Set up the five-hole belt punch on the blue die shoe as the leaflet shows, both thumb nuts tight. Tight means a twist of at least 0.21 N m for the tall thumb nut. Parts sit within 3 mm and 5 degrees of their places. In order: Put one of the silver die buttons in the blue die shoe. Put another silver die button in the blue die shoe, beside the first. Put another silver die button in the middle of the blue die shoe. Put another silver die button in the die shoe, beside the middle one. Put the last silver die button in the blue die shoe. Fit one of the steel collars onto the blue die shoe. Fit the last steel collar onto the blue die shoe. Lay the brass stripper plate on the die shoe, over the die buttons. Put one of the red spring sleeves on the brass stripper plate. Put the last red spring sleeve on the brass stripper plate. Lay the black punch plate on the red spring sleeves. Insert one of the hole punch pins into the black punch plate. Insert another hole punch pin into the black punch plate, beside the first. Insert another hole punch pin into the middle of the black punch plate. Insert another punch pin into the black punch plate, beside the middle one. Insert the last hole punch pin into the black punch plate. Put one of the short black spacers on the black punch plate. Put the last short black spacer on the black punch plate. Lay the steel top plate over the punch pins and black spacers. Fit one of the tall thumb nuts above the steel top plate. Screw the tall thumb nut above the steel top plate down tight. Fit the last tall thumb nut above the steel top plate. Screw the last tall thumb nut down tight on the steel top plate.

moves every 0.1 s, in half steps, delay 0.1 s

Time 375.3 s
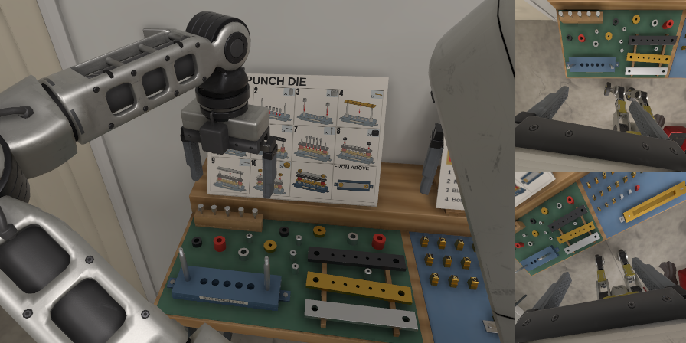C538 R572581335500600500593500463110e623540286 L492590356500600500593500463110e445543302

hold
R510500492
R524500479
R545500459
R563500441
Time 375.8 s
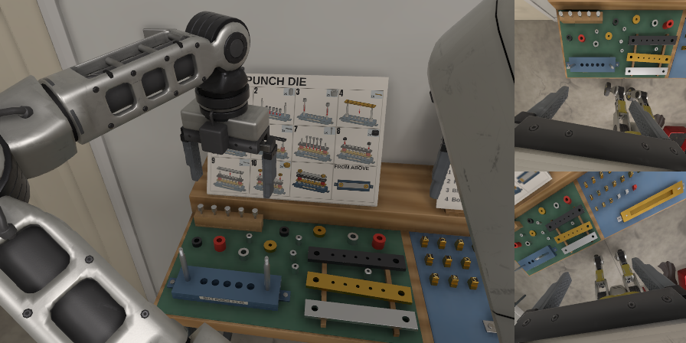C538 R576581332500600500593500463110e627539285 L492590356500600500593500463110e445543302

R575498434e583496444
R578498432e579500436
R563500441e564506445
R543500459e542506461
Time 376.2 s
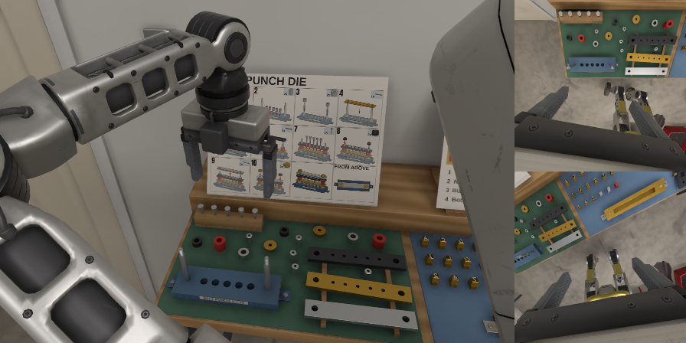C538 R592581318500600501593501463110e644539273 L492590356500600500593500463110e445543302

R524500477
R510500492
hold
R500500500
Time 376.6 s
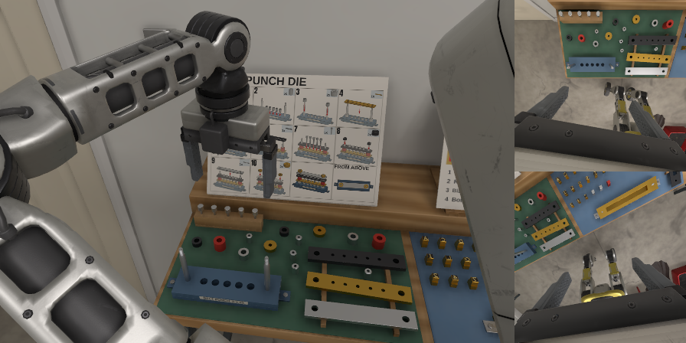C538 R596581313500600500593500463110e650540267 L492590356500600500593500463110e445543302

hold
hold
L500500502502498499500
L499500506504496499500
L498500510509494498500
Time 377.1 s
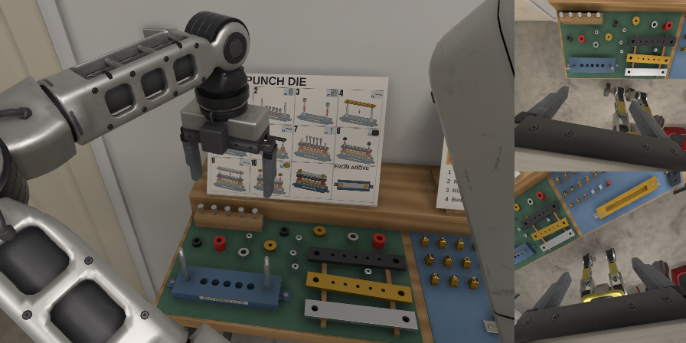C538 R596581313500600500593500463110e650540267 L492590356501600501593500464110e444544302

L496500516512490495500e492502490
L495500519514488493500e491502486
L497500522518486494500e489506485
L498498524521484491500e485510484
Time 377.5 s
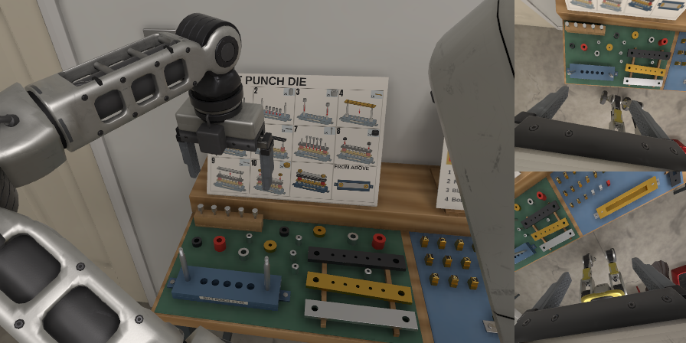C538 R596581313500600500593500463110e650540267 L491590360504599511596499471110e443544300

L497496528524482487500e482512481
L497494532526480486500e482514481
L500490535528480484500e482516479
L504486536529480480500e480520479
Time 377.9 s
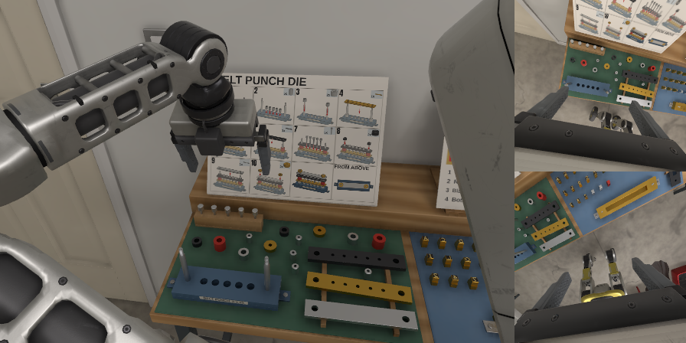C538 R596581313500600500593500463110e650540267 L491589367510595530599494485110e439547296

L506482534530480476500e480524479
L510476535533482473500e480526479
L516472535534484469500e480530481
L523466534535486465500e479534485
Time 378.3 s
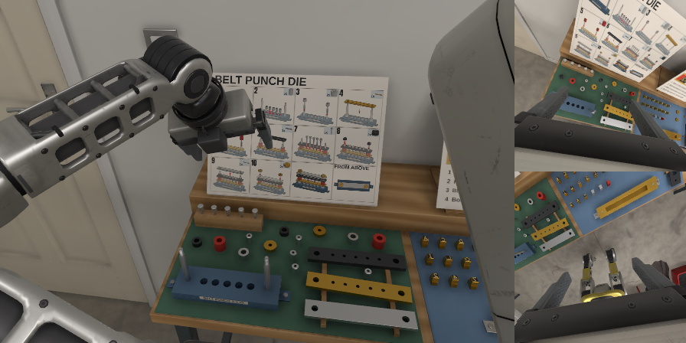C538 R596581313500600500593500463110e650540267 L493584375522581554597477496110e435552292

L528464537538488462500e480540489
L529468542538488460500e484548500
L529478542534490463500e487552511
L527490541530494470500e493550521
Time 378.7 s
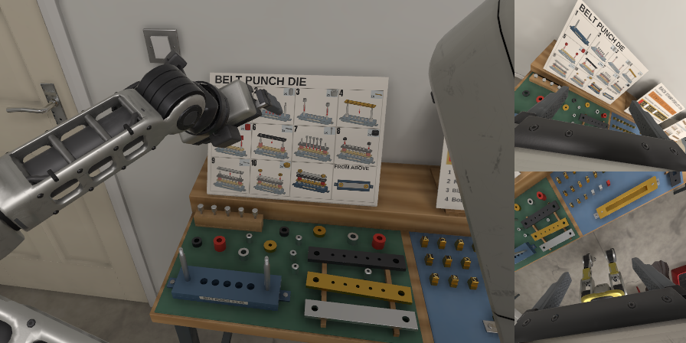C538 R596581313500600500593500463110e650540267 L499577383535554576587451495110e431561290

L530498538526498475500
L536498531524502477500
L544496523526506477500
L552486514528512478500
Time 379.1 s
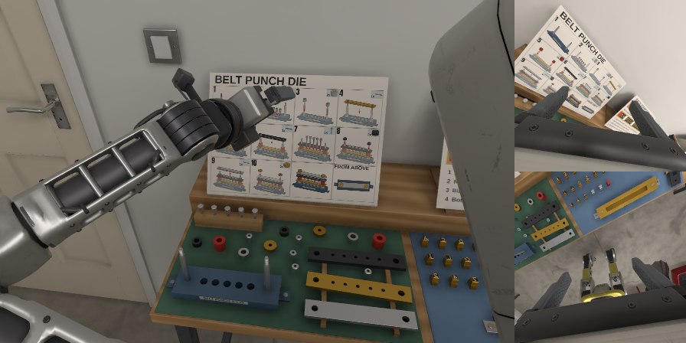C538 R596581313500600500593500463110e650540267 L506576391544531585576437484110e430571295

L556472507534518479500
L558458499539526484500
L561450486545534492500
L562450474549538499500
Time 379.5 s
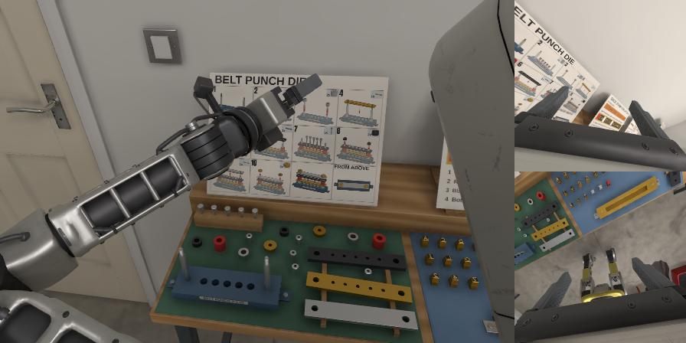C538 R596581313500600500593500463110e650540267 L519569391560501580561435454110e431580301

L567462458550544508500
L568482446545548517500
L568504438542550524500
L570532428539554534500
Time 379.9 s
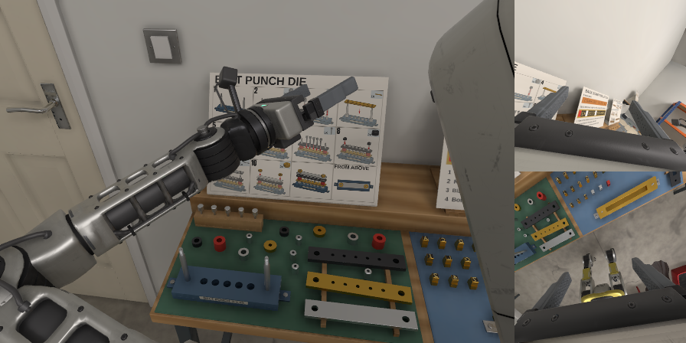C538 R596581313500600500593500463110e650540267 L533563382583482553544462419110e434584305

L560560430533550541500
Re500500500 L544576436528546546500e513494522
L528590443522544553500e511488523
L511600453520540556500e511490523
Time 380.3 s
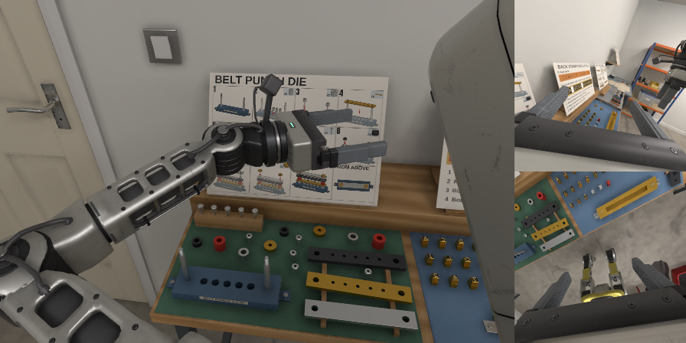C538 R596581313500600500593500463110e650540267 L545576367599504515515494401110e437585311

L492610465515534559500e513492522
Re500500500 L475608476512528562500e514486518
L460604486511522564500e515484516
L445594499510518564500e515484516
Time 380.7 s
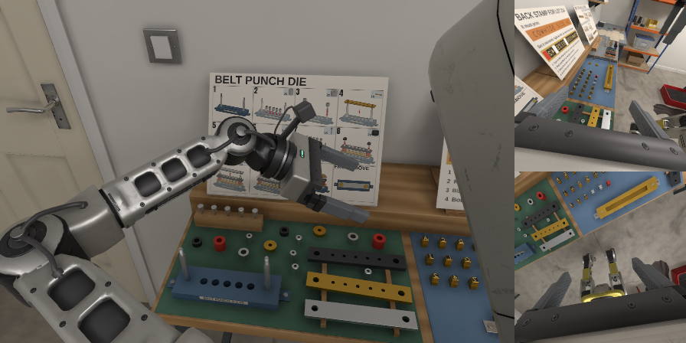C538 R596581313500600500593500463110e650540267 L542600360588548494490506401110e440582315

L435584507508514562500e515482516
L427570513507508559500e510482511
L422556518507504557500e512478511
L419544520507500555500e508482508
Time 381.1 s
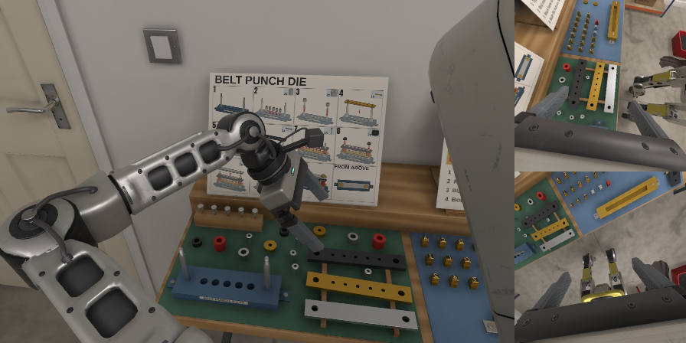C538 R596581313500600500593500463110e650540267 L527618362556582491479504402110e442578318

L421532520507498549500e507484506
L425520521506496545500e505482503
L432512519505496540500e505484503
L441506517504496534500e507490506
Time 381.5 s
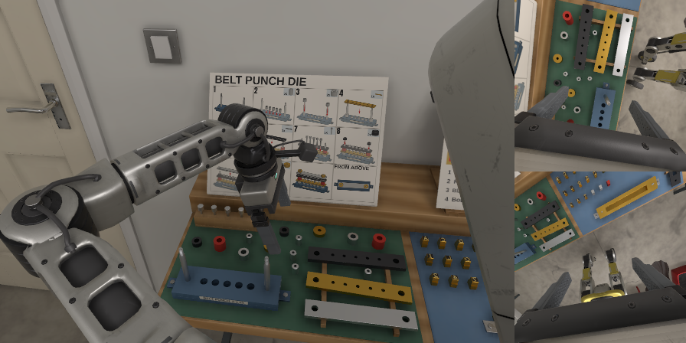C538 R596581313500600500593500463110e650540267 L510624367523597497480501402110e444574319

L452502513504494528500e507490506
L460498511503494523500e502490500
L471496508502496517500e502492500
L483498504502498511500
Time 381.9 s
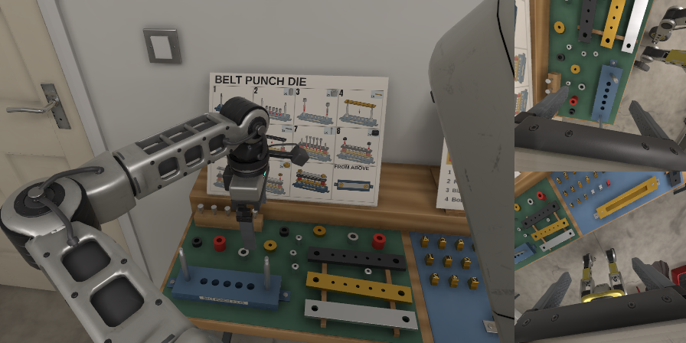C538 R596581313500600500593500463110e650540267 L499624369503600499483500401110e445572320

L491500502
hold
hold
hold
B505500500
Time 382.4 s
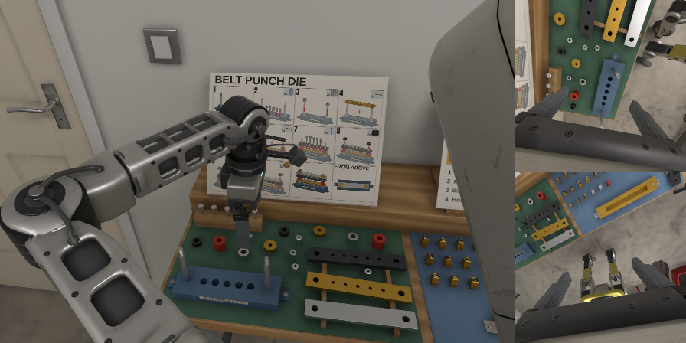C538 R596581313500600500593500463110e650540267 L497624370500600500484500401110e445572320

B517500500
B530500501
B536500501
B531500501
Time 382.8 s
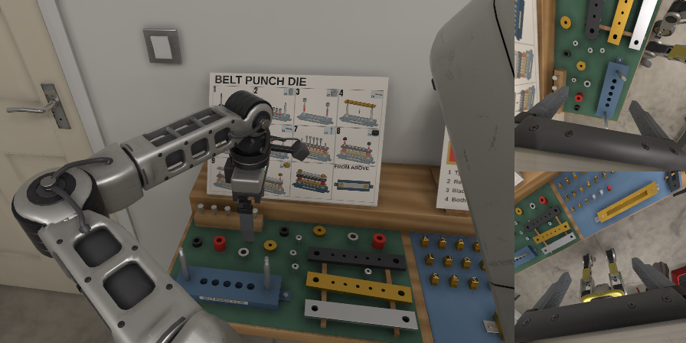C538 R598581319500600500593500463110e653540274 L500624376500600500484500401110e448572326

B517500500
hold
hold
hold
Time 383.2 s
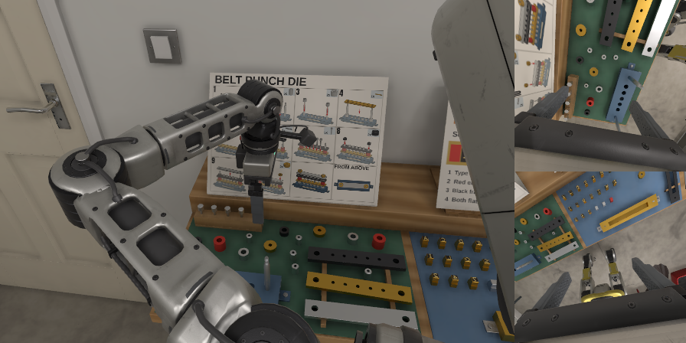C538 R602581328500600500593500463110e656540282 L503624385500600500484500401110e451572335

hold
hold
hold
L505488503500500500460
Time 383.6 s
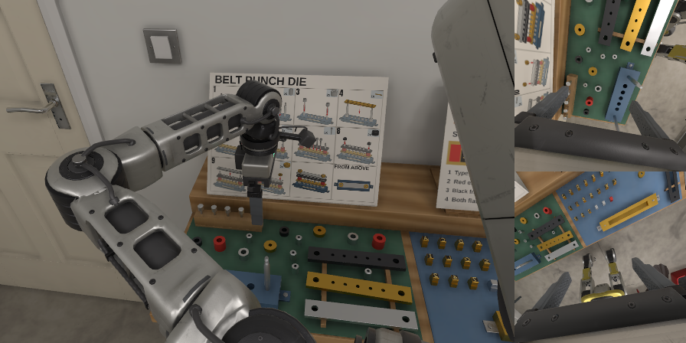C538 R602581327500600500593500463110e656540281 L503624384500600500484500401110e451572334

L517482508500500500460
L539500519500500500460
L559528530500500500460
L566554534500500500469
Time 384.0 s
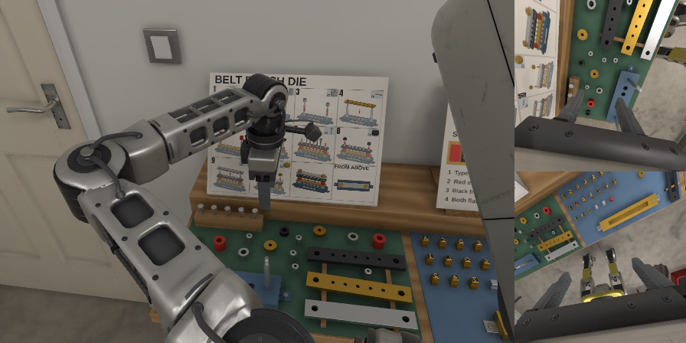C538 R602581327500600500593500463110e656540282 L507622386500600500484500401056e454570337

L564572532
L553586527
L539596519
L520598511
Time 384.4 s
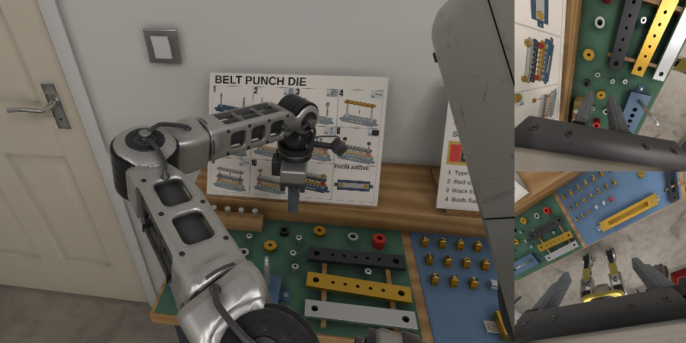C538 R602581327500600500593500463110e656540282 L521637393500600500484499401025e466572347

L507592504e520524513
L500572502e514520510
L500548500
L500524500
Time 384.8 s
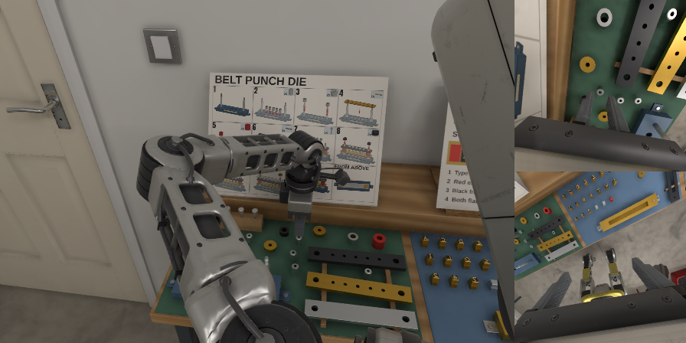C538 R602581328500600500593500463110e656540282 L524657394500600500484500401025e471578351

hold
hold
hold
L498504500500498500500
L498508500
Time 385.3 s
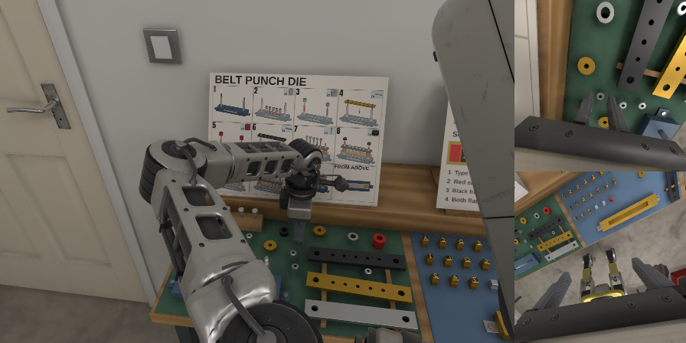C538 R602581327500600500593500463110e656540282 L524660394500600500484500401025e472580351

L498510500
L500510500
L500512500
L500512500
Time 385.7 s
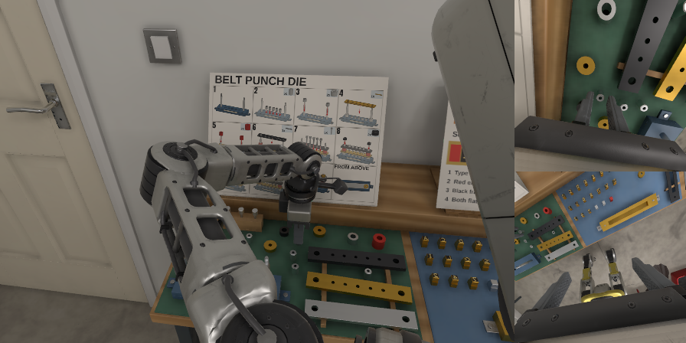C538 R602581327500600500593500463110e656540282 L523662394500600500485500401025e472581351

L500508498
L500504500
hold
L500500500
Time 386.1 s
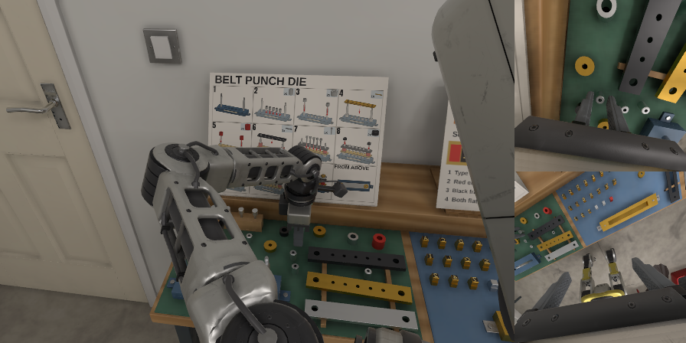C538 R602581327500600500593500463110e656540282 L523664394500600500485500401025e472581351

hold
L500500500500500500475
hold
hold
hold
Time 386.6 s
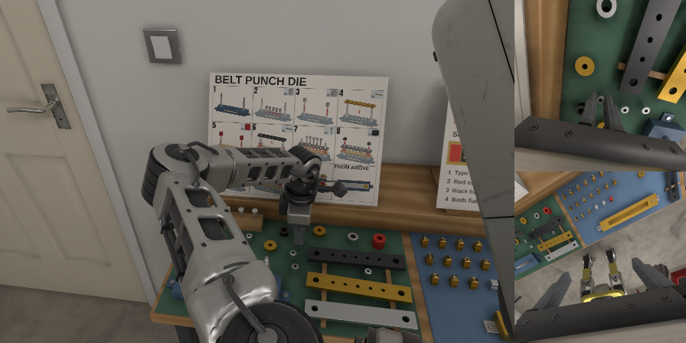C538 R602581327500600500593500463110e656540282 L523664394500600500485500401014e472581351

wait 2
L500498500
L500496500
L498488500
L495478497
L482472490500498500500
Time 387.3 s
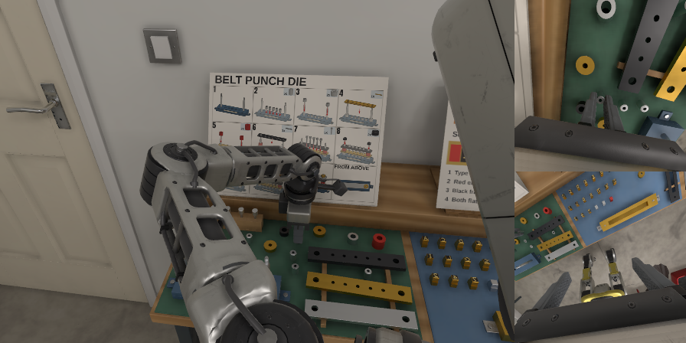C538 R602581328500600500593500463110e656540282 L523662394500600500485500401014e472581351

L457476475500496502500
L433484463500496502500
L418488456500494500500
L415490453500494500500
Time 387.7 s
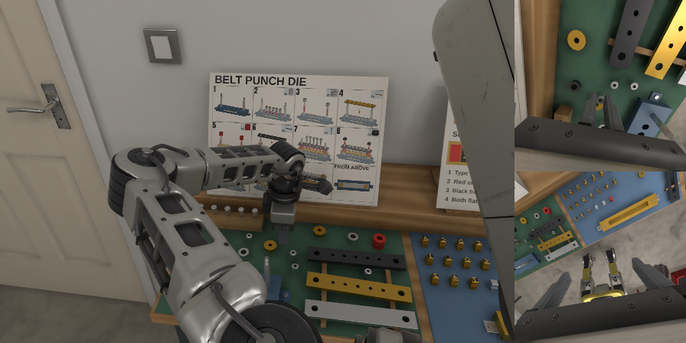C538 R602581328500600500593500463110e656540282 L512657388500600500488500401014e462579345

L415490451498494500500
L415490451498494500500
L415490453500494500500
L415490451500494502500
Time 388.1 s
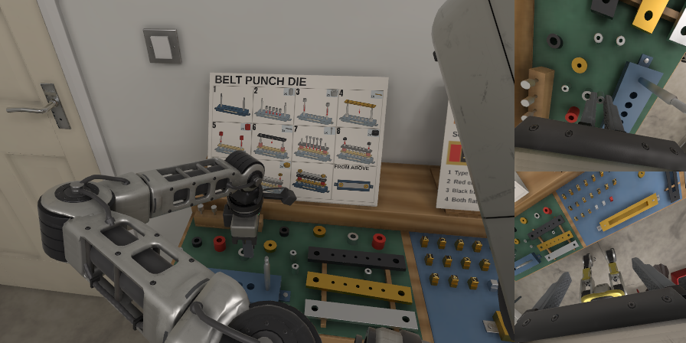C538 R602581328500600500593500463110e656540282 L493655377500600500493500400014e446581329

L417490453500496502500
L424492457500496500500
L437498464498496500500
L457510475498496501500e487516458
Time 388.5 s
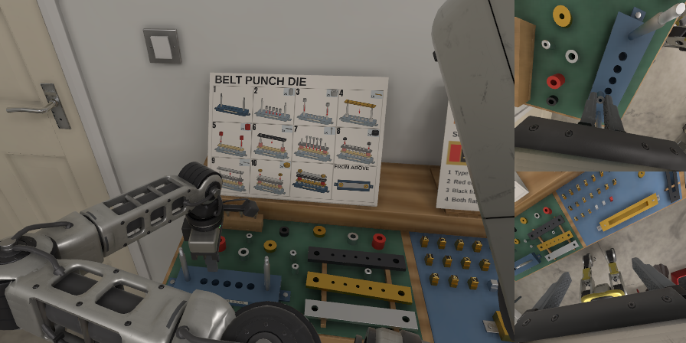C538 R602581327500600500593500463110e656540282 L475653367500600501496501400014e435585310

L478524489
L492524498
L498512500500500500500
hold
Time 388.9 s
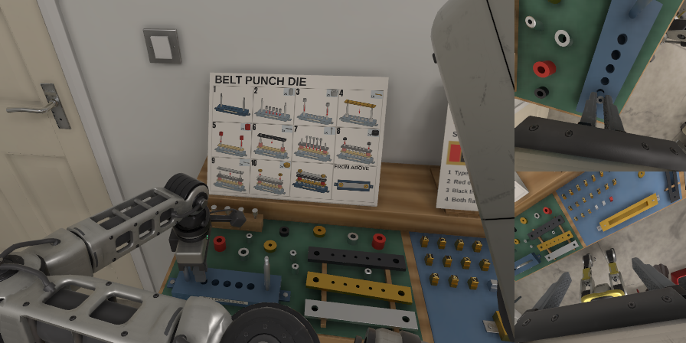C538 R602581328500600500593500463110e656540282 L471657365500600500498500400014e434587305

hold
hold
L502502500
L502504500
L502506500
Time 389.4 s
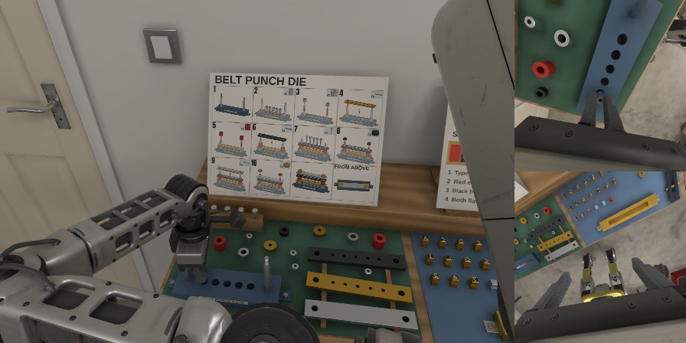C538 R602581327500600500593500463110e656540282 L471657365500600500498500400014e434587305

L500508502
L500510500
L500510500
L500510500
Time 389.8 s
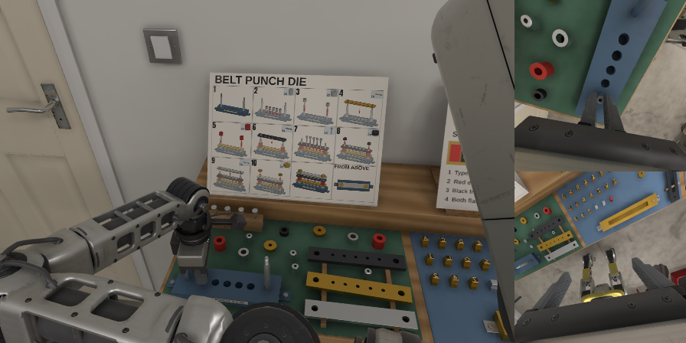C538 R602581327500600500593500463110e656540282 L471659365500600500498500400014e434586306

L500512500
L498508500
hold
L500500500
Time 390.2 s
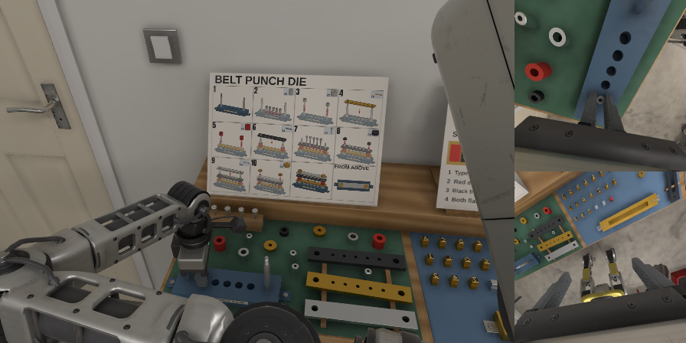C538 R602581328500600500593500463110e656540282 L471661365500600500498500400014e434586306

hold
L500500500500500500511
hold
hold
L501488502
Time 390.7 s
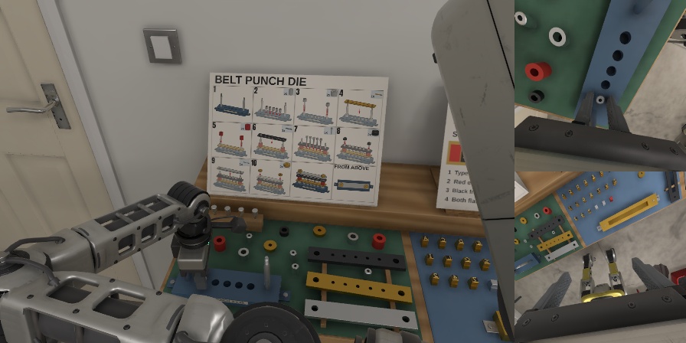C538 R602581327500600500593500463110e656540282 L471661365500600500498500400025e434586306

L503472505500502500500
L518470521500508500500
L534482545500512500500
L546492565500514500500
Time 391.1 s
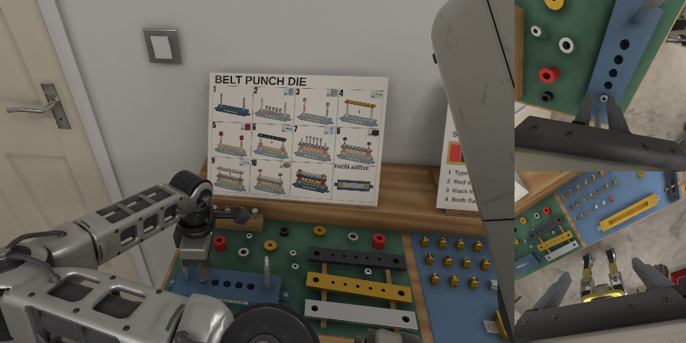C538 R602581327500600500593500463110e656540282 L474656368500600500494500400025e434586308

L554496575500516500500
L559498578500518500500e555474587
L559500578500518500500e560476584
L553500572502514500500e557482569
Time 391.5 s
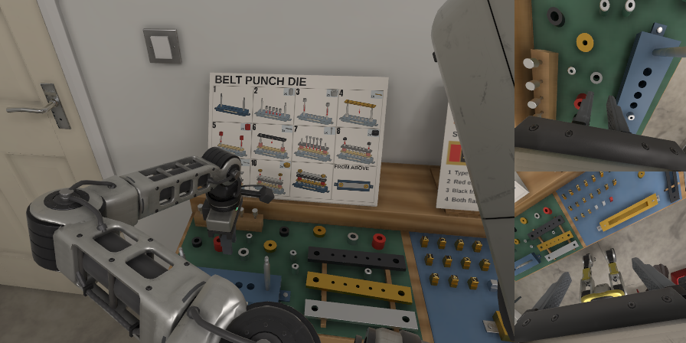C538 R602581327500600500593500463110e656540282 L486655385500600499481499402025e444581327

L543506560502512500500
L530514540500510498500
L514524518500506498500
L505520505
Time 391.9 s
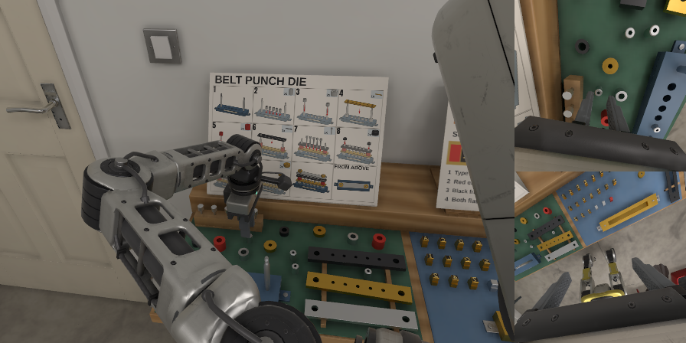C538 R602581328500600500593500463110e656540282 L494658396500600499473499404025e455579339

L500508502
hold
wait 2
L500504500
L498508500
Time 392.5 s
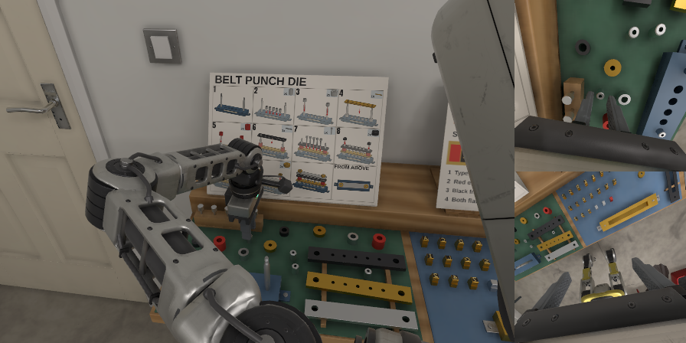C538 R602581327500600500593500463110e656540282 L494660397500600500472500404025e456580340

L498510500
L500510500
L500510498
L500512498
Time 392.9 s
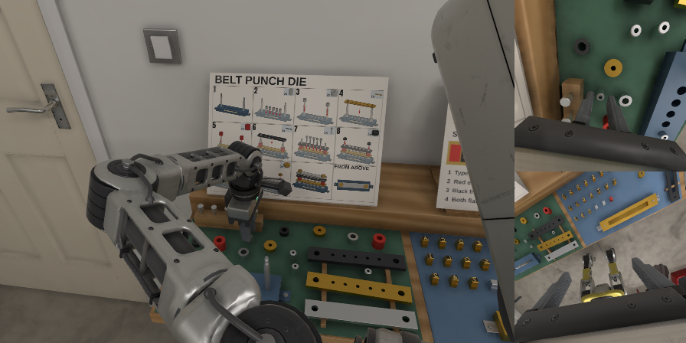C538 R602581327500600500593500463110e656540282 L494662397500600500472500404025e456580341

L500512500
hold
hold
L500500500500502500475
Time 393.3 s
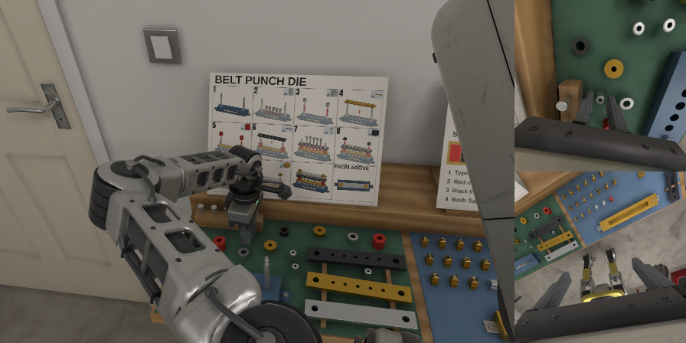C538 R602581328500600500593500463110e656540282 L494664397500600500472500404025e457581341

hold
hold
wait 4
L500498500
L500494500
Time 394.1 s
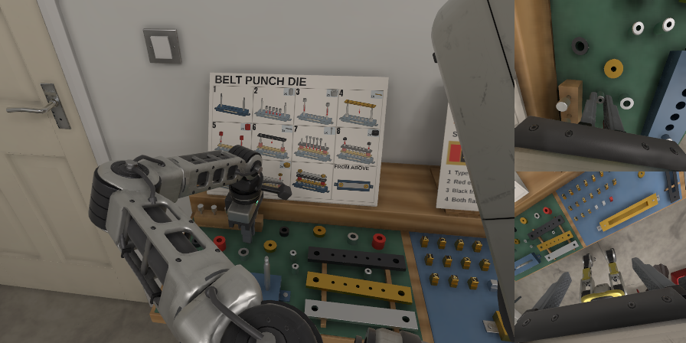C538 R602581327500600500593500463110e656540282 L494664397500600500472500404014e457581341

L500484498
L499472496
L489466479
L474466453
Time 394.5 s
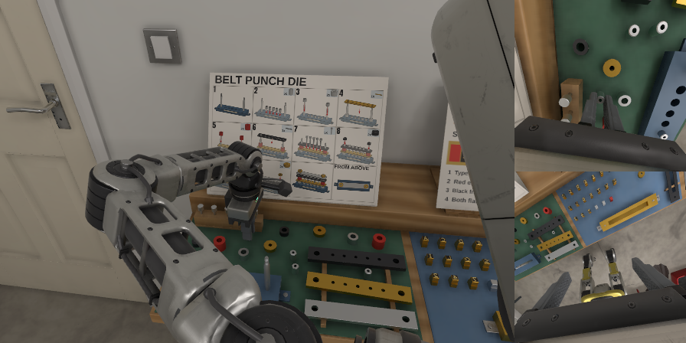C538 R602581328500600500593500463110e656540282 L494660396500600500472500404014e456580340

L463474431
L459484420
L458488418
L456490417
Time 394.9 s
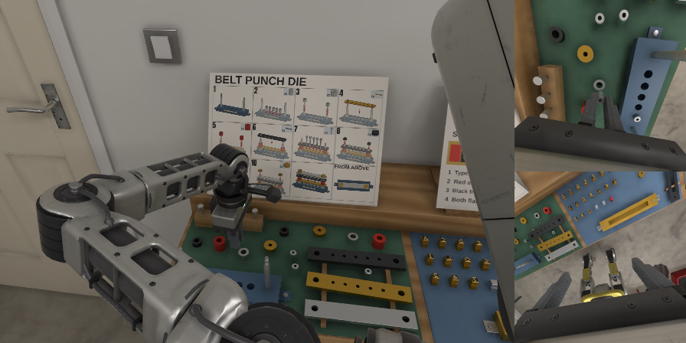C538 R602581327500600500593500463110e656540282 L487654382500600501472501404014e444581327

L462496425
L469502439
L480514462
L492526484
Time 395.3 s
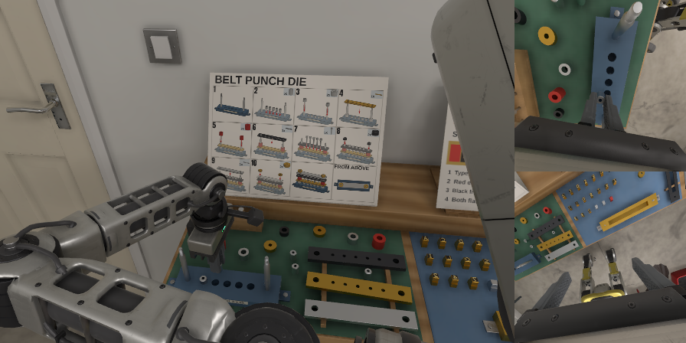C538 R602581327500600500593500463110e656540282 L478653366500600501472501404014e435585310

L497522495
L500510500
L500502500
hold
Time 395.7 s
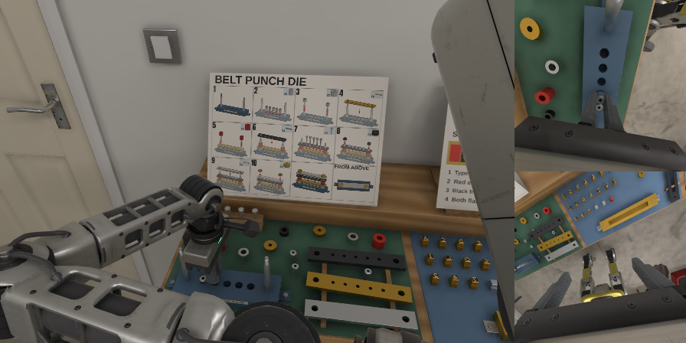C538 R602581328500600500593500463110e656540282 L477657364500600500471500404014e434586308

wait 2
L500502500
L500506500
L500510500
L500512502
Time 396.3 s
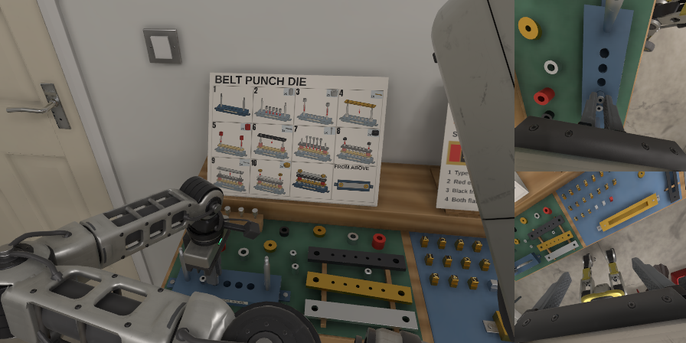C538 R602581327500600500593500463110e656540282 L477658364500600500472500404014e434586308

L500512500
L500510500
L500510500
hold
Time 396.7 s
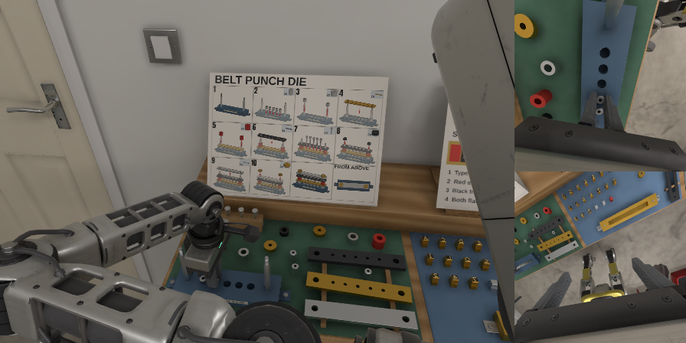C538 R602581327500600500593500463110e656540282 L477661364500600500472500404014e435585309

L500502500
hold
hold
L500502500500500500511
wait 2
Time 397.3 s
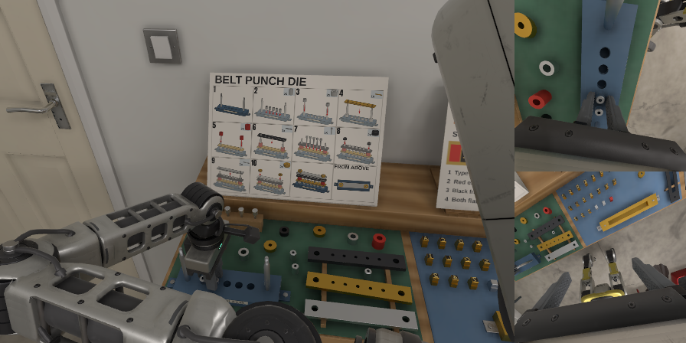C538 R602581327500600500593500463110e656540282 L477661364500600500472500404024e435585309

hold
L500490500
L500470500500502500500
L506446501500506500500
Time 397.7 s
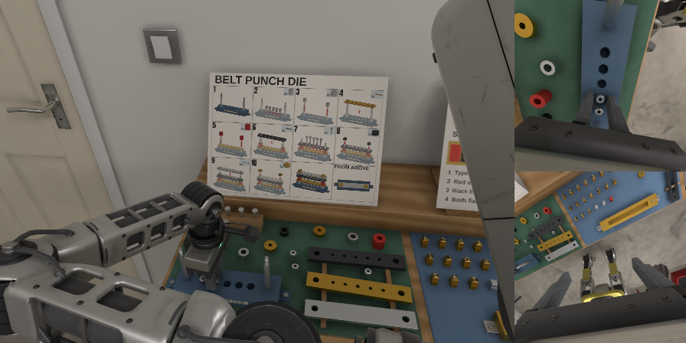C538 R602581328500600500593500463110e656540282 L477660364500600500471500404025e435585309

L518424504500510500500
L535420506500514500500
L558432514500516502500
L576450518500516502500
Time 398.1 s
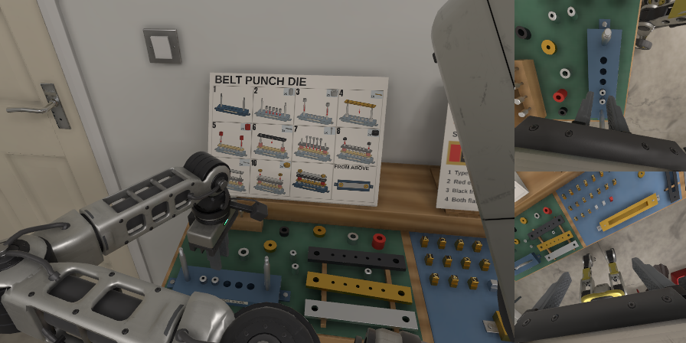C538 R602581327500600500593500463110e656540282 L483644365500600500463501407025e435585309

L588470521500516500500
Re500500500 L594490520498516500500e545466577
L596506521500516500500e555466579
L589522521502516500500e559474572
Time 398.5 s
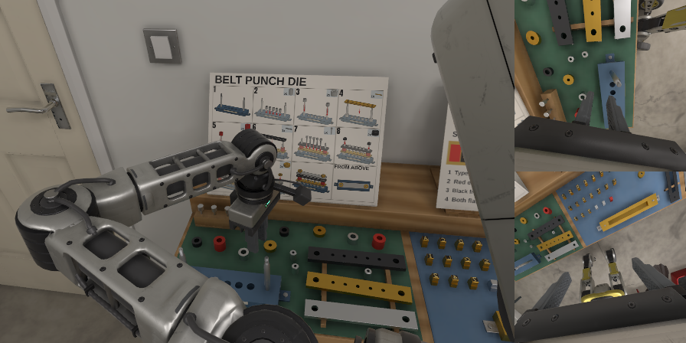C538 R602581327500600500593500463110e656540282 L503639370499600500452500412025e443579325

L578548517500516498500e555488561
L560564514500516498500
L539574509500516498500
L519570505500512498500
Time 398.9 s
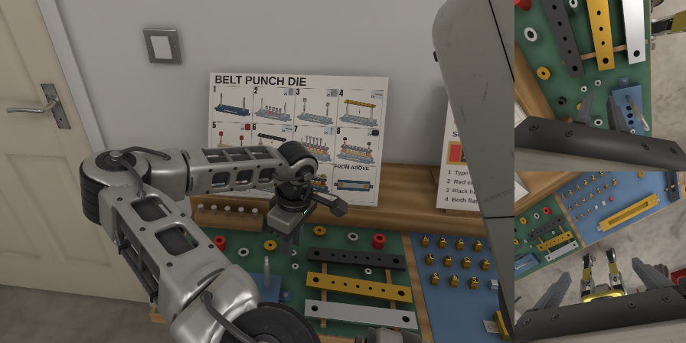C538 R602581328500600500593500463110e656540282 L518649373499600500441500419025e456576340

L506554501500506498500
L500534500500504500500
hold
hold
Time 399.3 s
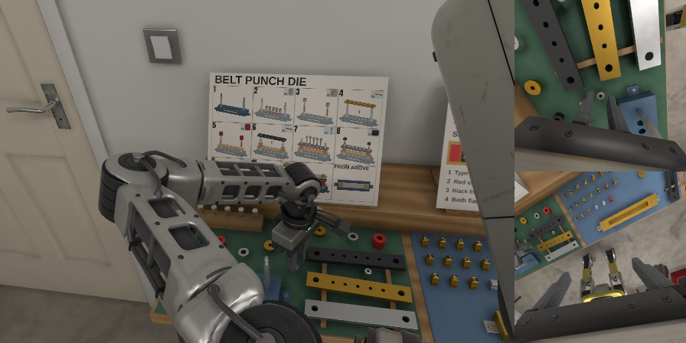C538 R602581327500600500593500463110e656540282 L520660374500600500437500422025e460580343

hold
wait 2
L500504500
L498508500
L498510500
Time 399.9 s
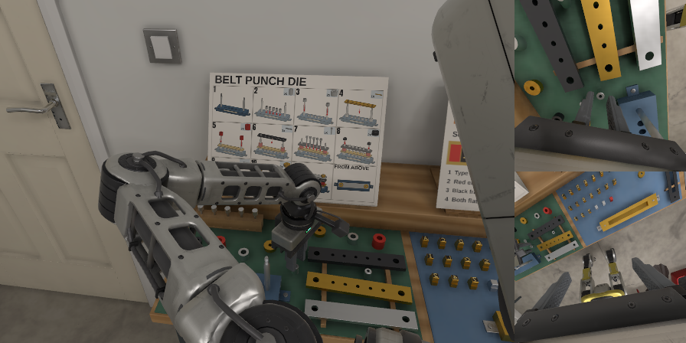C538 R602581327500600500593500463110e656540282 L520660374500600500437500422025e460580343

L500512500
L500512500
L500510500
L500510500
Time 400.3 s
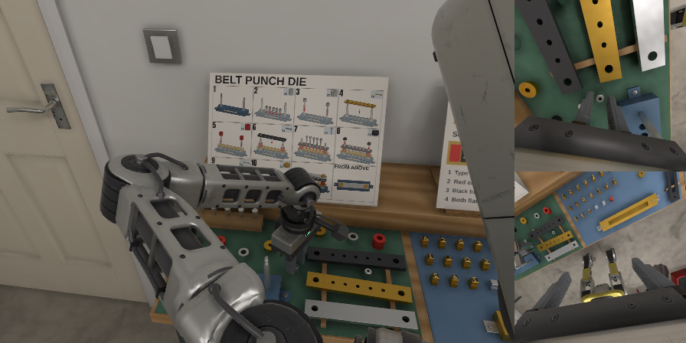C538 R602581327500600500593500463110e656540282 L520662374500600500437500422025e460581343

hold
hold
hold
L500498500500500500476
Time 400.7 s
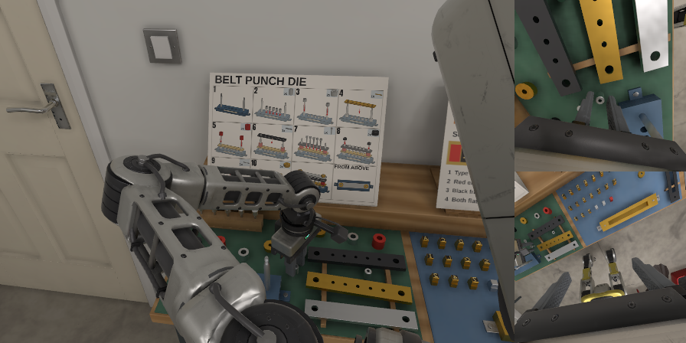C538 R602581327500600500593500463110e656540282 L520664374500600500437500422025e460581344

hold
hold
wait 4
L500496500
L500488500
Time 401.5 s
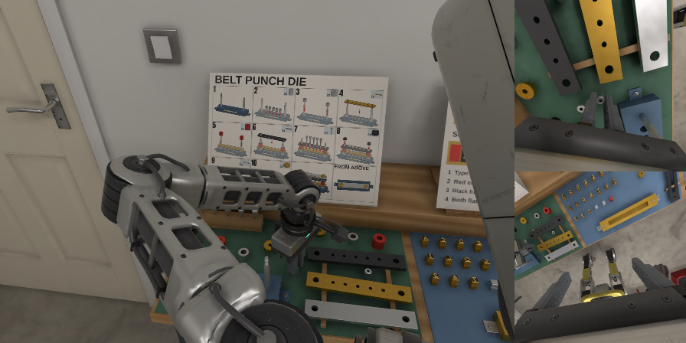C538 R602581327500600500593500463110e656540282 L520664374500600500437500422014e460581344

L500470500
L496446499500498500500
L490418498500494500500e478472480
L475408492500494500500e468472470
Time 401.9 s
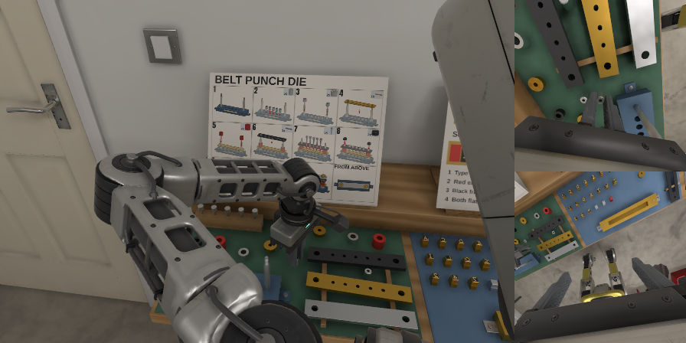C538 R602581328500600500593500463110e656540282 L519654373500600500438500421014e458579342

L448420484500494500500
L425444478498494500500
L408472474498494500500
L400500470500494502500
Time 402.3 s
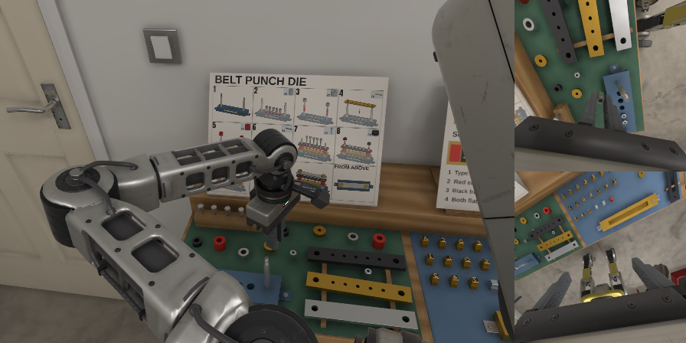C538 R602581327500600500593500463110e656540282 L506639370501600500442501418014e448576332

L404524471500494502500
L417546476500494502500
L440568484500494500500
L464574489500494500500
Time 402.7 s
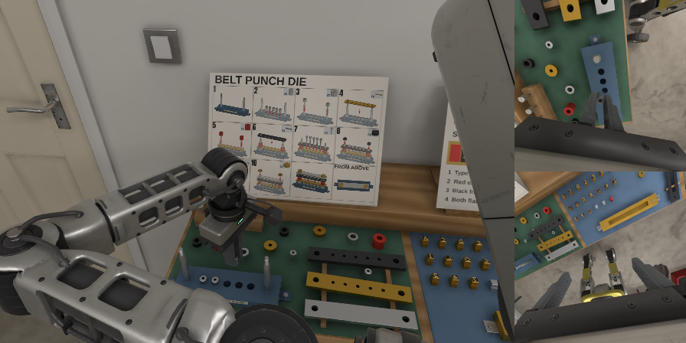C538 R602581327500600500593500463110e656540282 L487646364500600500446500416014e437584314

L484560496
L496538499
L500516500
hold
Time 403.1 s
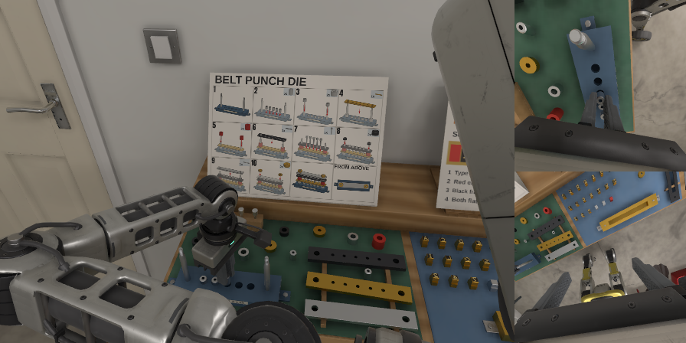C538 R602581328500600500593500463110e656540282 L483657363500600500448500415014e436585312

L500500500
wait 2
L500502500
L500504500
L500508500
L500510500
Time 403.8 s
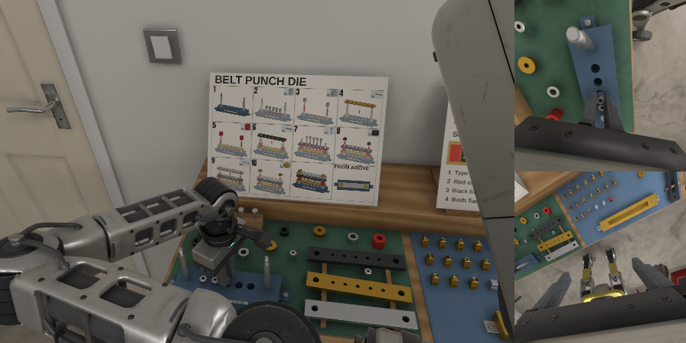C538 R602581327500600500593500463110e656540282 L483658363500600500448500415014e436585312

L500512500
L502512500
L500510500
L500506500
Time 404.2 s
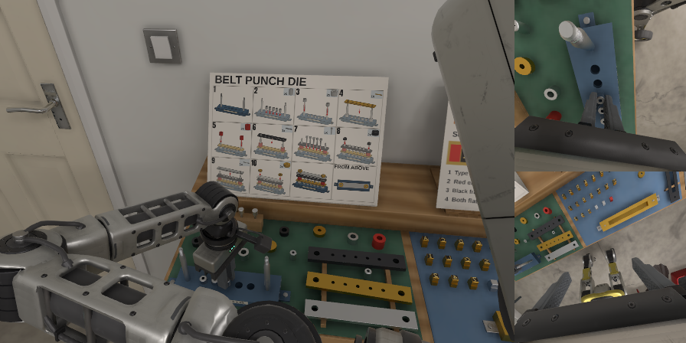C538 R602581327500600500593500463110e656540282 L484660363500600500448500415014e436585313

L500504500
hold
hold
L500502500500500500511
hold
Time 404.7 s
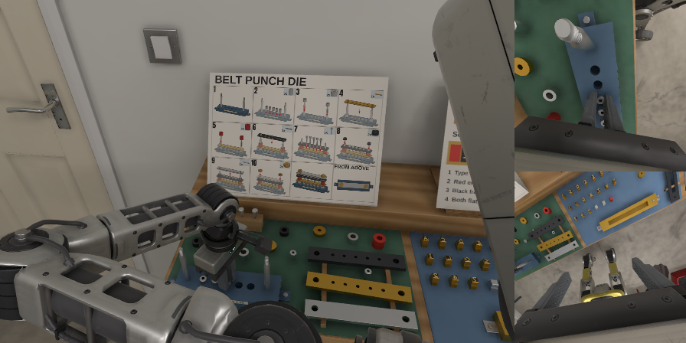C538 R602581327500600500593500463110e656540282 L484661363500600500448500415014e436585313

hold
hold
L500492500
L500472500500504500500
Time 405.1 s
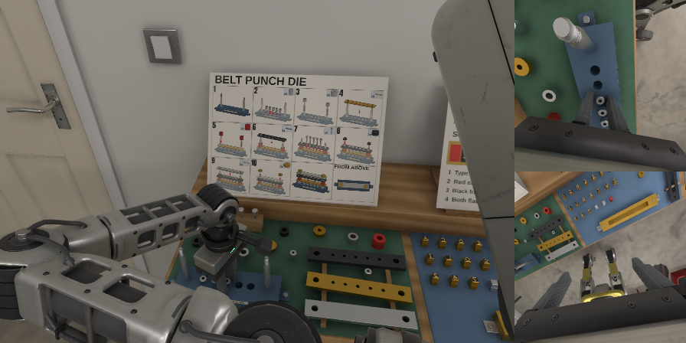C538 R602581327500600500593500463110e656540282 L484661363500600500448500415025e436585313

L502448499500510500500
L508424500500522500500
L520412503500530500500
L544418504498532500500
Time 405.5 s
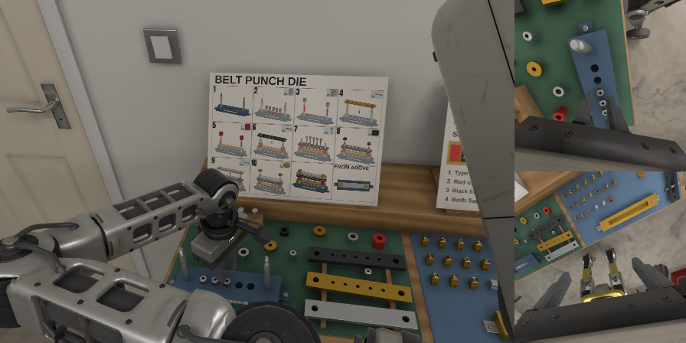C538 R602581327500600500593500463110e656540282 L484651363500600501440501420025e435585311

L567434506498532501500
L586454508500532502500
L597472509500532500500e548464575
L599488507500532498500e556458575
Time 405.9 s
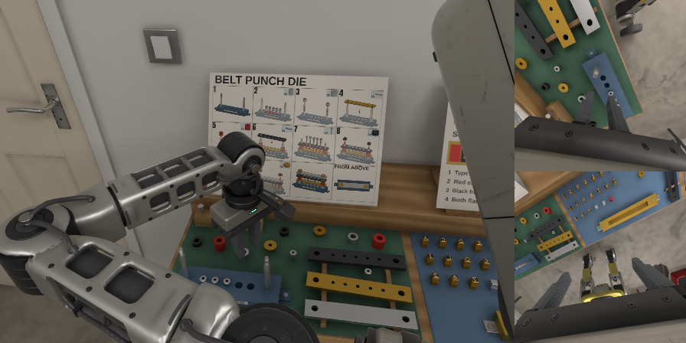C538 R602581327500600500593500463110e656540282 L498636364500600500423500437025e440581321

L601496510500532498500
L601502508500534500500
L603504508500534500500
L601506508500532498500
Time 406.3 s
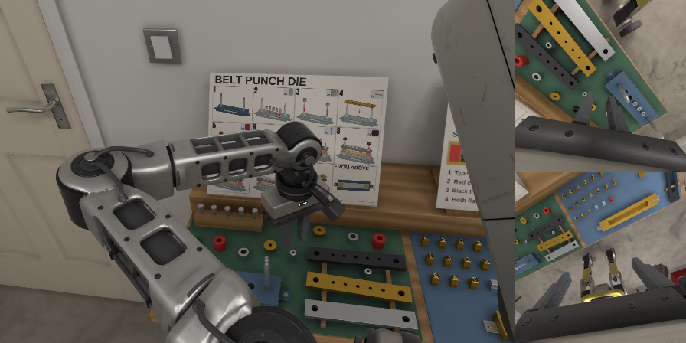C538 R602581327500600500593500463110e656540282 L520634366499600500409500458025e454572338

L601510510500532498500
L599518509500532500500
L595532508500532500500
L583550507500532498500e583510532
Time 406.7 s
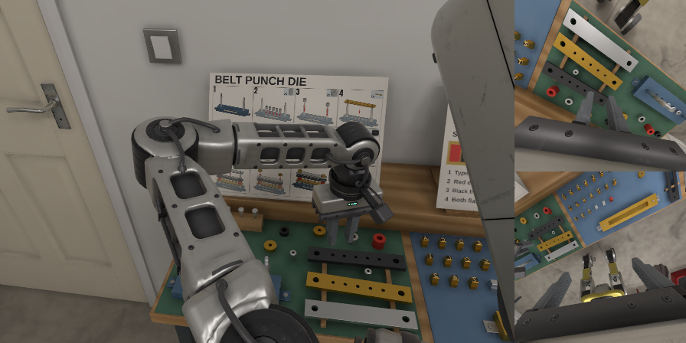C538 R602581327500600500593500463110e656540282 L543637368499600500402499482025e474570351

L564566507500532498500e564524524
L540578505500530498500e543538517
L520578503500526498500e524538510
L506560501500516498500e514528503
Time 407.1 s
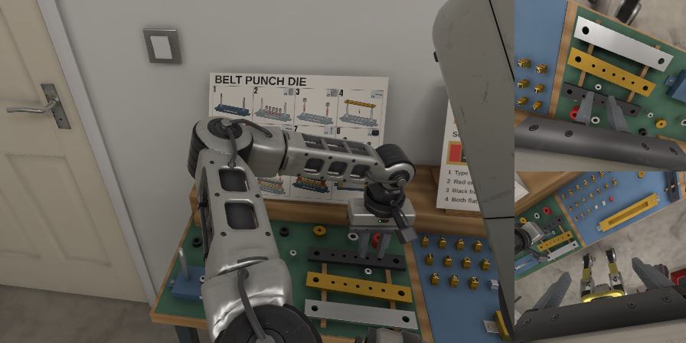C538 R602581327500600500593500463110e656540282 L558650369500600500400500507025e490575357

L500538502502508500500
L498516501502504500500
hold
L498502500
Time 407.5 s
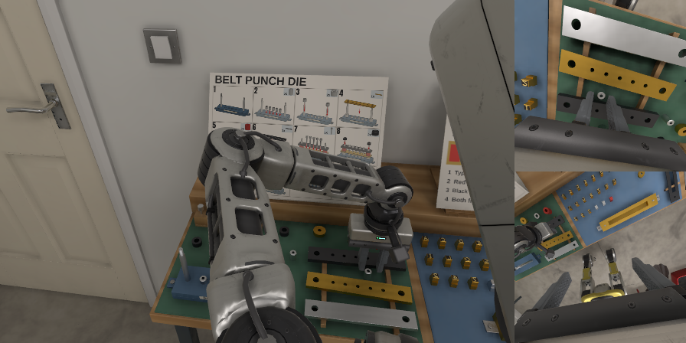C538 R602581328500600500593500463110e656541281 L559659369500600500401500516025e492580357

hold
L498502501
L498504501
L498508501
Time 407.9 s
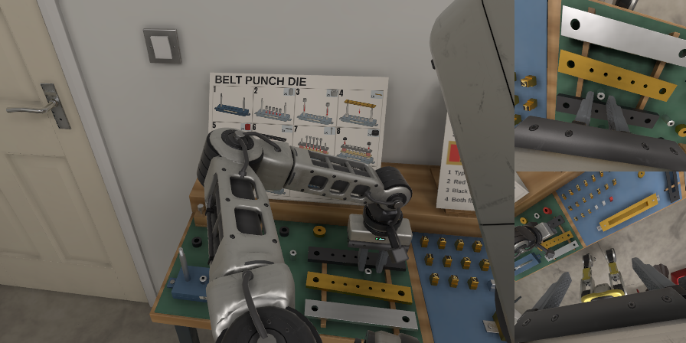C538 R602581327500600500593500463110e656541281 L558660369500600500401500515025e492580357

L500510500
L500512500
L500512500
L500512500
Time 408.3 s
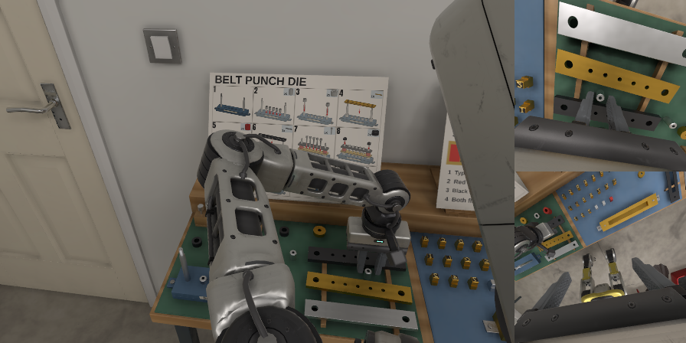C538 R602581327500600500593500463110e656541281 L558662369500600500401500515025e492581357

L500508500
hold
hold
L500500500500500500475
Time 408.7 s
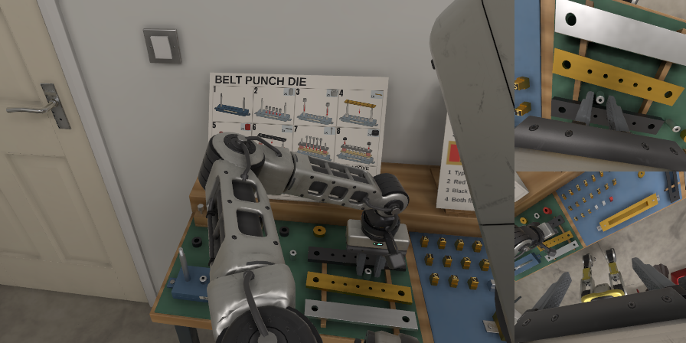C538 R602581327500600500593500463110e656541281 L558664370500600500401500515025e492582357

hold
hold
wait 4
L500498500
L500492500
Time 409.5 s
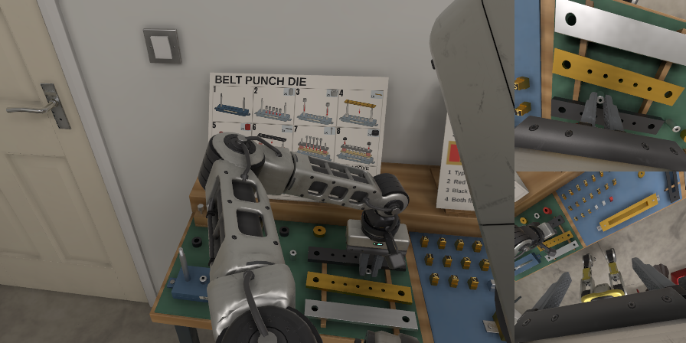C538 R602581327500600500593500463110e656541281 L558664370500600500401500515013e492582357

L500476500500504500500
L498458500500510500500
L490432498500520500500
L476414496500528500500
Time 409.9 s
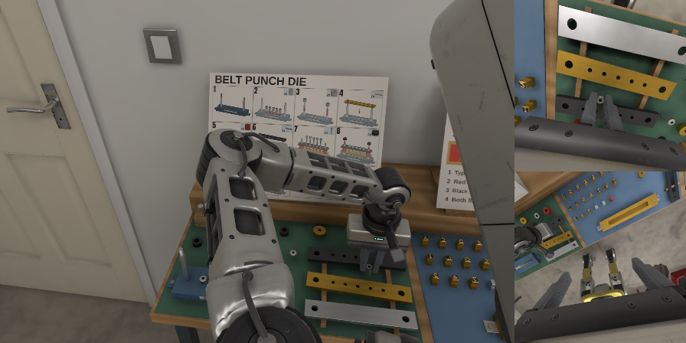C538 R602581328500600500593500463110e656541281 L558659370500600500402500519013e491579357

L454416495498532500500
L436428493498534501500
L422442492500532502500
L412454491500532500500
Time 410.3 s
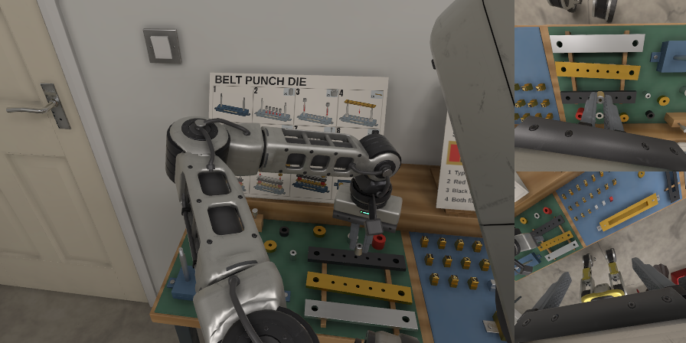C538 R602581327500600500593500463110e656541281 L548641368500600500409500542013e479572353

L406468490500532500500e413496450
L402476489500532502500
L402478489498532501500
L402482489498532501500
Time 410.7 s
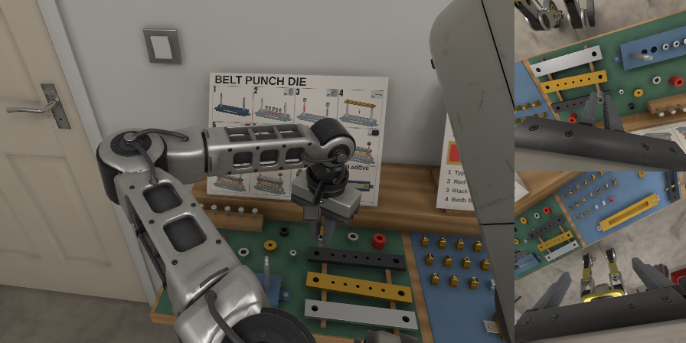C538 R602581327500600500593500463110e656541281 L528632366500600501422500563013e460571342

L400486488500534502500
L399494490500534500500
L401512491500532500500
L410534491500532502500
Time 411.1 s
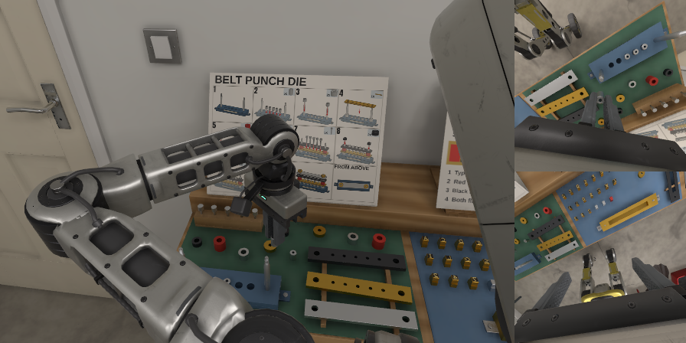C538 R602581327500600500593500463110e656541281 L506629364501600500441500580013e444578326

L434562492500532502500
L458582496500532502500
L478588499500530502500
L494582501502526500500
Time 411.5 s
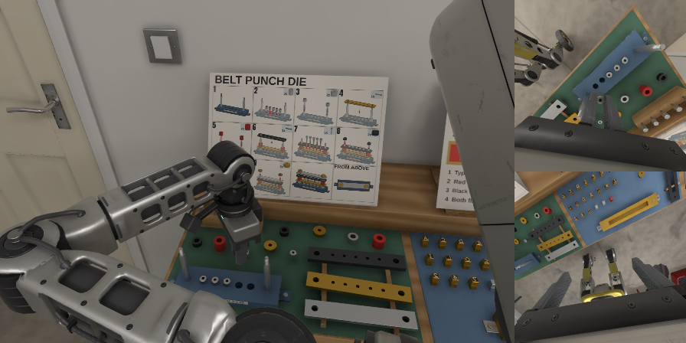C538 R602581327500600500593500463110e656541281 L491642362500600500462500593013e437584314

L500564500502518499500
L500542500500510498500
L500520500500504500500
hold
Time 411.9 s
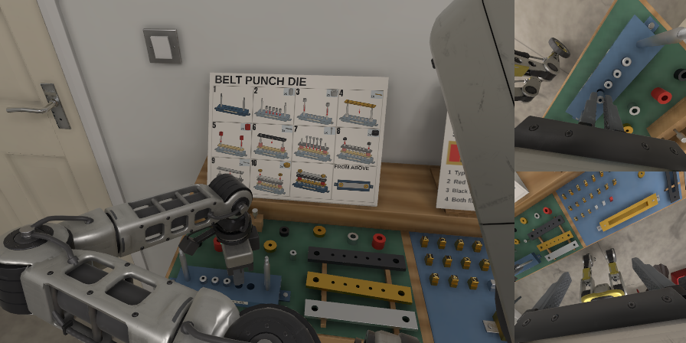C538 R602581327500600500593500463110e656541281 L490656362500600500476500597013e437585315

hold
L500500498
hold
L500502500
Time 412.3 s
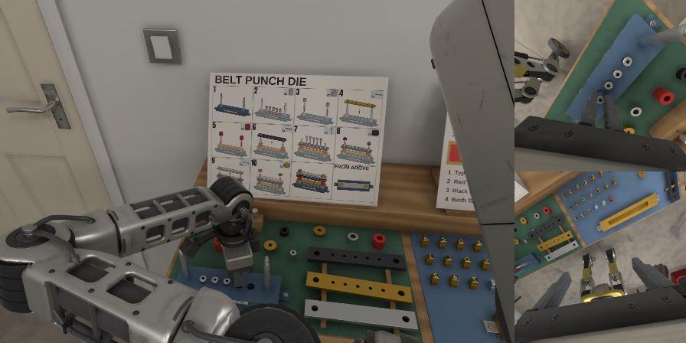C538 R602581327500600500593500463110e656541281 L490657362500600500476500597013e437585315

L500504502
L500508500
L500510500
L500510500
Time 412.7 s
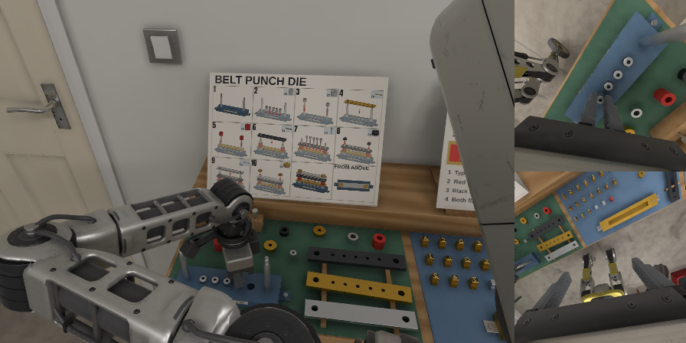C538 R602581327500600500593500463110e656541281 L490658362500600500476500597013e437585316

L500512500
L500512500
L500508500
L500504500
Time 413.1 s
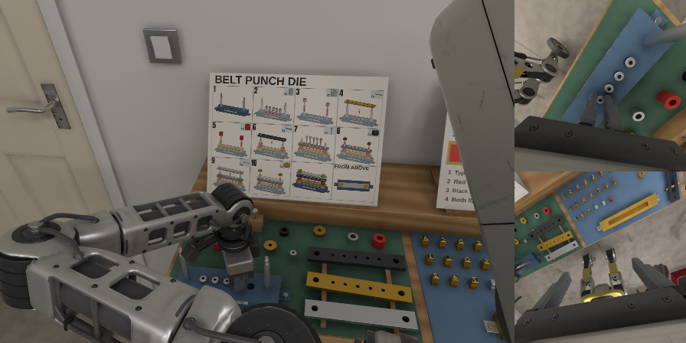C538 R602581327500600500593500463110e656541281 L490661362500600500476500597013e438585316

hold
hold
L500500500500500500512
hold
hold
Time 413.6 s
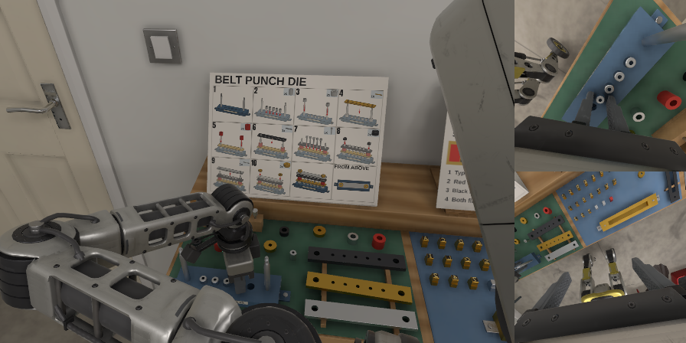C538 R602581327500600500593500463110e656541281 L490661362500600500476500597025e438585317

hold
L500492500
L500474500500502500500
L502450500500504500500
L507428504500508500500
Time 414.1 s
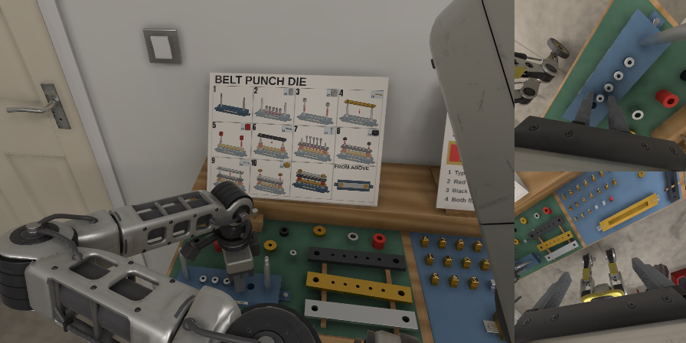C538 R602581328500600500593500463110e656541281 L490659362500600500477500597025e437585316

L518416512500510500500
L533420524498510500500
Re500500498 L551436537498510500500e533470559
L567460547500512500500
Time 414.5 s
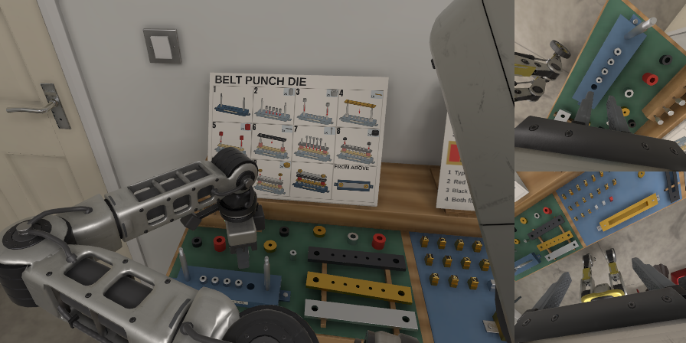C538 R602581327500600500593500463110e656541281 L494641365500600500483500599025e439583318

L573480555502512500500
L576508553500510500500
L570530550500510500500
L558556541500510500500
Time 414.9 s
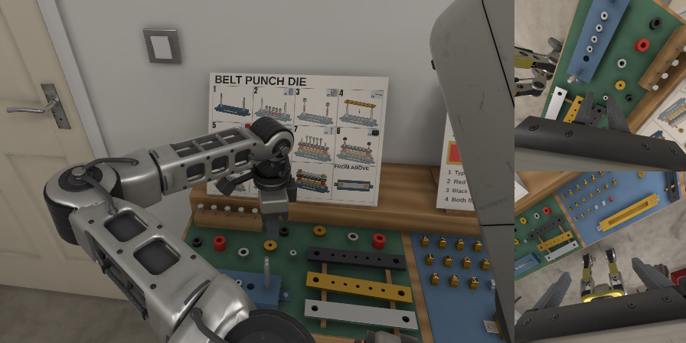C538 R602581327500600500593500463110e655541281 L509637376500600500492500600025e451576335

L541574528500510500500
L521580515502510499500
L508574508502508499500
L501556502500506500500
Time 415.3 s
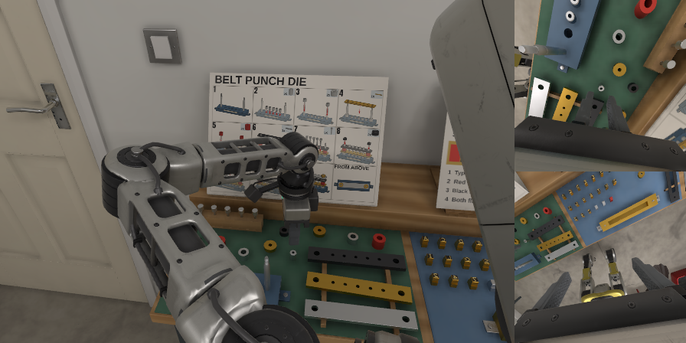C538 R602581328500600500593500463110e655541281 L519651383500600500500500600025e461578344

L498536500
hold
hold
hold
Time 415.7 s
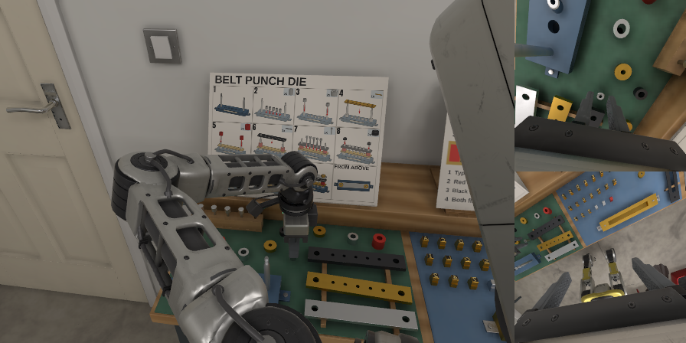C538 R602581328500600500593500463110e655541281 L519660383499600499502501600025e463581345

hold
L500502500
L502506500
L502510500
L500510500
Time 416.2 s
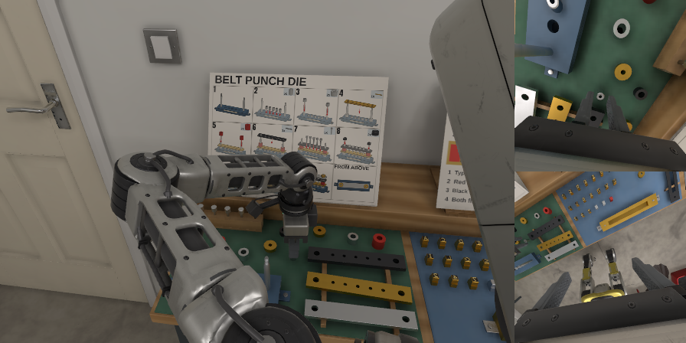C538 R602581327500600500593500463110e655541281 L519660383500600500502500600025e463581345

L500510500
L500512500
L500512500
L498508500
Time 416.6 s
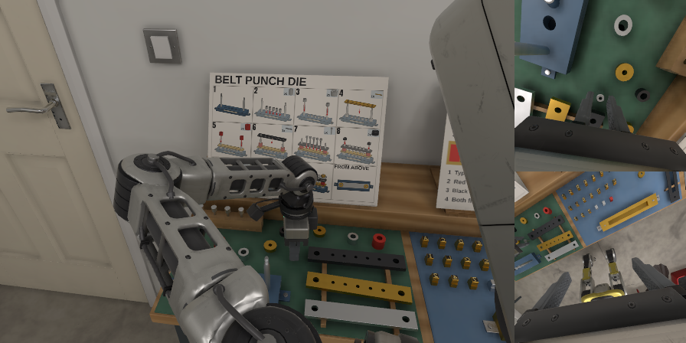C538 R602581327500600500593500463110e655541281 L520663383500600500502500600025e463582346

hold
L500500500
hold
L500500500500500498475
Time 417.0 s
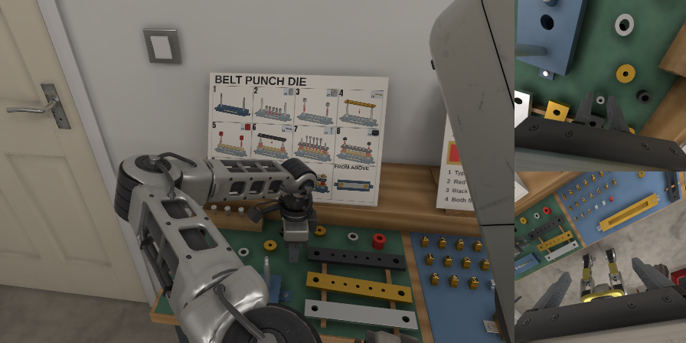C538 R602581327500600500593500463110e655541281 L519664383500600500502500600025e463582346

hold
L500500500500500500500
hold
hold
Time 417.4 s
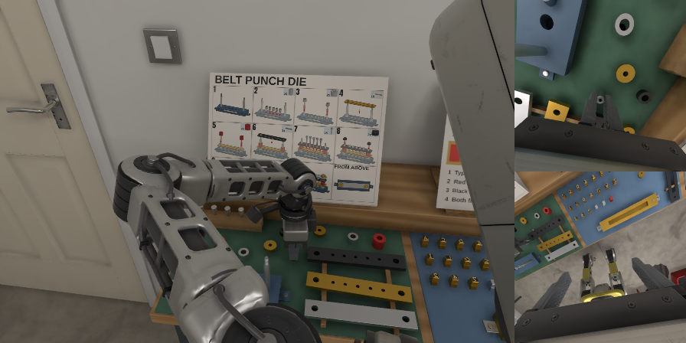C538 R602581327500600500593500463110e655541281 L519664383500600500502500600013e463583346

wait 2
L500498500
L500494500
L500480500e497488497
L500460500e493478494
L499434498
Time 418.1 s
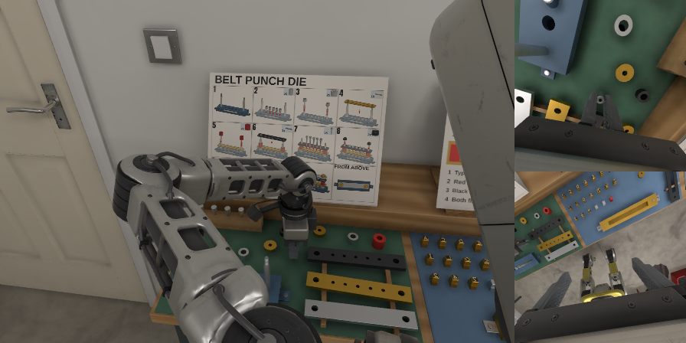C538 R602581328500600500593500463110e655541281 L519662383500600500502500600013e463581346

L499408498
L490398489
L476400478
L458418461
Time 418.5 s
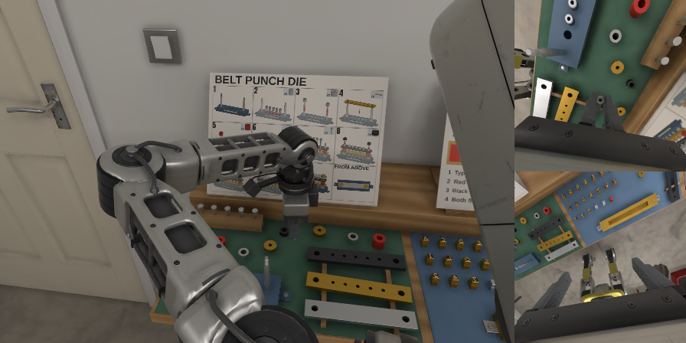C538 R602581328500600500593500463110e656541281 L518643382500600500502500600013e459576342

L439442444
L429474436
L426504433
L438542442
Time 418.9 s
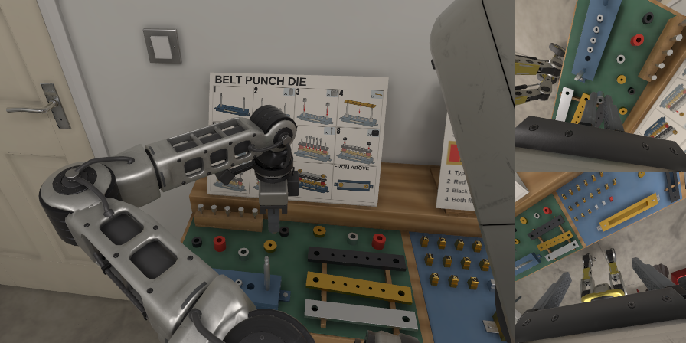C538 R602581327500600500593500463110e656541281 L506630371501600501502499600013e447577330

L454578458
L475594476
L490594489
L497578497
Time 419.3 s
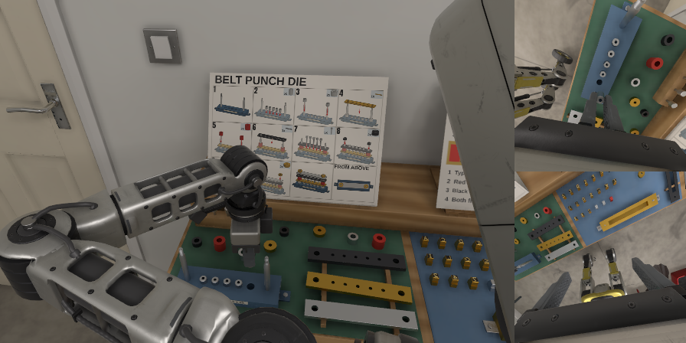C538 R602581327500600500593500463110e656541281 L496644361500600500502500600013e439583318

L500554500
L500530500
hold
hold
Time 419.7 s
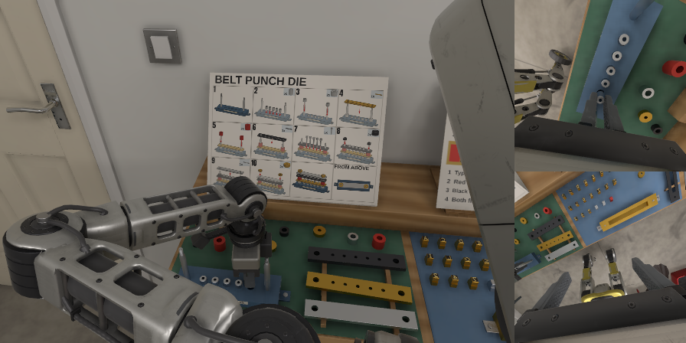C538 R602581328500600500593500463110e656541281 L496657361500600500502500600013e439584320

hold
L500500500
L500502500
L500506500
L500510500
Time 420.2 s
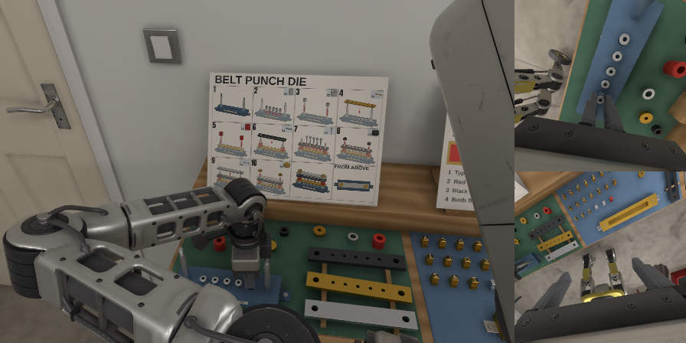C538 R602581327500600500593500463110e655541281 L496658361500600500502500600013e439584319

L500512500
L500512500
L502510500
L500510500
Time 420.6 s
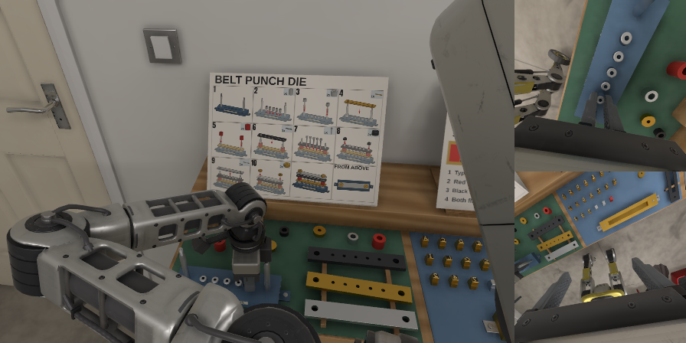C538 R602581327500600500593500463110e655541281 L496660361500600500502500600013e440585320

L500506500
hold
hold
L500500500500500500521
hold
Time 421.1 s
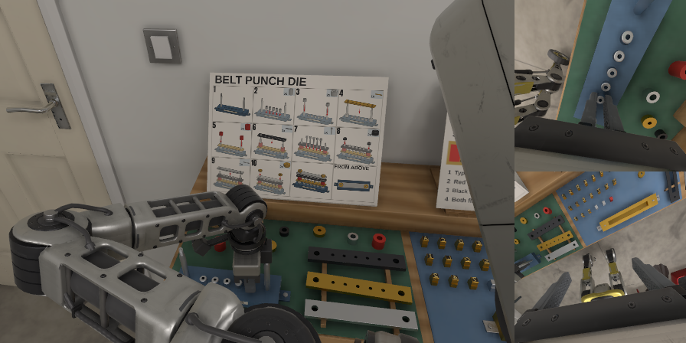C538 R602581327500600500593500463110e655541281 L496661361500600500502500600013e440585321

hold
hold
L500492502
L500476502501498496500
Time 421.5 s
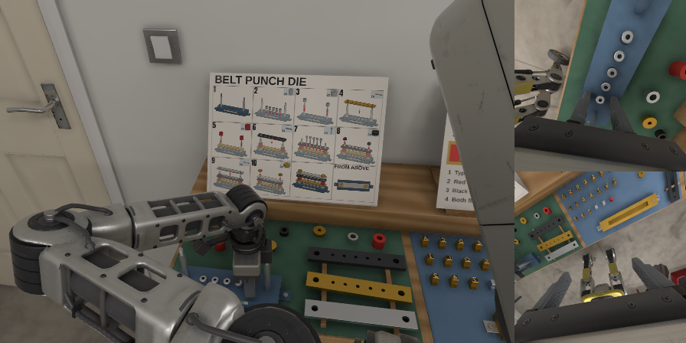C538 R602581327500600500593500463110e655541281 L496661361500600500502500600034e440585321

L496472516500496490500
L492480541500494484500
L487488563500492475500
L482494576501490471500
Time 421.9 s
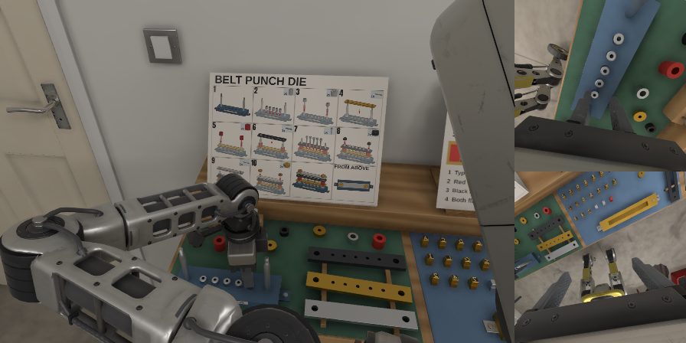C538 R602581327500600500593500463110e656541281 L495656366507600500499500600034e439585318

L482500576503488472500
L486506569502490474500
L488514549503492480500
L494522525503496488500
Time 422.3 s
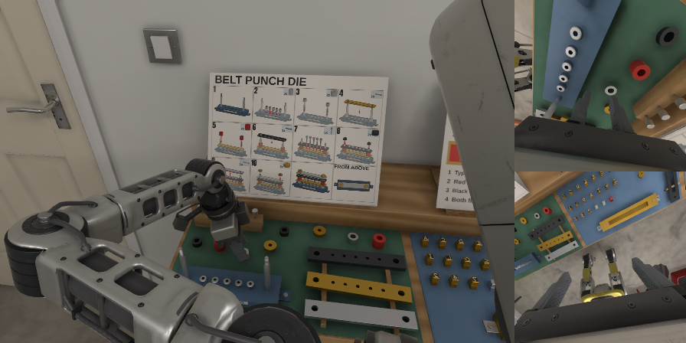C538 R602581327500600500593500463110e656541281 L491656382528596502492500600034e440584321

Re500500500 L498520508501498494500e504494507
L501510502
hold
hold
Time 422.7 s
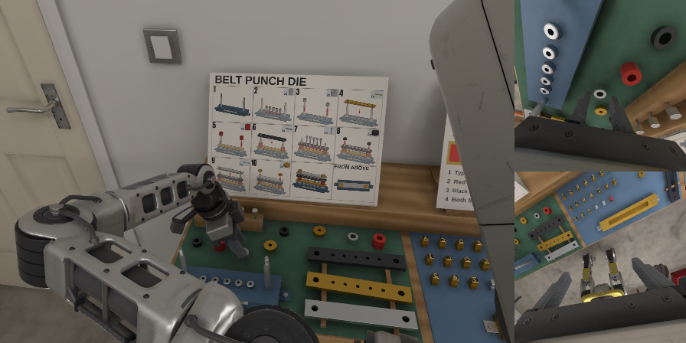C538 R602581327500600500593500463110e656541281 L491660385534594504489500599034e441584322

L499500498
L499502498
L500506500
L500510500
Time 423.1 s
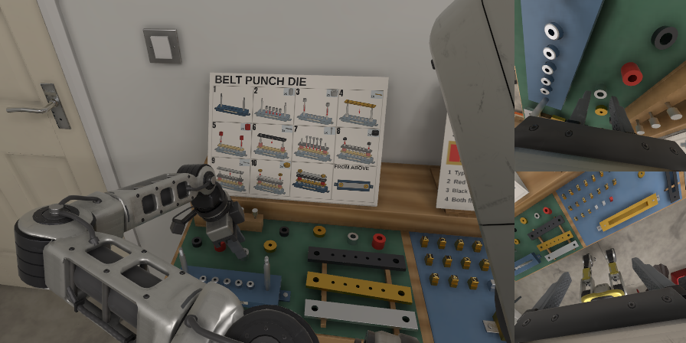C538 R602581327500600500593500463110e656541281 L491660385534594504489500599034e441584322

L500510500
L500510500
L500512500
L500512500
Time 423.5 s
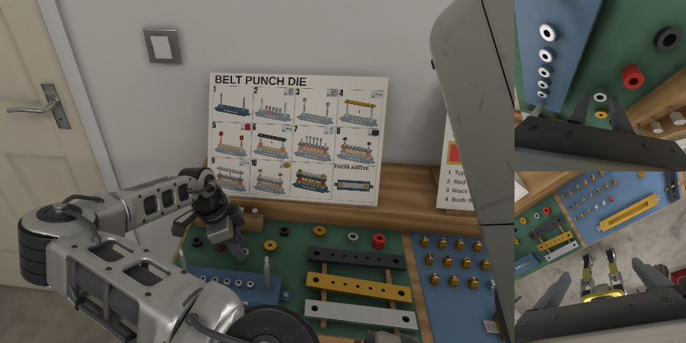C538 R602581327500600500593500463110e655541281 L491662385534594504489500599034e441584323

L500512500
L500510500
L500510500
L500508500
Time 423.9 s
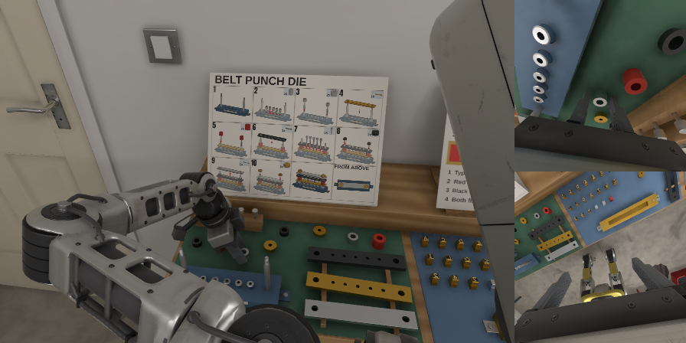C538 R602581327500600500593500463110e655541281 L491665385534594504489500599034e442584324

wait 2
L500500500
hold
L500500500500500500466
hold
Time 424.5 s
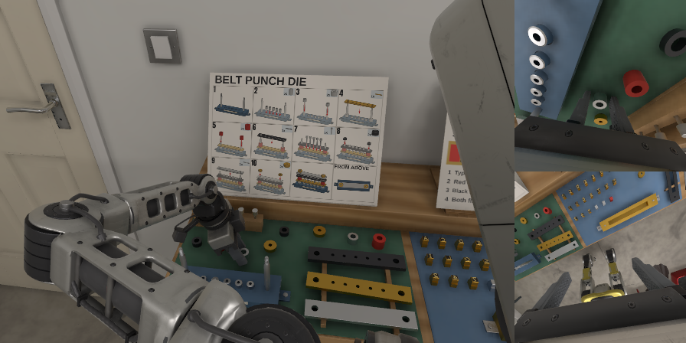C538 R602581327500600500593500463110e655541281 L491666385534594504489500599034e442584324

hold
hold
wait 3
L500496500
L500484500
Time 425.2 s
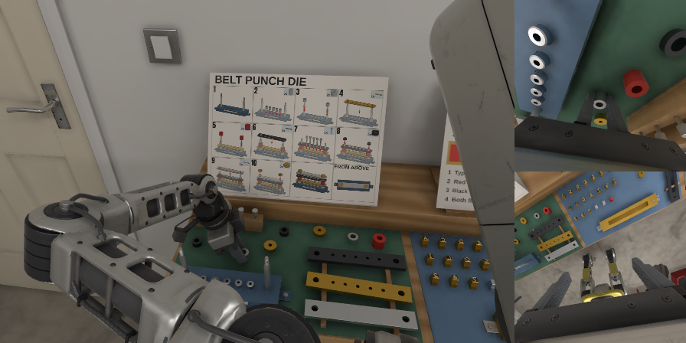C538 R602581327500600500593500463110e655541281 L491666385534594504489500599021e442584324

L500470500
L493450496
L482428490
L470418480
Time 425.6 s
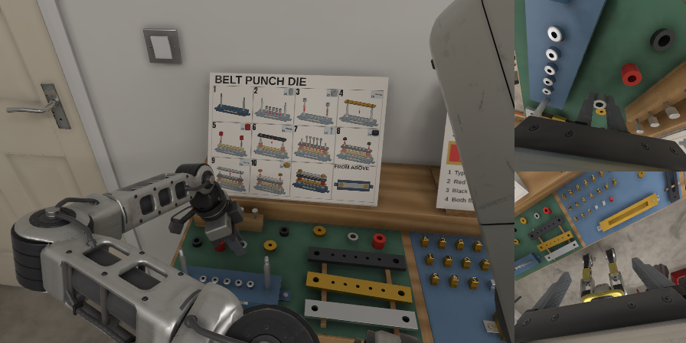C538 R602581328500600500593500463110e656541281 L489657384534594504489500599021e440584321

L456422471
L445432462
L436442458
L433450455
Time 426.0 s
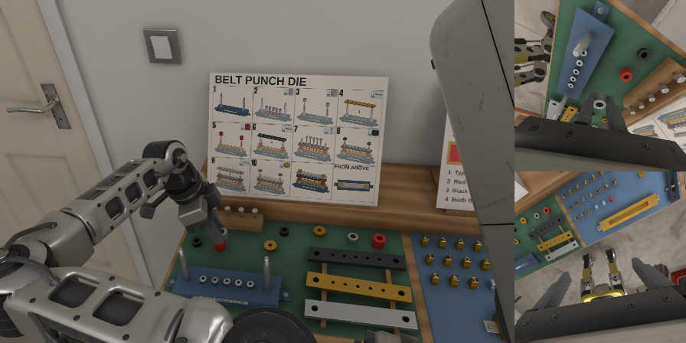C538 R602581328500600500593500463110e656541281 L479640377534594504489499599021e435586309

L433456455e488526446
L439468461e492524455
L452482470e496516466
L468500480
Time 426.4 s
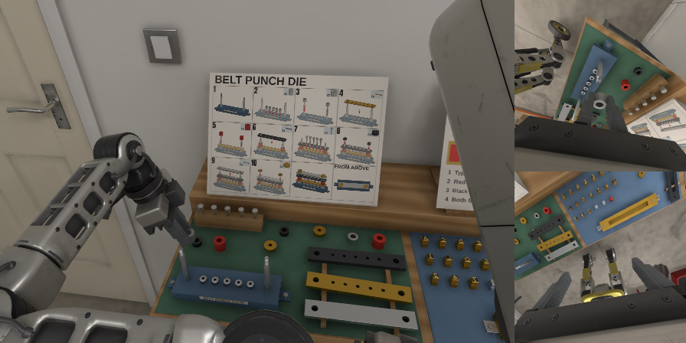C538 R602581327500600500593500463110e655541281 L465632368534594504489499599021e432592297

L484518490
L495522497
L500512500
hold
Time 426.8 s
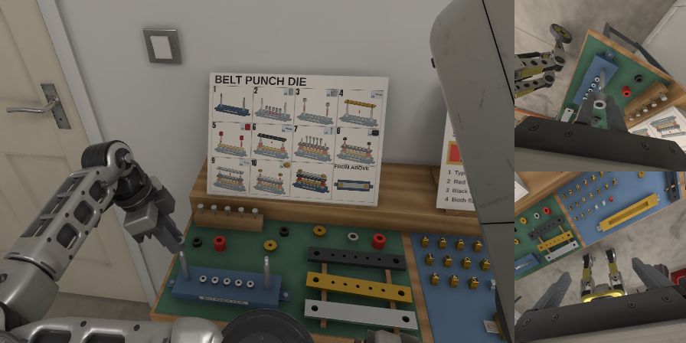C538 R602581328500600500593500463110e656541281 L462635366534594504489500599021e432593294

L500500500
hold
L500502500
L500506500
L500510500
L500516500
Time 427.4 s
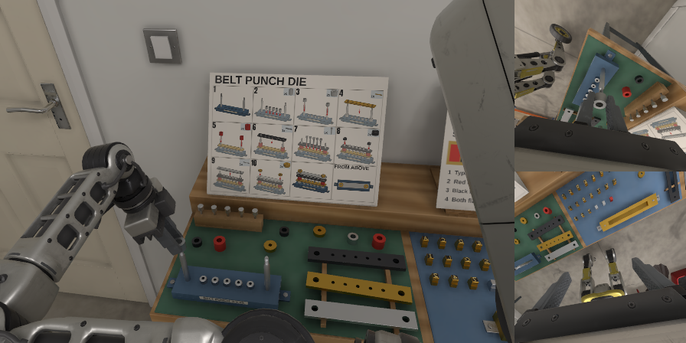C538 R602581327500600500593500463110e656541281 L462635366534594504489500599021e432593293

L500520500
L500522500
L500530500
L500544500
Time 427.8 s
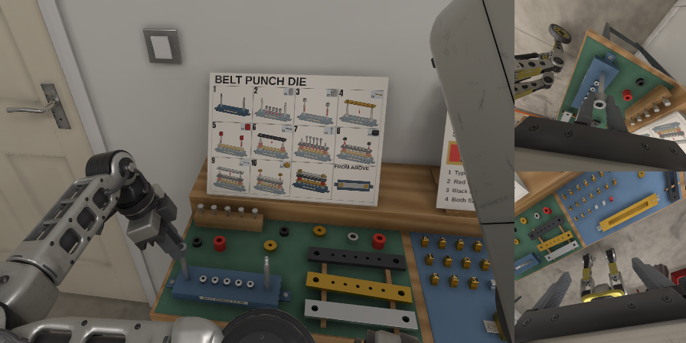C538 R602581327500600500593500463110e656541281 L462640366534594504489500599021e431593293

L498552500e500508498
L500554500
L500554500
L500554500
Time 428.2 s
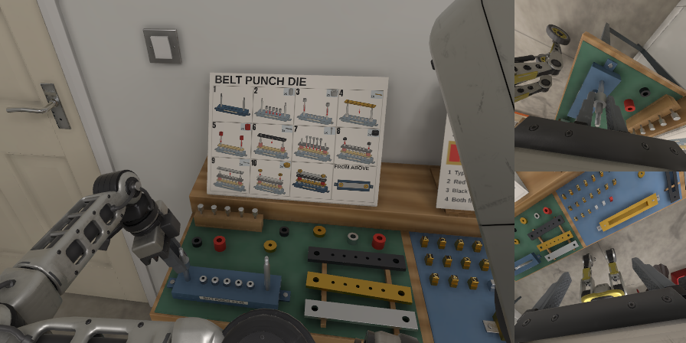C538 R602581328500600500593500463110e656541281 L462651366534594504489500599021e432593293

L500544500
L500526500
L500510500
hold
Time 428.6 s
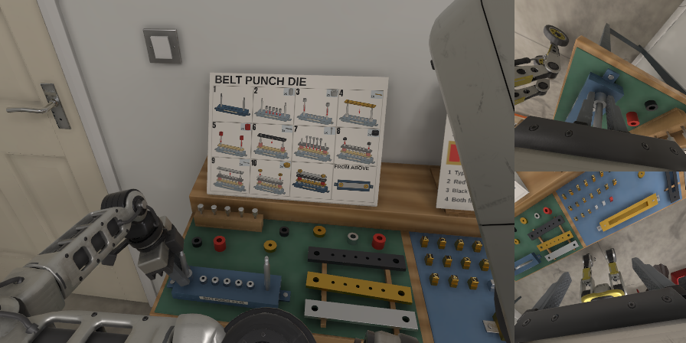C538 R602581328500600500593500463110e655541281 L462660366534594504489500599021e432593295

hold
L500500500500500500513
hold
hold
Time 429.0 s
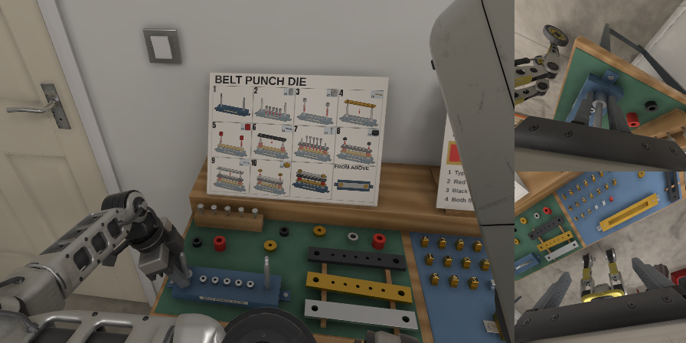C538 R602581327500600500593500463110e655541281 L462660366534594504489500599035e432593295

hold
L500488500
L500466500
L500438498e500506492
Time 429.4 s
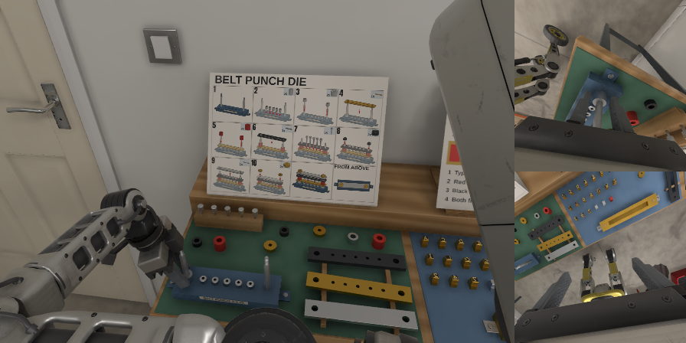C538 R602581328500600500593500463110e655541281 L462658366534594504489500599034e432593294

L500414500e500508492
L500408500e500500500
L502420500e501498506
L518446504
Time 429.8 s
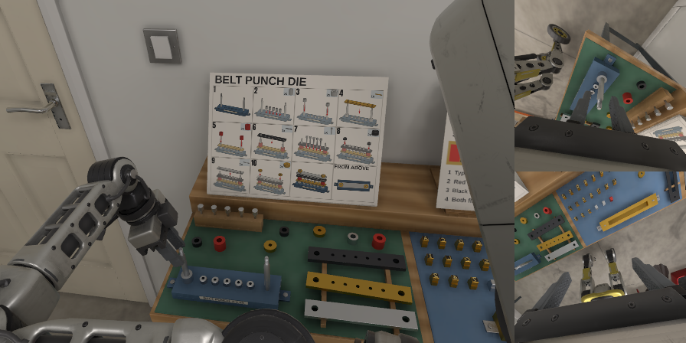C538 R602581327500600500593500463110e655541281 L462640366534594504489499599034e431593293

L540474512
L563500519
L584516526
L596522529
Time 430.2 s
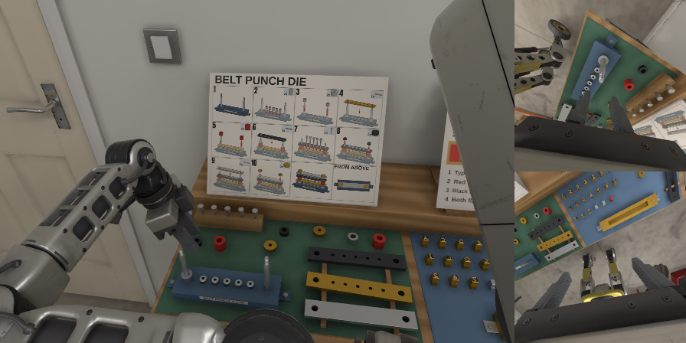C538 R602581327500600500593500463110e656541281 L472636369534594504489500599034e432591297

L598524530
L597522532
L598522530
L600524530
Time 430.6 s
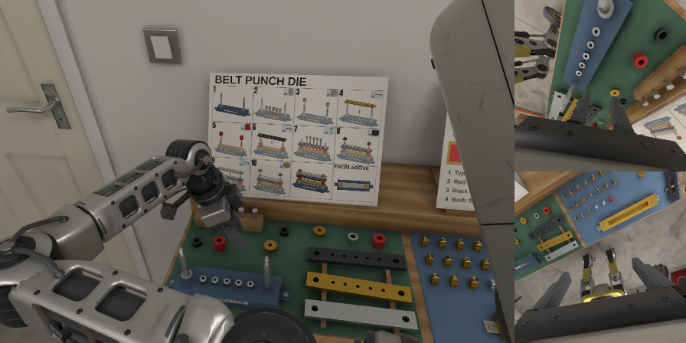C538 R602581327500600500593500463110e656541281 L494641376534594503489500599034e436586312

L599524532
L597524532e555476579
L597522532
L599520532
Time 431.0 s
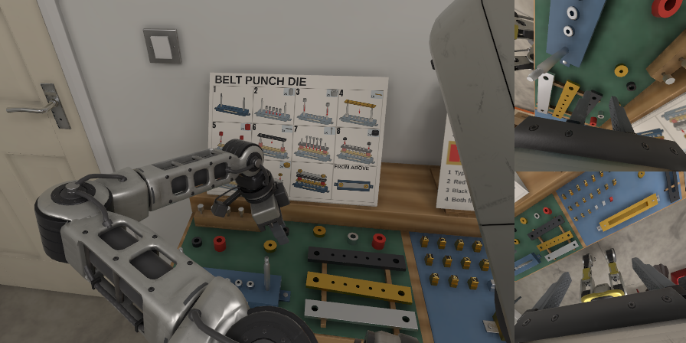C538 R602581328500600500593500463110e655541281 L516646383534594503489500599034e446580329

L599524532
L597524532
L597524532
L593522531
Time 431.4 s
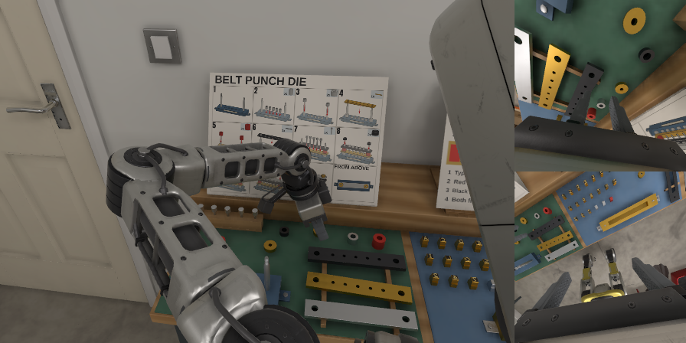C538 R602581328500600500593500463110e655541281 L538651389534594503489500599034e462578345

L586522529e582506542
L565526522e563506527
L534532512
L509528504
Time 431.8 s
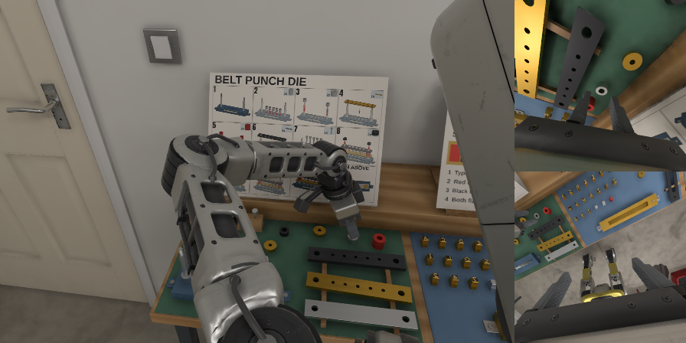C538 R602582327500600500593500463110e656541281 L554657394534594503489500599034e479580354

L501512502
hold
hold
hold
L498504500
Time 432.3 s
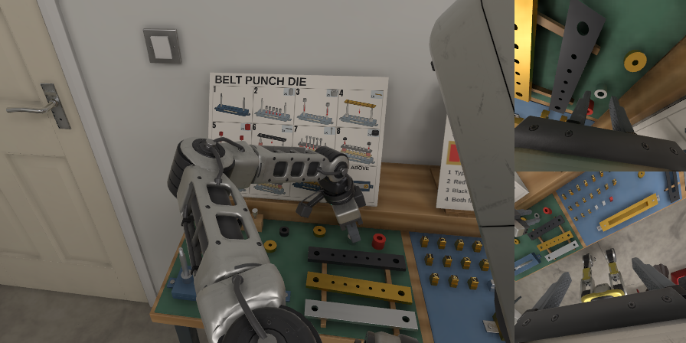C538 R602581327500600500593500463110e655541281 L555660395534594504489500599034e481582355

L498508500
L500510500
L500510502
L500512500
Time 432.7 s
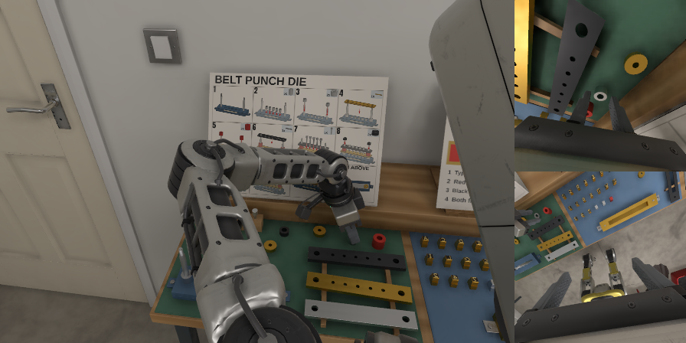C538 R602581327500600500593500463110e655541281 L555662395534594504489500599034e481582355

L500512500
L500512500
L500510500
L500510500
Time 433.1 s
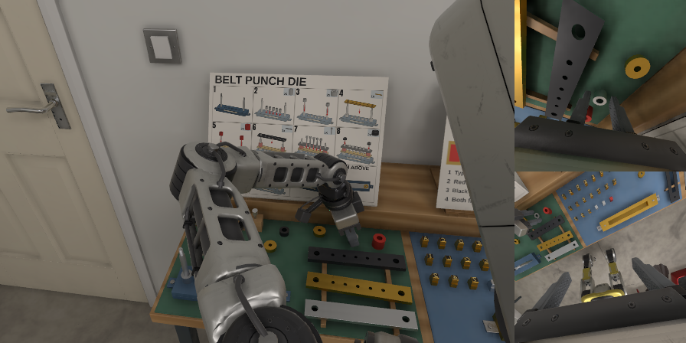C538 R602581327500600500593500463110e655541281 L555664395534594504489500599034e482584355

L500510500
L500506500
L500502500
hold
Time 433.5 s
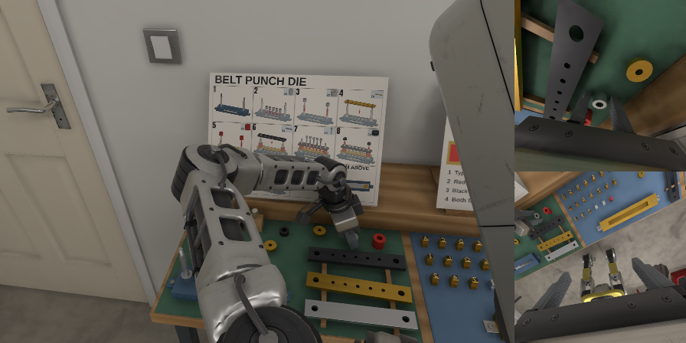C538 R602581327500600500593500463110e655541281 L555666395534594504489500599034e482585355

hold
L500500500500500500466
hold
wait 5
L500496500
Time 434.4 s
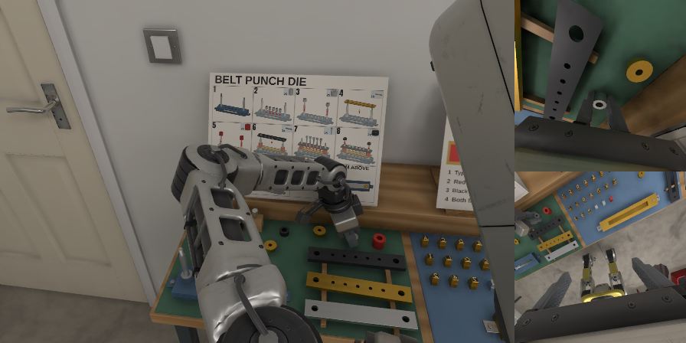C538 R602581327500600500593500463110e655541281 L555666395534594504489500599023e482585355

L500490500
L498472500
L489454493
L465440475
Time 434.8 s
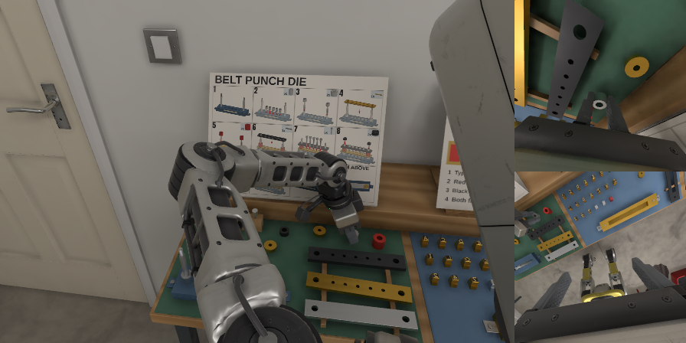C538 R602581328500600500593500463110e655541281 L554661395534594504489500599023e481583355

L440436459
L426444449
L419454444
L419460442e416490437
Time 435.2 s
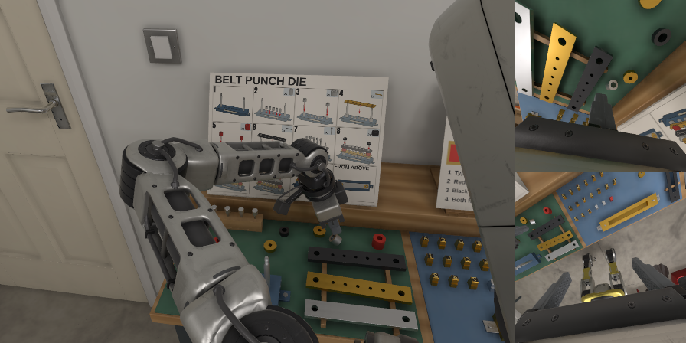C538 R602581327500600500593500463110e655541281 L541648385534594505489499599000e466577347

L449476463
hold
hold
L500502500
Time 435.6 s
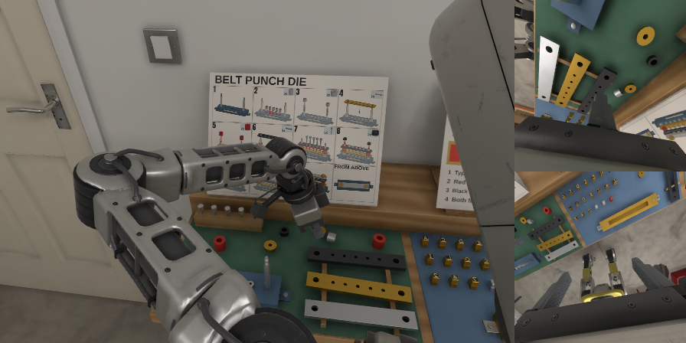C538 R602581327500600500593500463110e655541281 L532644379534594504489499599000e454576338

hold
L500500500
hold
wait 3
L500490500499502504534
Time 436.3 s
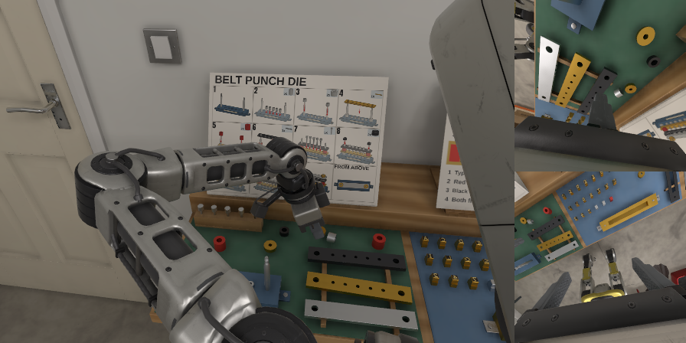C538 R602581327500600500593500463110e655541281 L532644379534594504489500599000e455576339

L501484502500506510500
L506490508500512518500
L513500515498514526500
L516506518499516529500
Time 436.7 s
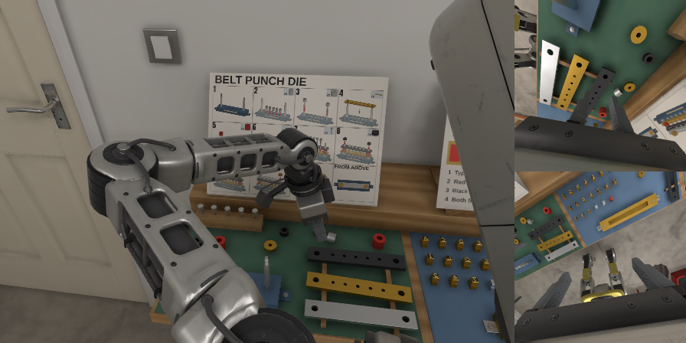C538 R602581327500600500593500463110e655541281 L533642380524597501496500600034e458574341

L516512518501518531500
L514516518501518531500
L514516518503516530500
L514514520504516528500
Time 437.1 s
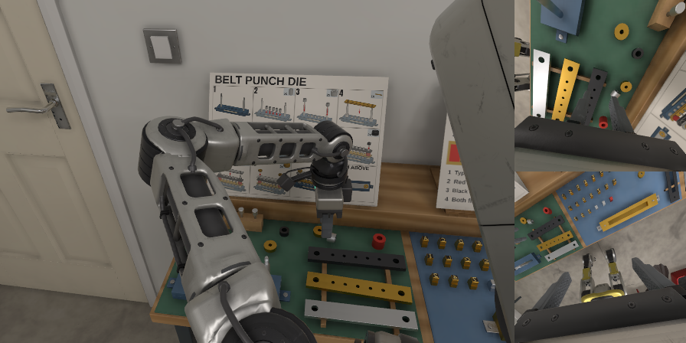C538 R602581327500600500593500463110e655541281 L537645385501600500509500600034e473570350

L515512522505518530500
L516514520505518530500
L516514520508516529500
L515514522508516529500
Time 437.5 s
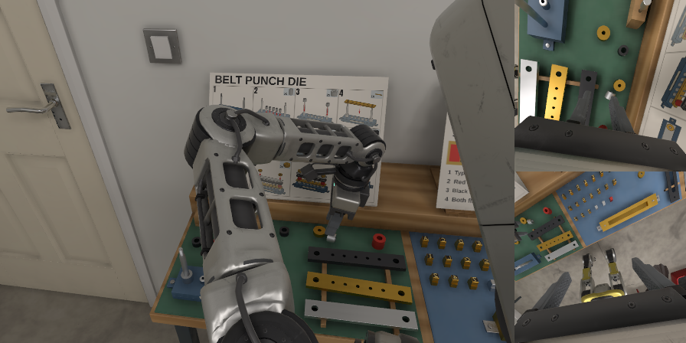C538 R602581327500600500593500463110e655541281 L540648389479598505522500598034e489570355

L515514522508518529500e572500507
L512518519510518527500
L510520517512518528500
L507522514510516525500e547526503
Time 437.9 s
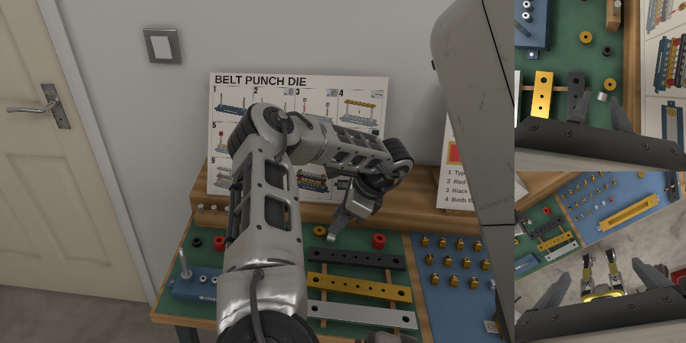C538 R602581327500600500593500463110e655541281 L543652394460590515535500594034e505570357

L504522509509514521500e528532503
L501520504507508514500
L500518502504504507500
L498512501
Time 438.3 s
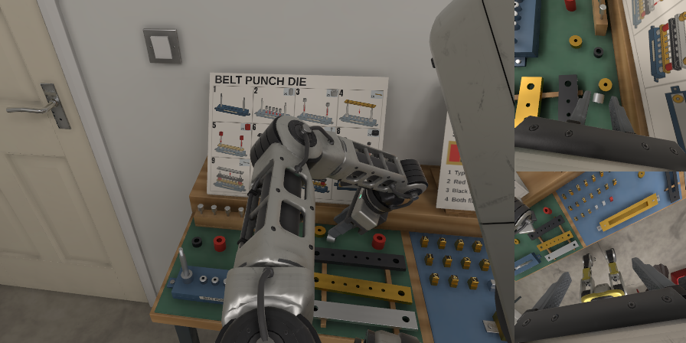C538 R602581328500600500593500463110e656540281 L544656395449583524543500590034e513576358

hold
L500500500500500500500
hold
L500498500500502502500
L498486501501502504500
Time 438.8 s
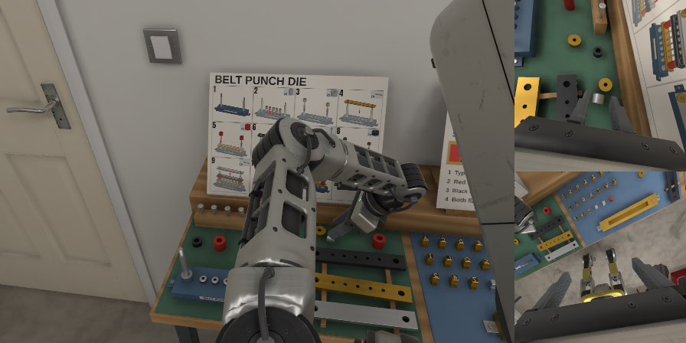C538 R602581327500600500593500463110e656541281 L543657396449582525543500590034e513577358

L493474502502502507500
L488480505504504507500
L484496508504504509500e492504500
L486512507502504507500e495520503
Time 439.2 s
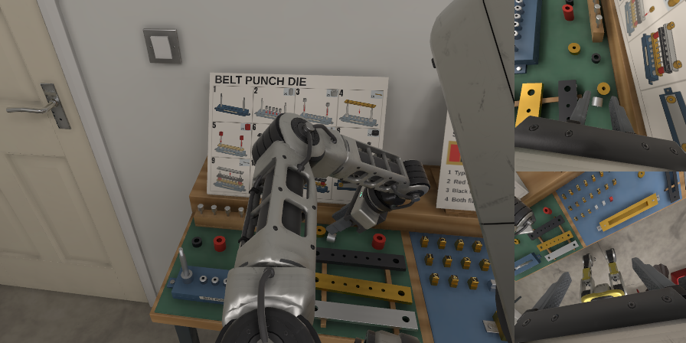C538 R602581327500600500593500463110e656541281 L542653396446579528546500589034e513575358

L493520502503504505500e500520502
L498514500e504512501
L500506500e502506500
hold
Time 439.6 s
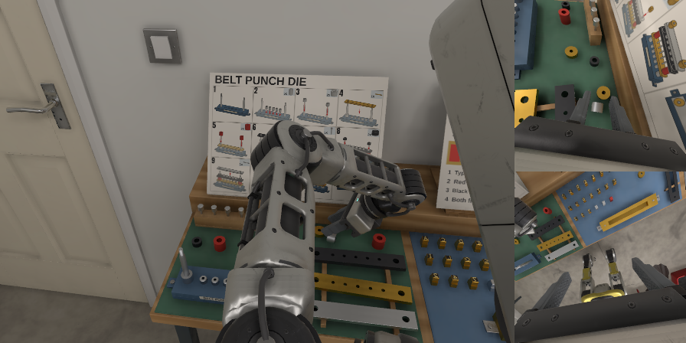C538 R602581328500600500593500463110e655541281 L540656397443577531548500588034e513578358

hold
L500500500500498500500
L500502500500496500500
L500506500500494500500
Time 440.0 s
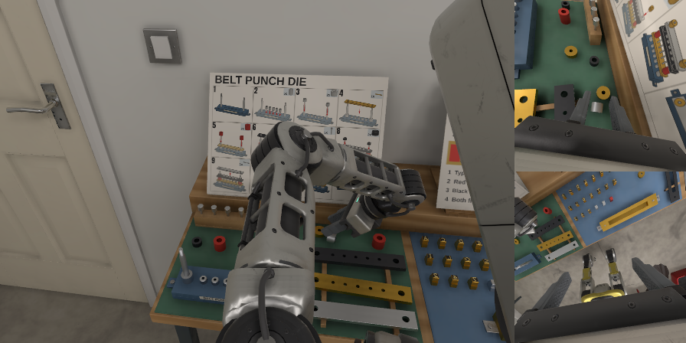C538 R602581327500600500593500463110e655541281 L540657397443577530547500588034e513579358

L500510500
L500512500
L500512500
L500510500
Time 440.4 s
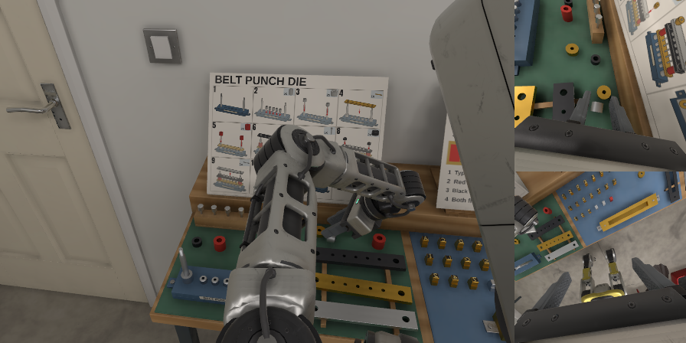C538 R602581327500600500593500463110e655541281 L540658397442577529545500589034e514580358

L500510500
L500512500
L500512500
L500512500
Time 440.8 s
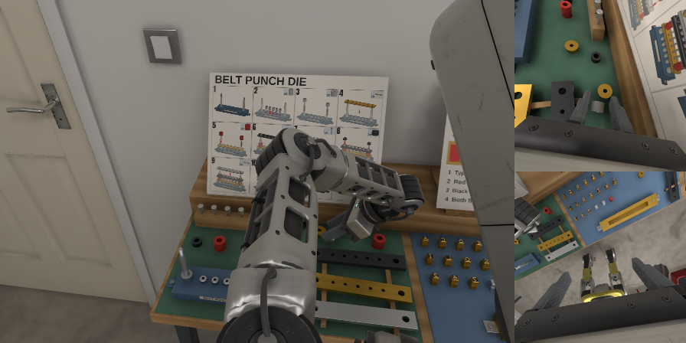C538 R602581327500600500593500463110e655541281 L540661397442577529545500589034e514582358

L500510500
L500510500
L500510500
L500510500
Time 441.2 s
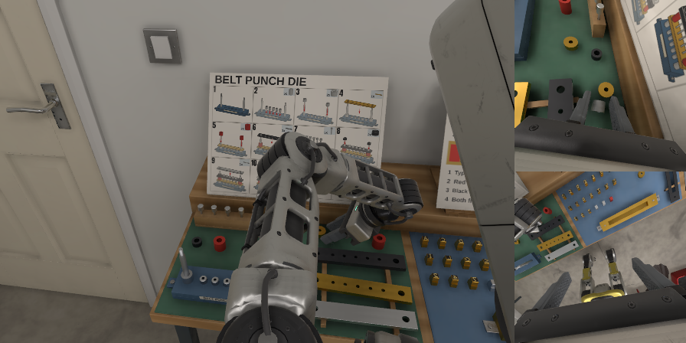C538 R602581327500600500593500463110e655541281 L540663397442577529545500589034e515583358

L500508500
hold
hold
hold
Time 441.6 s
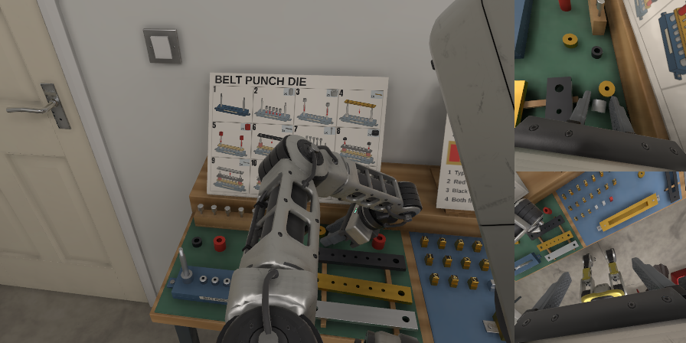C538 R602581327500600500593500463110e655541281 L540665397442576529545500589034e515584358

L500498500500500500466
hold
L500500500
hold
hold
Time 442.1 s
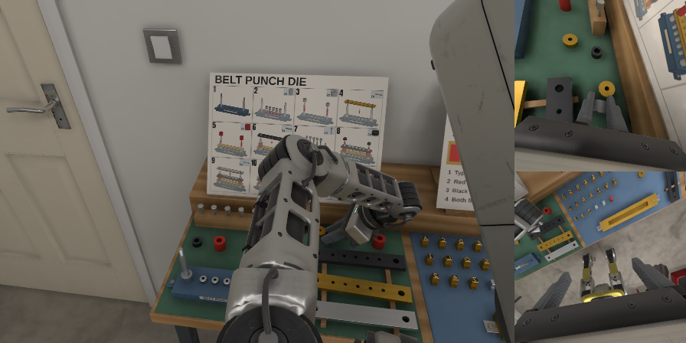C538 R602581327500600500593500463110e655541281 L540665397442576529545500589021e515584358

hold
L500498500
L500496500
L500486500
L500470500
L500460498499500496500
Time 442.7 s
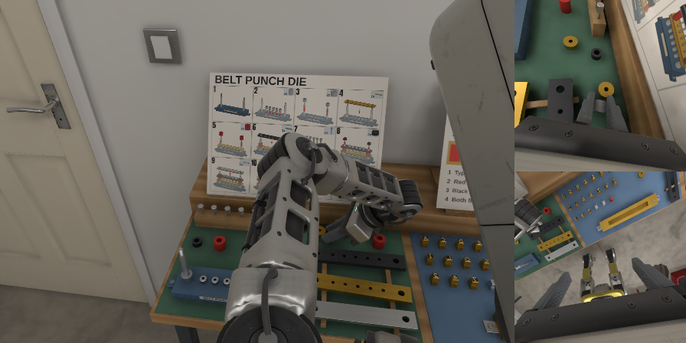C538 R602581328500600500593500463110e655541281 L540663397442577529545500589021e515583358

L500460498495500488500
L496462493490500483500
L491462487485502476500
L484466482485502470500
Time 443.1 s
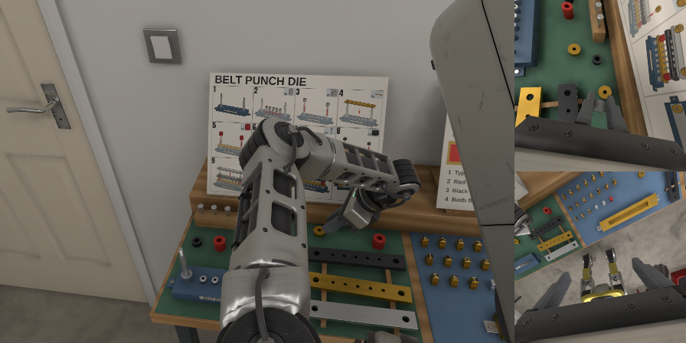C538 R602581328500600500593500463110e655541281 L540654396451583525545500589021e508577358

L477470476483502467500
L472476471483502469500
L471480468483500469500
L469484468483500469500
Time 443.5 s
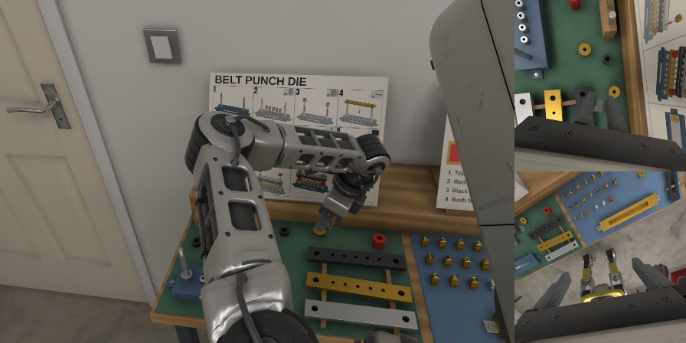C538 R602581327500600500593500463110e656541281 L534647390473595514547500588021e489572356

L469484468483502469500
L469482468483502469500
L469482468483502469500
L471482466483502469500
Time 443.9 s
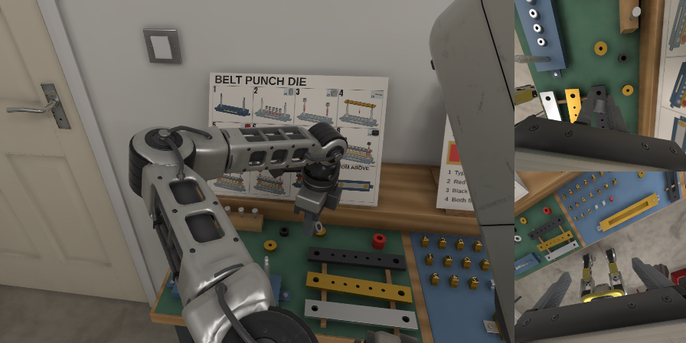C538 R602581327500600500593500463110e656541281 L527644383497600502548500588021e469573349

L469482466483502469500
L469482468483502469500
L469480468481502469500
L469480468481502469500
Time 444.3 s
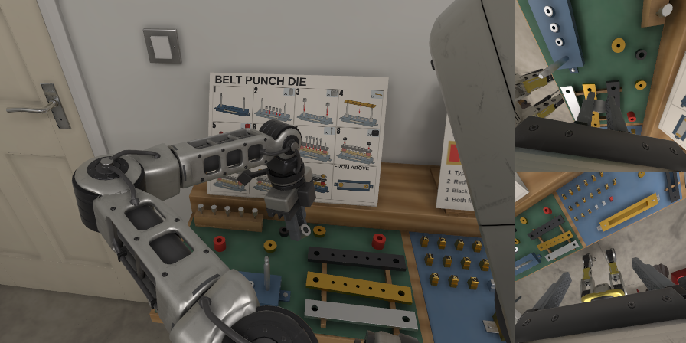C538 R602581327500600500593500463110e656541281 L521639376521597489549499587021e454577338

L469478468483502469500
L467478465482502471500
L467478467480502471500
L467478467480502471500
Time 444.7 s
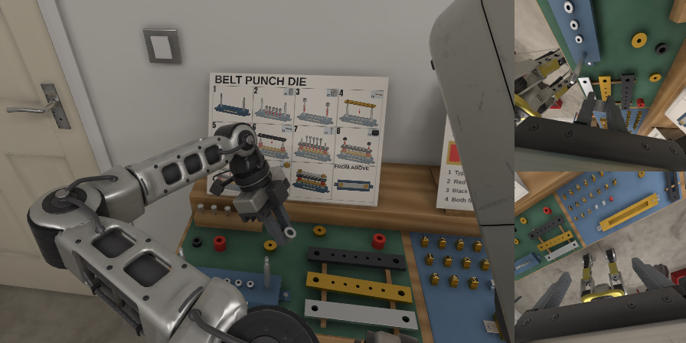C538 R602581327500600500593500463110e656541281 L513634368543587476550500586021e444581328

L467476467481502469500
L470482470482502471500
L473492475486502474500
L482506481488502481500
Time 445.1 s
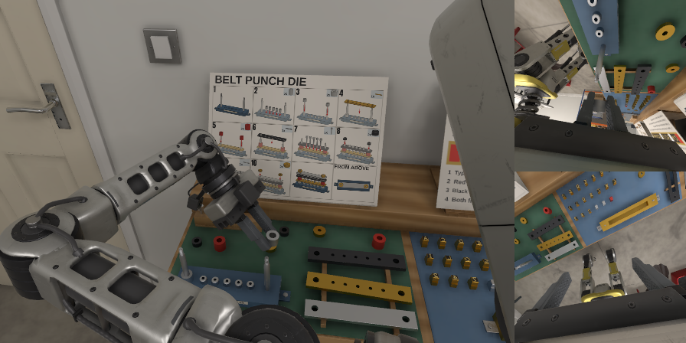C538 R602581327500600500593500463110e656541281 L506630362561571464551499586021e439584319

L492518490492500490500
L499518498497500497500
hold
hold
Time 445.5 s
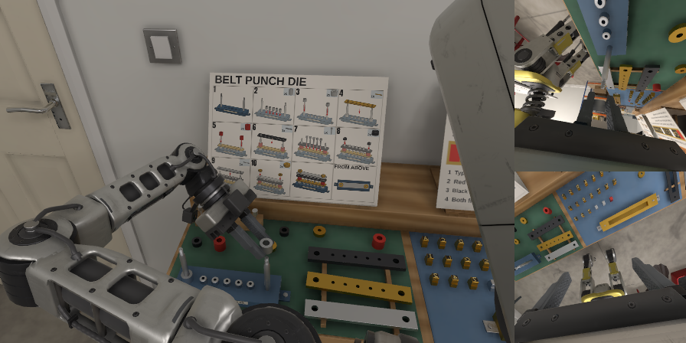C538 R602581328500600500593500463110e655541281 L505633360565564460552500586021e438585317

L500500500500500500500
hold
L500502500
L500506500
L500510500
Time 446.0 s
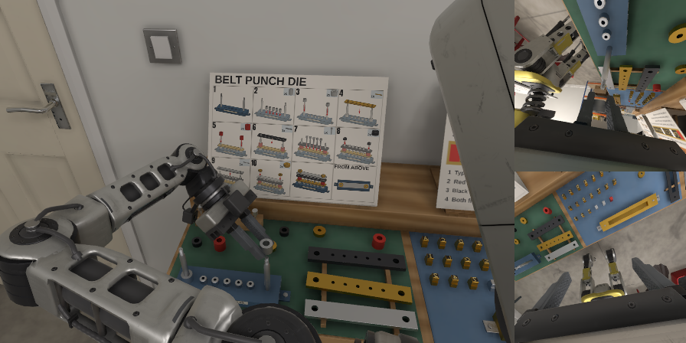C538 R602581327500600500593500463110e655541281 L505633360565564460552500585021e438585317

L500516500
L500520500
L500524500
L500532500
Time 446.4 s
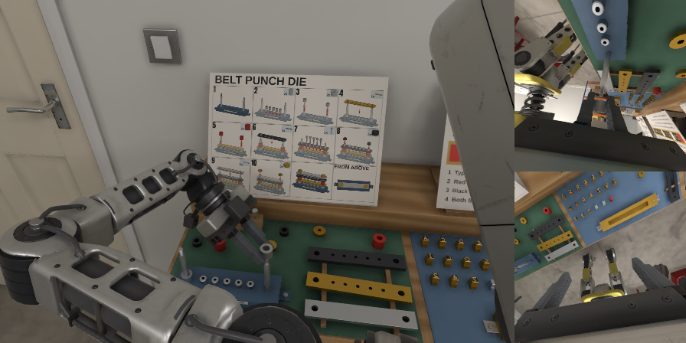C538 R602581327500600500593500463110e655541281 L505637360565564460552500586021e438585318

L500544500
L500552500
L500554500
L500556500
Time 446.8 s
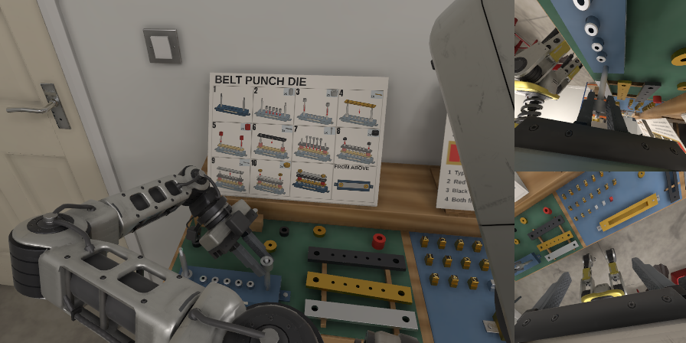C538 R602581328500600500593500463110e655541281 L505647360565564460552500586021e440585320

L500556500
L500544500e509500521
L500526500
L500510500
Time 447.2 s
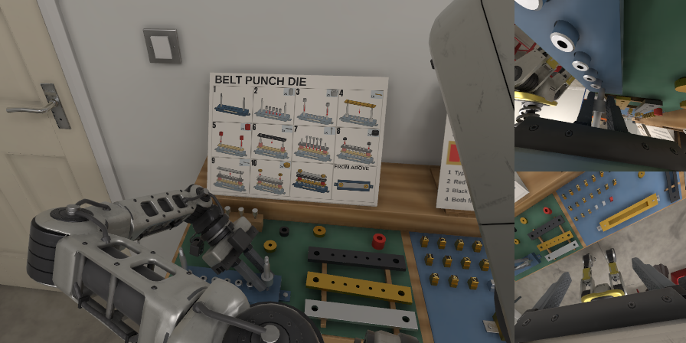C538 R602581328500600500593500463110e655541281 L505658360565564460552500585021e442587324

hold
L500500500
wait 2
L500500500500500500527
hold
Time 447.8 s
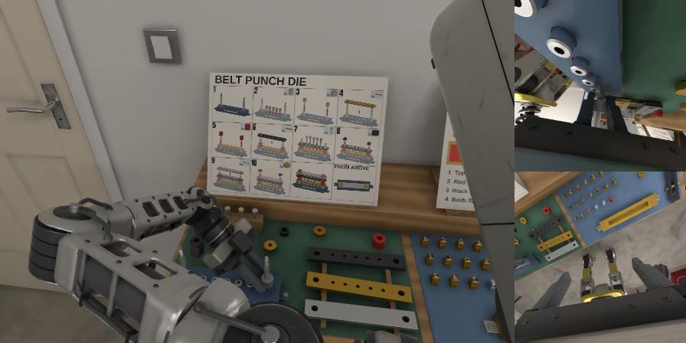C538 R602581327500600500593500463110e656541281 L505659360565564460552500586021e443586325

hold
hold
L500488500
L500466500
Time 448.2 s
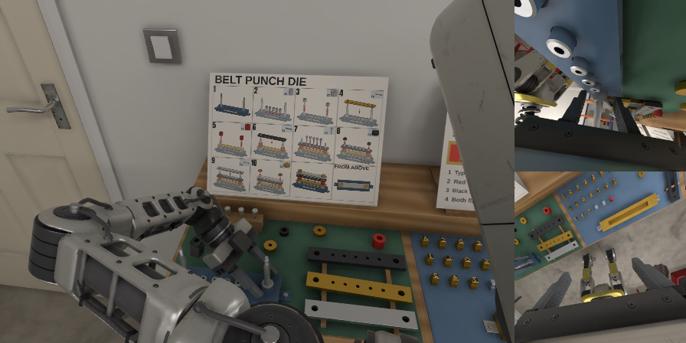C538 R602581327500600500593500463110e656541281 L505659360565564460552500586048e443586325

L500440500
L500414500
L500408500
L500416500
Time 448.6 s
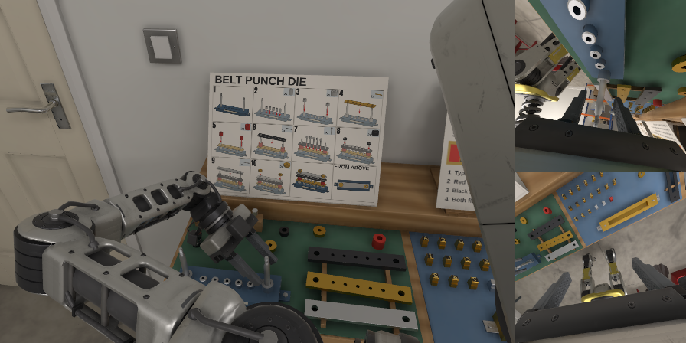C538 R602581328500600500593500463110e656541281 L505646360565565461552500586048e440585320

L510442500503498505500
L529474501507494512500
L547502501512492519500
L561520502512490526500
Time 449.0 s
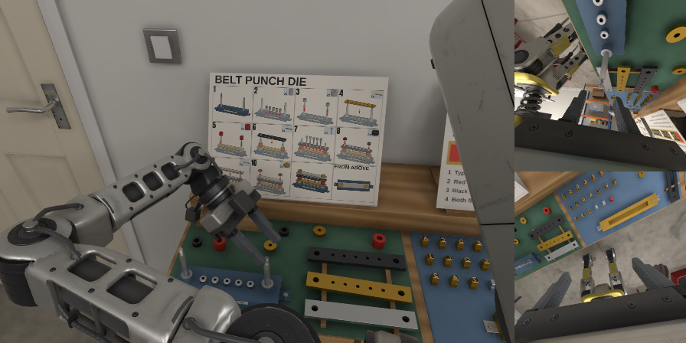C538 R602581327500600500593500463110e656541281 L507633360563569464550500587048e438584317

L569528502514488528500
L571530503516488528500
Re500500498 L569528502514486528500e535482553
L568528500513486530500
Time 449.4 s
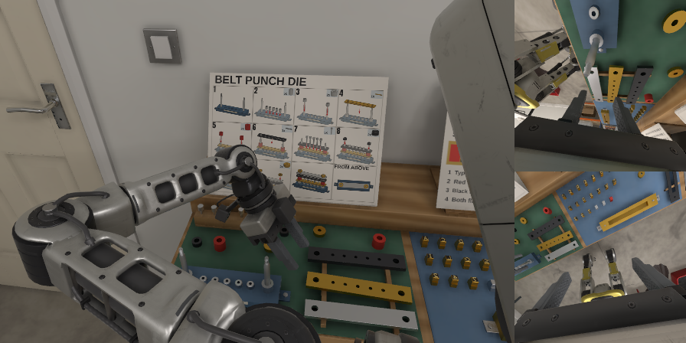C538 R602581327500600500593500463110e655541281 L522639360549584477543500590048e442583324

L567528502513486532500
L568528500511486531500
L568530500511488529500
L566532499511488531500
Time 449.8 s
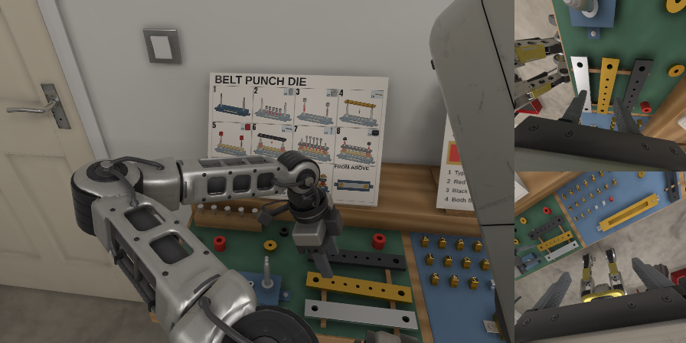C538 R602581328500600500593500463110e655540281 L537645360529595489533500594048e456578340

L555540501509486531500
L541548502508488529500
L525548500505490522500
L509540498503494513500e548502516
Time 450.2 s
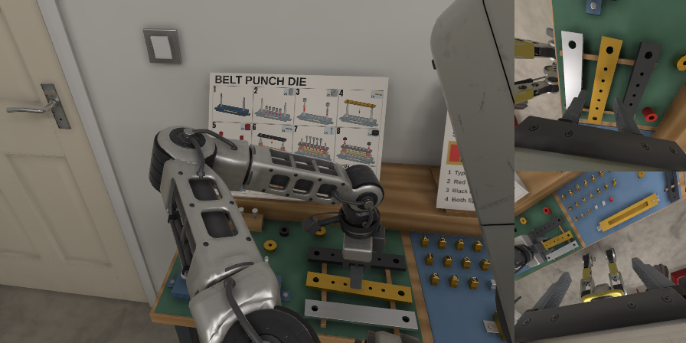C538 R602581327500600500593500463110e655541281 L550654360507600498525500597048e478575353

L500526500502498507500e519502507
Le508502502
hold
L500500500
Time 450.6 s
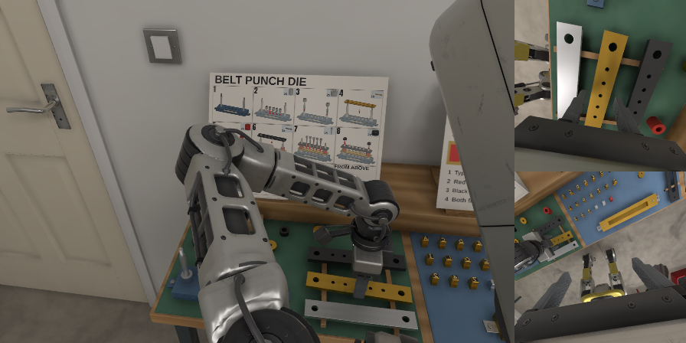C538 R602581327500600500593500463110e655541281 L551660360500600500522500598048e485576355

hold
L500502500
L500506500
L500510500
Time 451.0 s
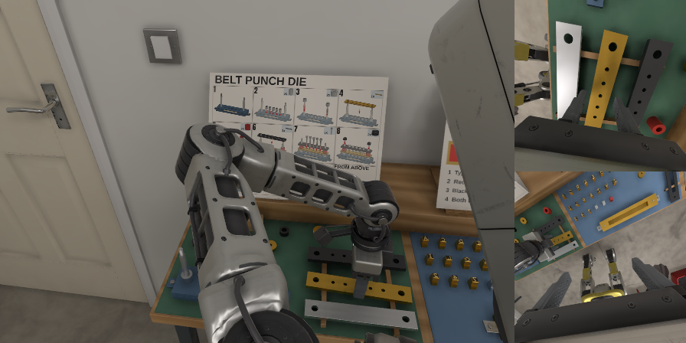C538 R602581327500600500593500463110e655541281 L551660360500600500522500598048e485576355

L500510500
L500510500
L500512500
L500512500
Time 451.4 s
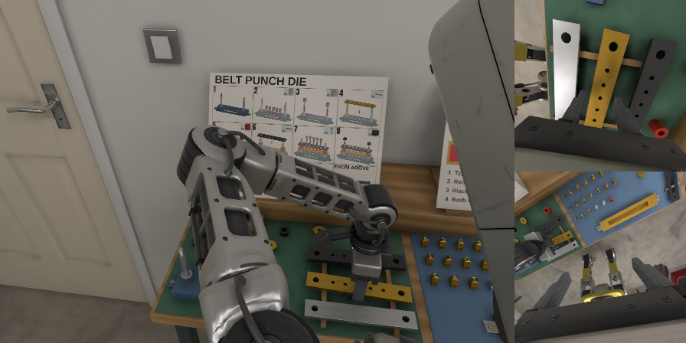C538 R602581327500600500593500463110e655541281 L551663360500600500522500598048e485577356

L500512500
L500508500
L500504500
hold
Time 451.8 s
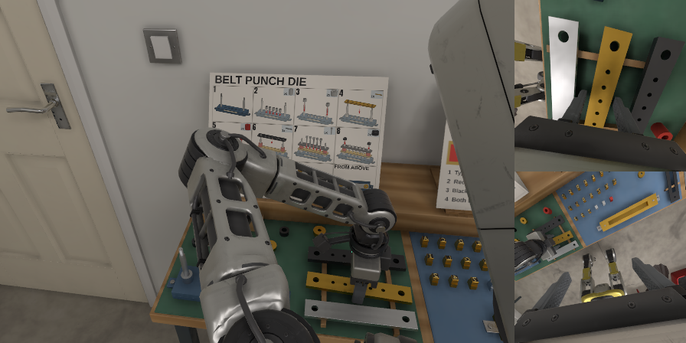C538 R602581327500600500593500463110e655541281 L551665360500600500522500598048e486579356

hold
L500500500500500500460
L500500500500500500460
L500500500500500500463
hold
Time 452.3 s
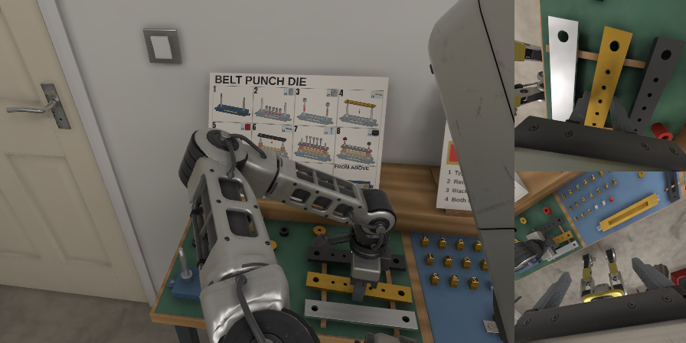C538 R602581327500600500593500463110e655541281 L551665360500600500522500598036e486579356

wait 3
L500498500
L500494500
L500478500
L500460500
L500432500500498500500
L498410500500496500500
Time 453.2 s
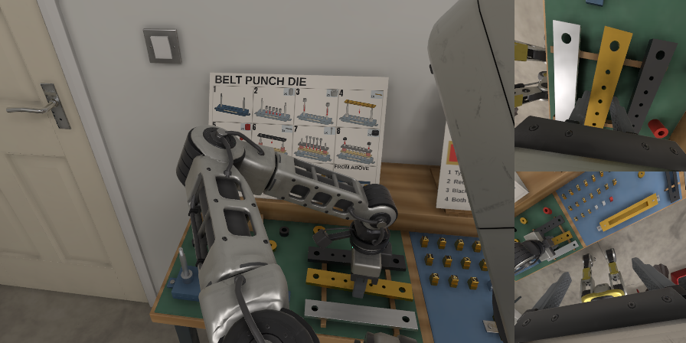C538 R602581328500600500593500463110e655541281 L551661360500600500522500598036e485577355

L484402500
L463408501
L440426502500498500500e434470466
L423444504
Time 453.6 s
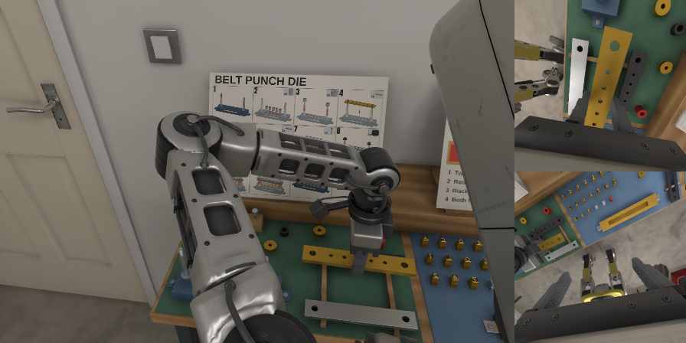C538 R602581328500600500593500463110e655541281 L546641361500600500520500598036e477569351

L411464503500498500500
L403480503
L400490505500498502500
L400494505
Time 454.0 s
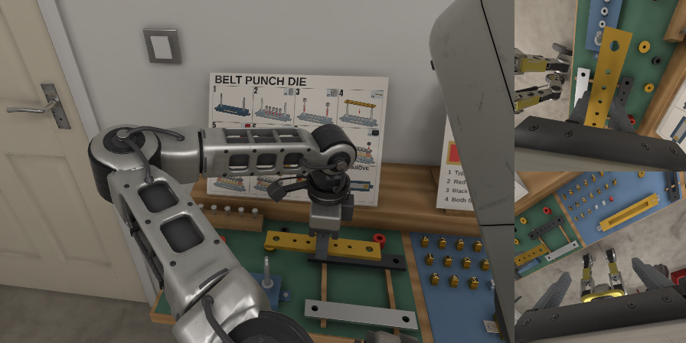C538 R602581328500600500593500463110e655541281 L527633361501600500519500598036e458569340

L398498504500498500500
L399498502500496500500
L401498503
L402498505500498502500
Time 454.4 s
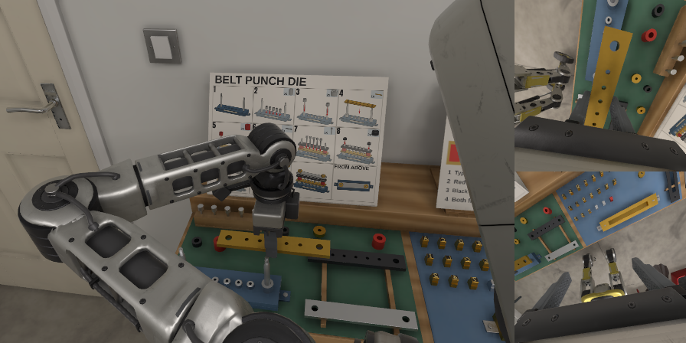C538 R602581328500600500593500463110e655541281 L505632362501600500517500599036e443578325

L413502504
L427508503
L454516503500498502500
L481524502
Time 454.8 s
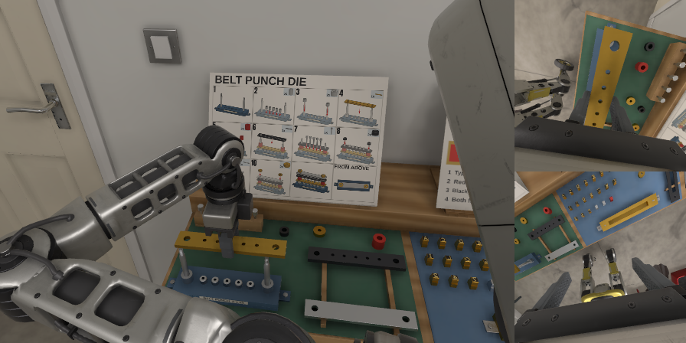C538 R602581328500600500593500463110e655541281 L486633363500600500516500599036e436586312

L496520501
hold
hold
hold
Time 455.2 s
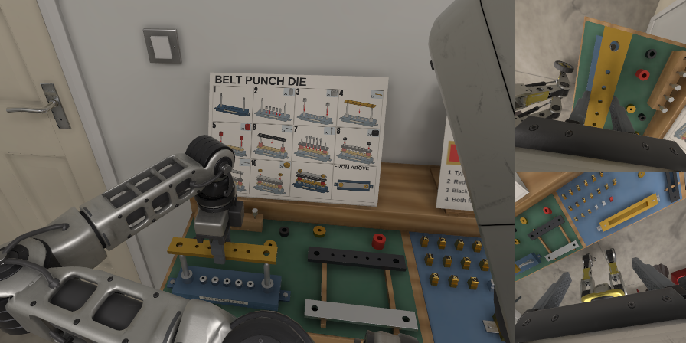C538 R602581328500600500593500463110e655541281 L484637363500600500515500599036e435587310

L502500500
L500506500
L500512500
L500516500
L500518498
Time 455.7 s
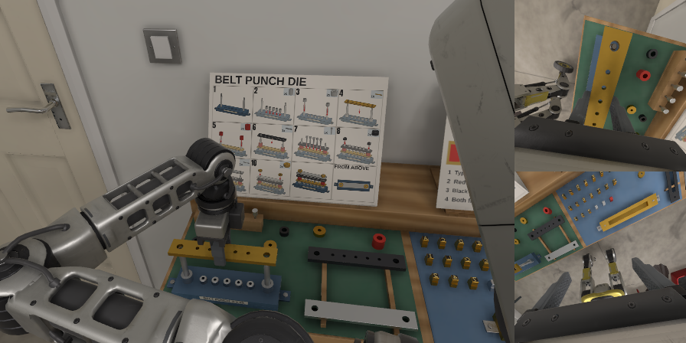C538 R602581328500600500593500463110e655541281 L484639363500600500515500599036e435587310

L500522498
L500538500
L500552500
L500558500
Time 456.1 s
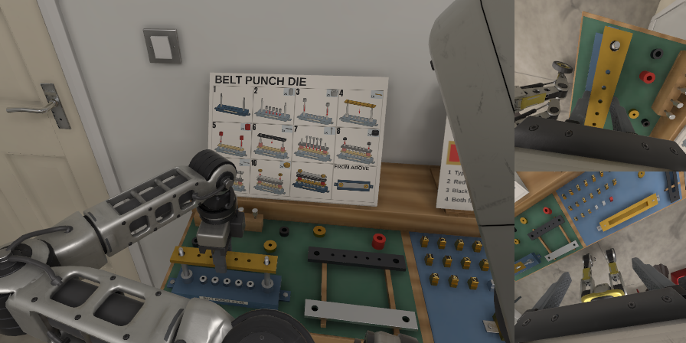C538 R602581327500600500593500463110e655541281 L484645363500600500515500599036e435587310

L500554500
L500536498
L500516498
hold
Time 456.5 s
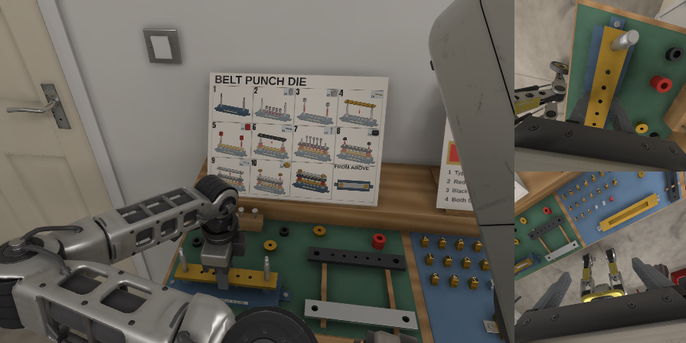C538 R602581328500600500593500463110e655541281 L484657363500600500515501599036e436586312

L500498500
hold
hold
L500500500500500500510
L500500500500500500507
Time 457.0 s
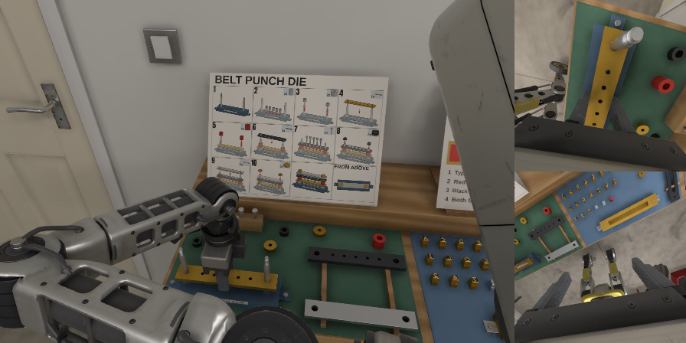C538 R602581328500600500593500463110e655541281 L484658363500600500515500599037e436586312

hold
hold
L500490500
L500468500
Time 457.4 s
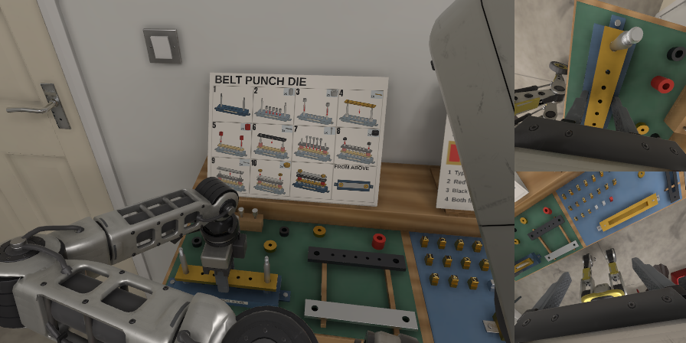C538 R602581328500600500593500463110e655541281 L484658363500600500515500599043e436586312

L500440500
L500418500
L500416500
L500430502500504500500
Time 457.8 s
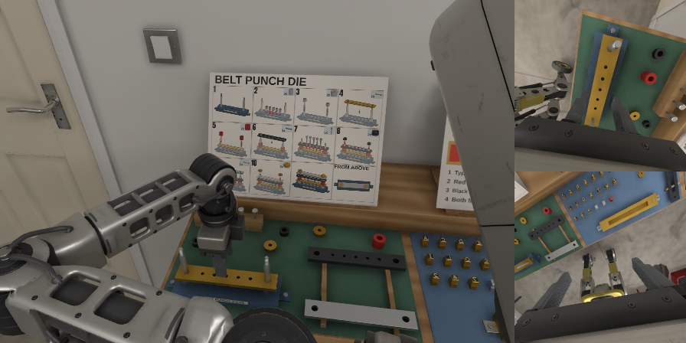C538 R602581327500600500593500463110e655541281 L484643363500600500515500599043e435586310

L496458516500510500500
L491490537500516500500
L488514561500524500500
L484532576500530500500
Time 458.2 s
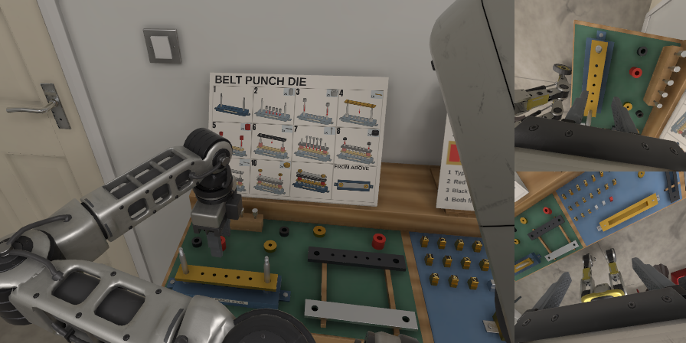C538 R602581327500600500593500463110e655541281 L482636369500600500525500597043e436585312

L482542584500534500500
Re500500502 L480548582500534500500e532480555
L483556570502534500500e532482549
L487564554502532500500
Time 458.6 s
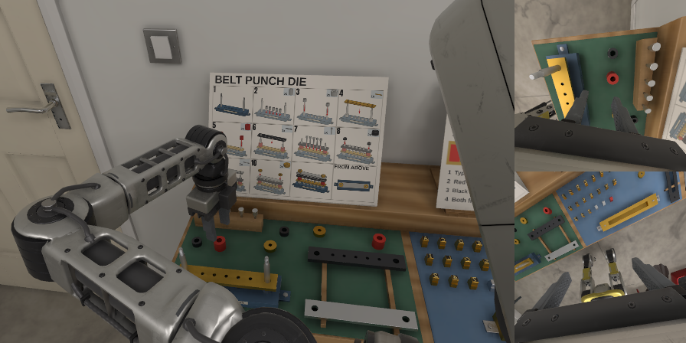C538 R602581328500600500593500463110e655541281 L478646387501600499548500588043e442582323

L492564533502526500500
L497550514502516500500
L497532503502508500500
hold
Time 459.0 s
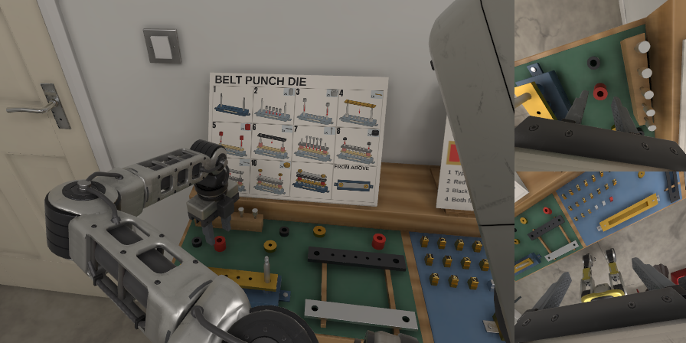C538 R602581328500600500593500463110e655541281 L477658392500600500562500578043e447581331

L500502500
hold
hold
L500502500500500500495
L500506500
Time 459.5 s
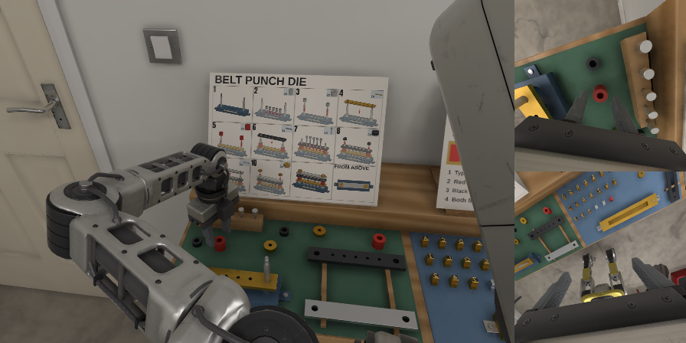C538 R602581327500600500593500463110e655541281 L477659393500600500563500578043e447581331

L500510500
L500512500
L500510500
L500510500
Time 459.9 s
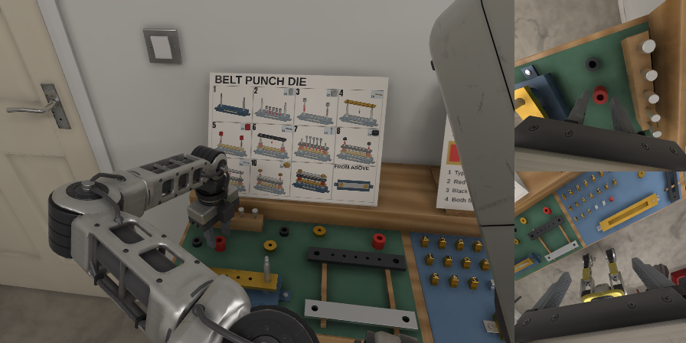C538 R602581327500600500593500463110e655541281 L477661393500600500563500578038e447582331

L500512500
L500512500
L500512500
L500508500
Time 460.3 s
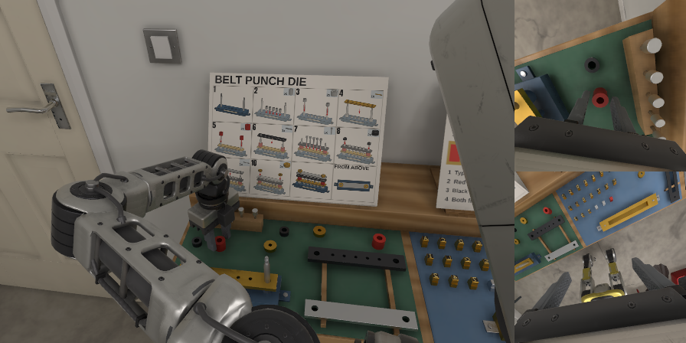C538 R602581327500600500593500463110e655541281 L477663393500600500563500578038e448582332

L500504500
hold
hold
L500500500500500500462
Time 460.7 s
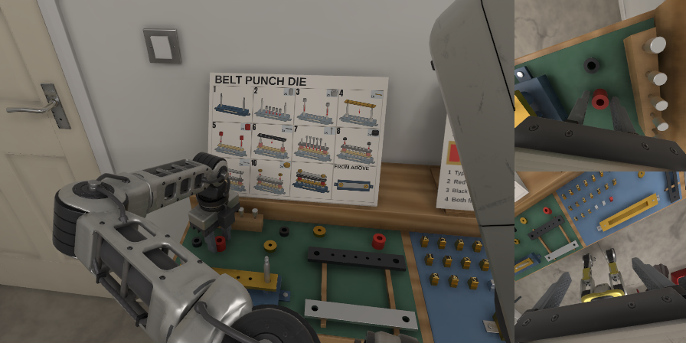C538 R602581327500600500593500463110e655541281 L477664393500600500563500578038e448583332

hold
hold
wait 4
L500498500
L500494500
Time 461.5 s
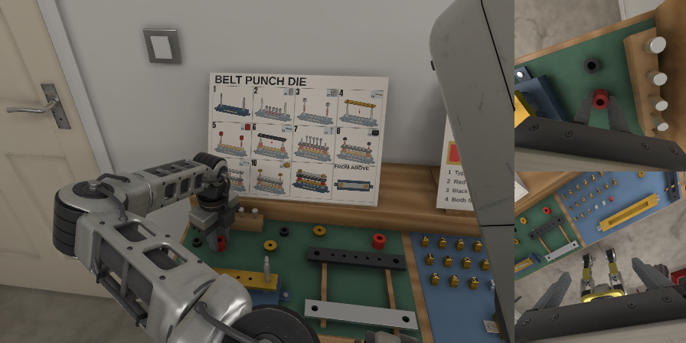C538 R602581327500600500593500463110e655541281 L477664393500600500563500578027e448583332

L500482500500502500500
L500466500500506500500
L497444495500516500500
L493424486500524500500
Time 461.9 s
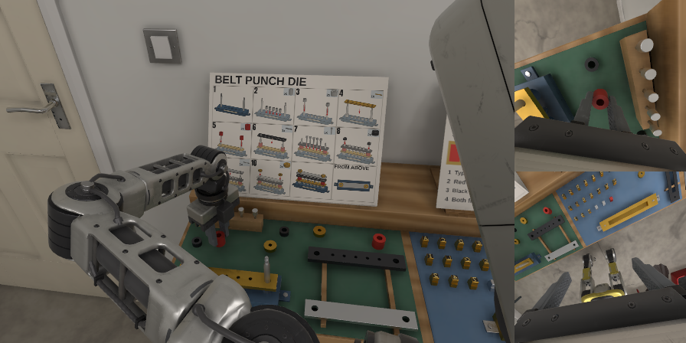C538 R602581328500600500593500463110e655541281 L477659392500600500566500575027e447582331

L486416474500526500500
L479420460498528501500
L471430448498528501500
L467440439498528500500
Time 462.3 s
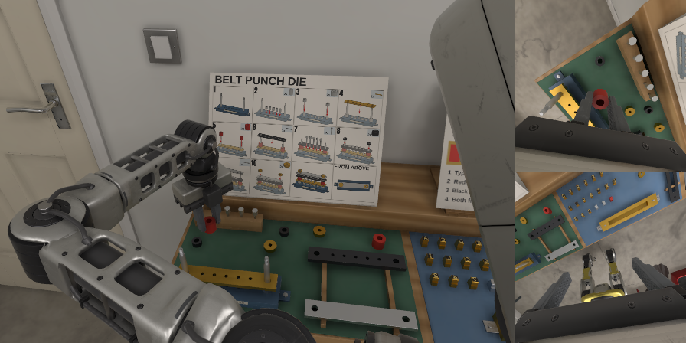C538 R602581327500600500593500463110e655541281 L473641386500600501580500560027e441582323

L464452434498526500500
L463462431500526500500
L467476441500522502500
L474490453498516501500e489528458
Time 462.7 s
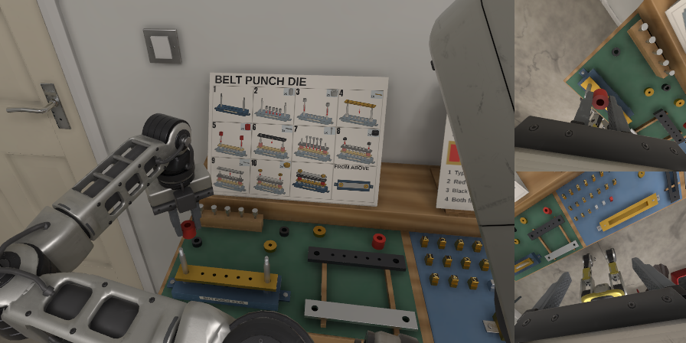C538 R602581327500600500593500463110e655541281 L465631371500600501590499543027e434587308

L486508472498512500500e495520476
L495524488e499514487
L499520498e500504498
L500508500500502500500
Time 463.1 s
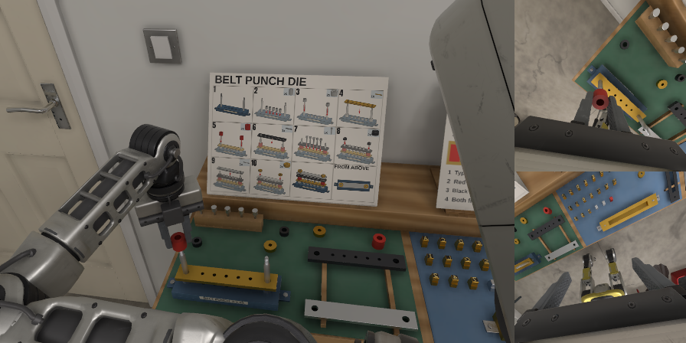C538 R602581327500600500593500463110e655541281 L463633366500600500593500537027e433592302

hold
hold
L500504500
L500508500
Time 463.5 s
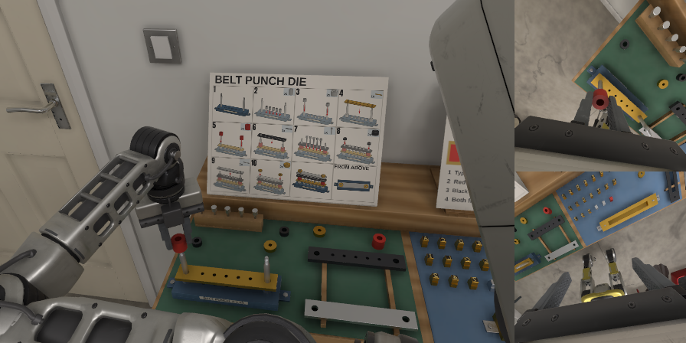C538 R602581327500600500593500463110e655541281 L463634366500600500593500536027e433592301

L500514500
L500518500
L500522500
L500526500
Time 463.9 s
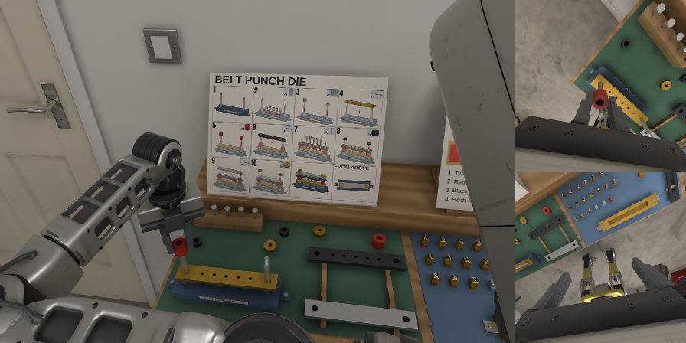C538 R602581327500600500593500463110e655541281 L463637366500600500593500536027e433592301

L500536500
L500548500
L500552500
L500550500
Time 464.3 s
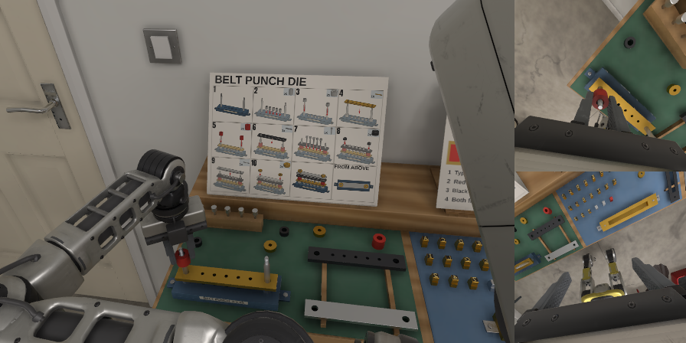C538 R602581327500600500593500463110e655541281 L463646366500600500593500536027e433592300

L500534500
L500518500
hold
hold
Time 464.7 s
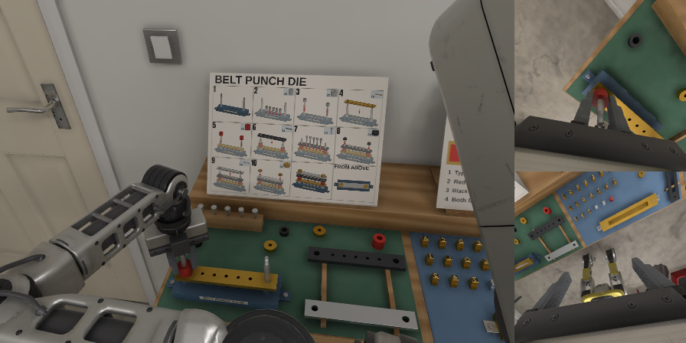C538 R602581327500600500593500463110e655541281 L462652366500600500593500536027e433591301

L500500500500500500511
hold
hold
hold
L500496500
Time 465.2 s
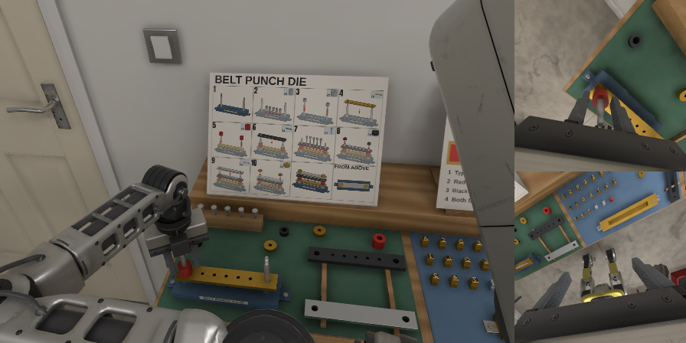C538 R602581327500600500593500463110e655541281 L462652366500600500593500536038e433591301

L500478500
L502456500e500508498
L500434500e501506502
L502426500e501500504
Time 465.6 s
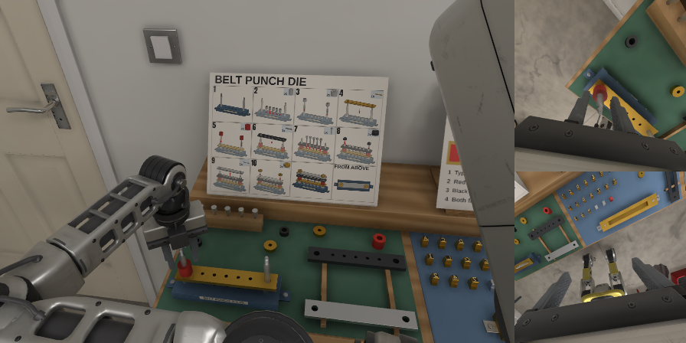C538 R602581327500600500593500463110e655541281 L463646366500600500593500536038e433592300

L516442502e504494517
L533464508
L560488516500502500500
L584502520500504500500
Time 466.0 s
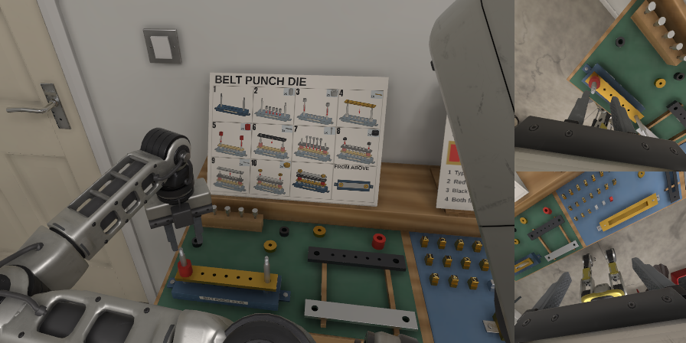C538 R602581327500600500593500463110e655541281 L468634367500600500593500536038e433591303

L595510523
L599510524500502500500
L599510524500504500500
L599510524
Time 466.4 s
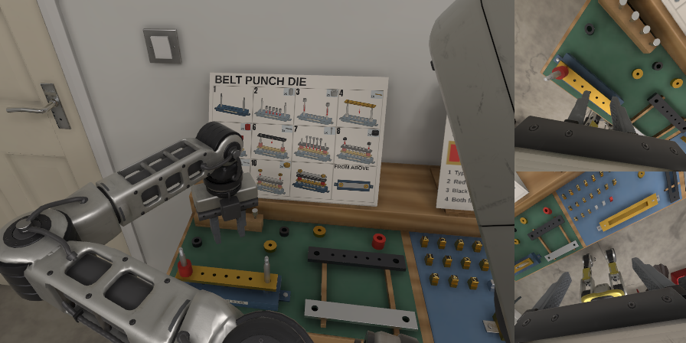C538 R602581327500600500593500463110e655541281 L489636372499600500594501533038e439583318

L599510524500502498500e555464573
L599510524500504498500e561466570
L599508524500504498500e570472568
L599510524500504498500e573480563
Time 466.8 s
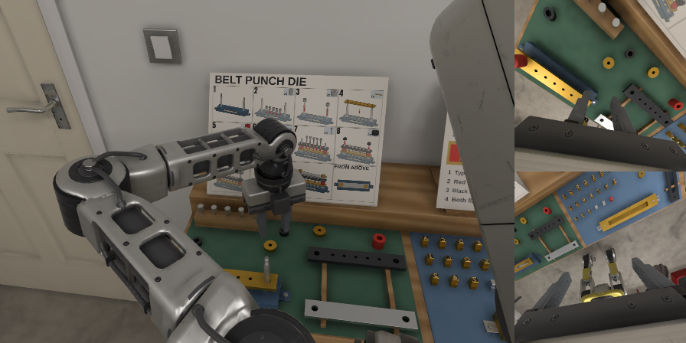C538 R602581327500600500593500463110e655541281 L511639378500600500595500531038e451575335

L599510524e579484558
L599508524500502500500e584488553
L597508523500504500500e589494548
L599510526502504499500e589498540
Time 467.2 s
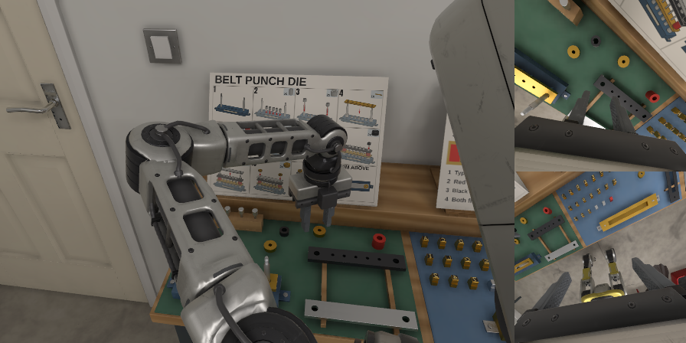C538 R602581327500600500593500463110e655541281 L533641383499600499596501529038e469571348

L599510524502504499500
L597512523
L595520523500504498500
L591532522
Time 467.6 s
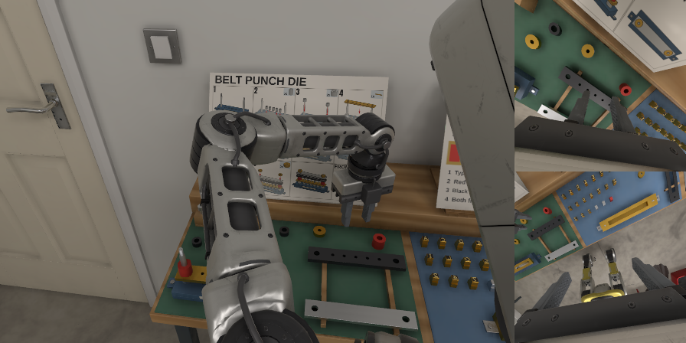C538 R602581327500600500593500463110e655541281 L555644388500600500596500526038e490572356

L572550517500502500500
L548562514502504500500
L523556508
L505542503
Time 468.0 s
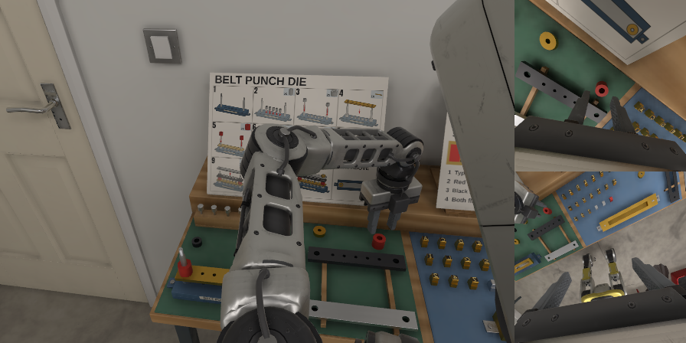C538 R602581328500600500593500463110e655541281 L570655391500600500597501524038e508579358

L500522502
hold
hold
L498500500
hold
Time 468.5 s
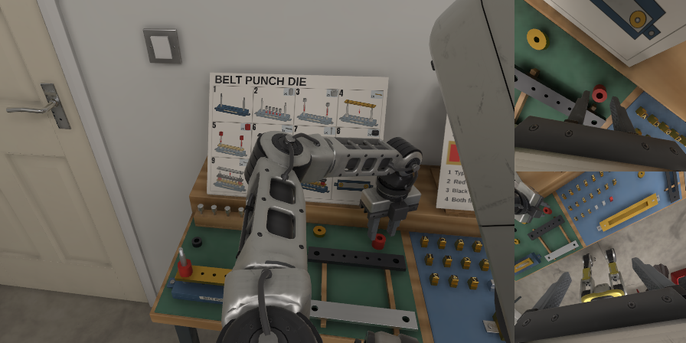C538 R602581327500600500593500463110e655541281 L570659392500600500597500524038e509583358

L500504500
L500508500
L498510500
L498512500
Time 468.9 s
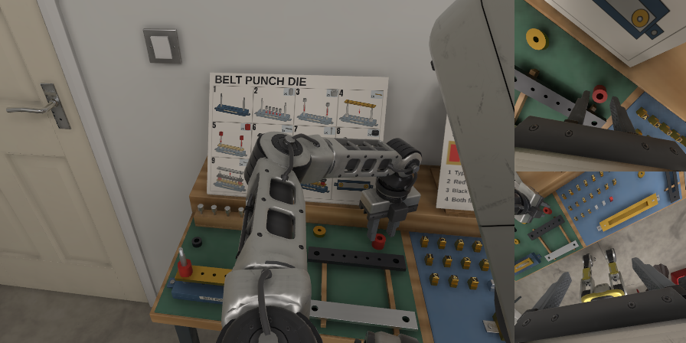C538 R602581327500600500593500463110e655541281 L570660392500600500597500524038e509583358

L500512500
L502512500
L500510500
L500510500
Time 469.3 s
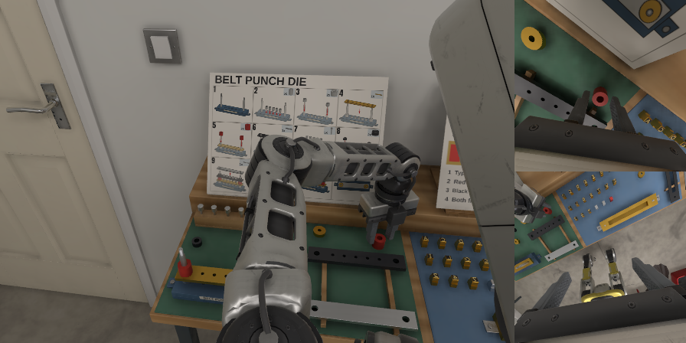C538 R602581327500600500593500463110e655541281 L570662392500600500597500524038e510584358

L500510500
L500508500
hold
hold
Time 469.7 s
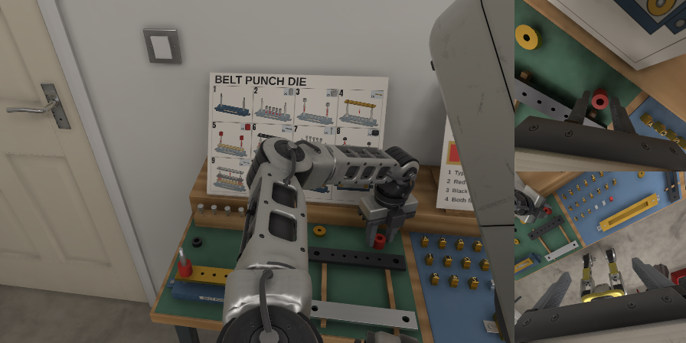C538 R602581327500600500593500463110e655541281 L570664392500600500597500524038e510586358

L500500500500500500462
hold
hold
hold
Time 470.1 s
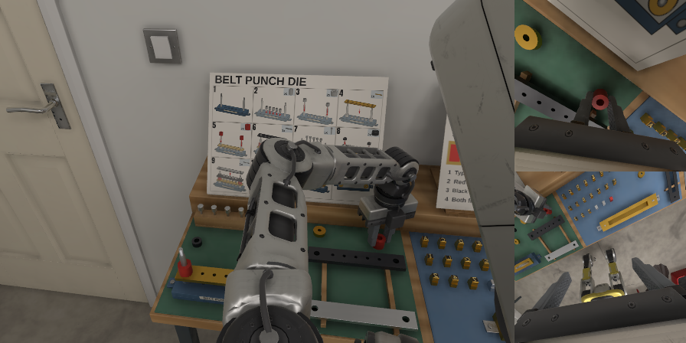C538 R602581327500600500593500463110e655541281 L570664392500600500597500524027e510586358

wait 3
L500498500
L500494500
L497478497
L491462496498498500500
L469452484498494500500e459462500
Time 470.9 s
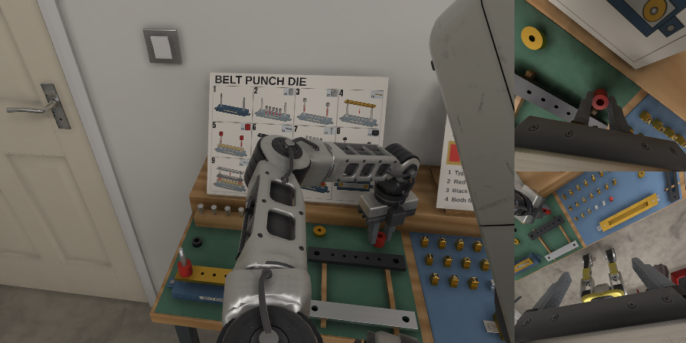C538 R602581328500600500593500463110e655541281 L569661391500600500597500524027e509584358

L439450471500492500500e427454497
L419454462500490500500e408460490
L412458456498490500500e398466480
L410460456498490501500
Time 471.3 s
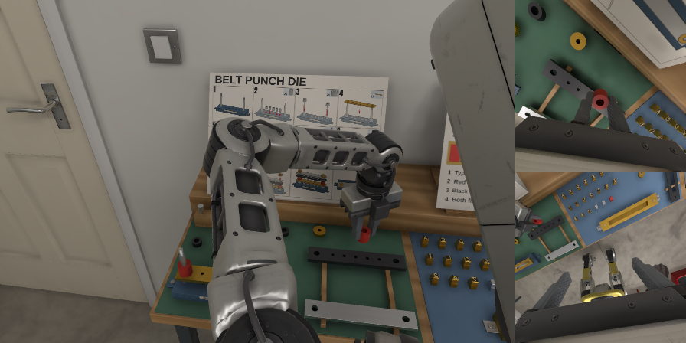C538 R602581327500600500593500463110e656541281 L555651385500600501595499530027e494576357

L410462456500490502500
L410462456500490502500
L410462456498490501500
L410462456498490500500
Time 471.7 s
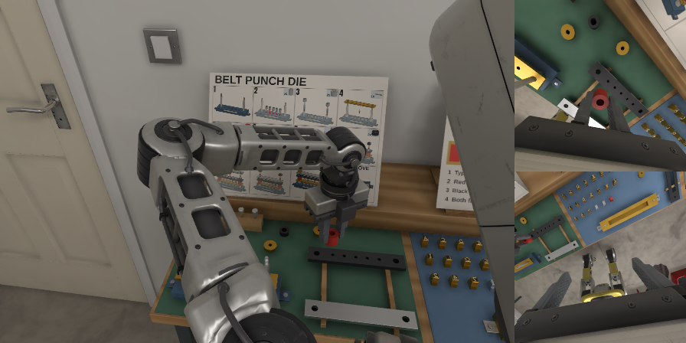C538 R602581327500600500593500463110e655541281 L535642375500600501593500537027e473571350

L410462456500490500500
L412462456500490502500
L414462457498492501500
L424472463498492501500
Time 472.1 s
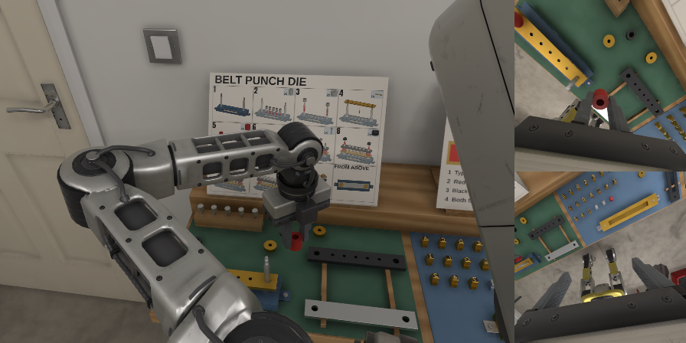C538 R602581327500600500593500463110e655541281 L516633365501600501590499544027e453573336

L439484471500494502500
L461502482500496502500
L483520494
L494522499
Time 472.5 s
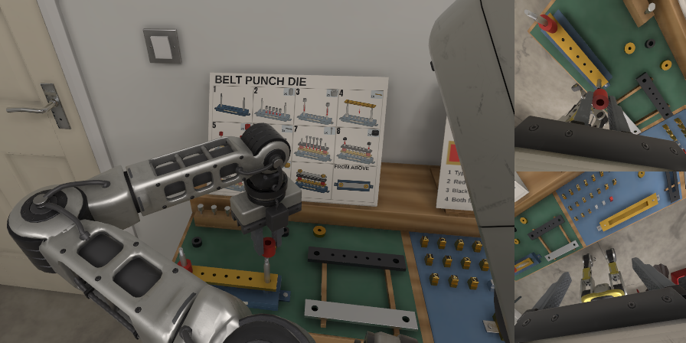C538 R602581327500600500593500463110e655541281 L505631360500600500588500548027e442578324

hold
hold
hold
L500504500
L500508500
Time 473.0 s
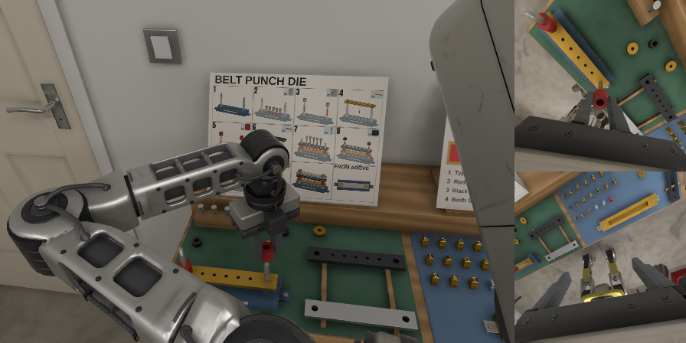C538 R602581327500600500593500463110e655541281 L504633360500600500588500548027e442579324

L500514500
L500518500
L500522500
L500526500
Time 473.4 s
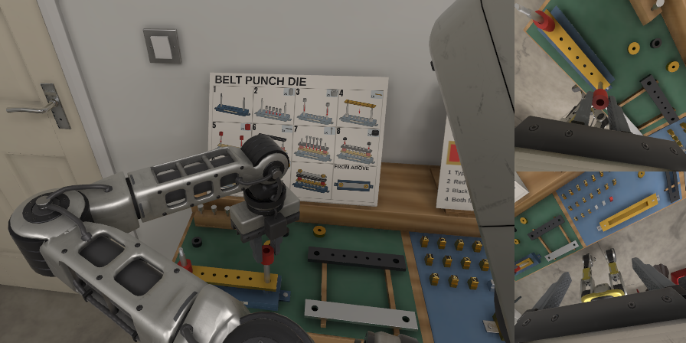C538 R602581327500600500593500463110e655541281 L504636360500600500588500548027e442580324

L500536500
L500546500
L500552500
L500550500e505498505
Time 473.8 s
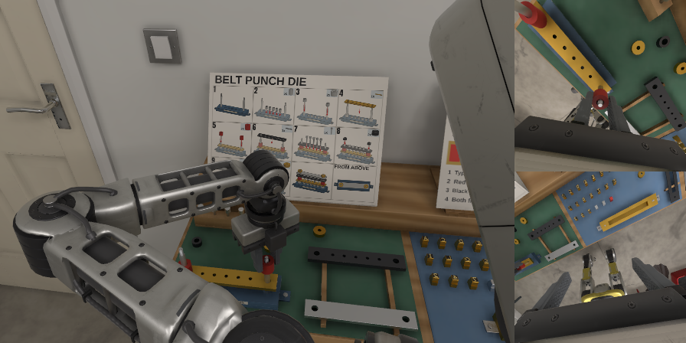C538 R602581327500600500593500463110e655541281 L504644360500600500588500548027e442581324

L500536500
L500518500
hold
hold
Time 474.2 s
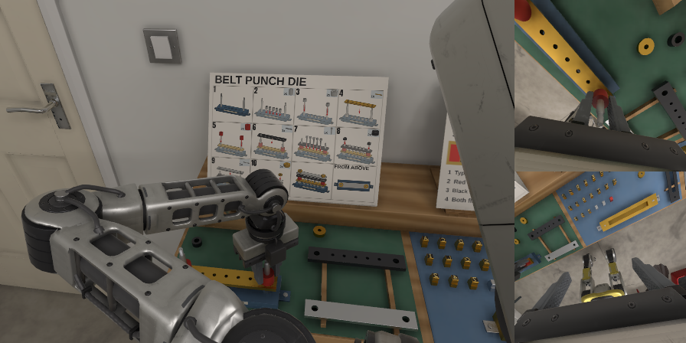C538 R602581327500600500593500463110e655541281 L504652360500600500588500548027e443581326

L500500500500500500521
hold
hold
hold
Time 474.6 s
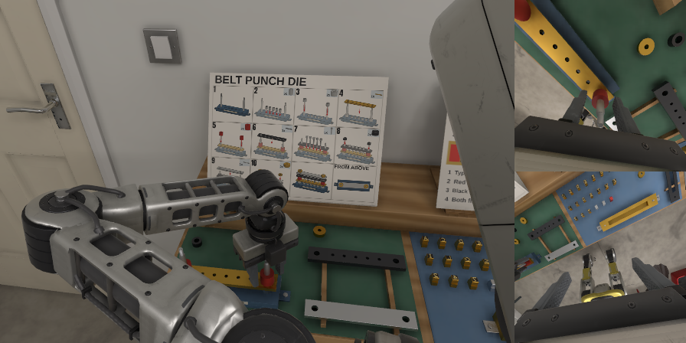C538 R602581327500600500593500463110e655541281 L504652360500600500588500548047e443581326

L500496500
L500478500
L500454500
L502432500
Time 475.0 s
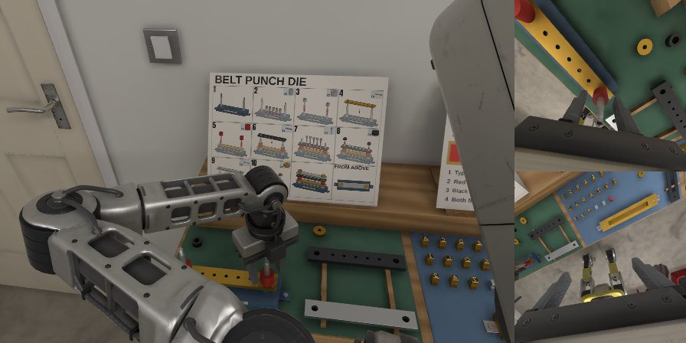C538 R602581328500600500593500463110e655541281 L504649360500600500588500548048e443581325

L504424501500498500500
L517440506500490500500
L536466515500480500500
L558488524498472500500
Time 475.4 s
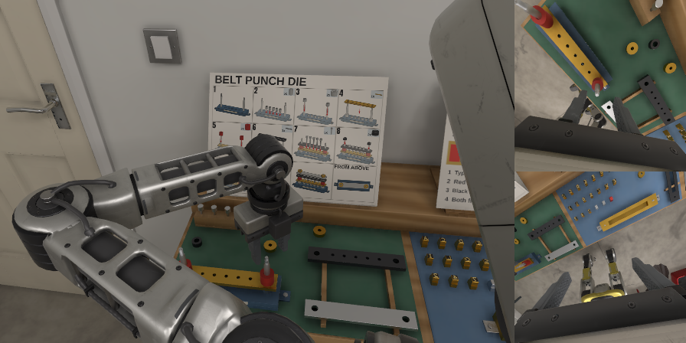C538 R602581327500600500593500463110e655541281 L507635361500600501585500552048e443578325

L575502528498468500500e564462567
L583508532500464500500e572462567
L585508533502464500500e576470561
L583510532500464500500e579482556
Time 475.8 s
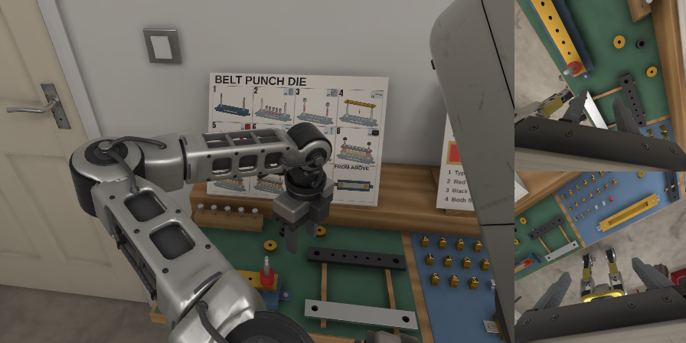C538 R602581327500600500593500463110e655541281 L524635367500600500569500572048e456571338

L583514532500464498500e579486548
L581524532500466498500
L575534530500466498500
L568548526502464499500
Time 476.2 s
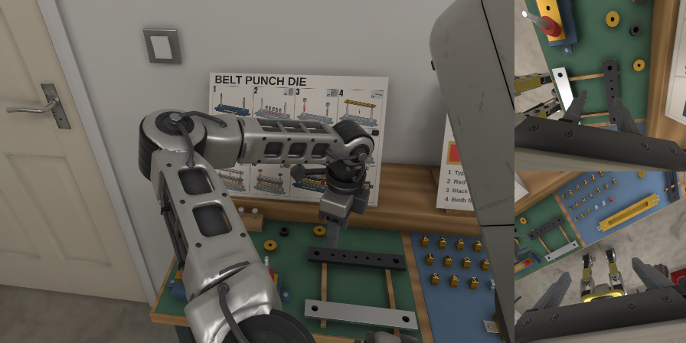C538 R602581327500600500593500463110e655541281 L542640374500600499547501588048e474568350

L556560524502464500500
L537566517500468500500
L520566509500472498500
L507554504502480499500
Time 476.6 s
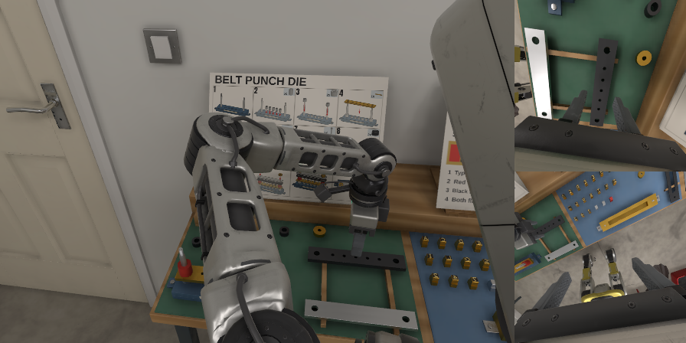C538 R602581328500600500593500463110e655541281 L553653379500600499523501597048e488573356

L501538502502490500500
L500520500500496500500
hold
hold
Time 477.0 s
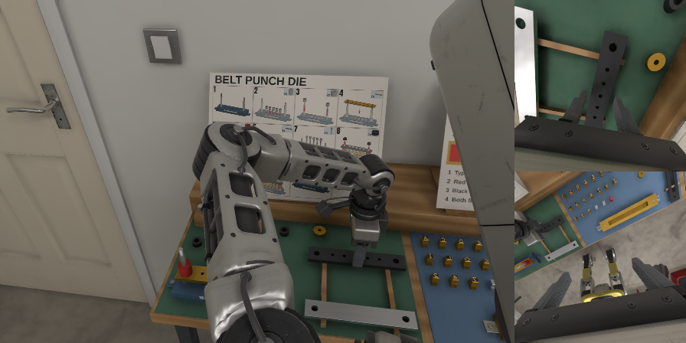C538 R602581328500600500593500463110e655541281 L553660379500600500515500599048e491577357

hold
L500502500
L500506500
L500508500
L500510500
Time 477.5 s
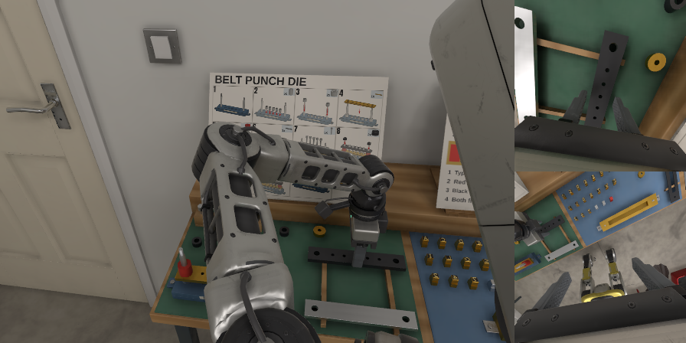C538 R602581327500600500593500463110e655541281 L553660379500600500515500599048e491577357

L500512500
L500512500
L500510500
L500510500
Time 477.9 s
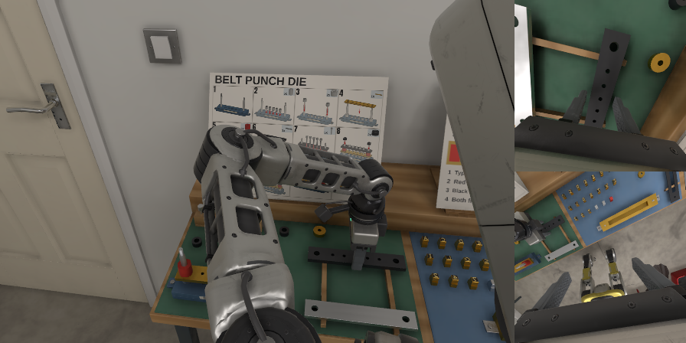C538 R602581327500600500593500463110e655541281 L553663379500600500515500599048e491579357

L500512500
L500510500
hold
hold
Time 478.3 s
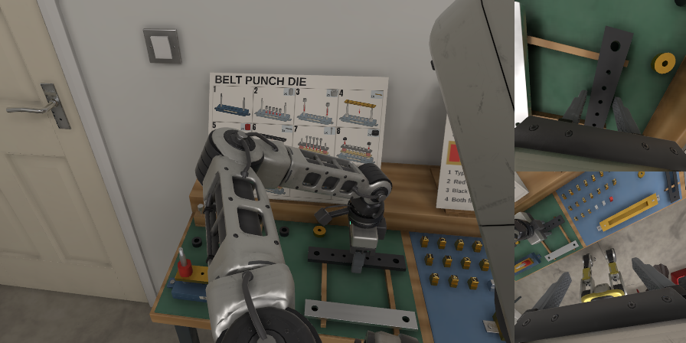C538 R602581327500600500593500463110e655541281 L553665379500600500515500599048e492580357

hold
L500500500500500500460
L500500500500500500460
L500500500500500500460
L500500500500500500490
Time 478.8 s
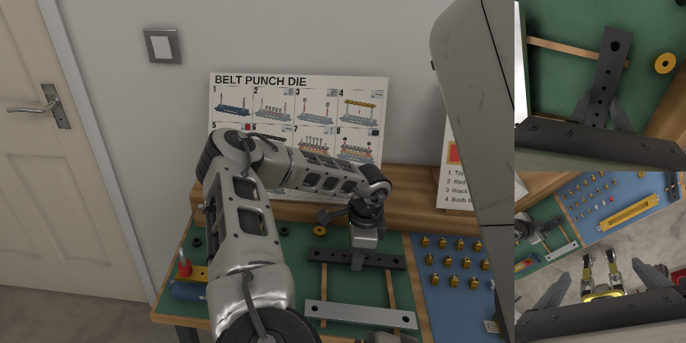C538 R602581327500600500593500463110e655541281 L553665379500600500515500599036e492580357

L500500500500500500490
L500500500500500500490
L500498500
L500496500
L500484500
L500464500e497474497
L498440500
L490414498
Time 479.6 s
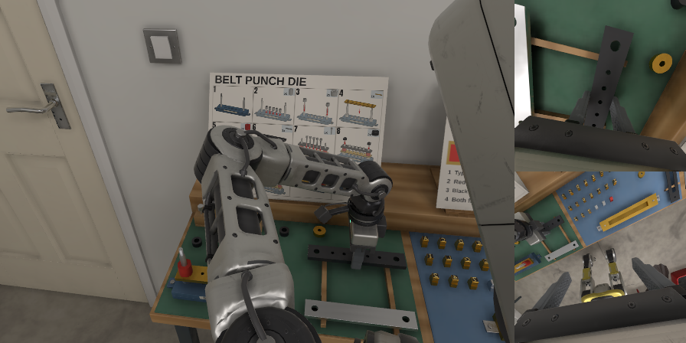C538 R602581328500600500593500463110e655541281 L553662379500600500515500599036e491578357

L475404494
L453412489
L432432484
L418450482
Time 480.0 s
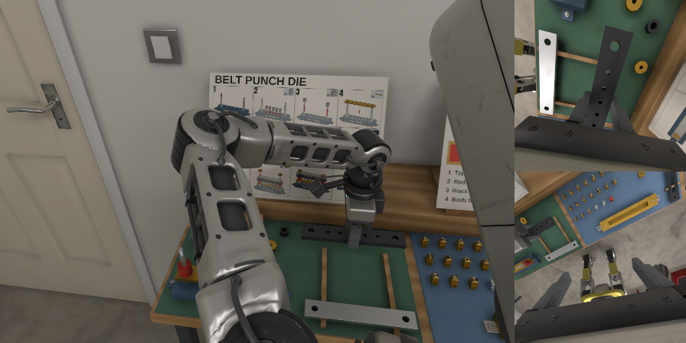C538 R602581328500600500593500463110e655541281 L547644377500600500515500599036e482569353

L410466481
L405478477
L401484476e415512443
L400488478e420520438
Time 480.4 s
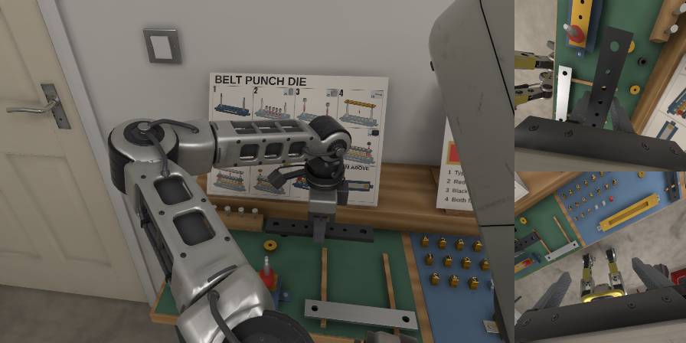C538 R602581328500600500593500463110e655541281 L528636373500600500515500599036e463569344

L402490479e426528433
L403492477
L403490477
L403490477
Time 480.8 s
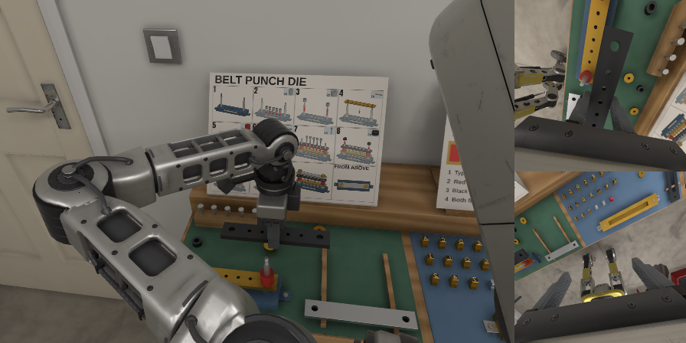C538 R602581328500600500593500463110e656541281 L506634368500600500515500599036e446575328

L410494481
L426500484
L449510490
L475522494
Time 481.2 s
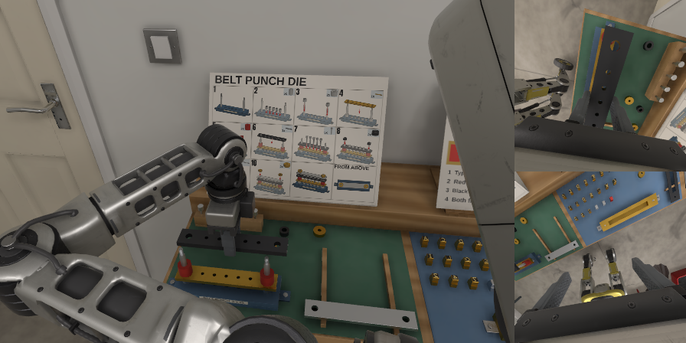C538 R602581328500600500593500463110e656541281 L487633364500600500515500599036e436586313

L492522498
L498508500
hold
hold
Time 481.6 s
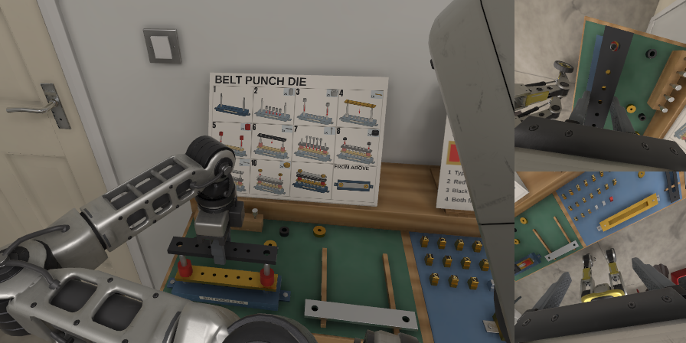C538 R602581328500600500593500463110e656541281 L484637363500600500515500599036e435587310

hold
L500500500
L500506500
L500512500
L500514500
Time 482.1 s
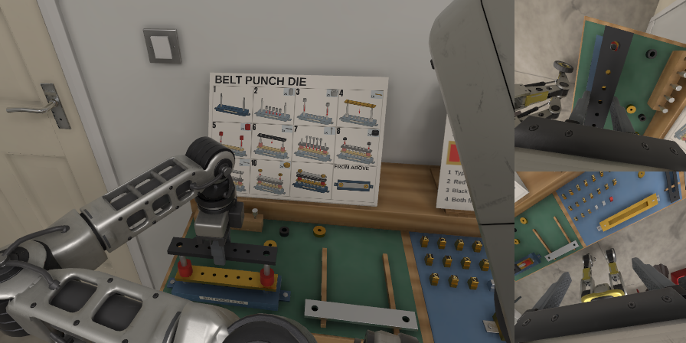C538 R602581328500600500593500463110e655541281 L484638363500600500515500599036e435588310

L500518498
L500522498
L500532500
L500538500
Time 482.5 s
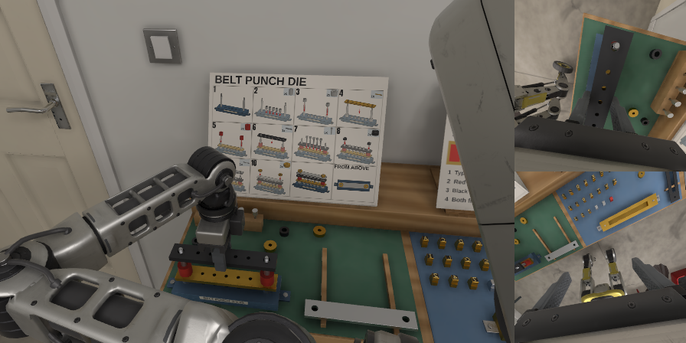C538 R602581328500600500593500463110e655541281 L483643363500600500515500599036e435588310

L500530500
L502512500
L502502499
L500498498
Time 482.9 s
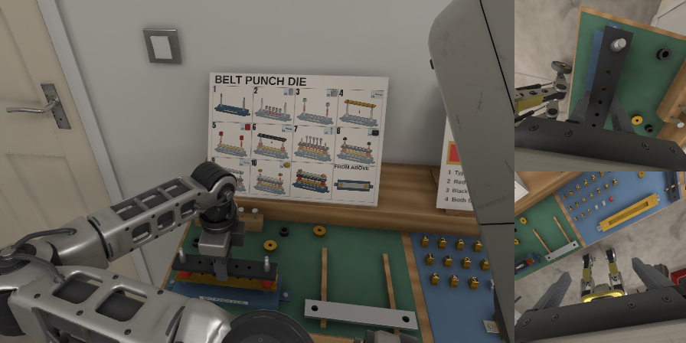C538 R602581328500600500593500463110e655541281 L483650363500600500515500599036e435587310

hold
hold
L500502500500500500510
L500502500500500500507
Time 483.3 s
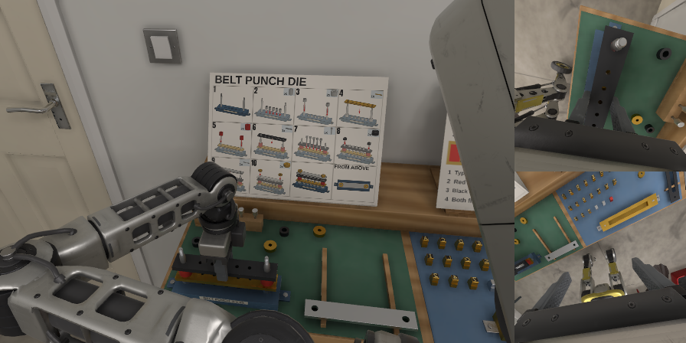C538 R602581328500600500593500463110e656541281 L484650363500600500515500599037e435587310

hold
hold
L500488500
L500466500
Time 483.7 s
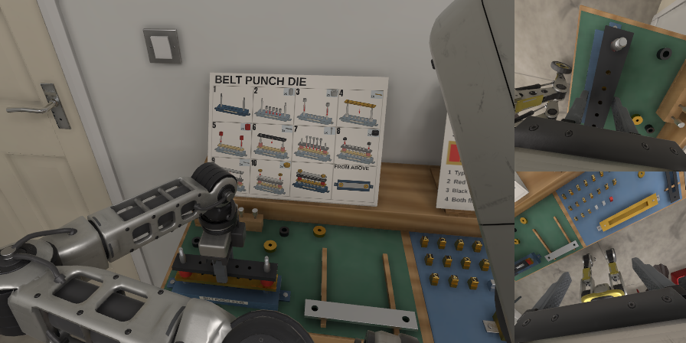C538 R602581327500600500593500463110e656541281 L484650363500600500515500599043e435587310

L500446500
L500434500
L500444510
L499468531
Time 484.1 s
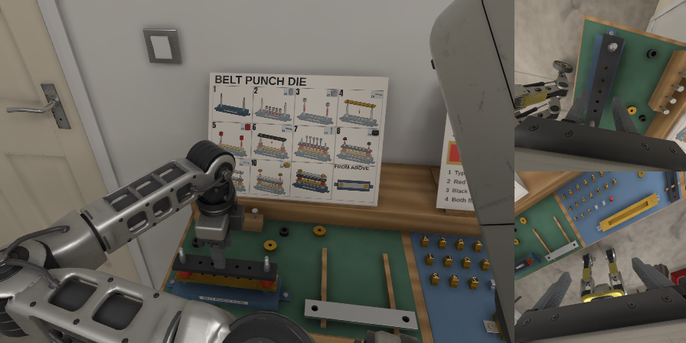C538 R602581327500600500593500463110e656541281 L484638363500600500515500599043e435587310

L497494557
L495514579
L494524593
L495526599
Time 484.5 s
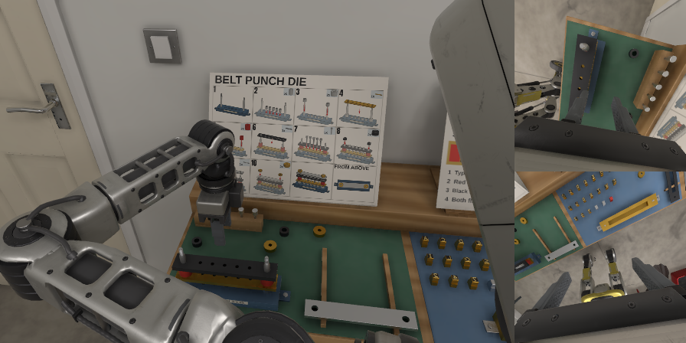C538 R602581327500600500593500463110e656541281 L483637377500600499515500599043e439583318

L497526600e548474567
L495526599e556474567
L494526595
L496526587
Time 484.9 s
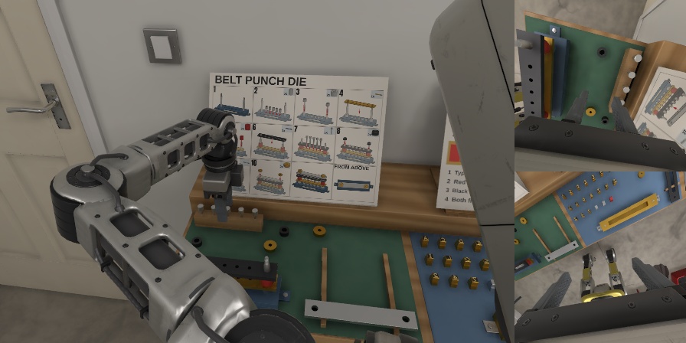C538 R602582327500600500593500463110e656541281 L482643399500600499515501599043e450577333

L497530563
L498534534
L497526514
L497512503
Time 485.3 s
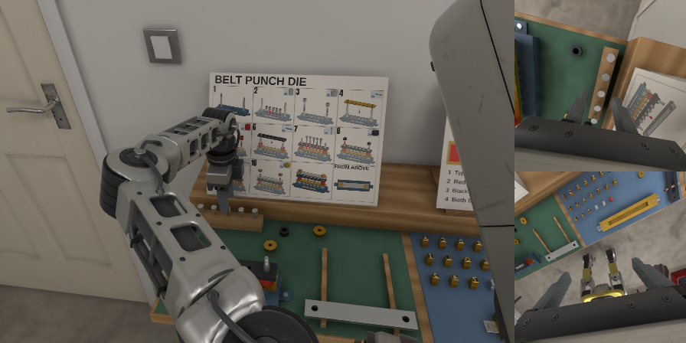C538 R602581328500600500593500463110e655541281 L481650411500600499515501599043e460578343

hold
hold
L500500500500500500481
L500504500
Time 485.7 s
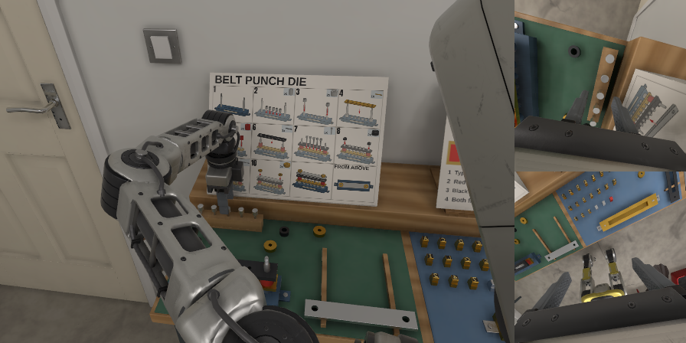C538 R602581327500600500593500463110e655541281 L481650411500600500515500599043e461578344

L502508500
L502510500
L500510500
L500512500
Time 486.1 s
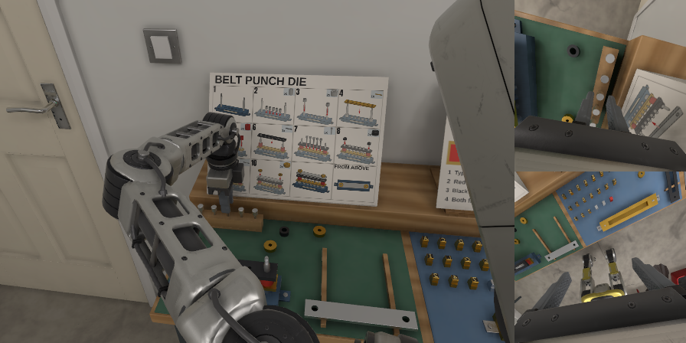C538 R602581327500600500593500463110e655541281 L481652411500600500515500599024e461579344

L500512500
L500510500
L500510500
hold
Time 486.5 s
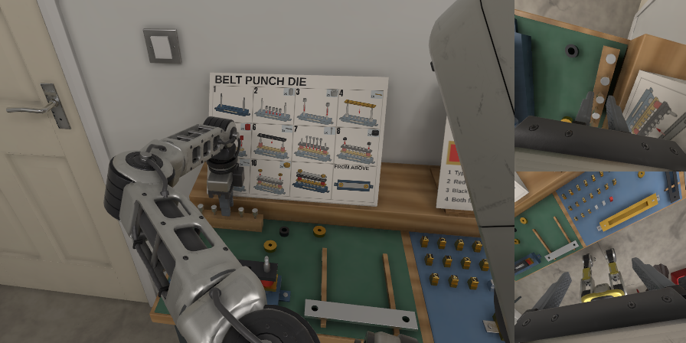C538 R602581327500600500593500463110e655541281 L481654411500600500515500599024e461580344

hold
hold
L500500500500500500476
hold
hold
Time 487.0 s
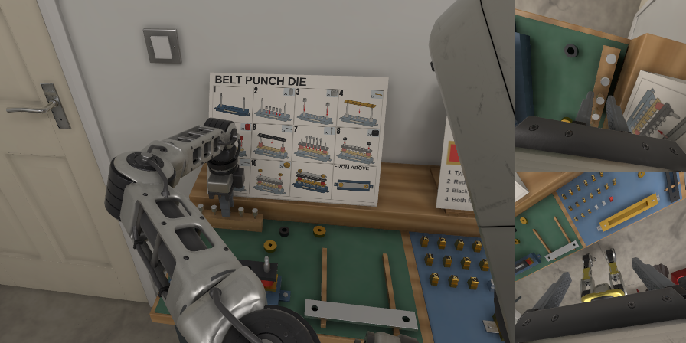C538 R602581327500600500593500463110e655541281 L481655411500600500515500599022e461580344

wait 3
L500498500
L500496500
L500490500
L498474500
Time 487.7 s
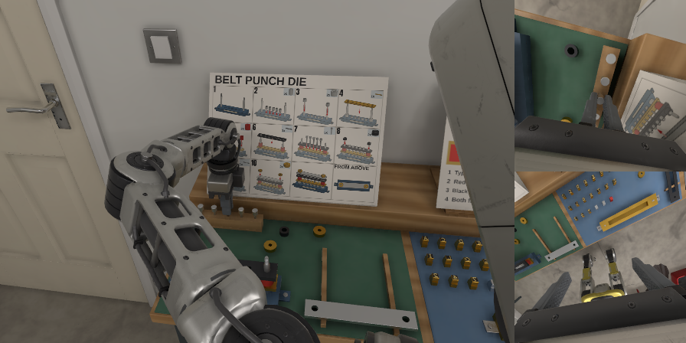C538 R602581327500600500593500463110e655541281 L481655411500600500515500599012e461580344

L500452498
L501426494
L505414481
L513424454
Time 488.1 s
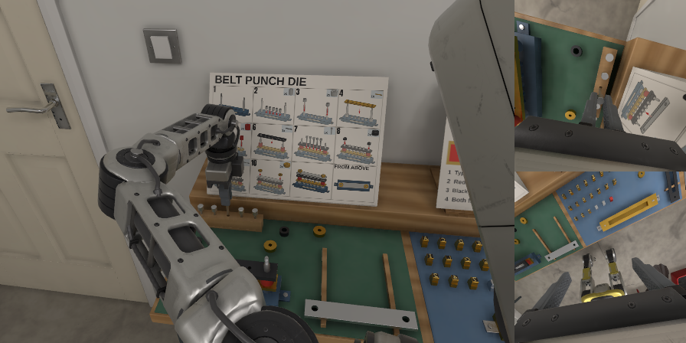C538 R602581328500600500593500463110e655541281 L481644410500600500515500599012e459577343

L521444429
L525468413
L529486406e454506450
L530494402
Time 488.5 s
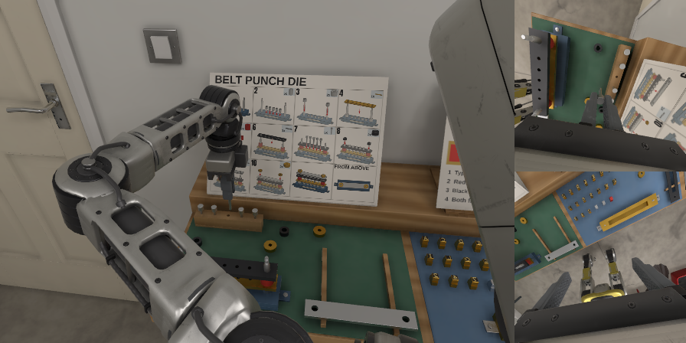C538 R602581327500600500593500463110e655541281 L485631396500600501515499599012e450575333

L530498400
L530500402
L528500408
L523504419
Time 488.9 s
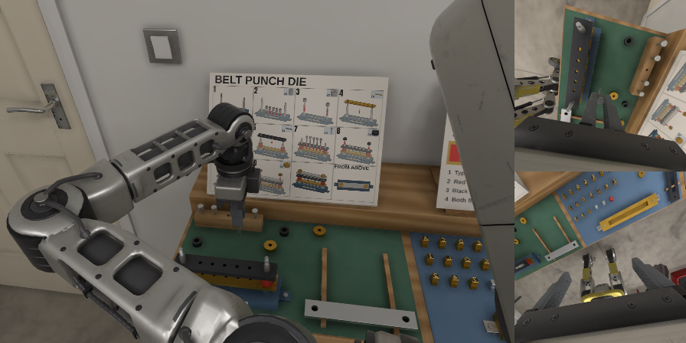C538 R602581327500600500593500463110e655541281 L492630375500600501516499599012e441579323

L519512439
L510524465
L503528486
L501516496
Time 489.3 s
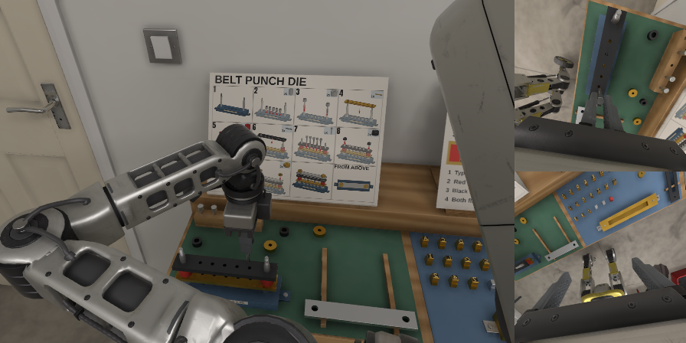C538 R602581327500600500593500463110e655541281 L496633361500600500515500599012e438582318

L502504500
hold
hold
hold
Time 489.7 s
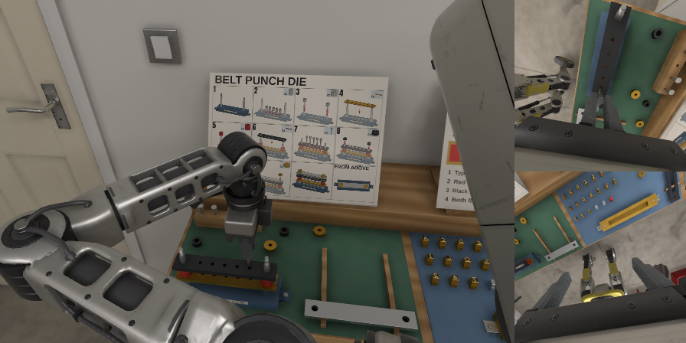C538 R602581327500600500593500463110e655541281 L496635361500600500515500599012e438582318

L500502500
L500506500
L498508500
L498510500
L500512498
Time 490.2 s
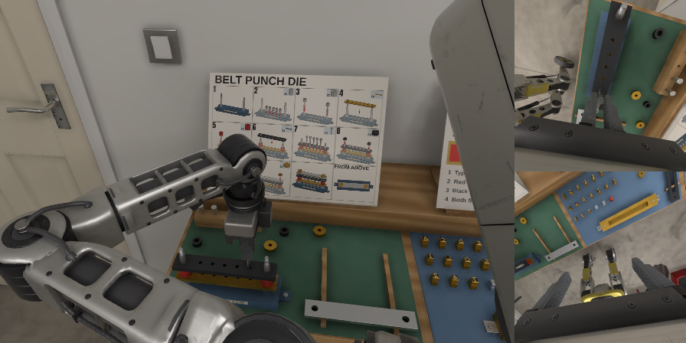C538 R602581327500600500593500463110e655541281 L496636361500600500515500599012e438583318

L500512498
L500510500
L500510500
L500512500
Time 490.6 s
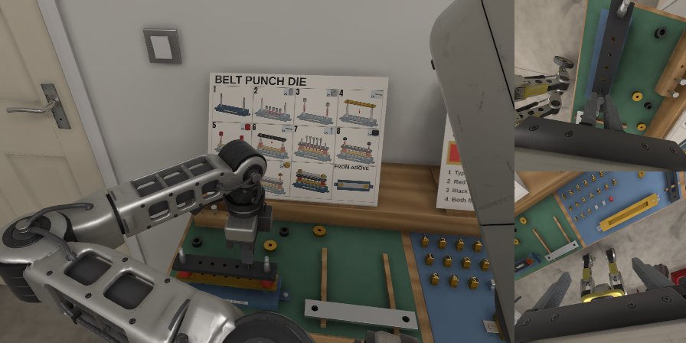C538 R602581327500600500593500463110e655541281 L496639361500600500515500599012e438583317

L500512500
L500510500
L500510500
L500510500
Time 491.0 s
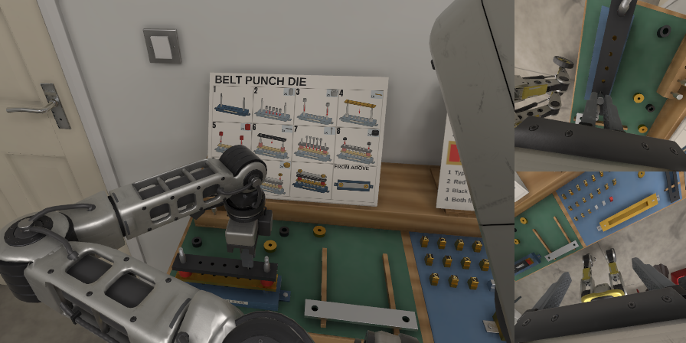C538 R602581327500600500593500463110e655541281 L496641361500600500515500599012e438583318

L500512500
L500512500
L500510500
L500510500
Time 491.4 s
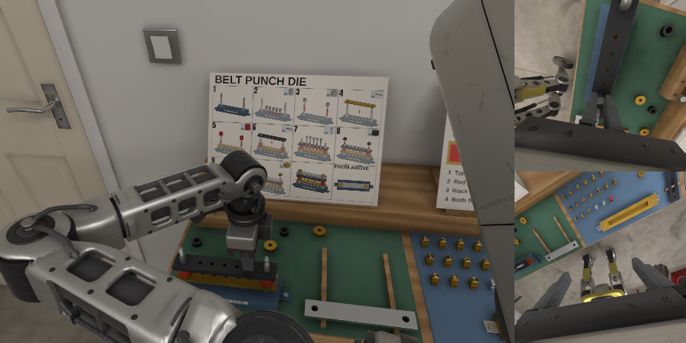C538 R602581327500600500593500463110e655541281 L496644361500600500515500599012e438583318

L500512500
L500512500
hold
hold
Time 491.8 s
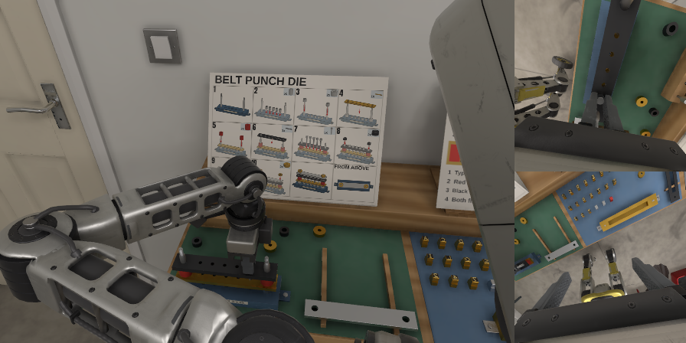C538 R602581327500600500593500463110e655541281 L496646361500600500515500599012e439583318

L500502500500500500512
hold
L500500500
L500486500
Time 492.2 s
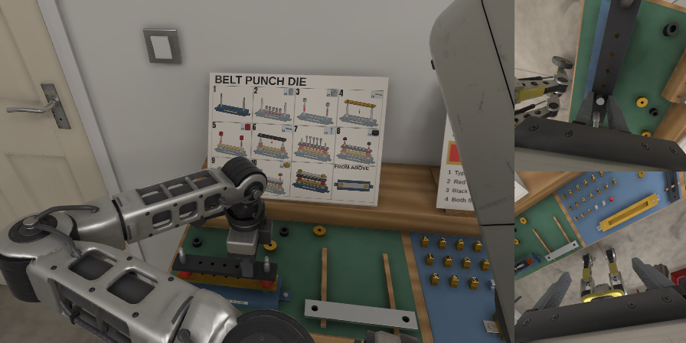C538 R602581327500600500593500463110e655541281 L496646361500600500515500599024e439583318

L501470502
L502470519
L502482544
L502498568
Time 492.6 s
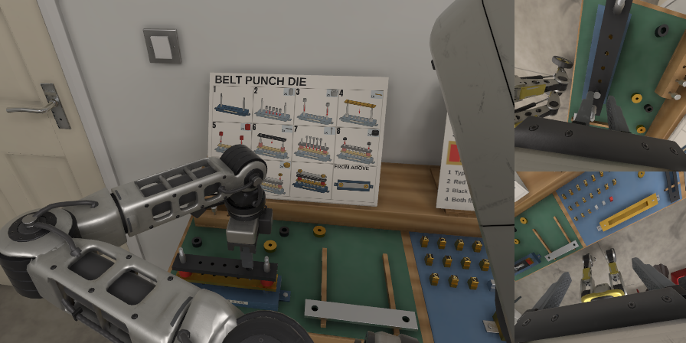C538 R602581327500600500593500463110e655541281 L496641364500600500515500599024e439583319

L504508585e535470552
L504512594e544466558
L503510597
L503512597
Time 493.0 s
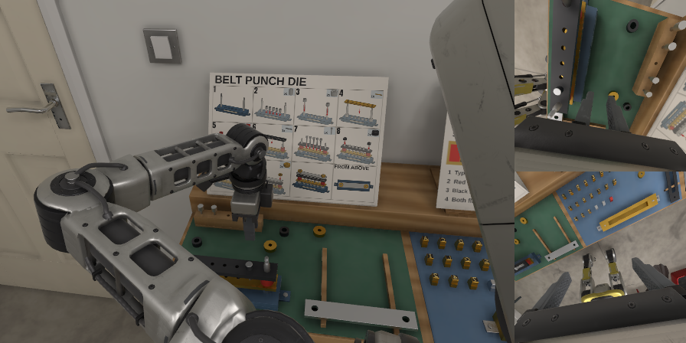C538 R602581327500600500593500463110e655541281 L497643383500600499515501599024e447577330

L503512597
L504514587
L505518575
L502522550
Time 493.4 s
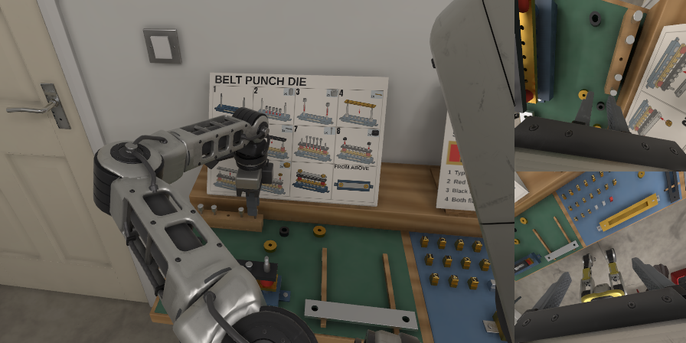C538 R602581328500600500593500463110e656541281 L498646403500600499515501599024e459575342

L500528525
L498522508
hold
hold
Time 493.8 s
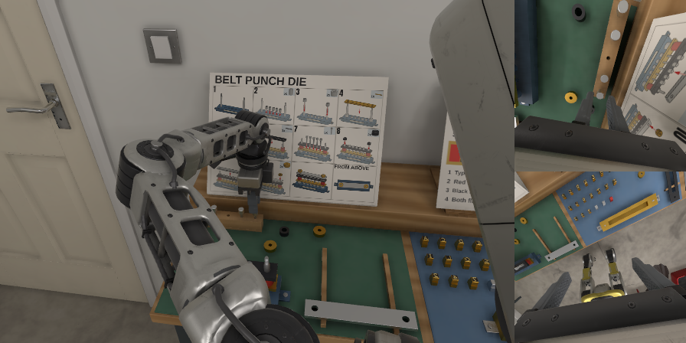C538 R602581328500600500593500463110e656541281 L498650408500600500515500599024e465577347

hold
L500504500
L500508500
L500510500
L500510498
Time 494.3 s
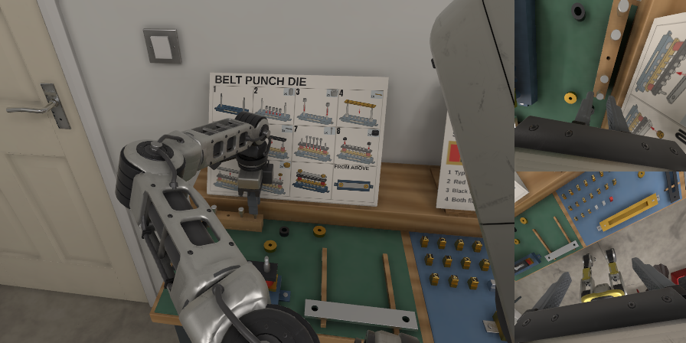C538 R602581327500600500593500463110e656541281 L498651408500600500515500599024e465577347

L500512498
L500512500
L500510502
L500510500
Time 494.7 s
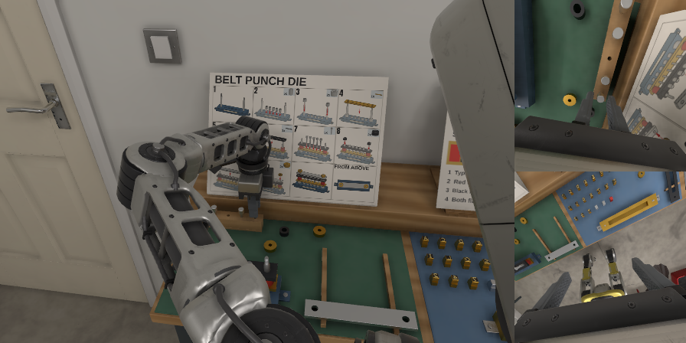C538 R602581327500600500593500463110e656541281 L498654408500600500515500599024e465578347

hold
L500502500
hold
hold
L500500500500500500476
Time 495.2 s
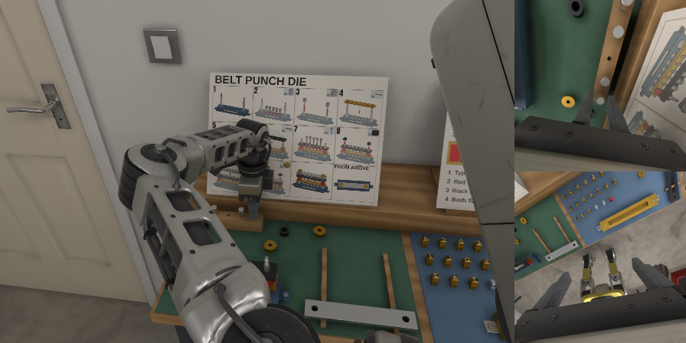C538 R602581327500600500593500463110e656541281 L498655408500600500515500599024e466579347

hold
hold
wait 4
L500498500
L500494500
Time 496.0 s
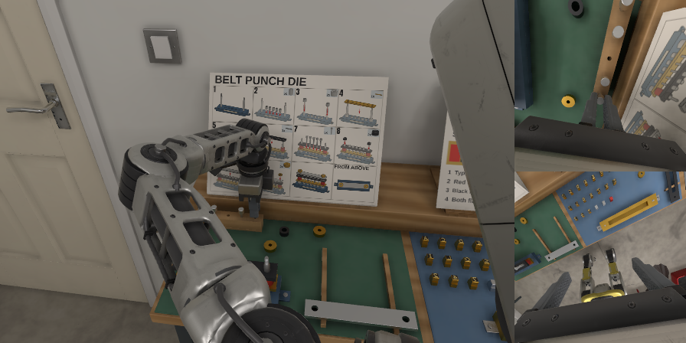C538 R602581327500600500593500463110e656541281 L498655408500600500515500599012e466579347

L500480500e499488498
L500464500e499480498
L501438496
L498418489
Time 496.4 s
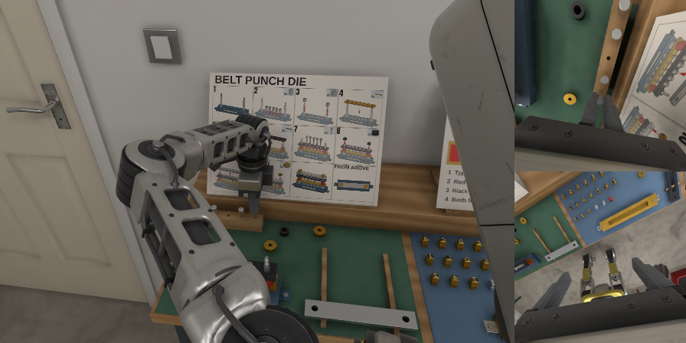C538 R602581328500600500593500463110e655541281 L498650408500600500515500599012e465576347

L495420470
L491434444
L485456424
L482476411
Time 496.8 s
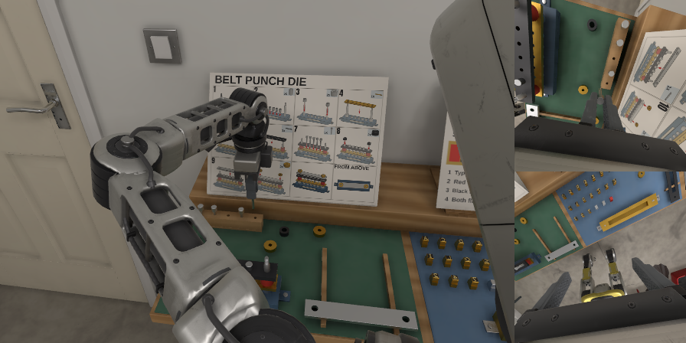C538 R602581328500600500593500463110e655541281 L497634401500600501515499599012e458571341

L484490406
L484496406
L484496406
L483498408
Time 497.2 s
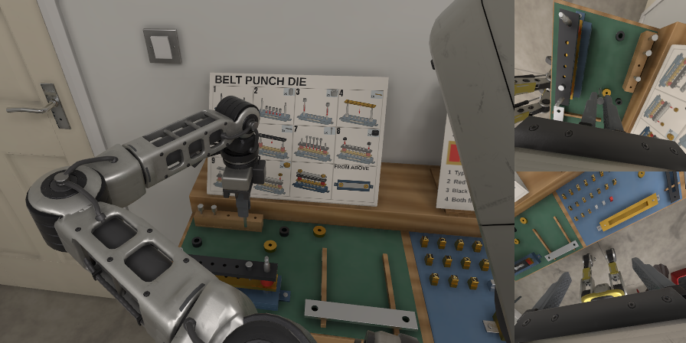C538 R602581327500600500593500463110e655541281 L493630381500600501515499599012e445576327

L484504420
L488510438
L494520464
L499528487
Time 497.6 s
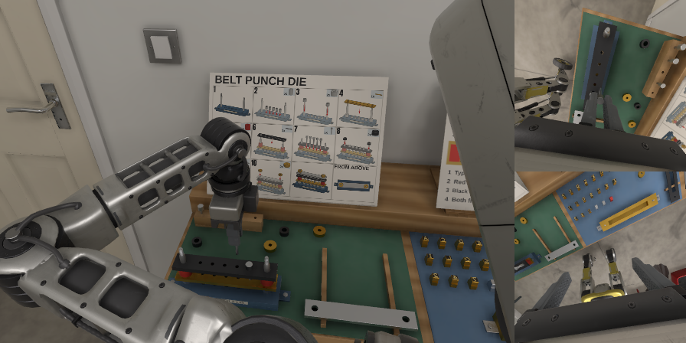C538 R602581327500600500593500463110e655541281 L490631364500600501515499599012e437584315

L500520498
hold
hold
L500500500
L500502498
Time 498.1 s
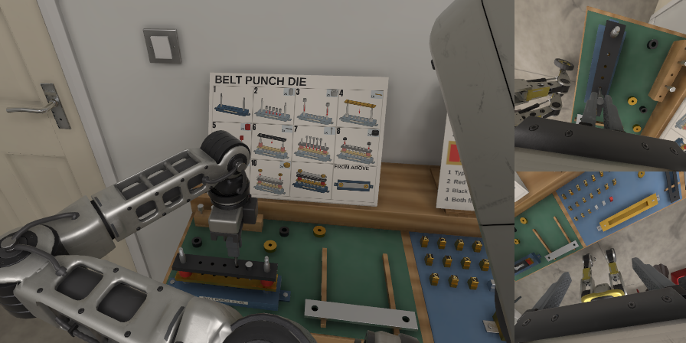C538 R602581327500600500593500463110e655541281 L490635362500600500515500599012e437585314

L500504498
L500508498
L500510500
L500510500
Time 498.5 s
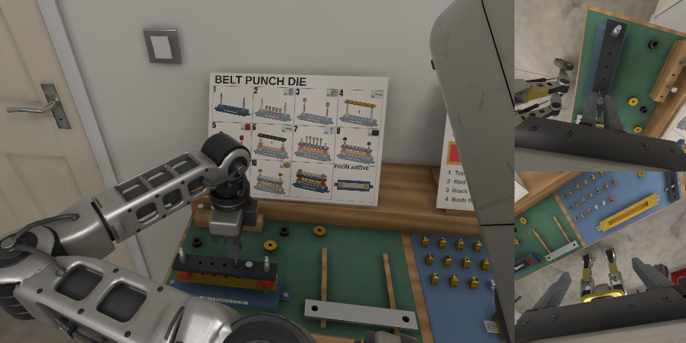C538 R602581327500600500593500463110e655541281 L490636362500600500515500599012e436585313

L500510500
L500512500
L500512500
L500510500
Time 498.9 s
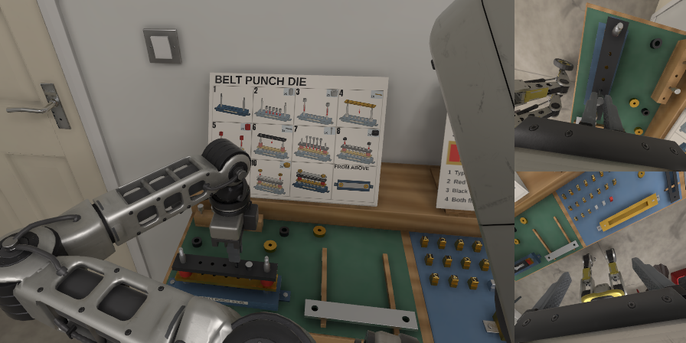C538 R602581327500600500593500463110e655541281 L490638362500600500515500599012e436585313

L500510500
L500512500
L500512500
L500510500
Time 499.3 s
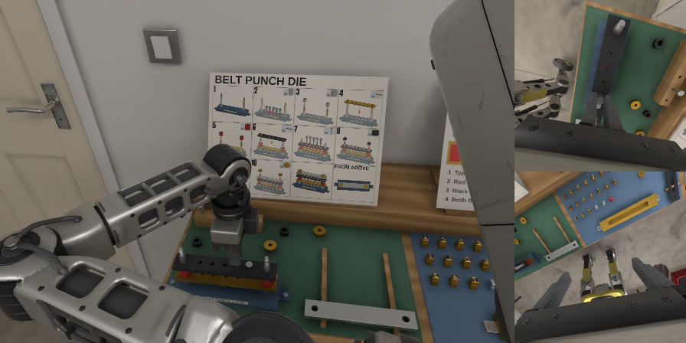C538 R602581327500600500593500463110e655541281 L490641362500600500515500599012e436585313

L500510500
L500512500
L500512500
L500510500
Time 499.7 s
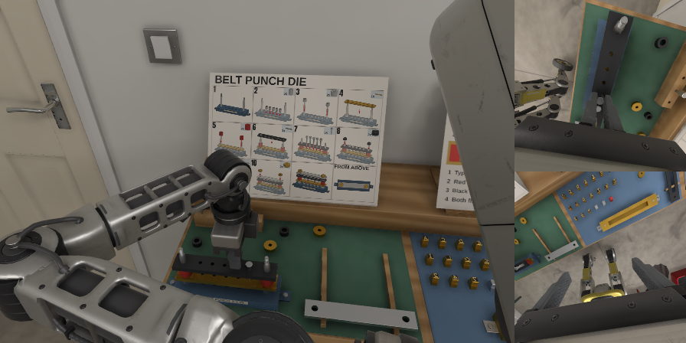C538 R602581327500600500593500463110e655541281 L490643362500600500515500599012e436585313

L500510500
L500510500
L500508500
L500504500
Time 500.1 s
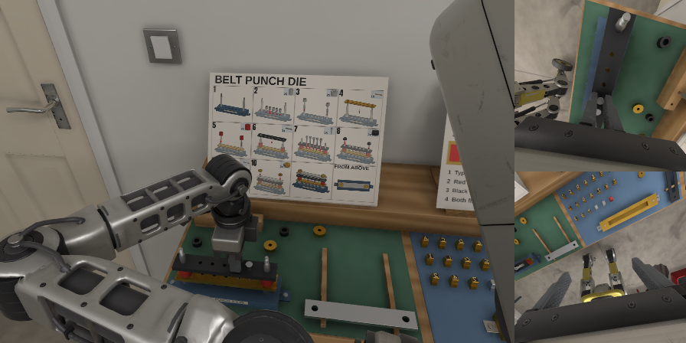C538 R602581327500600500593500463110e655541281 L490646362500600500515500599012e436585313

hold
hold
L500500500500500500512
hold
hold
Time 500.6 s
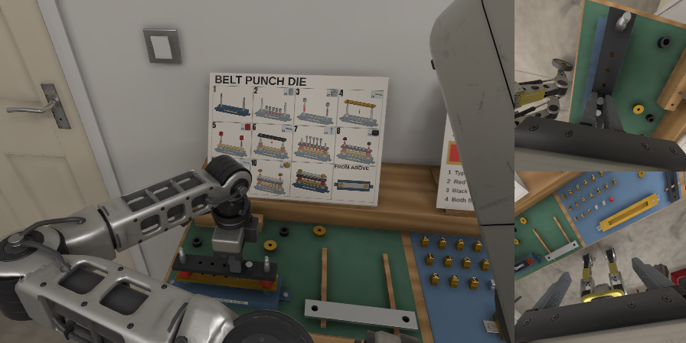C538 R602581327500600500593500463110e655541281 L490646362500600500515500599024e436585314

hold
L500492500
L500474502
L500470516
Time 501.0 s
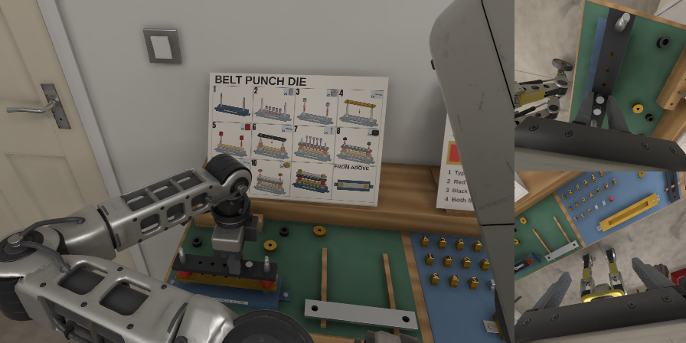C538 R602581328500600500593500463110e655541281 L490645362500600500515500599024e436585314

L501482539
L499496564
L498506584
L500510595e539470561
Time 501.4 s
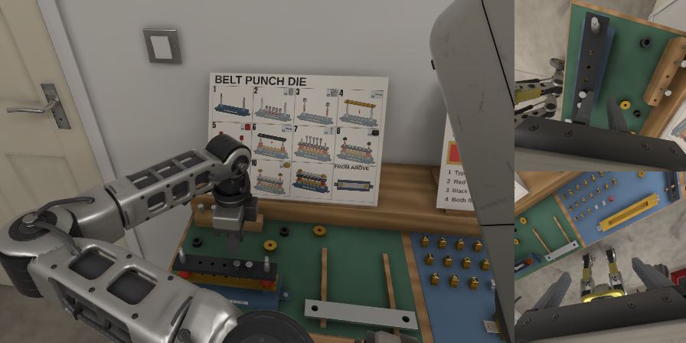C538 R602581327500600500593500463110e655541281 L490641373500600500515500599024e439583319

L501512597e545470562
L501510597e551474562
L500512597e557482561
L499514590
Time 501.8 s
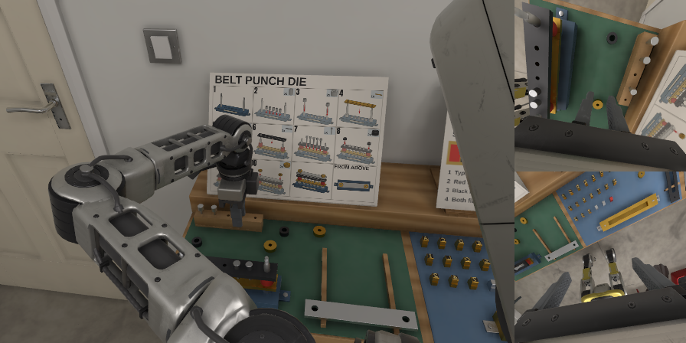C538 R602581327500600500593500463110e656541281 L490644394500600499515501599024e449576333

L500516578
L501520558
L499528529
L500524510
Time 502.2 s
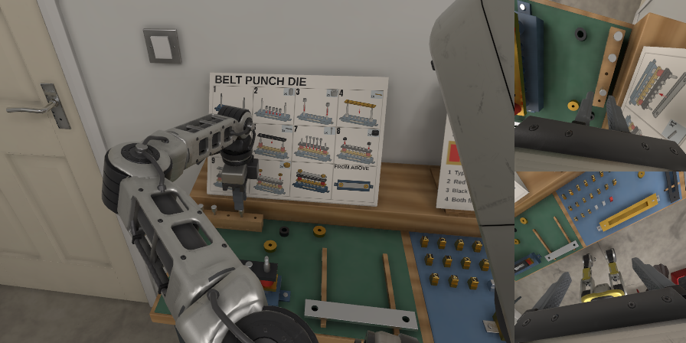C538 R602581328500600500593500463110e655541281 L490648409500600499515501599024e461576344

hold
L500502500
hold
hold
L500502500
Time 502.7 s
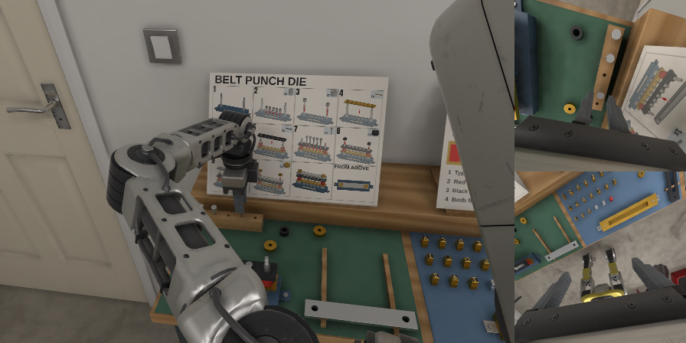C538 R602581327500600500593500463110e655541281 L490650409500600500515500599024e462577345

L500506500
L500510500
L500510500
L500510500
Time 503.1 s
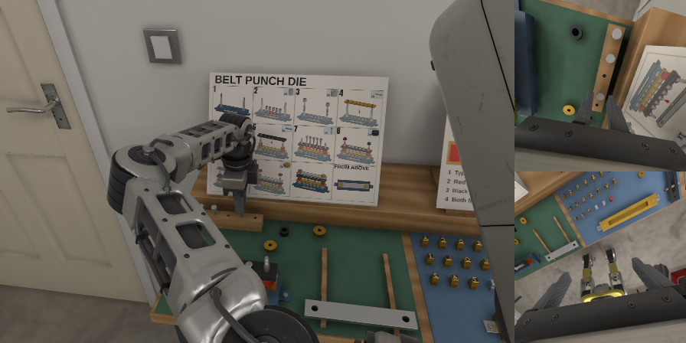C538 R602581327500600500593500463110e655541281 L490652409500600500515500599024e463578345

L500512500
L500512500
L500510500
L500506500
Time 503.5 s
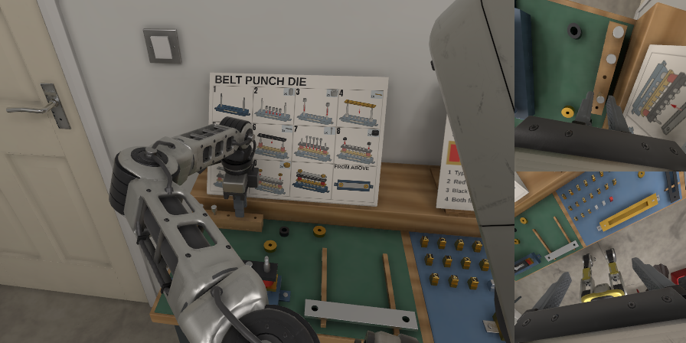C538 R602581328500600500593500463110e655541281 L490654409500600500515500599024e463579345

hold
L500502500
hold
L500500500500500500476
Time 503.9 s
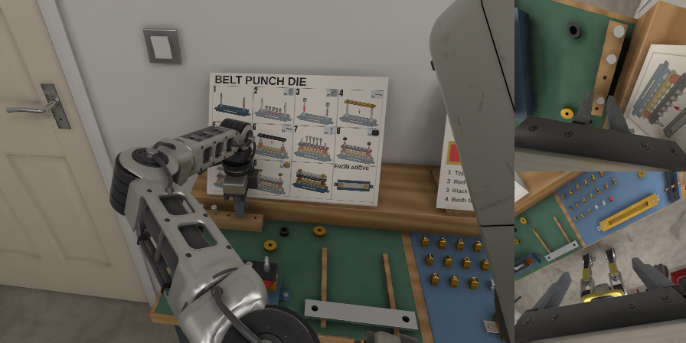C538 R602581327500600500593500463110e655541281 L490655409500600500515500599024e463579346

hold
hold
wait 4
L500498500
L500494500
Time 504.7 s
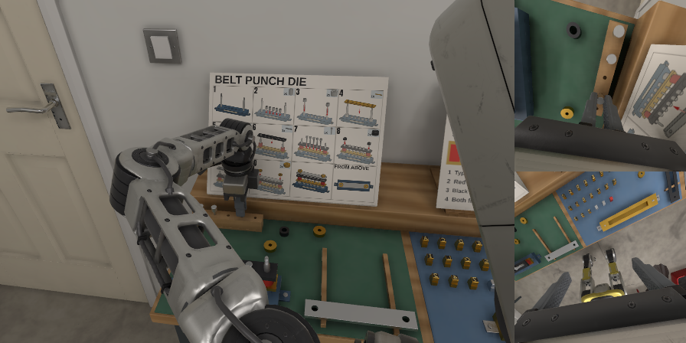C538 R602581327500600500593500463110e655541281 L490655409500600500515500599012e463579346

L500482500
L500468500
L499444498
L499422494
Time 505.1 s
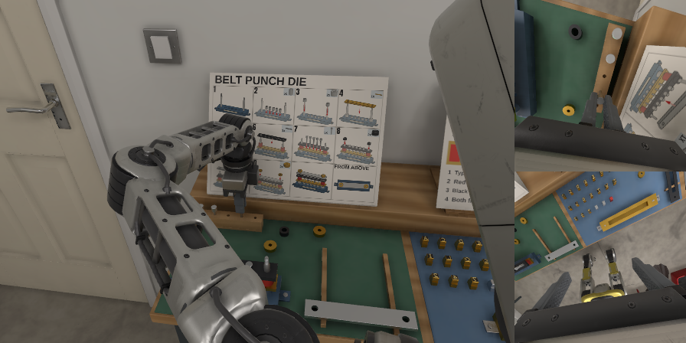C538 R602581328500600500593500463110e655541281 L490651409500600500515500599012e462578345

L496420472e473472475
L492430449e456474459
L489452427
L490474413
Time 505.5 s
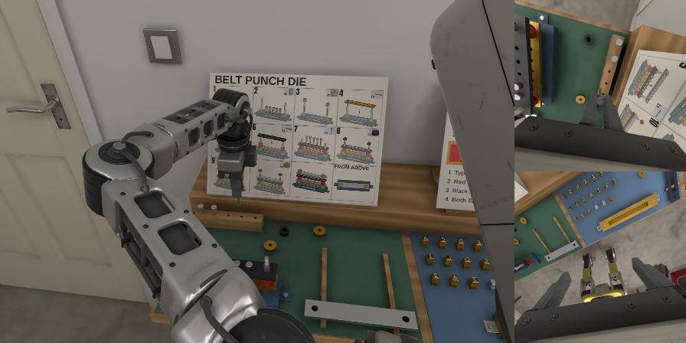C538 R602581328500600500593500463110e655541281 L489634403500600501515499599012e456572339

L488488405
L488494403
L488498405
L487498407
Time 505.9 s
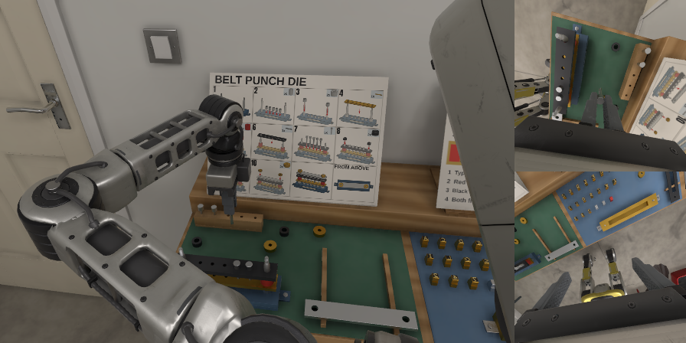C538 R602581327500600500593500463110e655541281 L486630383500600501515499599012e443577325

L489502417
L491508434
L496518458
L498528481
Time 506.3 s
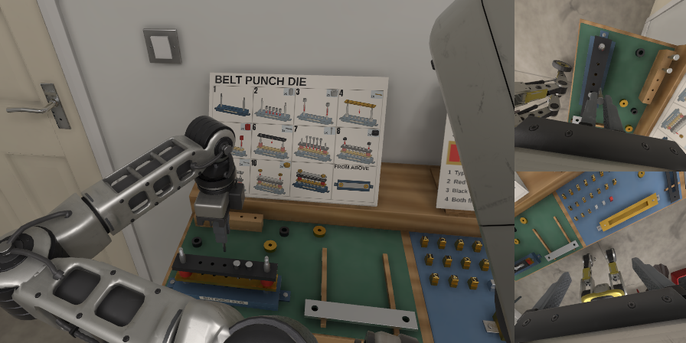C538 R602581327500600500593500463110e655541281 L484630365500600501515499599012e436586312

L499524496
hold
hold
hold
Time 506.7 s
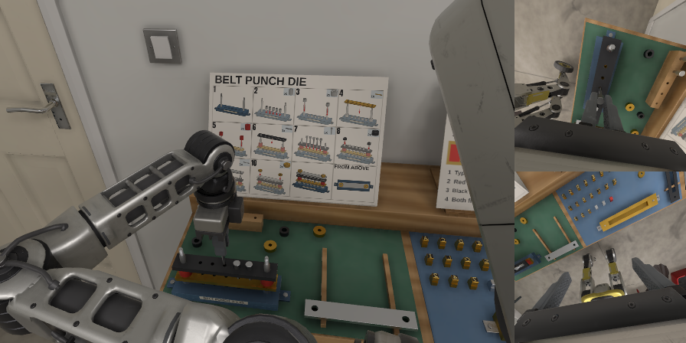C538 R602581328500600500593500463110e655541281 L484635363500600500515500599012e435587310

L500500498
L500502498
L500506500
L500510500
L500512500
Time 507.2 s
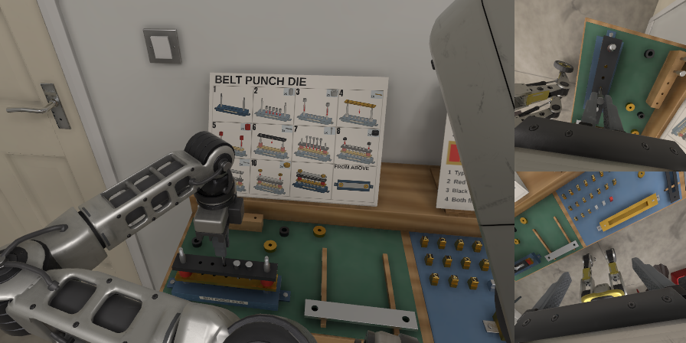C538 R602581327500600500593500463110e655541281 L484635363500600500515500599012e435587310

L500512500
L500510500
L500510500
L500512500
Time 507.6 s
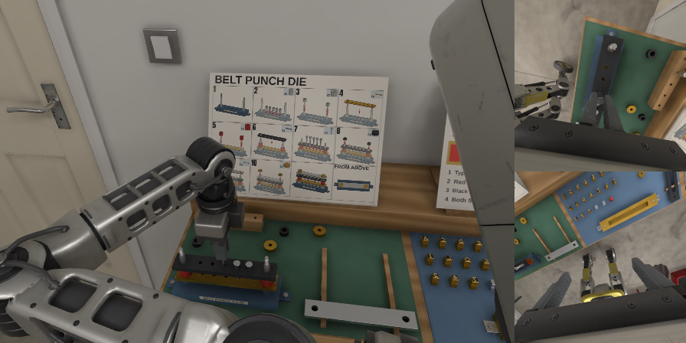C538 R602581327500600500593500463110e655541281 L484638363500600500515500599012e435587310

L498512500
L500510500
L500510500
L500512500
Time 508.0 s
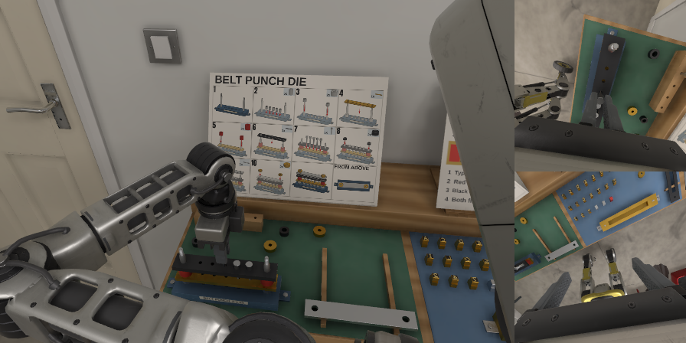C538 R602581327500600500593500463110e655541281 L484640363500600500515500599012e435588309

L500512500
L500510500
L500510500
L500510500
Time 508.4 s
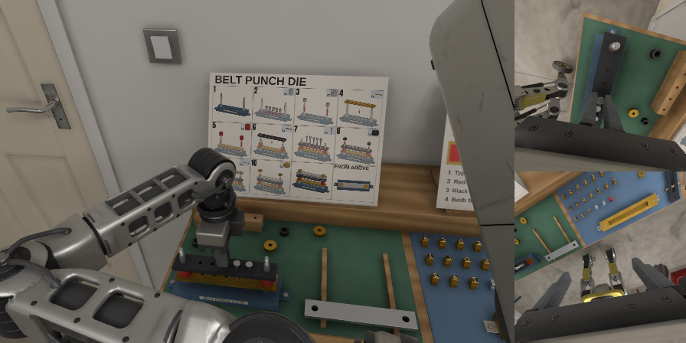C538 R602581327500600500593500463110e655541281 L484643363500600500515500599012e435588309

L500512500
L500512500
L500510500
hold
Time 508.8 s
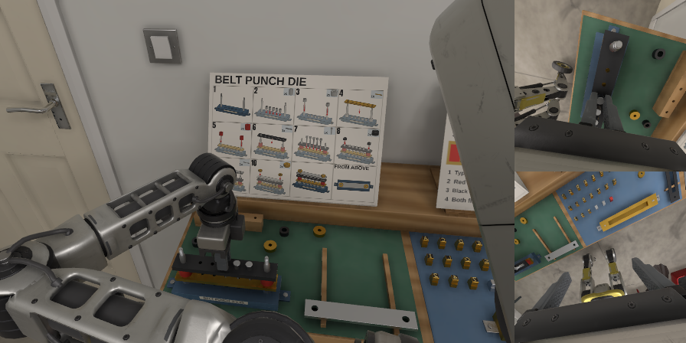C538 R602581327500600500593500463110e655541281 L484646363500600500515500599012e435588310

hold
L500500500500500500512
hold
hold
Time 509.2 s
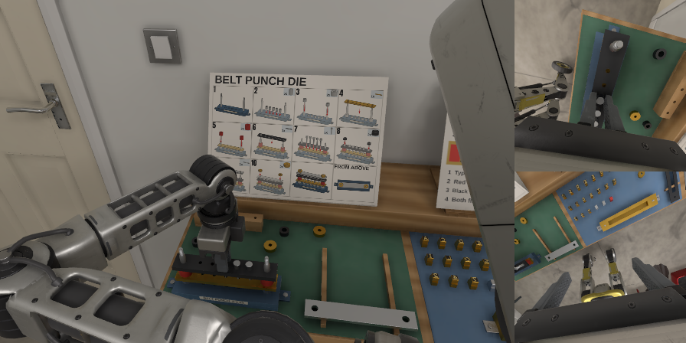C538 R602581327500600500593500463110e655541281 L484646363500600500515500599025e435587310

L500486500
L499470504
L494470523
L490482549
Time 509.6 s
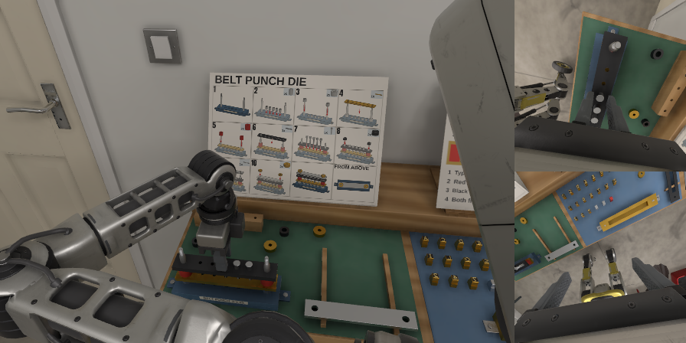C538 R602581327500600500593500463110e655541281 L483643363500600500515500599024e435587310

L484496574
L481504590
L479506598
L478506600
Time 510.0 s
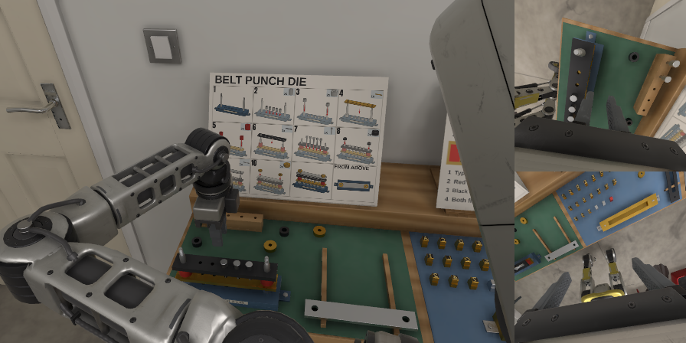C538 R602581327500600500593500463110e655541281 L480641378500600500515500599024e439582319

L478508600e548472565
L478508600e556476567
L480512592e557490561
L484526576e557502555
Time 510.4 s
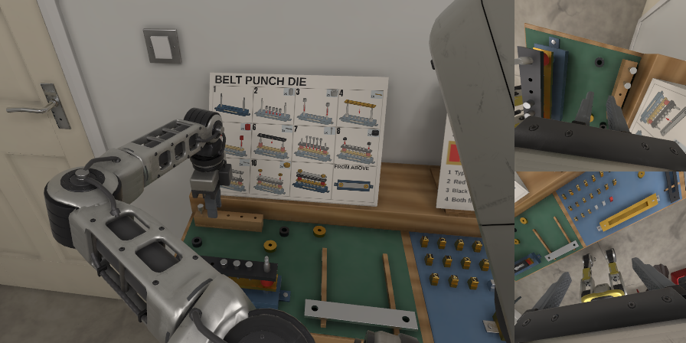C538 R602581327500600500593500463110e655541281 L475642400500600499515501599024e450577334

L490534551e544508539
L494536523
L496524507
L498510501
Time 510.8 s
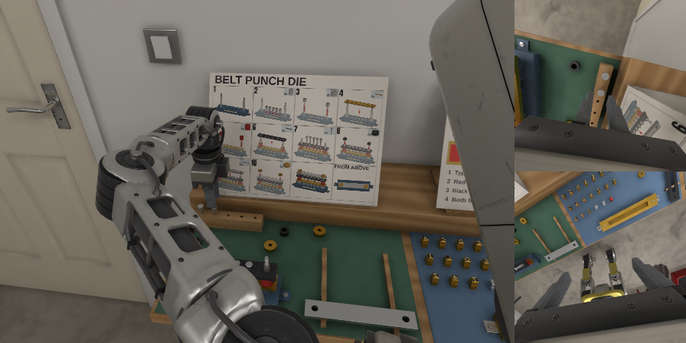C538 R602581328500600500593500463110e655541281 L473649412500600499515501599024e460578343

hold
hold
hold
L500502500
L500506500
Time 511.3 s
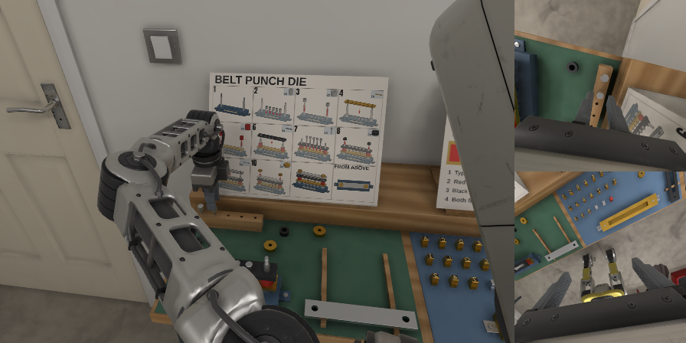C538 R602581327500600500593500463110e655541281 L473650412500600500515500599024e460579343

L500510500
L500512500
L500512500
L500510500
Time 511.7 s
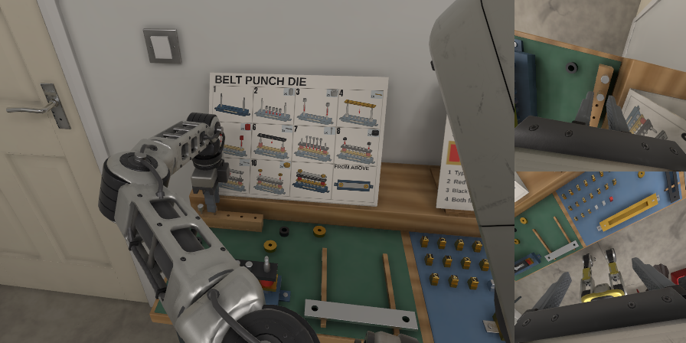C538 R602581327500600500593500463110e655541281 L473652412500600500515500599024e460579343

L500510500
L500510500
L500508500
hold
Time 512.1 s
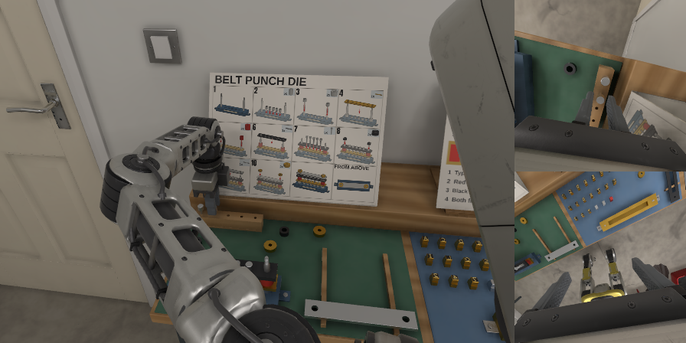C538 R602581327500600500593500463110e655541281 L473655412500600500515500599024e460580344

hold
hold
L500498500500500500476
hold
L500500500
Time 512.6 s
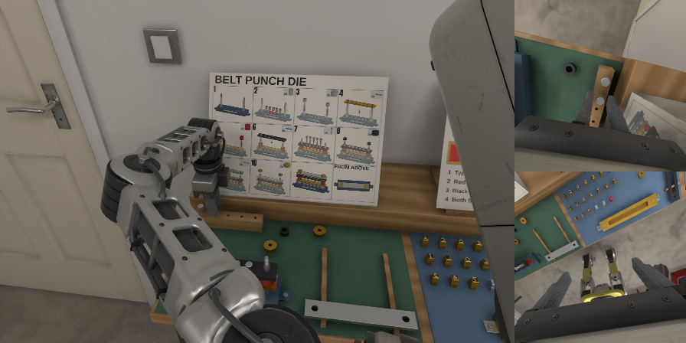C538 R602581327500600500593500463110e655541281 L473655412500600500515500599023e460580344

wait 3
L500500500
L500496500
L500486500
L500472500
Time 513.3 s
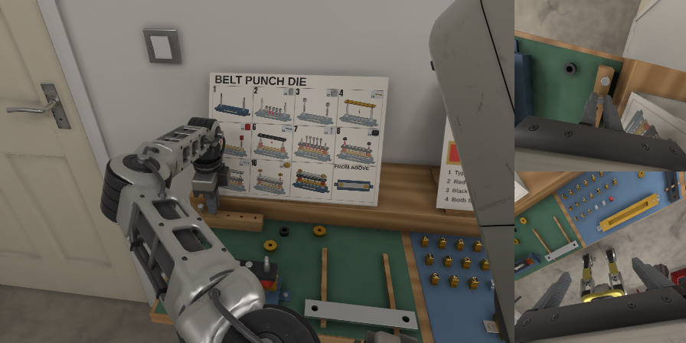C538 R602581328500600500593500463110e655541281 L473654412500600500515500599012e460580344

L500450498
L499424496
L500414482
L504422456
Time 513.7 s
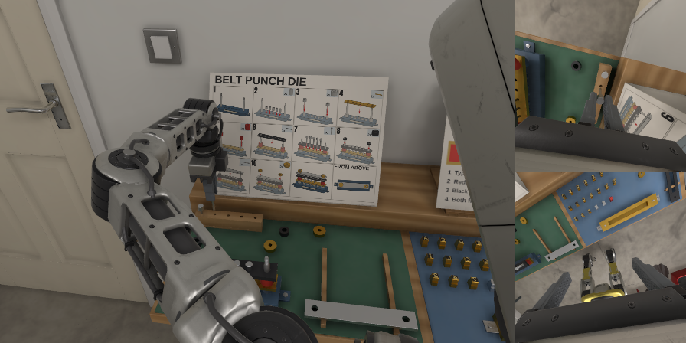C538 R602581328500600500593500463110e655541281 L473641411500600500516500599014e458577342

L506442432
L508464416
L508482405
L509494401
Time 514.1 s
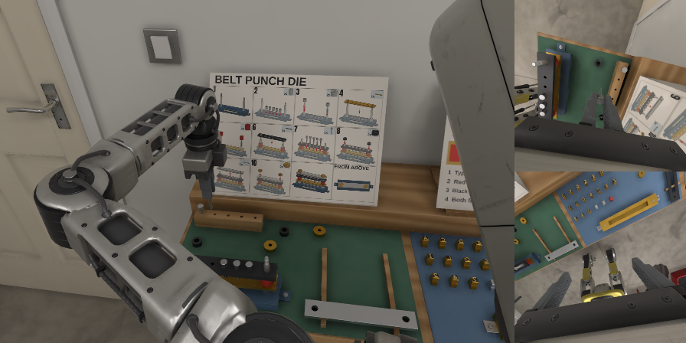C538 R602581327500600500593500463110e655541281 L474630395500600501516499599012e447575331

L509502401
L509504401
L510506408
L508510424
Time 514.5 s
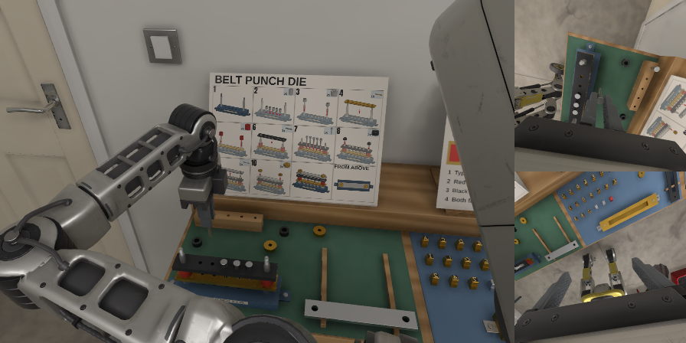C538 R602581327500600500593500463110e655541281 L476629374500600501515499599012e437584316

L505518446
L503528472e495522478
L502526490
hold
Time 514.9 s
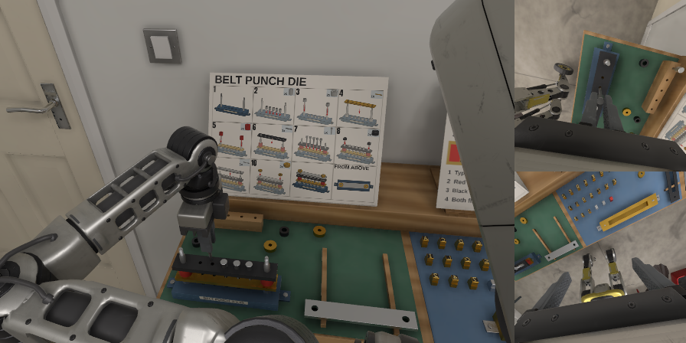C538 R602581327500600500593500463110e655541281 L477634364500600500515500599012e434590307

L500504498
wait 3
L500502500
L500506500
L500510500
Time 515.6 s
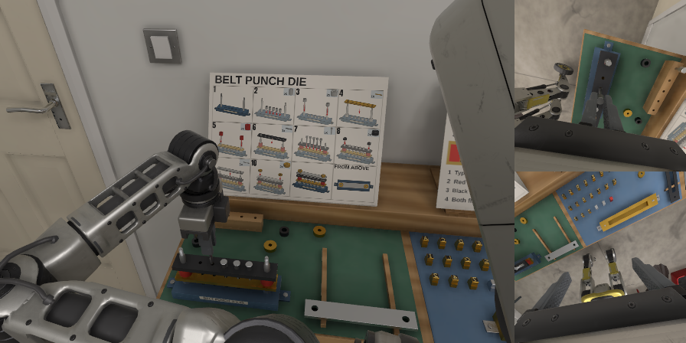C538 R602581327500600500593500463110e655541281 L477635364500600500515500599012e434590307

L500512500
L500512500
L499510498
L500510500
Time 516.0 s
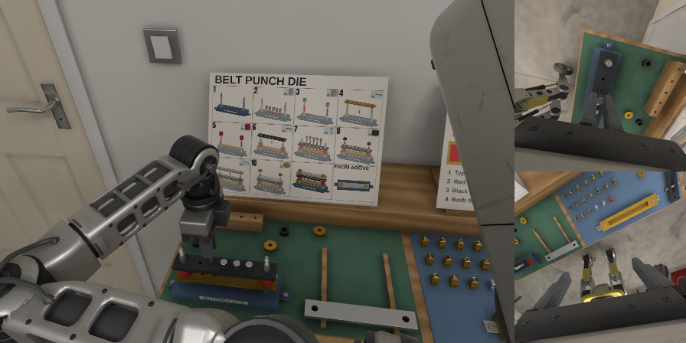C538 R602581327500600500593500463110e655541281 L477637364500600500515500599012e434590307

L500512500
L500512500
L500510500
L500510500
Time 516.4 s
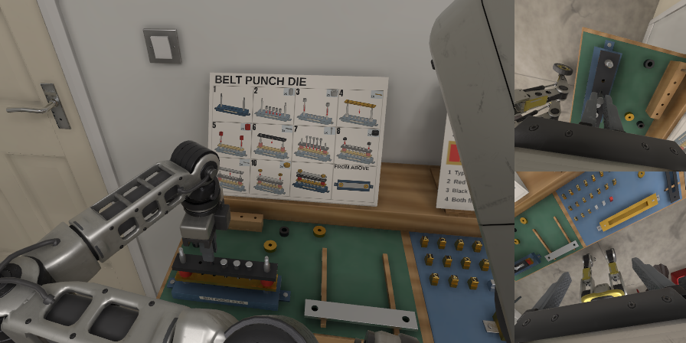C538 R602581328500600500593500463110e655541281 L477640364500600500515500599012e434590306

L500512500
L500512500
L500510500
L500510500
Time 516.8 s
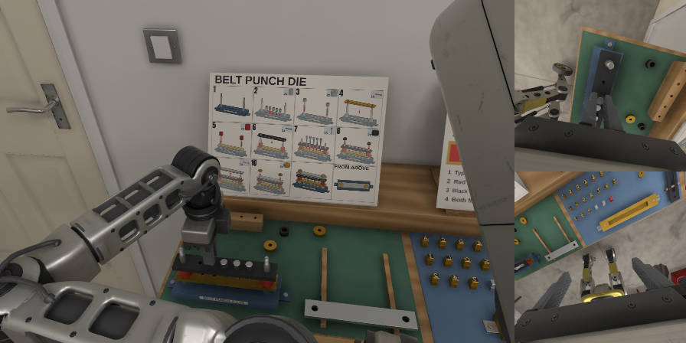C538 R602581328500600500593500463110e655541281 L477642364500600500515500599012e434590306

L500510500
L500510500
L500512500
L500512500
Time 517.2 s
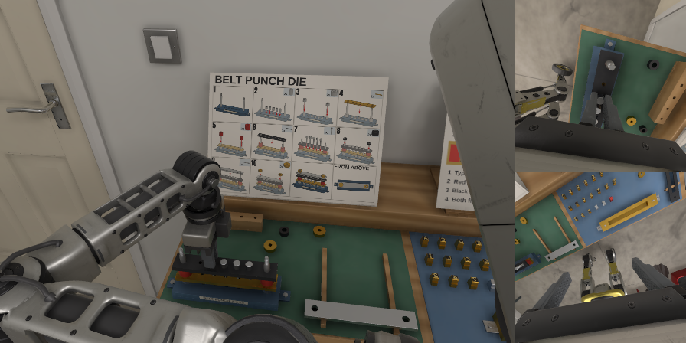C538 R602581327500600500593500463110e655541281 L477645364500600500515500599012e434590306

hold
hold
L500500500
hold
hold
hold
L500500500500500500512
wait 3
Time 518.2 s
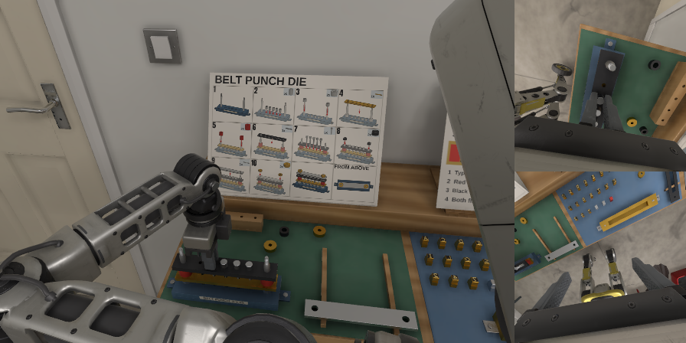C538 R602581327500600500593500463110e655541281 L477646364500600500515500599012e434590306

hold
hold
hold
L500490500
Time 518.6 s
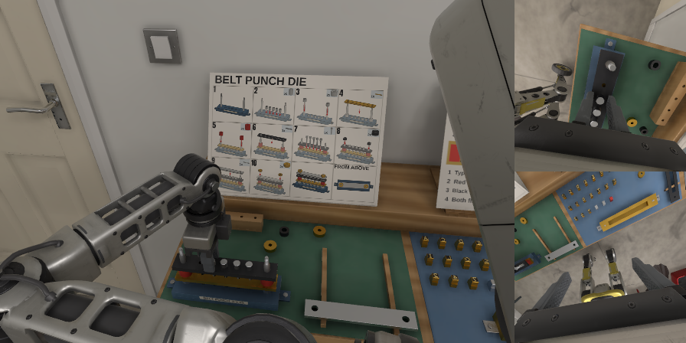C538 R602581327500600500593500463110e655541281 L477646364500600500515500599024e434590306

L500474502
L495472519
L489482545
L481496570
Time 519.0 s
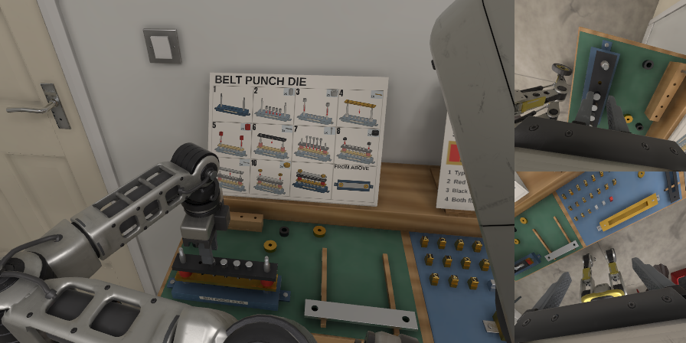C538 R602581327500600500593500463110e655541281 L476641367500600500515500599024e434589307

L477508587
L475512597
L474512601
L474512601
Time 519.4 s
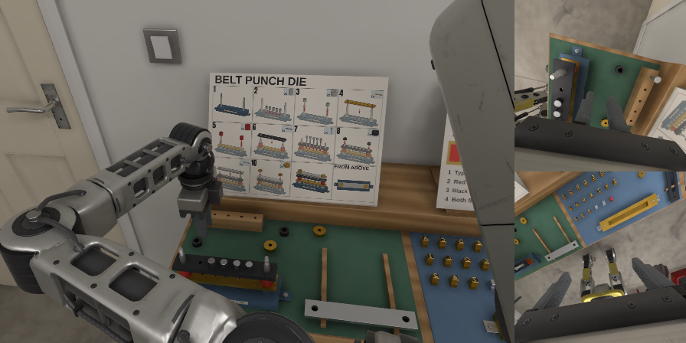C538 R602581327500600500593500463110e655541281 L471643386500600499515501599024e439582320

L474512599
L476512593
L478514583
L486522558
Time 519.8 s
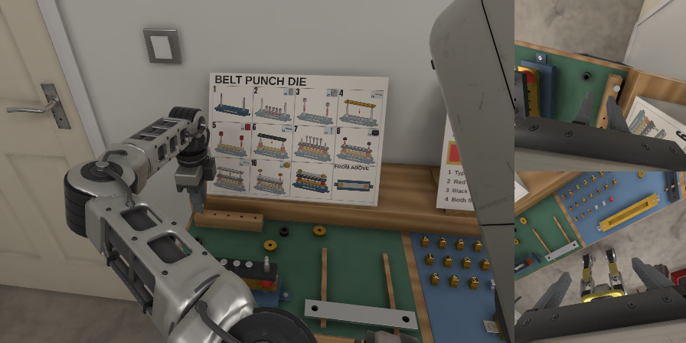C538 R602581327500600500593500463110e655541281 L466645407500600499515501599024e452577336

L493530529
L495524511
hold
L500502500
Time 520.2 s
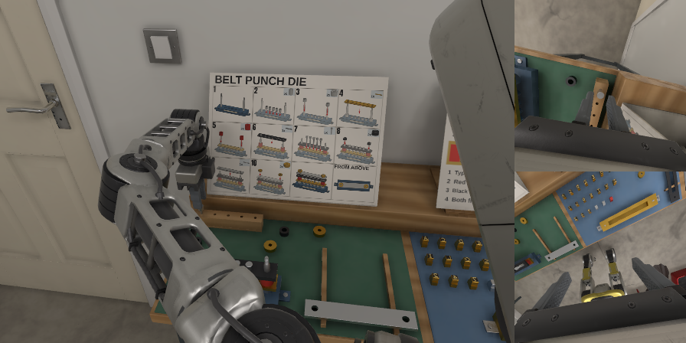C538 R602581327500600500593500463110e656541281 L464650413500600500515500599024e460580343

hold
hold
L500502500
L500506500
L500510500
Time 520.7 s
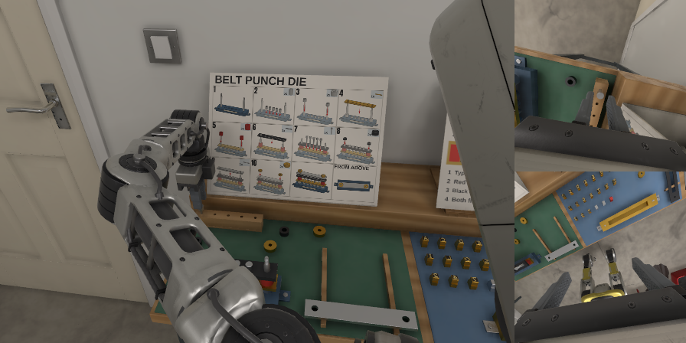C538 R602581327500600500593500463110e655541281 L465650413500600500515500599024e460580343

L500510500
L500510500
L500512500
L500512500
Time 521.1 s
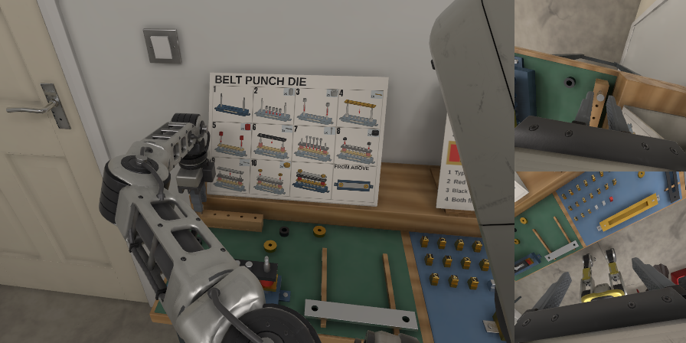C538 R602581327500600500593500463110e655541281 L465653413500600500515500599024e460581343

L500510500
L500506500
hold
hold
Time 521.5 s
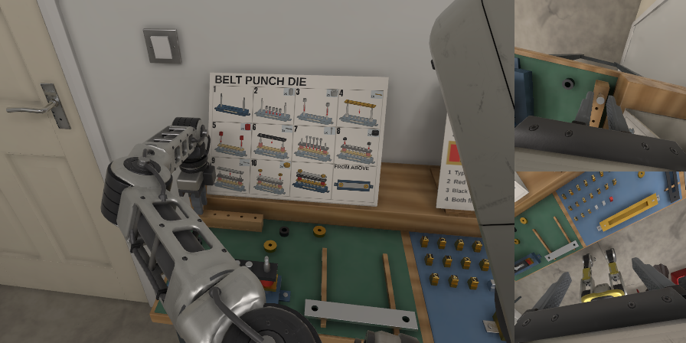C538 R602581327500600500593500463110e655541281 L464655413500600500515500599024e460582344

L500500500500500500476
hold
hold
hold
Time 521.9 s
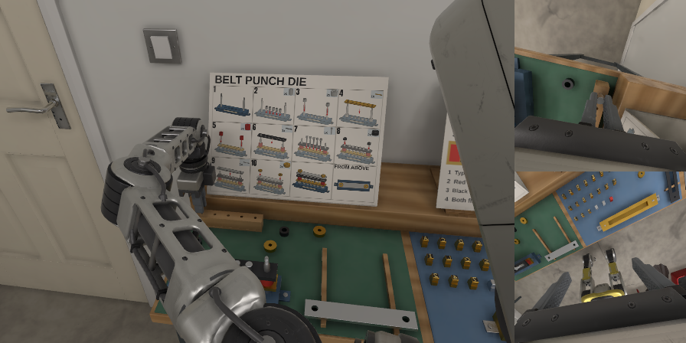C538 R602581327500600500593500463110e655541281 L465655413500600500515500599012e460582344

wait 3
L500498500
L500494500
L500480500
L500462500
L501436496
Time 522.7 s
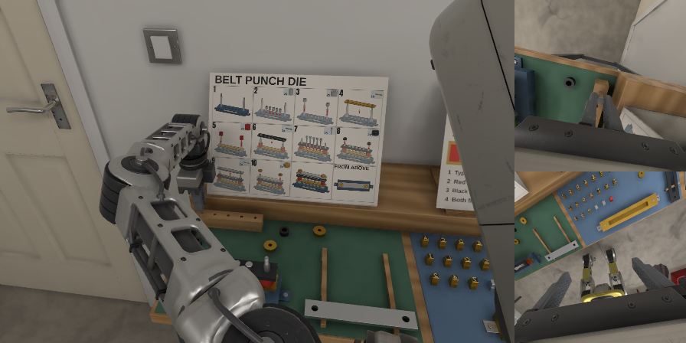C538 R602581328500600500593500463110e655541281 L465652413500600500516500599012e460581343

L502414492500502500500
L503410472500504500500
L507420446498506500500
L510440424498506500500
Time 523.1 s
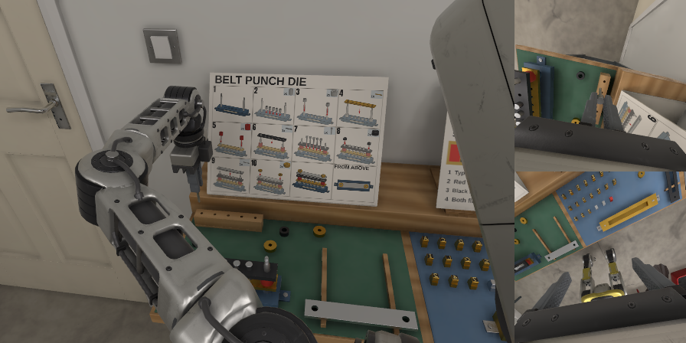C538 R602581328500600500593500463110e655541281 L465634409500600501518499598012e455575339

L511460410498506500500
L513478402498506500500
L514490398498506500500
L514496397498506500500
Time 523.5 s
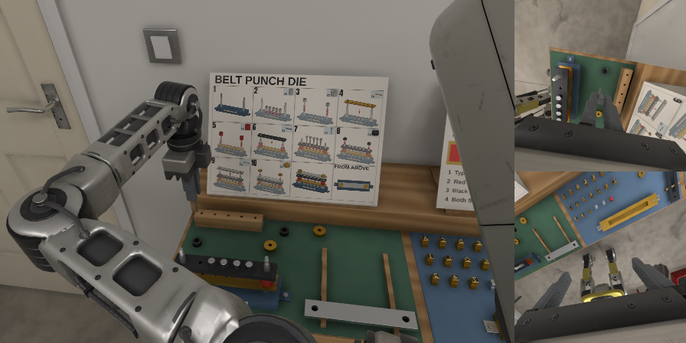C538 R602581327500600500593500463110e655541281 L468626389500600501522499597012e442578324

L514500398498506500500
L513518413498506500500e479546442
L510538431498506500500e485542451
L506544458e492532465
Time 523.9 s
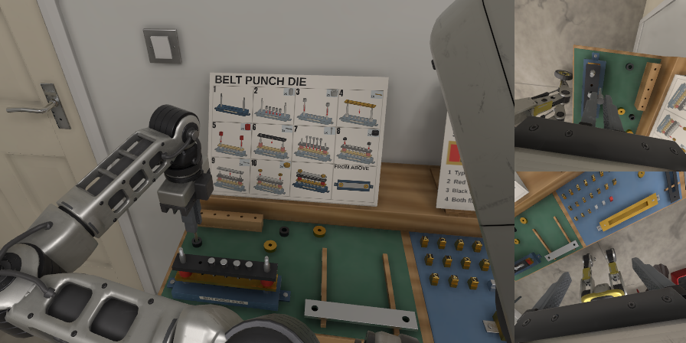C538 R602581327500600500593500463110e655541281 L471628369500600501527499596012e435588309

L502540482e496512483
L503526497e498500493
Le500500500
hold
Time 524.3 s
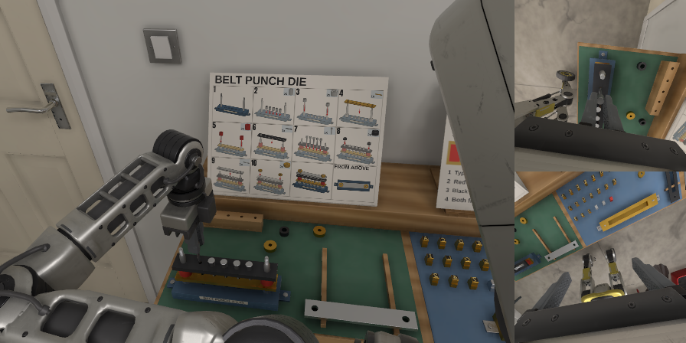C538 R602581328500600500593500463110e656541281 L471635365500600500528500596012e434592304

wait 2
L498502500
L498504500
L500506500
L500510500
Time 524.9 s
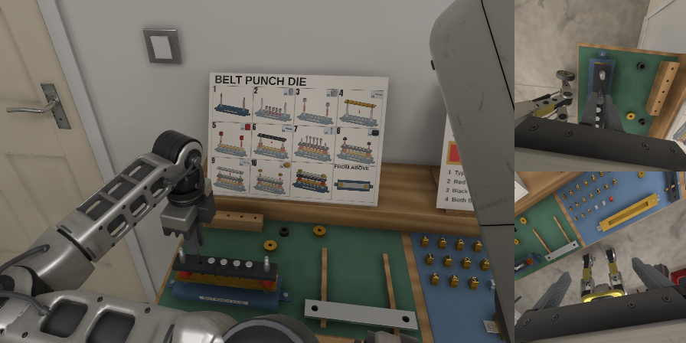C538 R602581327500600500593500463110e655541281 L471635365500600500528500596012e434592304

L500512500
L500512498
L500510500
L500510500
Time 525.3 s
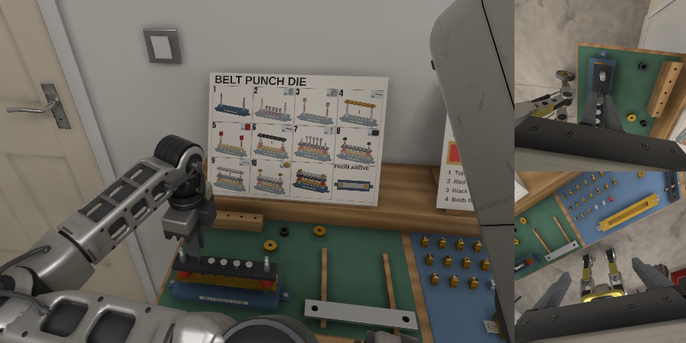C538 R602581327500600500593500463110e655541281 L471638365500600500528500596012e434592304

L500510500
L500512500
L500512500
L500512500
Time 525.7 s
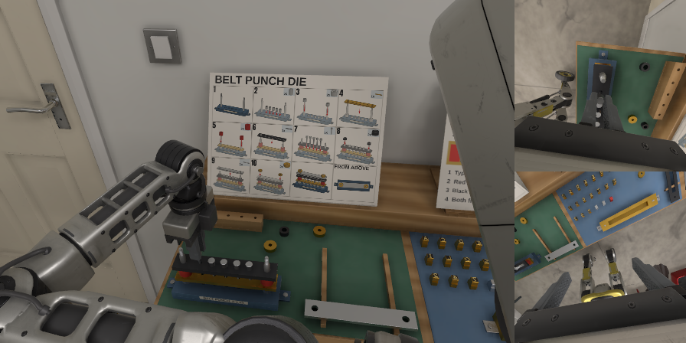C538 R602581327500600500593500463110e655541281 L471640365500600500528500596012e433592304

L500510500
L500510500
L500510500
L500510500
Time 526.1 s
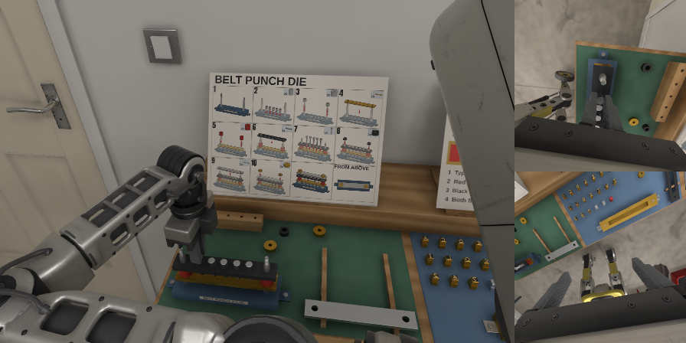C538 R602581327500600500593500463110e655541281 L471642365500600500528500596012e433592303

L500512500
L500512500
L500510500
L500508500
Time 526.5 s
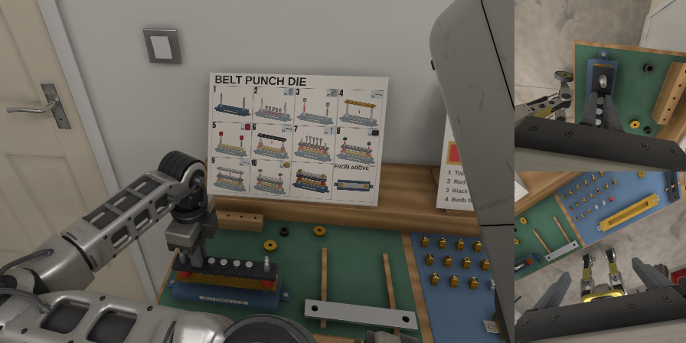C538 R602581327500600500593500463110e655541281 L471645365500600500528500596012e433592303

hold
hold
L500502500500502498522
hold
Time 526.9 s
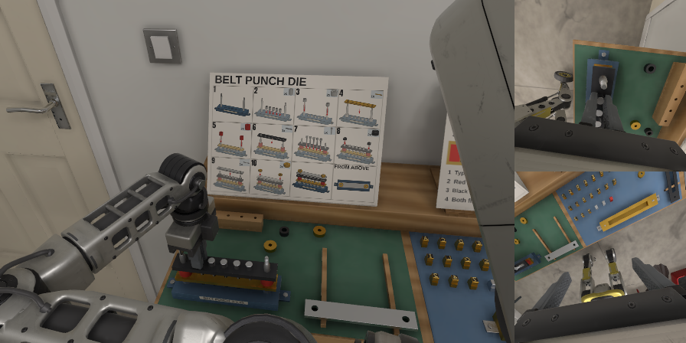C538 R602581327500600500593500463110e655541281 L471646365500600500528500596012e433592303

L500502500500500500500
hold
hold
hold
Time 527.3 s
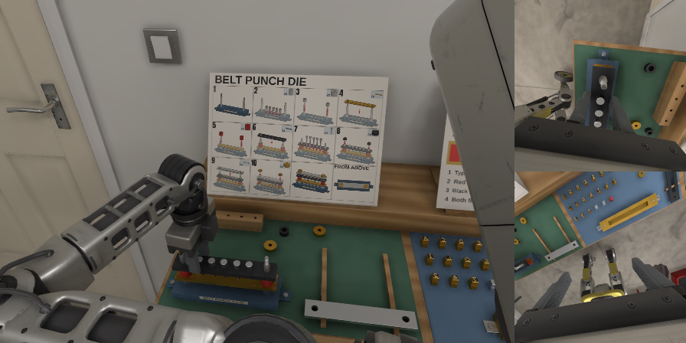C538 R602581328500600500593500463110e655541281 L471646365500600500528500596034e433592303

L500496500
L500478502500502500500
L499458504500506500500
L495444521500512500500
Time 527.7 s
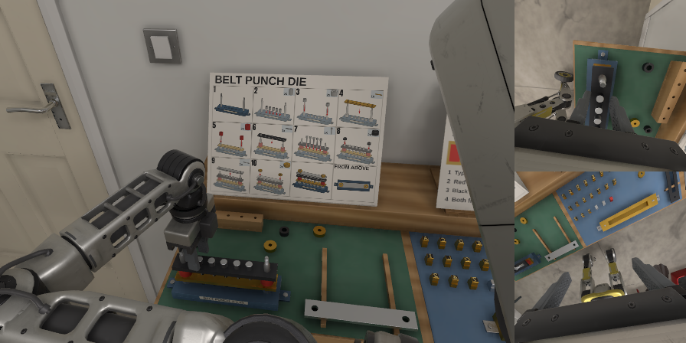C538 R602581328500600500593500463110e655541281 L471643365500600500529500596034e433592303

L488442542500518500500
L481462570500524500500
L477490589500526500500
L476518591500526500500
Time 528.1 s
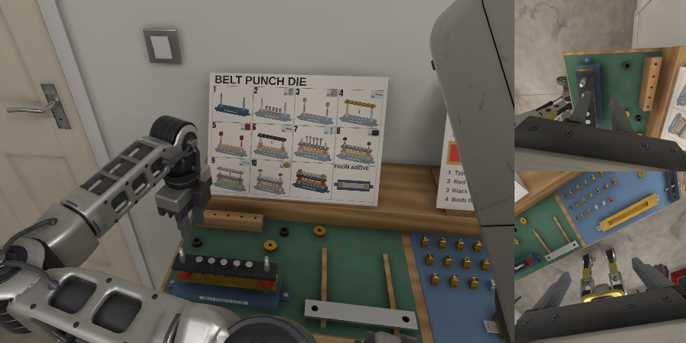C538 R602581327500600500593500463110e655541281 L468633377501600500544499590034e435587310

L476540585500526502500
L482564568500526502500
L486584548502526500500
L492590525502526500500
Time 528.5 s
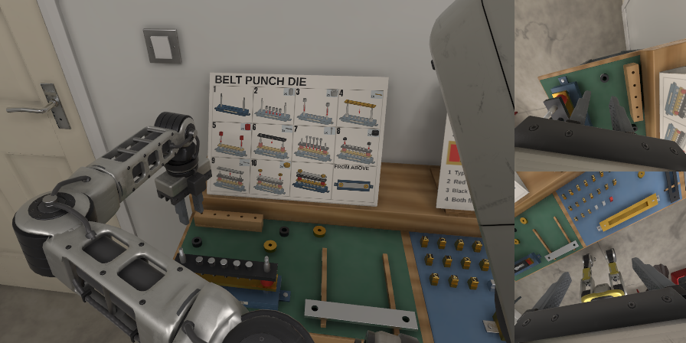C538 R602581328500600500593500463110e655541281 L464644394500600499561500580034e442580324

L496588509502522500500
L500570502502516500500
L498548500502510500500
L500524498
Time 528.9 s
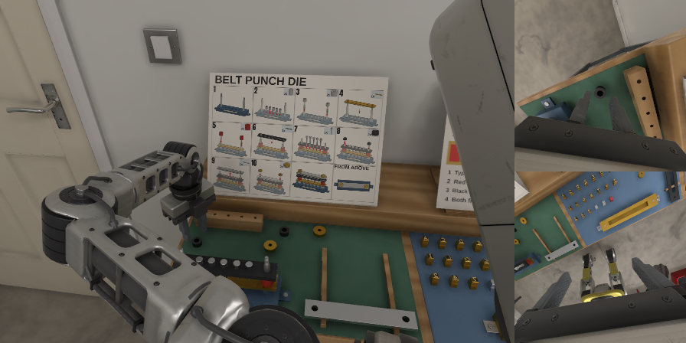C538 R602581328500600500593500463110e655541281 L463660396500600500572500570034e446582329

hold
L500500500
hold
hold
L500504500
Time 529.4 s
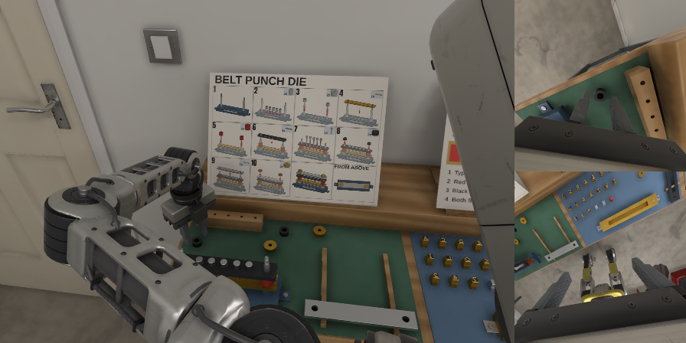C538 R602581327500600500593500463110e655541281 L463662396500600500572500569034e446583330

L500508500
L500510500
L500510500
L500510500
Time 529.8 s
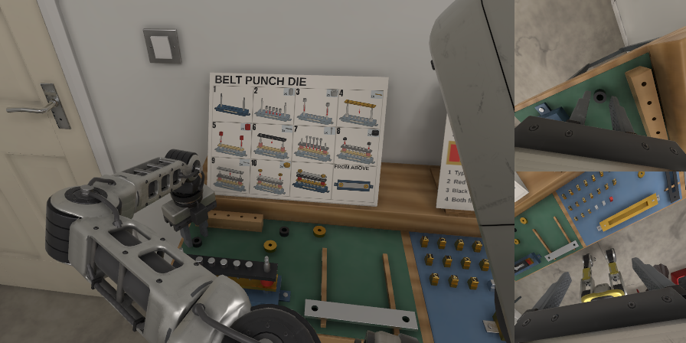C538 R602581327500600500593500463110e655541281 L463664396500600500572500569034e446583330

L500512500
L500512500
L500510500
hold
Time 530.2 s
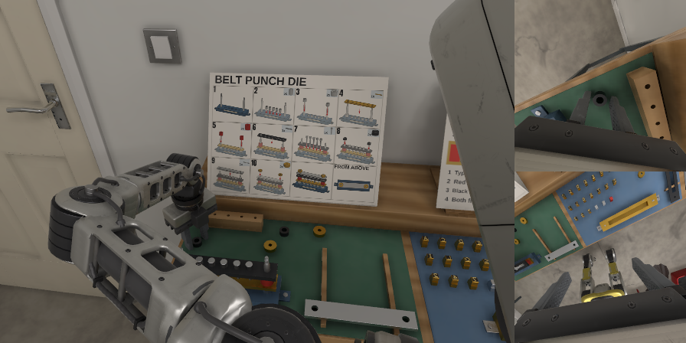C538 R602581327500600500593500463110e655541281 L463666396500600500572500569034e447584331

hold
hold
L500500500500500500466
hold
hold
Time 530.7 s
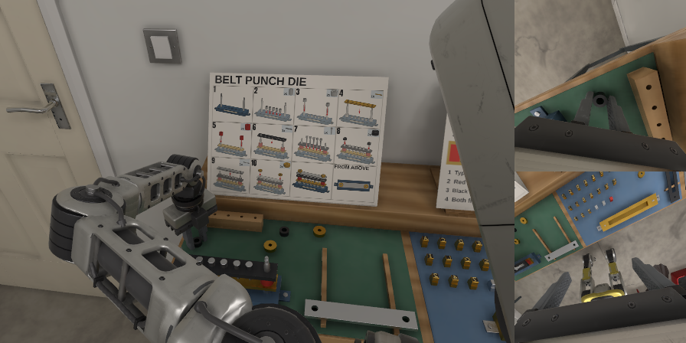C538 R602581327500600500593500463110e655541281 L463667396500600500572500569023e447584331

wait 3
L500498500
L500496500
L500488500
L500474500
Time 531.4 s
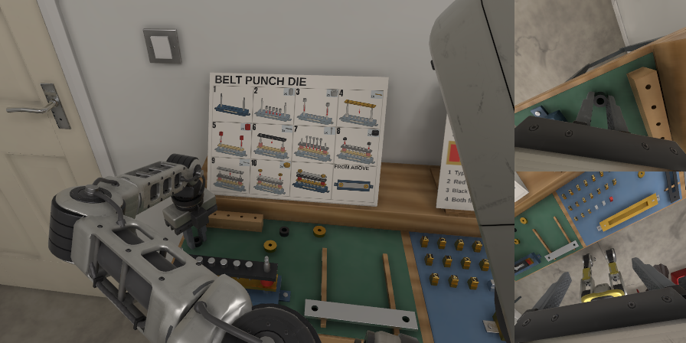C538 R602581328500600500593500463110e655541281 L463666396500600500572500569023e447584331

L499456498
L500434492
L501420480498500500500
L499418463
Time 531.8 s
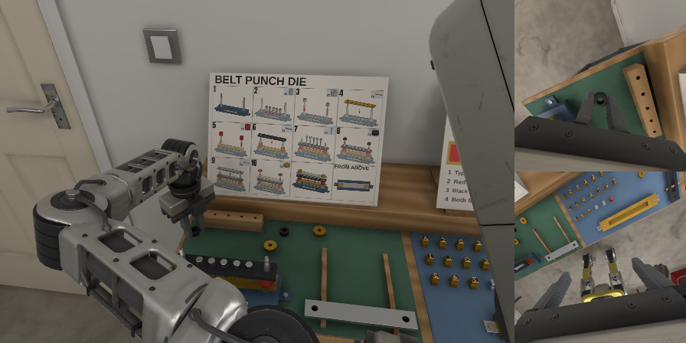C538 R602581328500600500593500463110e655541281 L463654394500600501572499569023e444582328

L498424448
L499434436
L499446428
L500456424
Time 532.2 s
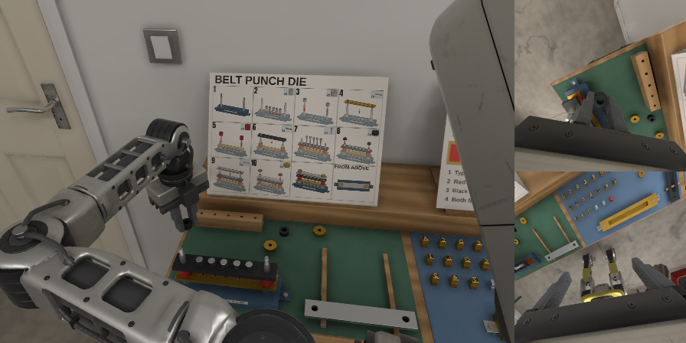C538 R602581327500600500593500463110e655541281 L463638382500600501572499569023e438584316

L501468428
L500484440e487528452
L500500457
L501518480
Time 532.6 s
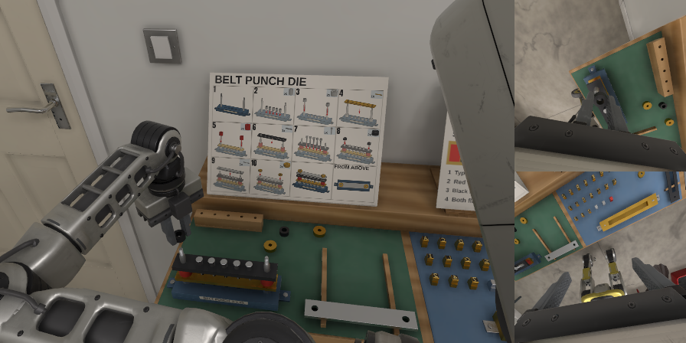C538 R602581327500600500593500463110e655541281 L462632368500600501572499569023e433590304

L501524494
L500514498
hold
hold
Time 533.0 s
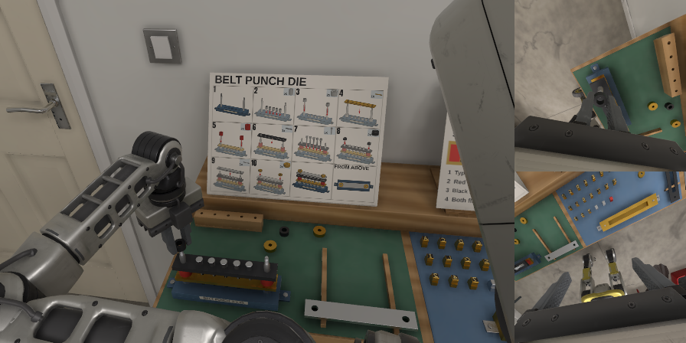C538 R602581328500600500593500463110e656541281 L462636366500600500572500569023e433591301

hold
L500504500
L500508500
L500514500
L500518500
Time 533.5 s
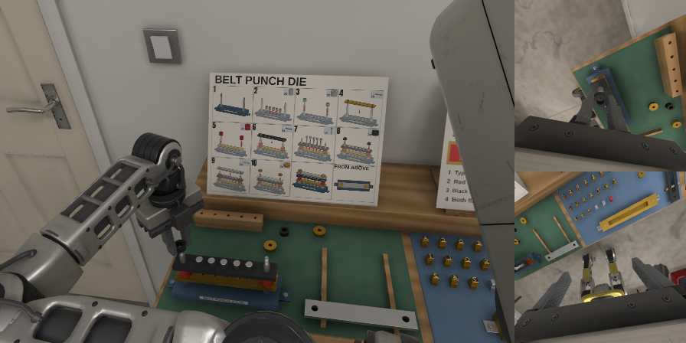C538 R602581327500600500593500463110e656541281 L462637366500600500572500569023e433591301

L500522500
L500524500
L500526500
L500526500
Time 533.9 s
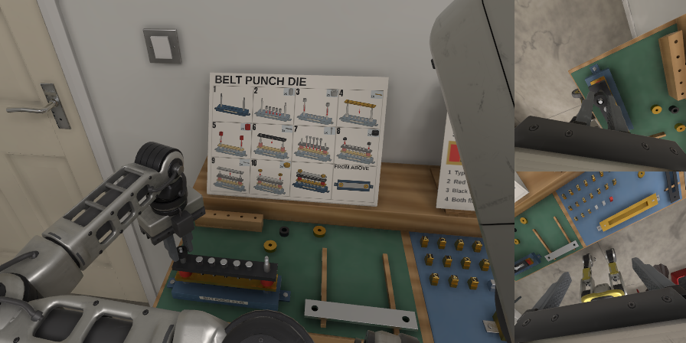C538 R602581327500600500593500463110e656541281 L463642366500600500572500569023e433591301

L500520500
L500512500
hold
L500502500
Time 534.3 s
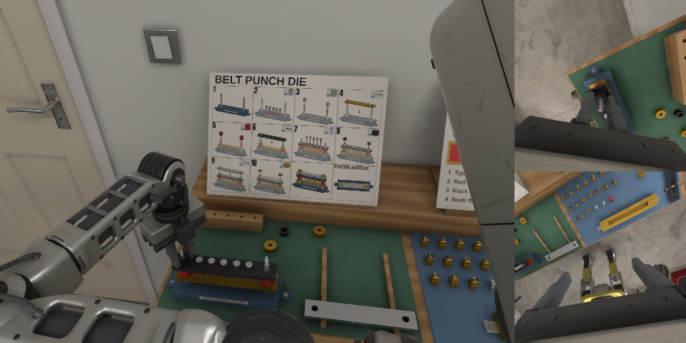C538 R602581327500600500593500463110e656541281 L463646366500600500572500569023e433591301

hold
hold
L500502500500500500511
hold
hold
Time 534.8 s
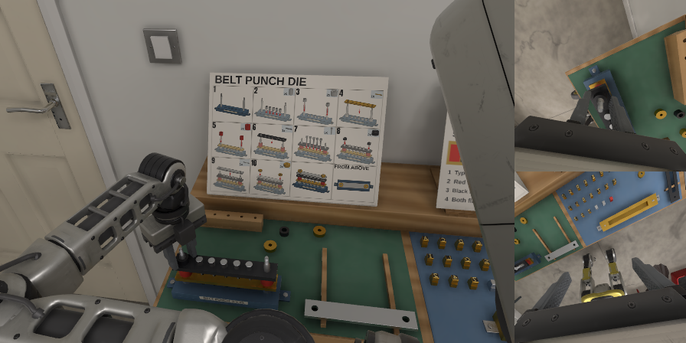C538 R602581327500600500593500463110e656541281 L463646366500600500572500569034e433591301

hold
L500486500
L500466500
L502452500
L505448503500504500500e502502509
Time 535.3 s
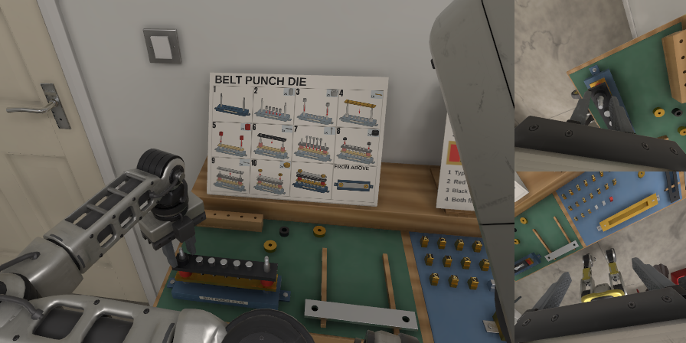C538 R602581328500600500593500463110e656541281 L462643366500600500572500569034e433591300

L521460515500510500500e506496526
L544482531500516500500
L564498544500522500500
L576508553500528500500
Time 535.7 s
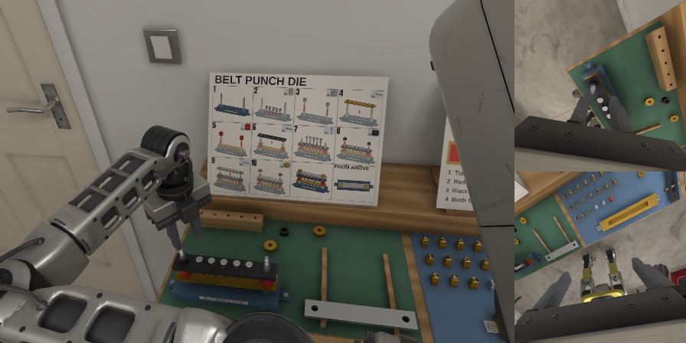C538 R602581327500600500593500463110e655541281 L468635370500600500577500564034e434589306

L581510556500530500500
L584510555500528500500
L583510557500528500500
L581512556500528498500e558466574
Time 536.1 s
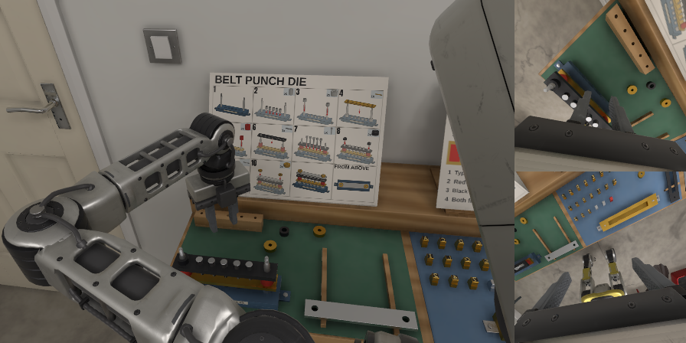C538 R602581328500600500593500463110e655541281 L485636382500600500589500546034e442580324

L581516556502528499500
L579524556502530500500
L572540550500530500500
L565554544500528498500
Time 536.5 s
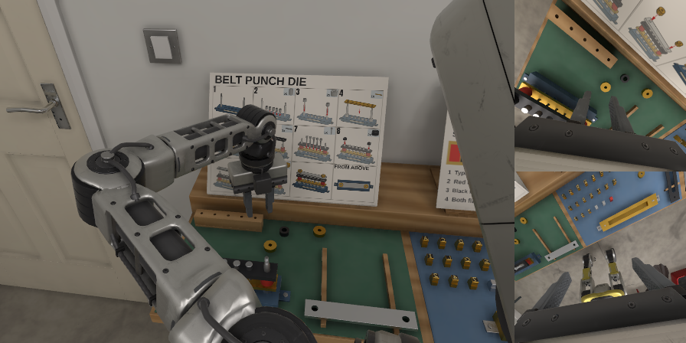C538 R602581327500600500593500463110e656540281 L503640394500600500597500525034e457575340

L551566535502526499500
L533574524502526499500
L517568514502522500500
L505550505502512500500
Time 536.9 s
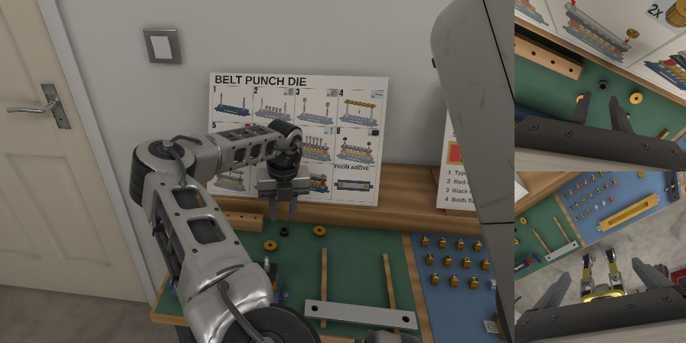C538 R602581327500600500593500463110e656540281 L515655402500600500600500504034e470579350

L500530500500506500500
L498512500
hold
hold
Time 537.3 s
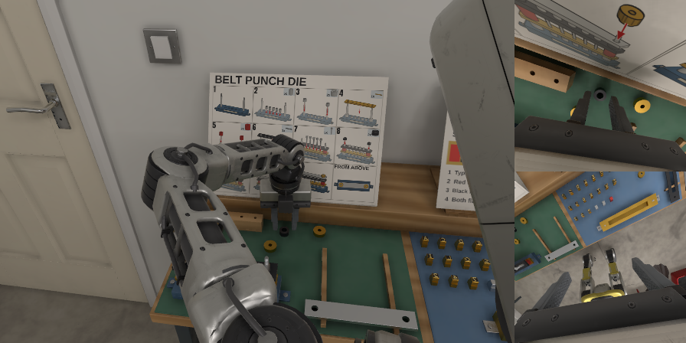C538 R602581327500600500593500463110e656540281 L516662403500600500600500497034e472583351

hold
L500500500
L500504502
L500508502
L500510500
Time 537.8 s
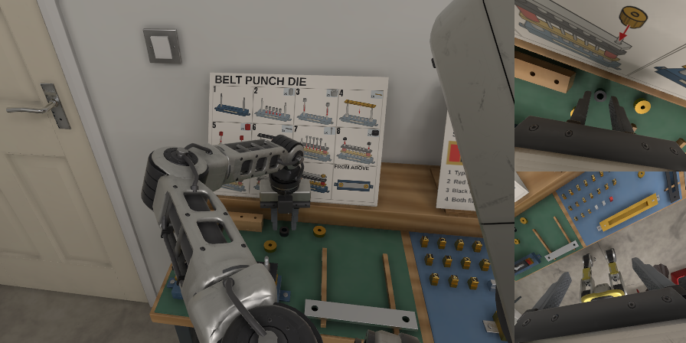C538 R602581327500600500593500463110e656541281 L515663403500600500600500497034e472583351

L500512500
L500512500
L500512500
L500510500
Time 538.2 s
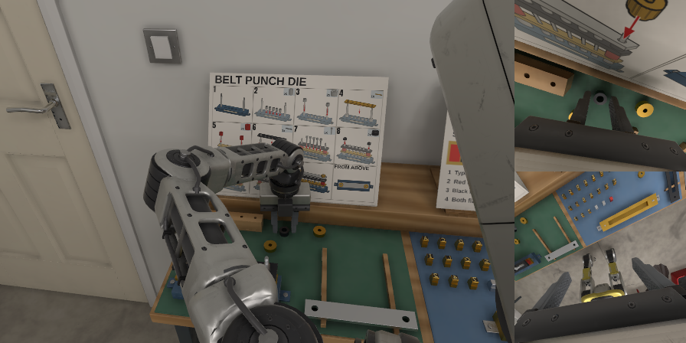C538 R602581327500600500593500463110e656541281 L515665403500600500600500498034e472584351

L500508500
hold
hold
hold
L500500500500500500466
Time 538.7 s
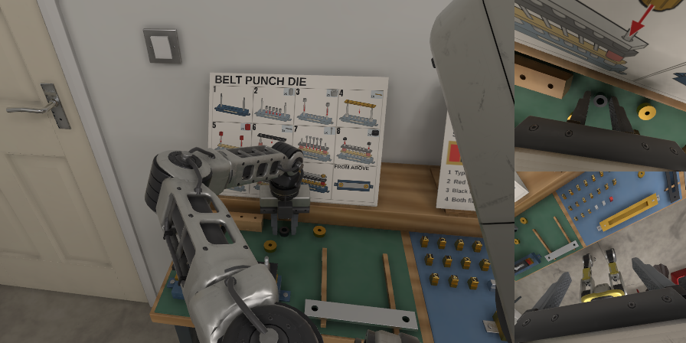C538 R602581327500600500593500463110e656541281 L515667403500600500600500498034e473585351

hold
hold
hold
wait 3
L500496500
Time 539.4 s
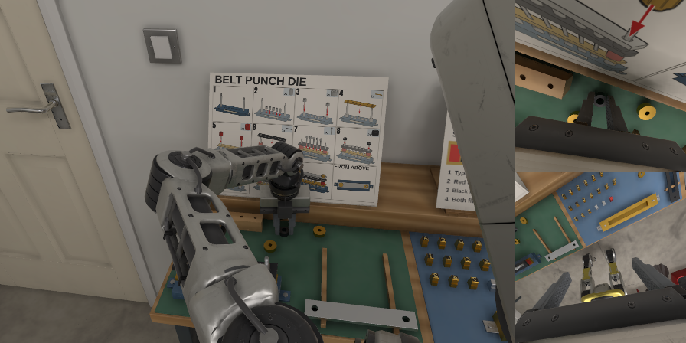C538 R602581327500600500593500463110e656541281 L515667403500600500600500498021e473585351

L500486500500498500500
Re500502500 L500472498500494500500e495480497
L498454491500486500500
L494434480500474500500
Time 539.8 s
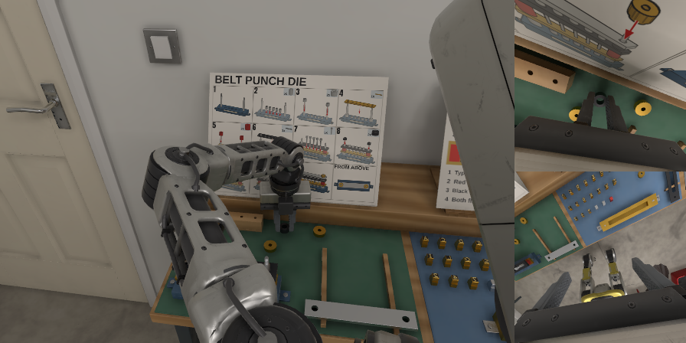C538 R602581328500600500593500463110e656541281 L515662402500600500600500501021e472583351

L490424465500468500500
L486430447500466500500
L483440434500466500500
L480450427498466500500
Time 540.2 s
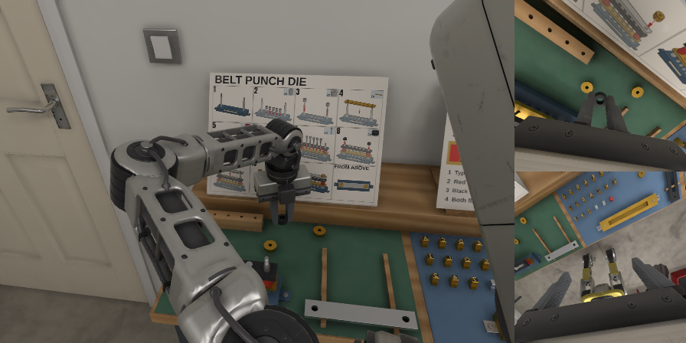C538 R602581327500600500593500463110e656541281 L513647393500600501597500525021e463576345

L479458423498466500500
L480464419498466500500
L481466417498466500500
L478466419498466501500
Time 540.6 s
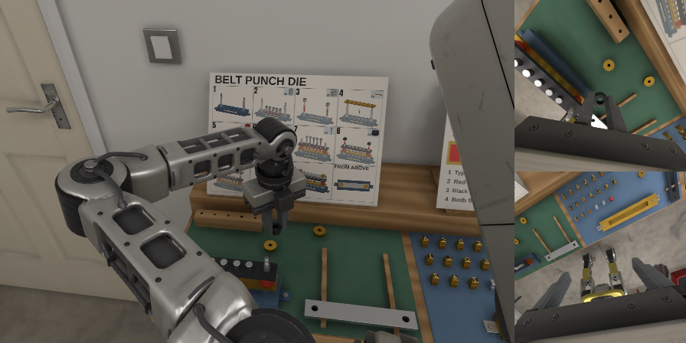C538 R602581327500600500593500463110e656541281 L509637376501600501587499549021e451576335

L480472427498470501500
L485484441498476500500
L489500458498482500500
L494516480498490500500
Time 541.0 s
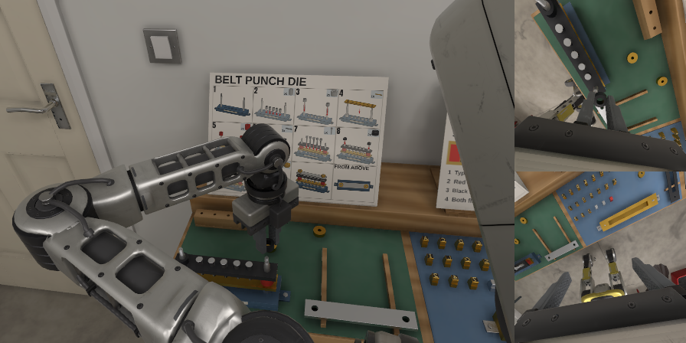C538 R602581327500600500593500463110e656541281 L505632361500600500575499566021e443579325

L499522494500496500500
hold
L500504500
hold
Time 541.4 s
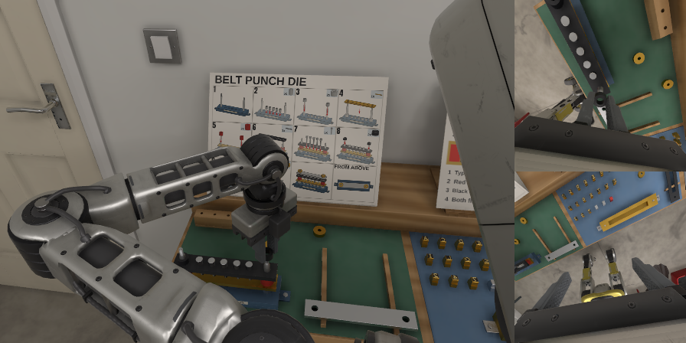C538 R602581327500600500593500463110e656541281 L504636360500600500573499569021e442580323

hold
L500502500
L500508500
L500514500
L500518500
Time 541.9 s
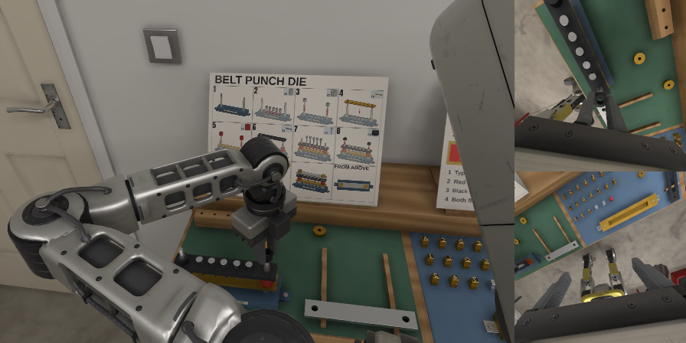C538 R602581327500600500593500463110e656541281 L504637360500600500573499569021e442580323

L500522500
L500524500
L500526500
L500526500
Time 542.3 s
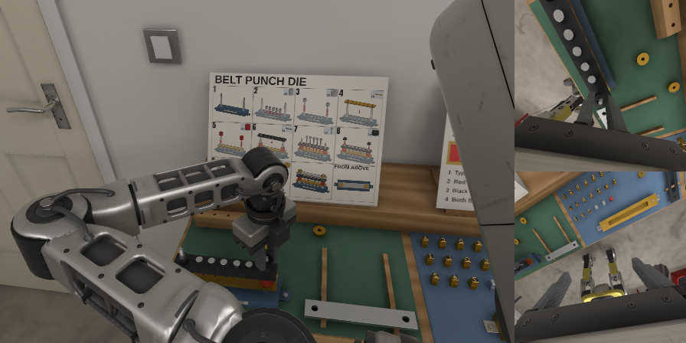C538 R602581327500600500593500463110e656541281 L504642360500600500573500569021e442581324

L500520500
L500512500
L500506500
hold
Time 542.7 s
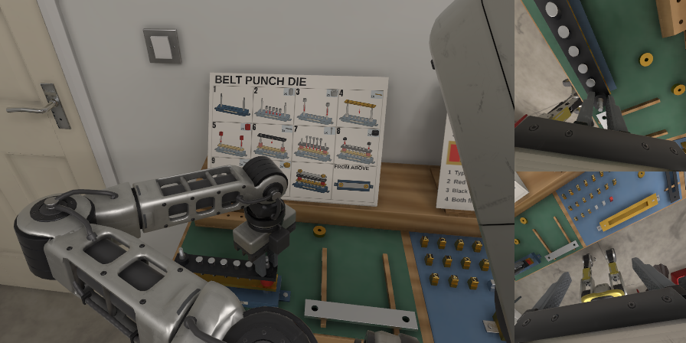C538 R602581327500600500593500463110e656541281 L504646360500600500573500569021e442582324

hold
L500500500500500500527
hold
hold
hold
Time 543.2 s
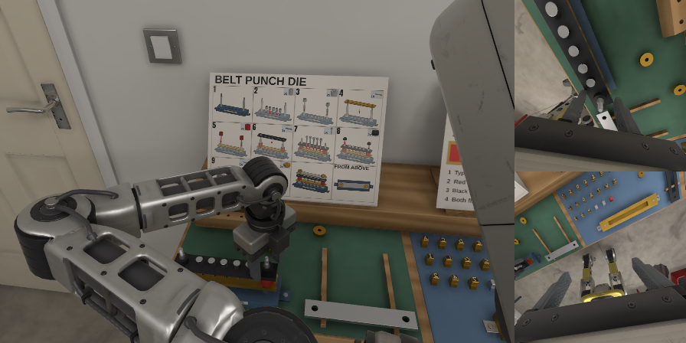C538 R602581327500600500593500463110e656541281 L504646360500600500573500569048e442582324

L500490500
L500468500
L502452499500498500500
L505450497500496500500e504484501
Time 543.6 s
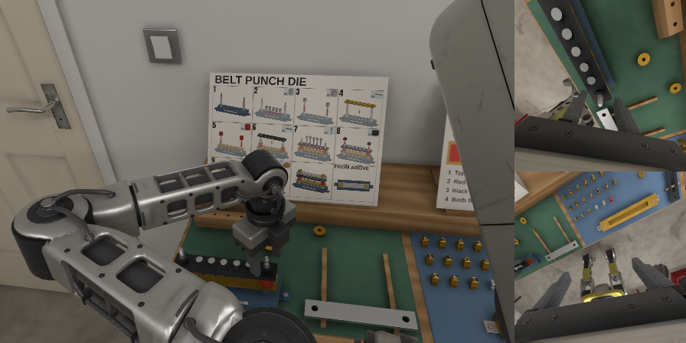C538 R602581328500600500593500463110e656541281 L504641360500600500573499569048e442581324

L518468494500490500500
L542498487498482500500
L563522478498476501500
L578532473500470500500e550476557
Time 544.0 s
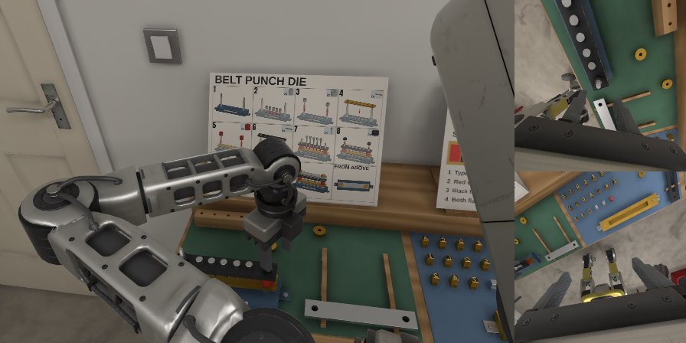C538 R602581327500600500593500463110e656540281 L511637358500600500565500576048e444578327

L587536471500466500500
L589536472500466500500
L589538470500466498500
L587540470500466498500
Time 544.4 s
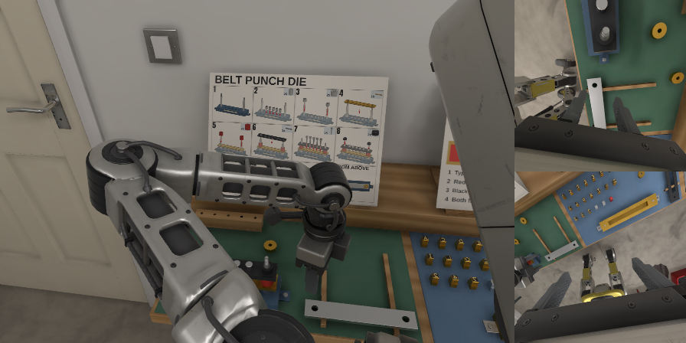C538 R602581328500600500593500463110e655541281 L530645351499600500544500590048e458573341

L580544474500466498500
L571548478500468498500
L549548485500476498500e563516527
L522542493500484498500
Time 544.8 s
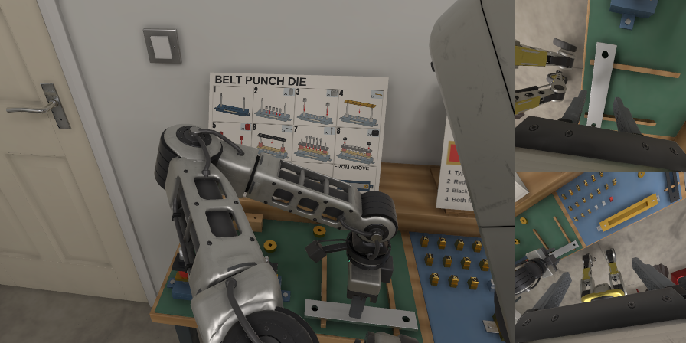C538 R602581328500600500593500463110e655541281 L547655346499600500521500598048e478575353

L506528499
L500512500
hold
L500500500
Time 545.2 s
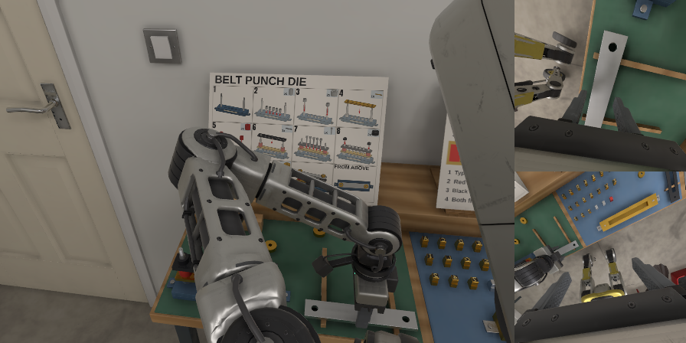C538 R602581328500600500593500463110e656541281 L548660345500600500516500599048e482578355

hold
L500502502500498500500
L500506502
L500508502
L500510500
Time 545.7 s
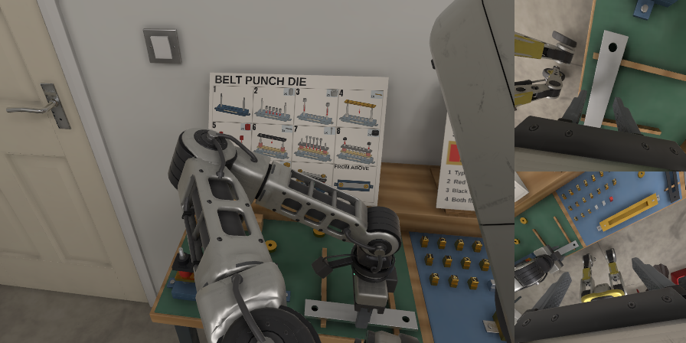C538 R602581327500600500593500463110e656541281 L548661345500600500515500599048e482578355

L500512500
L500512500
L498512500
L498510500
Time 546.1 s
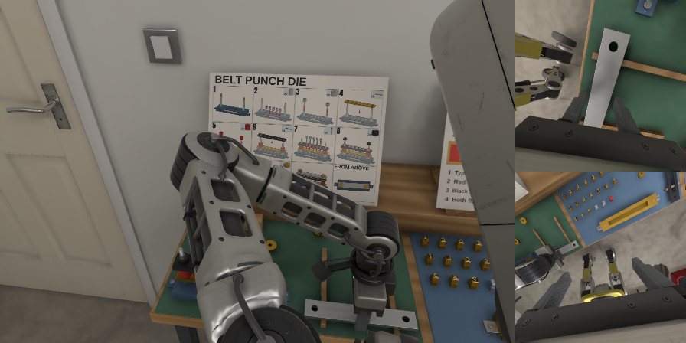C538 R602581327500600500593500463110e656541281 L548663345500600500515500599048e483579355

L500508500
hold
L500502500
hold
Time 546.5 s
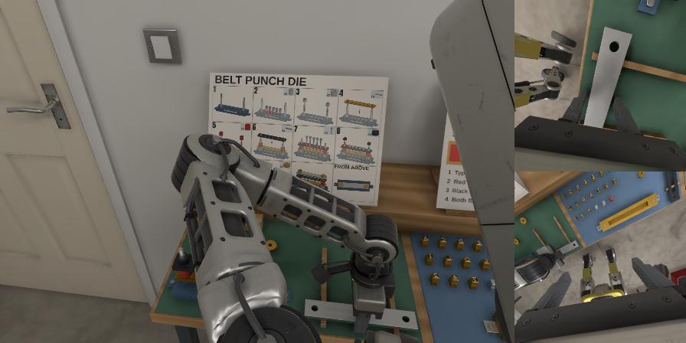C538 R602581327500600500593500463110e656541281 L548665345500600500515500599048e483580355

hold
L500500500500500500460
L500500500500500500460
L500500500500500500465
hold
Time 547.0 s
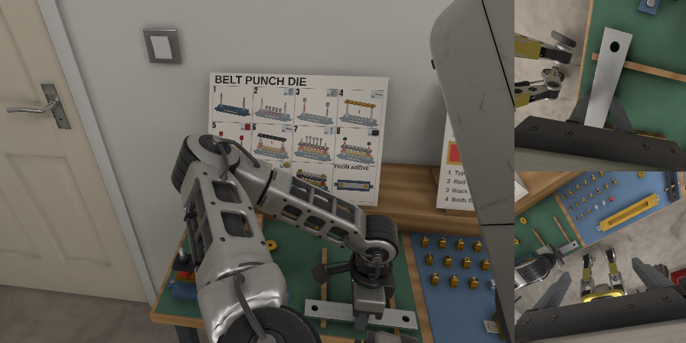C538 R602581327500600500593500463110e656541281 L548665345500600500515500599036e483580355

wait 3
L500496500
L500488500
L500470500
L500448500
L500420500
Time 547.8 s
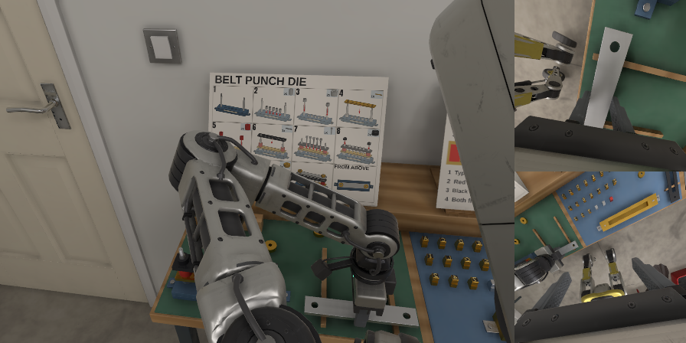C538 R602581328500600500593500463110e656541281 L548661345500600500515500599036e482579355

L493404502
L476404507e459454476
L454416512e440464465
L432436519e422486455
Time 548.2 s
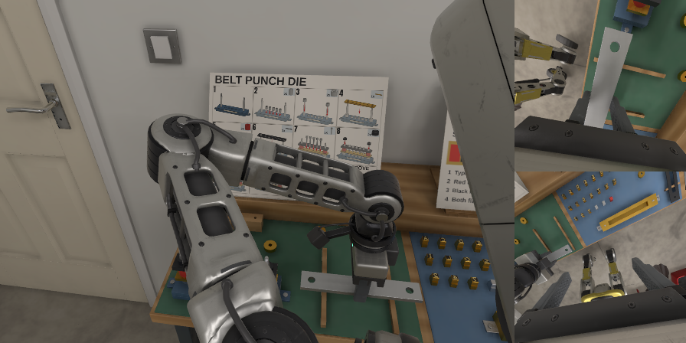C538 R602581328500600500593500463110e656541281 L544641346500600500515500599036e476570351

L418454524e414504447
L410472526e415520441
L406484525e419528435
L403492526e424534430
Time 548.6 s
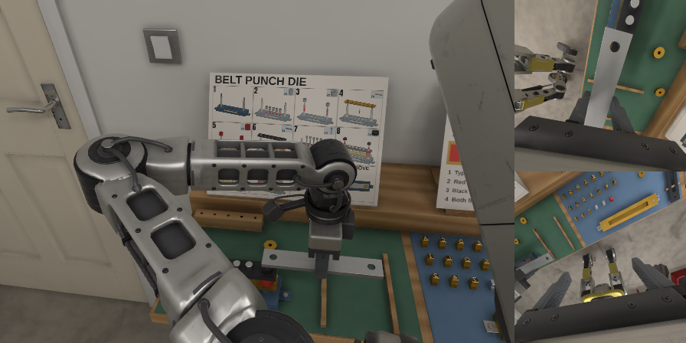C538 R602581328500600500593500463110e656541281 L526633351501600500515500599036e457570340

L401498528e435538429
L401500528
L403498528
L403498526
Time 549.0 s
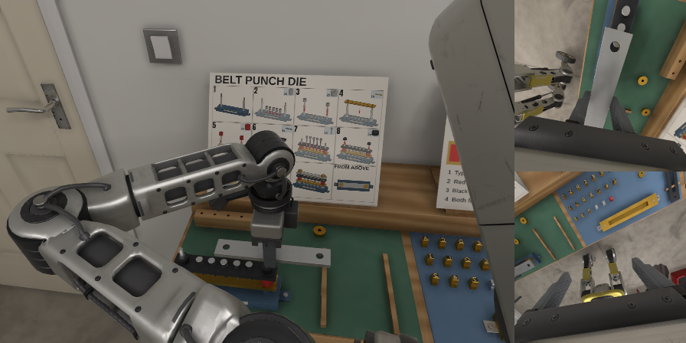C538 R602581328500600500593500463110e656541281 L504632357501600500516500599036e442579324

L408500525
L421506522
L442512517
L471522510
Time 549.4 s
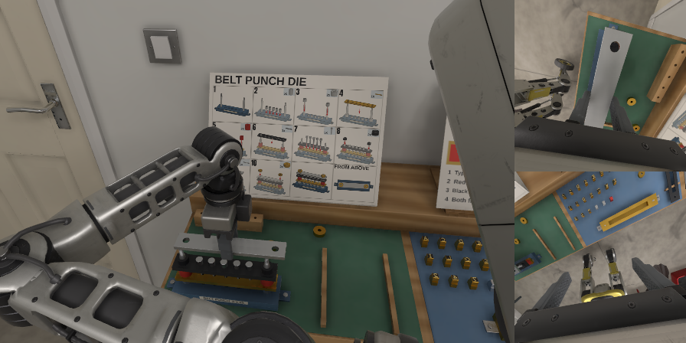C538 R602581328500600500593500463110e656541281 L486633362501600500515500599036e436586312

L491524504
L498512501
hold
hold
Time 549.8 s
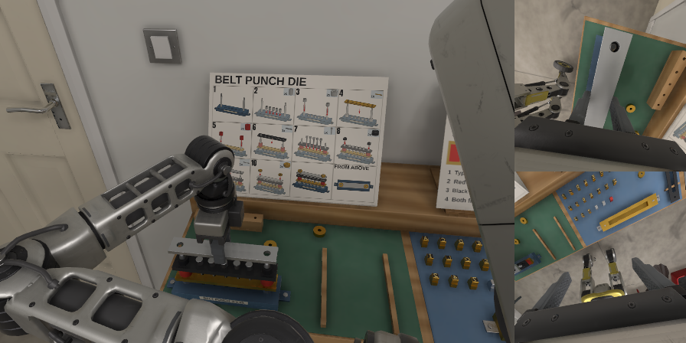C538 R602581328500600500593500463110e656541281 L483637363500600500515500599036e435587310

L500500500
L500506500
L500512498
L500516498
L500520500
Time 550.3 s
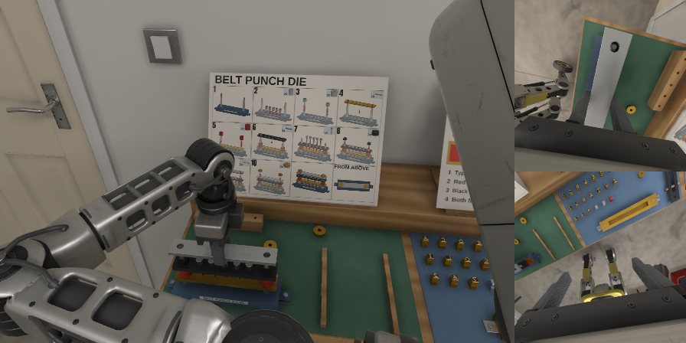C538 R602581328500600500593500463110e656541281 L483639363500600500515500599036e435587309

L500518500
L500510500
hold
L500502500
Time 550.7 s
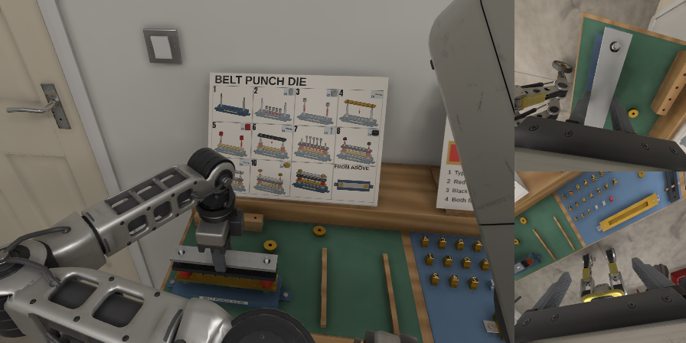C538 R602581328500600500593500463110e655541281 L483643363500600500515500599036e435587309

L500506500
hold
hold
L502498499
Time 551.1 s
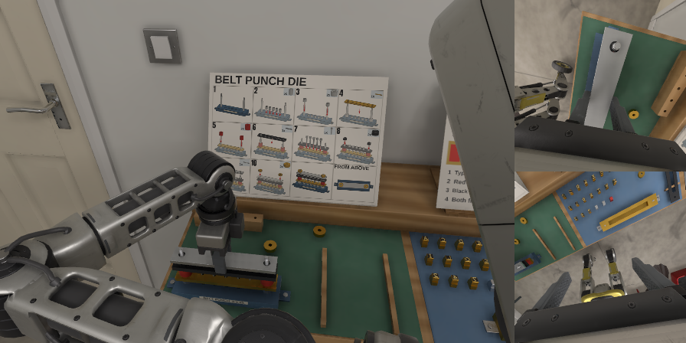C538 R602581328500600500593500463110e655541281 L483644363500600500515500599036e435587309

hold
L500500500500500500510
L500500500500500500507
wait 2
L500498500
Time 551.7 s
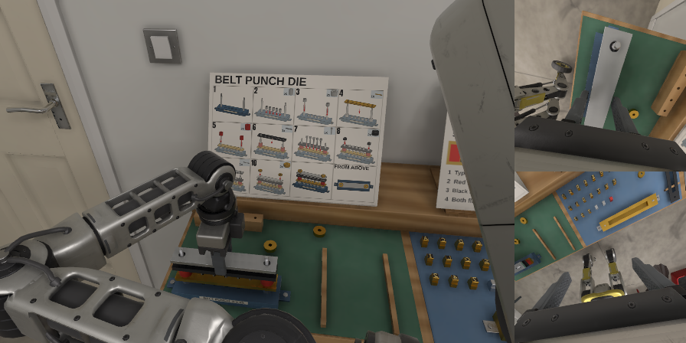C538 R602581327500600500593500463110e656541281 L484644363500600501515499599043e435587309

L500480498
L500460500
L503456503500504500500
L509464506500512500500
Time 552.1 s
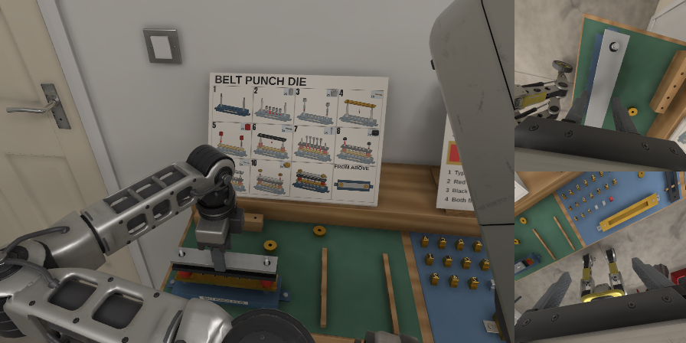C538 R602581327500600500593500463110e656541281 L483640363500600501515499599043e435587309

L524482518500520500500
L541500528498528501500
L549512534498534501500
L551514537500536500500
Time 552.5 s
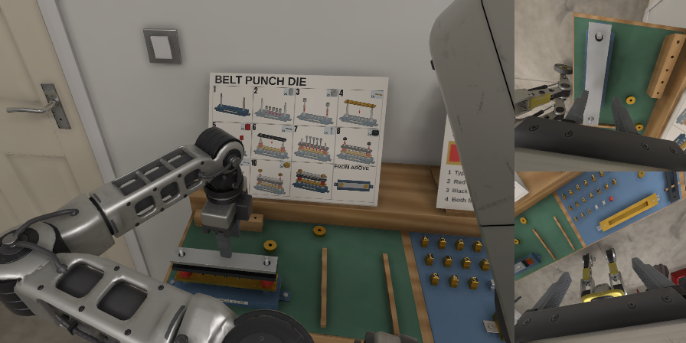C538 R602581327500600500593500463110e656541281 L489635367500600500530500596043e438584316

L551516537502536499500e535472552
L551516537500536498500
L552514539500536500500
L553516537500536500500
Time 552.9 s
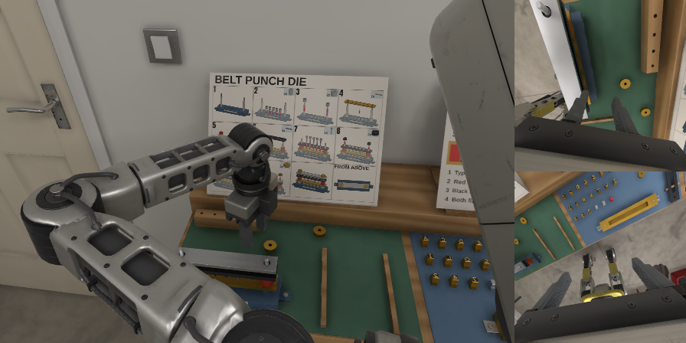C538 R602581327500600500593500463110e656541281 L500639375500600500555500584043e445578328

L553514537502536499500
L551514537502536499500
L551516537500536500500
L553516537500536500500e556490542
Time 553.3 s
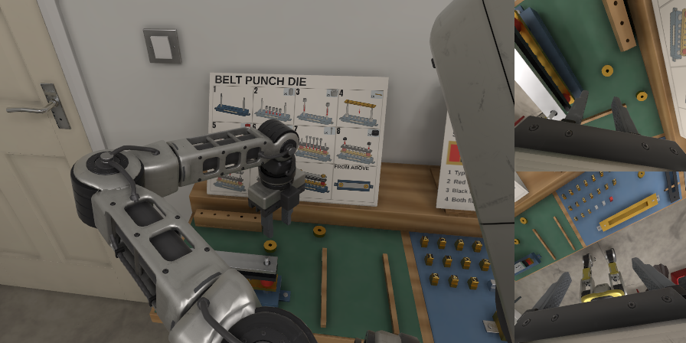C538 R602581327500600500593500463110e656541281 L512642383500600500576500565043e456575339

L553514537500536500500
L550514539502536500500
L551518537502534499500
L551522537500534498500
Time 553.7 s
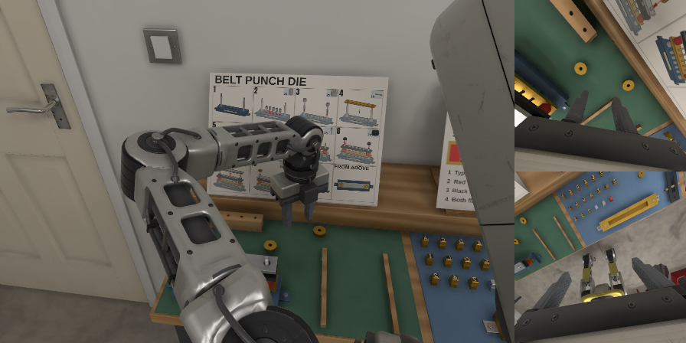C538 R602581327500600500593500463110e656541281 L523646392500600500591501541043e468574348

L547528534500536500500
L542536531500536500500
L530544522502534500500
L519548515502530500500
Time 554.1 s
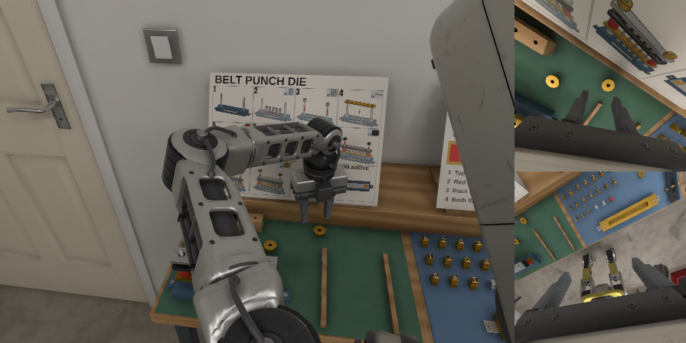C538 R602581327500600500593500463110e656541281 L534652399500600499599500515043e481578354

L510540509500520498500
L503530503500512498500
L500516500
hold
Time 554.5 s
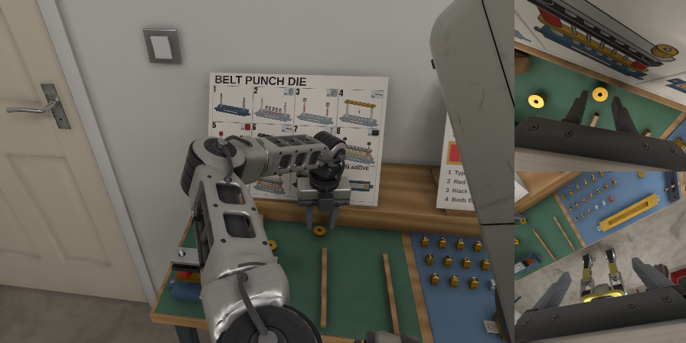C538 R602581328500600500593500463110e656541281 L537661401500600500600500498043e485583356

L500500500
hold
L500502500500500500497
L500504500
L500508500
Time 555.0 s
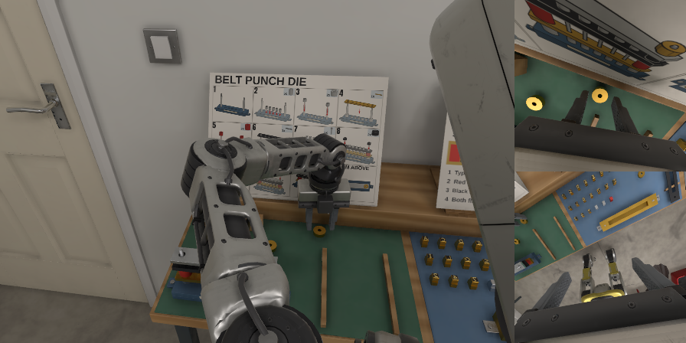C538 R602581327500600500593500463110e656541281 L537662401500600500600500498039e486583356

L500510500
L500510500
L500510500
L500512500
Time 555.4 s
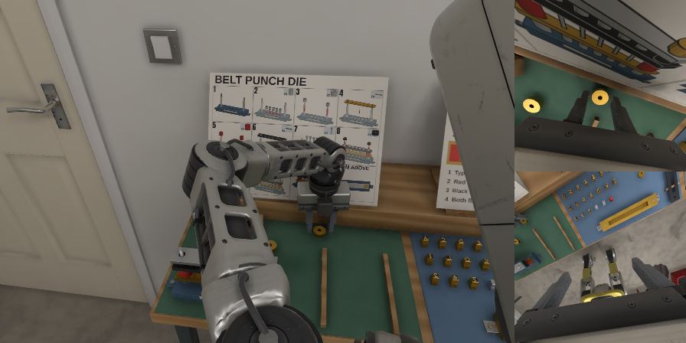C538 R602581327500600500593500463110e656541281 L537664401500600500600500498040e486584356

L500512500
L500510500
L500506500
hold
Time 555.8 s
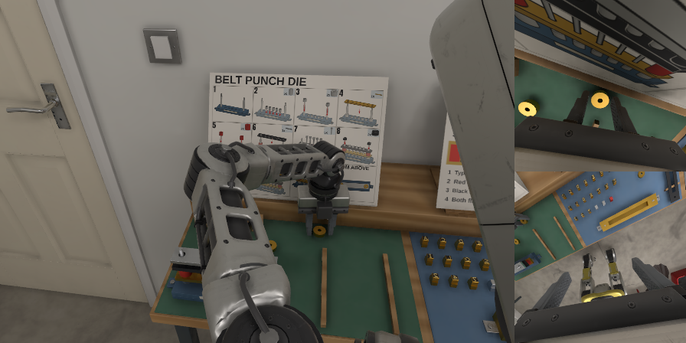C538 R602581327500600500593500463110e656541281 L537666401500600500600500498040e486585356

hold
L500500500500500500460
hold
hold
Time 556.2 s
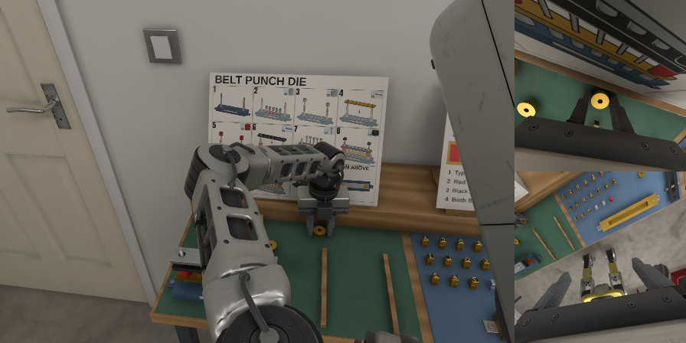C538 R602581327500600500593500463110e656541281 L537666401500600500600500498027e486586356

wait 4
L500498500
L500494500
L500482500500496500500
L499468498500492500500
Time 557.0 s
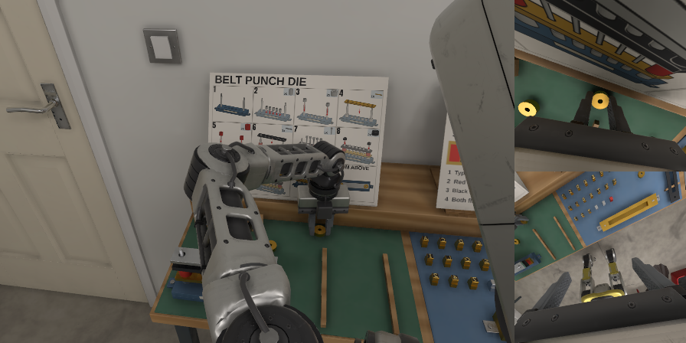C538 R602581328500600500593500463110e656541281 L537665401500600500600500498027e486585356

L491450487500482500500e477468492
L479434475500472500500e462454487
L467436459500468500500e445460479
L461448448498466500500
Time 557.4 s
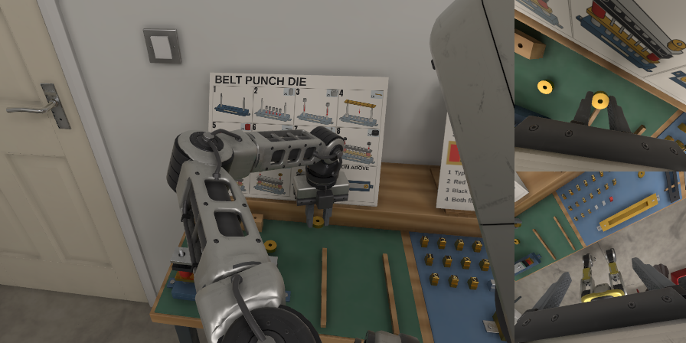C538 R602581328500600500593500463110e656541281 L534653397500600501599499514027e481579354

L454458442498466501500
L453462439500466502500
L451466437500466500500
L451466437498466500500
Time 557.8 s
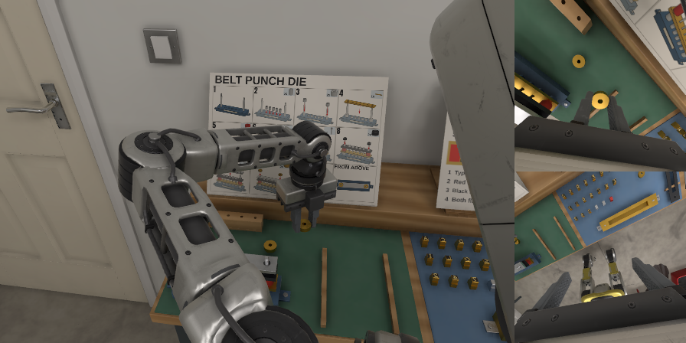C538 R602581328500600500593500463110e656541281 L524644384500600501592500540027e466574347

L451466437498466500500
L453466439498466501500
L453466439498466501500
L454466442500468500500
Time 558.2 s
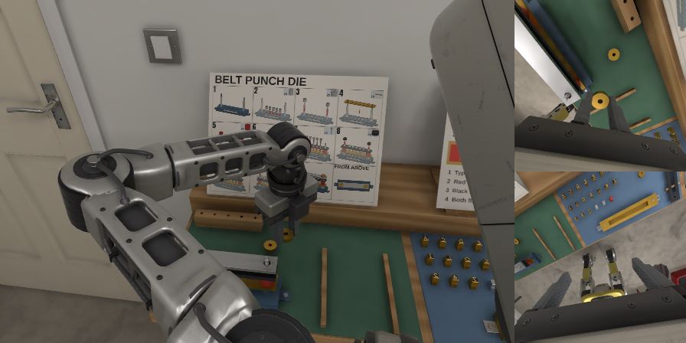C538 R602581327500600500593500463110e656541281 L513637370500600500578500562027e452574336

L461476449500472500500
L469488460498478501500
L481506477498486501500
L492520492500492500500
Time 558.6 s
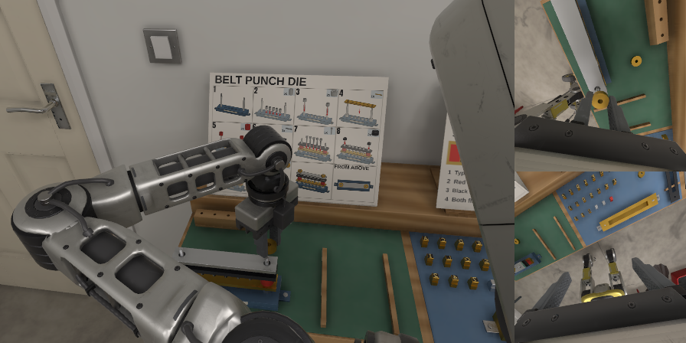C538 R602581327500600500593500463110e656541281 L505632360500600500565500576027e443578325

L499520498500496500500
hold
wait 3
L500502500
L500504500
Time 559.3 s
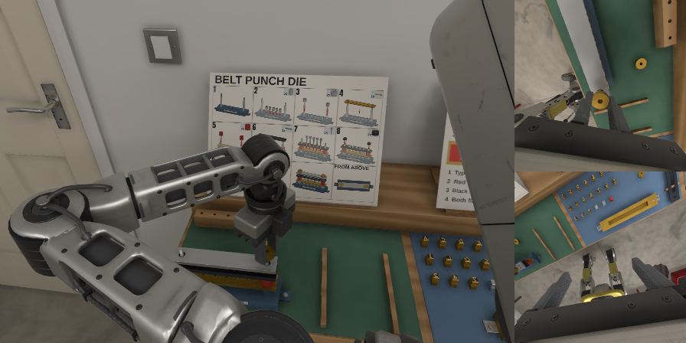C538 R602581327500600500593500463110e656541281 L505635360500600500563500578027e442580324

L500508500
L500510500
L500512500
L500514500
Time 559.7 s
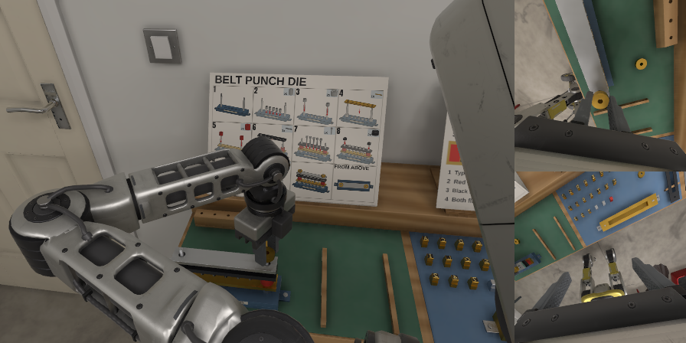C538 R602581327500600500593500463110e656541281 L505637360500600500563500578027e442580324

L500512500
L500508500
hold
hold
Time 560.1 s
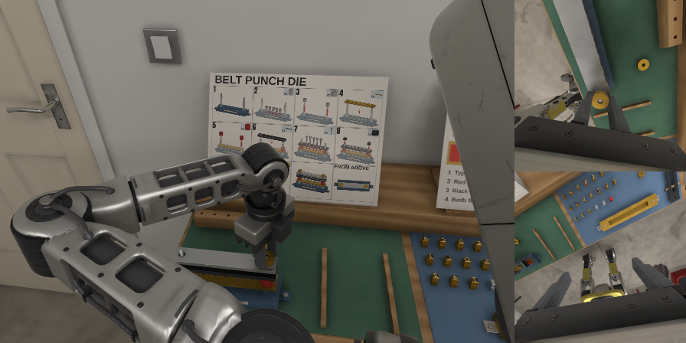C538 R602581327500600500593500463110e656541281 L504639360500600500563500578027e442580324

L500502498500516500500
L500502498500536500500
L500502498500562500500
L500502498500586500500
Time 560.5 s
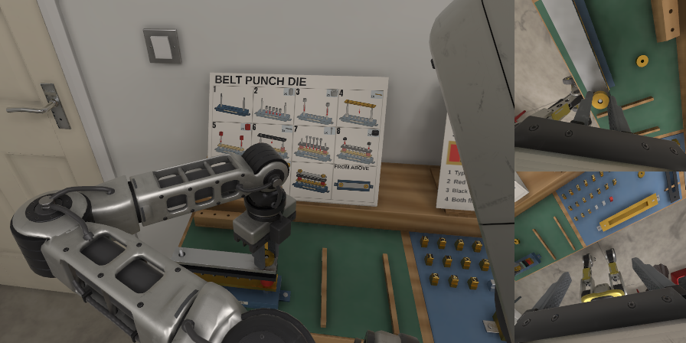C538 R602581328500600500593500463110e656541281 L504639360500600500572500569027e442580324

L500502498500598500500e502494499
L500502498500600500500
L500502498500600500500
L500502498500600500500
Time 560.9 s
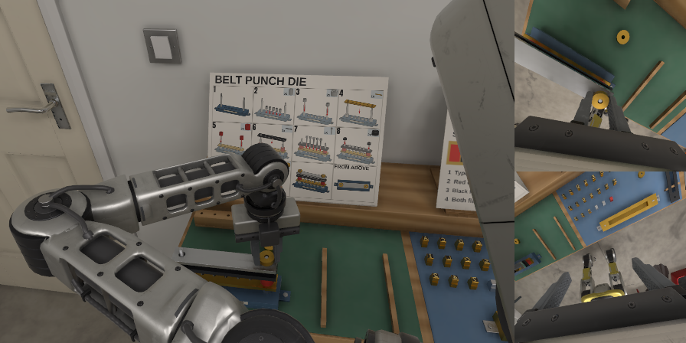C538 R602581327500600500593500463110e656540281 L504639360500600500600500506027e442580324

L500502498500600500500
L500502498500592500500
L500502498500558500500
hold
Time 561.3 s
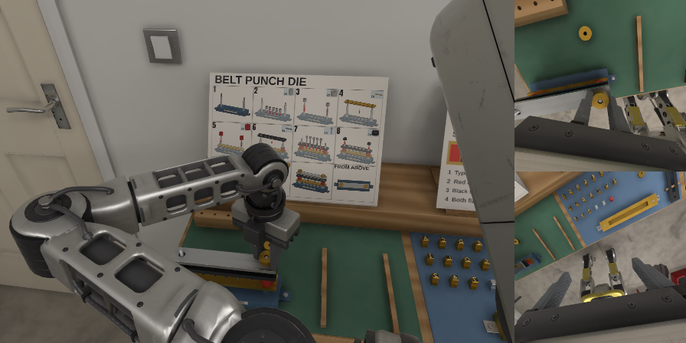C538 R602581327500600500593500463110e656541281 L504640360500600500579500438027e442580324

hold
hold
L500500500
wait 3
L500502500500484500511
L500502498500464500500
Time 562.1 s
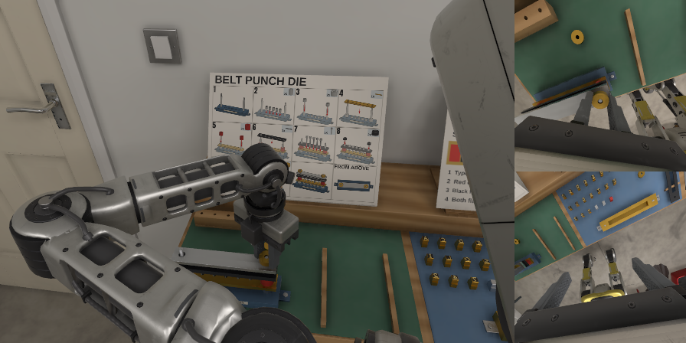C538 R602581327500600500593500463110e656540281 L504640360500600500573500431027e442580324

L500502498500434500500
L500500500500406500500
L500500500498394500500
L500500500500392500500
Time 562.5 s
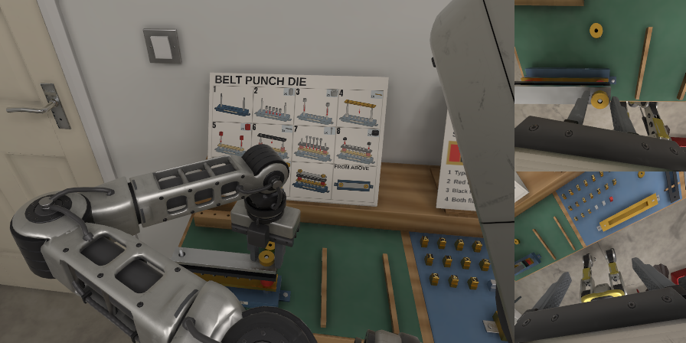C538 R602581327500600500593500463110e656540281 L504640360500600500596500473038e442581324

L500500500500392500500
L500500500500392500500
L500500502500390500500
L502500500500390500500e500496498
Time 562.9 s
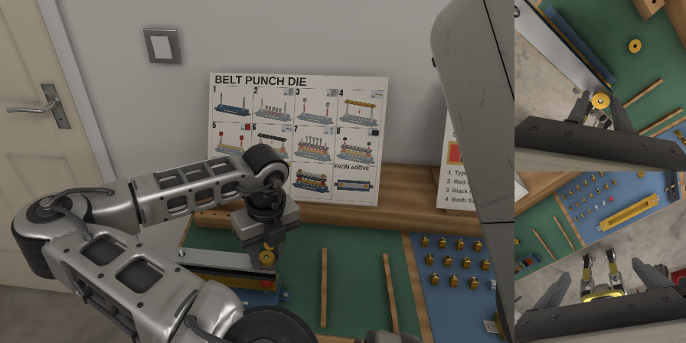C538 R602581327500600500593500463110e656540281 L504640360500600500585500553038e442581324

L502500500500392498500
L500500500500392500500
L498500500500392500500
L500500500500392500500
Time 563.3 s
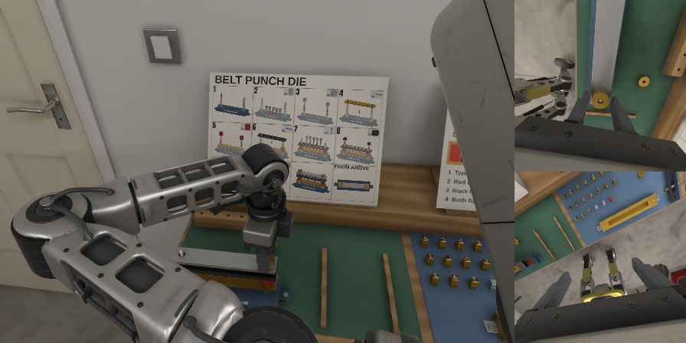C538 R602581327500600500593500463110e656540281 L505640360500600500518500598038e442581324

L500500500500390500500
Re500500500 L500500500500390500500e500494500
L500500500500392500500
L500500500500392500500
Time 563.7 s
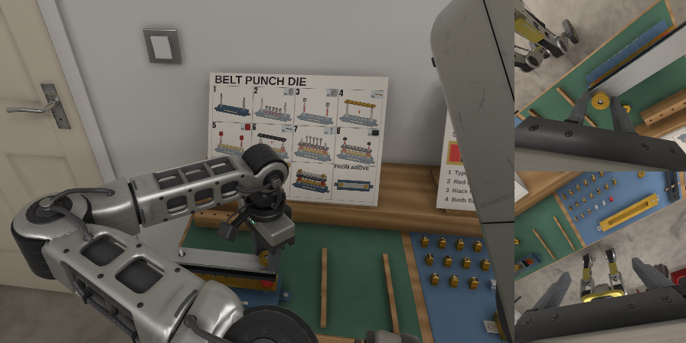C538 R602581328500600500593500463110e656540281 L504640360500600500439500579038e442581324

L500500500500392500500
L500500500500392500500
L500500500500390500500
L500500500500390500500
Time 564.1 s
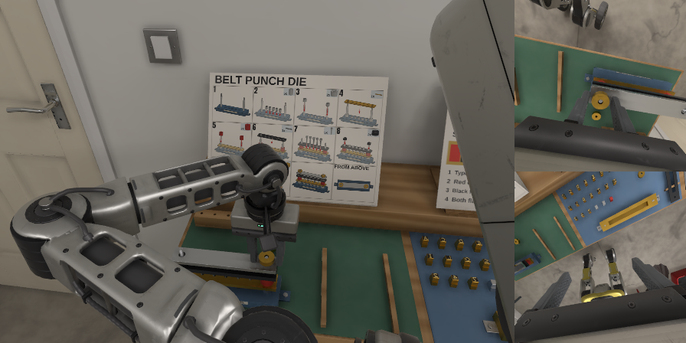C538 R602581327500600500593500463110e656540281 L505640360500600500400500508038e442581324

L500500500500392500500
L500500500500392500500e502496500
L500500500500392500500
L500500500500392500500
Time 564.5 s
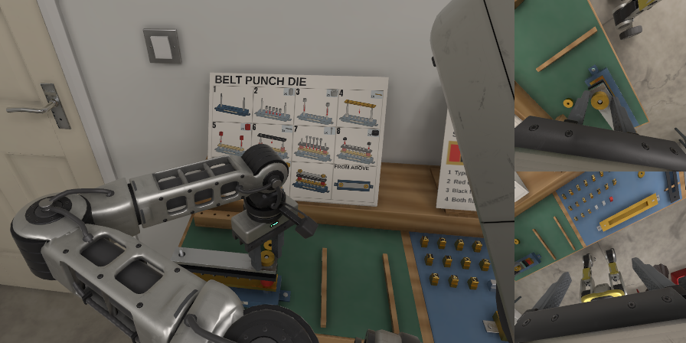C538 R602581327500600500593500463110e656540281 L504640360500600500427500432038e442581324

L500500500498392500500
L500500500498398500500
L500500500500436500500
hold
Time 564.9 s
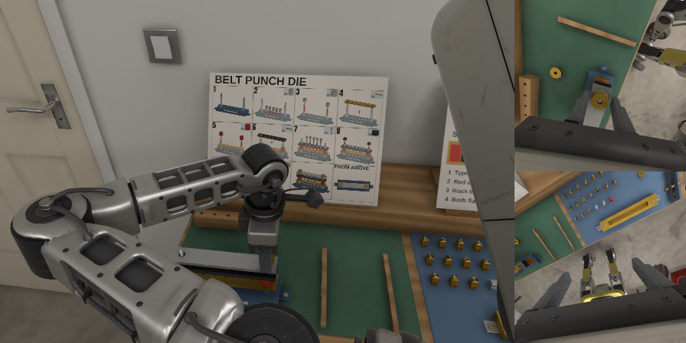C538 R602581327500600500593500463110e656540281 L504640360500600500499500400038e442581324

hold
L500500500500500500500
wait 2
L500500500500516500462
L500500500500536500500
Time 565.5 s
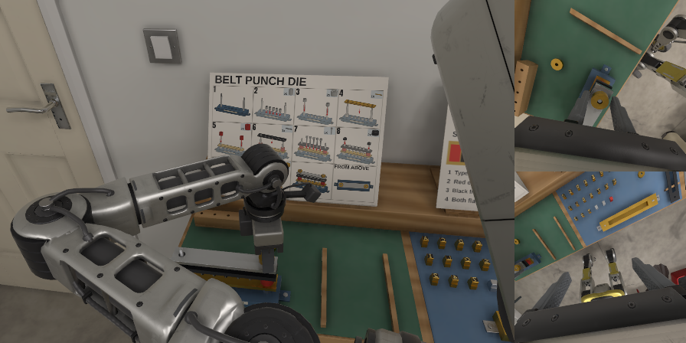C538 R602581327500600500593500463110e656540281 L504640360500600500509500400038e442581324

L500500500500568500500
L500500498500596500500
L500500498500606500500
L500500500500608500500
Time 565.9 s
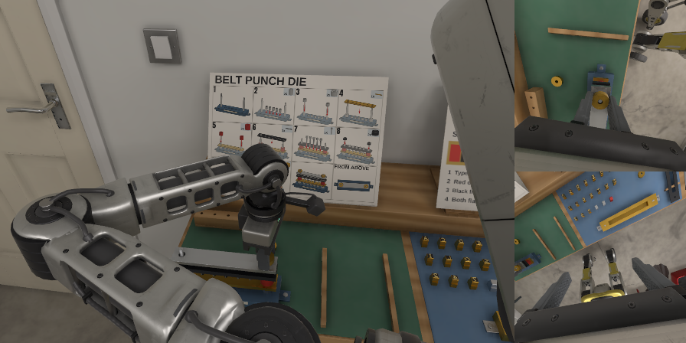C538 R602581328500600500593500463110e656540281 L504640360500600500461500408027e442581324

L500500500500608500500
L500500500500608500500
L500500500500610500500
L500500500500610500500
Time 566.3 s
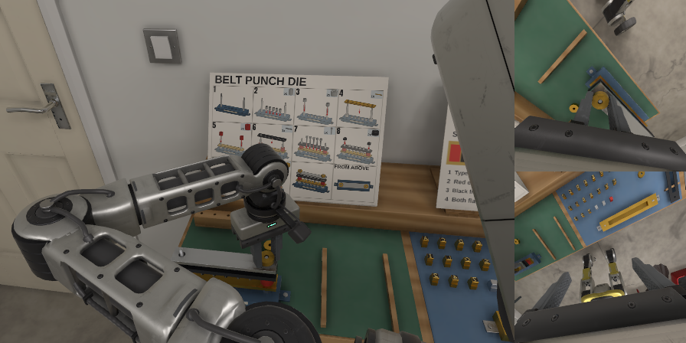C538 R602581327500600500593500463110e656540281 L504640360500600500406500466027e442582324

L500500500500608500500e500494500
L500500500500608500500
L500500500500610500500
L500500500500610500500
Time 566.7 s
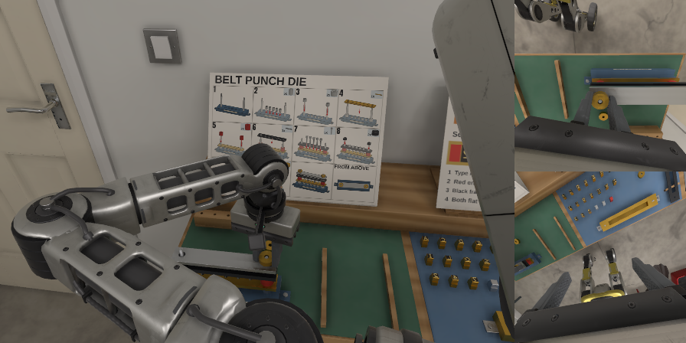C538 R602581328500600500593500463110e656539282 L504640360500600500412500547027e442581324

L500500500500608500500
L500500498500608500500
L502500499500610500500
L502500499500610500500
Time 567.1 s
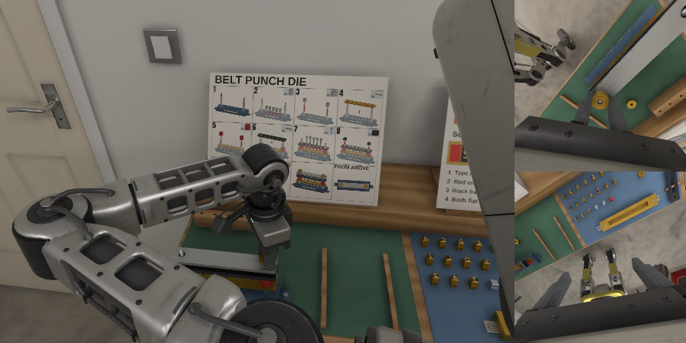C538 R602581328500600500593500463110e656540282 L504640360500600500476500597027e442581324

L502500499500608500500
L500500498500608500500
L500500498500610500500
Re498500500 L500500498500610500500e500494500
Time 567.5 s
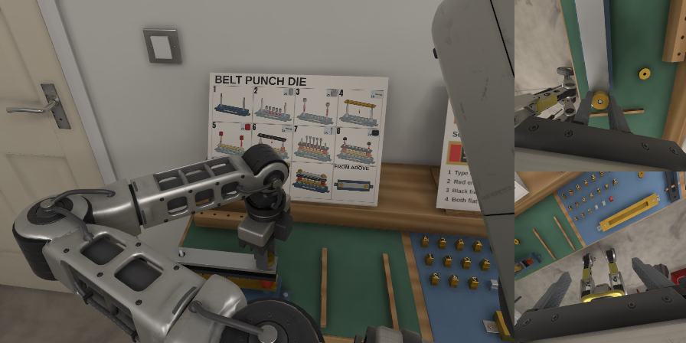C538 R602581328500600500593500463110e656540282 L504640360500600500555500583027e442582324

L500500498500610500500
L500500498500608500500
L500500498500608500500
L500500498500610500500
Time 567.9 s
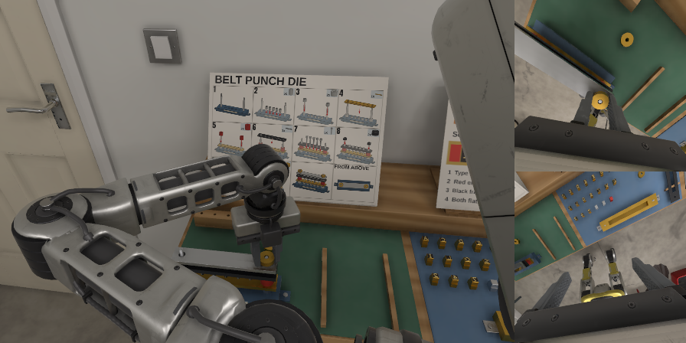C538 R602581328500600500593500463110e656540281 L504640360500600500599500515027e442581324

L500500498500610500500
L500500498500600500500
L500500498500562500500
L500500498500522500500
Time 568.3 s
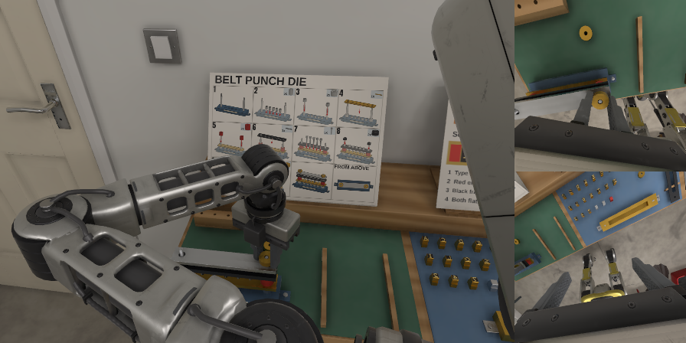C538 R602581328500600500593500463110e656540281 L504640360500600500579500438027e442582324

hold
hold
L500500498500484500511
L500500498500464500500
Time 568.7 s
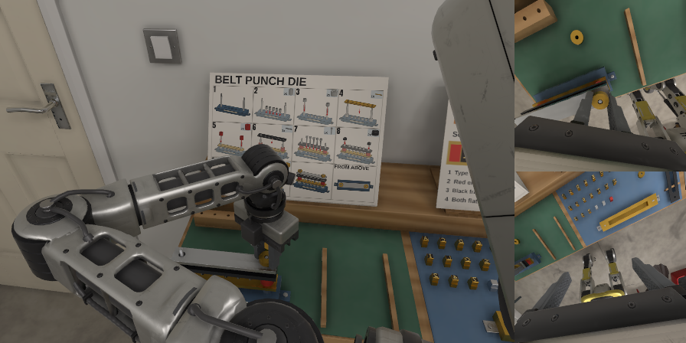C538 R602581328500600500593500463110e656540281 L504640360500600500572500431027e442582324

L500500498500432500500
L500500498500404500500
L500500498500390500500
L500500498500388500500
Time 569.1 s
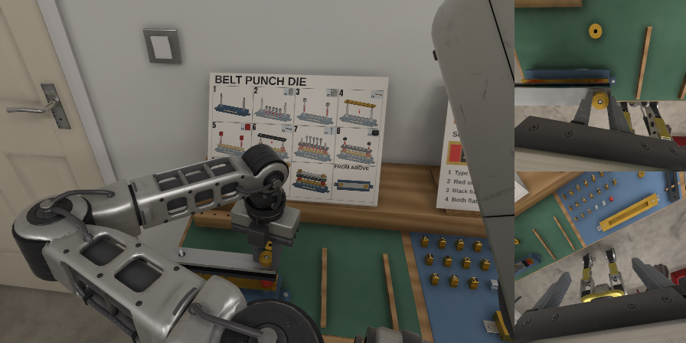C538 R602581328500600500593500463110e656540281 L504640360500600500596500471027e442582324

L500500500500388500500
L500500500500390500500
L500500500500392500500
L500500500500392500500
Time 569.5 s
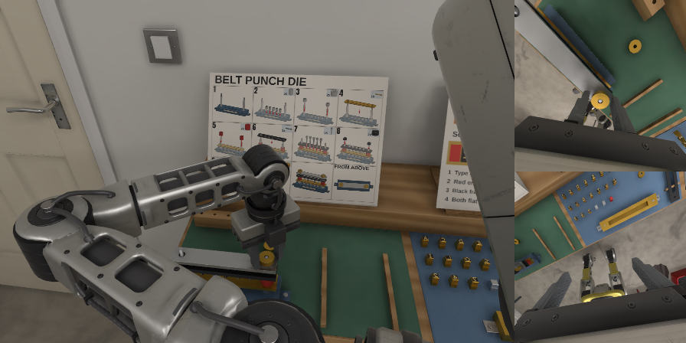C538 R602581327500600500593500463110e656540281 L505640360500600500585500553038e442582324

L500500500500392498500
L500500500500392498500
L500500500500390500500e500494500
L500500500500390500500
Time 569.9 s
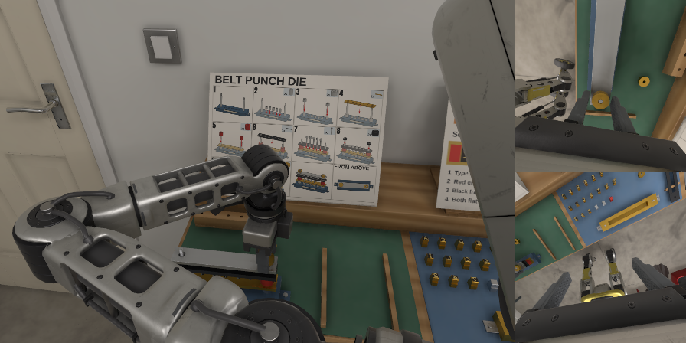C538 R602581327500600500593500463110e656540281 L505640360500600500518500598038e442583324

L500502500500392500500
L500500500500392500500
L500500500500392500500
L500500500500392500500
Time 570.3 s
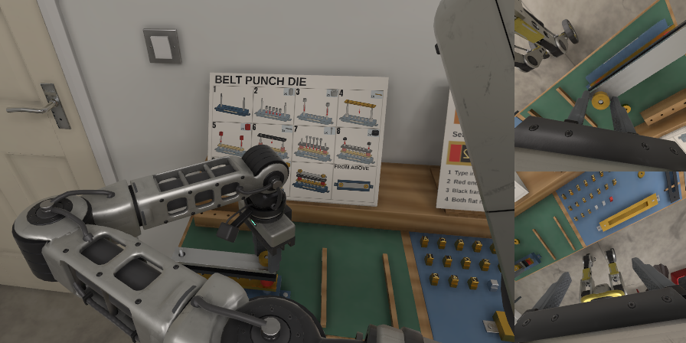C538 R602581328500600500593500463110e656539281 L505640360500600500439500579038e442582324

L500500502500390500500
L500500500500390500500
L500500500500392500500
L500500500500392500500
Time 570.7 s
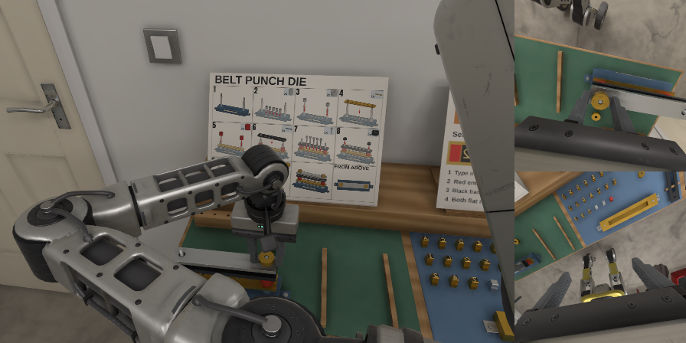C538 R602581328500600500593500463110e656539281 L505640360500600500400500508038e442582324

L500500500500392500500
Re498500500 L500500500500392500500e500494500
L500500500500390500500
L500498500500390500500
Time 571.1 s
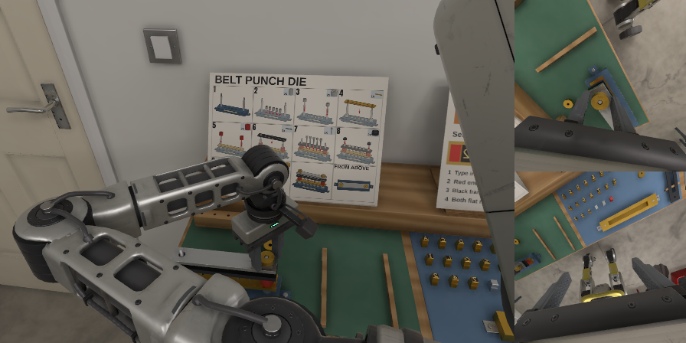C538 R602581327500600500593500463110e656539281 L505640360500600500427500432038e442582324

L500500500498392500500
L500500500500400500500
L500500500500438500500
L500500500500478500500
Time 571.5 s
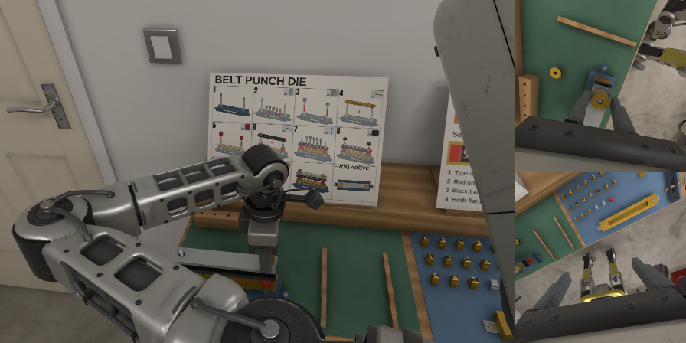C538 R602581327500600500593500463110e656539281 L505640360500600500499500400038e442582324

hold
hold
L500500500500516500462
L500500500500536500500
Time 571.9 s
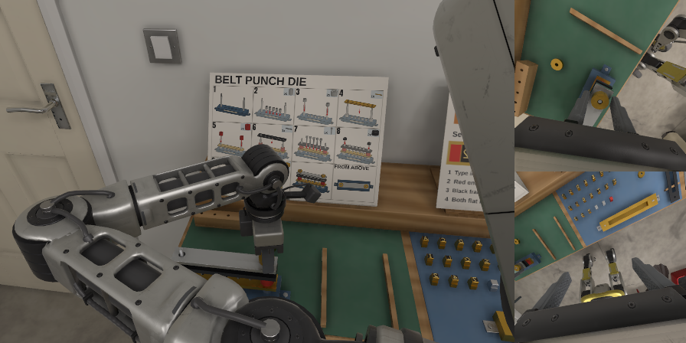C538 R602581327500600500593500463110e656539281 L505640360500600500509500400038e442582324

L500500500500564500500
L500500498500588500500
L500500498500600500500
L500500500500602500500
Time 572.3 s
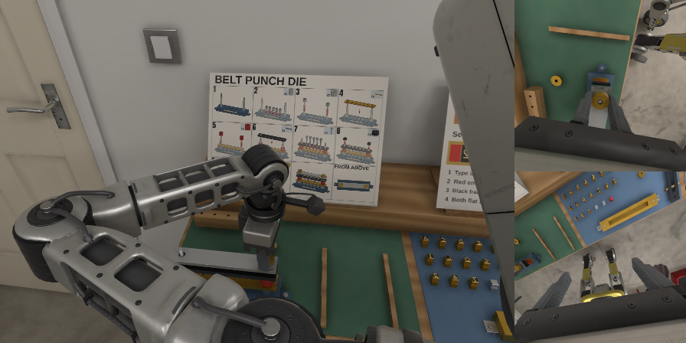C538 R602581328500600500593500463110e656539281 L505640360500600500464500407028e442582324

L500500500500602500500
L500500500500600500500
L500500500500600500500
L500500500500602500500
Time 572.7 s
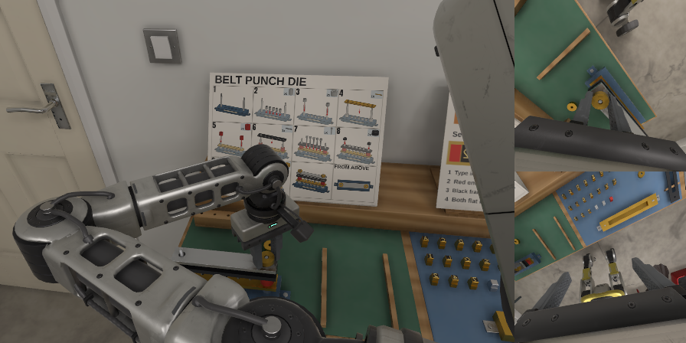C538 R602581327500600500593500463110e656539281 L504640360500600500409500459028e442583324

L500500500500602500500
L500500500500600500500
L500500500500600500500
L500500500500602500500
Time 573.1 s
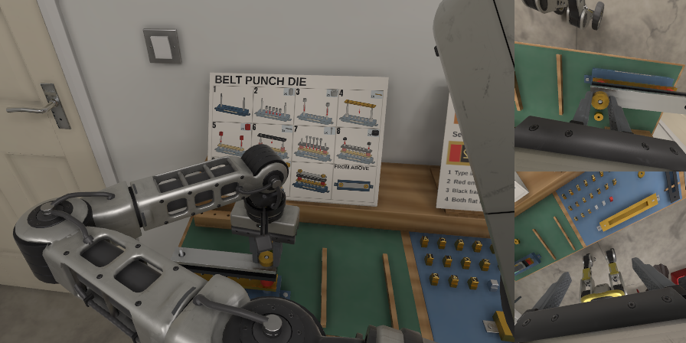C538 R602581327500600500593500463110e656539281 L504640360500600500406500534028e442583324

L500500500500602500500e500494502
L500500500500602500500
L502500499500600500500
L502500499500600500500
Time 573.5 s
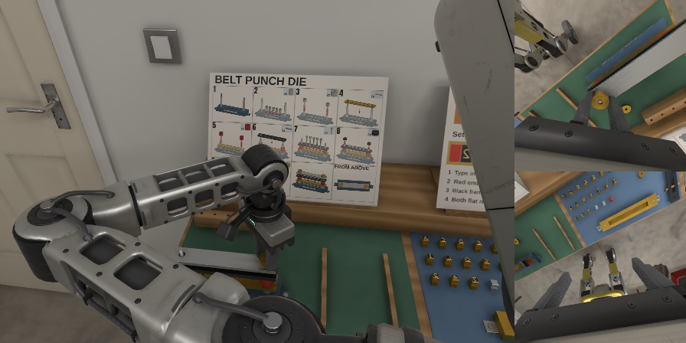C538 R602581328500600500593500463110e656538281 L504640360500600500457500590028e442582324

L502500499500602500500
L500500498500602500500
L500500498500602500500
L502500499500602500500
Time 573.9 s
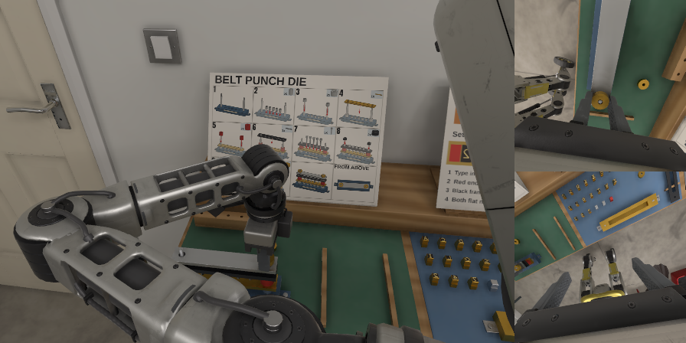C538 R602581328500600500593500463110e656539281 L504640360500600500533500595028e442583324

L502500499500602500500
L500500498500600500500
L500500498500600500500
L500500498500602500500
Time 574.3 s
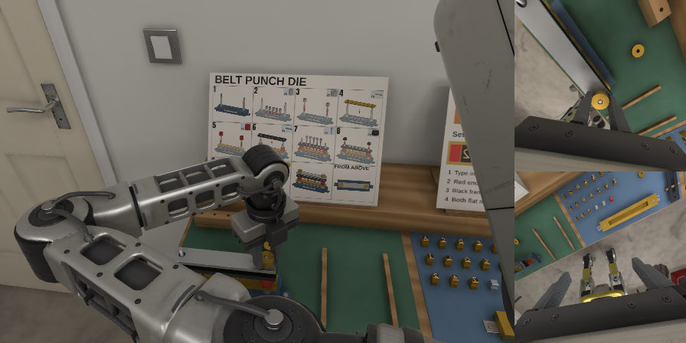C538 R602581328500600500593500463110e656538281 L504640360500600500589500545028e442583324

L500500498498602500500
Re498500500 L500500498498600500500e500494500
L500500498500600500500
L500500498500594500500
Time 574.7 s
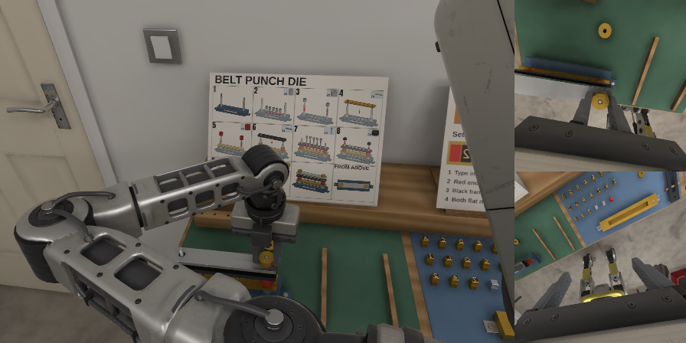C538 R602581328500600500593500463110e656539281 L504640360500600500595500470028e442582324

L500500498500560500500
hold
hold
hold
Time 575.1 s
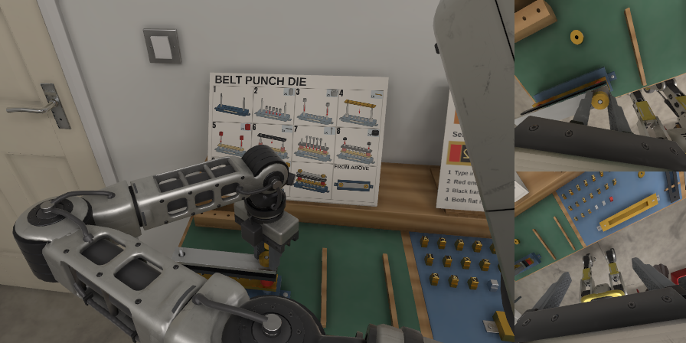C538 R602581328500600500593500463110e656539281 L504640360500600500572500431028e442582324

L500500498500484500510
L500500498500464500500
L500500500500432500500
L500500502500404500500
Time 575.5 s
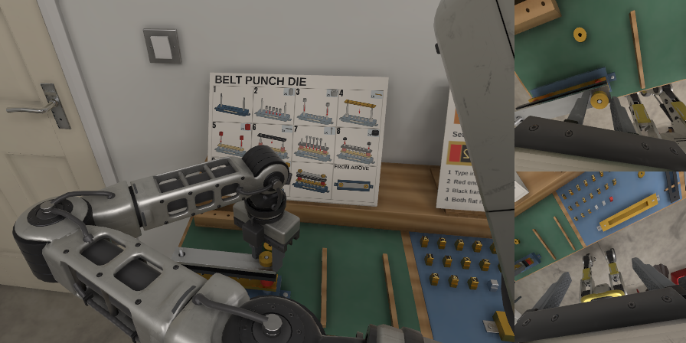C538 R602581327500600500593500463110e656539281 L505640360500600500580500440038e442582324

L500500502500394500500
L500500500500392500500
L500500500500390500500
L500500500500390500500
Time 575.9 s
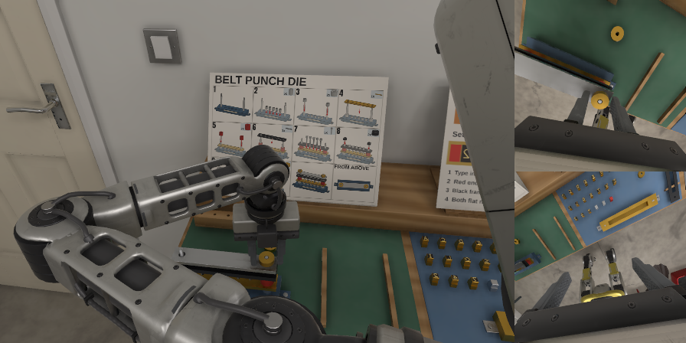C538 R602581327500600500593500463110e656539281 L505640360500600500599500514038e442583324

L500500500500392498500
L500500500500392498500
Re498500500 L500500500500392500500e500494500
L500500500500392500500
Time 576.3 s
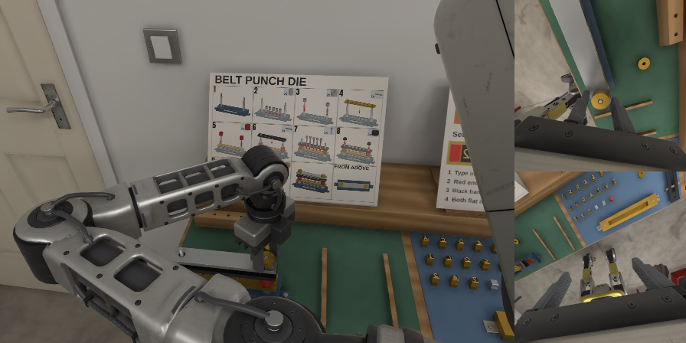C538 R602581327500600500593500463110e656539281 L505640360500600500556500583038e442583324

L500498500500390500500
L500500500500390500500
L500502500500392500500
L500500500500392500500
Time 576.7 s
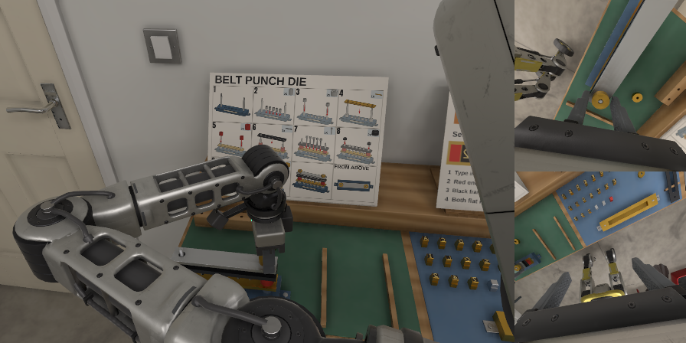C538 R602581327500600500593500463110e656539281 L505640360500600500477500597038e442582324

L500500500500392500500
L500500500500392500500
L500500500500390500500
L500500500500390500500
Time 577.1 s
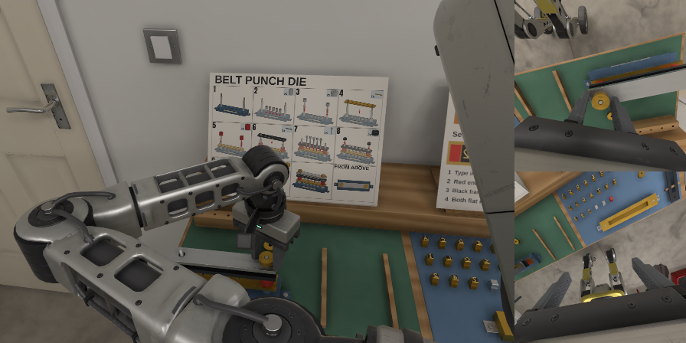C538 R602581327500600500593500463110e656539281 L505640360500600500413500548038e442583324

L500500500500392500500
Re500500498 L500500500500392500500e500494500
L500500500500392500500
L500500500500392500500
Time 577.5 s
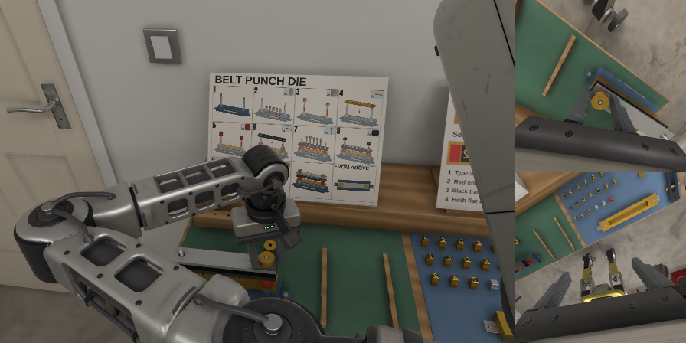C538 R602581327500600500593500463110e656539281 L505640360500600500405500468038e442583324

L500502500500392500500
L500500500500390500500
L500498500500390500500
L500500500500400500500
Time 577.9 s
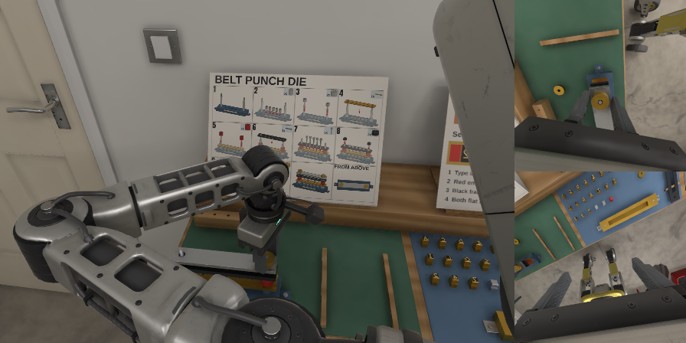C538 R602581327500600500593500463110e656539281 L505640360500600500460500408038e442583324

L500500500500438500500
L500500500500478500500
hold
hold
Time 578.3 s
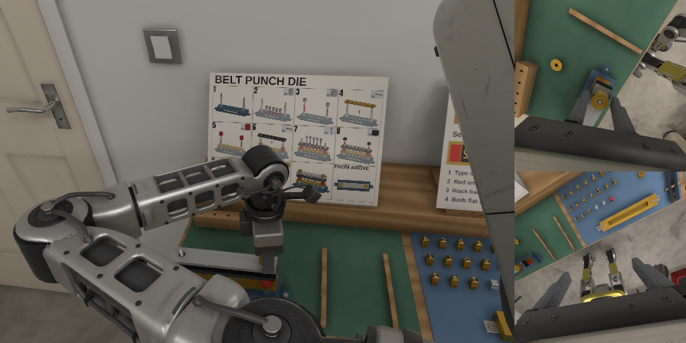C538 R602581327500600500593500463110e656539281 L505640360500600500509500400038e442583324

L500500500500516500462
L500500500500536500500
L500500498500568500500
L500500498500596500500
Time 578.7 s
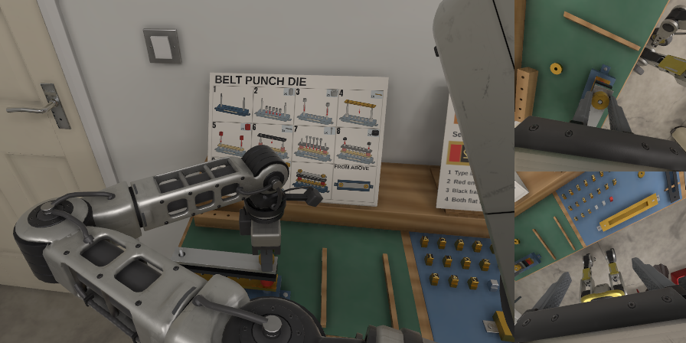C538 R602581328500600500593500463110e656539281 L505640360500600500495500400029e442583324

L500500500500606500500
L500500500500608500500
L500500500500610500500e500494502
L500500500500610500500
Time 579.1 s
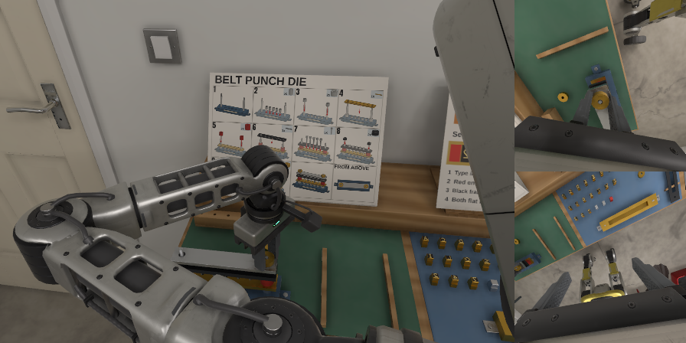C538 R602581327500600500593500463110e656539281 L505640360500600500427500432028e442583324

L500500500500608500500
L500500500500608500500
L500500500500608500500
L500500500500610500500
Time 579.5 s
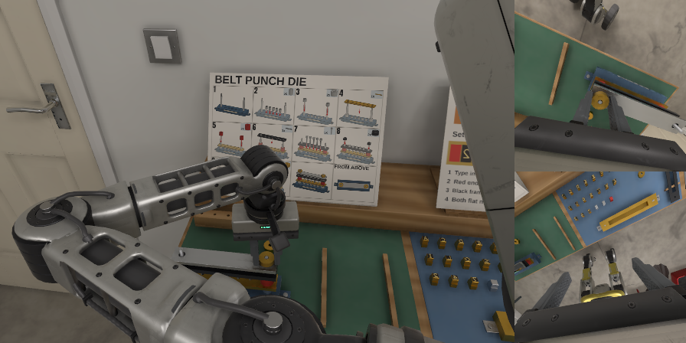C538 R602581328500600500593500463110e656538281 L504640360500600500400500508028e442582324

L500500500500610500500
L500500500502608500500
L502500500502608500500
L502500500500610500500
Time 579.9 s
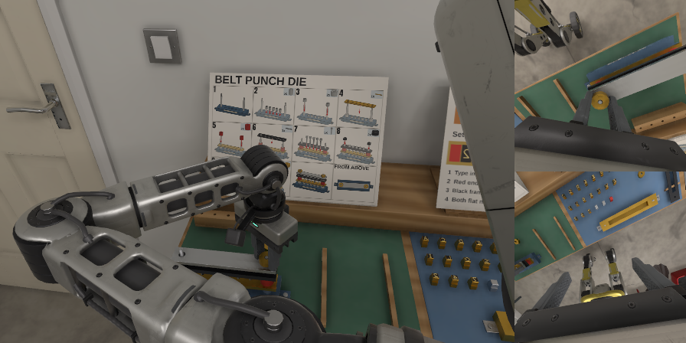C538 R602581328500600500593500463110e656538281 L504640360500600500439500579028e442583324

L502500499500610500500
L502500499500608500500
Re498500500 L502500499500608500500e500494500
Re500508502 L502500499500610500500
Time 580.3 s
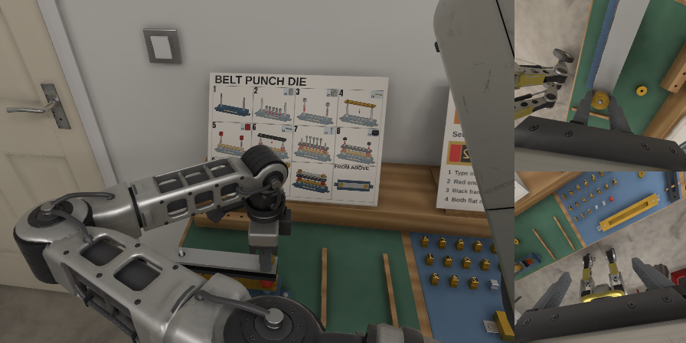C538 R602581328500600500593500463110e656538281 L504641360500600500518500598028e442583324

L502500499500610500500
L502500499500610500500
L500500498500610500500
L500500498500608500500
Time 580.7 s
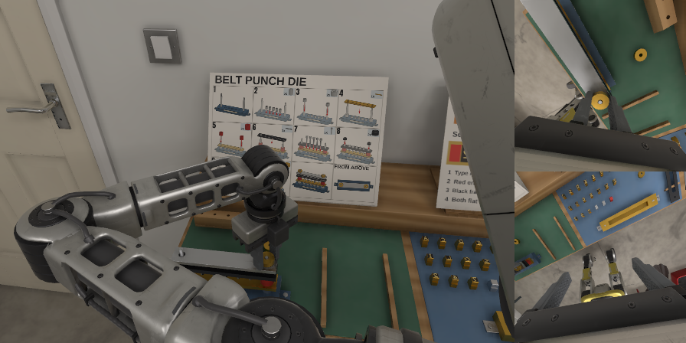C538 R602581328500600500593500463110e656539281 L504641360500600500585500553028e442583324

L500500498500608500500
L500500498500610500500e500496502
L500500498500610500500
L500500498500602500500
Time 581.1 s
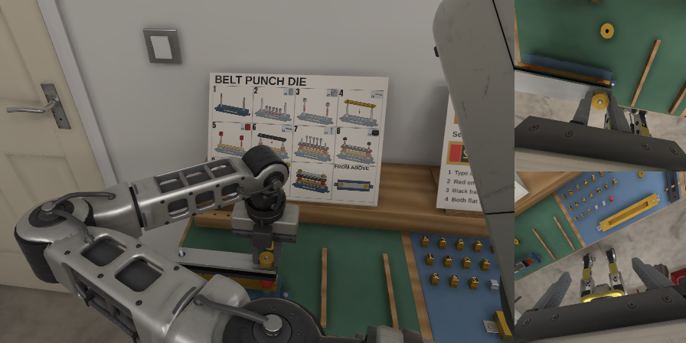C538 R602581328500600500593500463110e656539281 L504641360500600500596500473028e442583324

L500500498500562500500
L500500498500520500500
hold
L500500498500500500500
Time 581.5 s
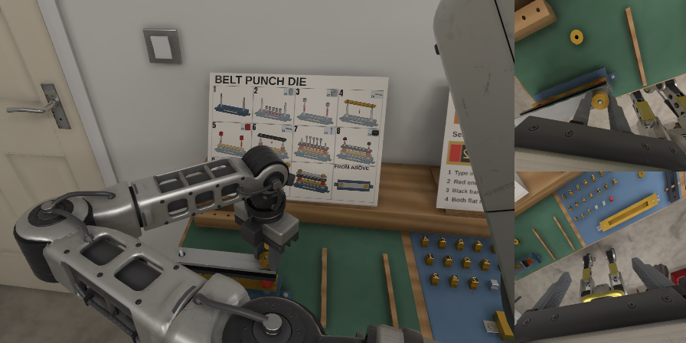C538 R602581328500600500593500463110e656539281 L505641360500600500572500431028e442583324

L500500498500498500510
L500500498500484500500
L500500500500464500500
L500500500500434500500
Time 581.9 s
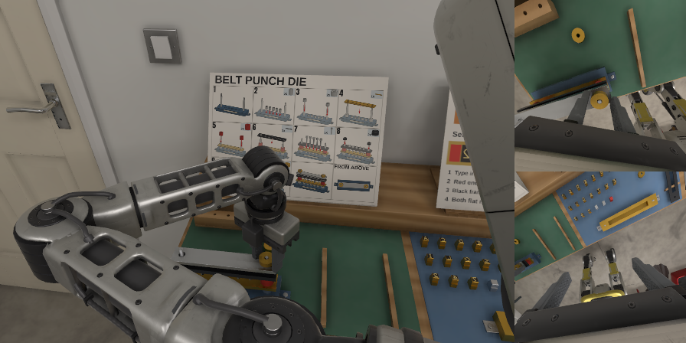C538 R602581327500600500593500463110e656539281 L505641360500600500578500437038e442583324

L500500500500406500500
L500500500500394500500
L500500500500390500500
L500500500500390500500
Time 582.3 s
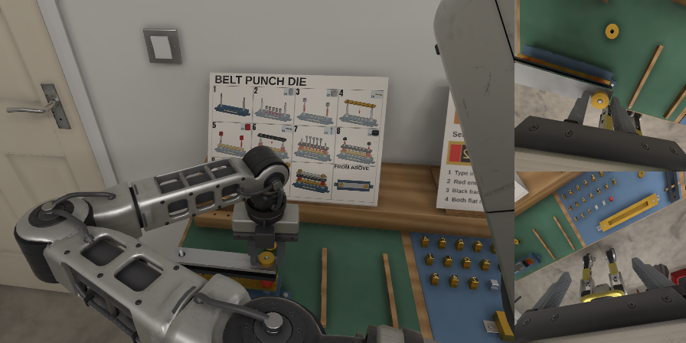C538 R602581327500600500593500463110e656539281 L505641360500600500600500503038e442583324

Re500502500 L500500500500392500500e500492500
L500500500500392500500
L500498502500390498500
L500500500500390498500
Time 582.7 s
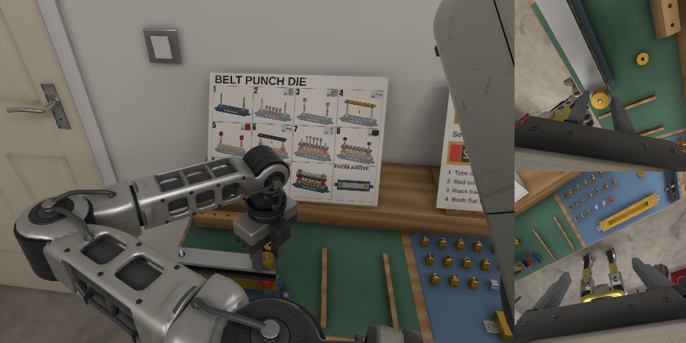C538 R602581327500600500593500463110e656539281 L505641360500600500565500576038e442582324

L500500500500392500500
L500502500500392500500
L500500500500392500500
L500500500500392500500
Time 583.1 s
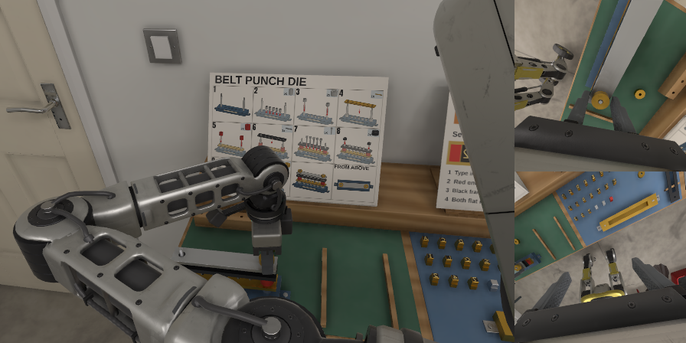C538 R602581328500600500593500463110e656539281 L505641360500600500487500599038e442583324

L500500500500392500500
L500500500500390500500
L500500500500390500500
L500500500500392500500
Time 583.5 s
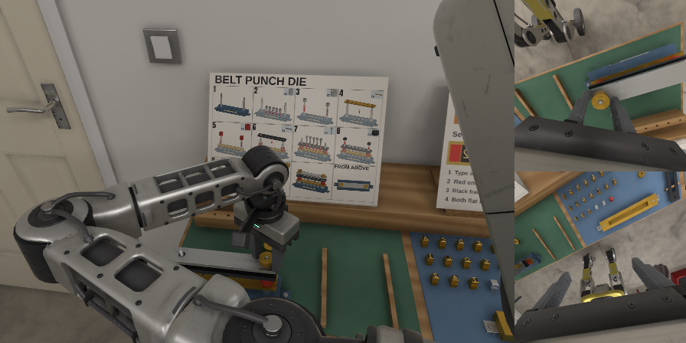C538 R602581327500600500593500463110e656539281 L505641360500600500418500557038e442583324

L500500500500392500500
L500500500500392500500
Re500500500 L500500500500392500500e500494500
L500500500500392500500
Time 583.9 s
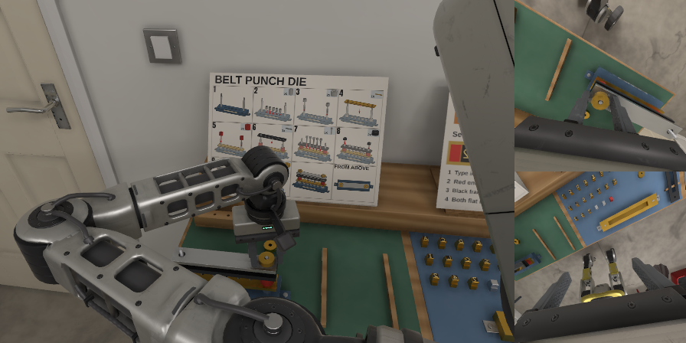C538 R602581327500600500593500463110e656539281 L505641360500600500402500478038e442583324

L500500500500390500500
L500500500500390500500
L500500500500392500500
L500500500498392500500
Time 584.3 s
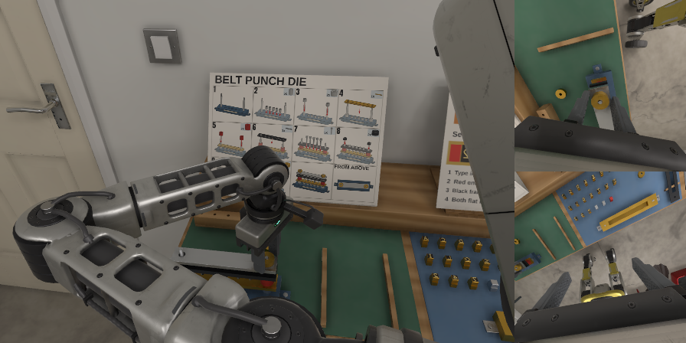C538 R602581327500600500593500463110e656539281 L505641360500600500451500413038e442583324

L500500500500398500500
L500500500500438500500
L500500500500480500500
hold
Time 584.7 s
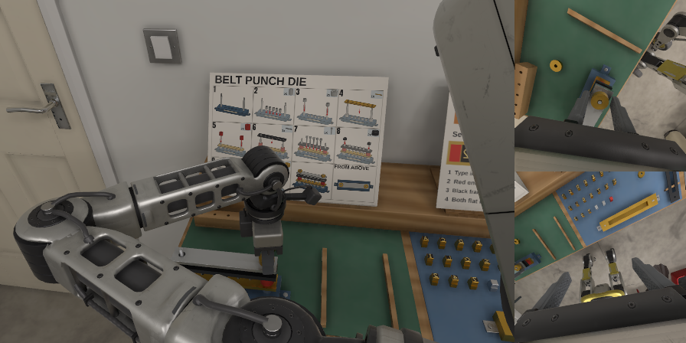C538 R602581327500600500593500463110e656539281 L505641360500600500508500400038e442583324

L500500500500500500500
hold
L500500500500502500462
L500500500500516500500
L500500500500536500500
L500500498500566500500
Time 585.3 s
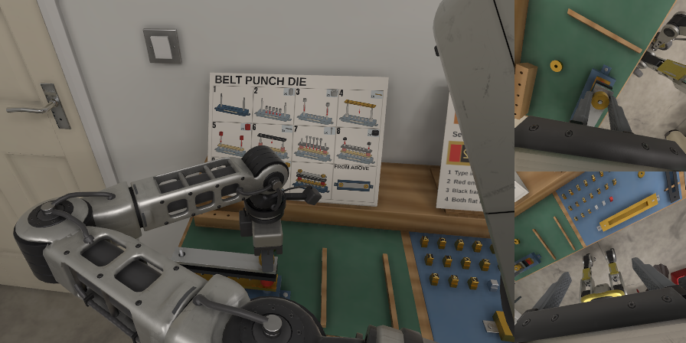C538 R602581328500600500593500463110e656539281 L505641360500600500503500400029e442583324

L500500498500594500500
L500500500500606500500
L500500500500604500500
L500500500500578500500e500494502
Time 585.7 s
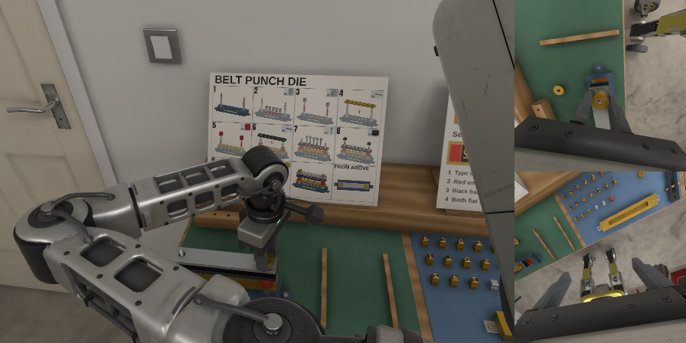C538 R602581328500600500593500463110e656539281 L505641360500600500443500418029e442583324

L500500500500550500500
L500500500500538500500
L500500500500536500500
L500500500500536500500
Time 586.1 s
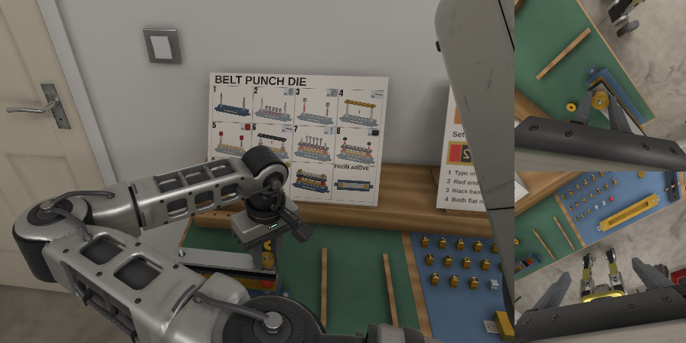C538 R602581327500600500593500463110e656539281 L504641360500600500412500453029e442582324

L500500500500540500500
L500500500500566500500
L500500500500594500500
L500500500500606500500
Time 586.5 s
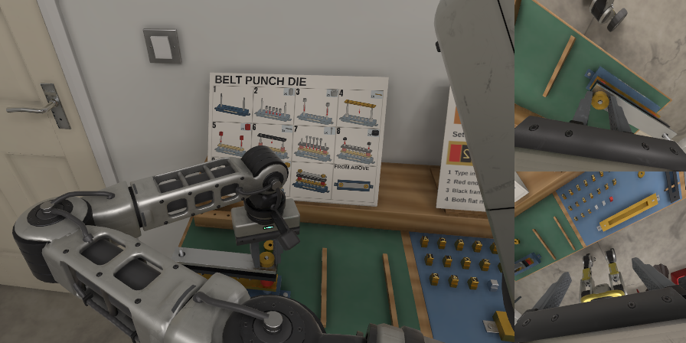C538 R602581327500600500593500463110e656539281 L504641360500600500401500489029e442583324

L500500500500608500500
L500500500500610500500
L500500500500610500500
L502500500500608500500
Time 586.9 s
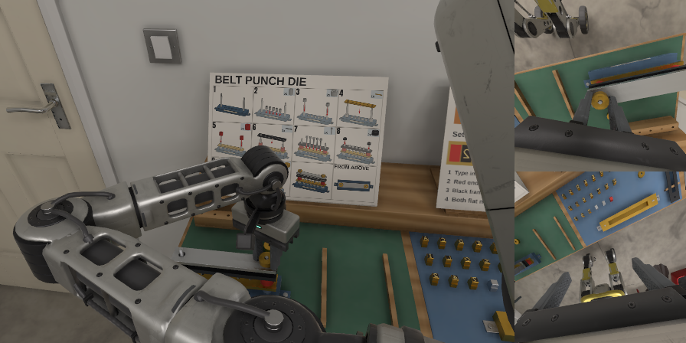C538 R602581327500600500593500463110e656539281 L504641360500600500424500565029e442583324

L502500500500608500500
L502500499500610500500
L502500499500604500500
Re498500500 L502500499500578500500e500492500
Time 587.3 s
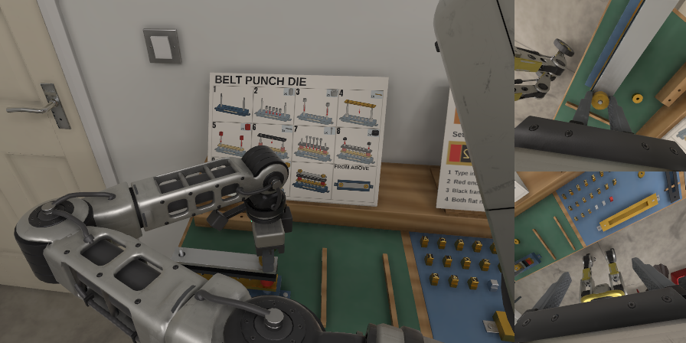C538 R602581328500600500593500463110e656539281 L504641360500600500497500600029e442583324

L502500499500550500500
L502500499500538498500
L502500499500536498500
L502500499500536500500
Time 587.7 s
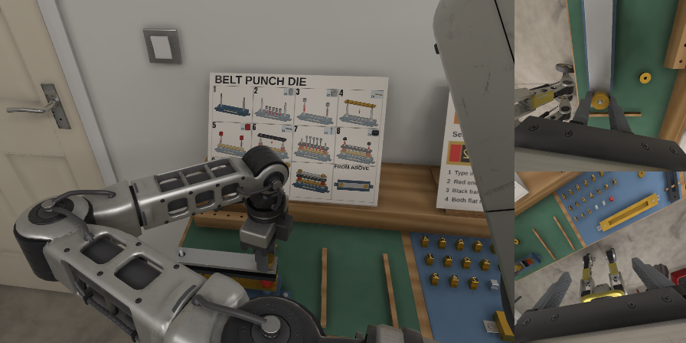C538 R602581328500600500593500463110e656539281 L504641360500600500542500591029e442582324

L502500499500542500500
L502500499500568500500
L502500499500594500500
L500500498500606500500
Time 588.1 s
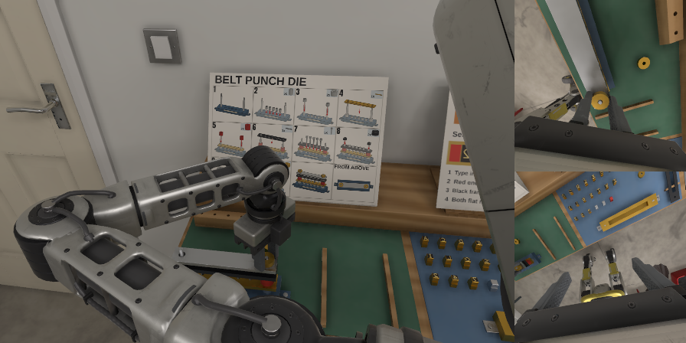C538 R602581328500600500593500463110e656539281 L504641360500600500573500569029e442582324

L500500498500608500500
L500500498500608500500
L500500498500608500500
L500500498500610500500
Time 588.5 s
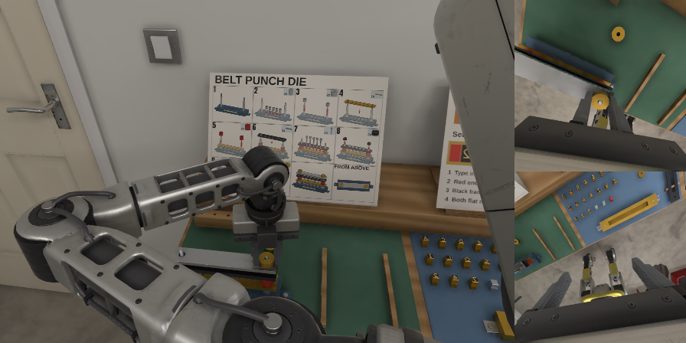C538 R602581328500600500593500463110e656539281 L504641360500600500600500494029e442583324

L500500498500602500500
L500500498500562500500
L500500498500522500500
hold
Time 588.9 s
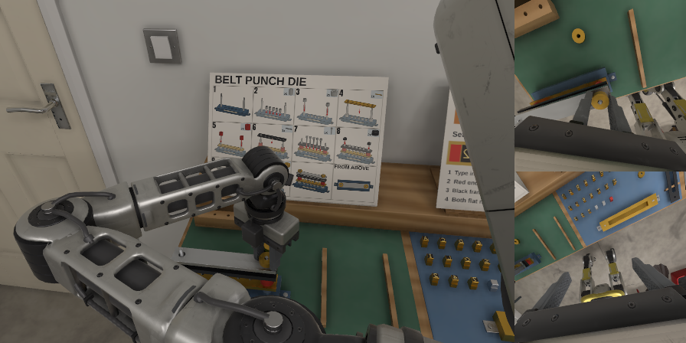C538 R602581328500600500593500463110e656539281 L505641360500600500574500432029e442583324

hold
L500500498500484500510
L500500498500462500509
L500500500500432500500
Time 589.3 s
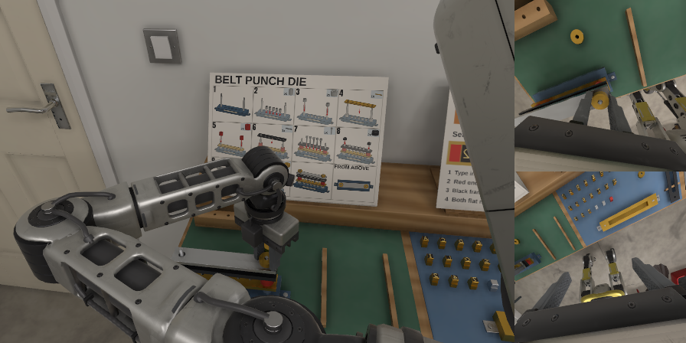C538 R602581328500600500593500463110e656539281 L505641360500600500575500434039e442583324

L500500500500404500500
L500500500500392500500
L500500500500392500500
L500500500500392500500
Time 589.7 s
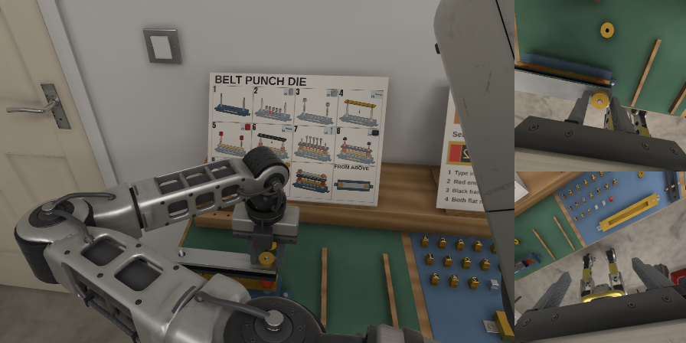C538 R602581327500600500593500463110e656539281 L505641360500600500600500494038e442583324

L500500500500392500500
L500500500500392498500
L500500500500390498500
L500500500500390500500
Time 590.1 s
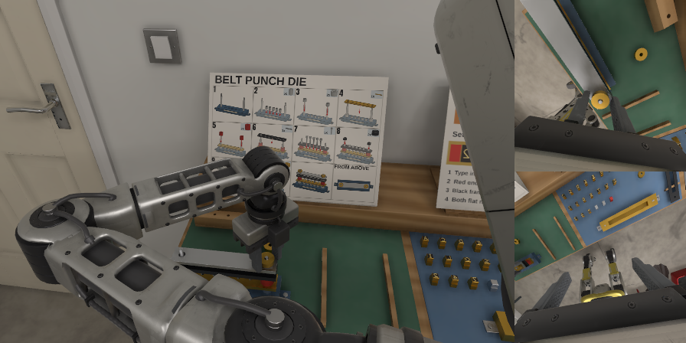C538 R602581328500600500593500463110e656539281 L505641360500600500572500569038e442584324

L500500500500392500500
L500500500500392500500
L500500500500392500500
L500500500500392500500e500494502
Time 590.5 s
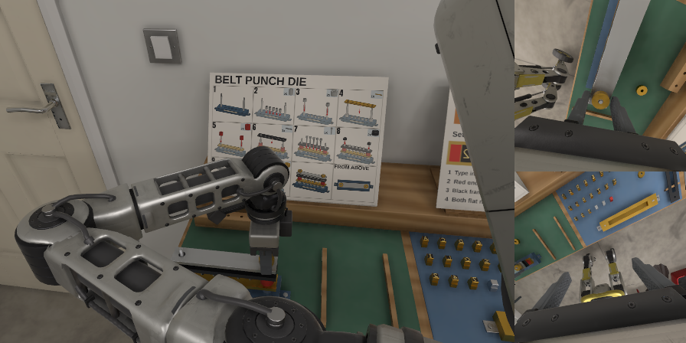C538 R602581327500600500593500463110e656539281 L505641360500600500497500600038e442584324

L500500500500390500500
L500500500500390500500
L500500500500392500500
L500500500500392500500
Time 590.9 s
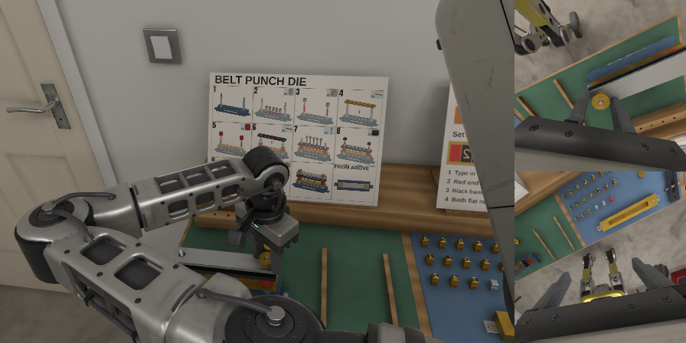C538 R602581327500600500593500463110e656538281 L505641360500600500424500565038e442583324

L500500500500392500500
L500500500500392500500
L500500500500390500500
L500500500500390500500
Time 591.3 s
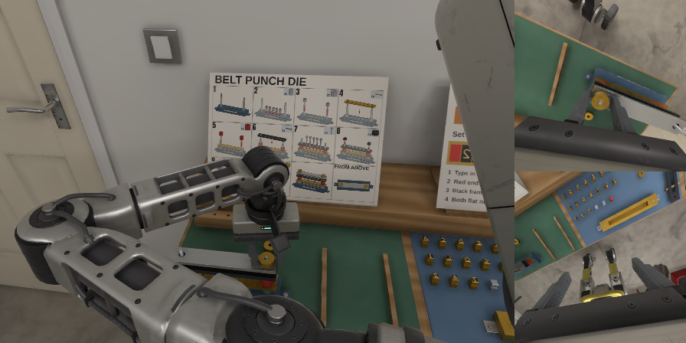C538 R602581327500600500593500463110e656538281 L505641360500600500401500488038e442584324

L500500500500392500500
L500500500500392500500
L500500500500392500500
L500500500500392500500
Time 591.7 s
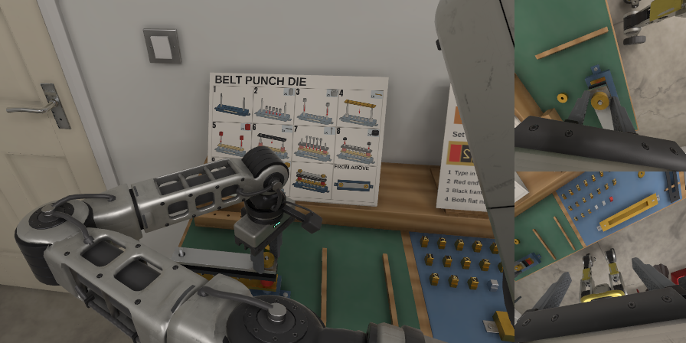C538 R602581327500600500593500463110e656538281 L505641360500600500443500418038e442584324

Re498500500 L500500500500398500500e500494500
L500500500500436500500
hold
hold
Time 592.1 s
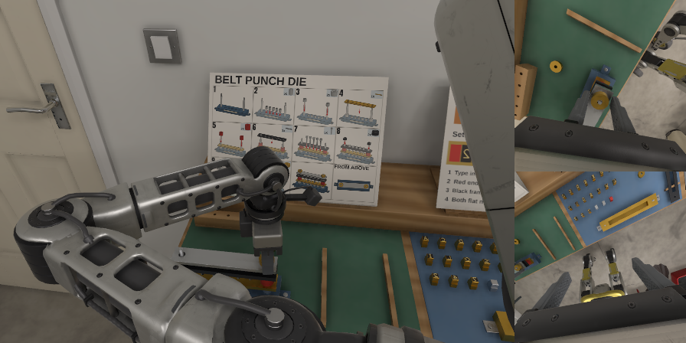C538 R602581327500600500593500463110e656538281 L505641360500600500508500400038e442583324

hold
L500500500500516500462
L500500500500534500500
L500500498500560500500
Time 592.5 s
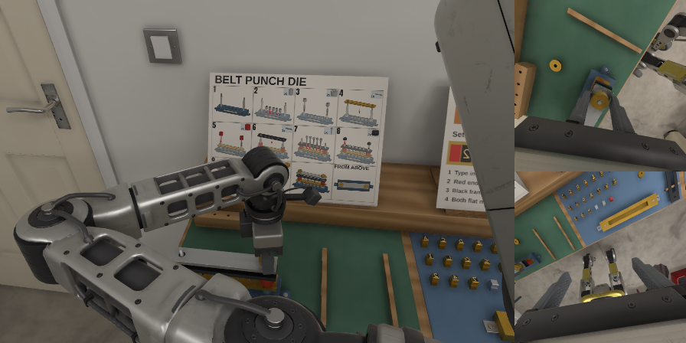C538 R602581328500600500593500463110e656538281 L505641360500600500504500400029e442583324

L500500498500582500500
L500500500500590500500
L500500500500592500500
L500500500500592500500
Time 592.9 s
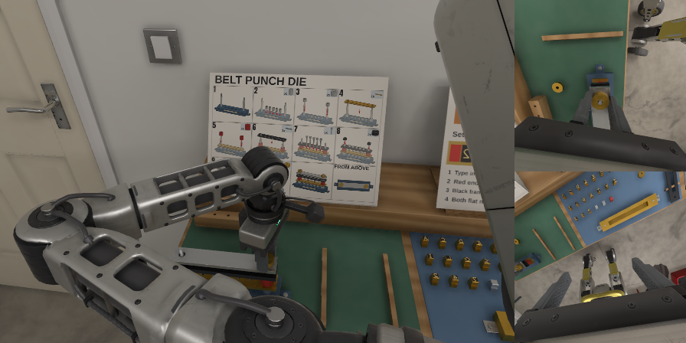C538 R602581328500600500593500463110e656538281 L505641360500600500450500413029e442583324

L500500500500592500500
L500500500500592500500
L500500500500584500500
L500500500500552500500
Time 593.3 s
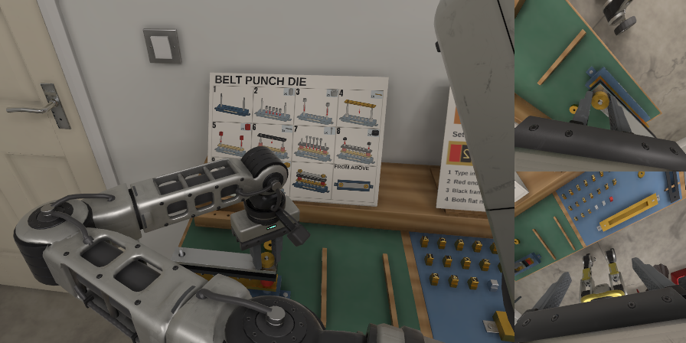C538 R602581327500600500593500463110e656538281 L504641360501600500406500466029e442584324

hold
hold
hold
L500500500500516500500
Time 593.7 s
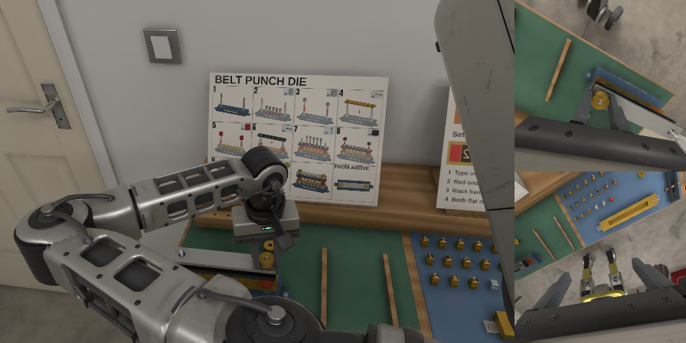C538 R602581327500600500593500463110e656538281 L504641360501600500401501489029e442584324

L500500500500534500500
L500500500500546500500
L500500500500554500500
L500500500500560500500
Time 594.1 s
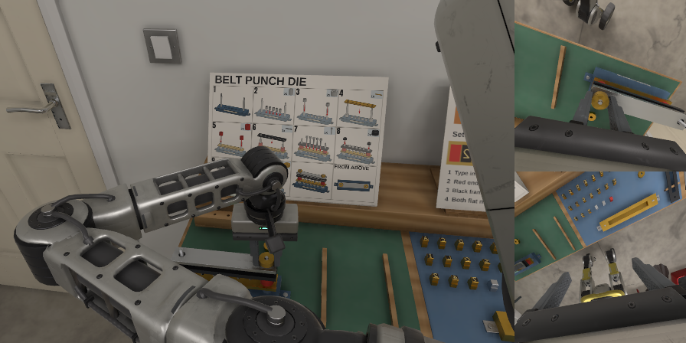C538 R602581327500600500593500463110e656538281 L504641360500600500401500511029e442584324

L500500500500556500500
L500500500502534500500
hold
L500500500500502500500
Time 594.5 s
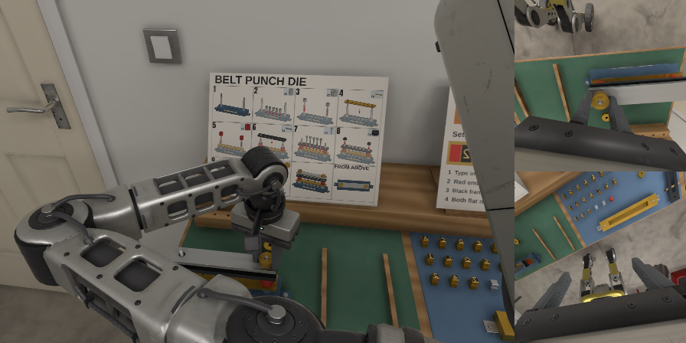C538 R602581327500600500593500463110e656538281 L504641360500600500411500546029e442584324

hold
hold
L500500500500516500500
L500500500500534500500
L500500500500548500500
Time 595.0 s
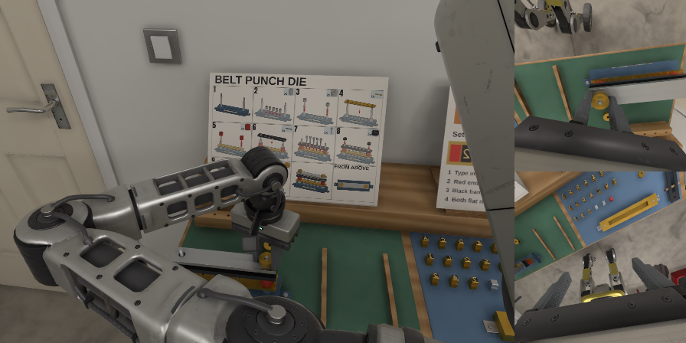C538 R602581327500600500593500463110e656538281 L504641360500600500414500551029e442584323

L502500500500556500500
L502500500500560500500
L500500498500556500500
L500500498500534500500
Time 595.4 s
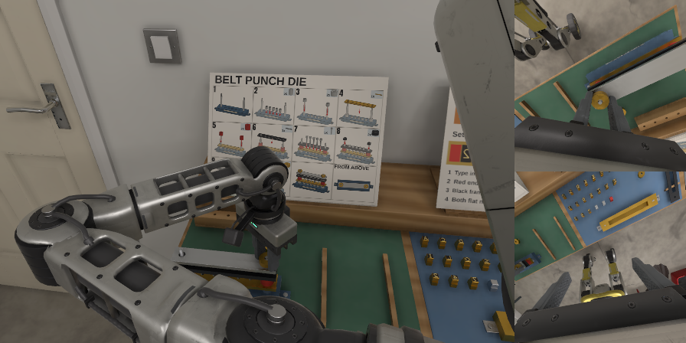C538 R602581328500600500593500463110e656538281 L504641360500600500441500581027e442584324

hold
L500500498500504500500
hold
L500500498500506500500
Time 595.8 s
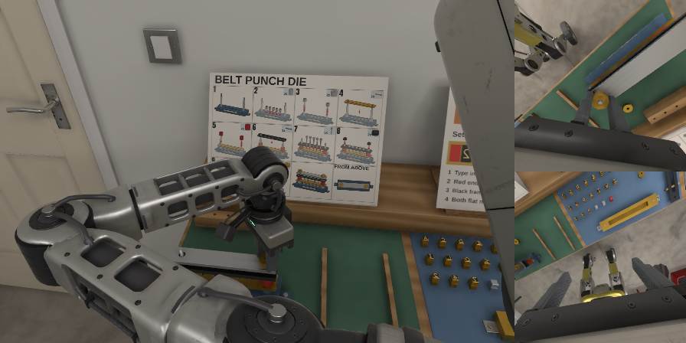C538 R602581328500600500593500463110e656538281 L505641360500600500453500588027e442584324

L500500498500518500500
L500500498500532500500
L500500498500538500500
L500500498500542500500
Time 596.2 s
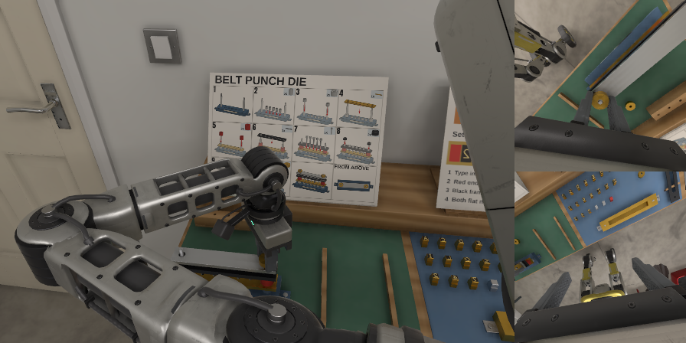C538 R602581328500600500593500463110e656538281 L504641360500600500464500593027e442584324

L500500498500544500500
L500500498500542500500
L500500498500528500500
hold
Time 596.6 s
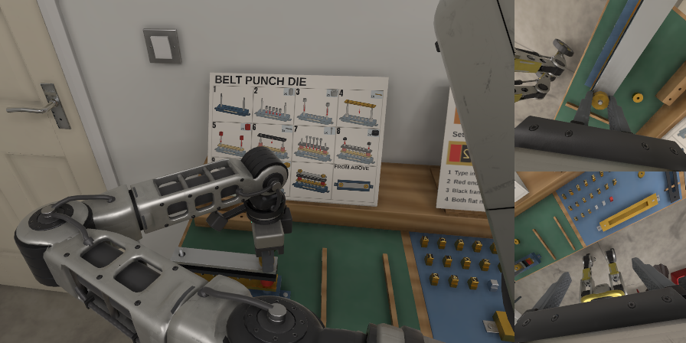C538 R602581328500600500593500463110e656538281 L504641360500600500491500600027e442584323

hold
L502500499500520500500
L502500499500536500500
L500500498500544500500
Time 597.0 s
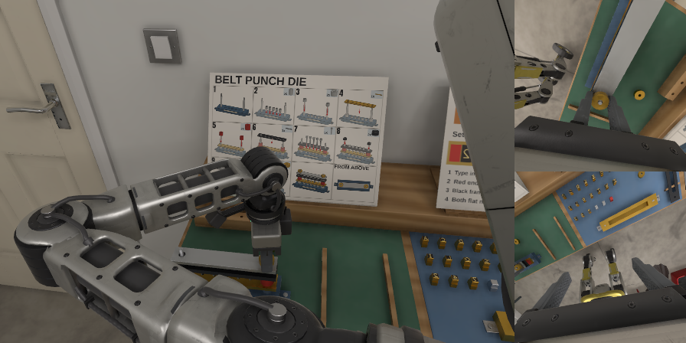C538 R602581328500600500593500463110e656538281 L504641360500600500499500600028e442584323

L500500498500544500500
L500500498500544500500
L500500498500540500500
L500500498500526502500
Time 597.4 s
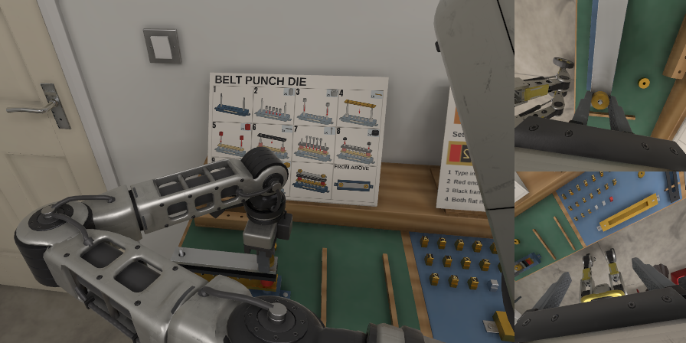C538 R602581328500600500593500463110e656538281 L505641360500600501530499595029e442584323

hold
L500500500498502500500
hold
hold
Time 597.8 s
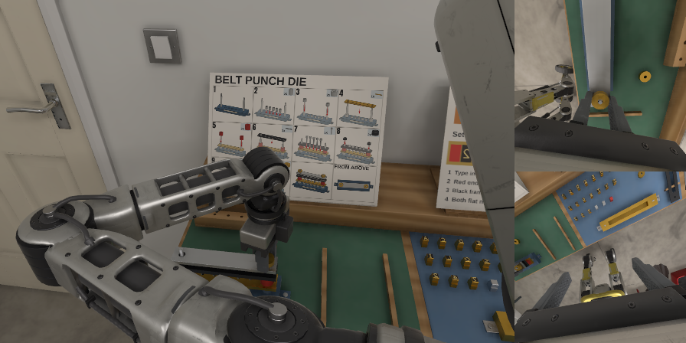C538 R602581328500600500593500463110e656538281 L505641360500600500541500591029e442584324

L500500500500500500511
hold
hold
hold
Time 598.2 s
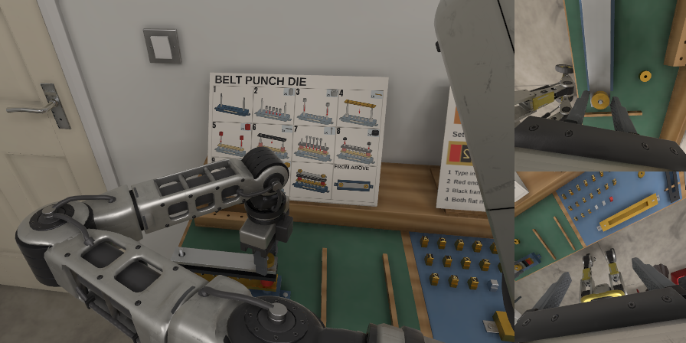C538 R602581327500600500593500463110e656538281 L505641360500600500541500591040e442584324

L500496500
L500480500500498500500
L499464504500496500500
L501466521500488500500
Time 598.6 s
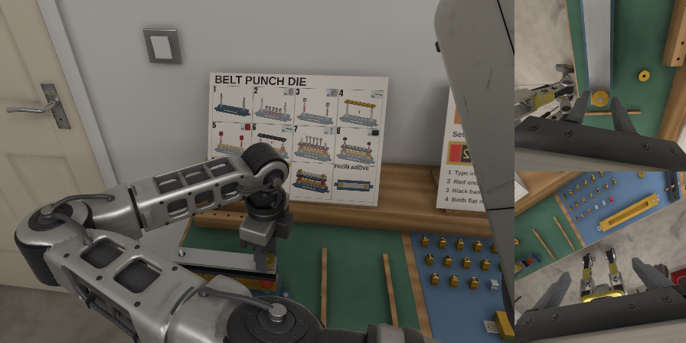C538 R602581328500600500593500463110e656538281 L505638360500600500540500592040e442584324

L504478544500480500500
L504496569500472500500e526504537
L505512583500468500500
L506526586500466500500
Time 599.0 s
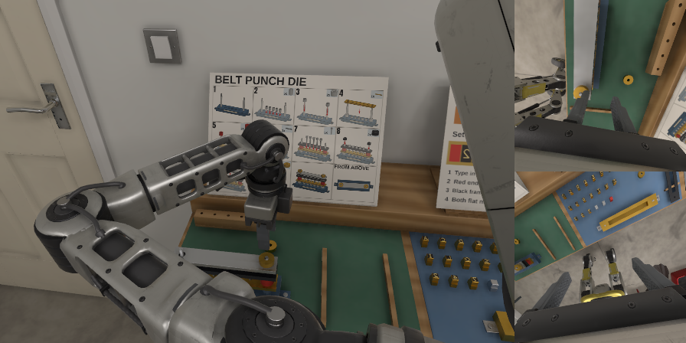C538 R602581327500600500593500463110e656538281 L505635372500600500524500597040e445584329

L505540581500464500500
L504558569500464500500
L502574550502464500500
L501582529502466500500
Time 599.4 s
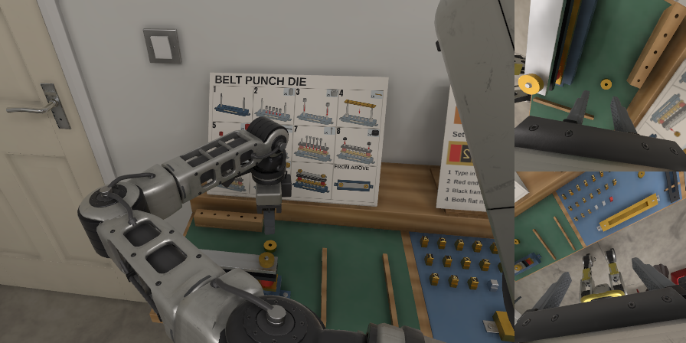C538 R602581328500600500593500463110e656538281 L506645388500600499497501600040e454589337

L501578513502472500500
L499562504502480500500
L500542500502488500500
L500522500500494500500
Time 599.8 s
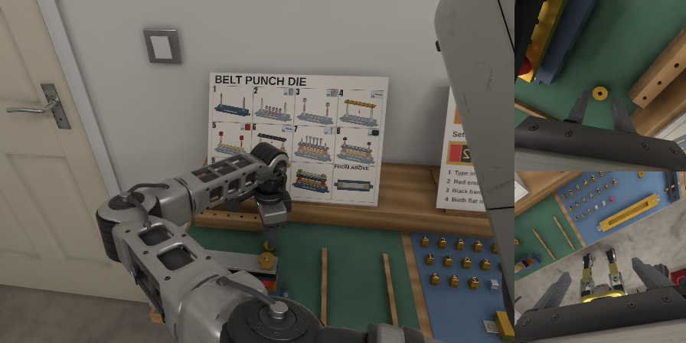C538 R602581328500600500593500463110e656538281 L506660391500600500478500597040e457594339

hold
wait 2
L500502500
L500506500
L500508498
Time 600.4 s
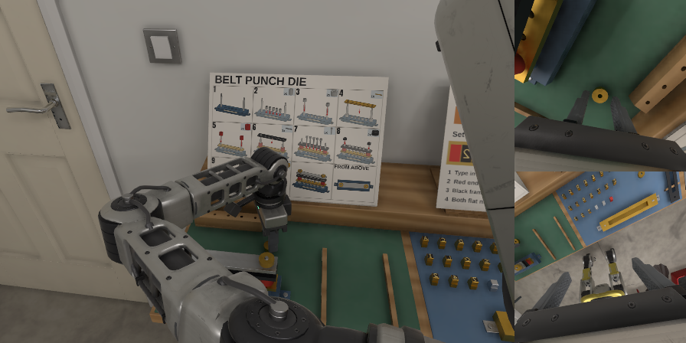C538 R602581327500600500593500463110e656538281 L507662391500600500476500597040e457595340

L500510498
L500512500
L500512500
L500512500
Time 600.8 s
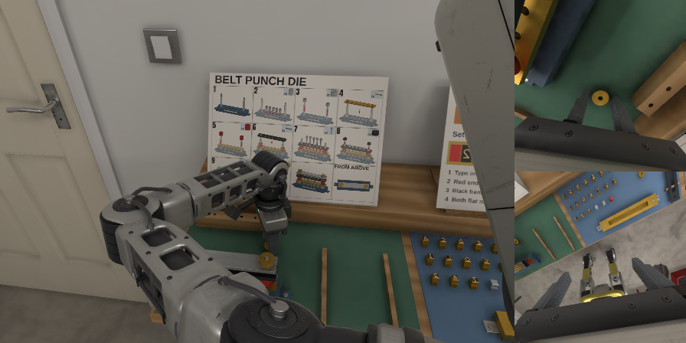C538 R602581327500600500593500463110e656538281 L507664391500600500476500597040e457596340

L500510500
L500508500
hold
L500502500
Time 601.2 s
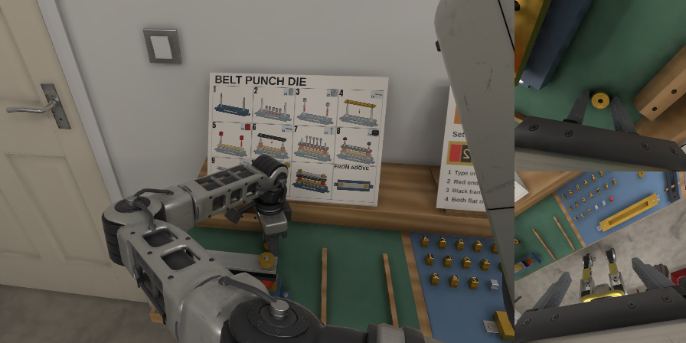C538 R602581327500600500593500463110e656538281 L507666390500600500476500597040e458596340

hold
hold
L500500500500500500460
hold
hold
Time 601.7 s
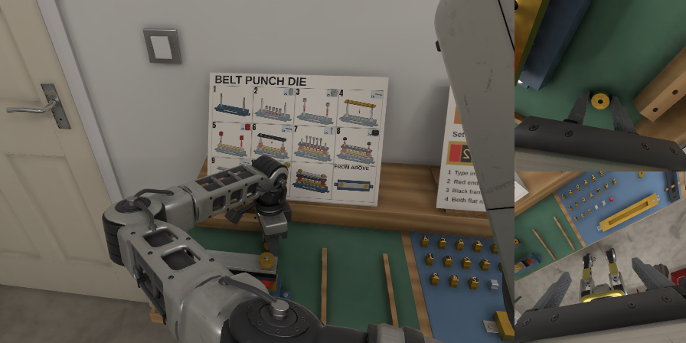C538 R602581327500600500593500463110e656538281 L507667391500600500476500597029e458596340

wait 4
L500496500
L500488500500498500500
L498474500500494500500
L495458497500488500500
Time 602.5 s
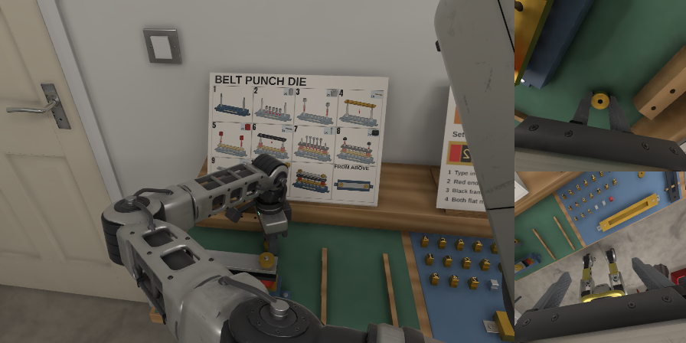C538 R602581328500600500593500463110e656538281 L507665390500600500475500597029e458596340

L483440492500476500500
L469434482500468500500
L455438475500468500500
L445446470500466500500
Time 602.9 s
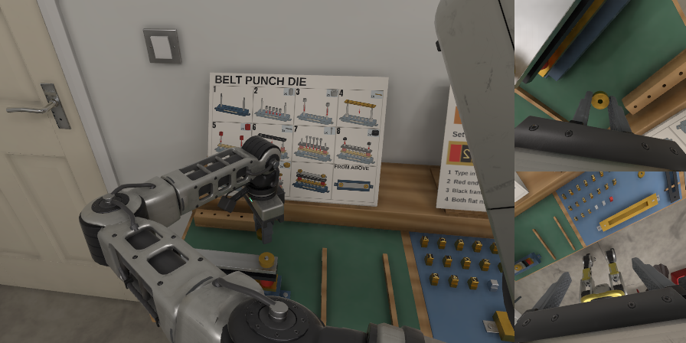C538 R602581328500600500593500463110e656538281 L502652388500600500457500590029e453592336

L438456467500466500500
L435464464498466500500
L433468461498466500500
L433468463500466500500
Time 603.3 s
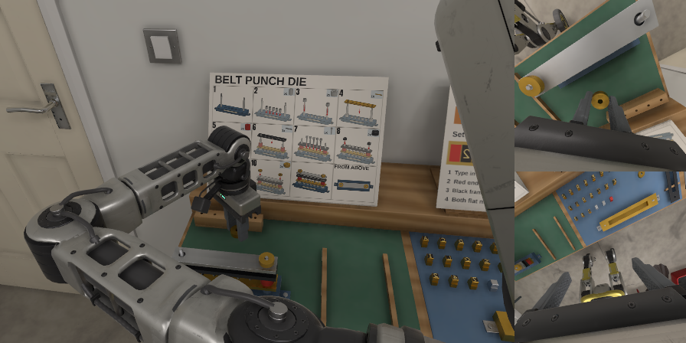C538 R602581327500600500593500463110e656538281 L488643380500600500435500576029e443585326

L431466463500466500500
L433468463498468500500
L435468464500468500500
L440472467500470502500e480488446
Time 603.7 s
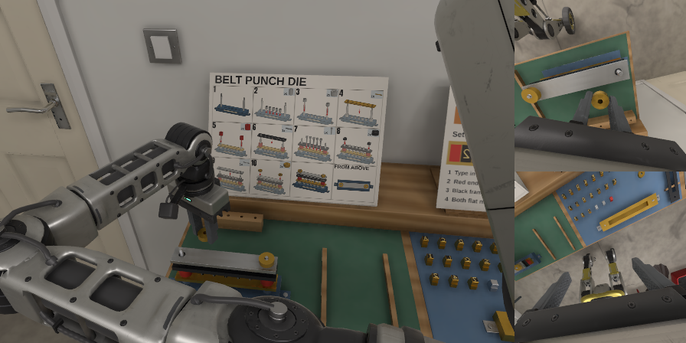C538 R602581327500600500593500463110e656538281 L473635372501600500418500557029e436579312

L451484472500476502500e488492456
L465500481498482500500
L482516490498488500500
L493522496500494500500
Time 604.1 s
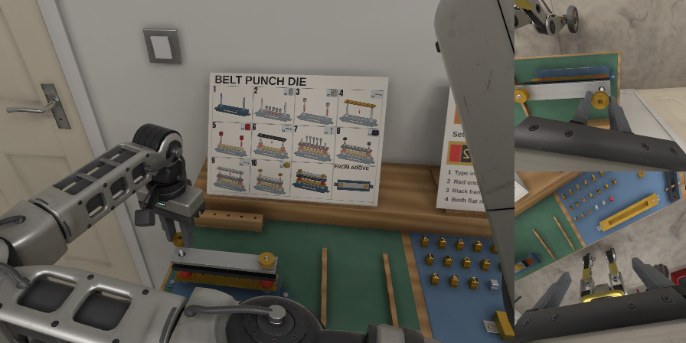C538 R602581327500600500593500463110e656538281 L463633366500600500409500542029e433576301

hold
hold
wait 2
L501502502
L502506500
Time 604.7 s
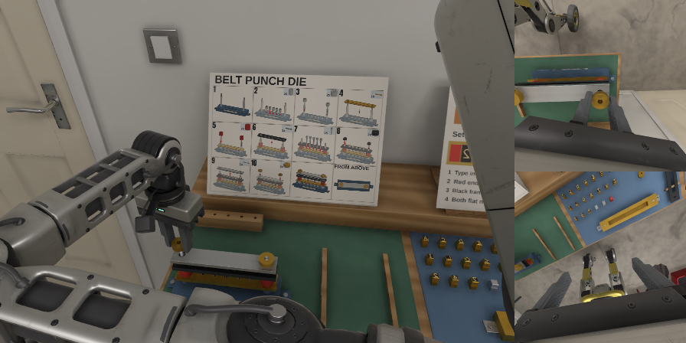C538 R602581328500600500593500463110e656538281 L463635366500600500409500540029e432576301

L500510500
L500510500
L500510500
L500512500
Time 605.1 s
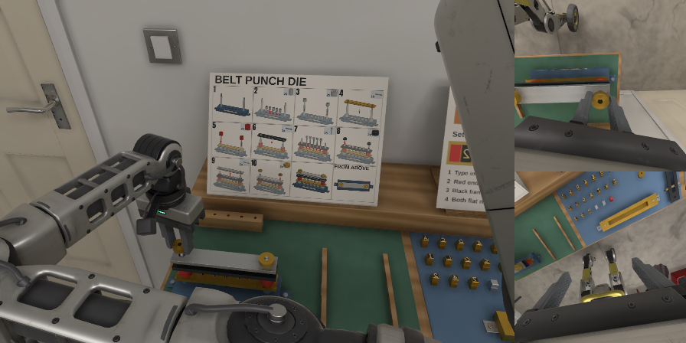C538 R602581327500600500593500463110e656538281 L463637366500600500409500540029e432576301

L500512500
L500508500
L502504499
hold
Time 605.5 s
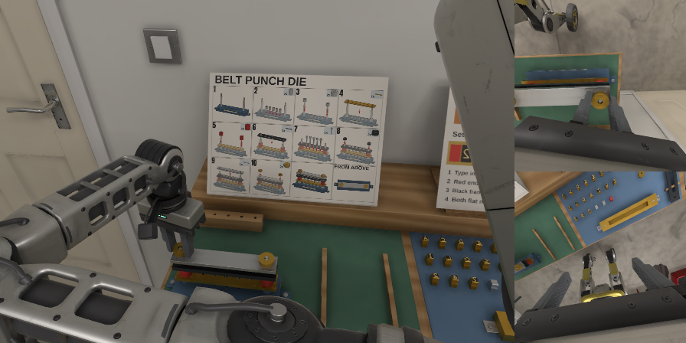C538 R602581328500600500593500463110e656538281 L462640366500600500409500541029e433576301

hold
L500502498500516500500
L500502498500536500500
L500502498500564500500
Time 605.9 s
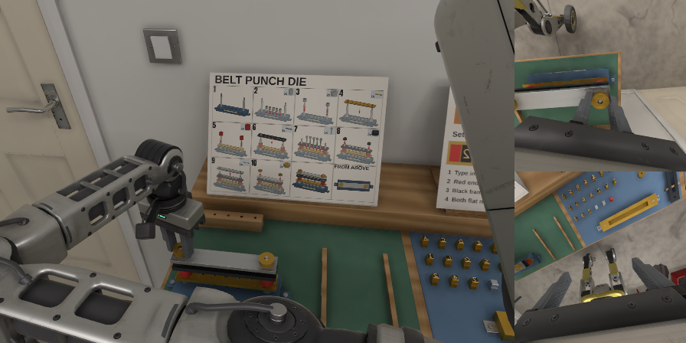C538 R602581328500600500593500463110e656538281 L462640366500600500412500548029e433576301

L500502498500588500500
L500502498500600500500
L500502498500602500500
L500502498500602500500e499506498
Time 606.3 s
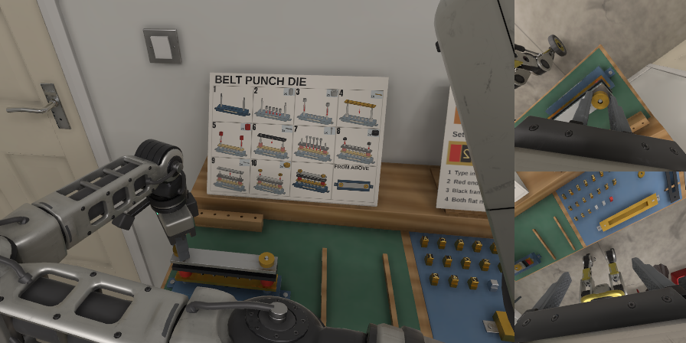C538 R602581328500600500593500463110e656538281 L462640366500600500461500592029e433575301

L500502498500604500500
L500502498500604500500
L500502498500602500500
L500502498500602500500
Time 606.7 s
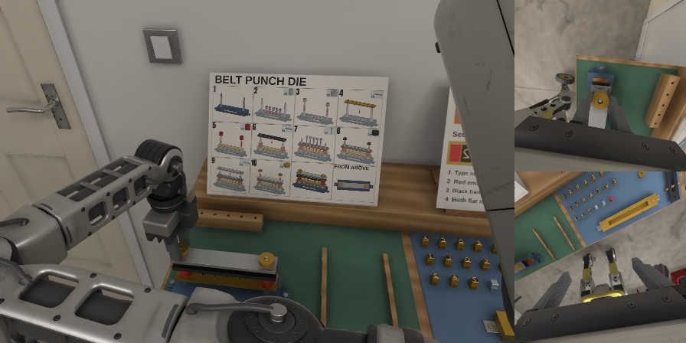C538 R602581328500600500593500463110e656538281 L462640366500600500537500593029e433576301

L500502498500602500500
L500502498500602500500
L500502498500602500500e500508502
L500502498500602500500
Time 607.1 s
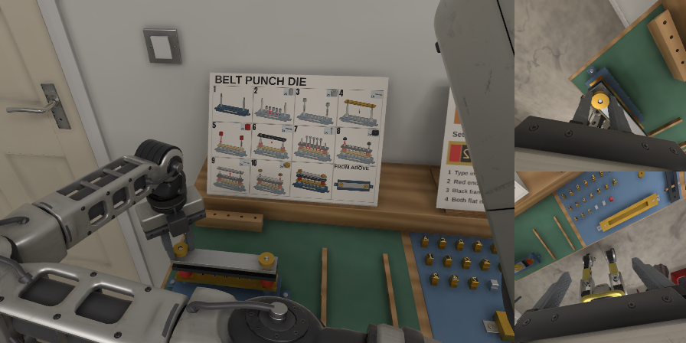C538 R602581328500600500593500463110e656538281 L462640366500600500592500540029e433575301

L500502500500594500500
L500502498500558500500
L500502498500520500500
hold
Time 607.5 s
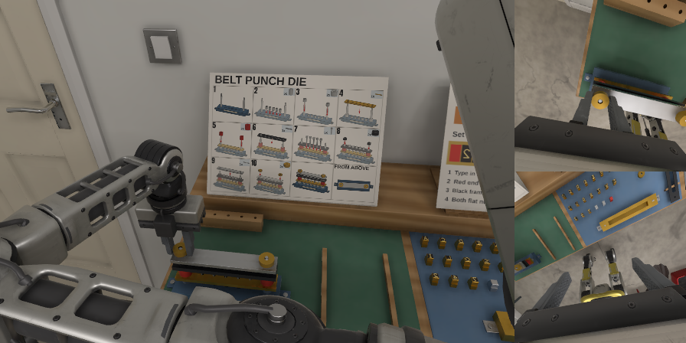C538 R602581328500600500593500463110e656538281 L462640366500600500599500486029e432576301

hold
L500500500500500500500
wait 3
L500500500500484500510
L500502498500464500509
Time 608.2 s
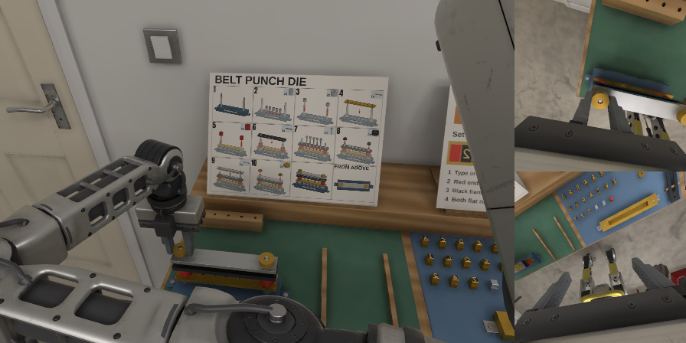C538 R602581327500600500593500463110e656538281 L462640366500600500599500486029e432576301

L500502498500432500500
L500500500500404500500
L500500500500394500500
L500500502500392500500
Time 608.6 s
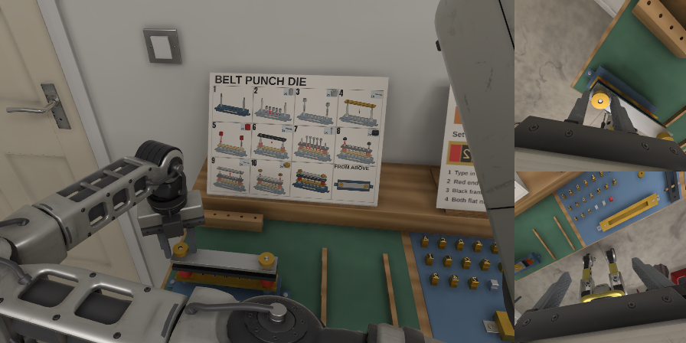C538 R602581327500600500593500463110e656538281 L463640366500600500594500534038e433575301

L500500500500392500500
L500500500500392500500e500508502
L500500500500390500500
L500500500500390500500
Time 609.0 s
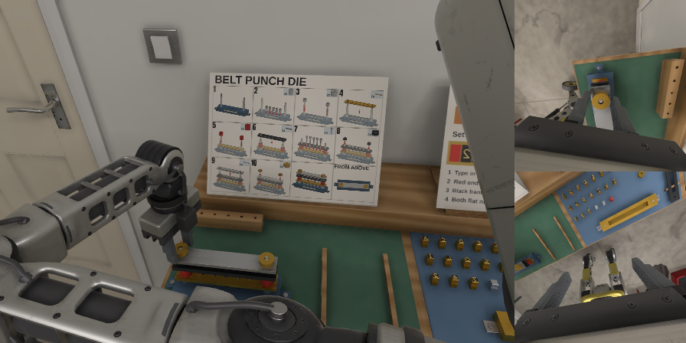C538 R602581327500600500593500463110e656538281 L462640366500600500539500592038e433576301

L500500500500392500500
L500500500502392500500
L500500500500392500500
L500500500500392500500
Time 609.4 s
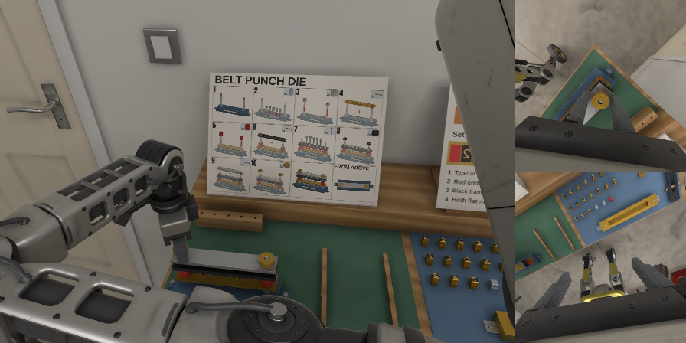C538 R602581327500600500593500463110e656538281 L463640366500600500457500590038e433575301

L500500500500390500500
L500500500500390500500e499504498
L500500500500392500500
L500500500500392500500
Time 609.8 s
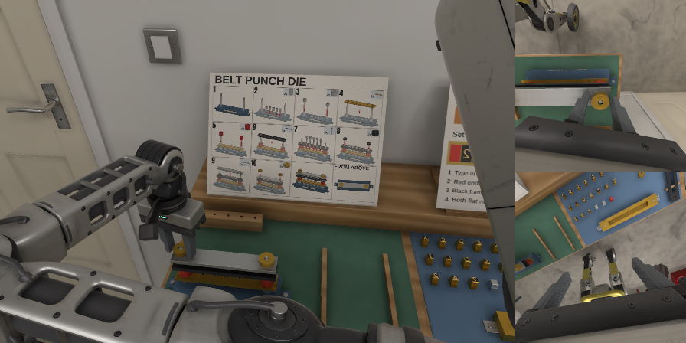C538 R602581327500600500593500463110e656538281 L462640366500600500404500529038e433575301

L500500500500392500500
L500500500500392500500
L500500500500390500500e499504498
L500500500500390500500
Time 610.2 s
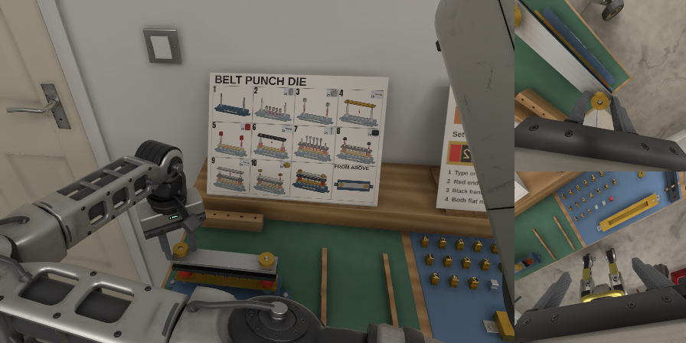C538 R602581327500600500593500463110e656538281 L463640366500600500414500449038e433575301

L502500500500392500500
L502500500500392500500
L500500500500392500500
L498500500500392500500
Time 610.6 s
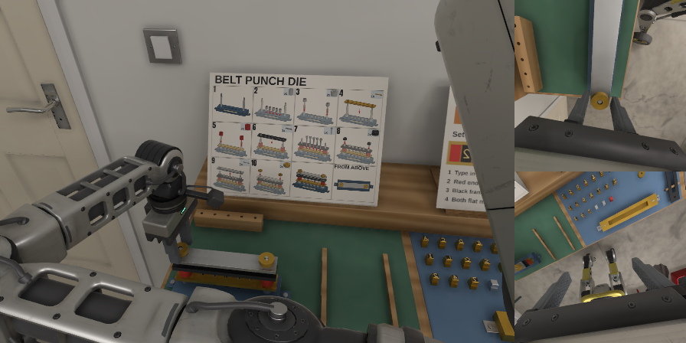C538 R602581327500600500593500463110e656538281 L463640366500600500480500402038e433575301

L500500500500390500500e500508502
L500500500500398500500
L500500500500438500500
hold
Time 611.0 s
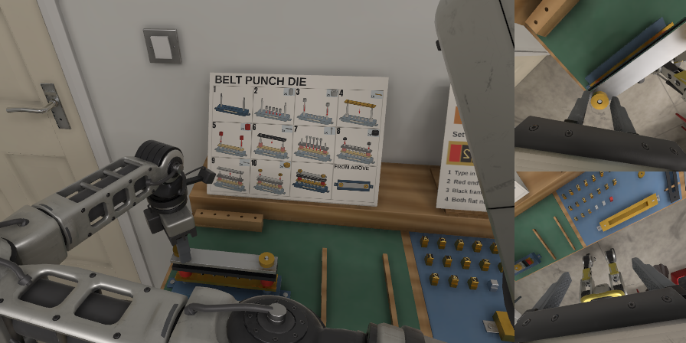C538 R602581327500600500593500463110e656538281 L463640366500600501558500418038e432576301

L500500500
L500500500500500500500
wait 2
L500500500500516500462
L500500500500536500500
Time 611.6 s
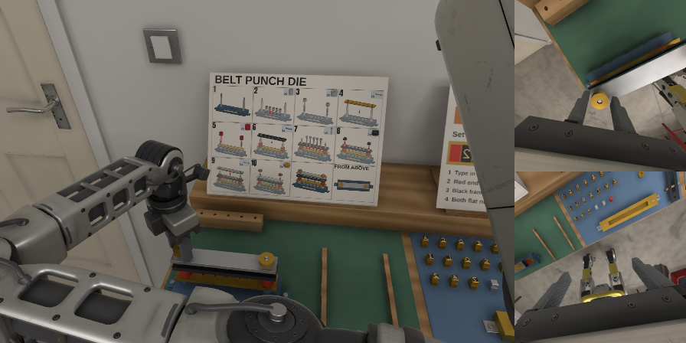C538 R602581327500600500593500463110e656538281 L463640366500600500565500424038e432576301

L500500500500566500500
L502500500500594500500
L502500500500606500500
L502500499500610500500
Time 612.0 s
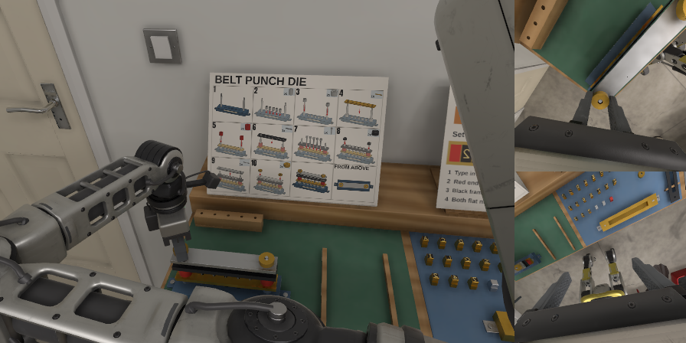C538 R602581328500600500593500463110e656538281 L462640366500600500522500402029e433575301

L502500499500610500500
L502500499500610500500e499506498
L500500498500608500500
L500500498500608502500
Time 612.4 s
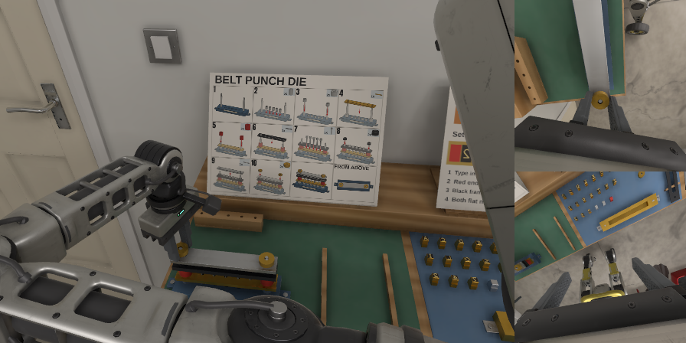C538 R602581328500600500593500463110e656538281 L462640366500600500442501418029e433575301

L500500498500610502500
L500500498500610500500
L500500498500608500500
L500500498500608500500
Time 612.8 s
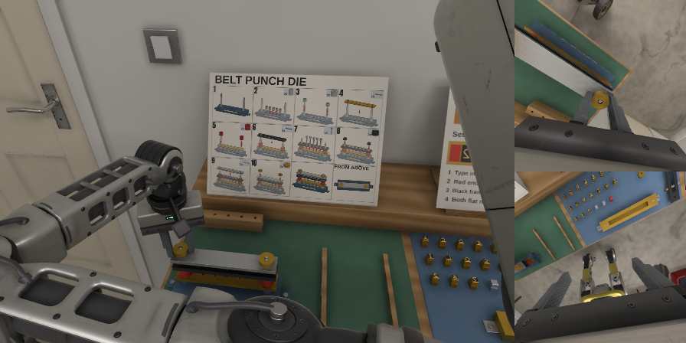C538 R602581328500600500593500463110e656538281 L462640366500600500401500488029e433575301

L500500498500610500500e500508502
L500500498500610502500
L500500498500608500500
L500500498500608500500
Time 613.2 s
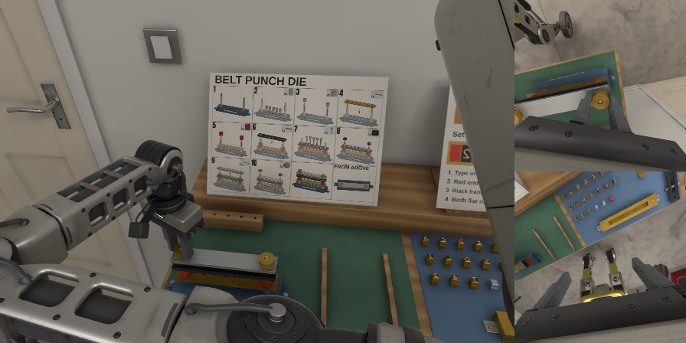C538 R602581328500600500593500463110e656538281 L463640366500600500424500565029e433576301

L500500498500610500500
L500500498500610500500
L500500498500608500500
L500500500500608500500
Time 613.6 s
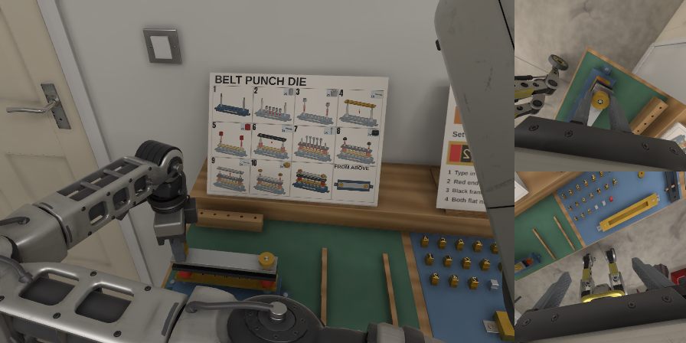C538 R602581328500600500593500463110e656538281 L463640366500600500498500600029e433575301

L500500500500610500500e497506495
L500500500502610500500
L500500500500608500500
L500500500500608500500
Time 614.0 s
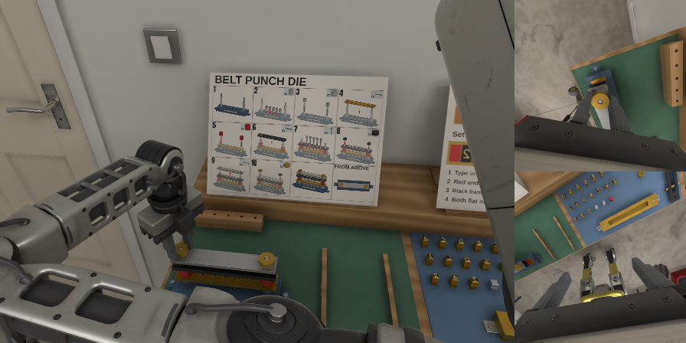C538 R602581328500600500593500463110e656538281 L463640366500600500572500569029e433576301

L500500500500608500500
L500500500500602500500
L500500500500564500500
hold
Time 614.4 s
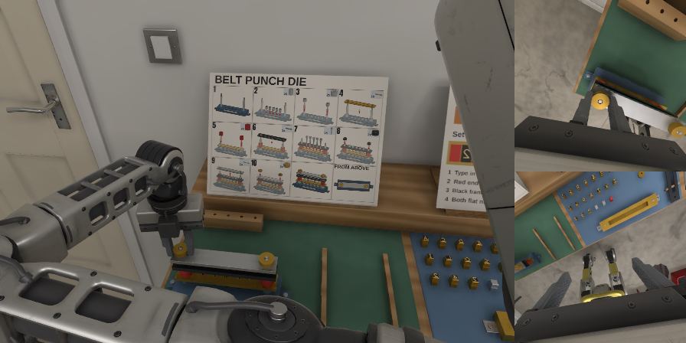C538 R602581328500600500593500463110e656538281 L462640366500600500600500495029e433575301

hold
hold
L500500500500484500510
L500500500500464500509
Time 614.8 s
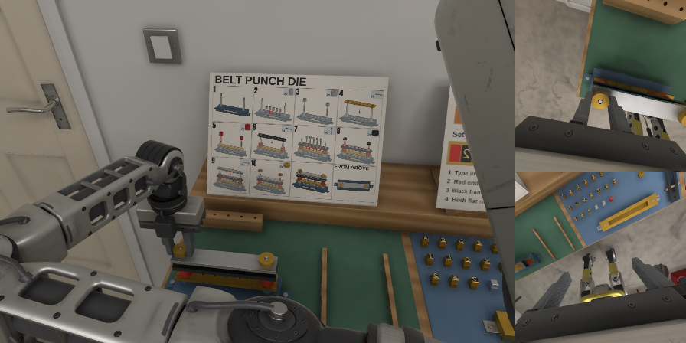C538 R602581327500600500593500463110e656538281 L462640366500600500599500486029e433575301

L500500500500434500500e497506495
L500500500500406500500
L502500500500394500500
L500500500500392500500
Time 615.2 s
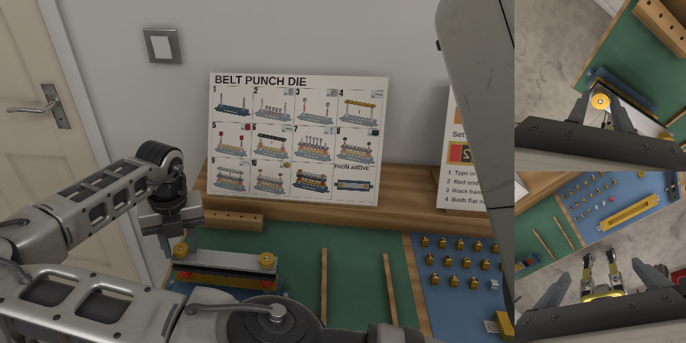C538 R602581327500600500593500463110e656538281 L462640366500600500594500534038e433576301

L500500500500392500500
L500500500500390500500
L500500500500390500500e499504498
L500500500500392500500
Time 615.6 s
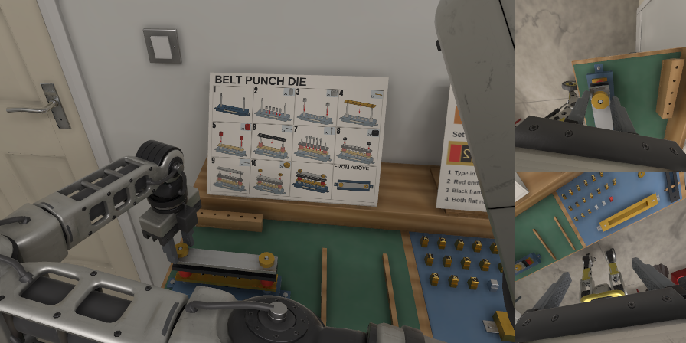C538 R602581327500600500593500463110e656538281 L463640366500600500538500592038e433575302

L500500500502392500500
L500500500500392500500
L500500500500392500500
L500500500500390500500
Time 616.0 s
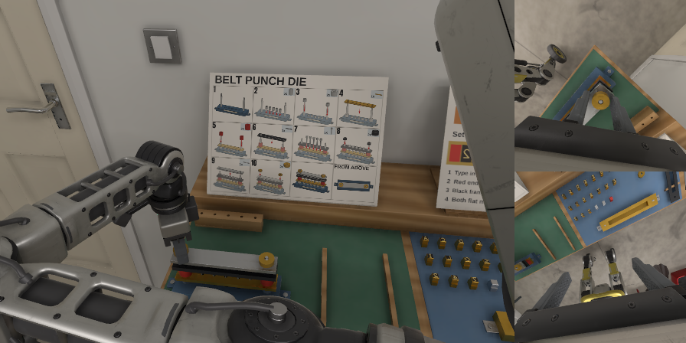C538 R602581327500600500593500463110e656538281 L463640366500600500458500591038e433575301

L500500500500390500500e499504498
L500500500500392500500
L500500500500392500500
L500500500500392500500
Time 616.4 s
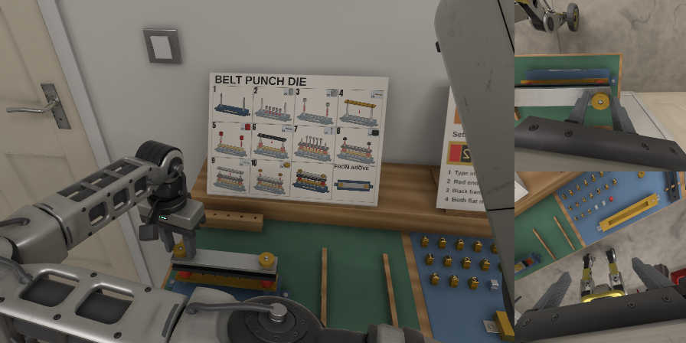C538 R602581327500600500593500463110e656538281 L463640366500600500404500529038e433576301

L500500500500392500500
L500500500500390500500
L500500500500390500500e500508502
L500500500500392500500
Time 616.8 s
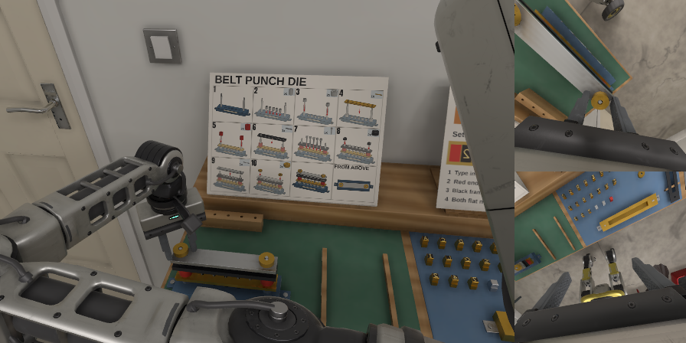C538 R602581327500600500593500463110e656538281 L463640366500600500414500449038e433575301

L500500500500392500500
L500500500500392500500
L500500500500392500500
L500500500500390500500
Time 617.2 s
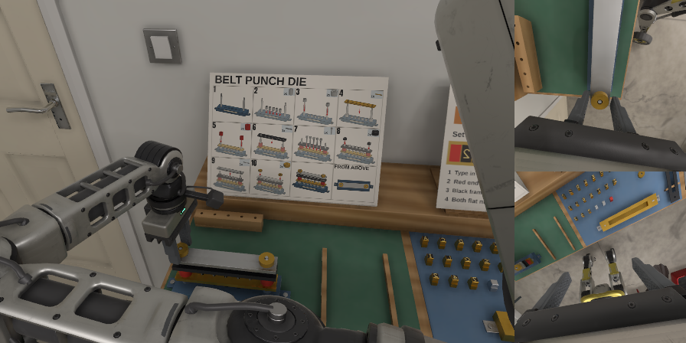C538 R602581327500600500593500463110e656538281 L463640366500600500480500402038e433575301

L500500500500390500500
L500500500500400500500
L500500500500438500500
hold
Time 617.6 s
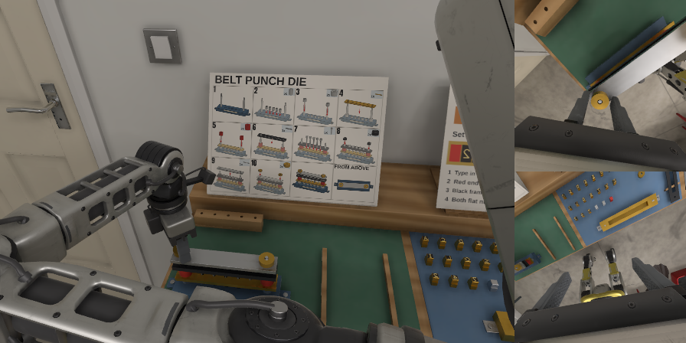C538 R602581327500600500593500463110e656538281 L463640366500600501557500418038e433575301

hold
L500500500498500500500
hold
hold
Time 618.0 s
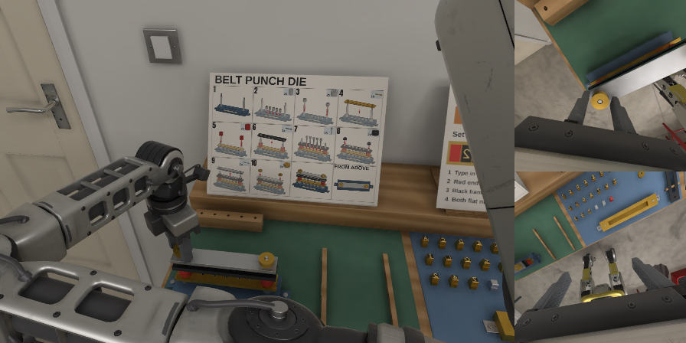C538 R602581327500600500593500463110e656538281 L462640366500600500565500424038e433575301

L500500500502516500462e499508498
L500500500502536500500
L502500500500568500500
L500500498500594500500
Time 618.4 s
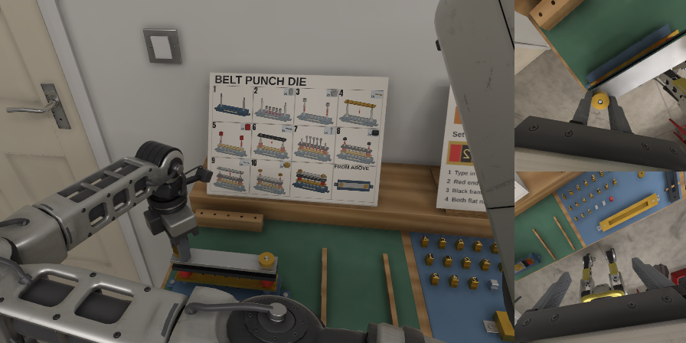C538 R602581328500600500593500463110e656538281 L462640366500600500554500416029e432576301

L500500498500606500500
L500500498500608500500
L502500499500608500500
L502500499500610500500
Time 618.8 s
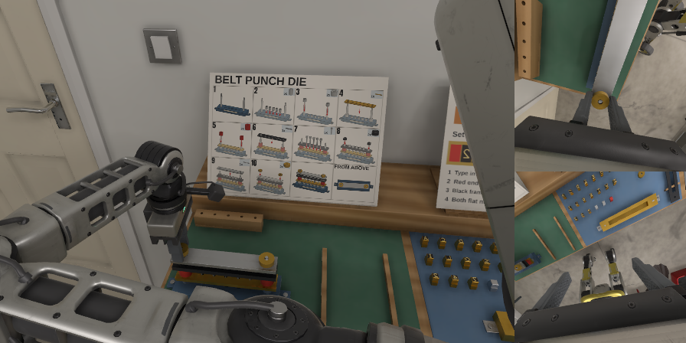C538 R602581328500600500593500463110e656538281 L462640366500600500481500402029e433575301

L500500498500610500500e499506498
L500500498500608500500
L500500498500608500500
L500500498500610500500
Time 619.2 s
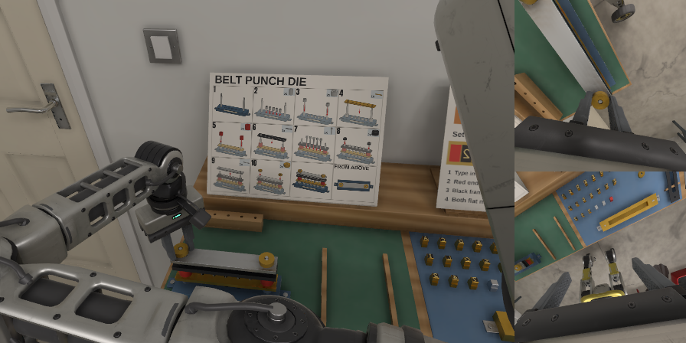C538 R602581328500600500593500463110e656538281 L462640366500600500414500448029e432576301

L500500498500610500500
L500500498500608500500
L500500498500608500500
L500500498500610500500e500508502
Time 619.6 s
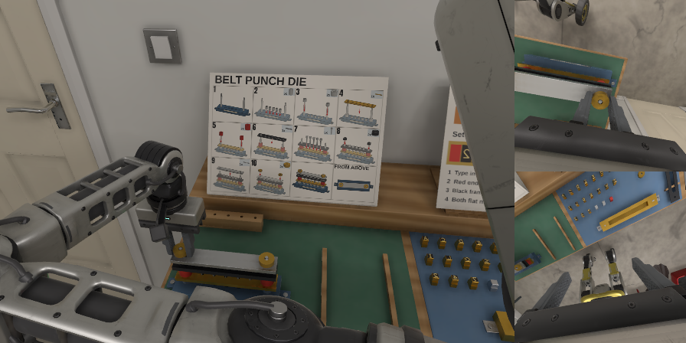C538 R602581328500600500593500463110e656538281 L462640366500600500404500529029e433575301

L500500498500610500500
L500500498502608500500
L500500498502608500500
L500500498500610500500
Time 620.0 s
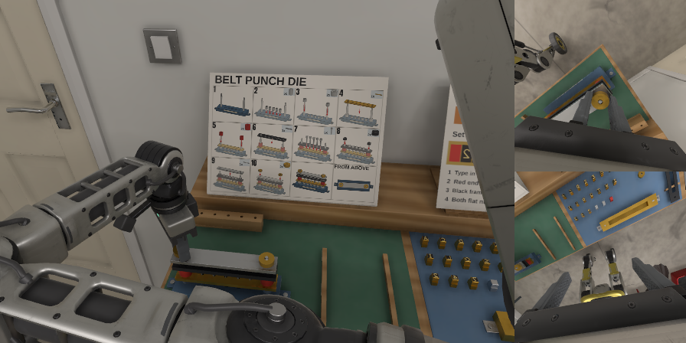C538 R602581328500600500593500463110e656538281 L463640366500600500457500590029e433576301

L500500498500610500500
L500500500500608500500
L500500500500608500500
L500500500502608500500e499506498
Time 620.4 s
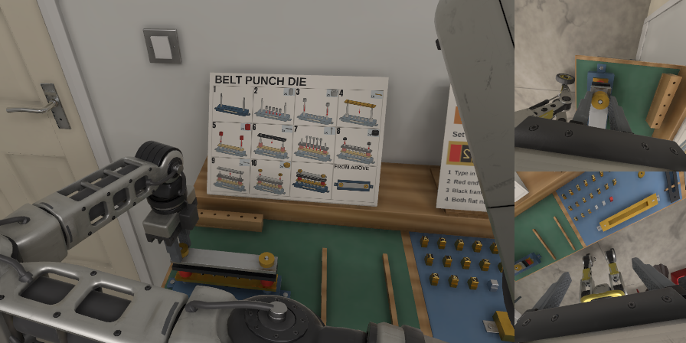C538 R602581328500600500593500463110e656538281 L463641366500600500538500592029e433575301

L500500500502608500500
L500500500500610500500
L500500500500610500500
L500500500500600500500
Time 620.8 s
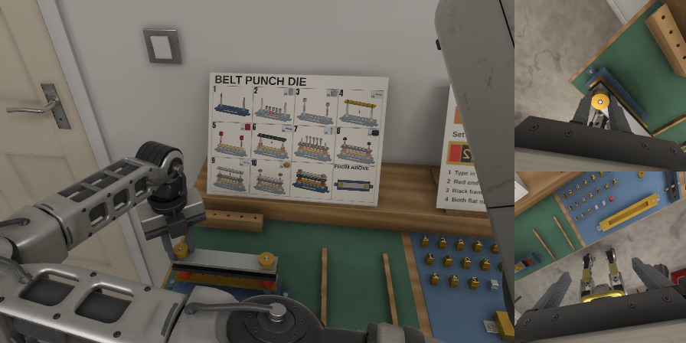C538 R602581327500600500593500463110e656538281 L462641366500600500594500534029e433576301

L500500500500562500500
L500500500500522500500
hold
hold
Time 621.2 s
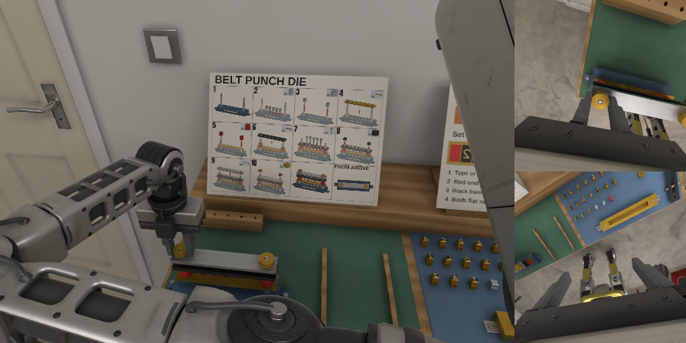C538 R602581327500600500593500463110e656538281 L462641366500600500599500486029e433575301

L500500500500484500510
L500500500500464500509
L500500500500434500500
L500500500500406500500e499506498
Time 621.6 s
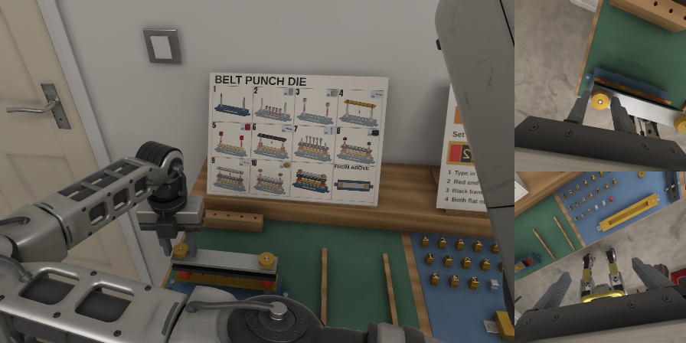C538 R602581327500600500593500463110e656538281 L462641366500600500600500499039e433575301

L500500500500392500500
L502500500500390500500
L500500498500392500500
L500500500500392500500
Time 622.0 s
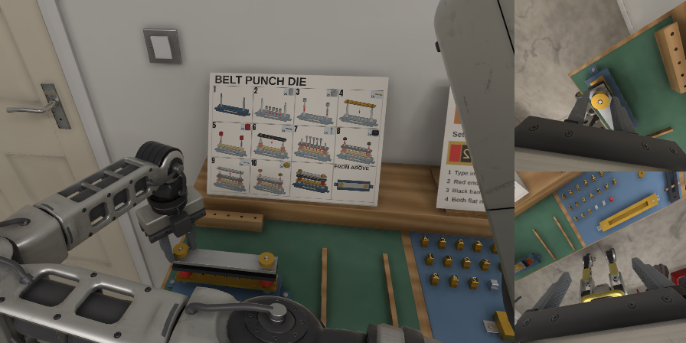C538 R602581327500600500593500463110e656538281 L463641366500600500572500569038e433576301

L500500500500392500500
L500500500500392500500
L500500500500390500500e497506495
L500500500500390500500
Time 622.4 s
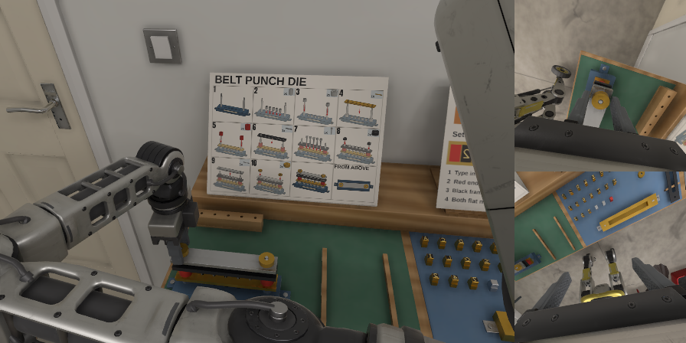C538 R602581328500600500593500463110e656538281 L463641366500600500498500600038e433575301

L500500500500392500500
L500500500500392500500
L500500500502392500500
L500500500500392500500
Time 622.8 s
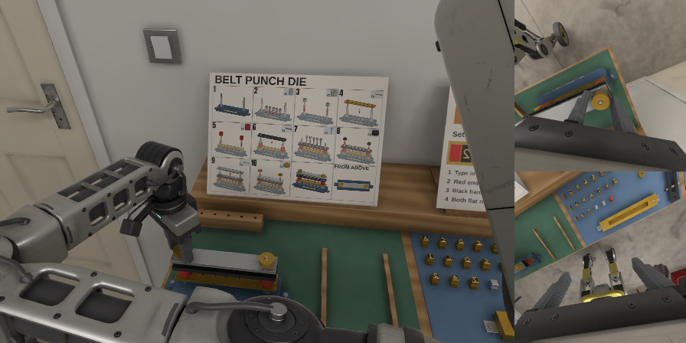C538 R602581327500600500593500463110e656538281 L463641366500600500424500565038e433575301

L500500500500392500500
L500500500500390500500e500508502
L500500500500390500500
L500500500500392500500
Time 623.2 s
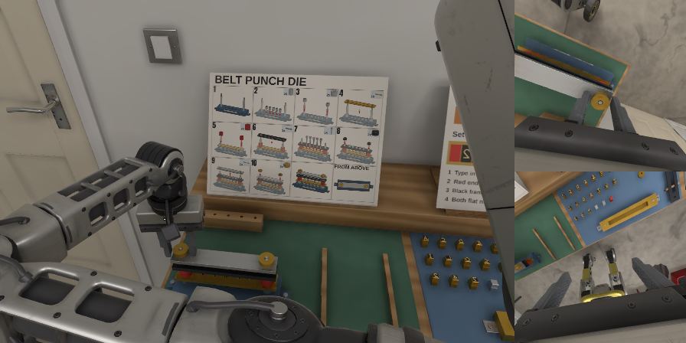C538 R602581328500600500593500463110e656538281 L463641366500600500401500488038e433576301

L500500500500392500500
L500500500500392500500
L500500500500392500500
L500500500500390500500
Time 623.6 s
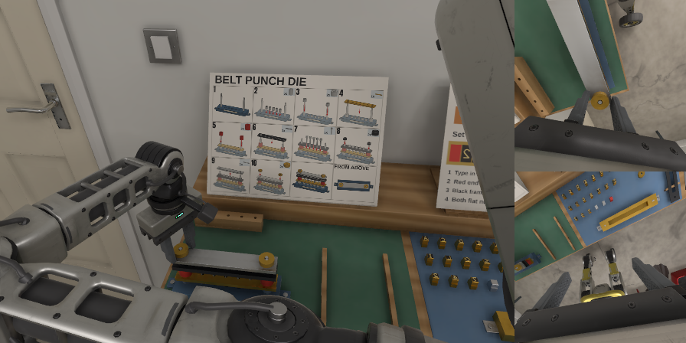C538 R602581327500600500593500463110e656538281 L463641366500600500442500419038e433575301

L500500500500390500500
L500500500500392500500e500508502
L500500500500392500500
L500500500500400500500
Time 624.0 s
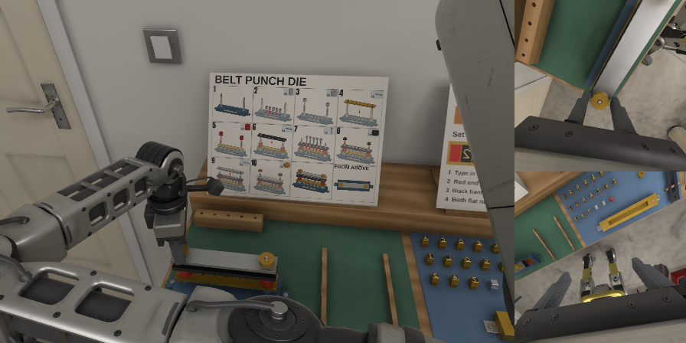C538 R602581327500600500593500463110e656538281 L462641366500600500521500402038e433575301

L500500500500438500500
L500500500500478500500
L500500500
hold
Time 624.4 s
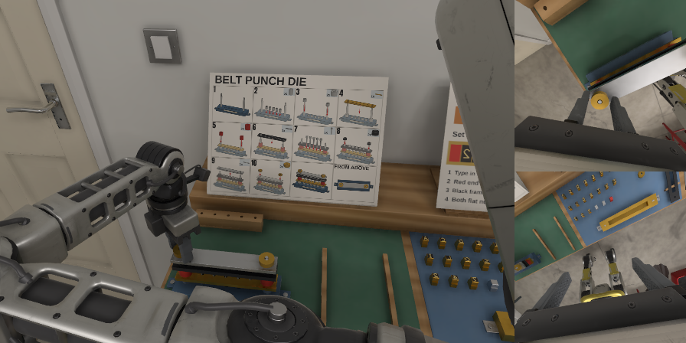C538 R602581327500600500593500463110e656538281 L463641366500600500565500424038e433575301

L500500500500504500462
L500500500500516500500
L502500500500534500500
L502500500500562500500
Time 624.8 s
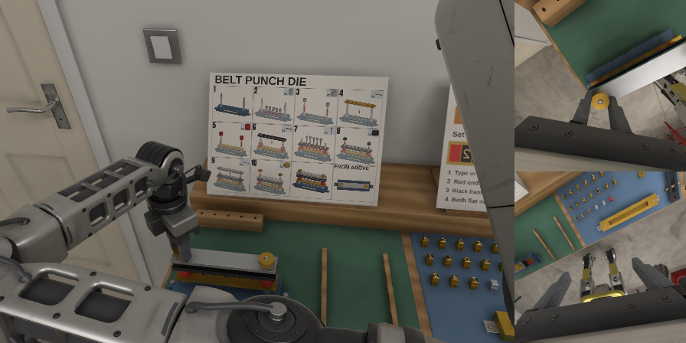C538 R602581328500600500593500463110e656538281 L462641366500600500561500421029e433575301

L502500500500588500500
L502500499500600500500
L500500498500602500500
L502500499500602500500e499506498
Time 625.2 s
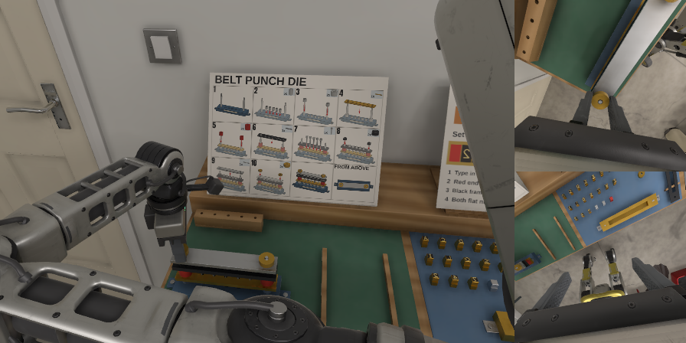C538 R602581328500600500593500463110e656538281 L462641366500600500505500400029e433575301

L502500499500600500500
L502500499500600500500
L502500499500602500500
L500500498500602500500
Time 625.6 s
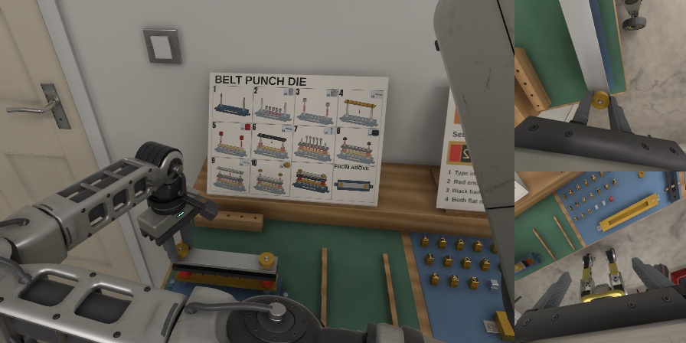C538 R602581328500600500593500463110e656538281 L462641366500600500434500425029e433575301

L500500498500602500500
L500500498500602502500
L500500498500600502500
L500500498500600500500e499506498
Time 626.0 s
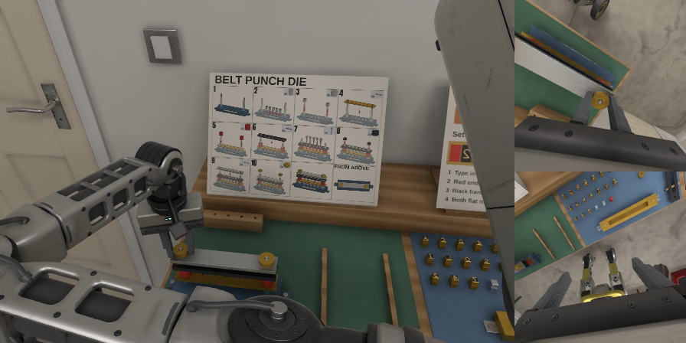C538 R602581328500600500593500463110e656538281 L462641366500600500400500493029e433575301

L500500498500602500500
L500500498500602502500
L500500498500600502500
L500500498500600500500
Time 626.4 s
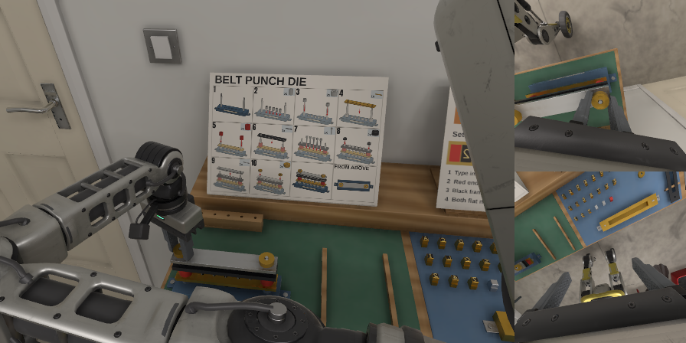C538 R602581328500600500593500463110e656538281 L463641366500600500424500565029e433576301

L500500498500602500500
L500500498500602500500
L500500498500600500500e499504498
L500500500500600500500
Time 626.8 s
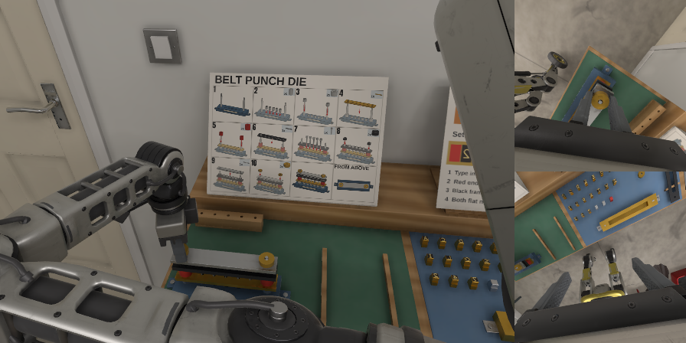C538 R602581328500600500593500463110e656538281 L463641366500600500491500600029e433575301

L500500500500602500500
L500500500500602500500
L500500500500602500500
L500500500500600500500
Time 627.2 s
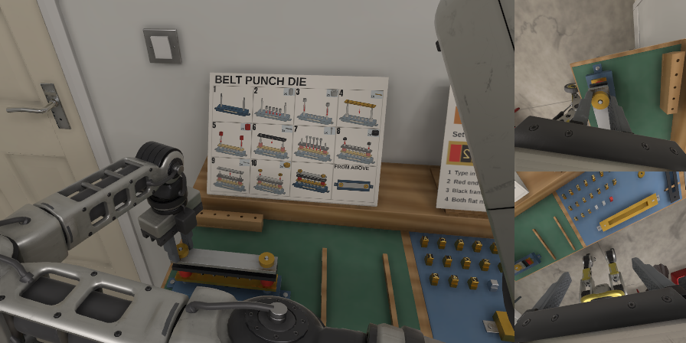C538 R602581327500600500593500463110e656538281 L463641366500600500563500577029e433575302

L500500500500600500500e497506495
L500500500500602500500
L500500500500594500500
L500500500500558500500
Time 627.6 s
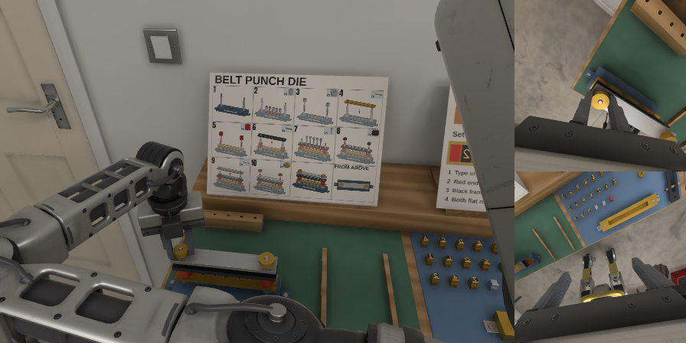C538 R602581328500600500593500463110e656538281 L462641366500600500599500511029e433576301

L500500500500520500500
hold
hold
L500500500500484500510
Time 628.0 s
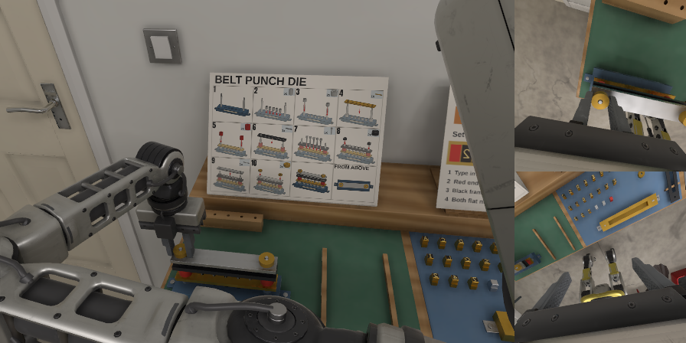C538 R602581327500600500593500463110e656538281 L462641366500600500599500485029e433576301

L500500500500464500509
L500500500500434500500
L500500500500406500500
L500500500500394500500
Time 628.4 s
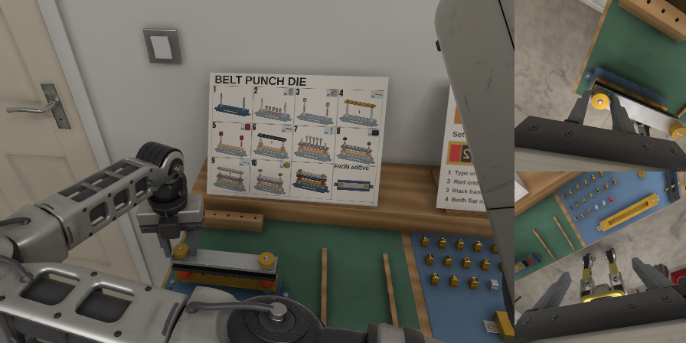C538 R602581327500600500593500463110e656538281 L463641366500600500599500514038e433575301

L500500500500390500500e499504498
L500500500500390500500
L502500500502392500500
L500500500500392500500
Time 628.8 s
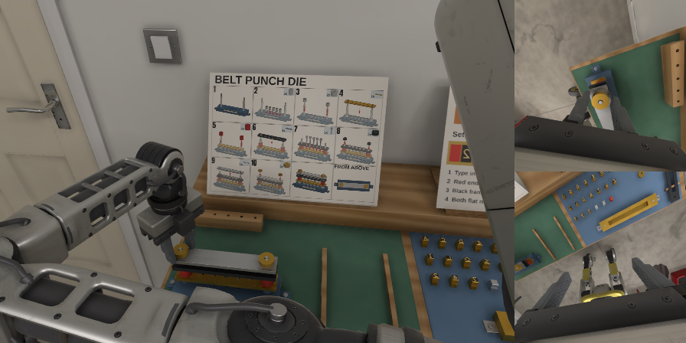C538 R602581327500600500593500463110e656538281 L462641366500600500557500582038e433576301

L500498500500392500500
L500500500500392500500
L500500500500390500500e499502498
L500500500500390500500
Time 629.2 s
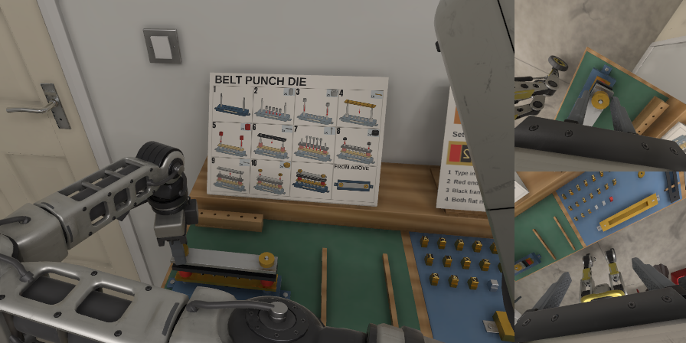C538 R602581327500600500593500463110e656538281 L463641366500600500478500598038e433575302

L500500500500392500500
L500500500500392500500
L500500500500392500500e499504498
L500500500500392500500
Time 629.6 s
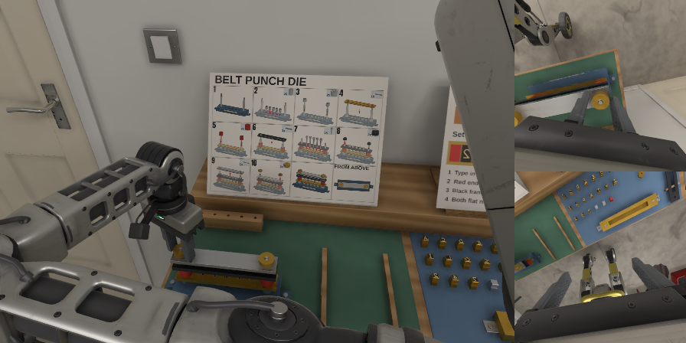C538 R602581328500600500593500463110e656538281 L463641366500600500413500549038e433575302

L500500500500390500500
L500500500500390500500
L500500500500392500500
L500500500500392500500
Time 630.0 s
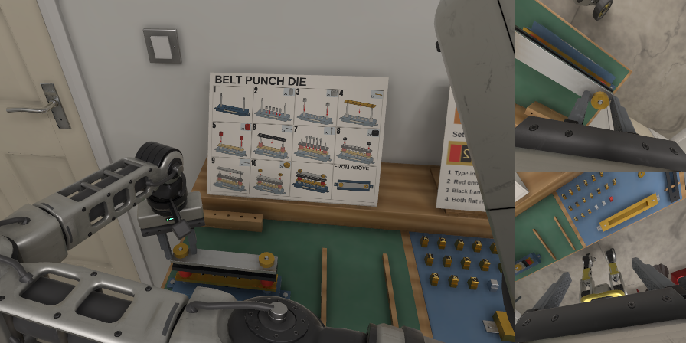C538 R602581327500600500593500463110e656538281 L463641366500600500405500468038e433575301

L500500500500392500500e500508502
L500500500500392500500
L500500500500392500500
L500500500500390500500
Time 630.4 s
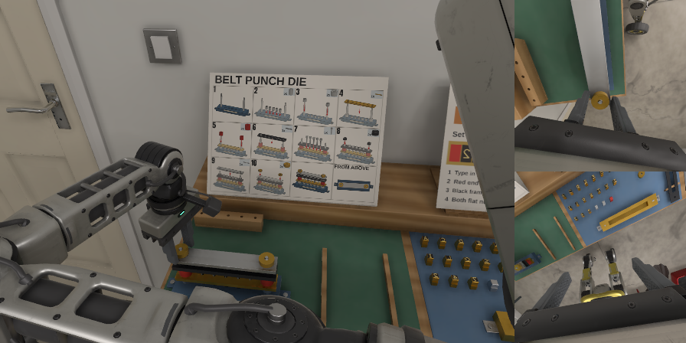C538 R602581327500600500593500463110e656538281 L463641366500600500459500409038e433576301

L500500500500390500500
L500500500500392500500
L500500500500400500500
L500500500498438500500
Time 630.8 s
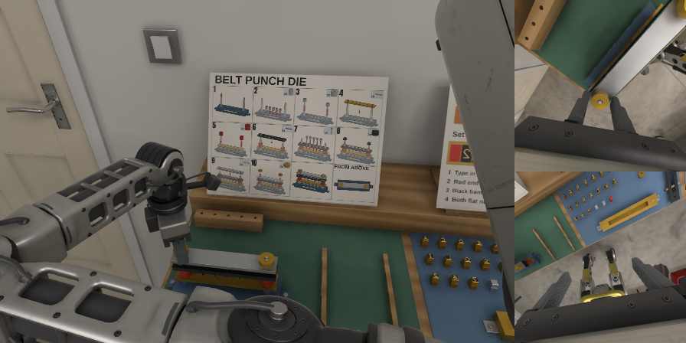C538 R602581327500600500593500463110e656538281 L463641366500600501541500409038e433575301

L500500500498478500500
hold
hold
L500500498500516500462
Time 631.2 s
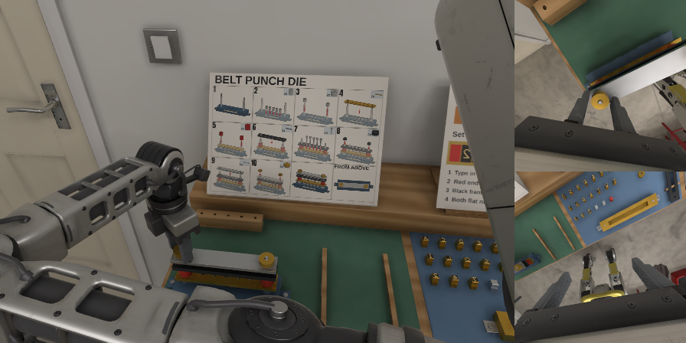C538 R602581328500600500593500463110e656538281 L463641366500600500565500424038e433575302

L500500500500536500500
L500500498500568500500e499506498
L500500498500596500500
L500500498500606500500
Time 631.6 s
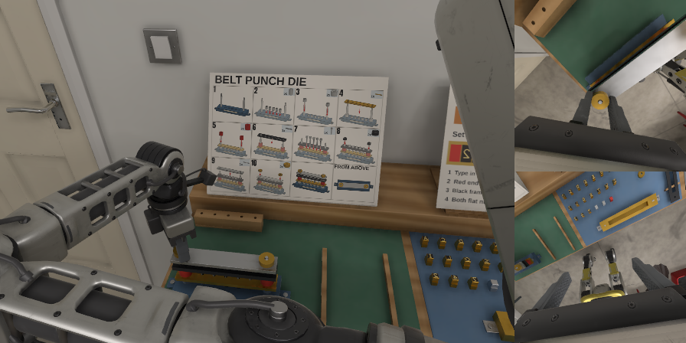C538 R602581328500600500593500463110e656538281 L462641366500600500540500408029e433575301

L500500498500608500500
L500500500500608500500
L500500498500610500500
L500500498500610500500e499506498
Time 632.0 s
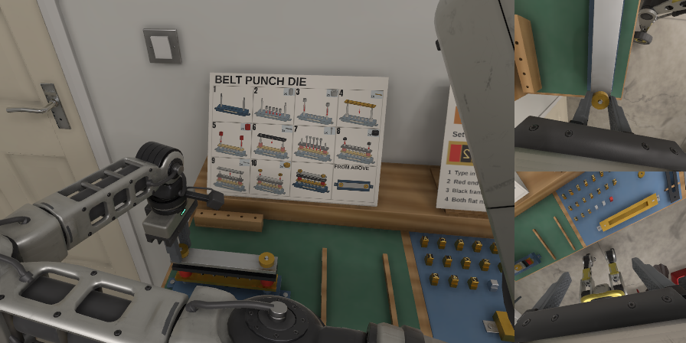C538 R602581328500600500593500463110e656538281 L462641366500600500460500408029e433575301

L500500498500608500500
L500500498500608500500
L500500498500608500500
L500500498500610500500
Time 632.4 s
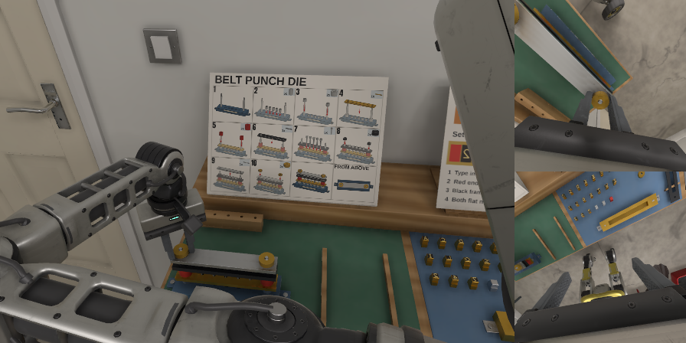C538 R602581328500600500593500463110e656538281 L462641366500600500405500468029e433576301

L500500498500610500500
L500500498500608500500
L500500498500608500500e499506498
L500500498500608500500
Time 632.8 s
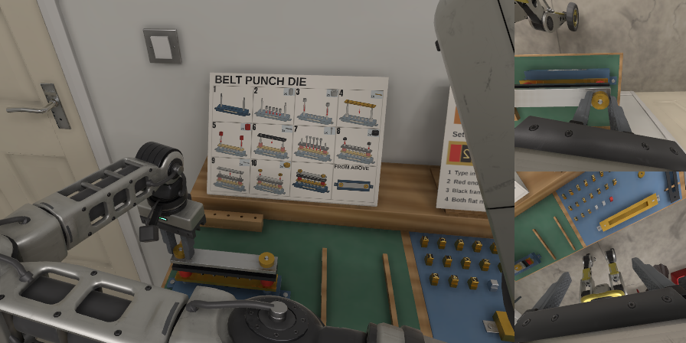C538 R602581328500600500593500463110e656538281 L462641366500600500413500548029e433575301

L500500498500608500500
L500500498500610500500
L500500498500610500500
L500500498500608500500
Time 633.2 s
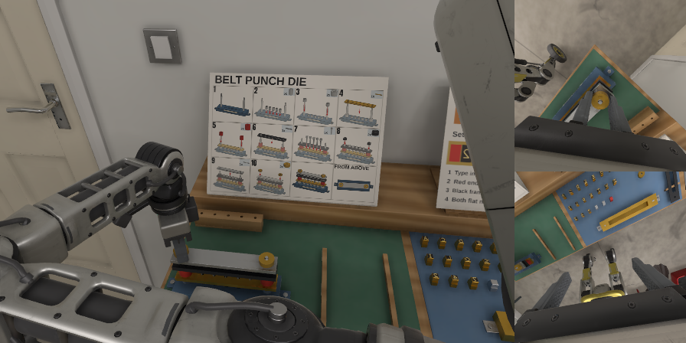C538 R602581328500600500593500463110e656538281 L462641366500600500477500597029e433576301

L500500498500608500500
L500500498500610500500e499504498
L500500498500610500500
L500500500500608500500
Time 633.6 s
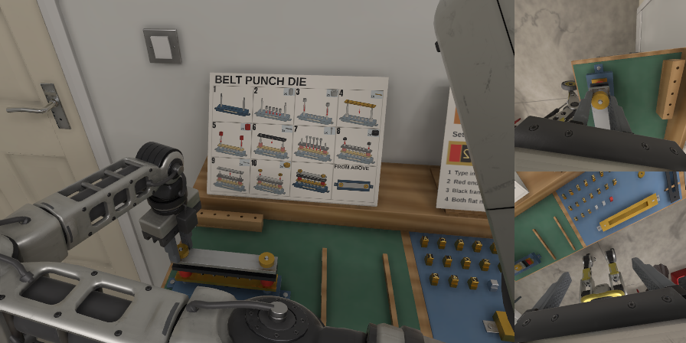C538 R602581328500600500593500463110e656538281 L462641366500600500557500582029e433576301

L500500500500608500500
L500500498500608500500
L500500498500602500500
L500500498500564500500
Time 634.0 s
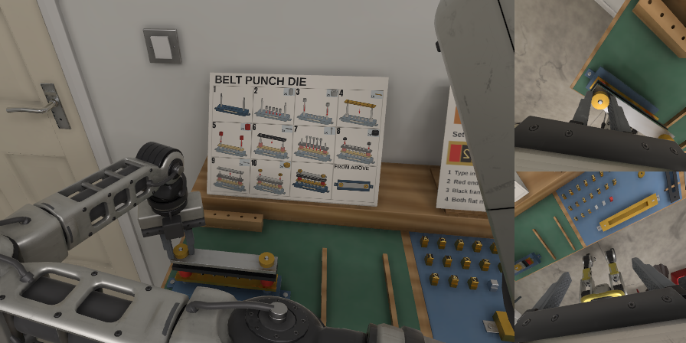C538 R602581328500600500593500463110e656538281 L462641366500600500599500514029e433575301

hold
hold
hold
L500500500500484500510
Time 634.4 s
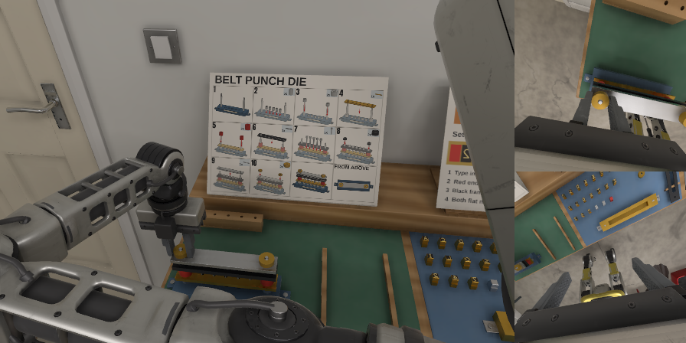C538 R602581328500600500593500463110e656538281 L462641366500600500599500486029e433575301

L500500500500464500509e498510500
L500500500500436500500
L502500500500414500500
L500500500500404500500
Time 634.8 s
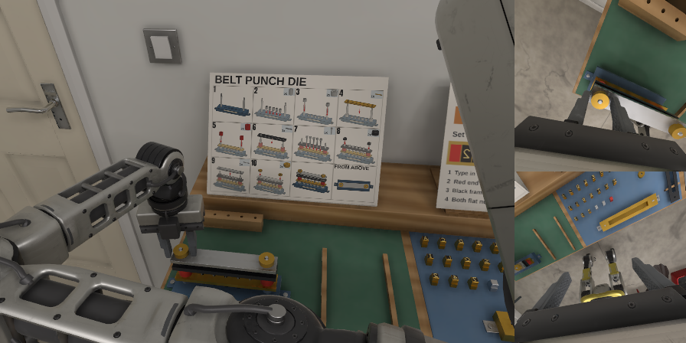C538 R602581327500600500593500463110e656538281 L463641366500600500599500513038e433576301

L500500500502402500500
L500500500500400500500
L500500500500400500500
L500500500500402500500
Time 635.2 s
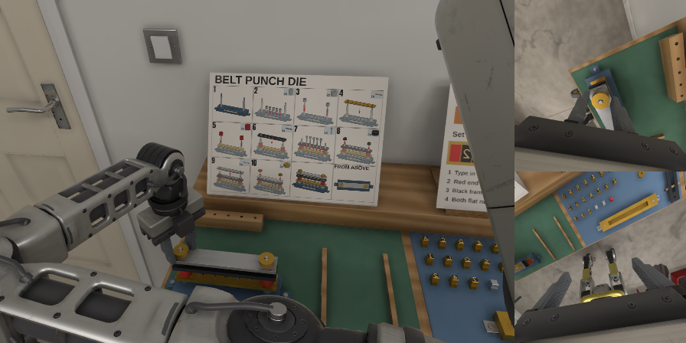C538 R602581327500600500593500463110e656538281 L463641366500600500564500577038e433575301

L500500500500402500500
L500500500500400500500e499506498
L500500500500400500500
L500500500500402500500
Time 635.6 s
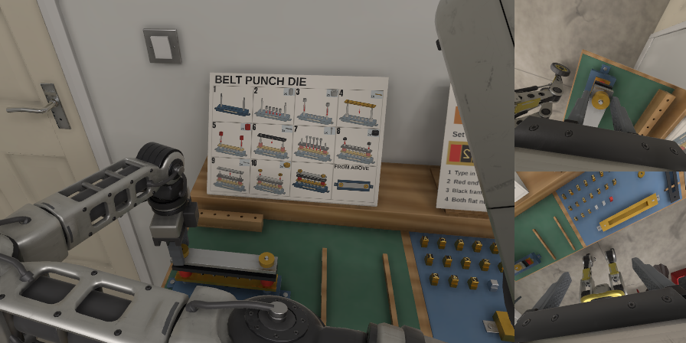C538 R602581327500600500593500463110e656538281 L463641366500600500493500600038e433576301

L500500500500408500500
L500500500502442500500
hold
L500500500500498500500
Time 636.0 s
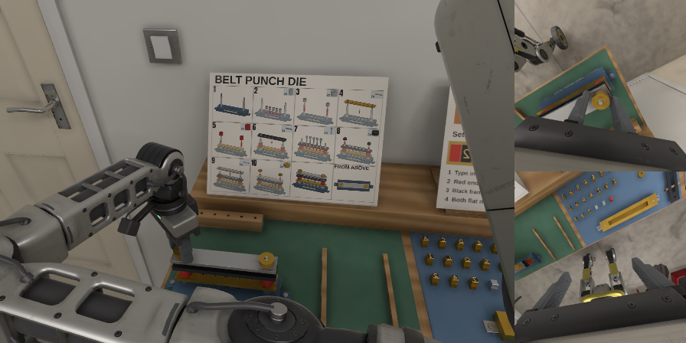C538 R602581328500600500593500463110e656538281 L463641366500600500436500577038e433575301

hold
L500500500500504500462
L500500500500516500500
L500500498500530500500
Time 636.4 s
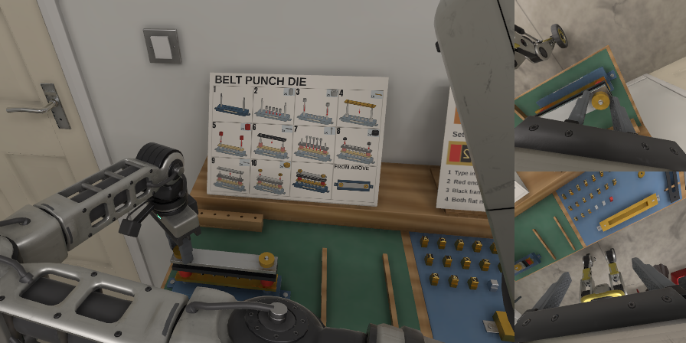C538 R602581328500600500593500463110e656538281 L462641366500600500436500577029e433575301

L500500500500542500500
L500500500500544500500
L500500498500528500500
L500500498500510500500
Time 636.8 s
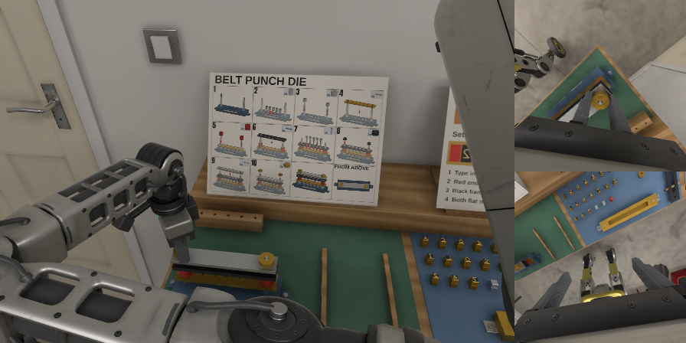C538 R602581327500600500593500463110e656538281 L462641366500600500459500591029e433575301

hold
hold
L500500498500516500500
L500500498500534500500
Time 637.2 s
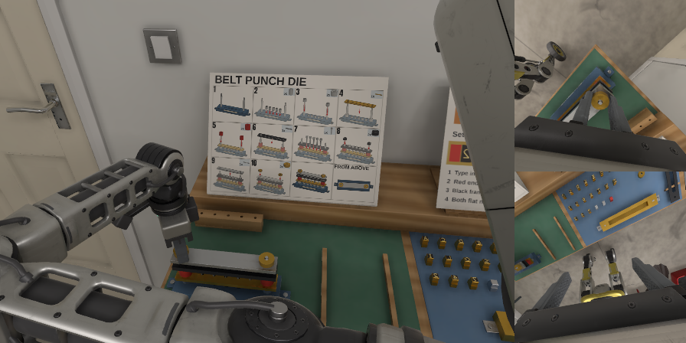C538 R602581328500600500593500463110e656538281 L462641366500600500463500593029e433575301

L500500498500546500500
L500500498500556500500
L500500498500560500500e500508502
L500500498500558500500
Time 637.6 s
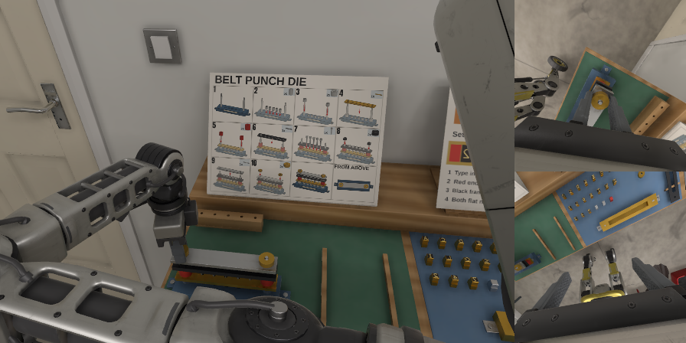C538 R602581328500600500593500463110e656538281 L462641366500600500495500600029e433575301

L500500498500538500500
hold
hold
L500500498498516500500
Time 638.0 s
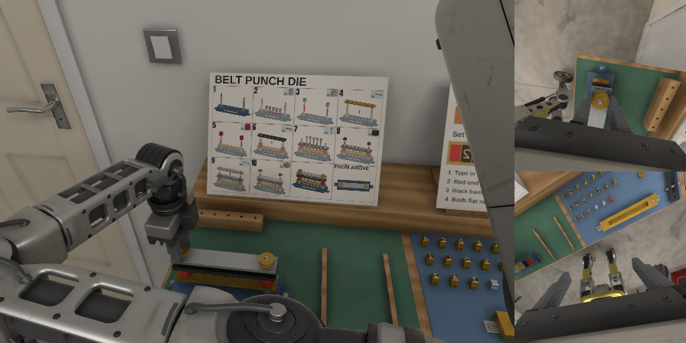C538 R602581328500600500593500463110e656538281 L463641366500600501522499597028e432576301

L500500498500532500500
L500500500500546500500
L500500500500556502500
L500500500500560502500
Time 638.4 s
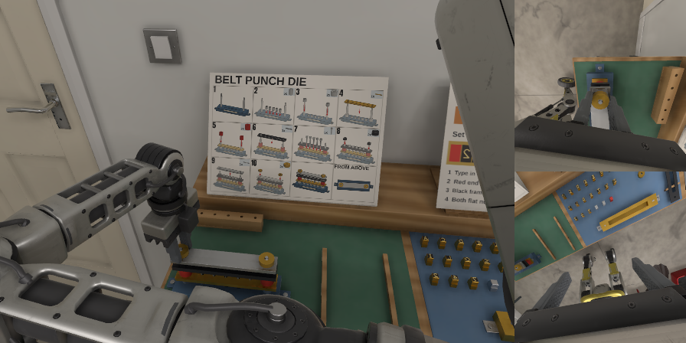C538 R602581327500600500593500463110e656538281 L463641366501600500543499590027e433576301

L500500500500558500500
L500500500500538500500
L500500500500500500500
hold
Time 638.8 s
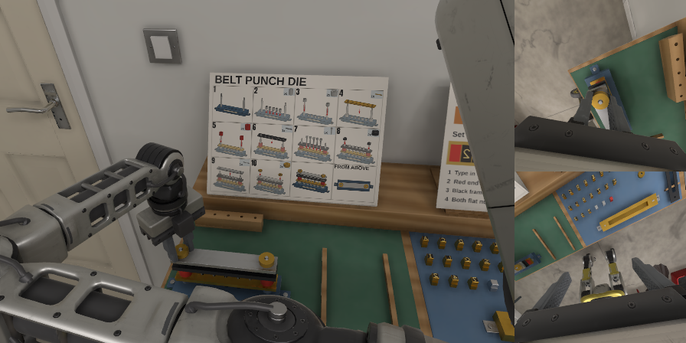C538 R602581328500600500593500463110e656538281 L463641366500600500571500570027e433575301

hold
hold
hold
L500500500500496500523
hold
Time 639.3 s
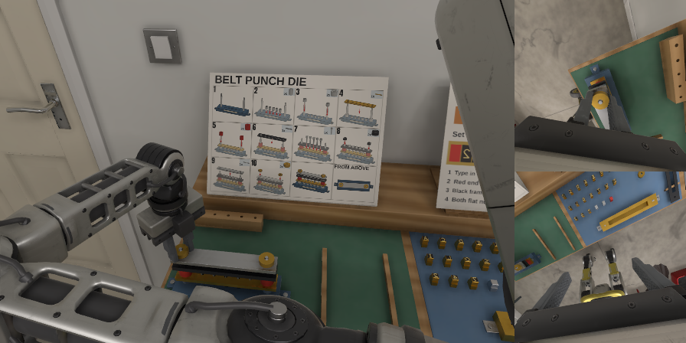C538 R602581327500600500593500463110e656538281 L463641366500600500570500572027e433575301

hold
hold
L500500500500500500500
L500490500
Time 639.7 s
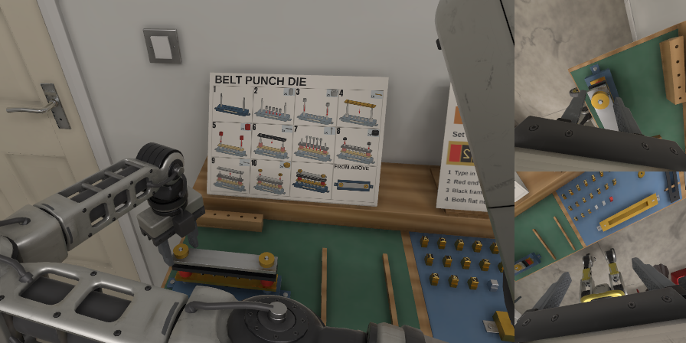C538 R602581327500600500593500463110e656538281 L463641366500600500568500573050e433575301

L500474500
L500454498
L499436496
L498432489
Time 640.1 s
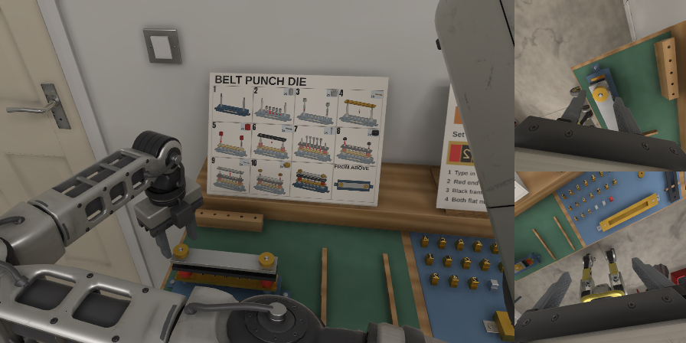C538 R602581328500600500593500463110e656538281 L463634366500600500569500573050e432575301

L498438483
L496454481
L496470481
L499482487
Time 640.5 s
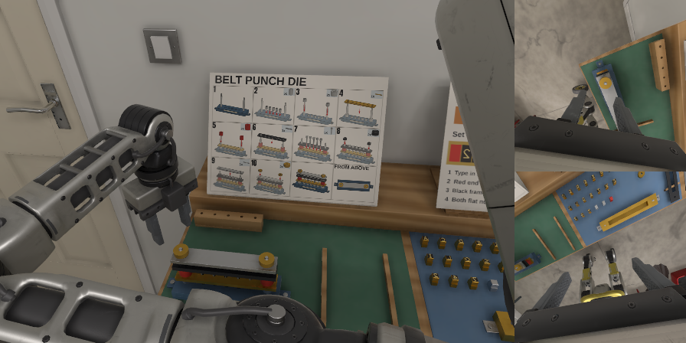C538 R602581327500600500593500463110e656538281 L462621362500600501569500573050e432574297

hold
L500500500
hold
hold
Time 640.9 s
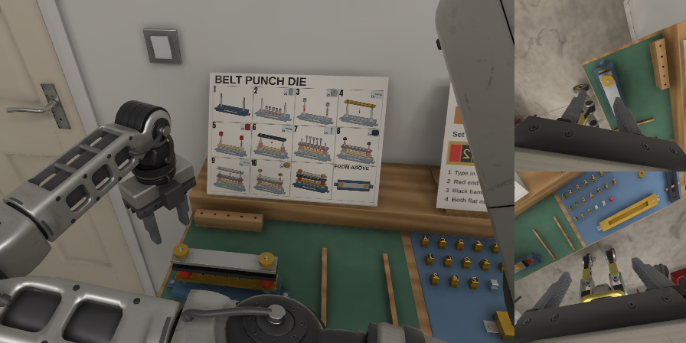C538 R602581328500600500593500463110e656538281 L462620361500600500569500573050e432574296

hold
hold
hold
hold
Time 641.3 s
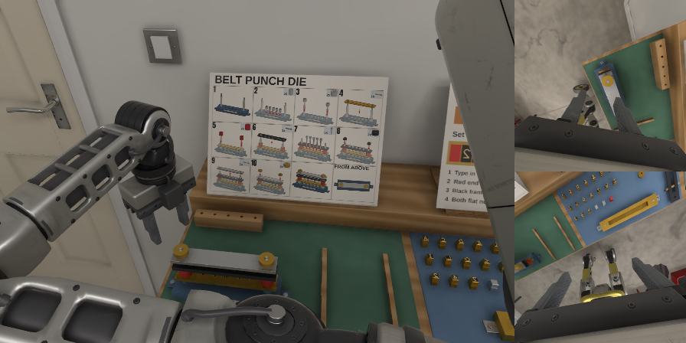C538 R602581327500600500593500463110e656538281 L462620361500600500569500573050e432574296

hold
hold
hold
hold
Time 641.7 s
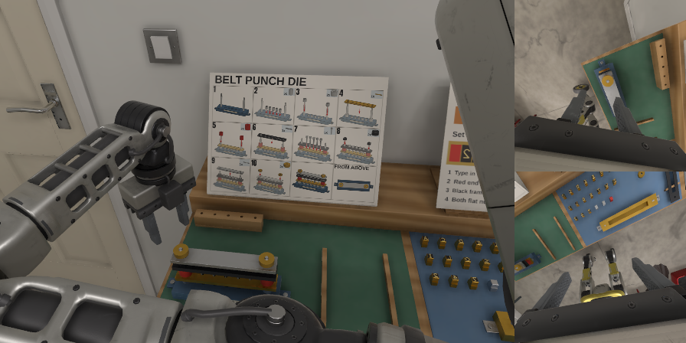C538 R602581327500600500593500463110e656538281 L462620361500600500569500573050e432574296

done
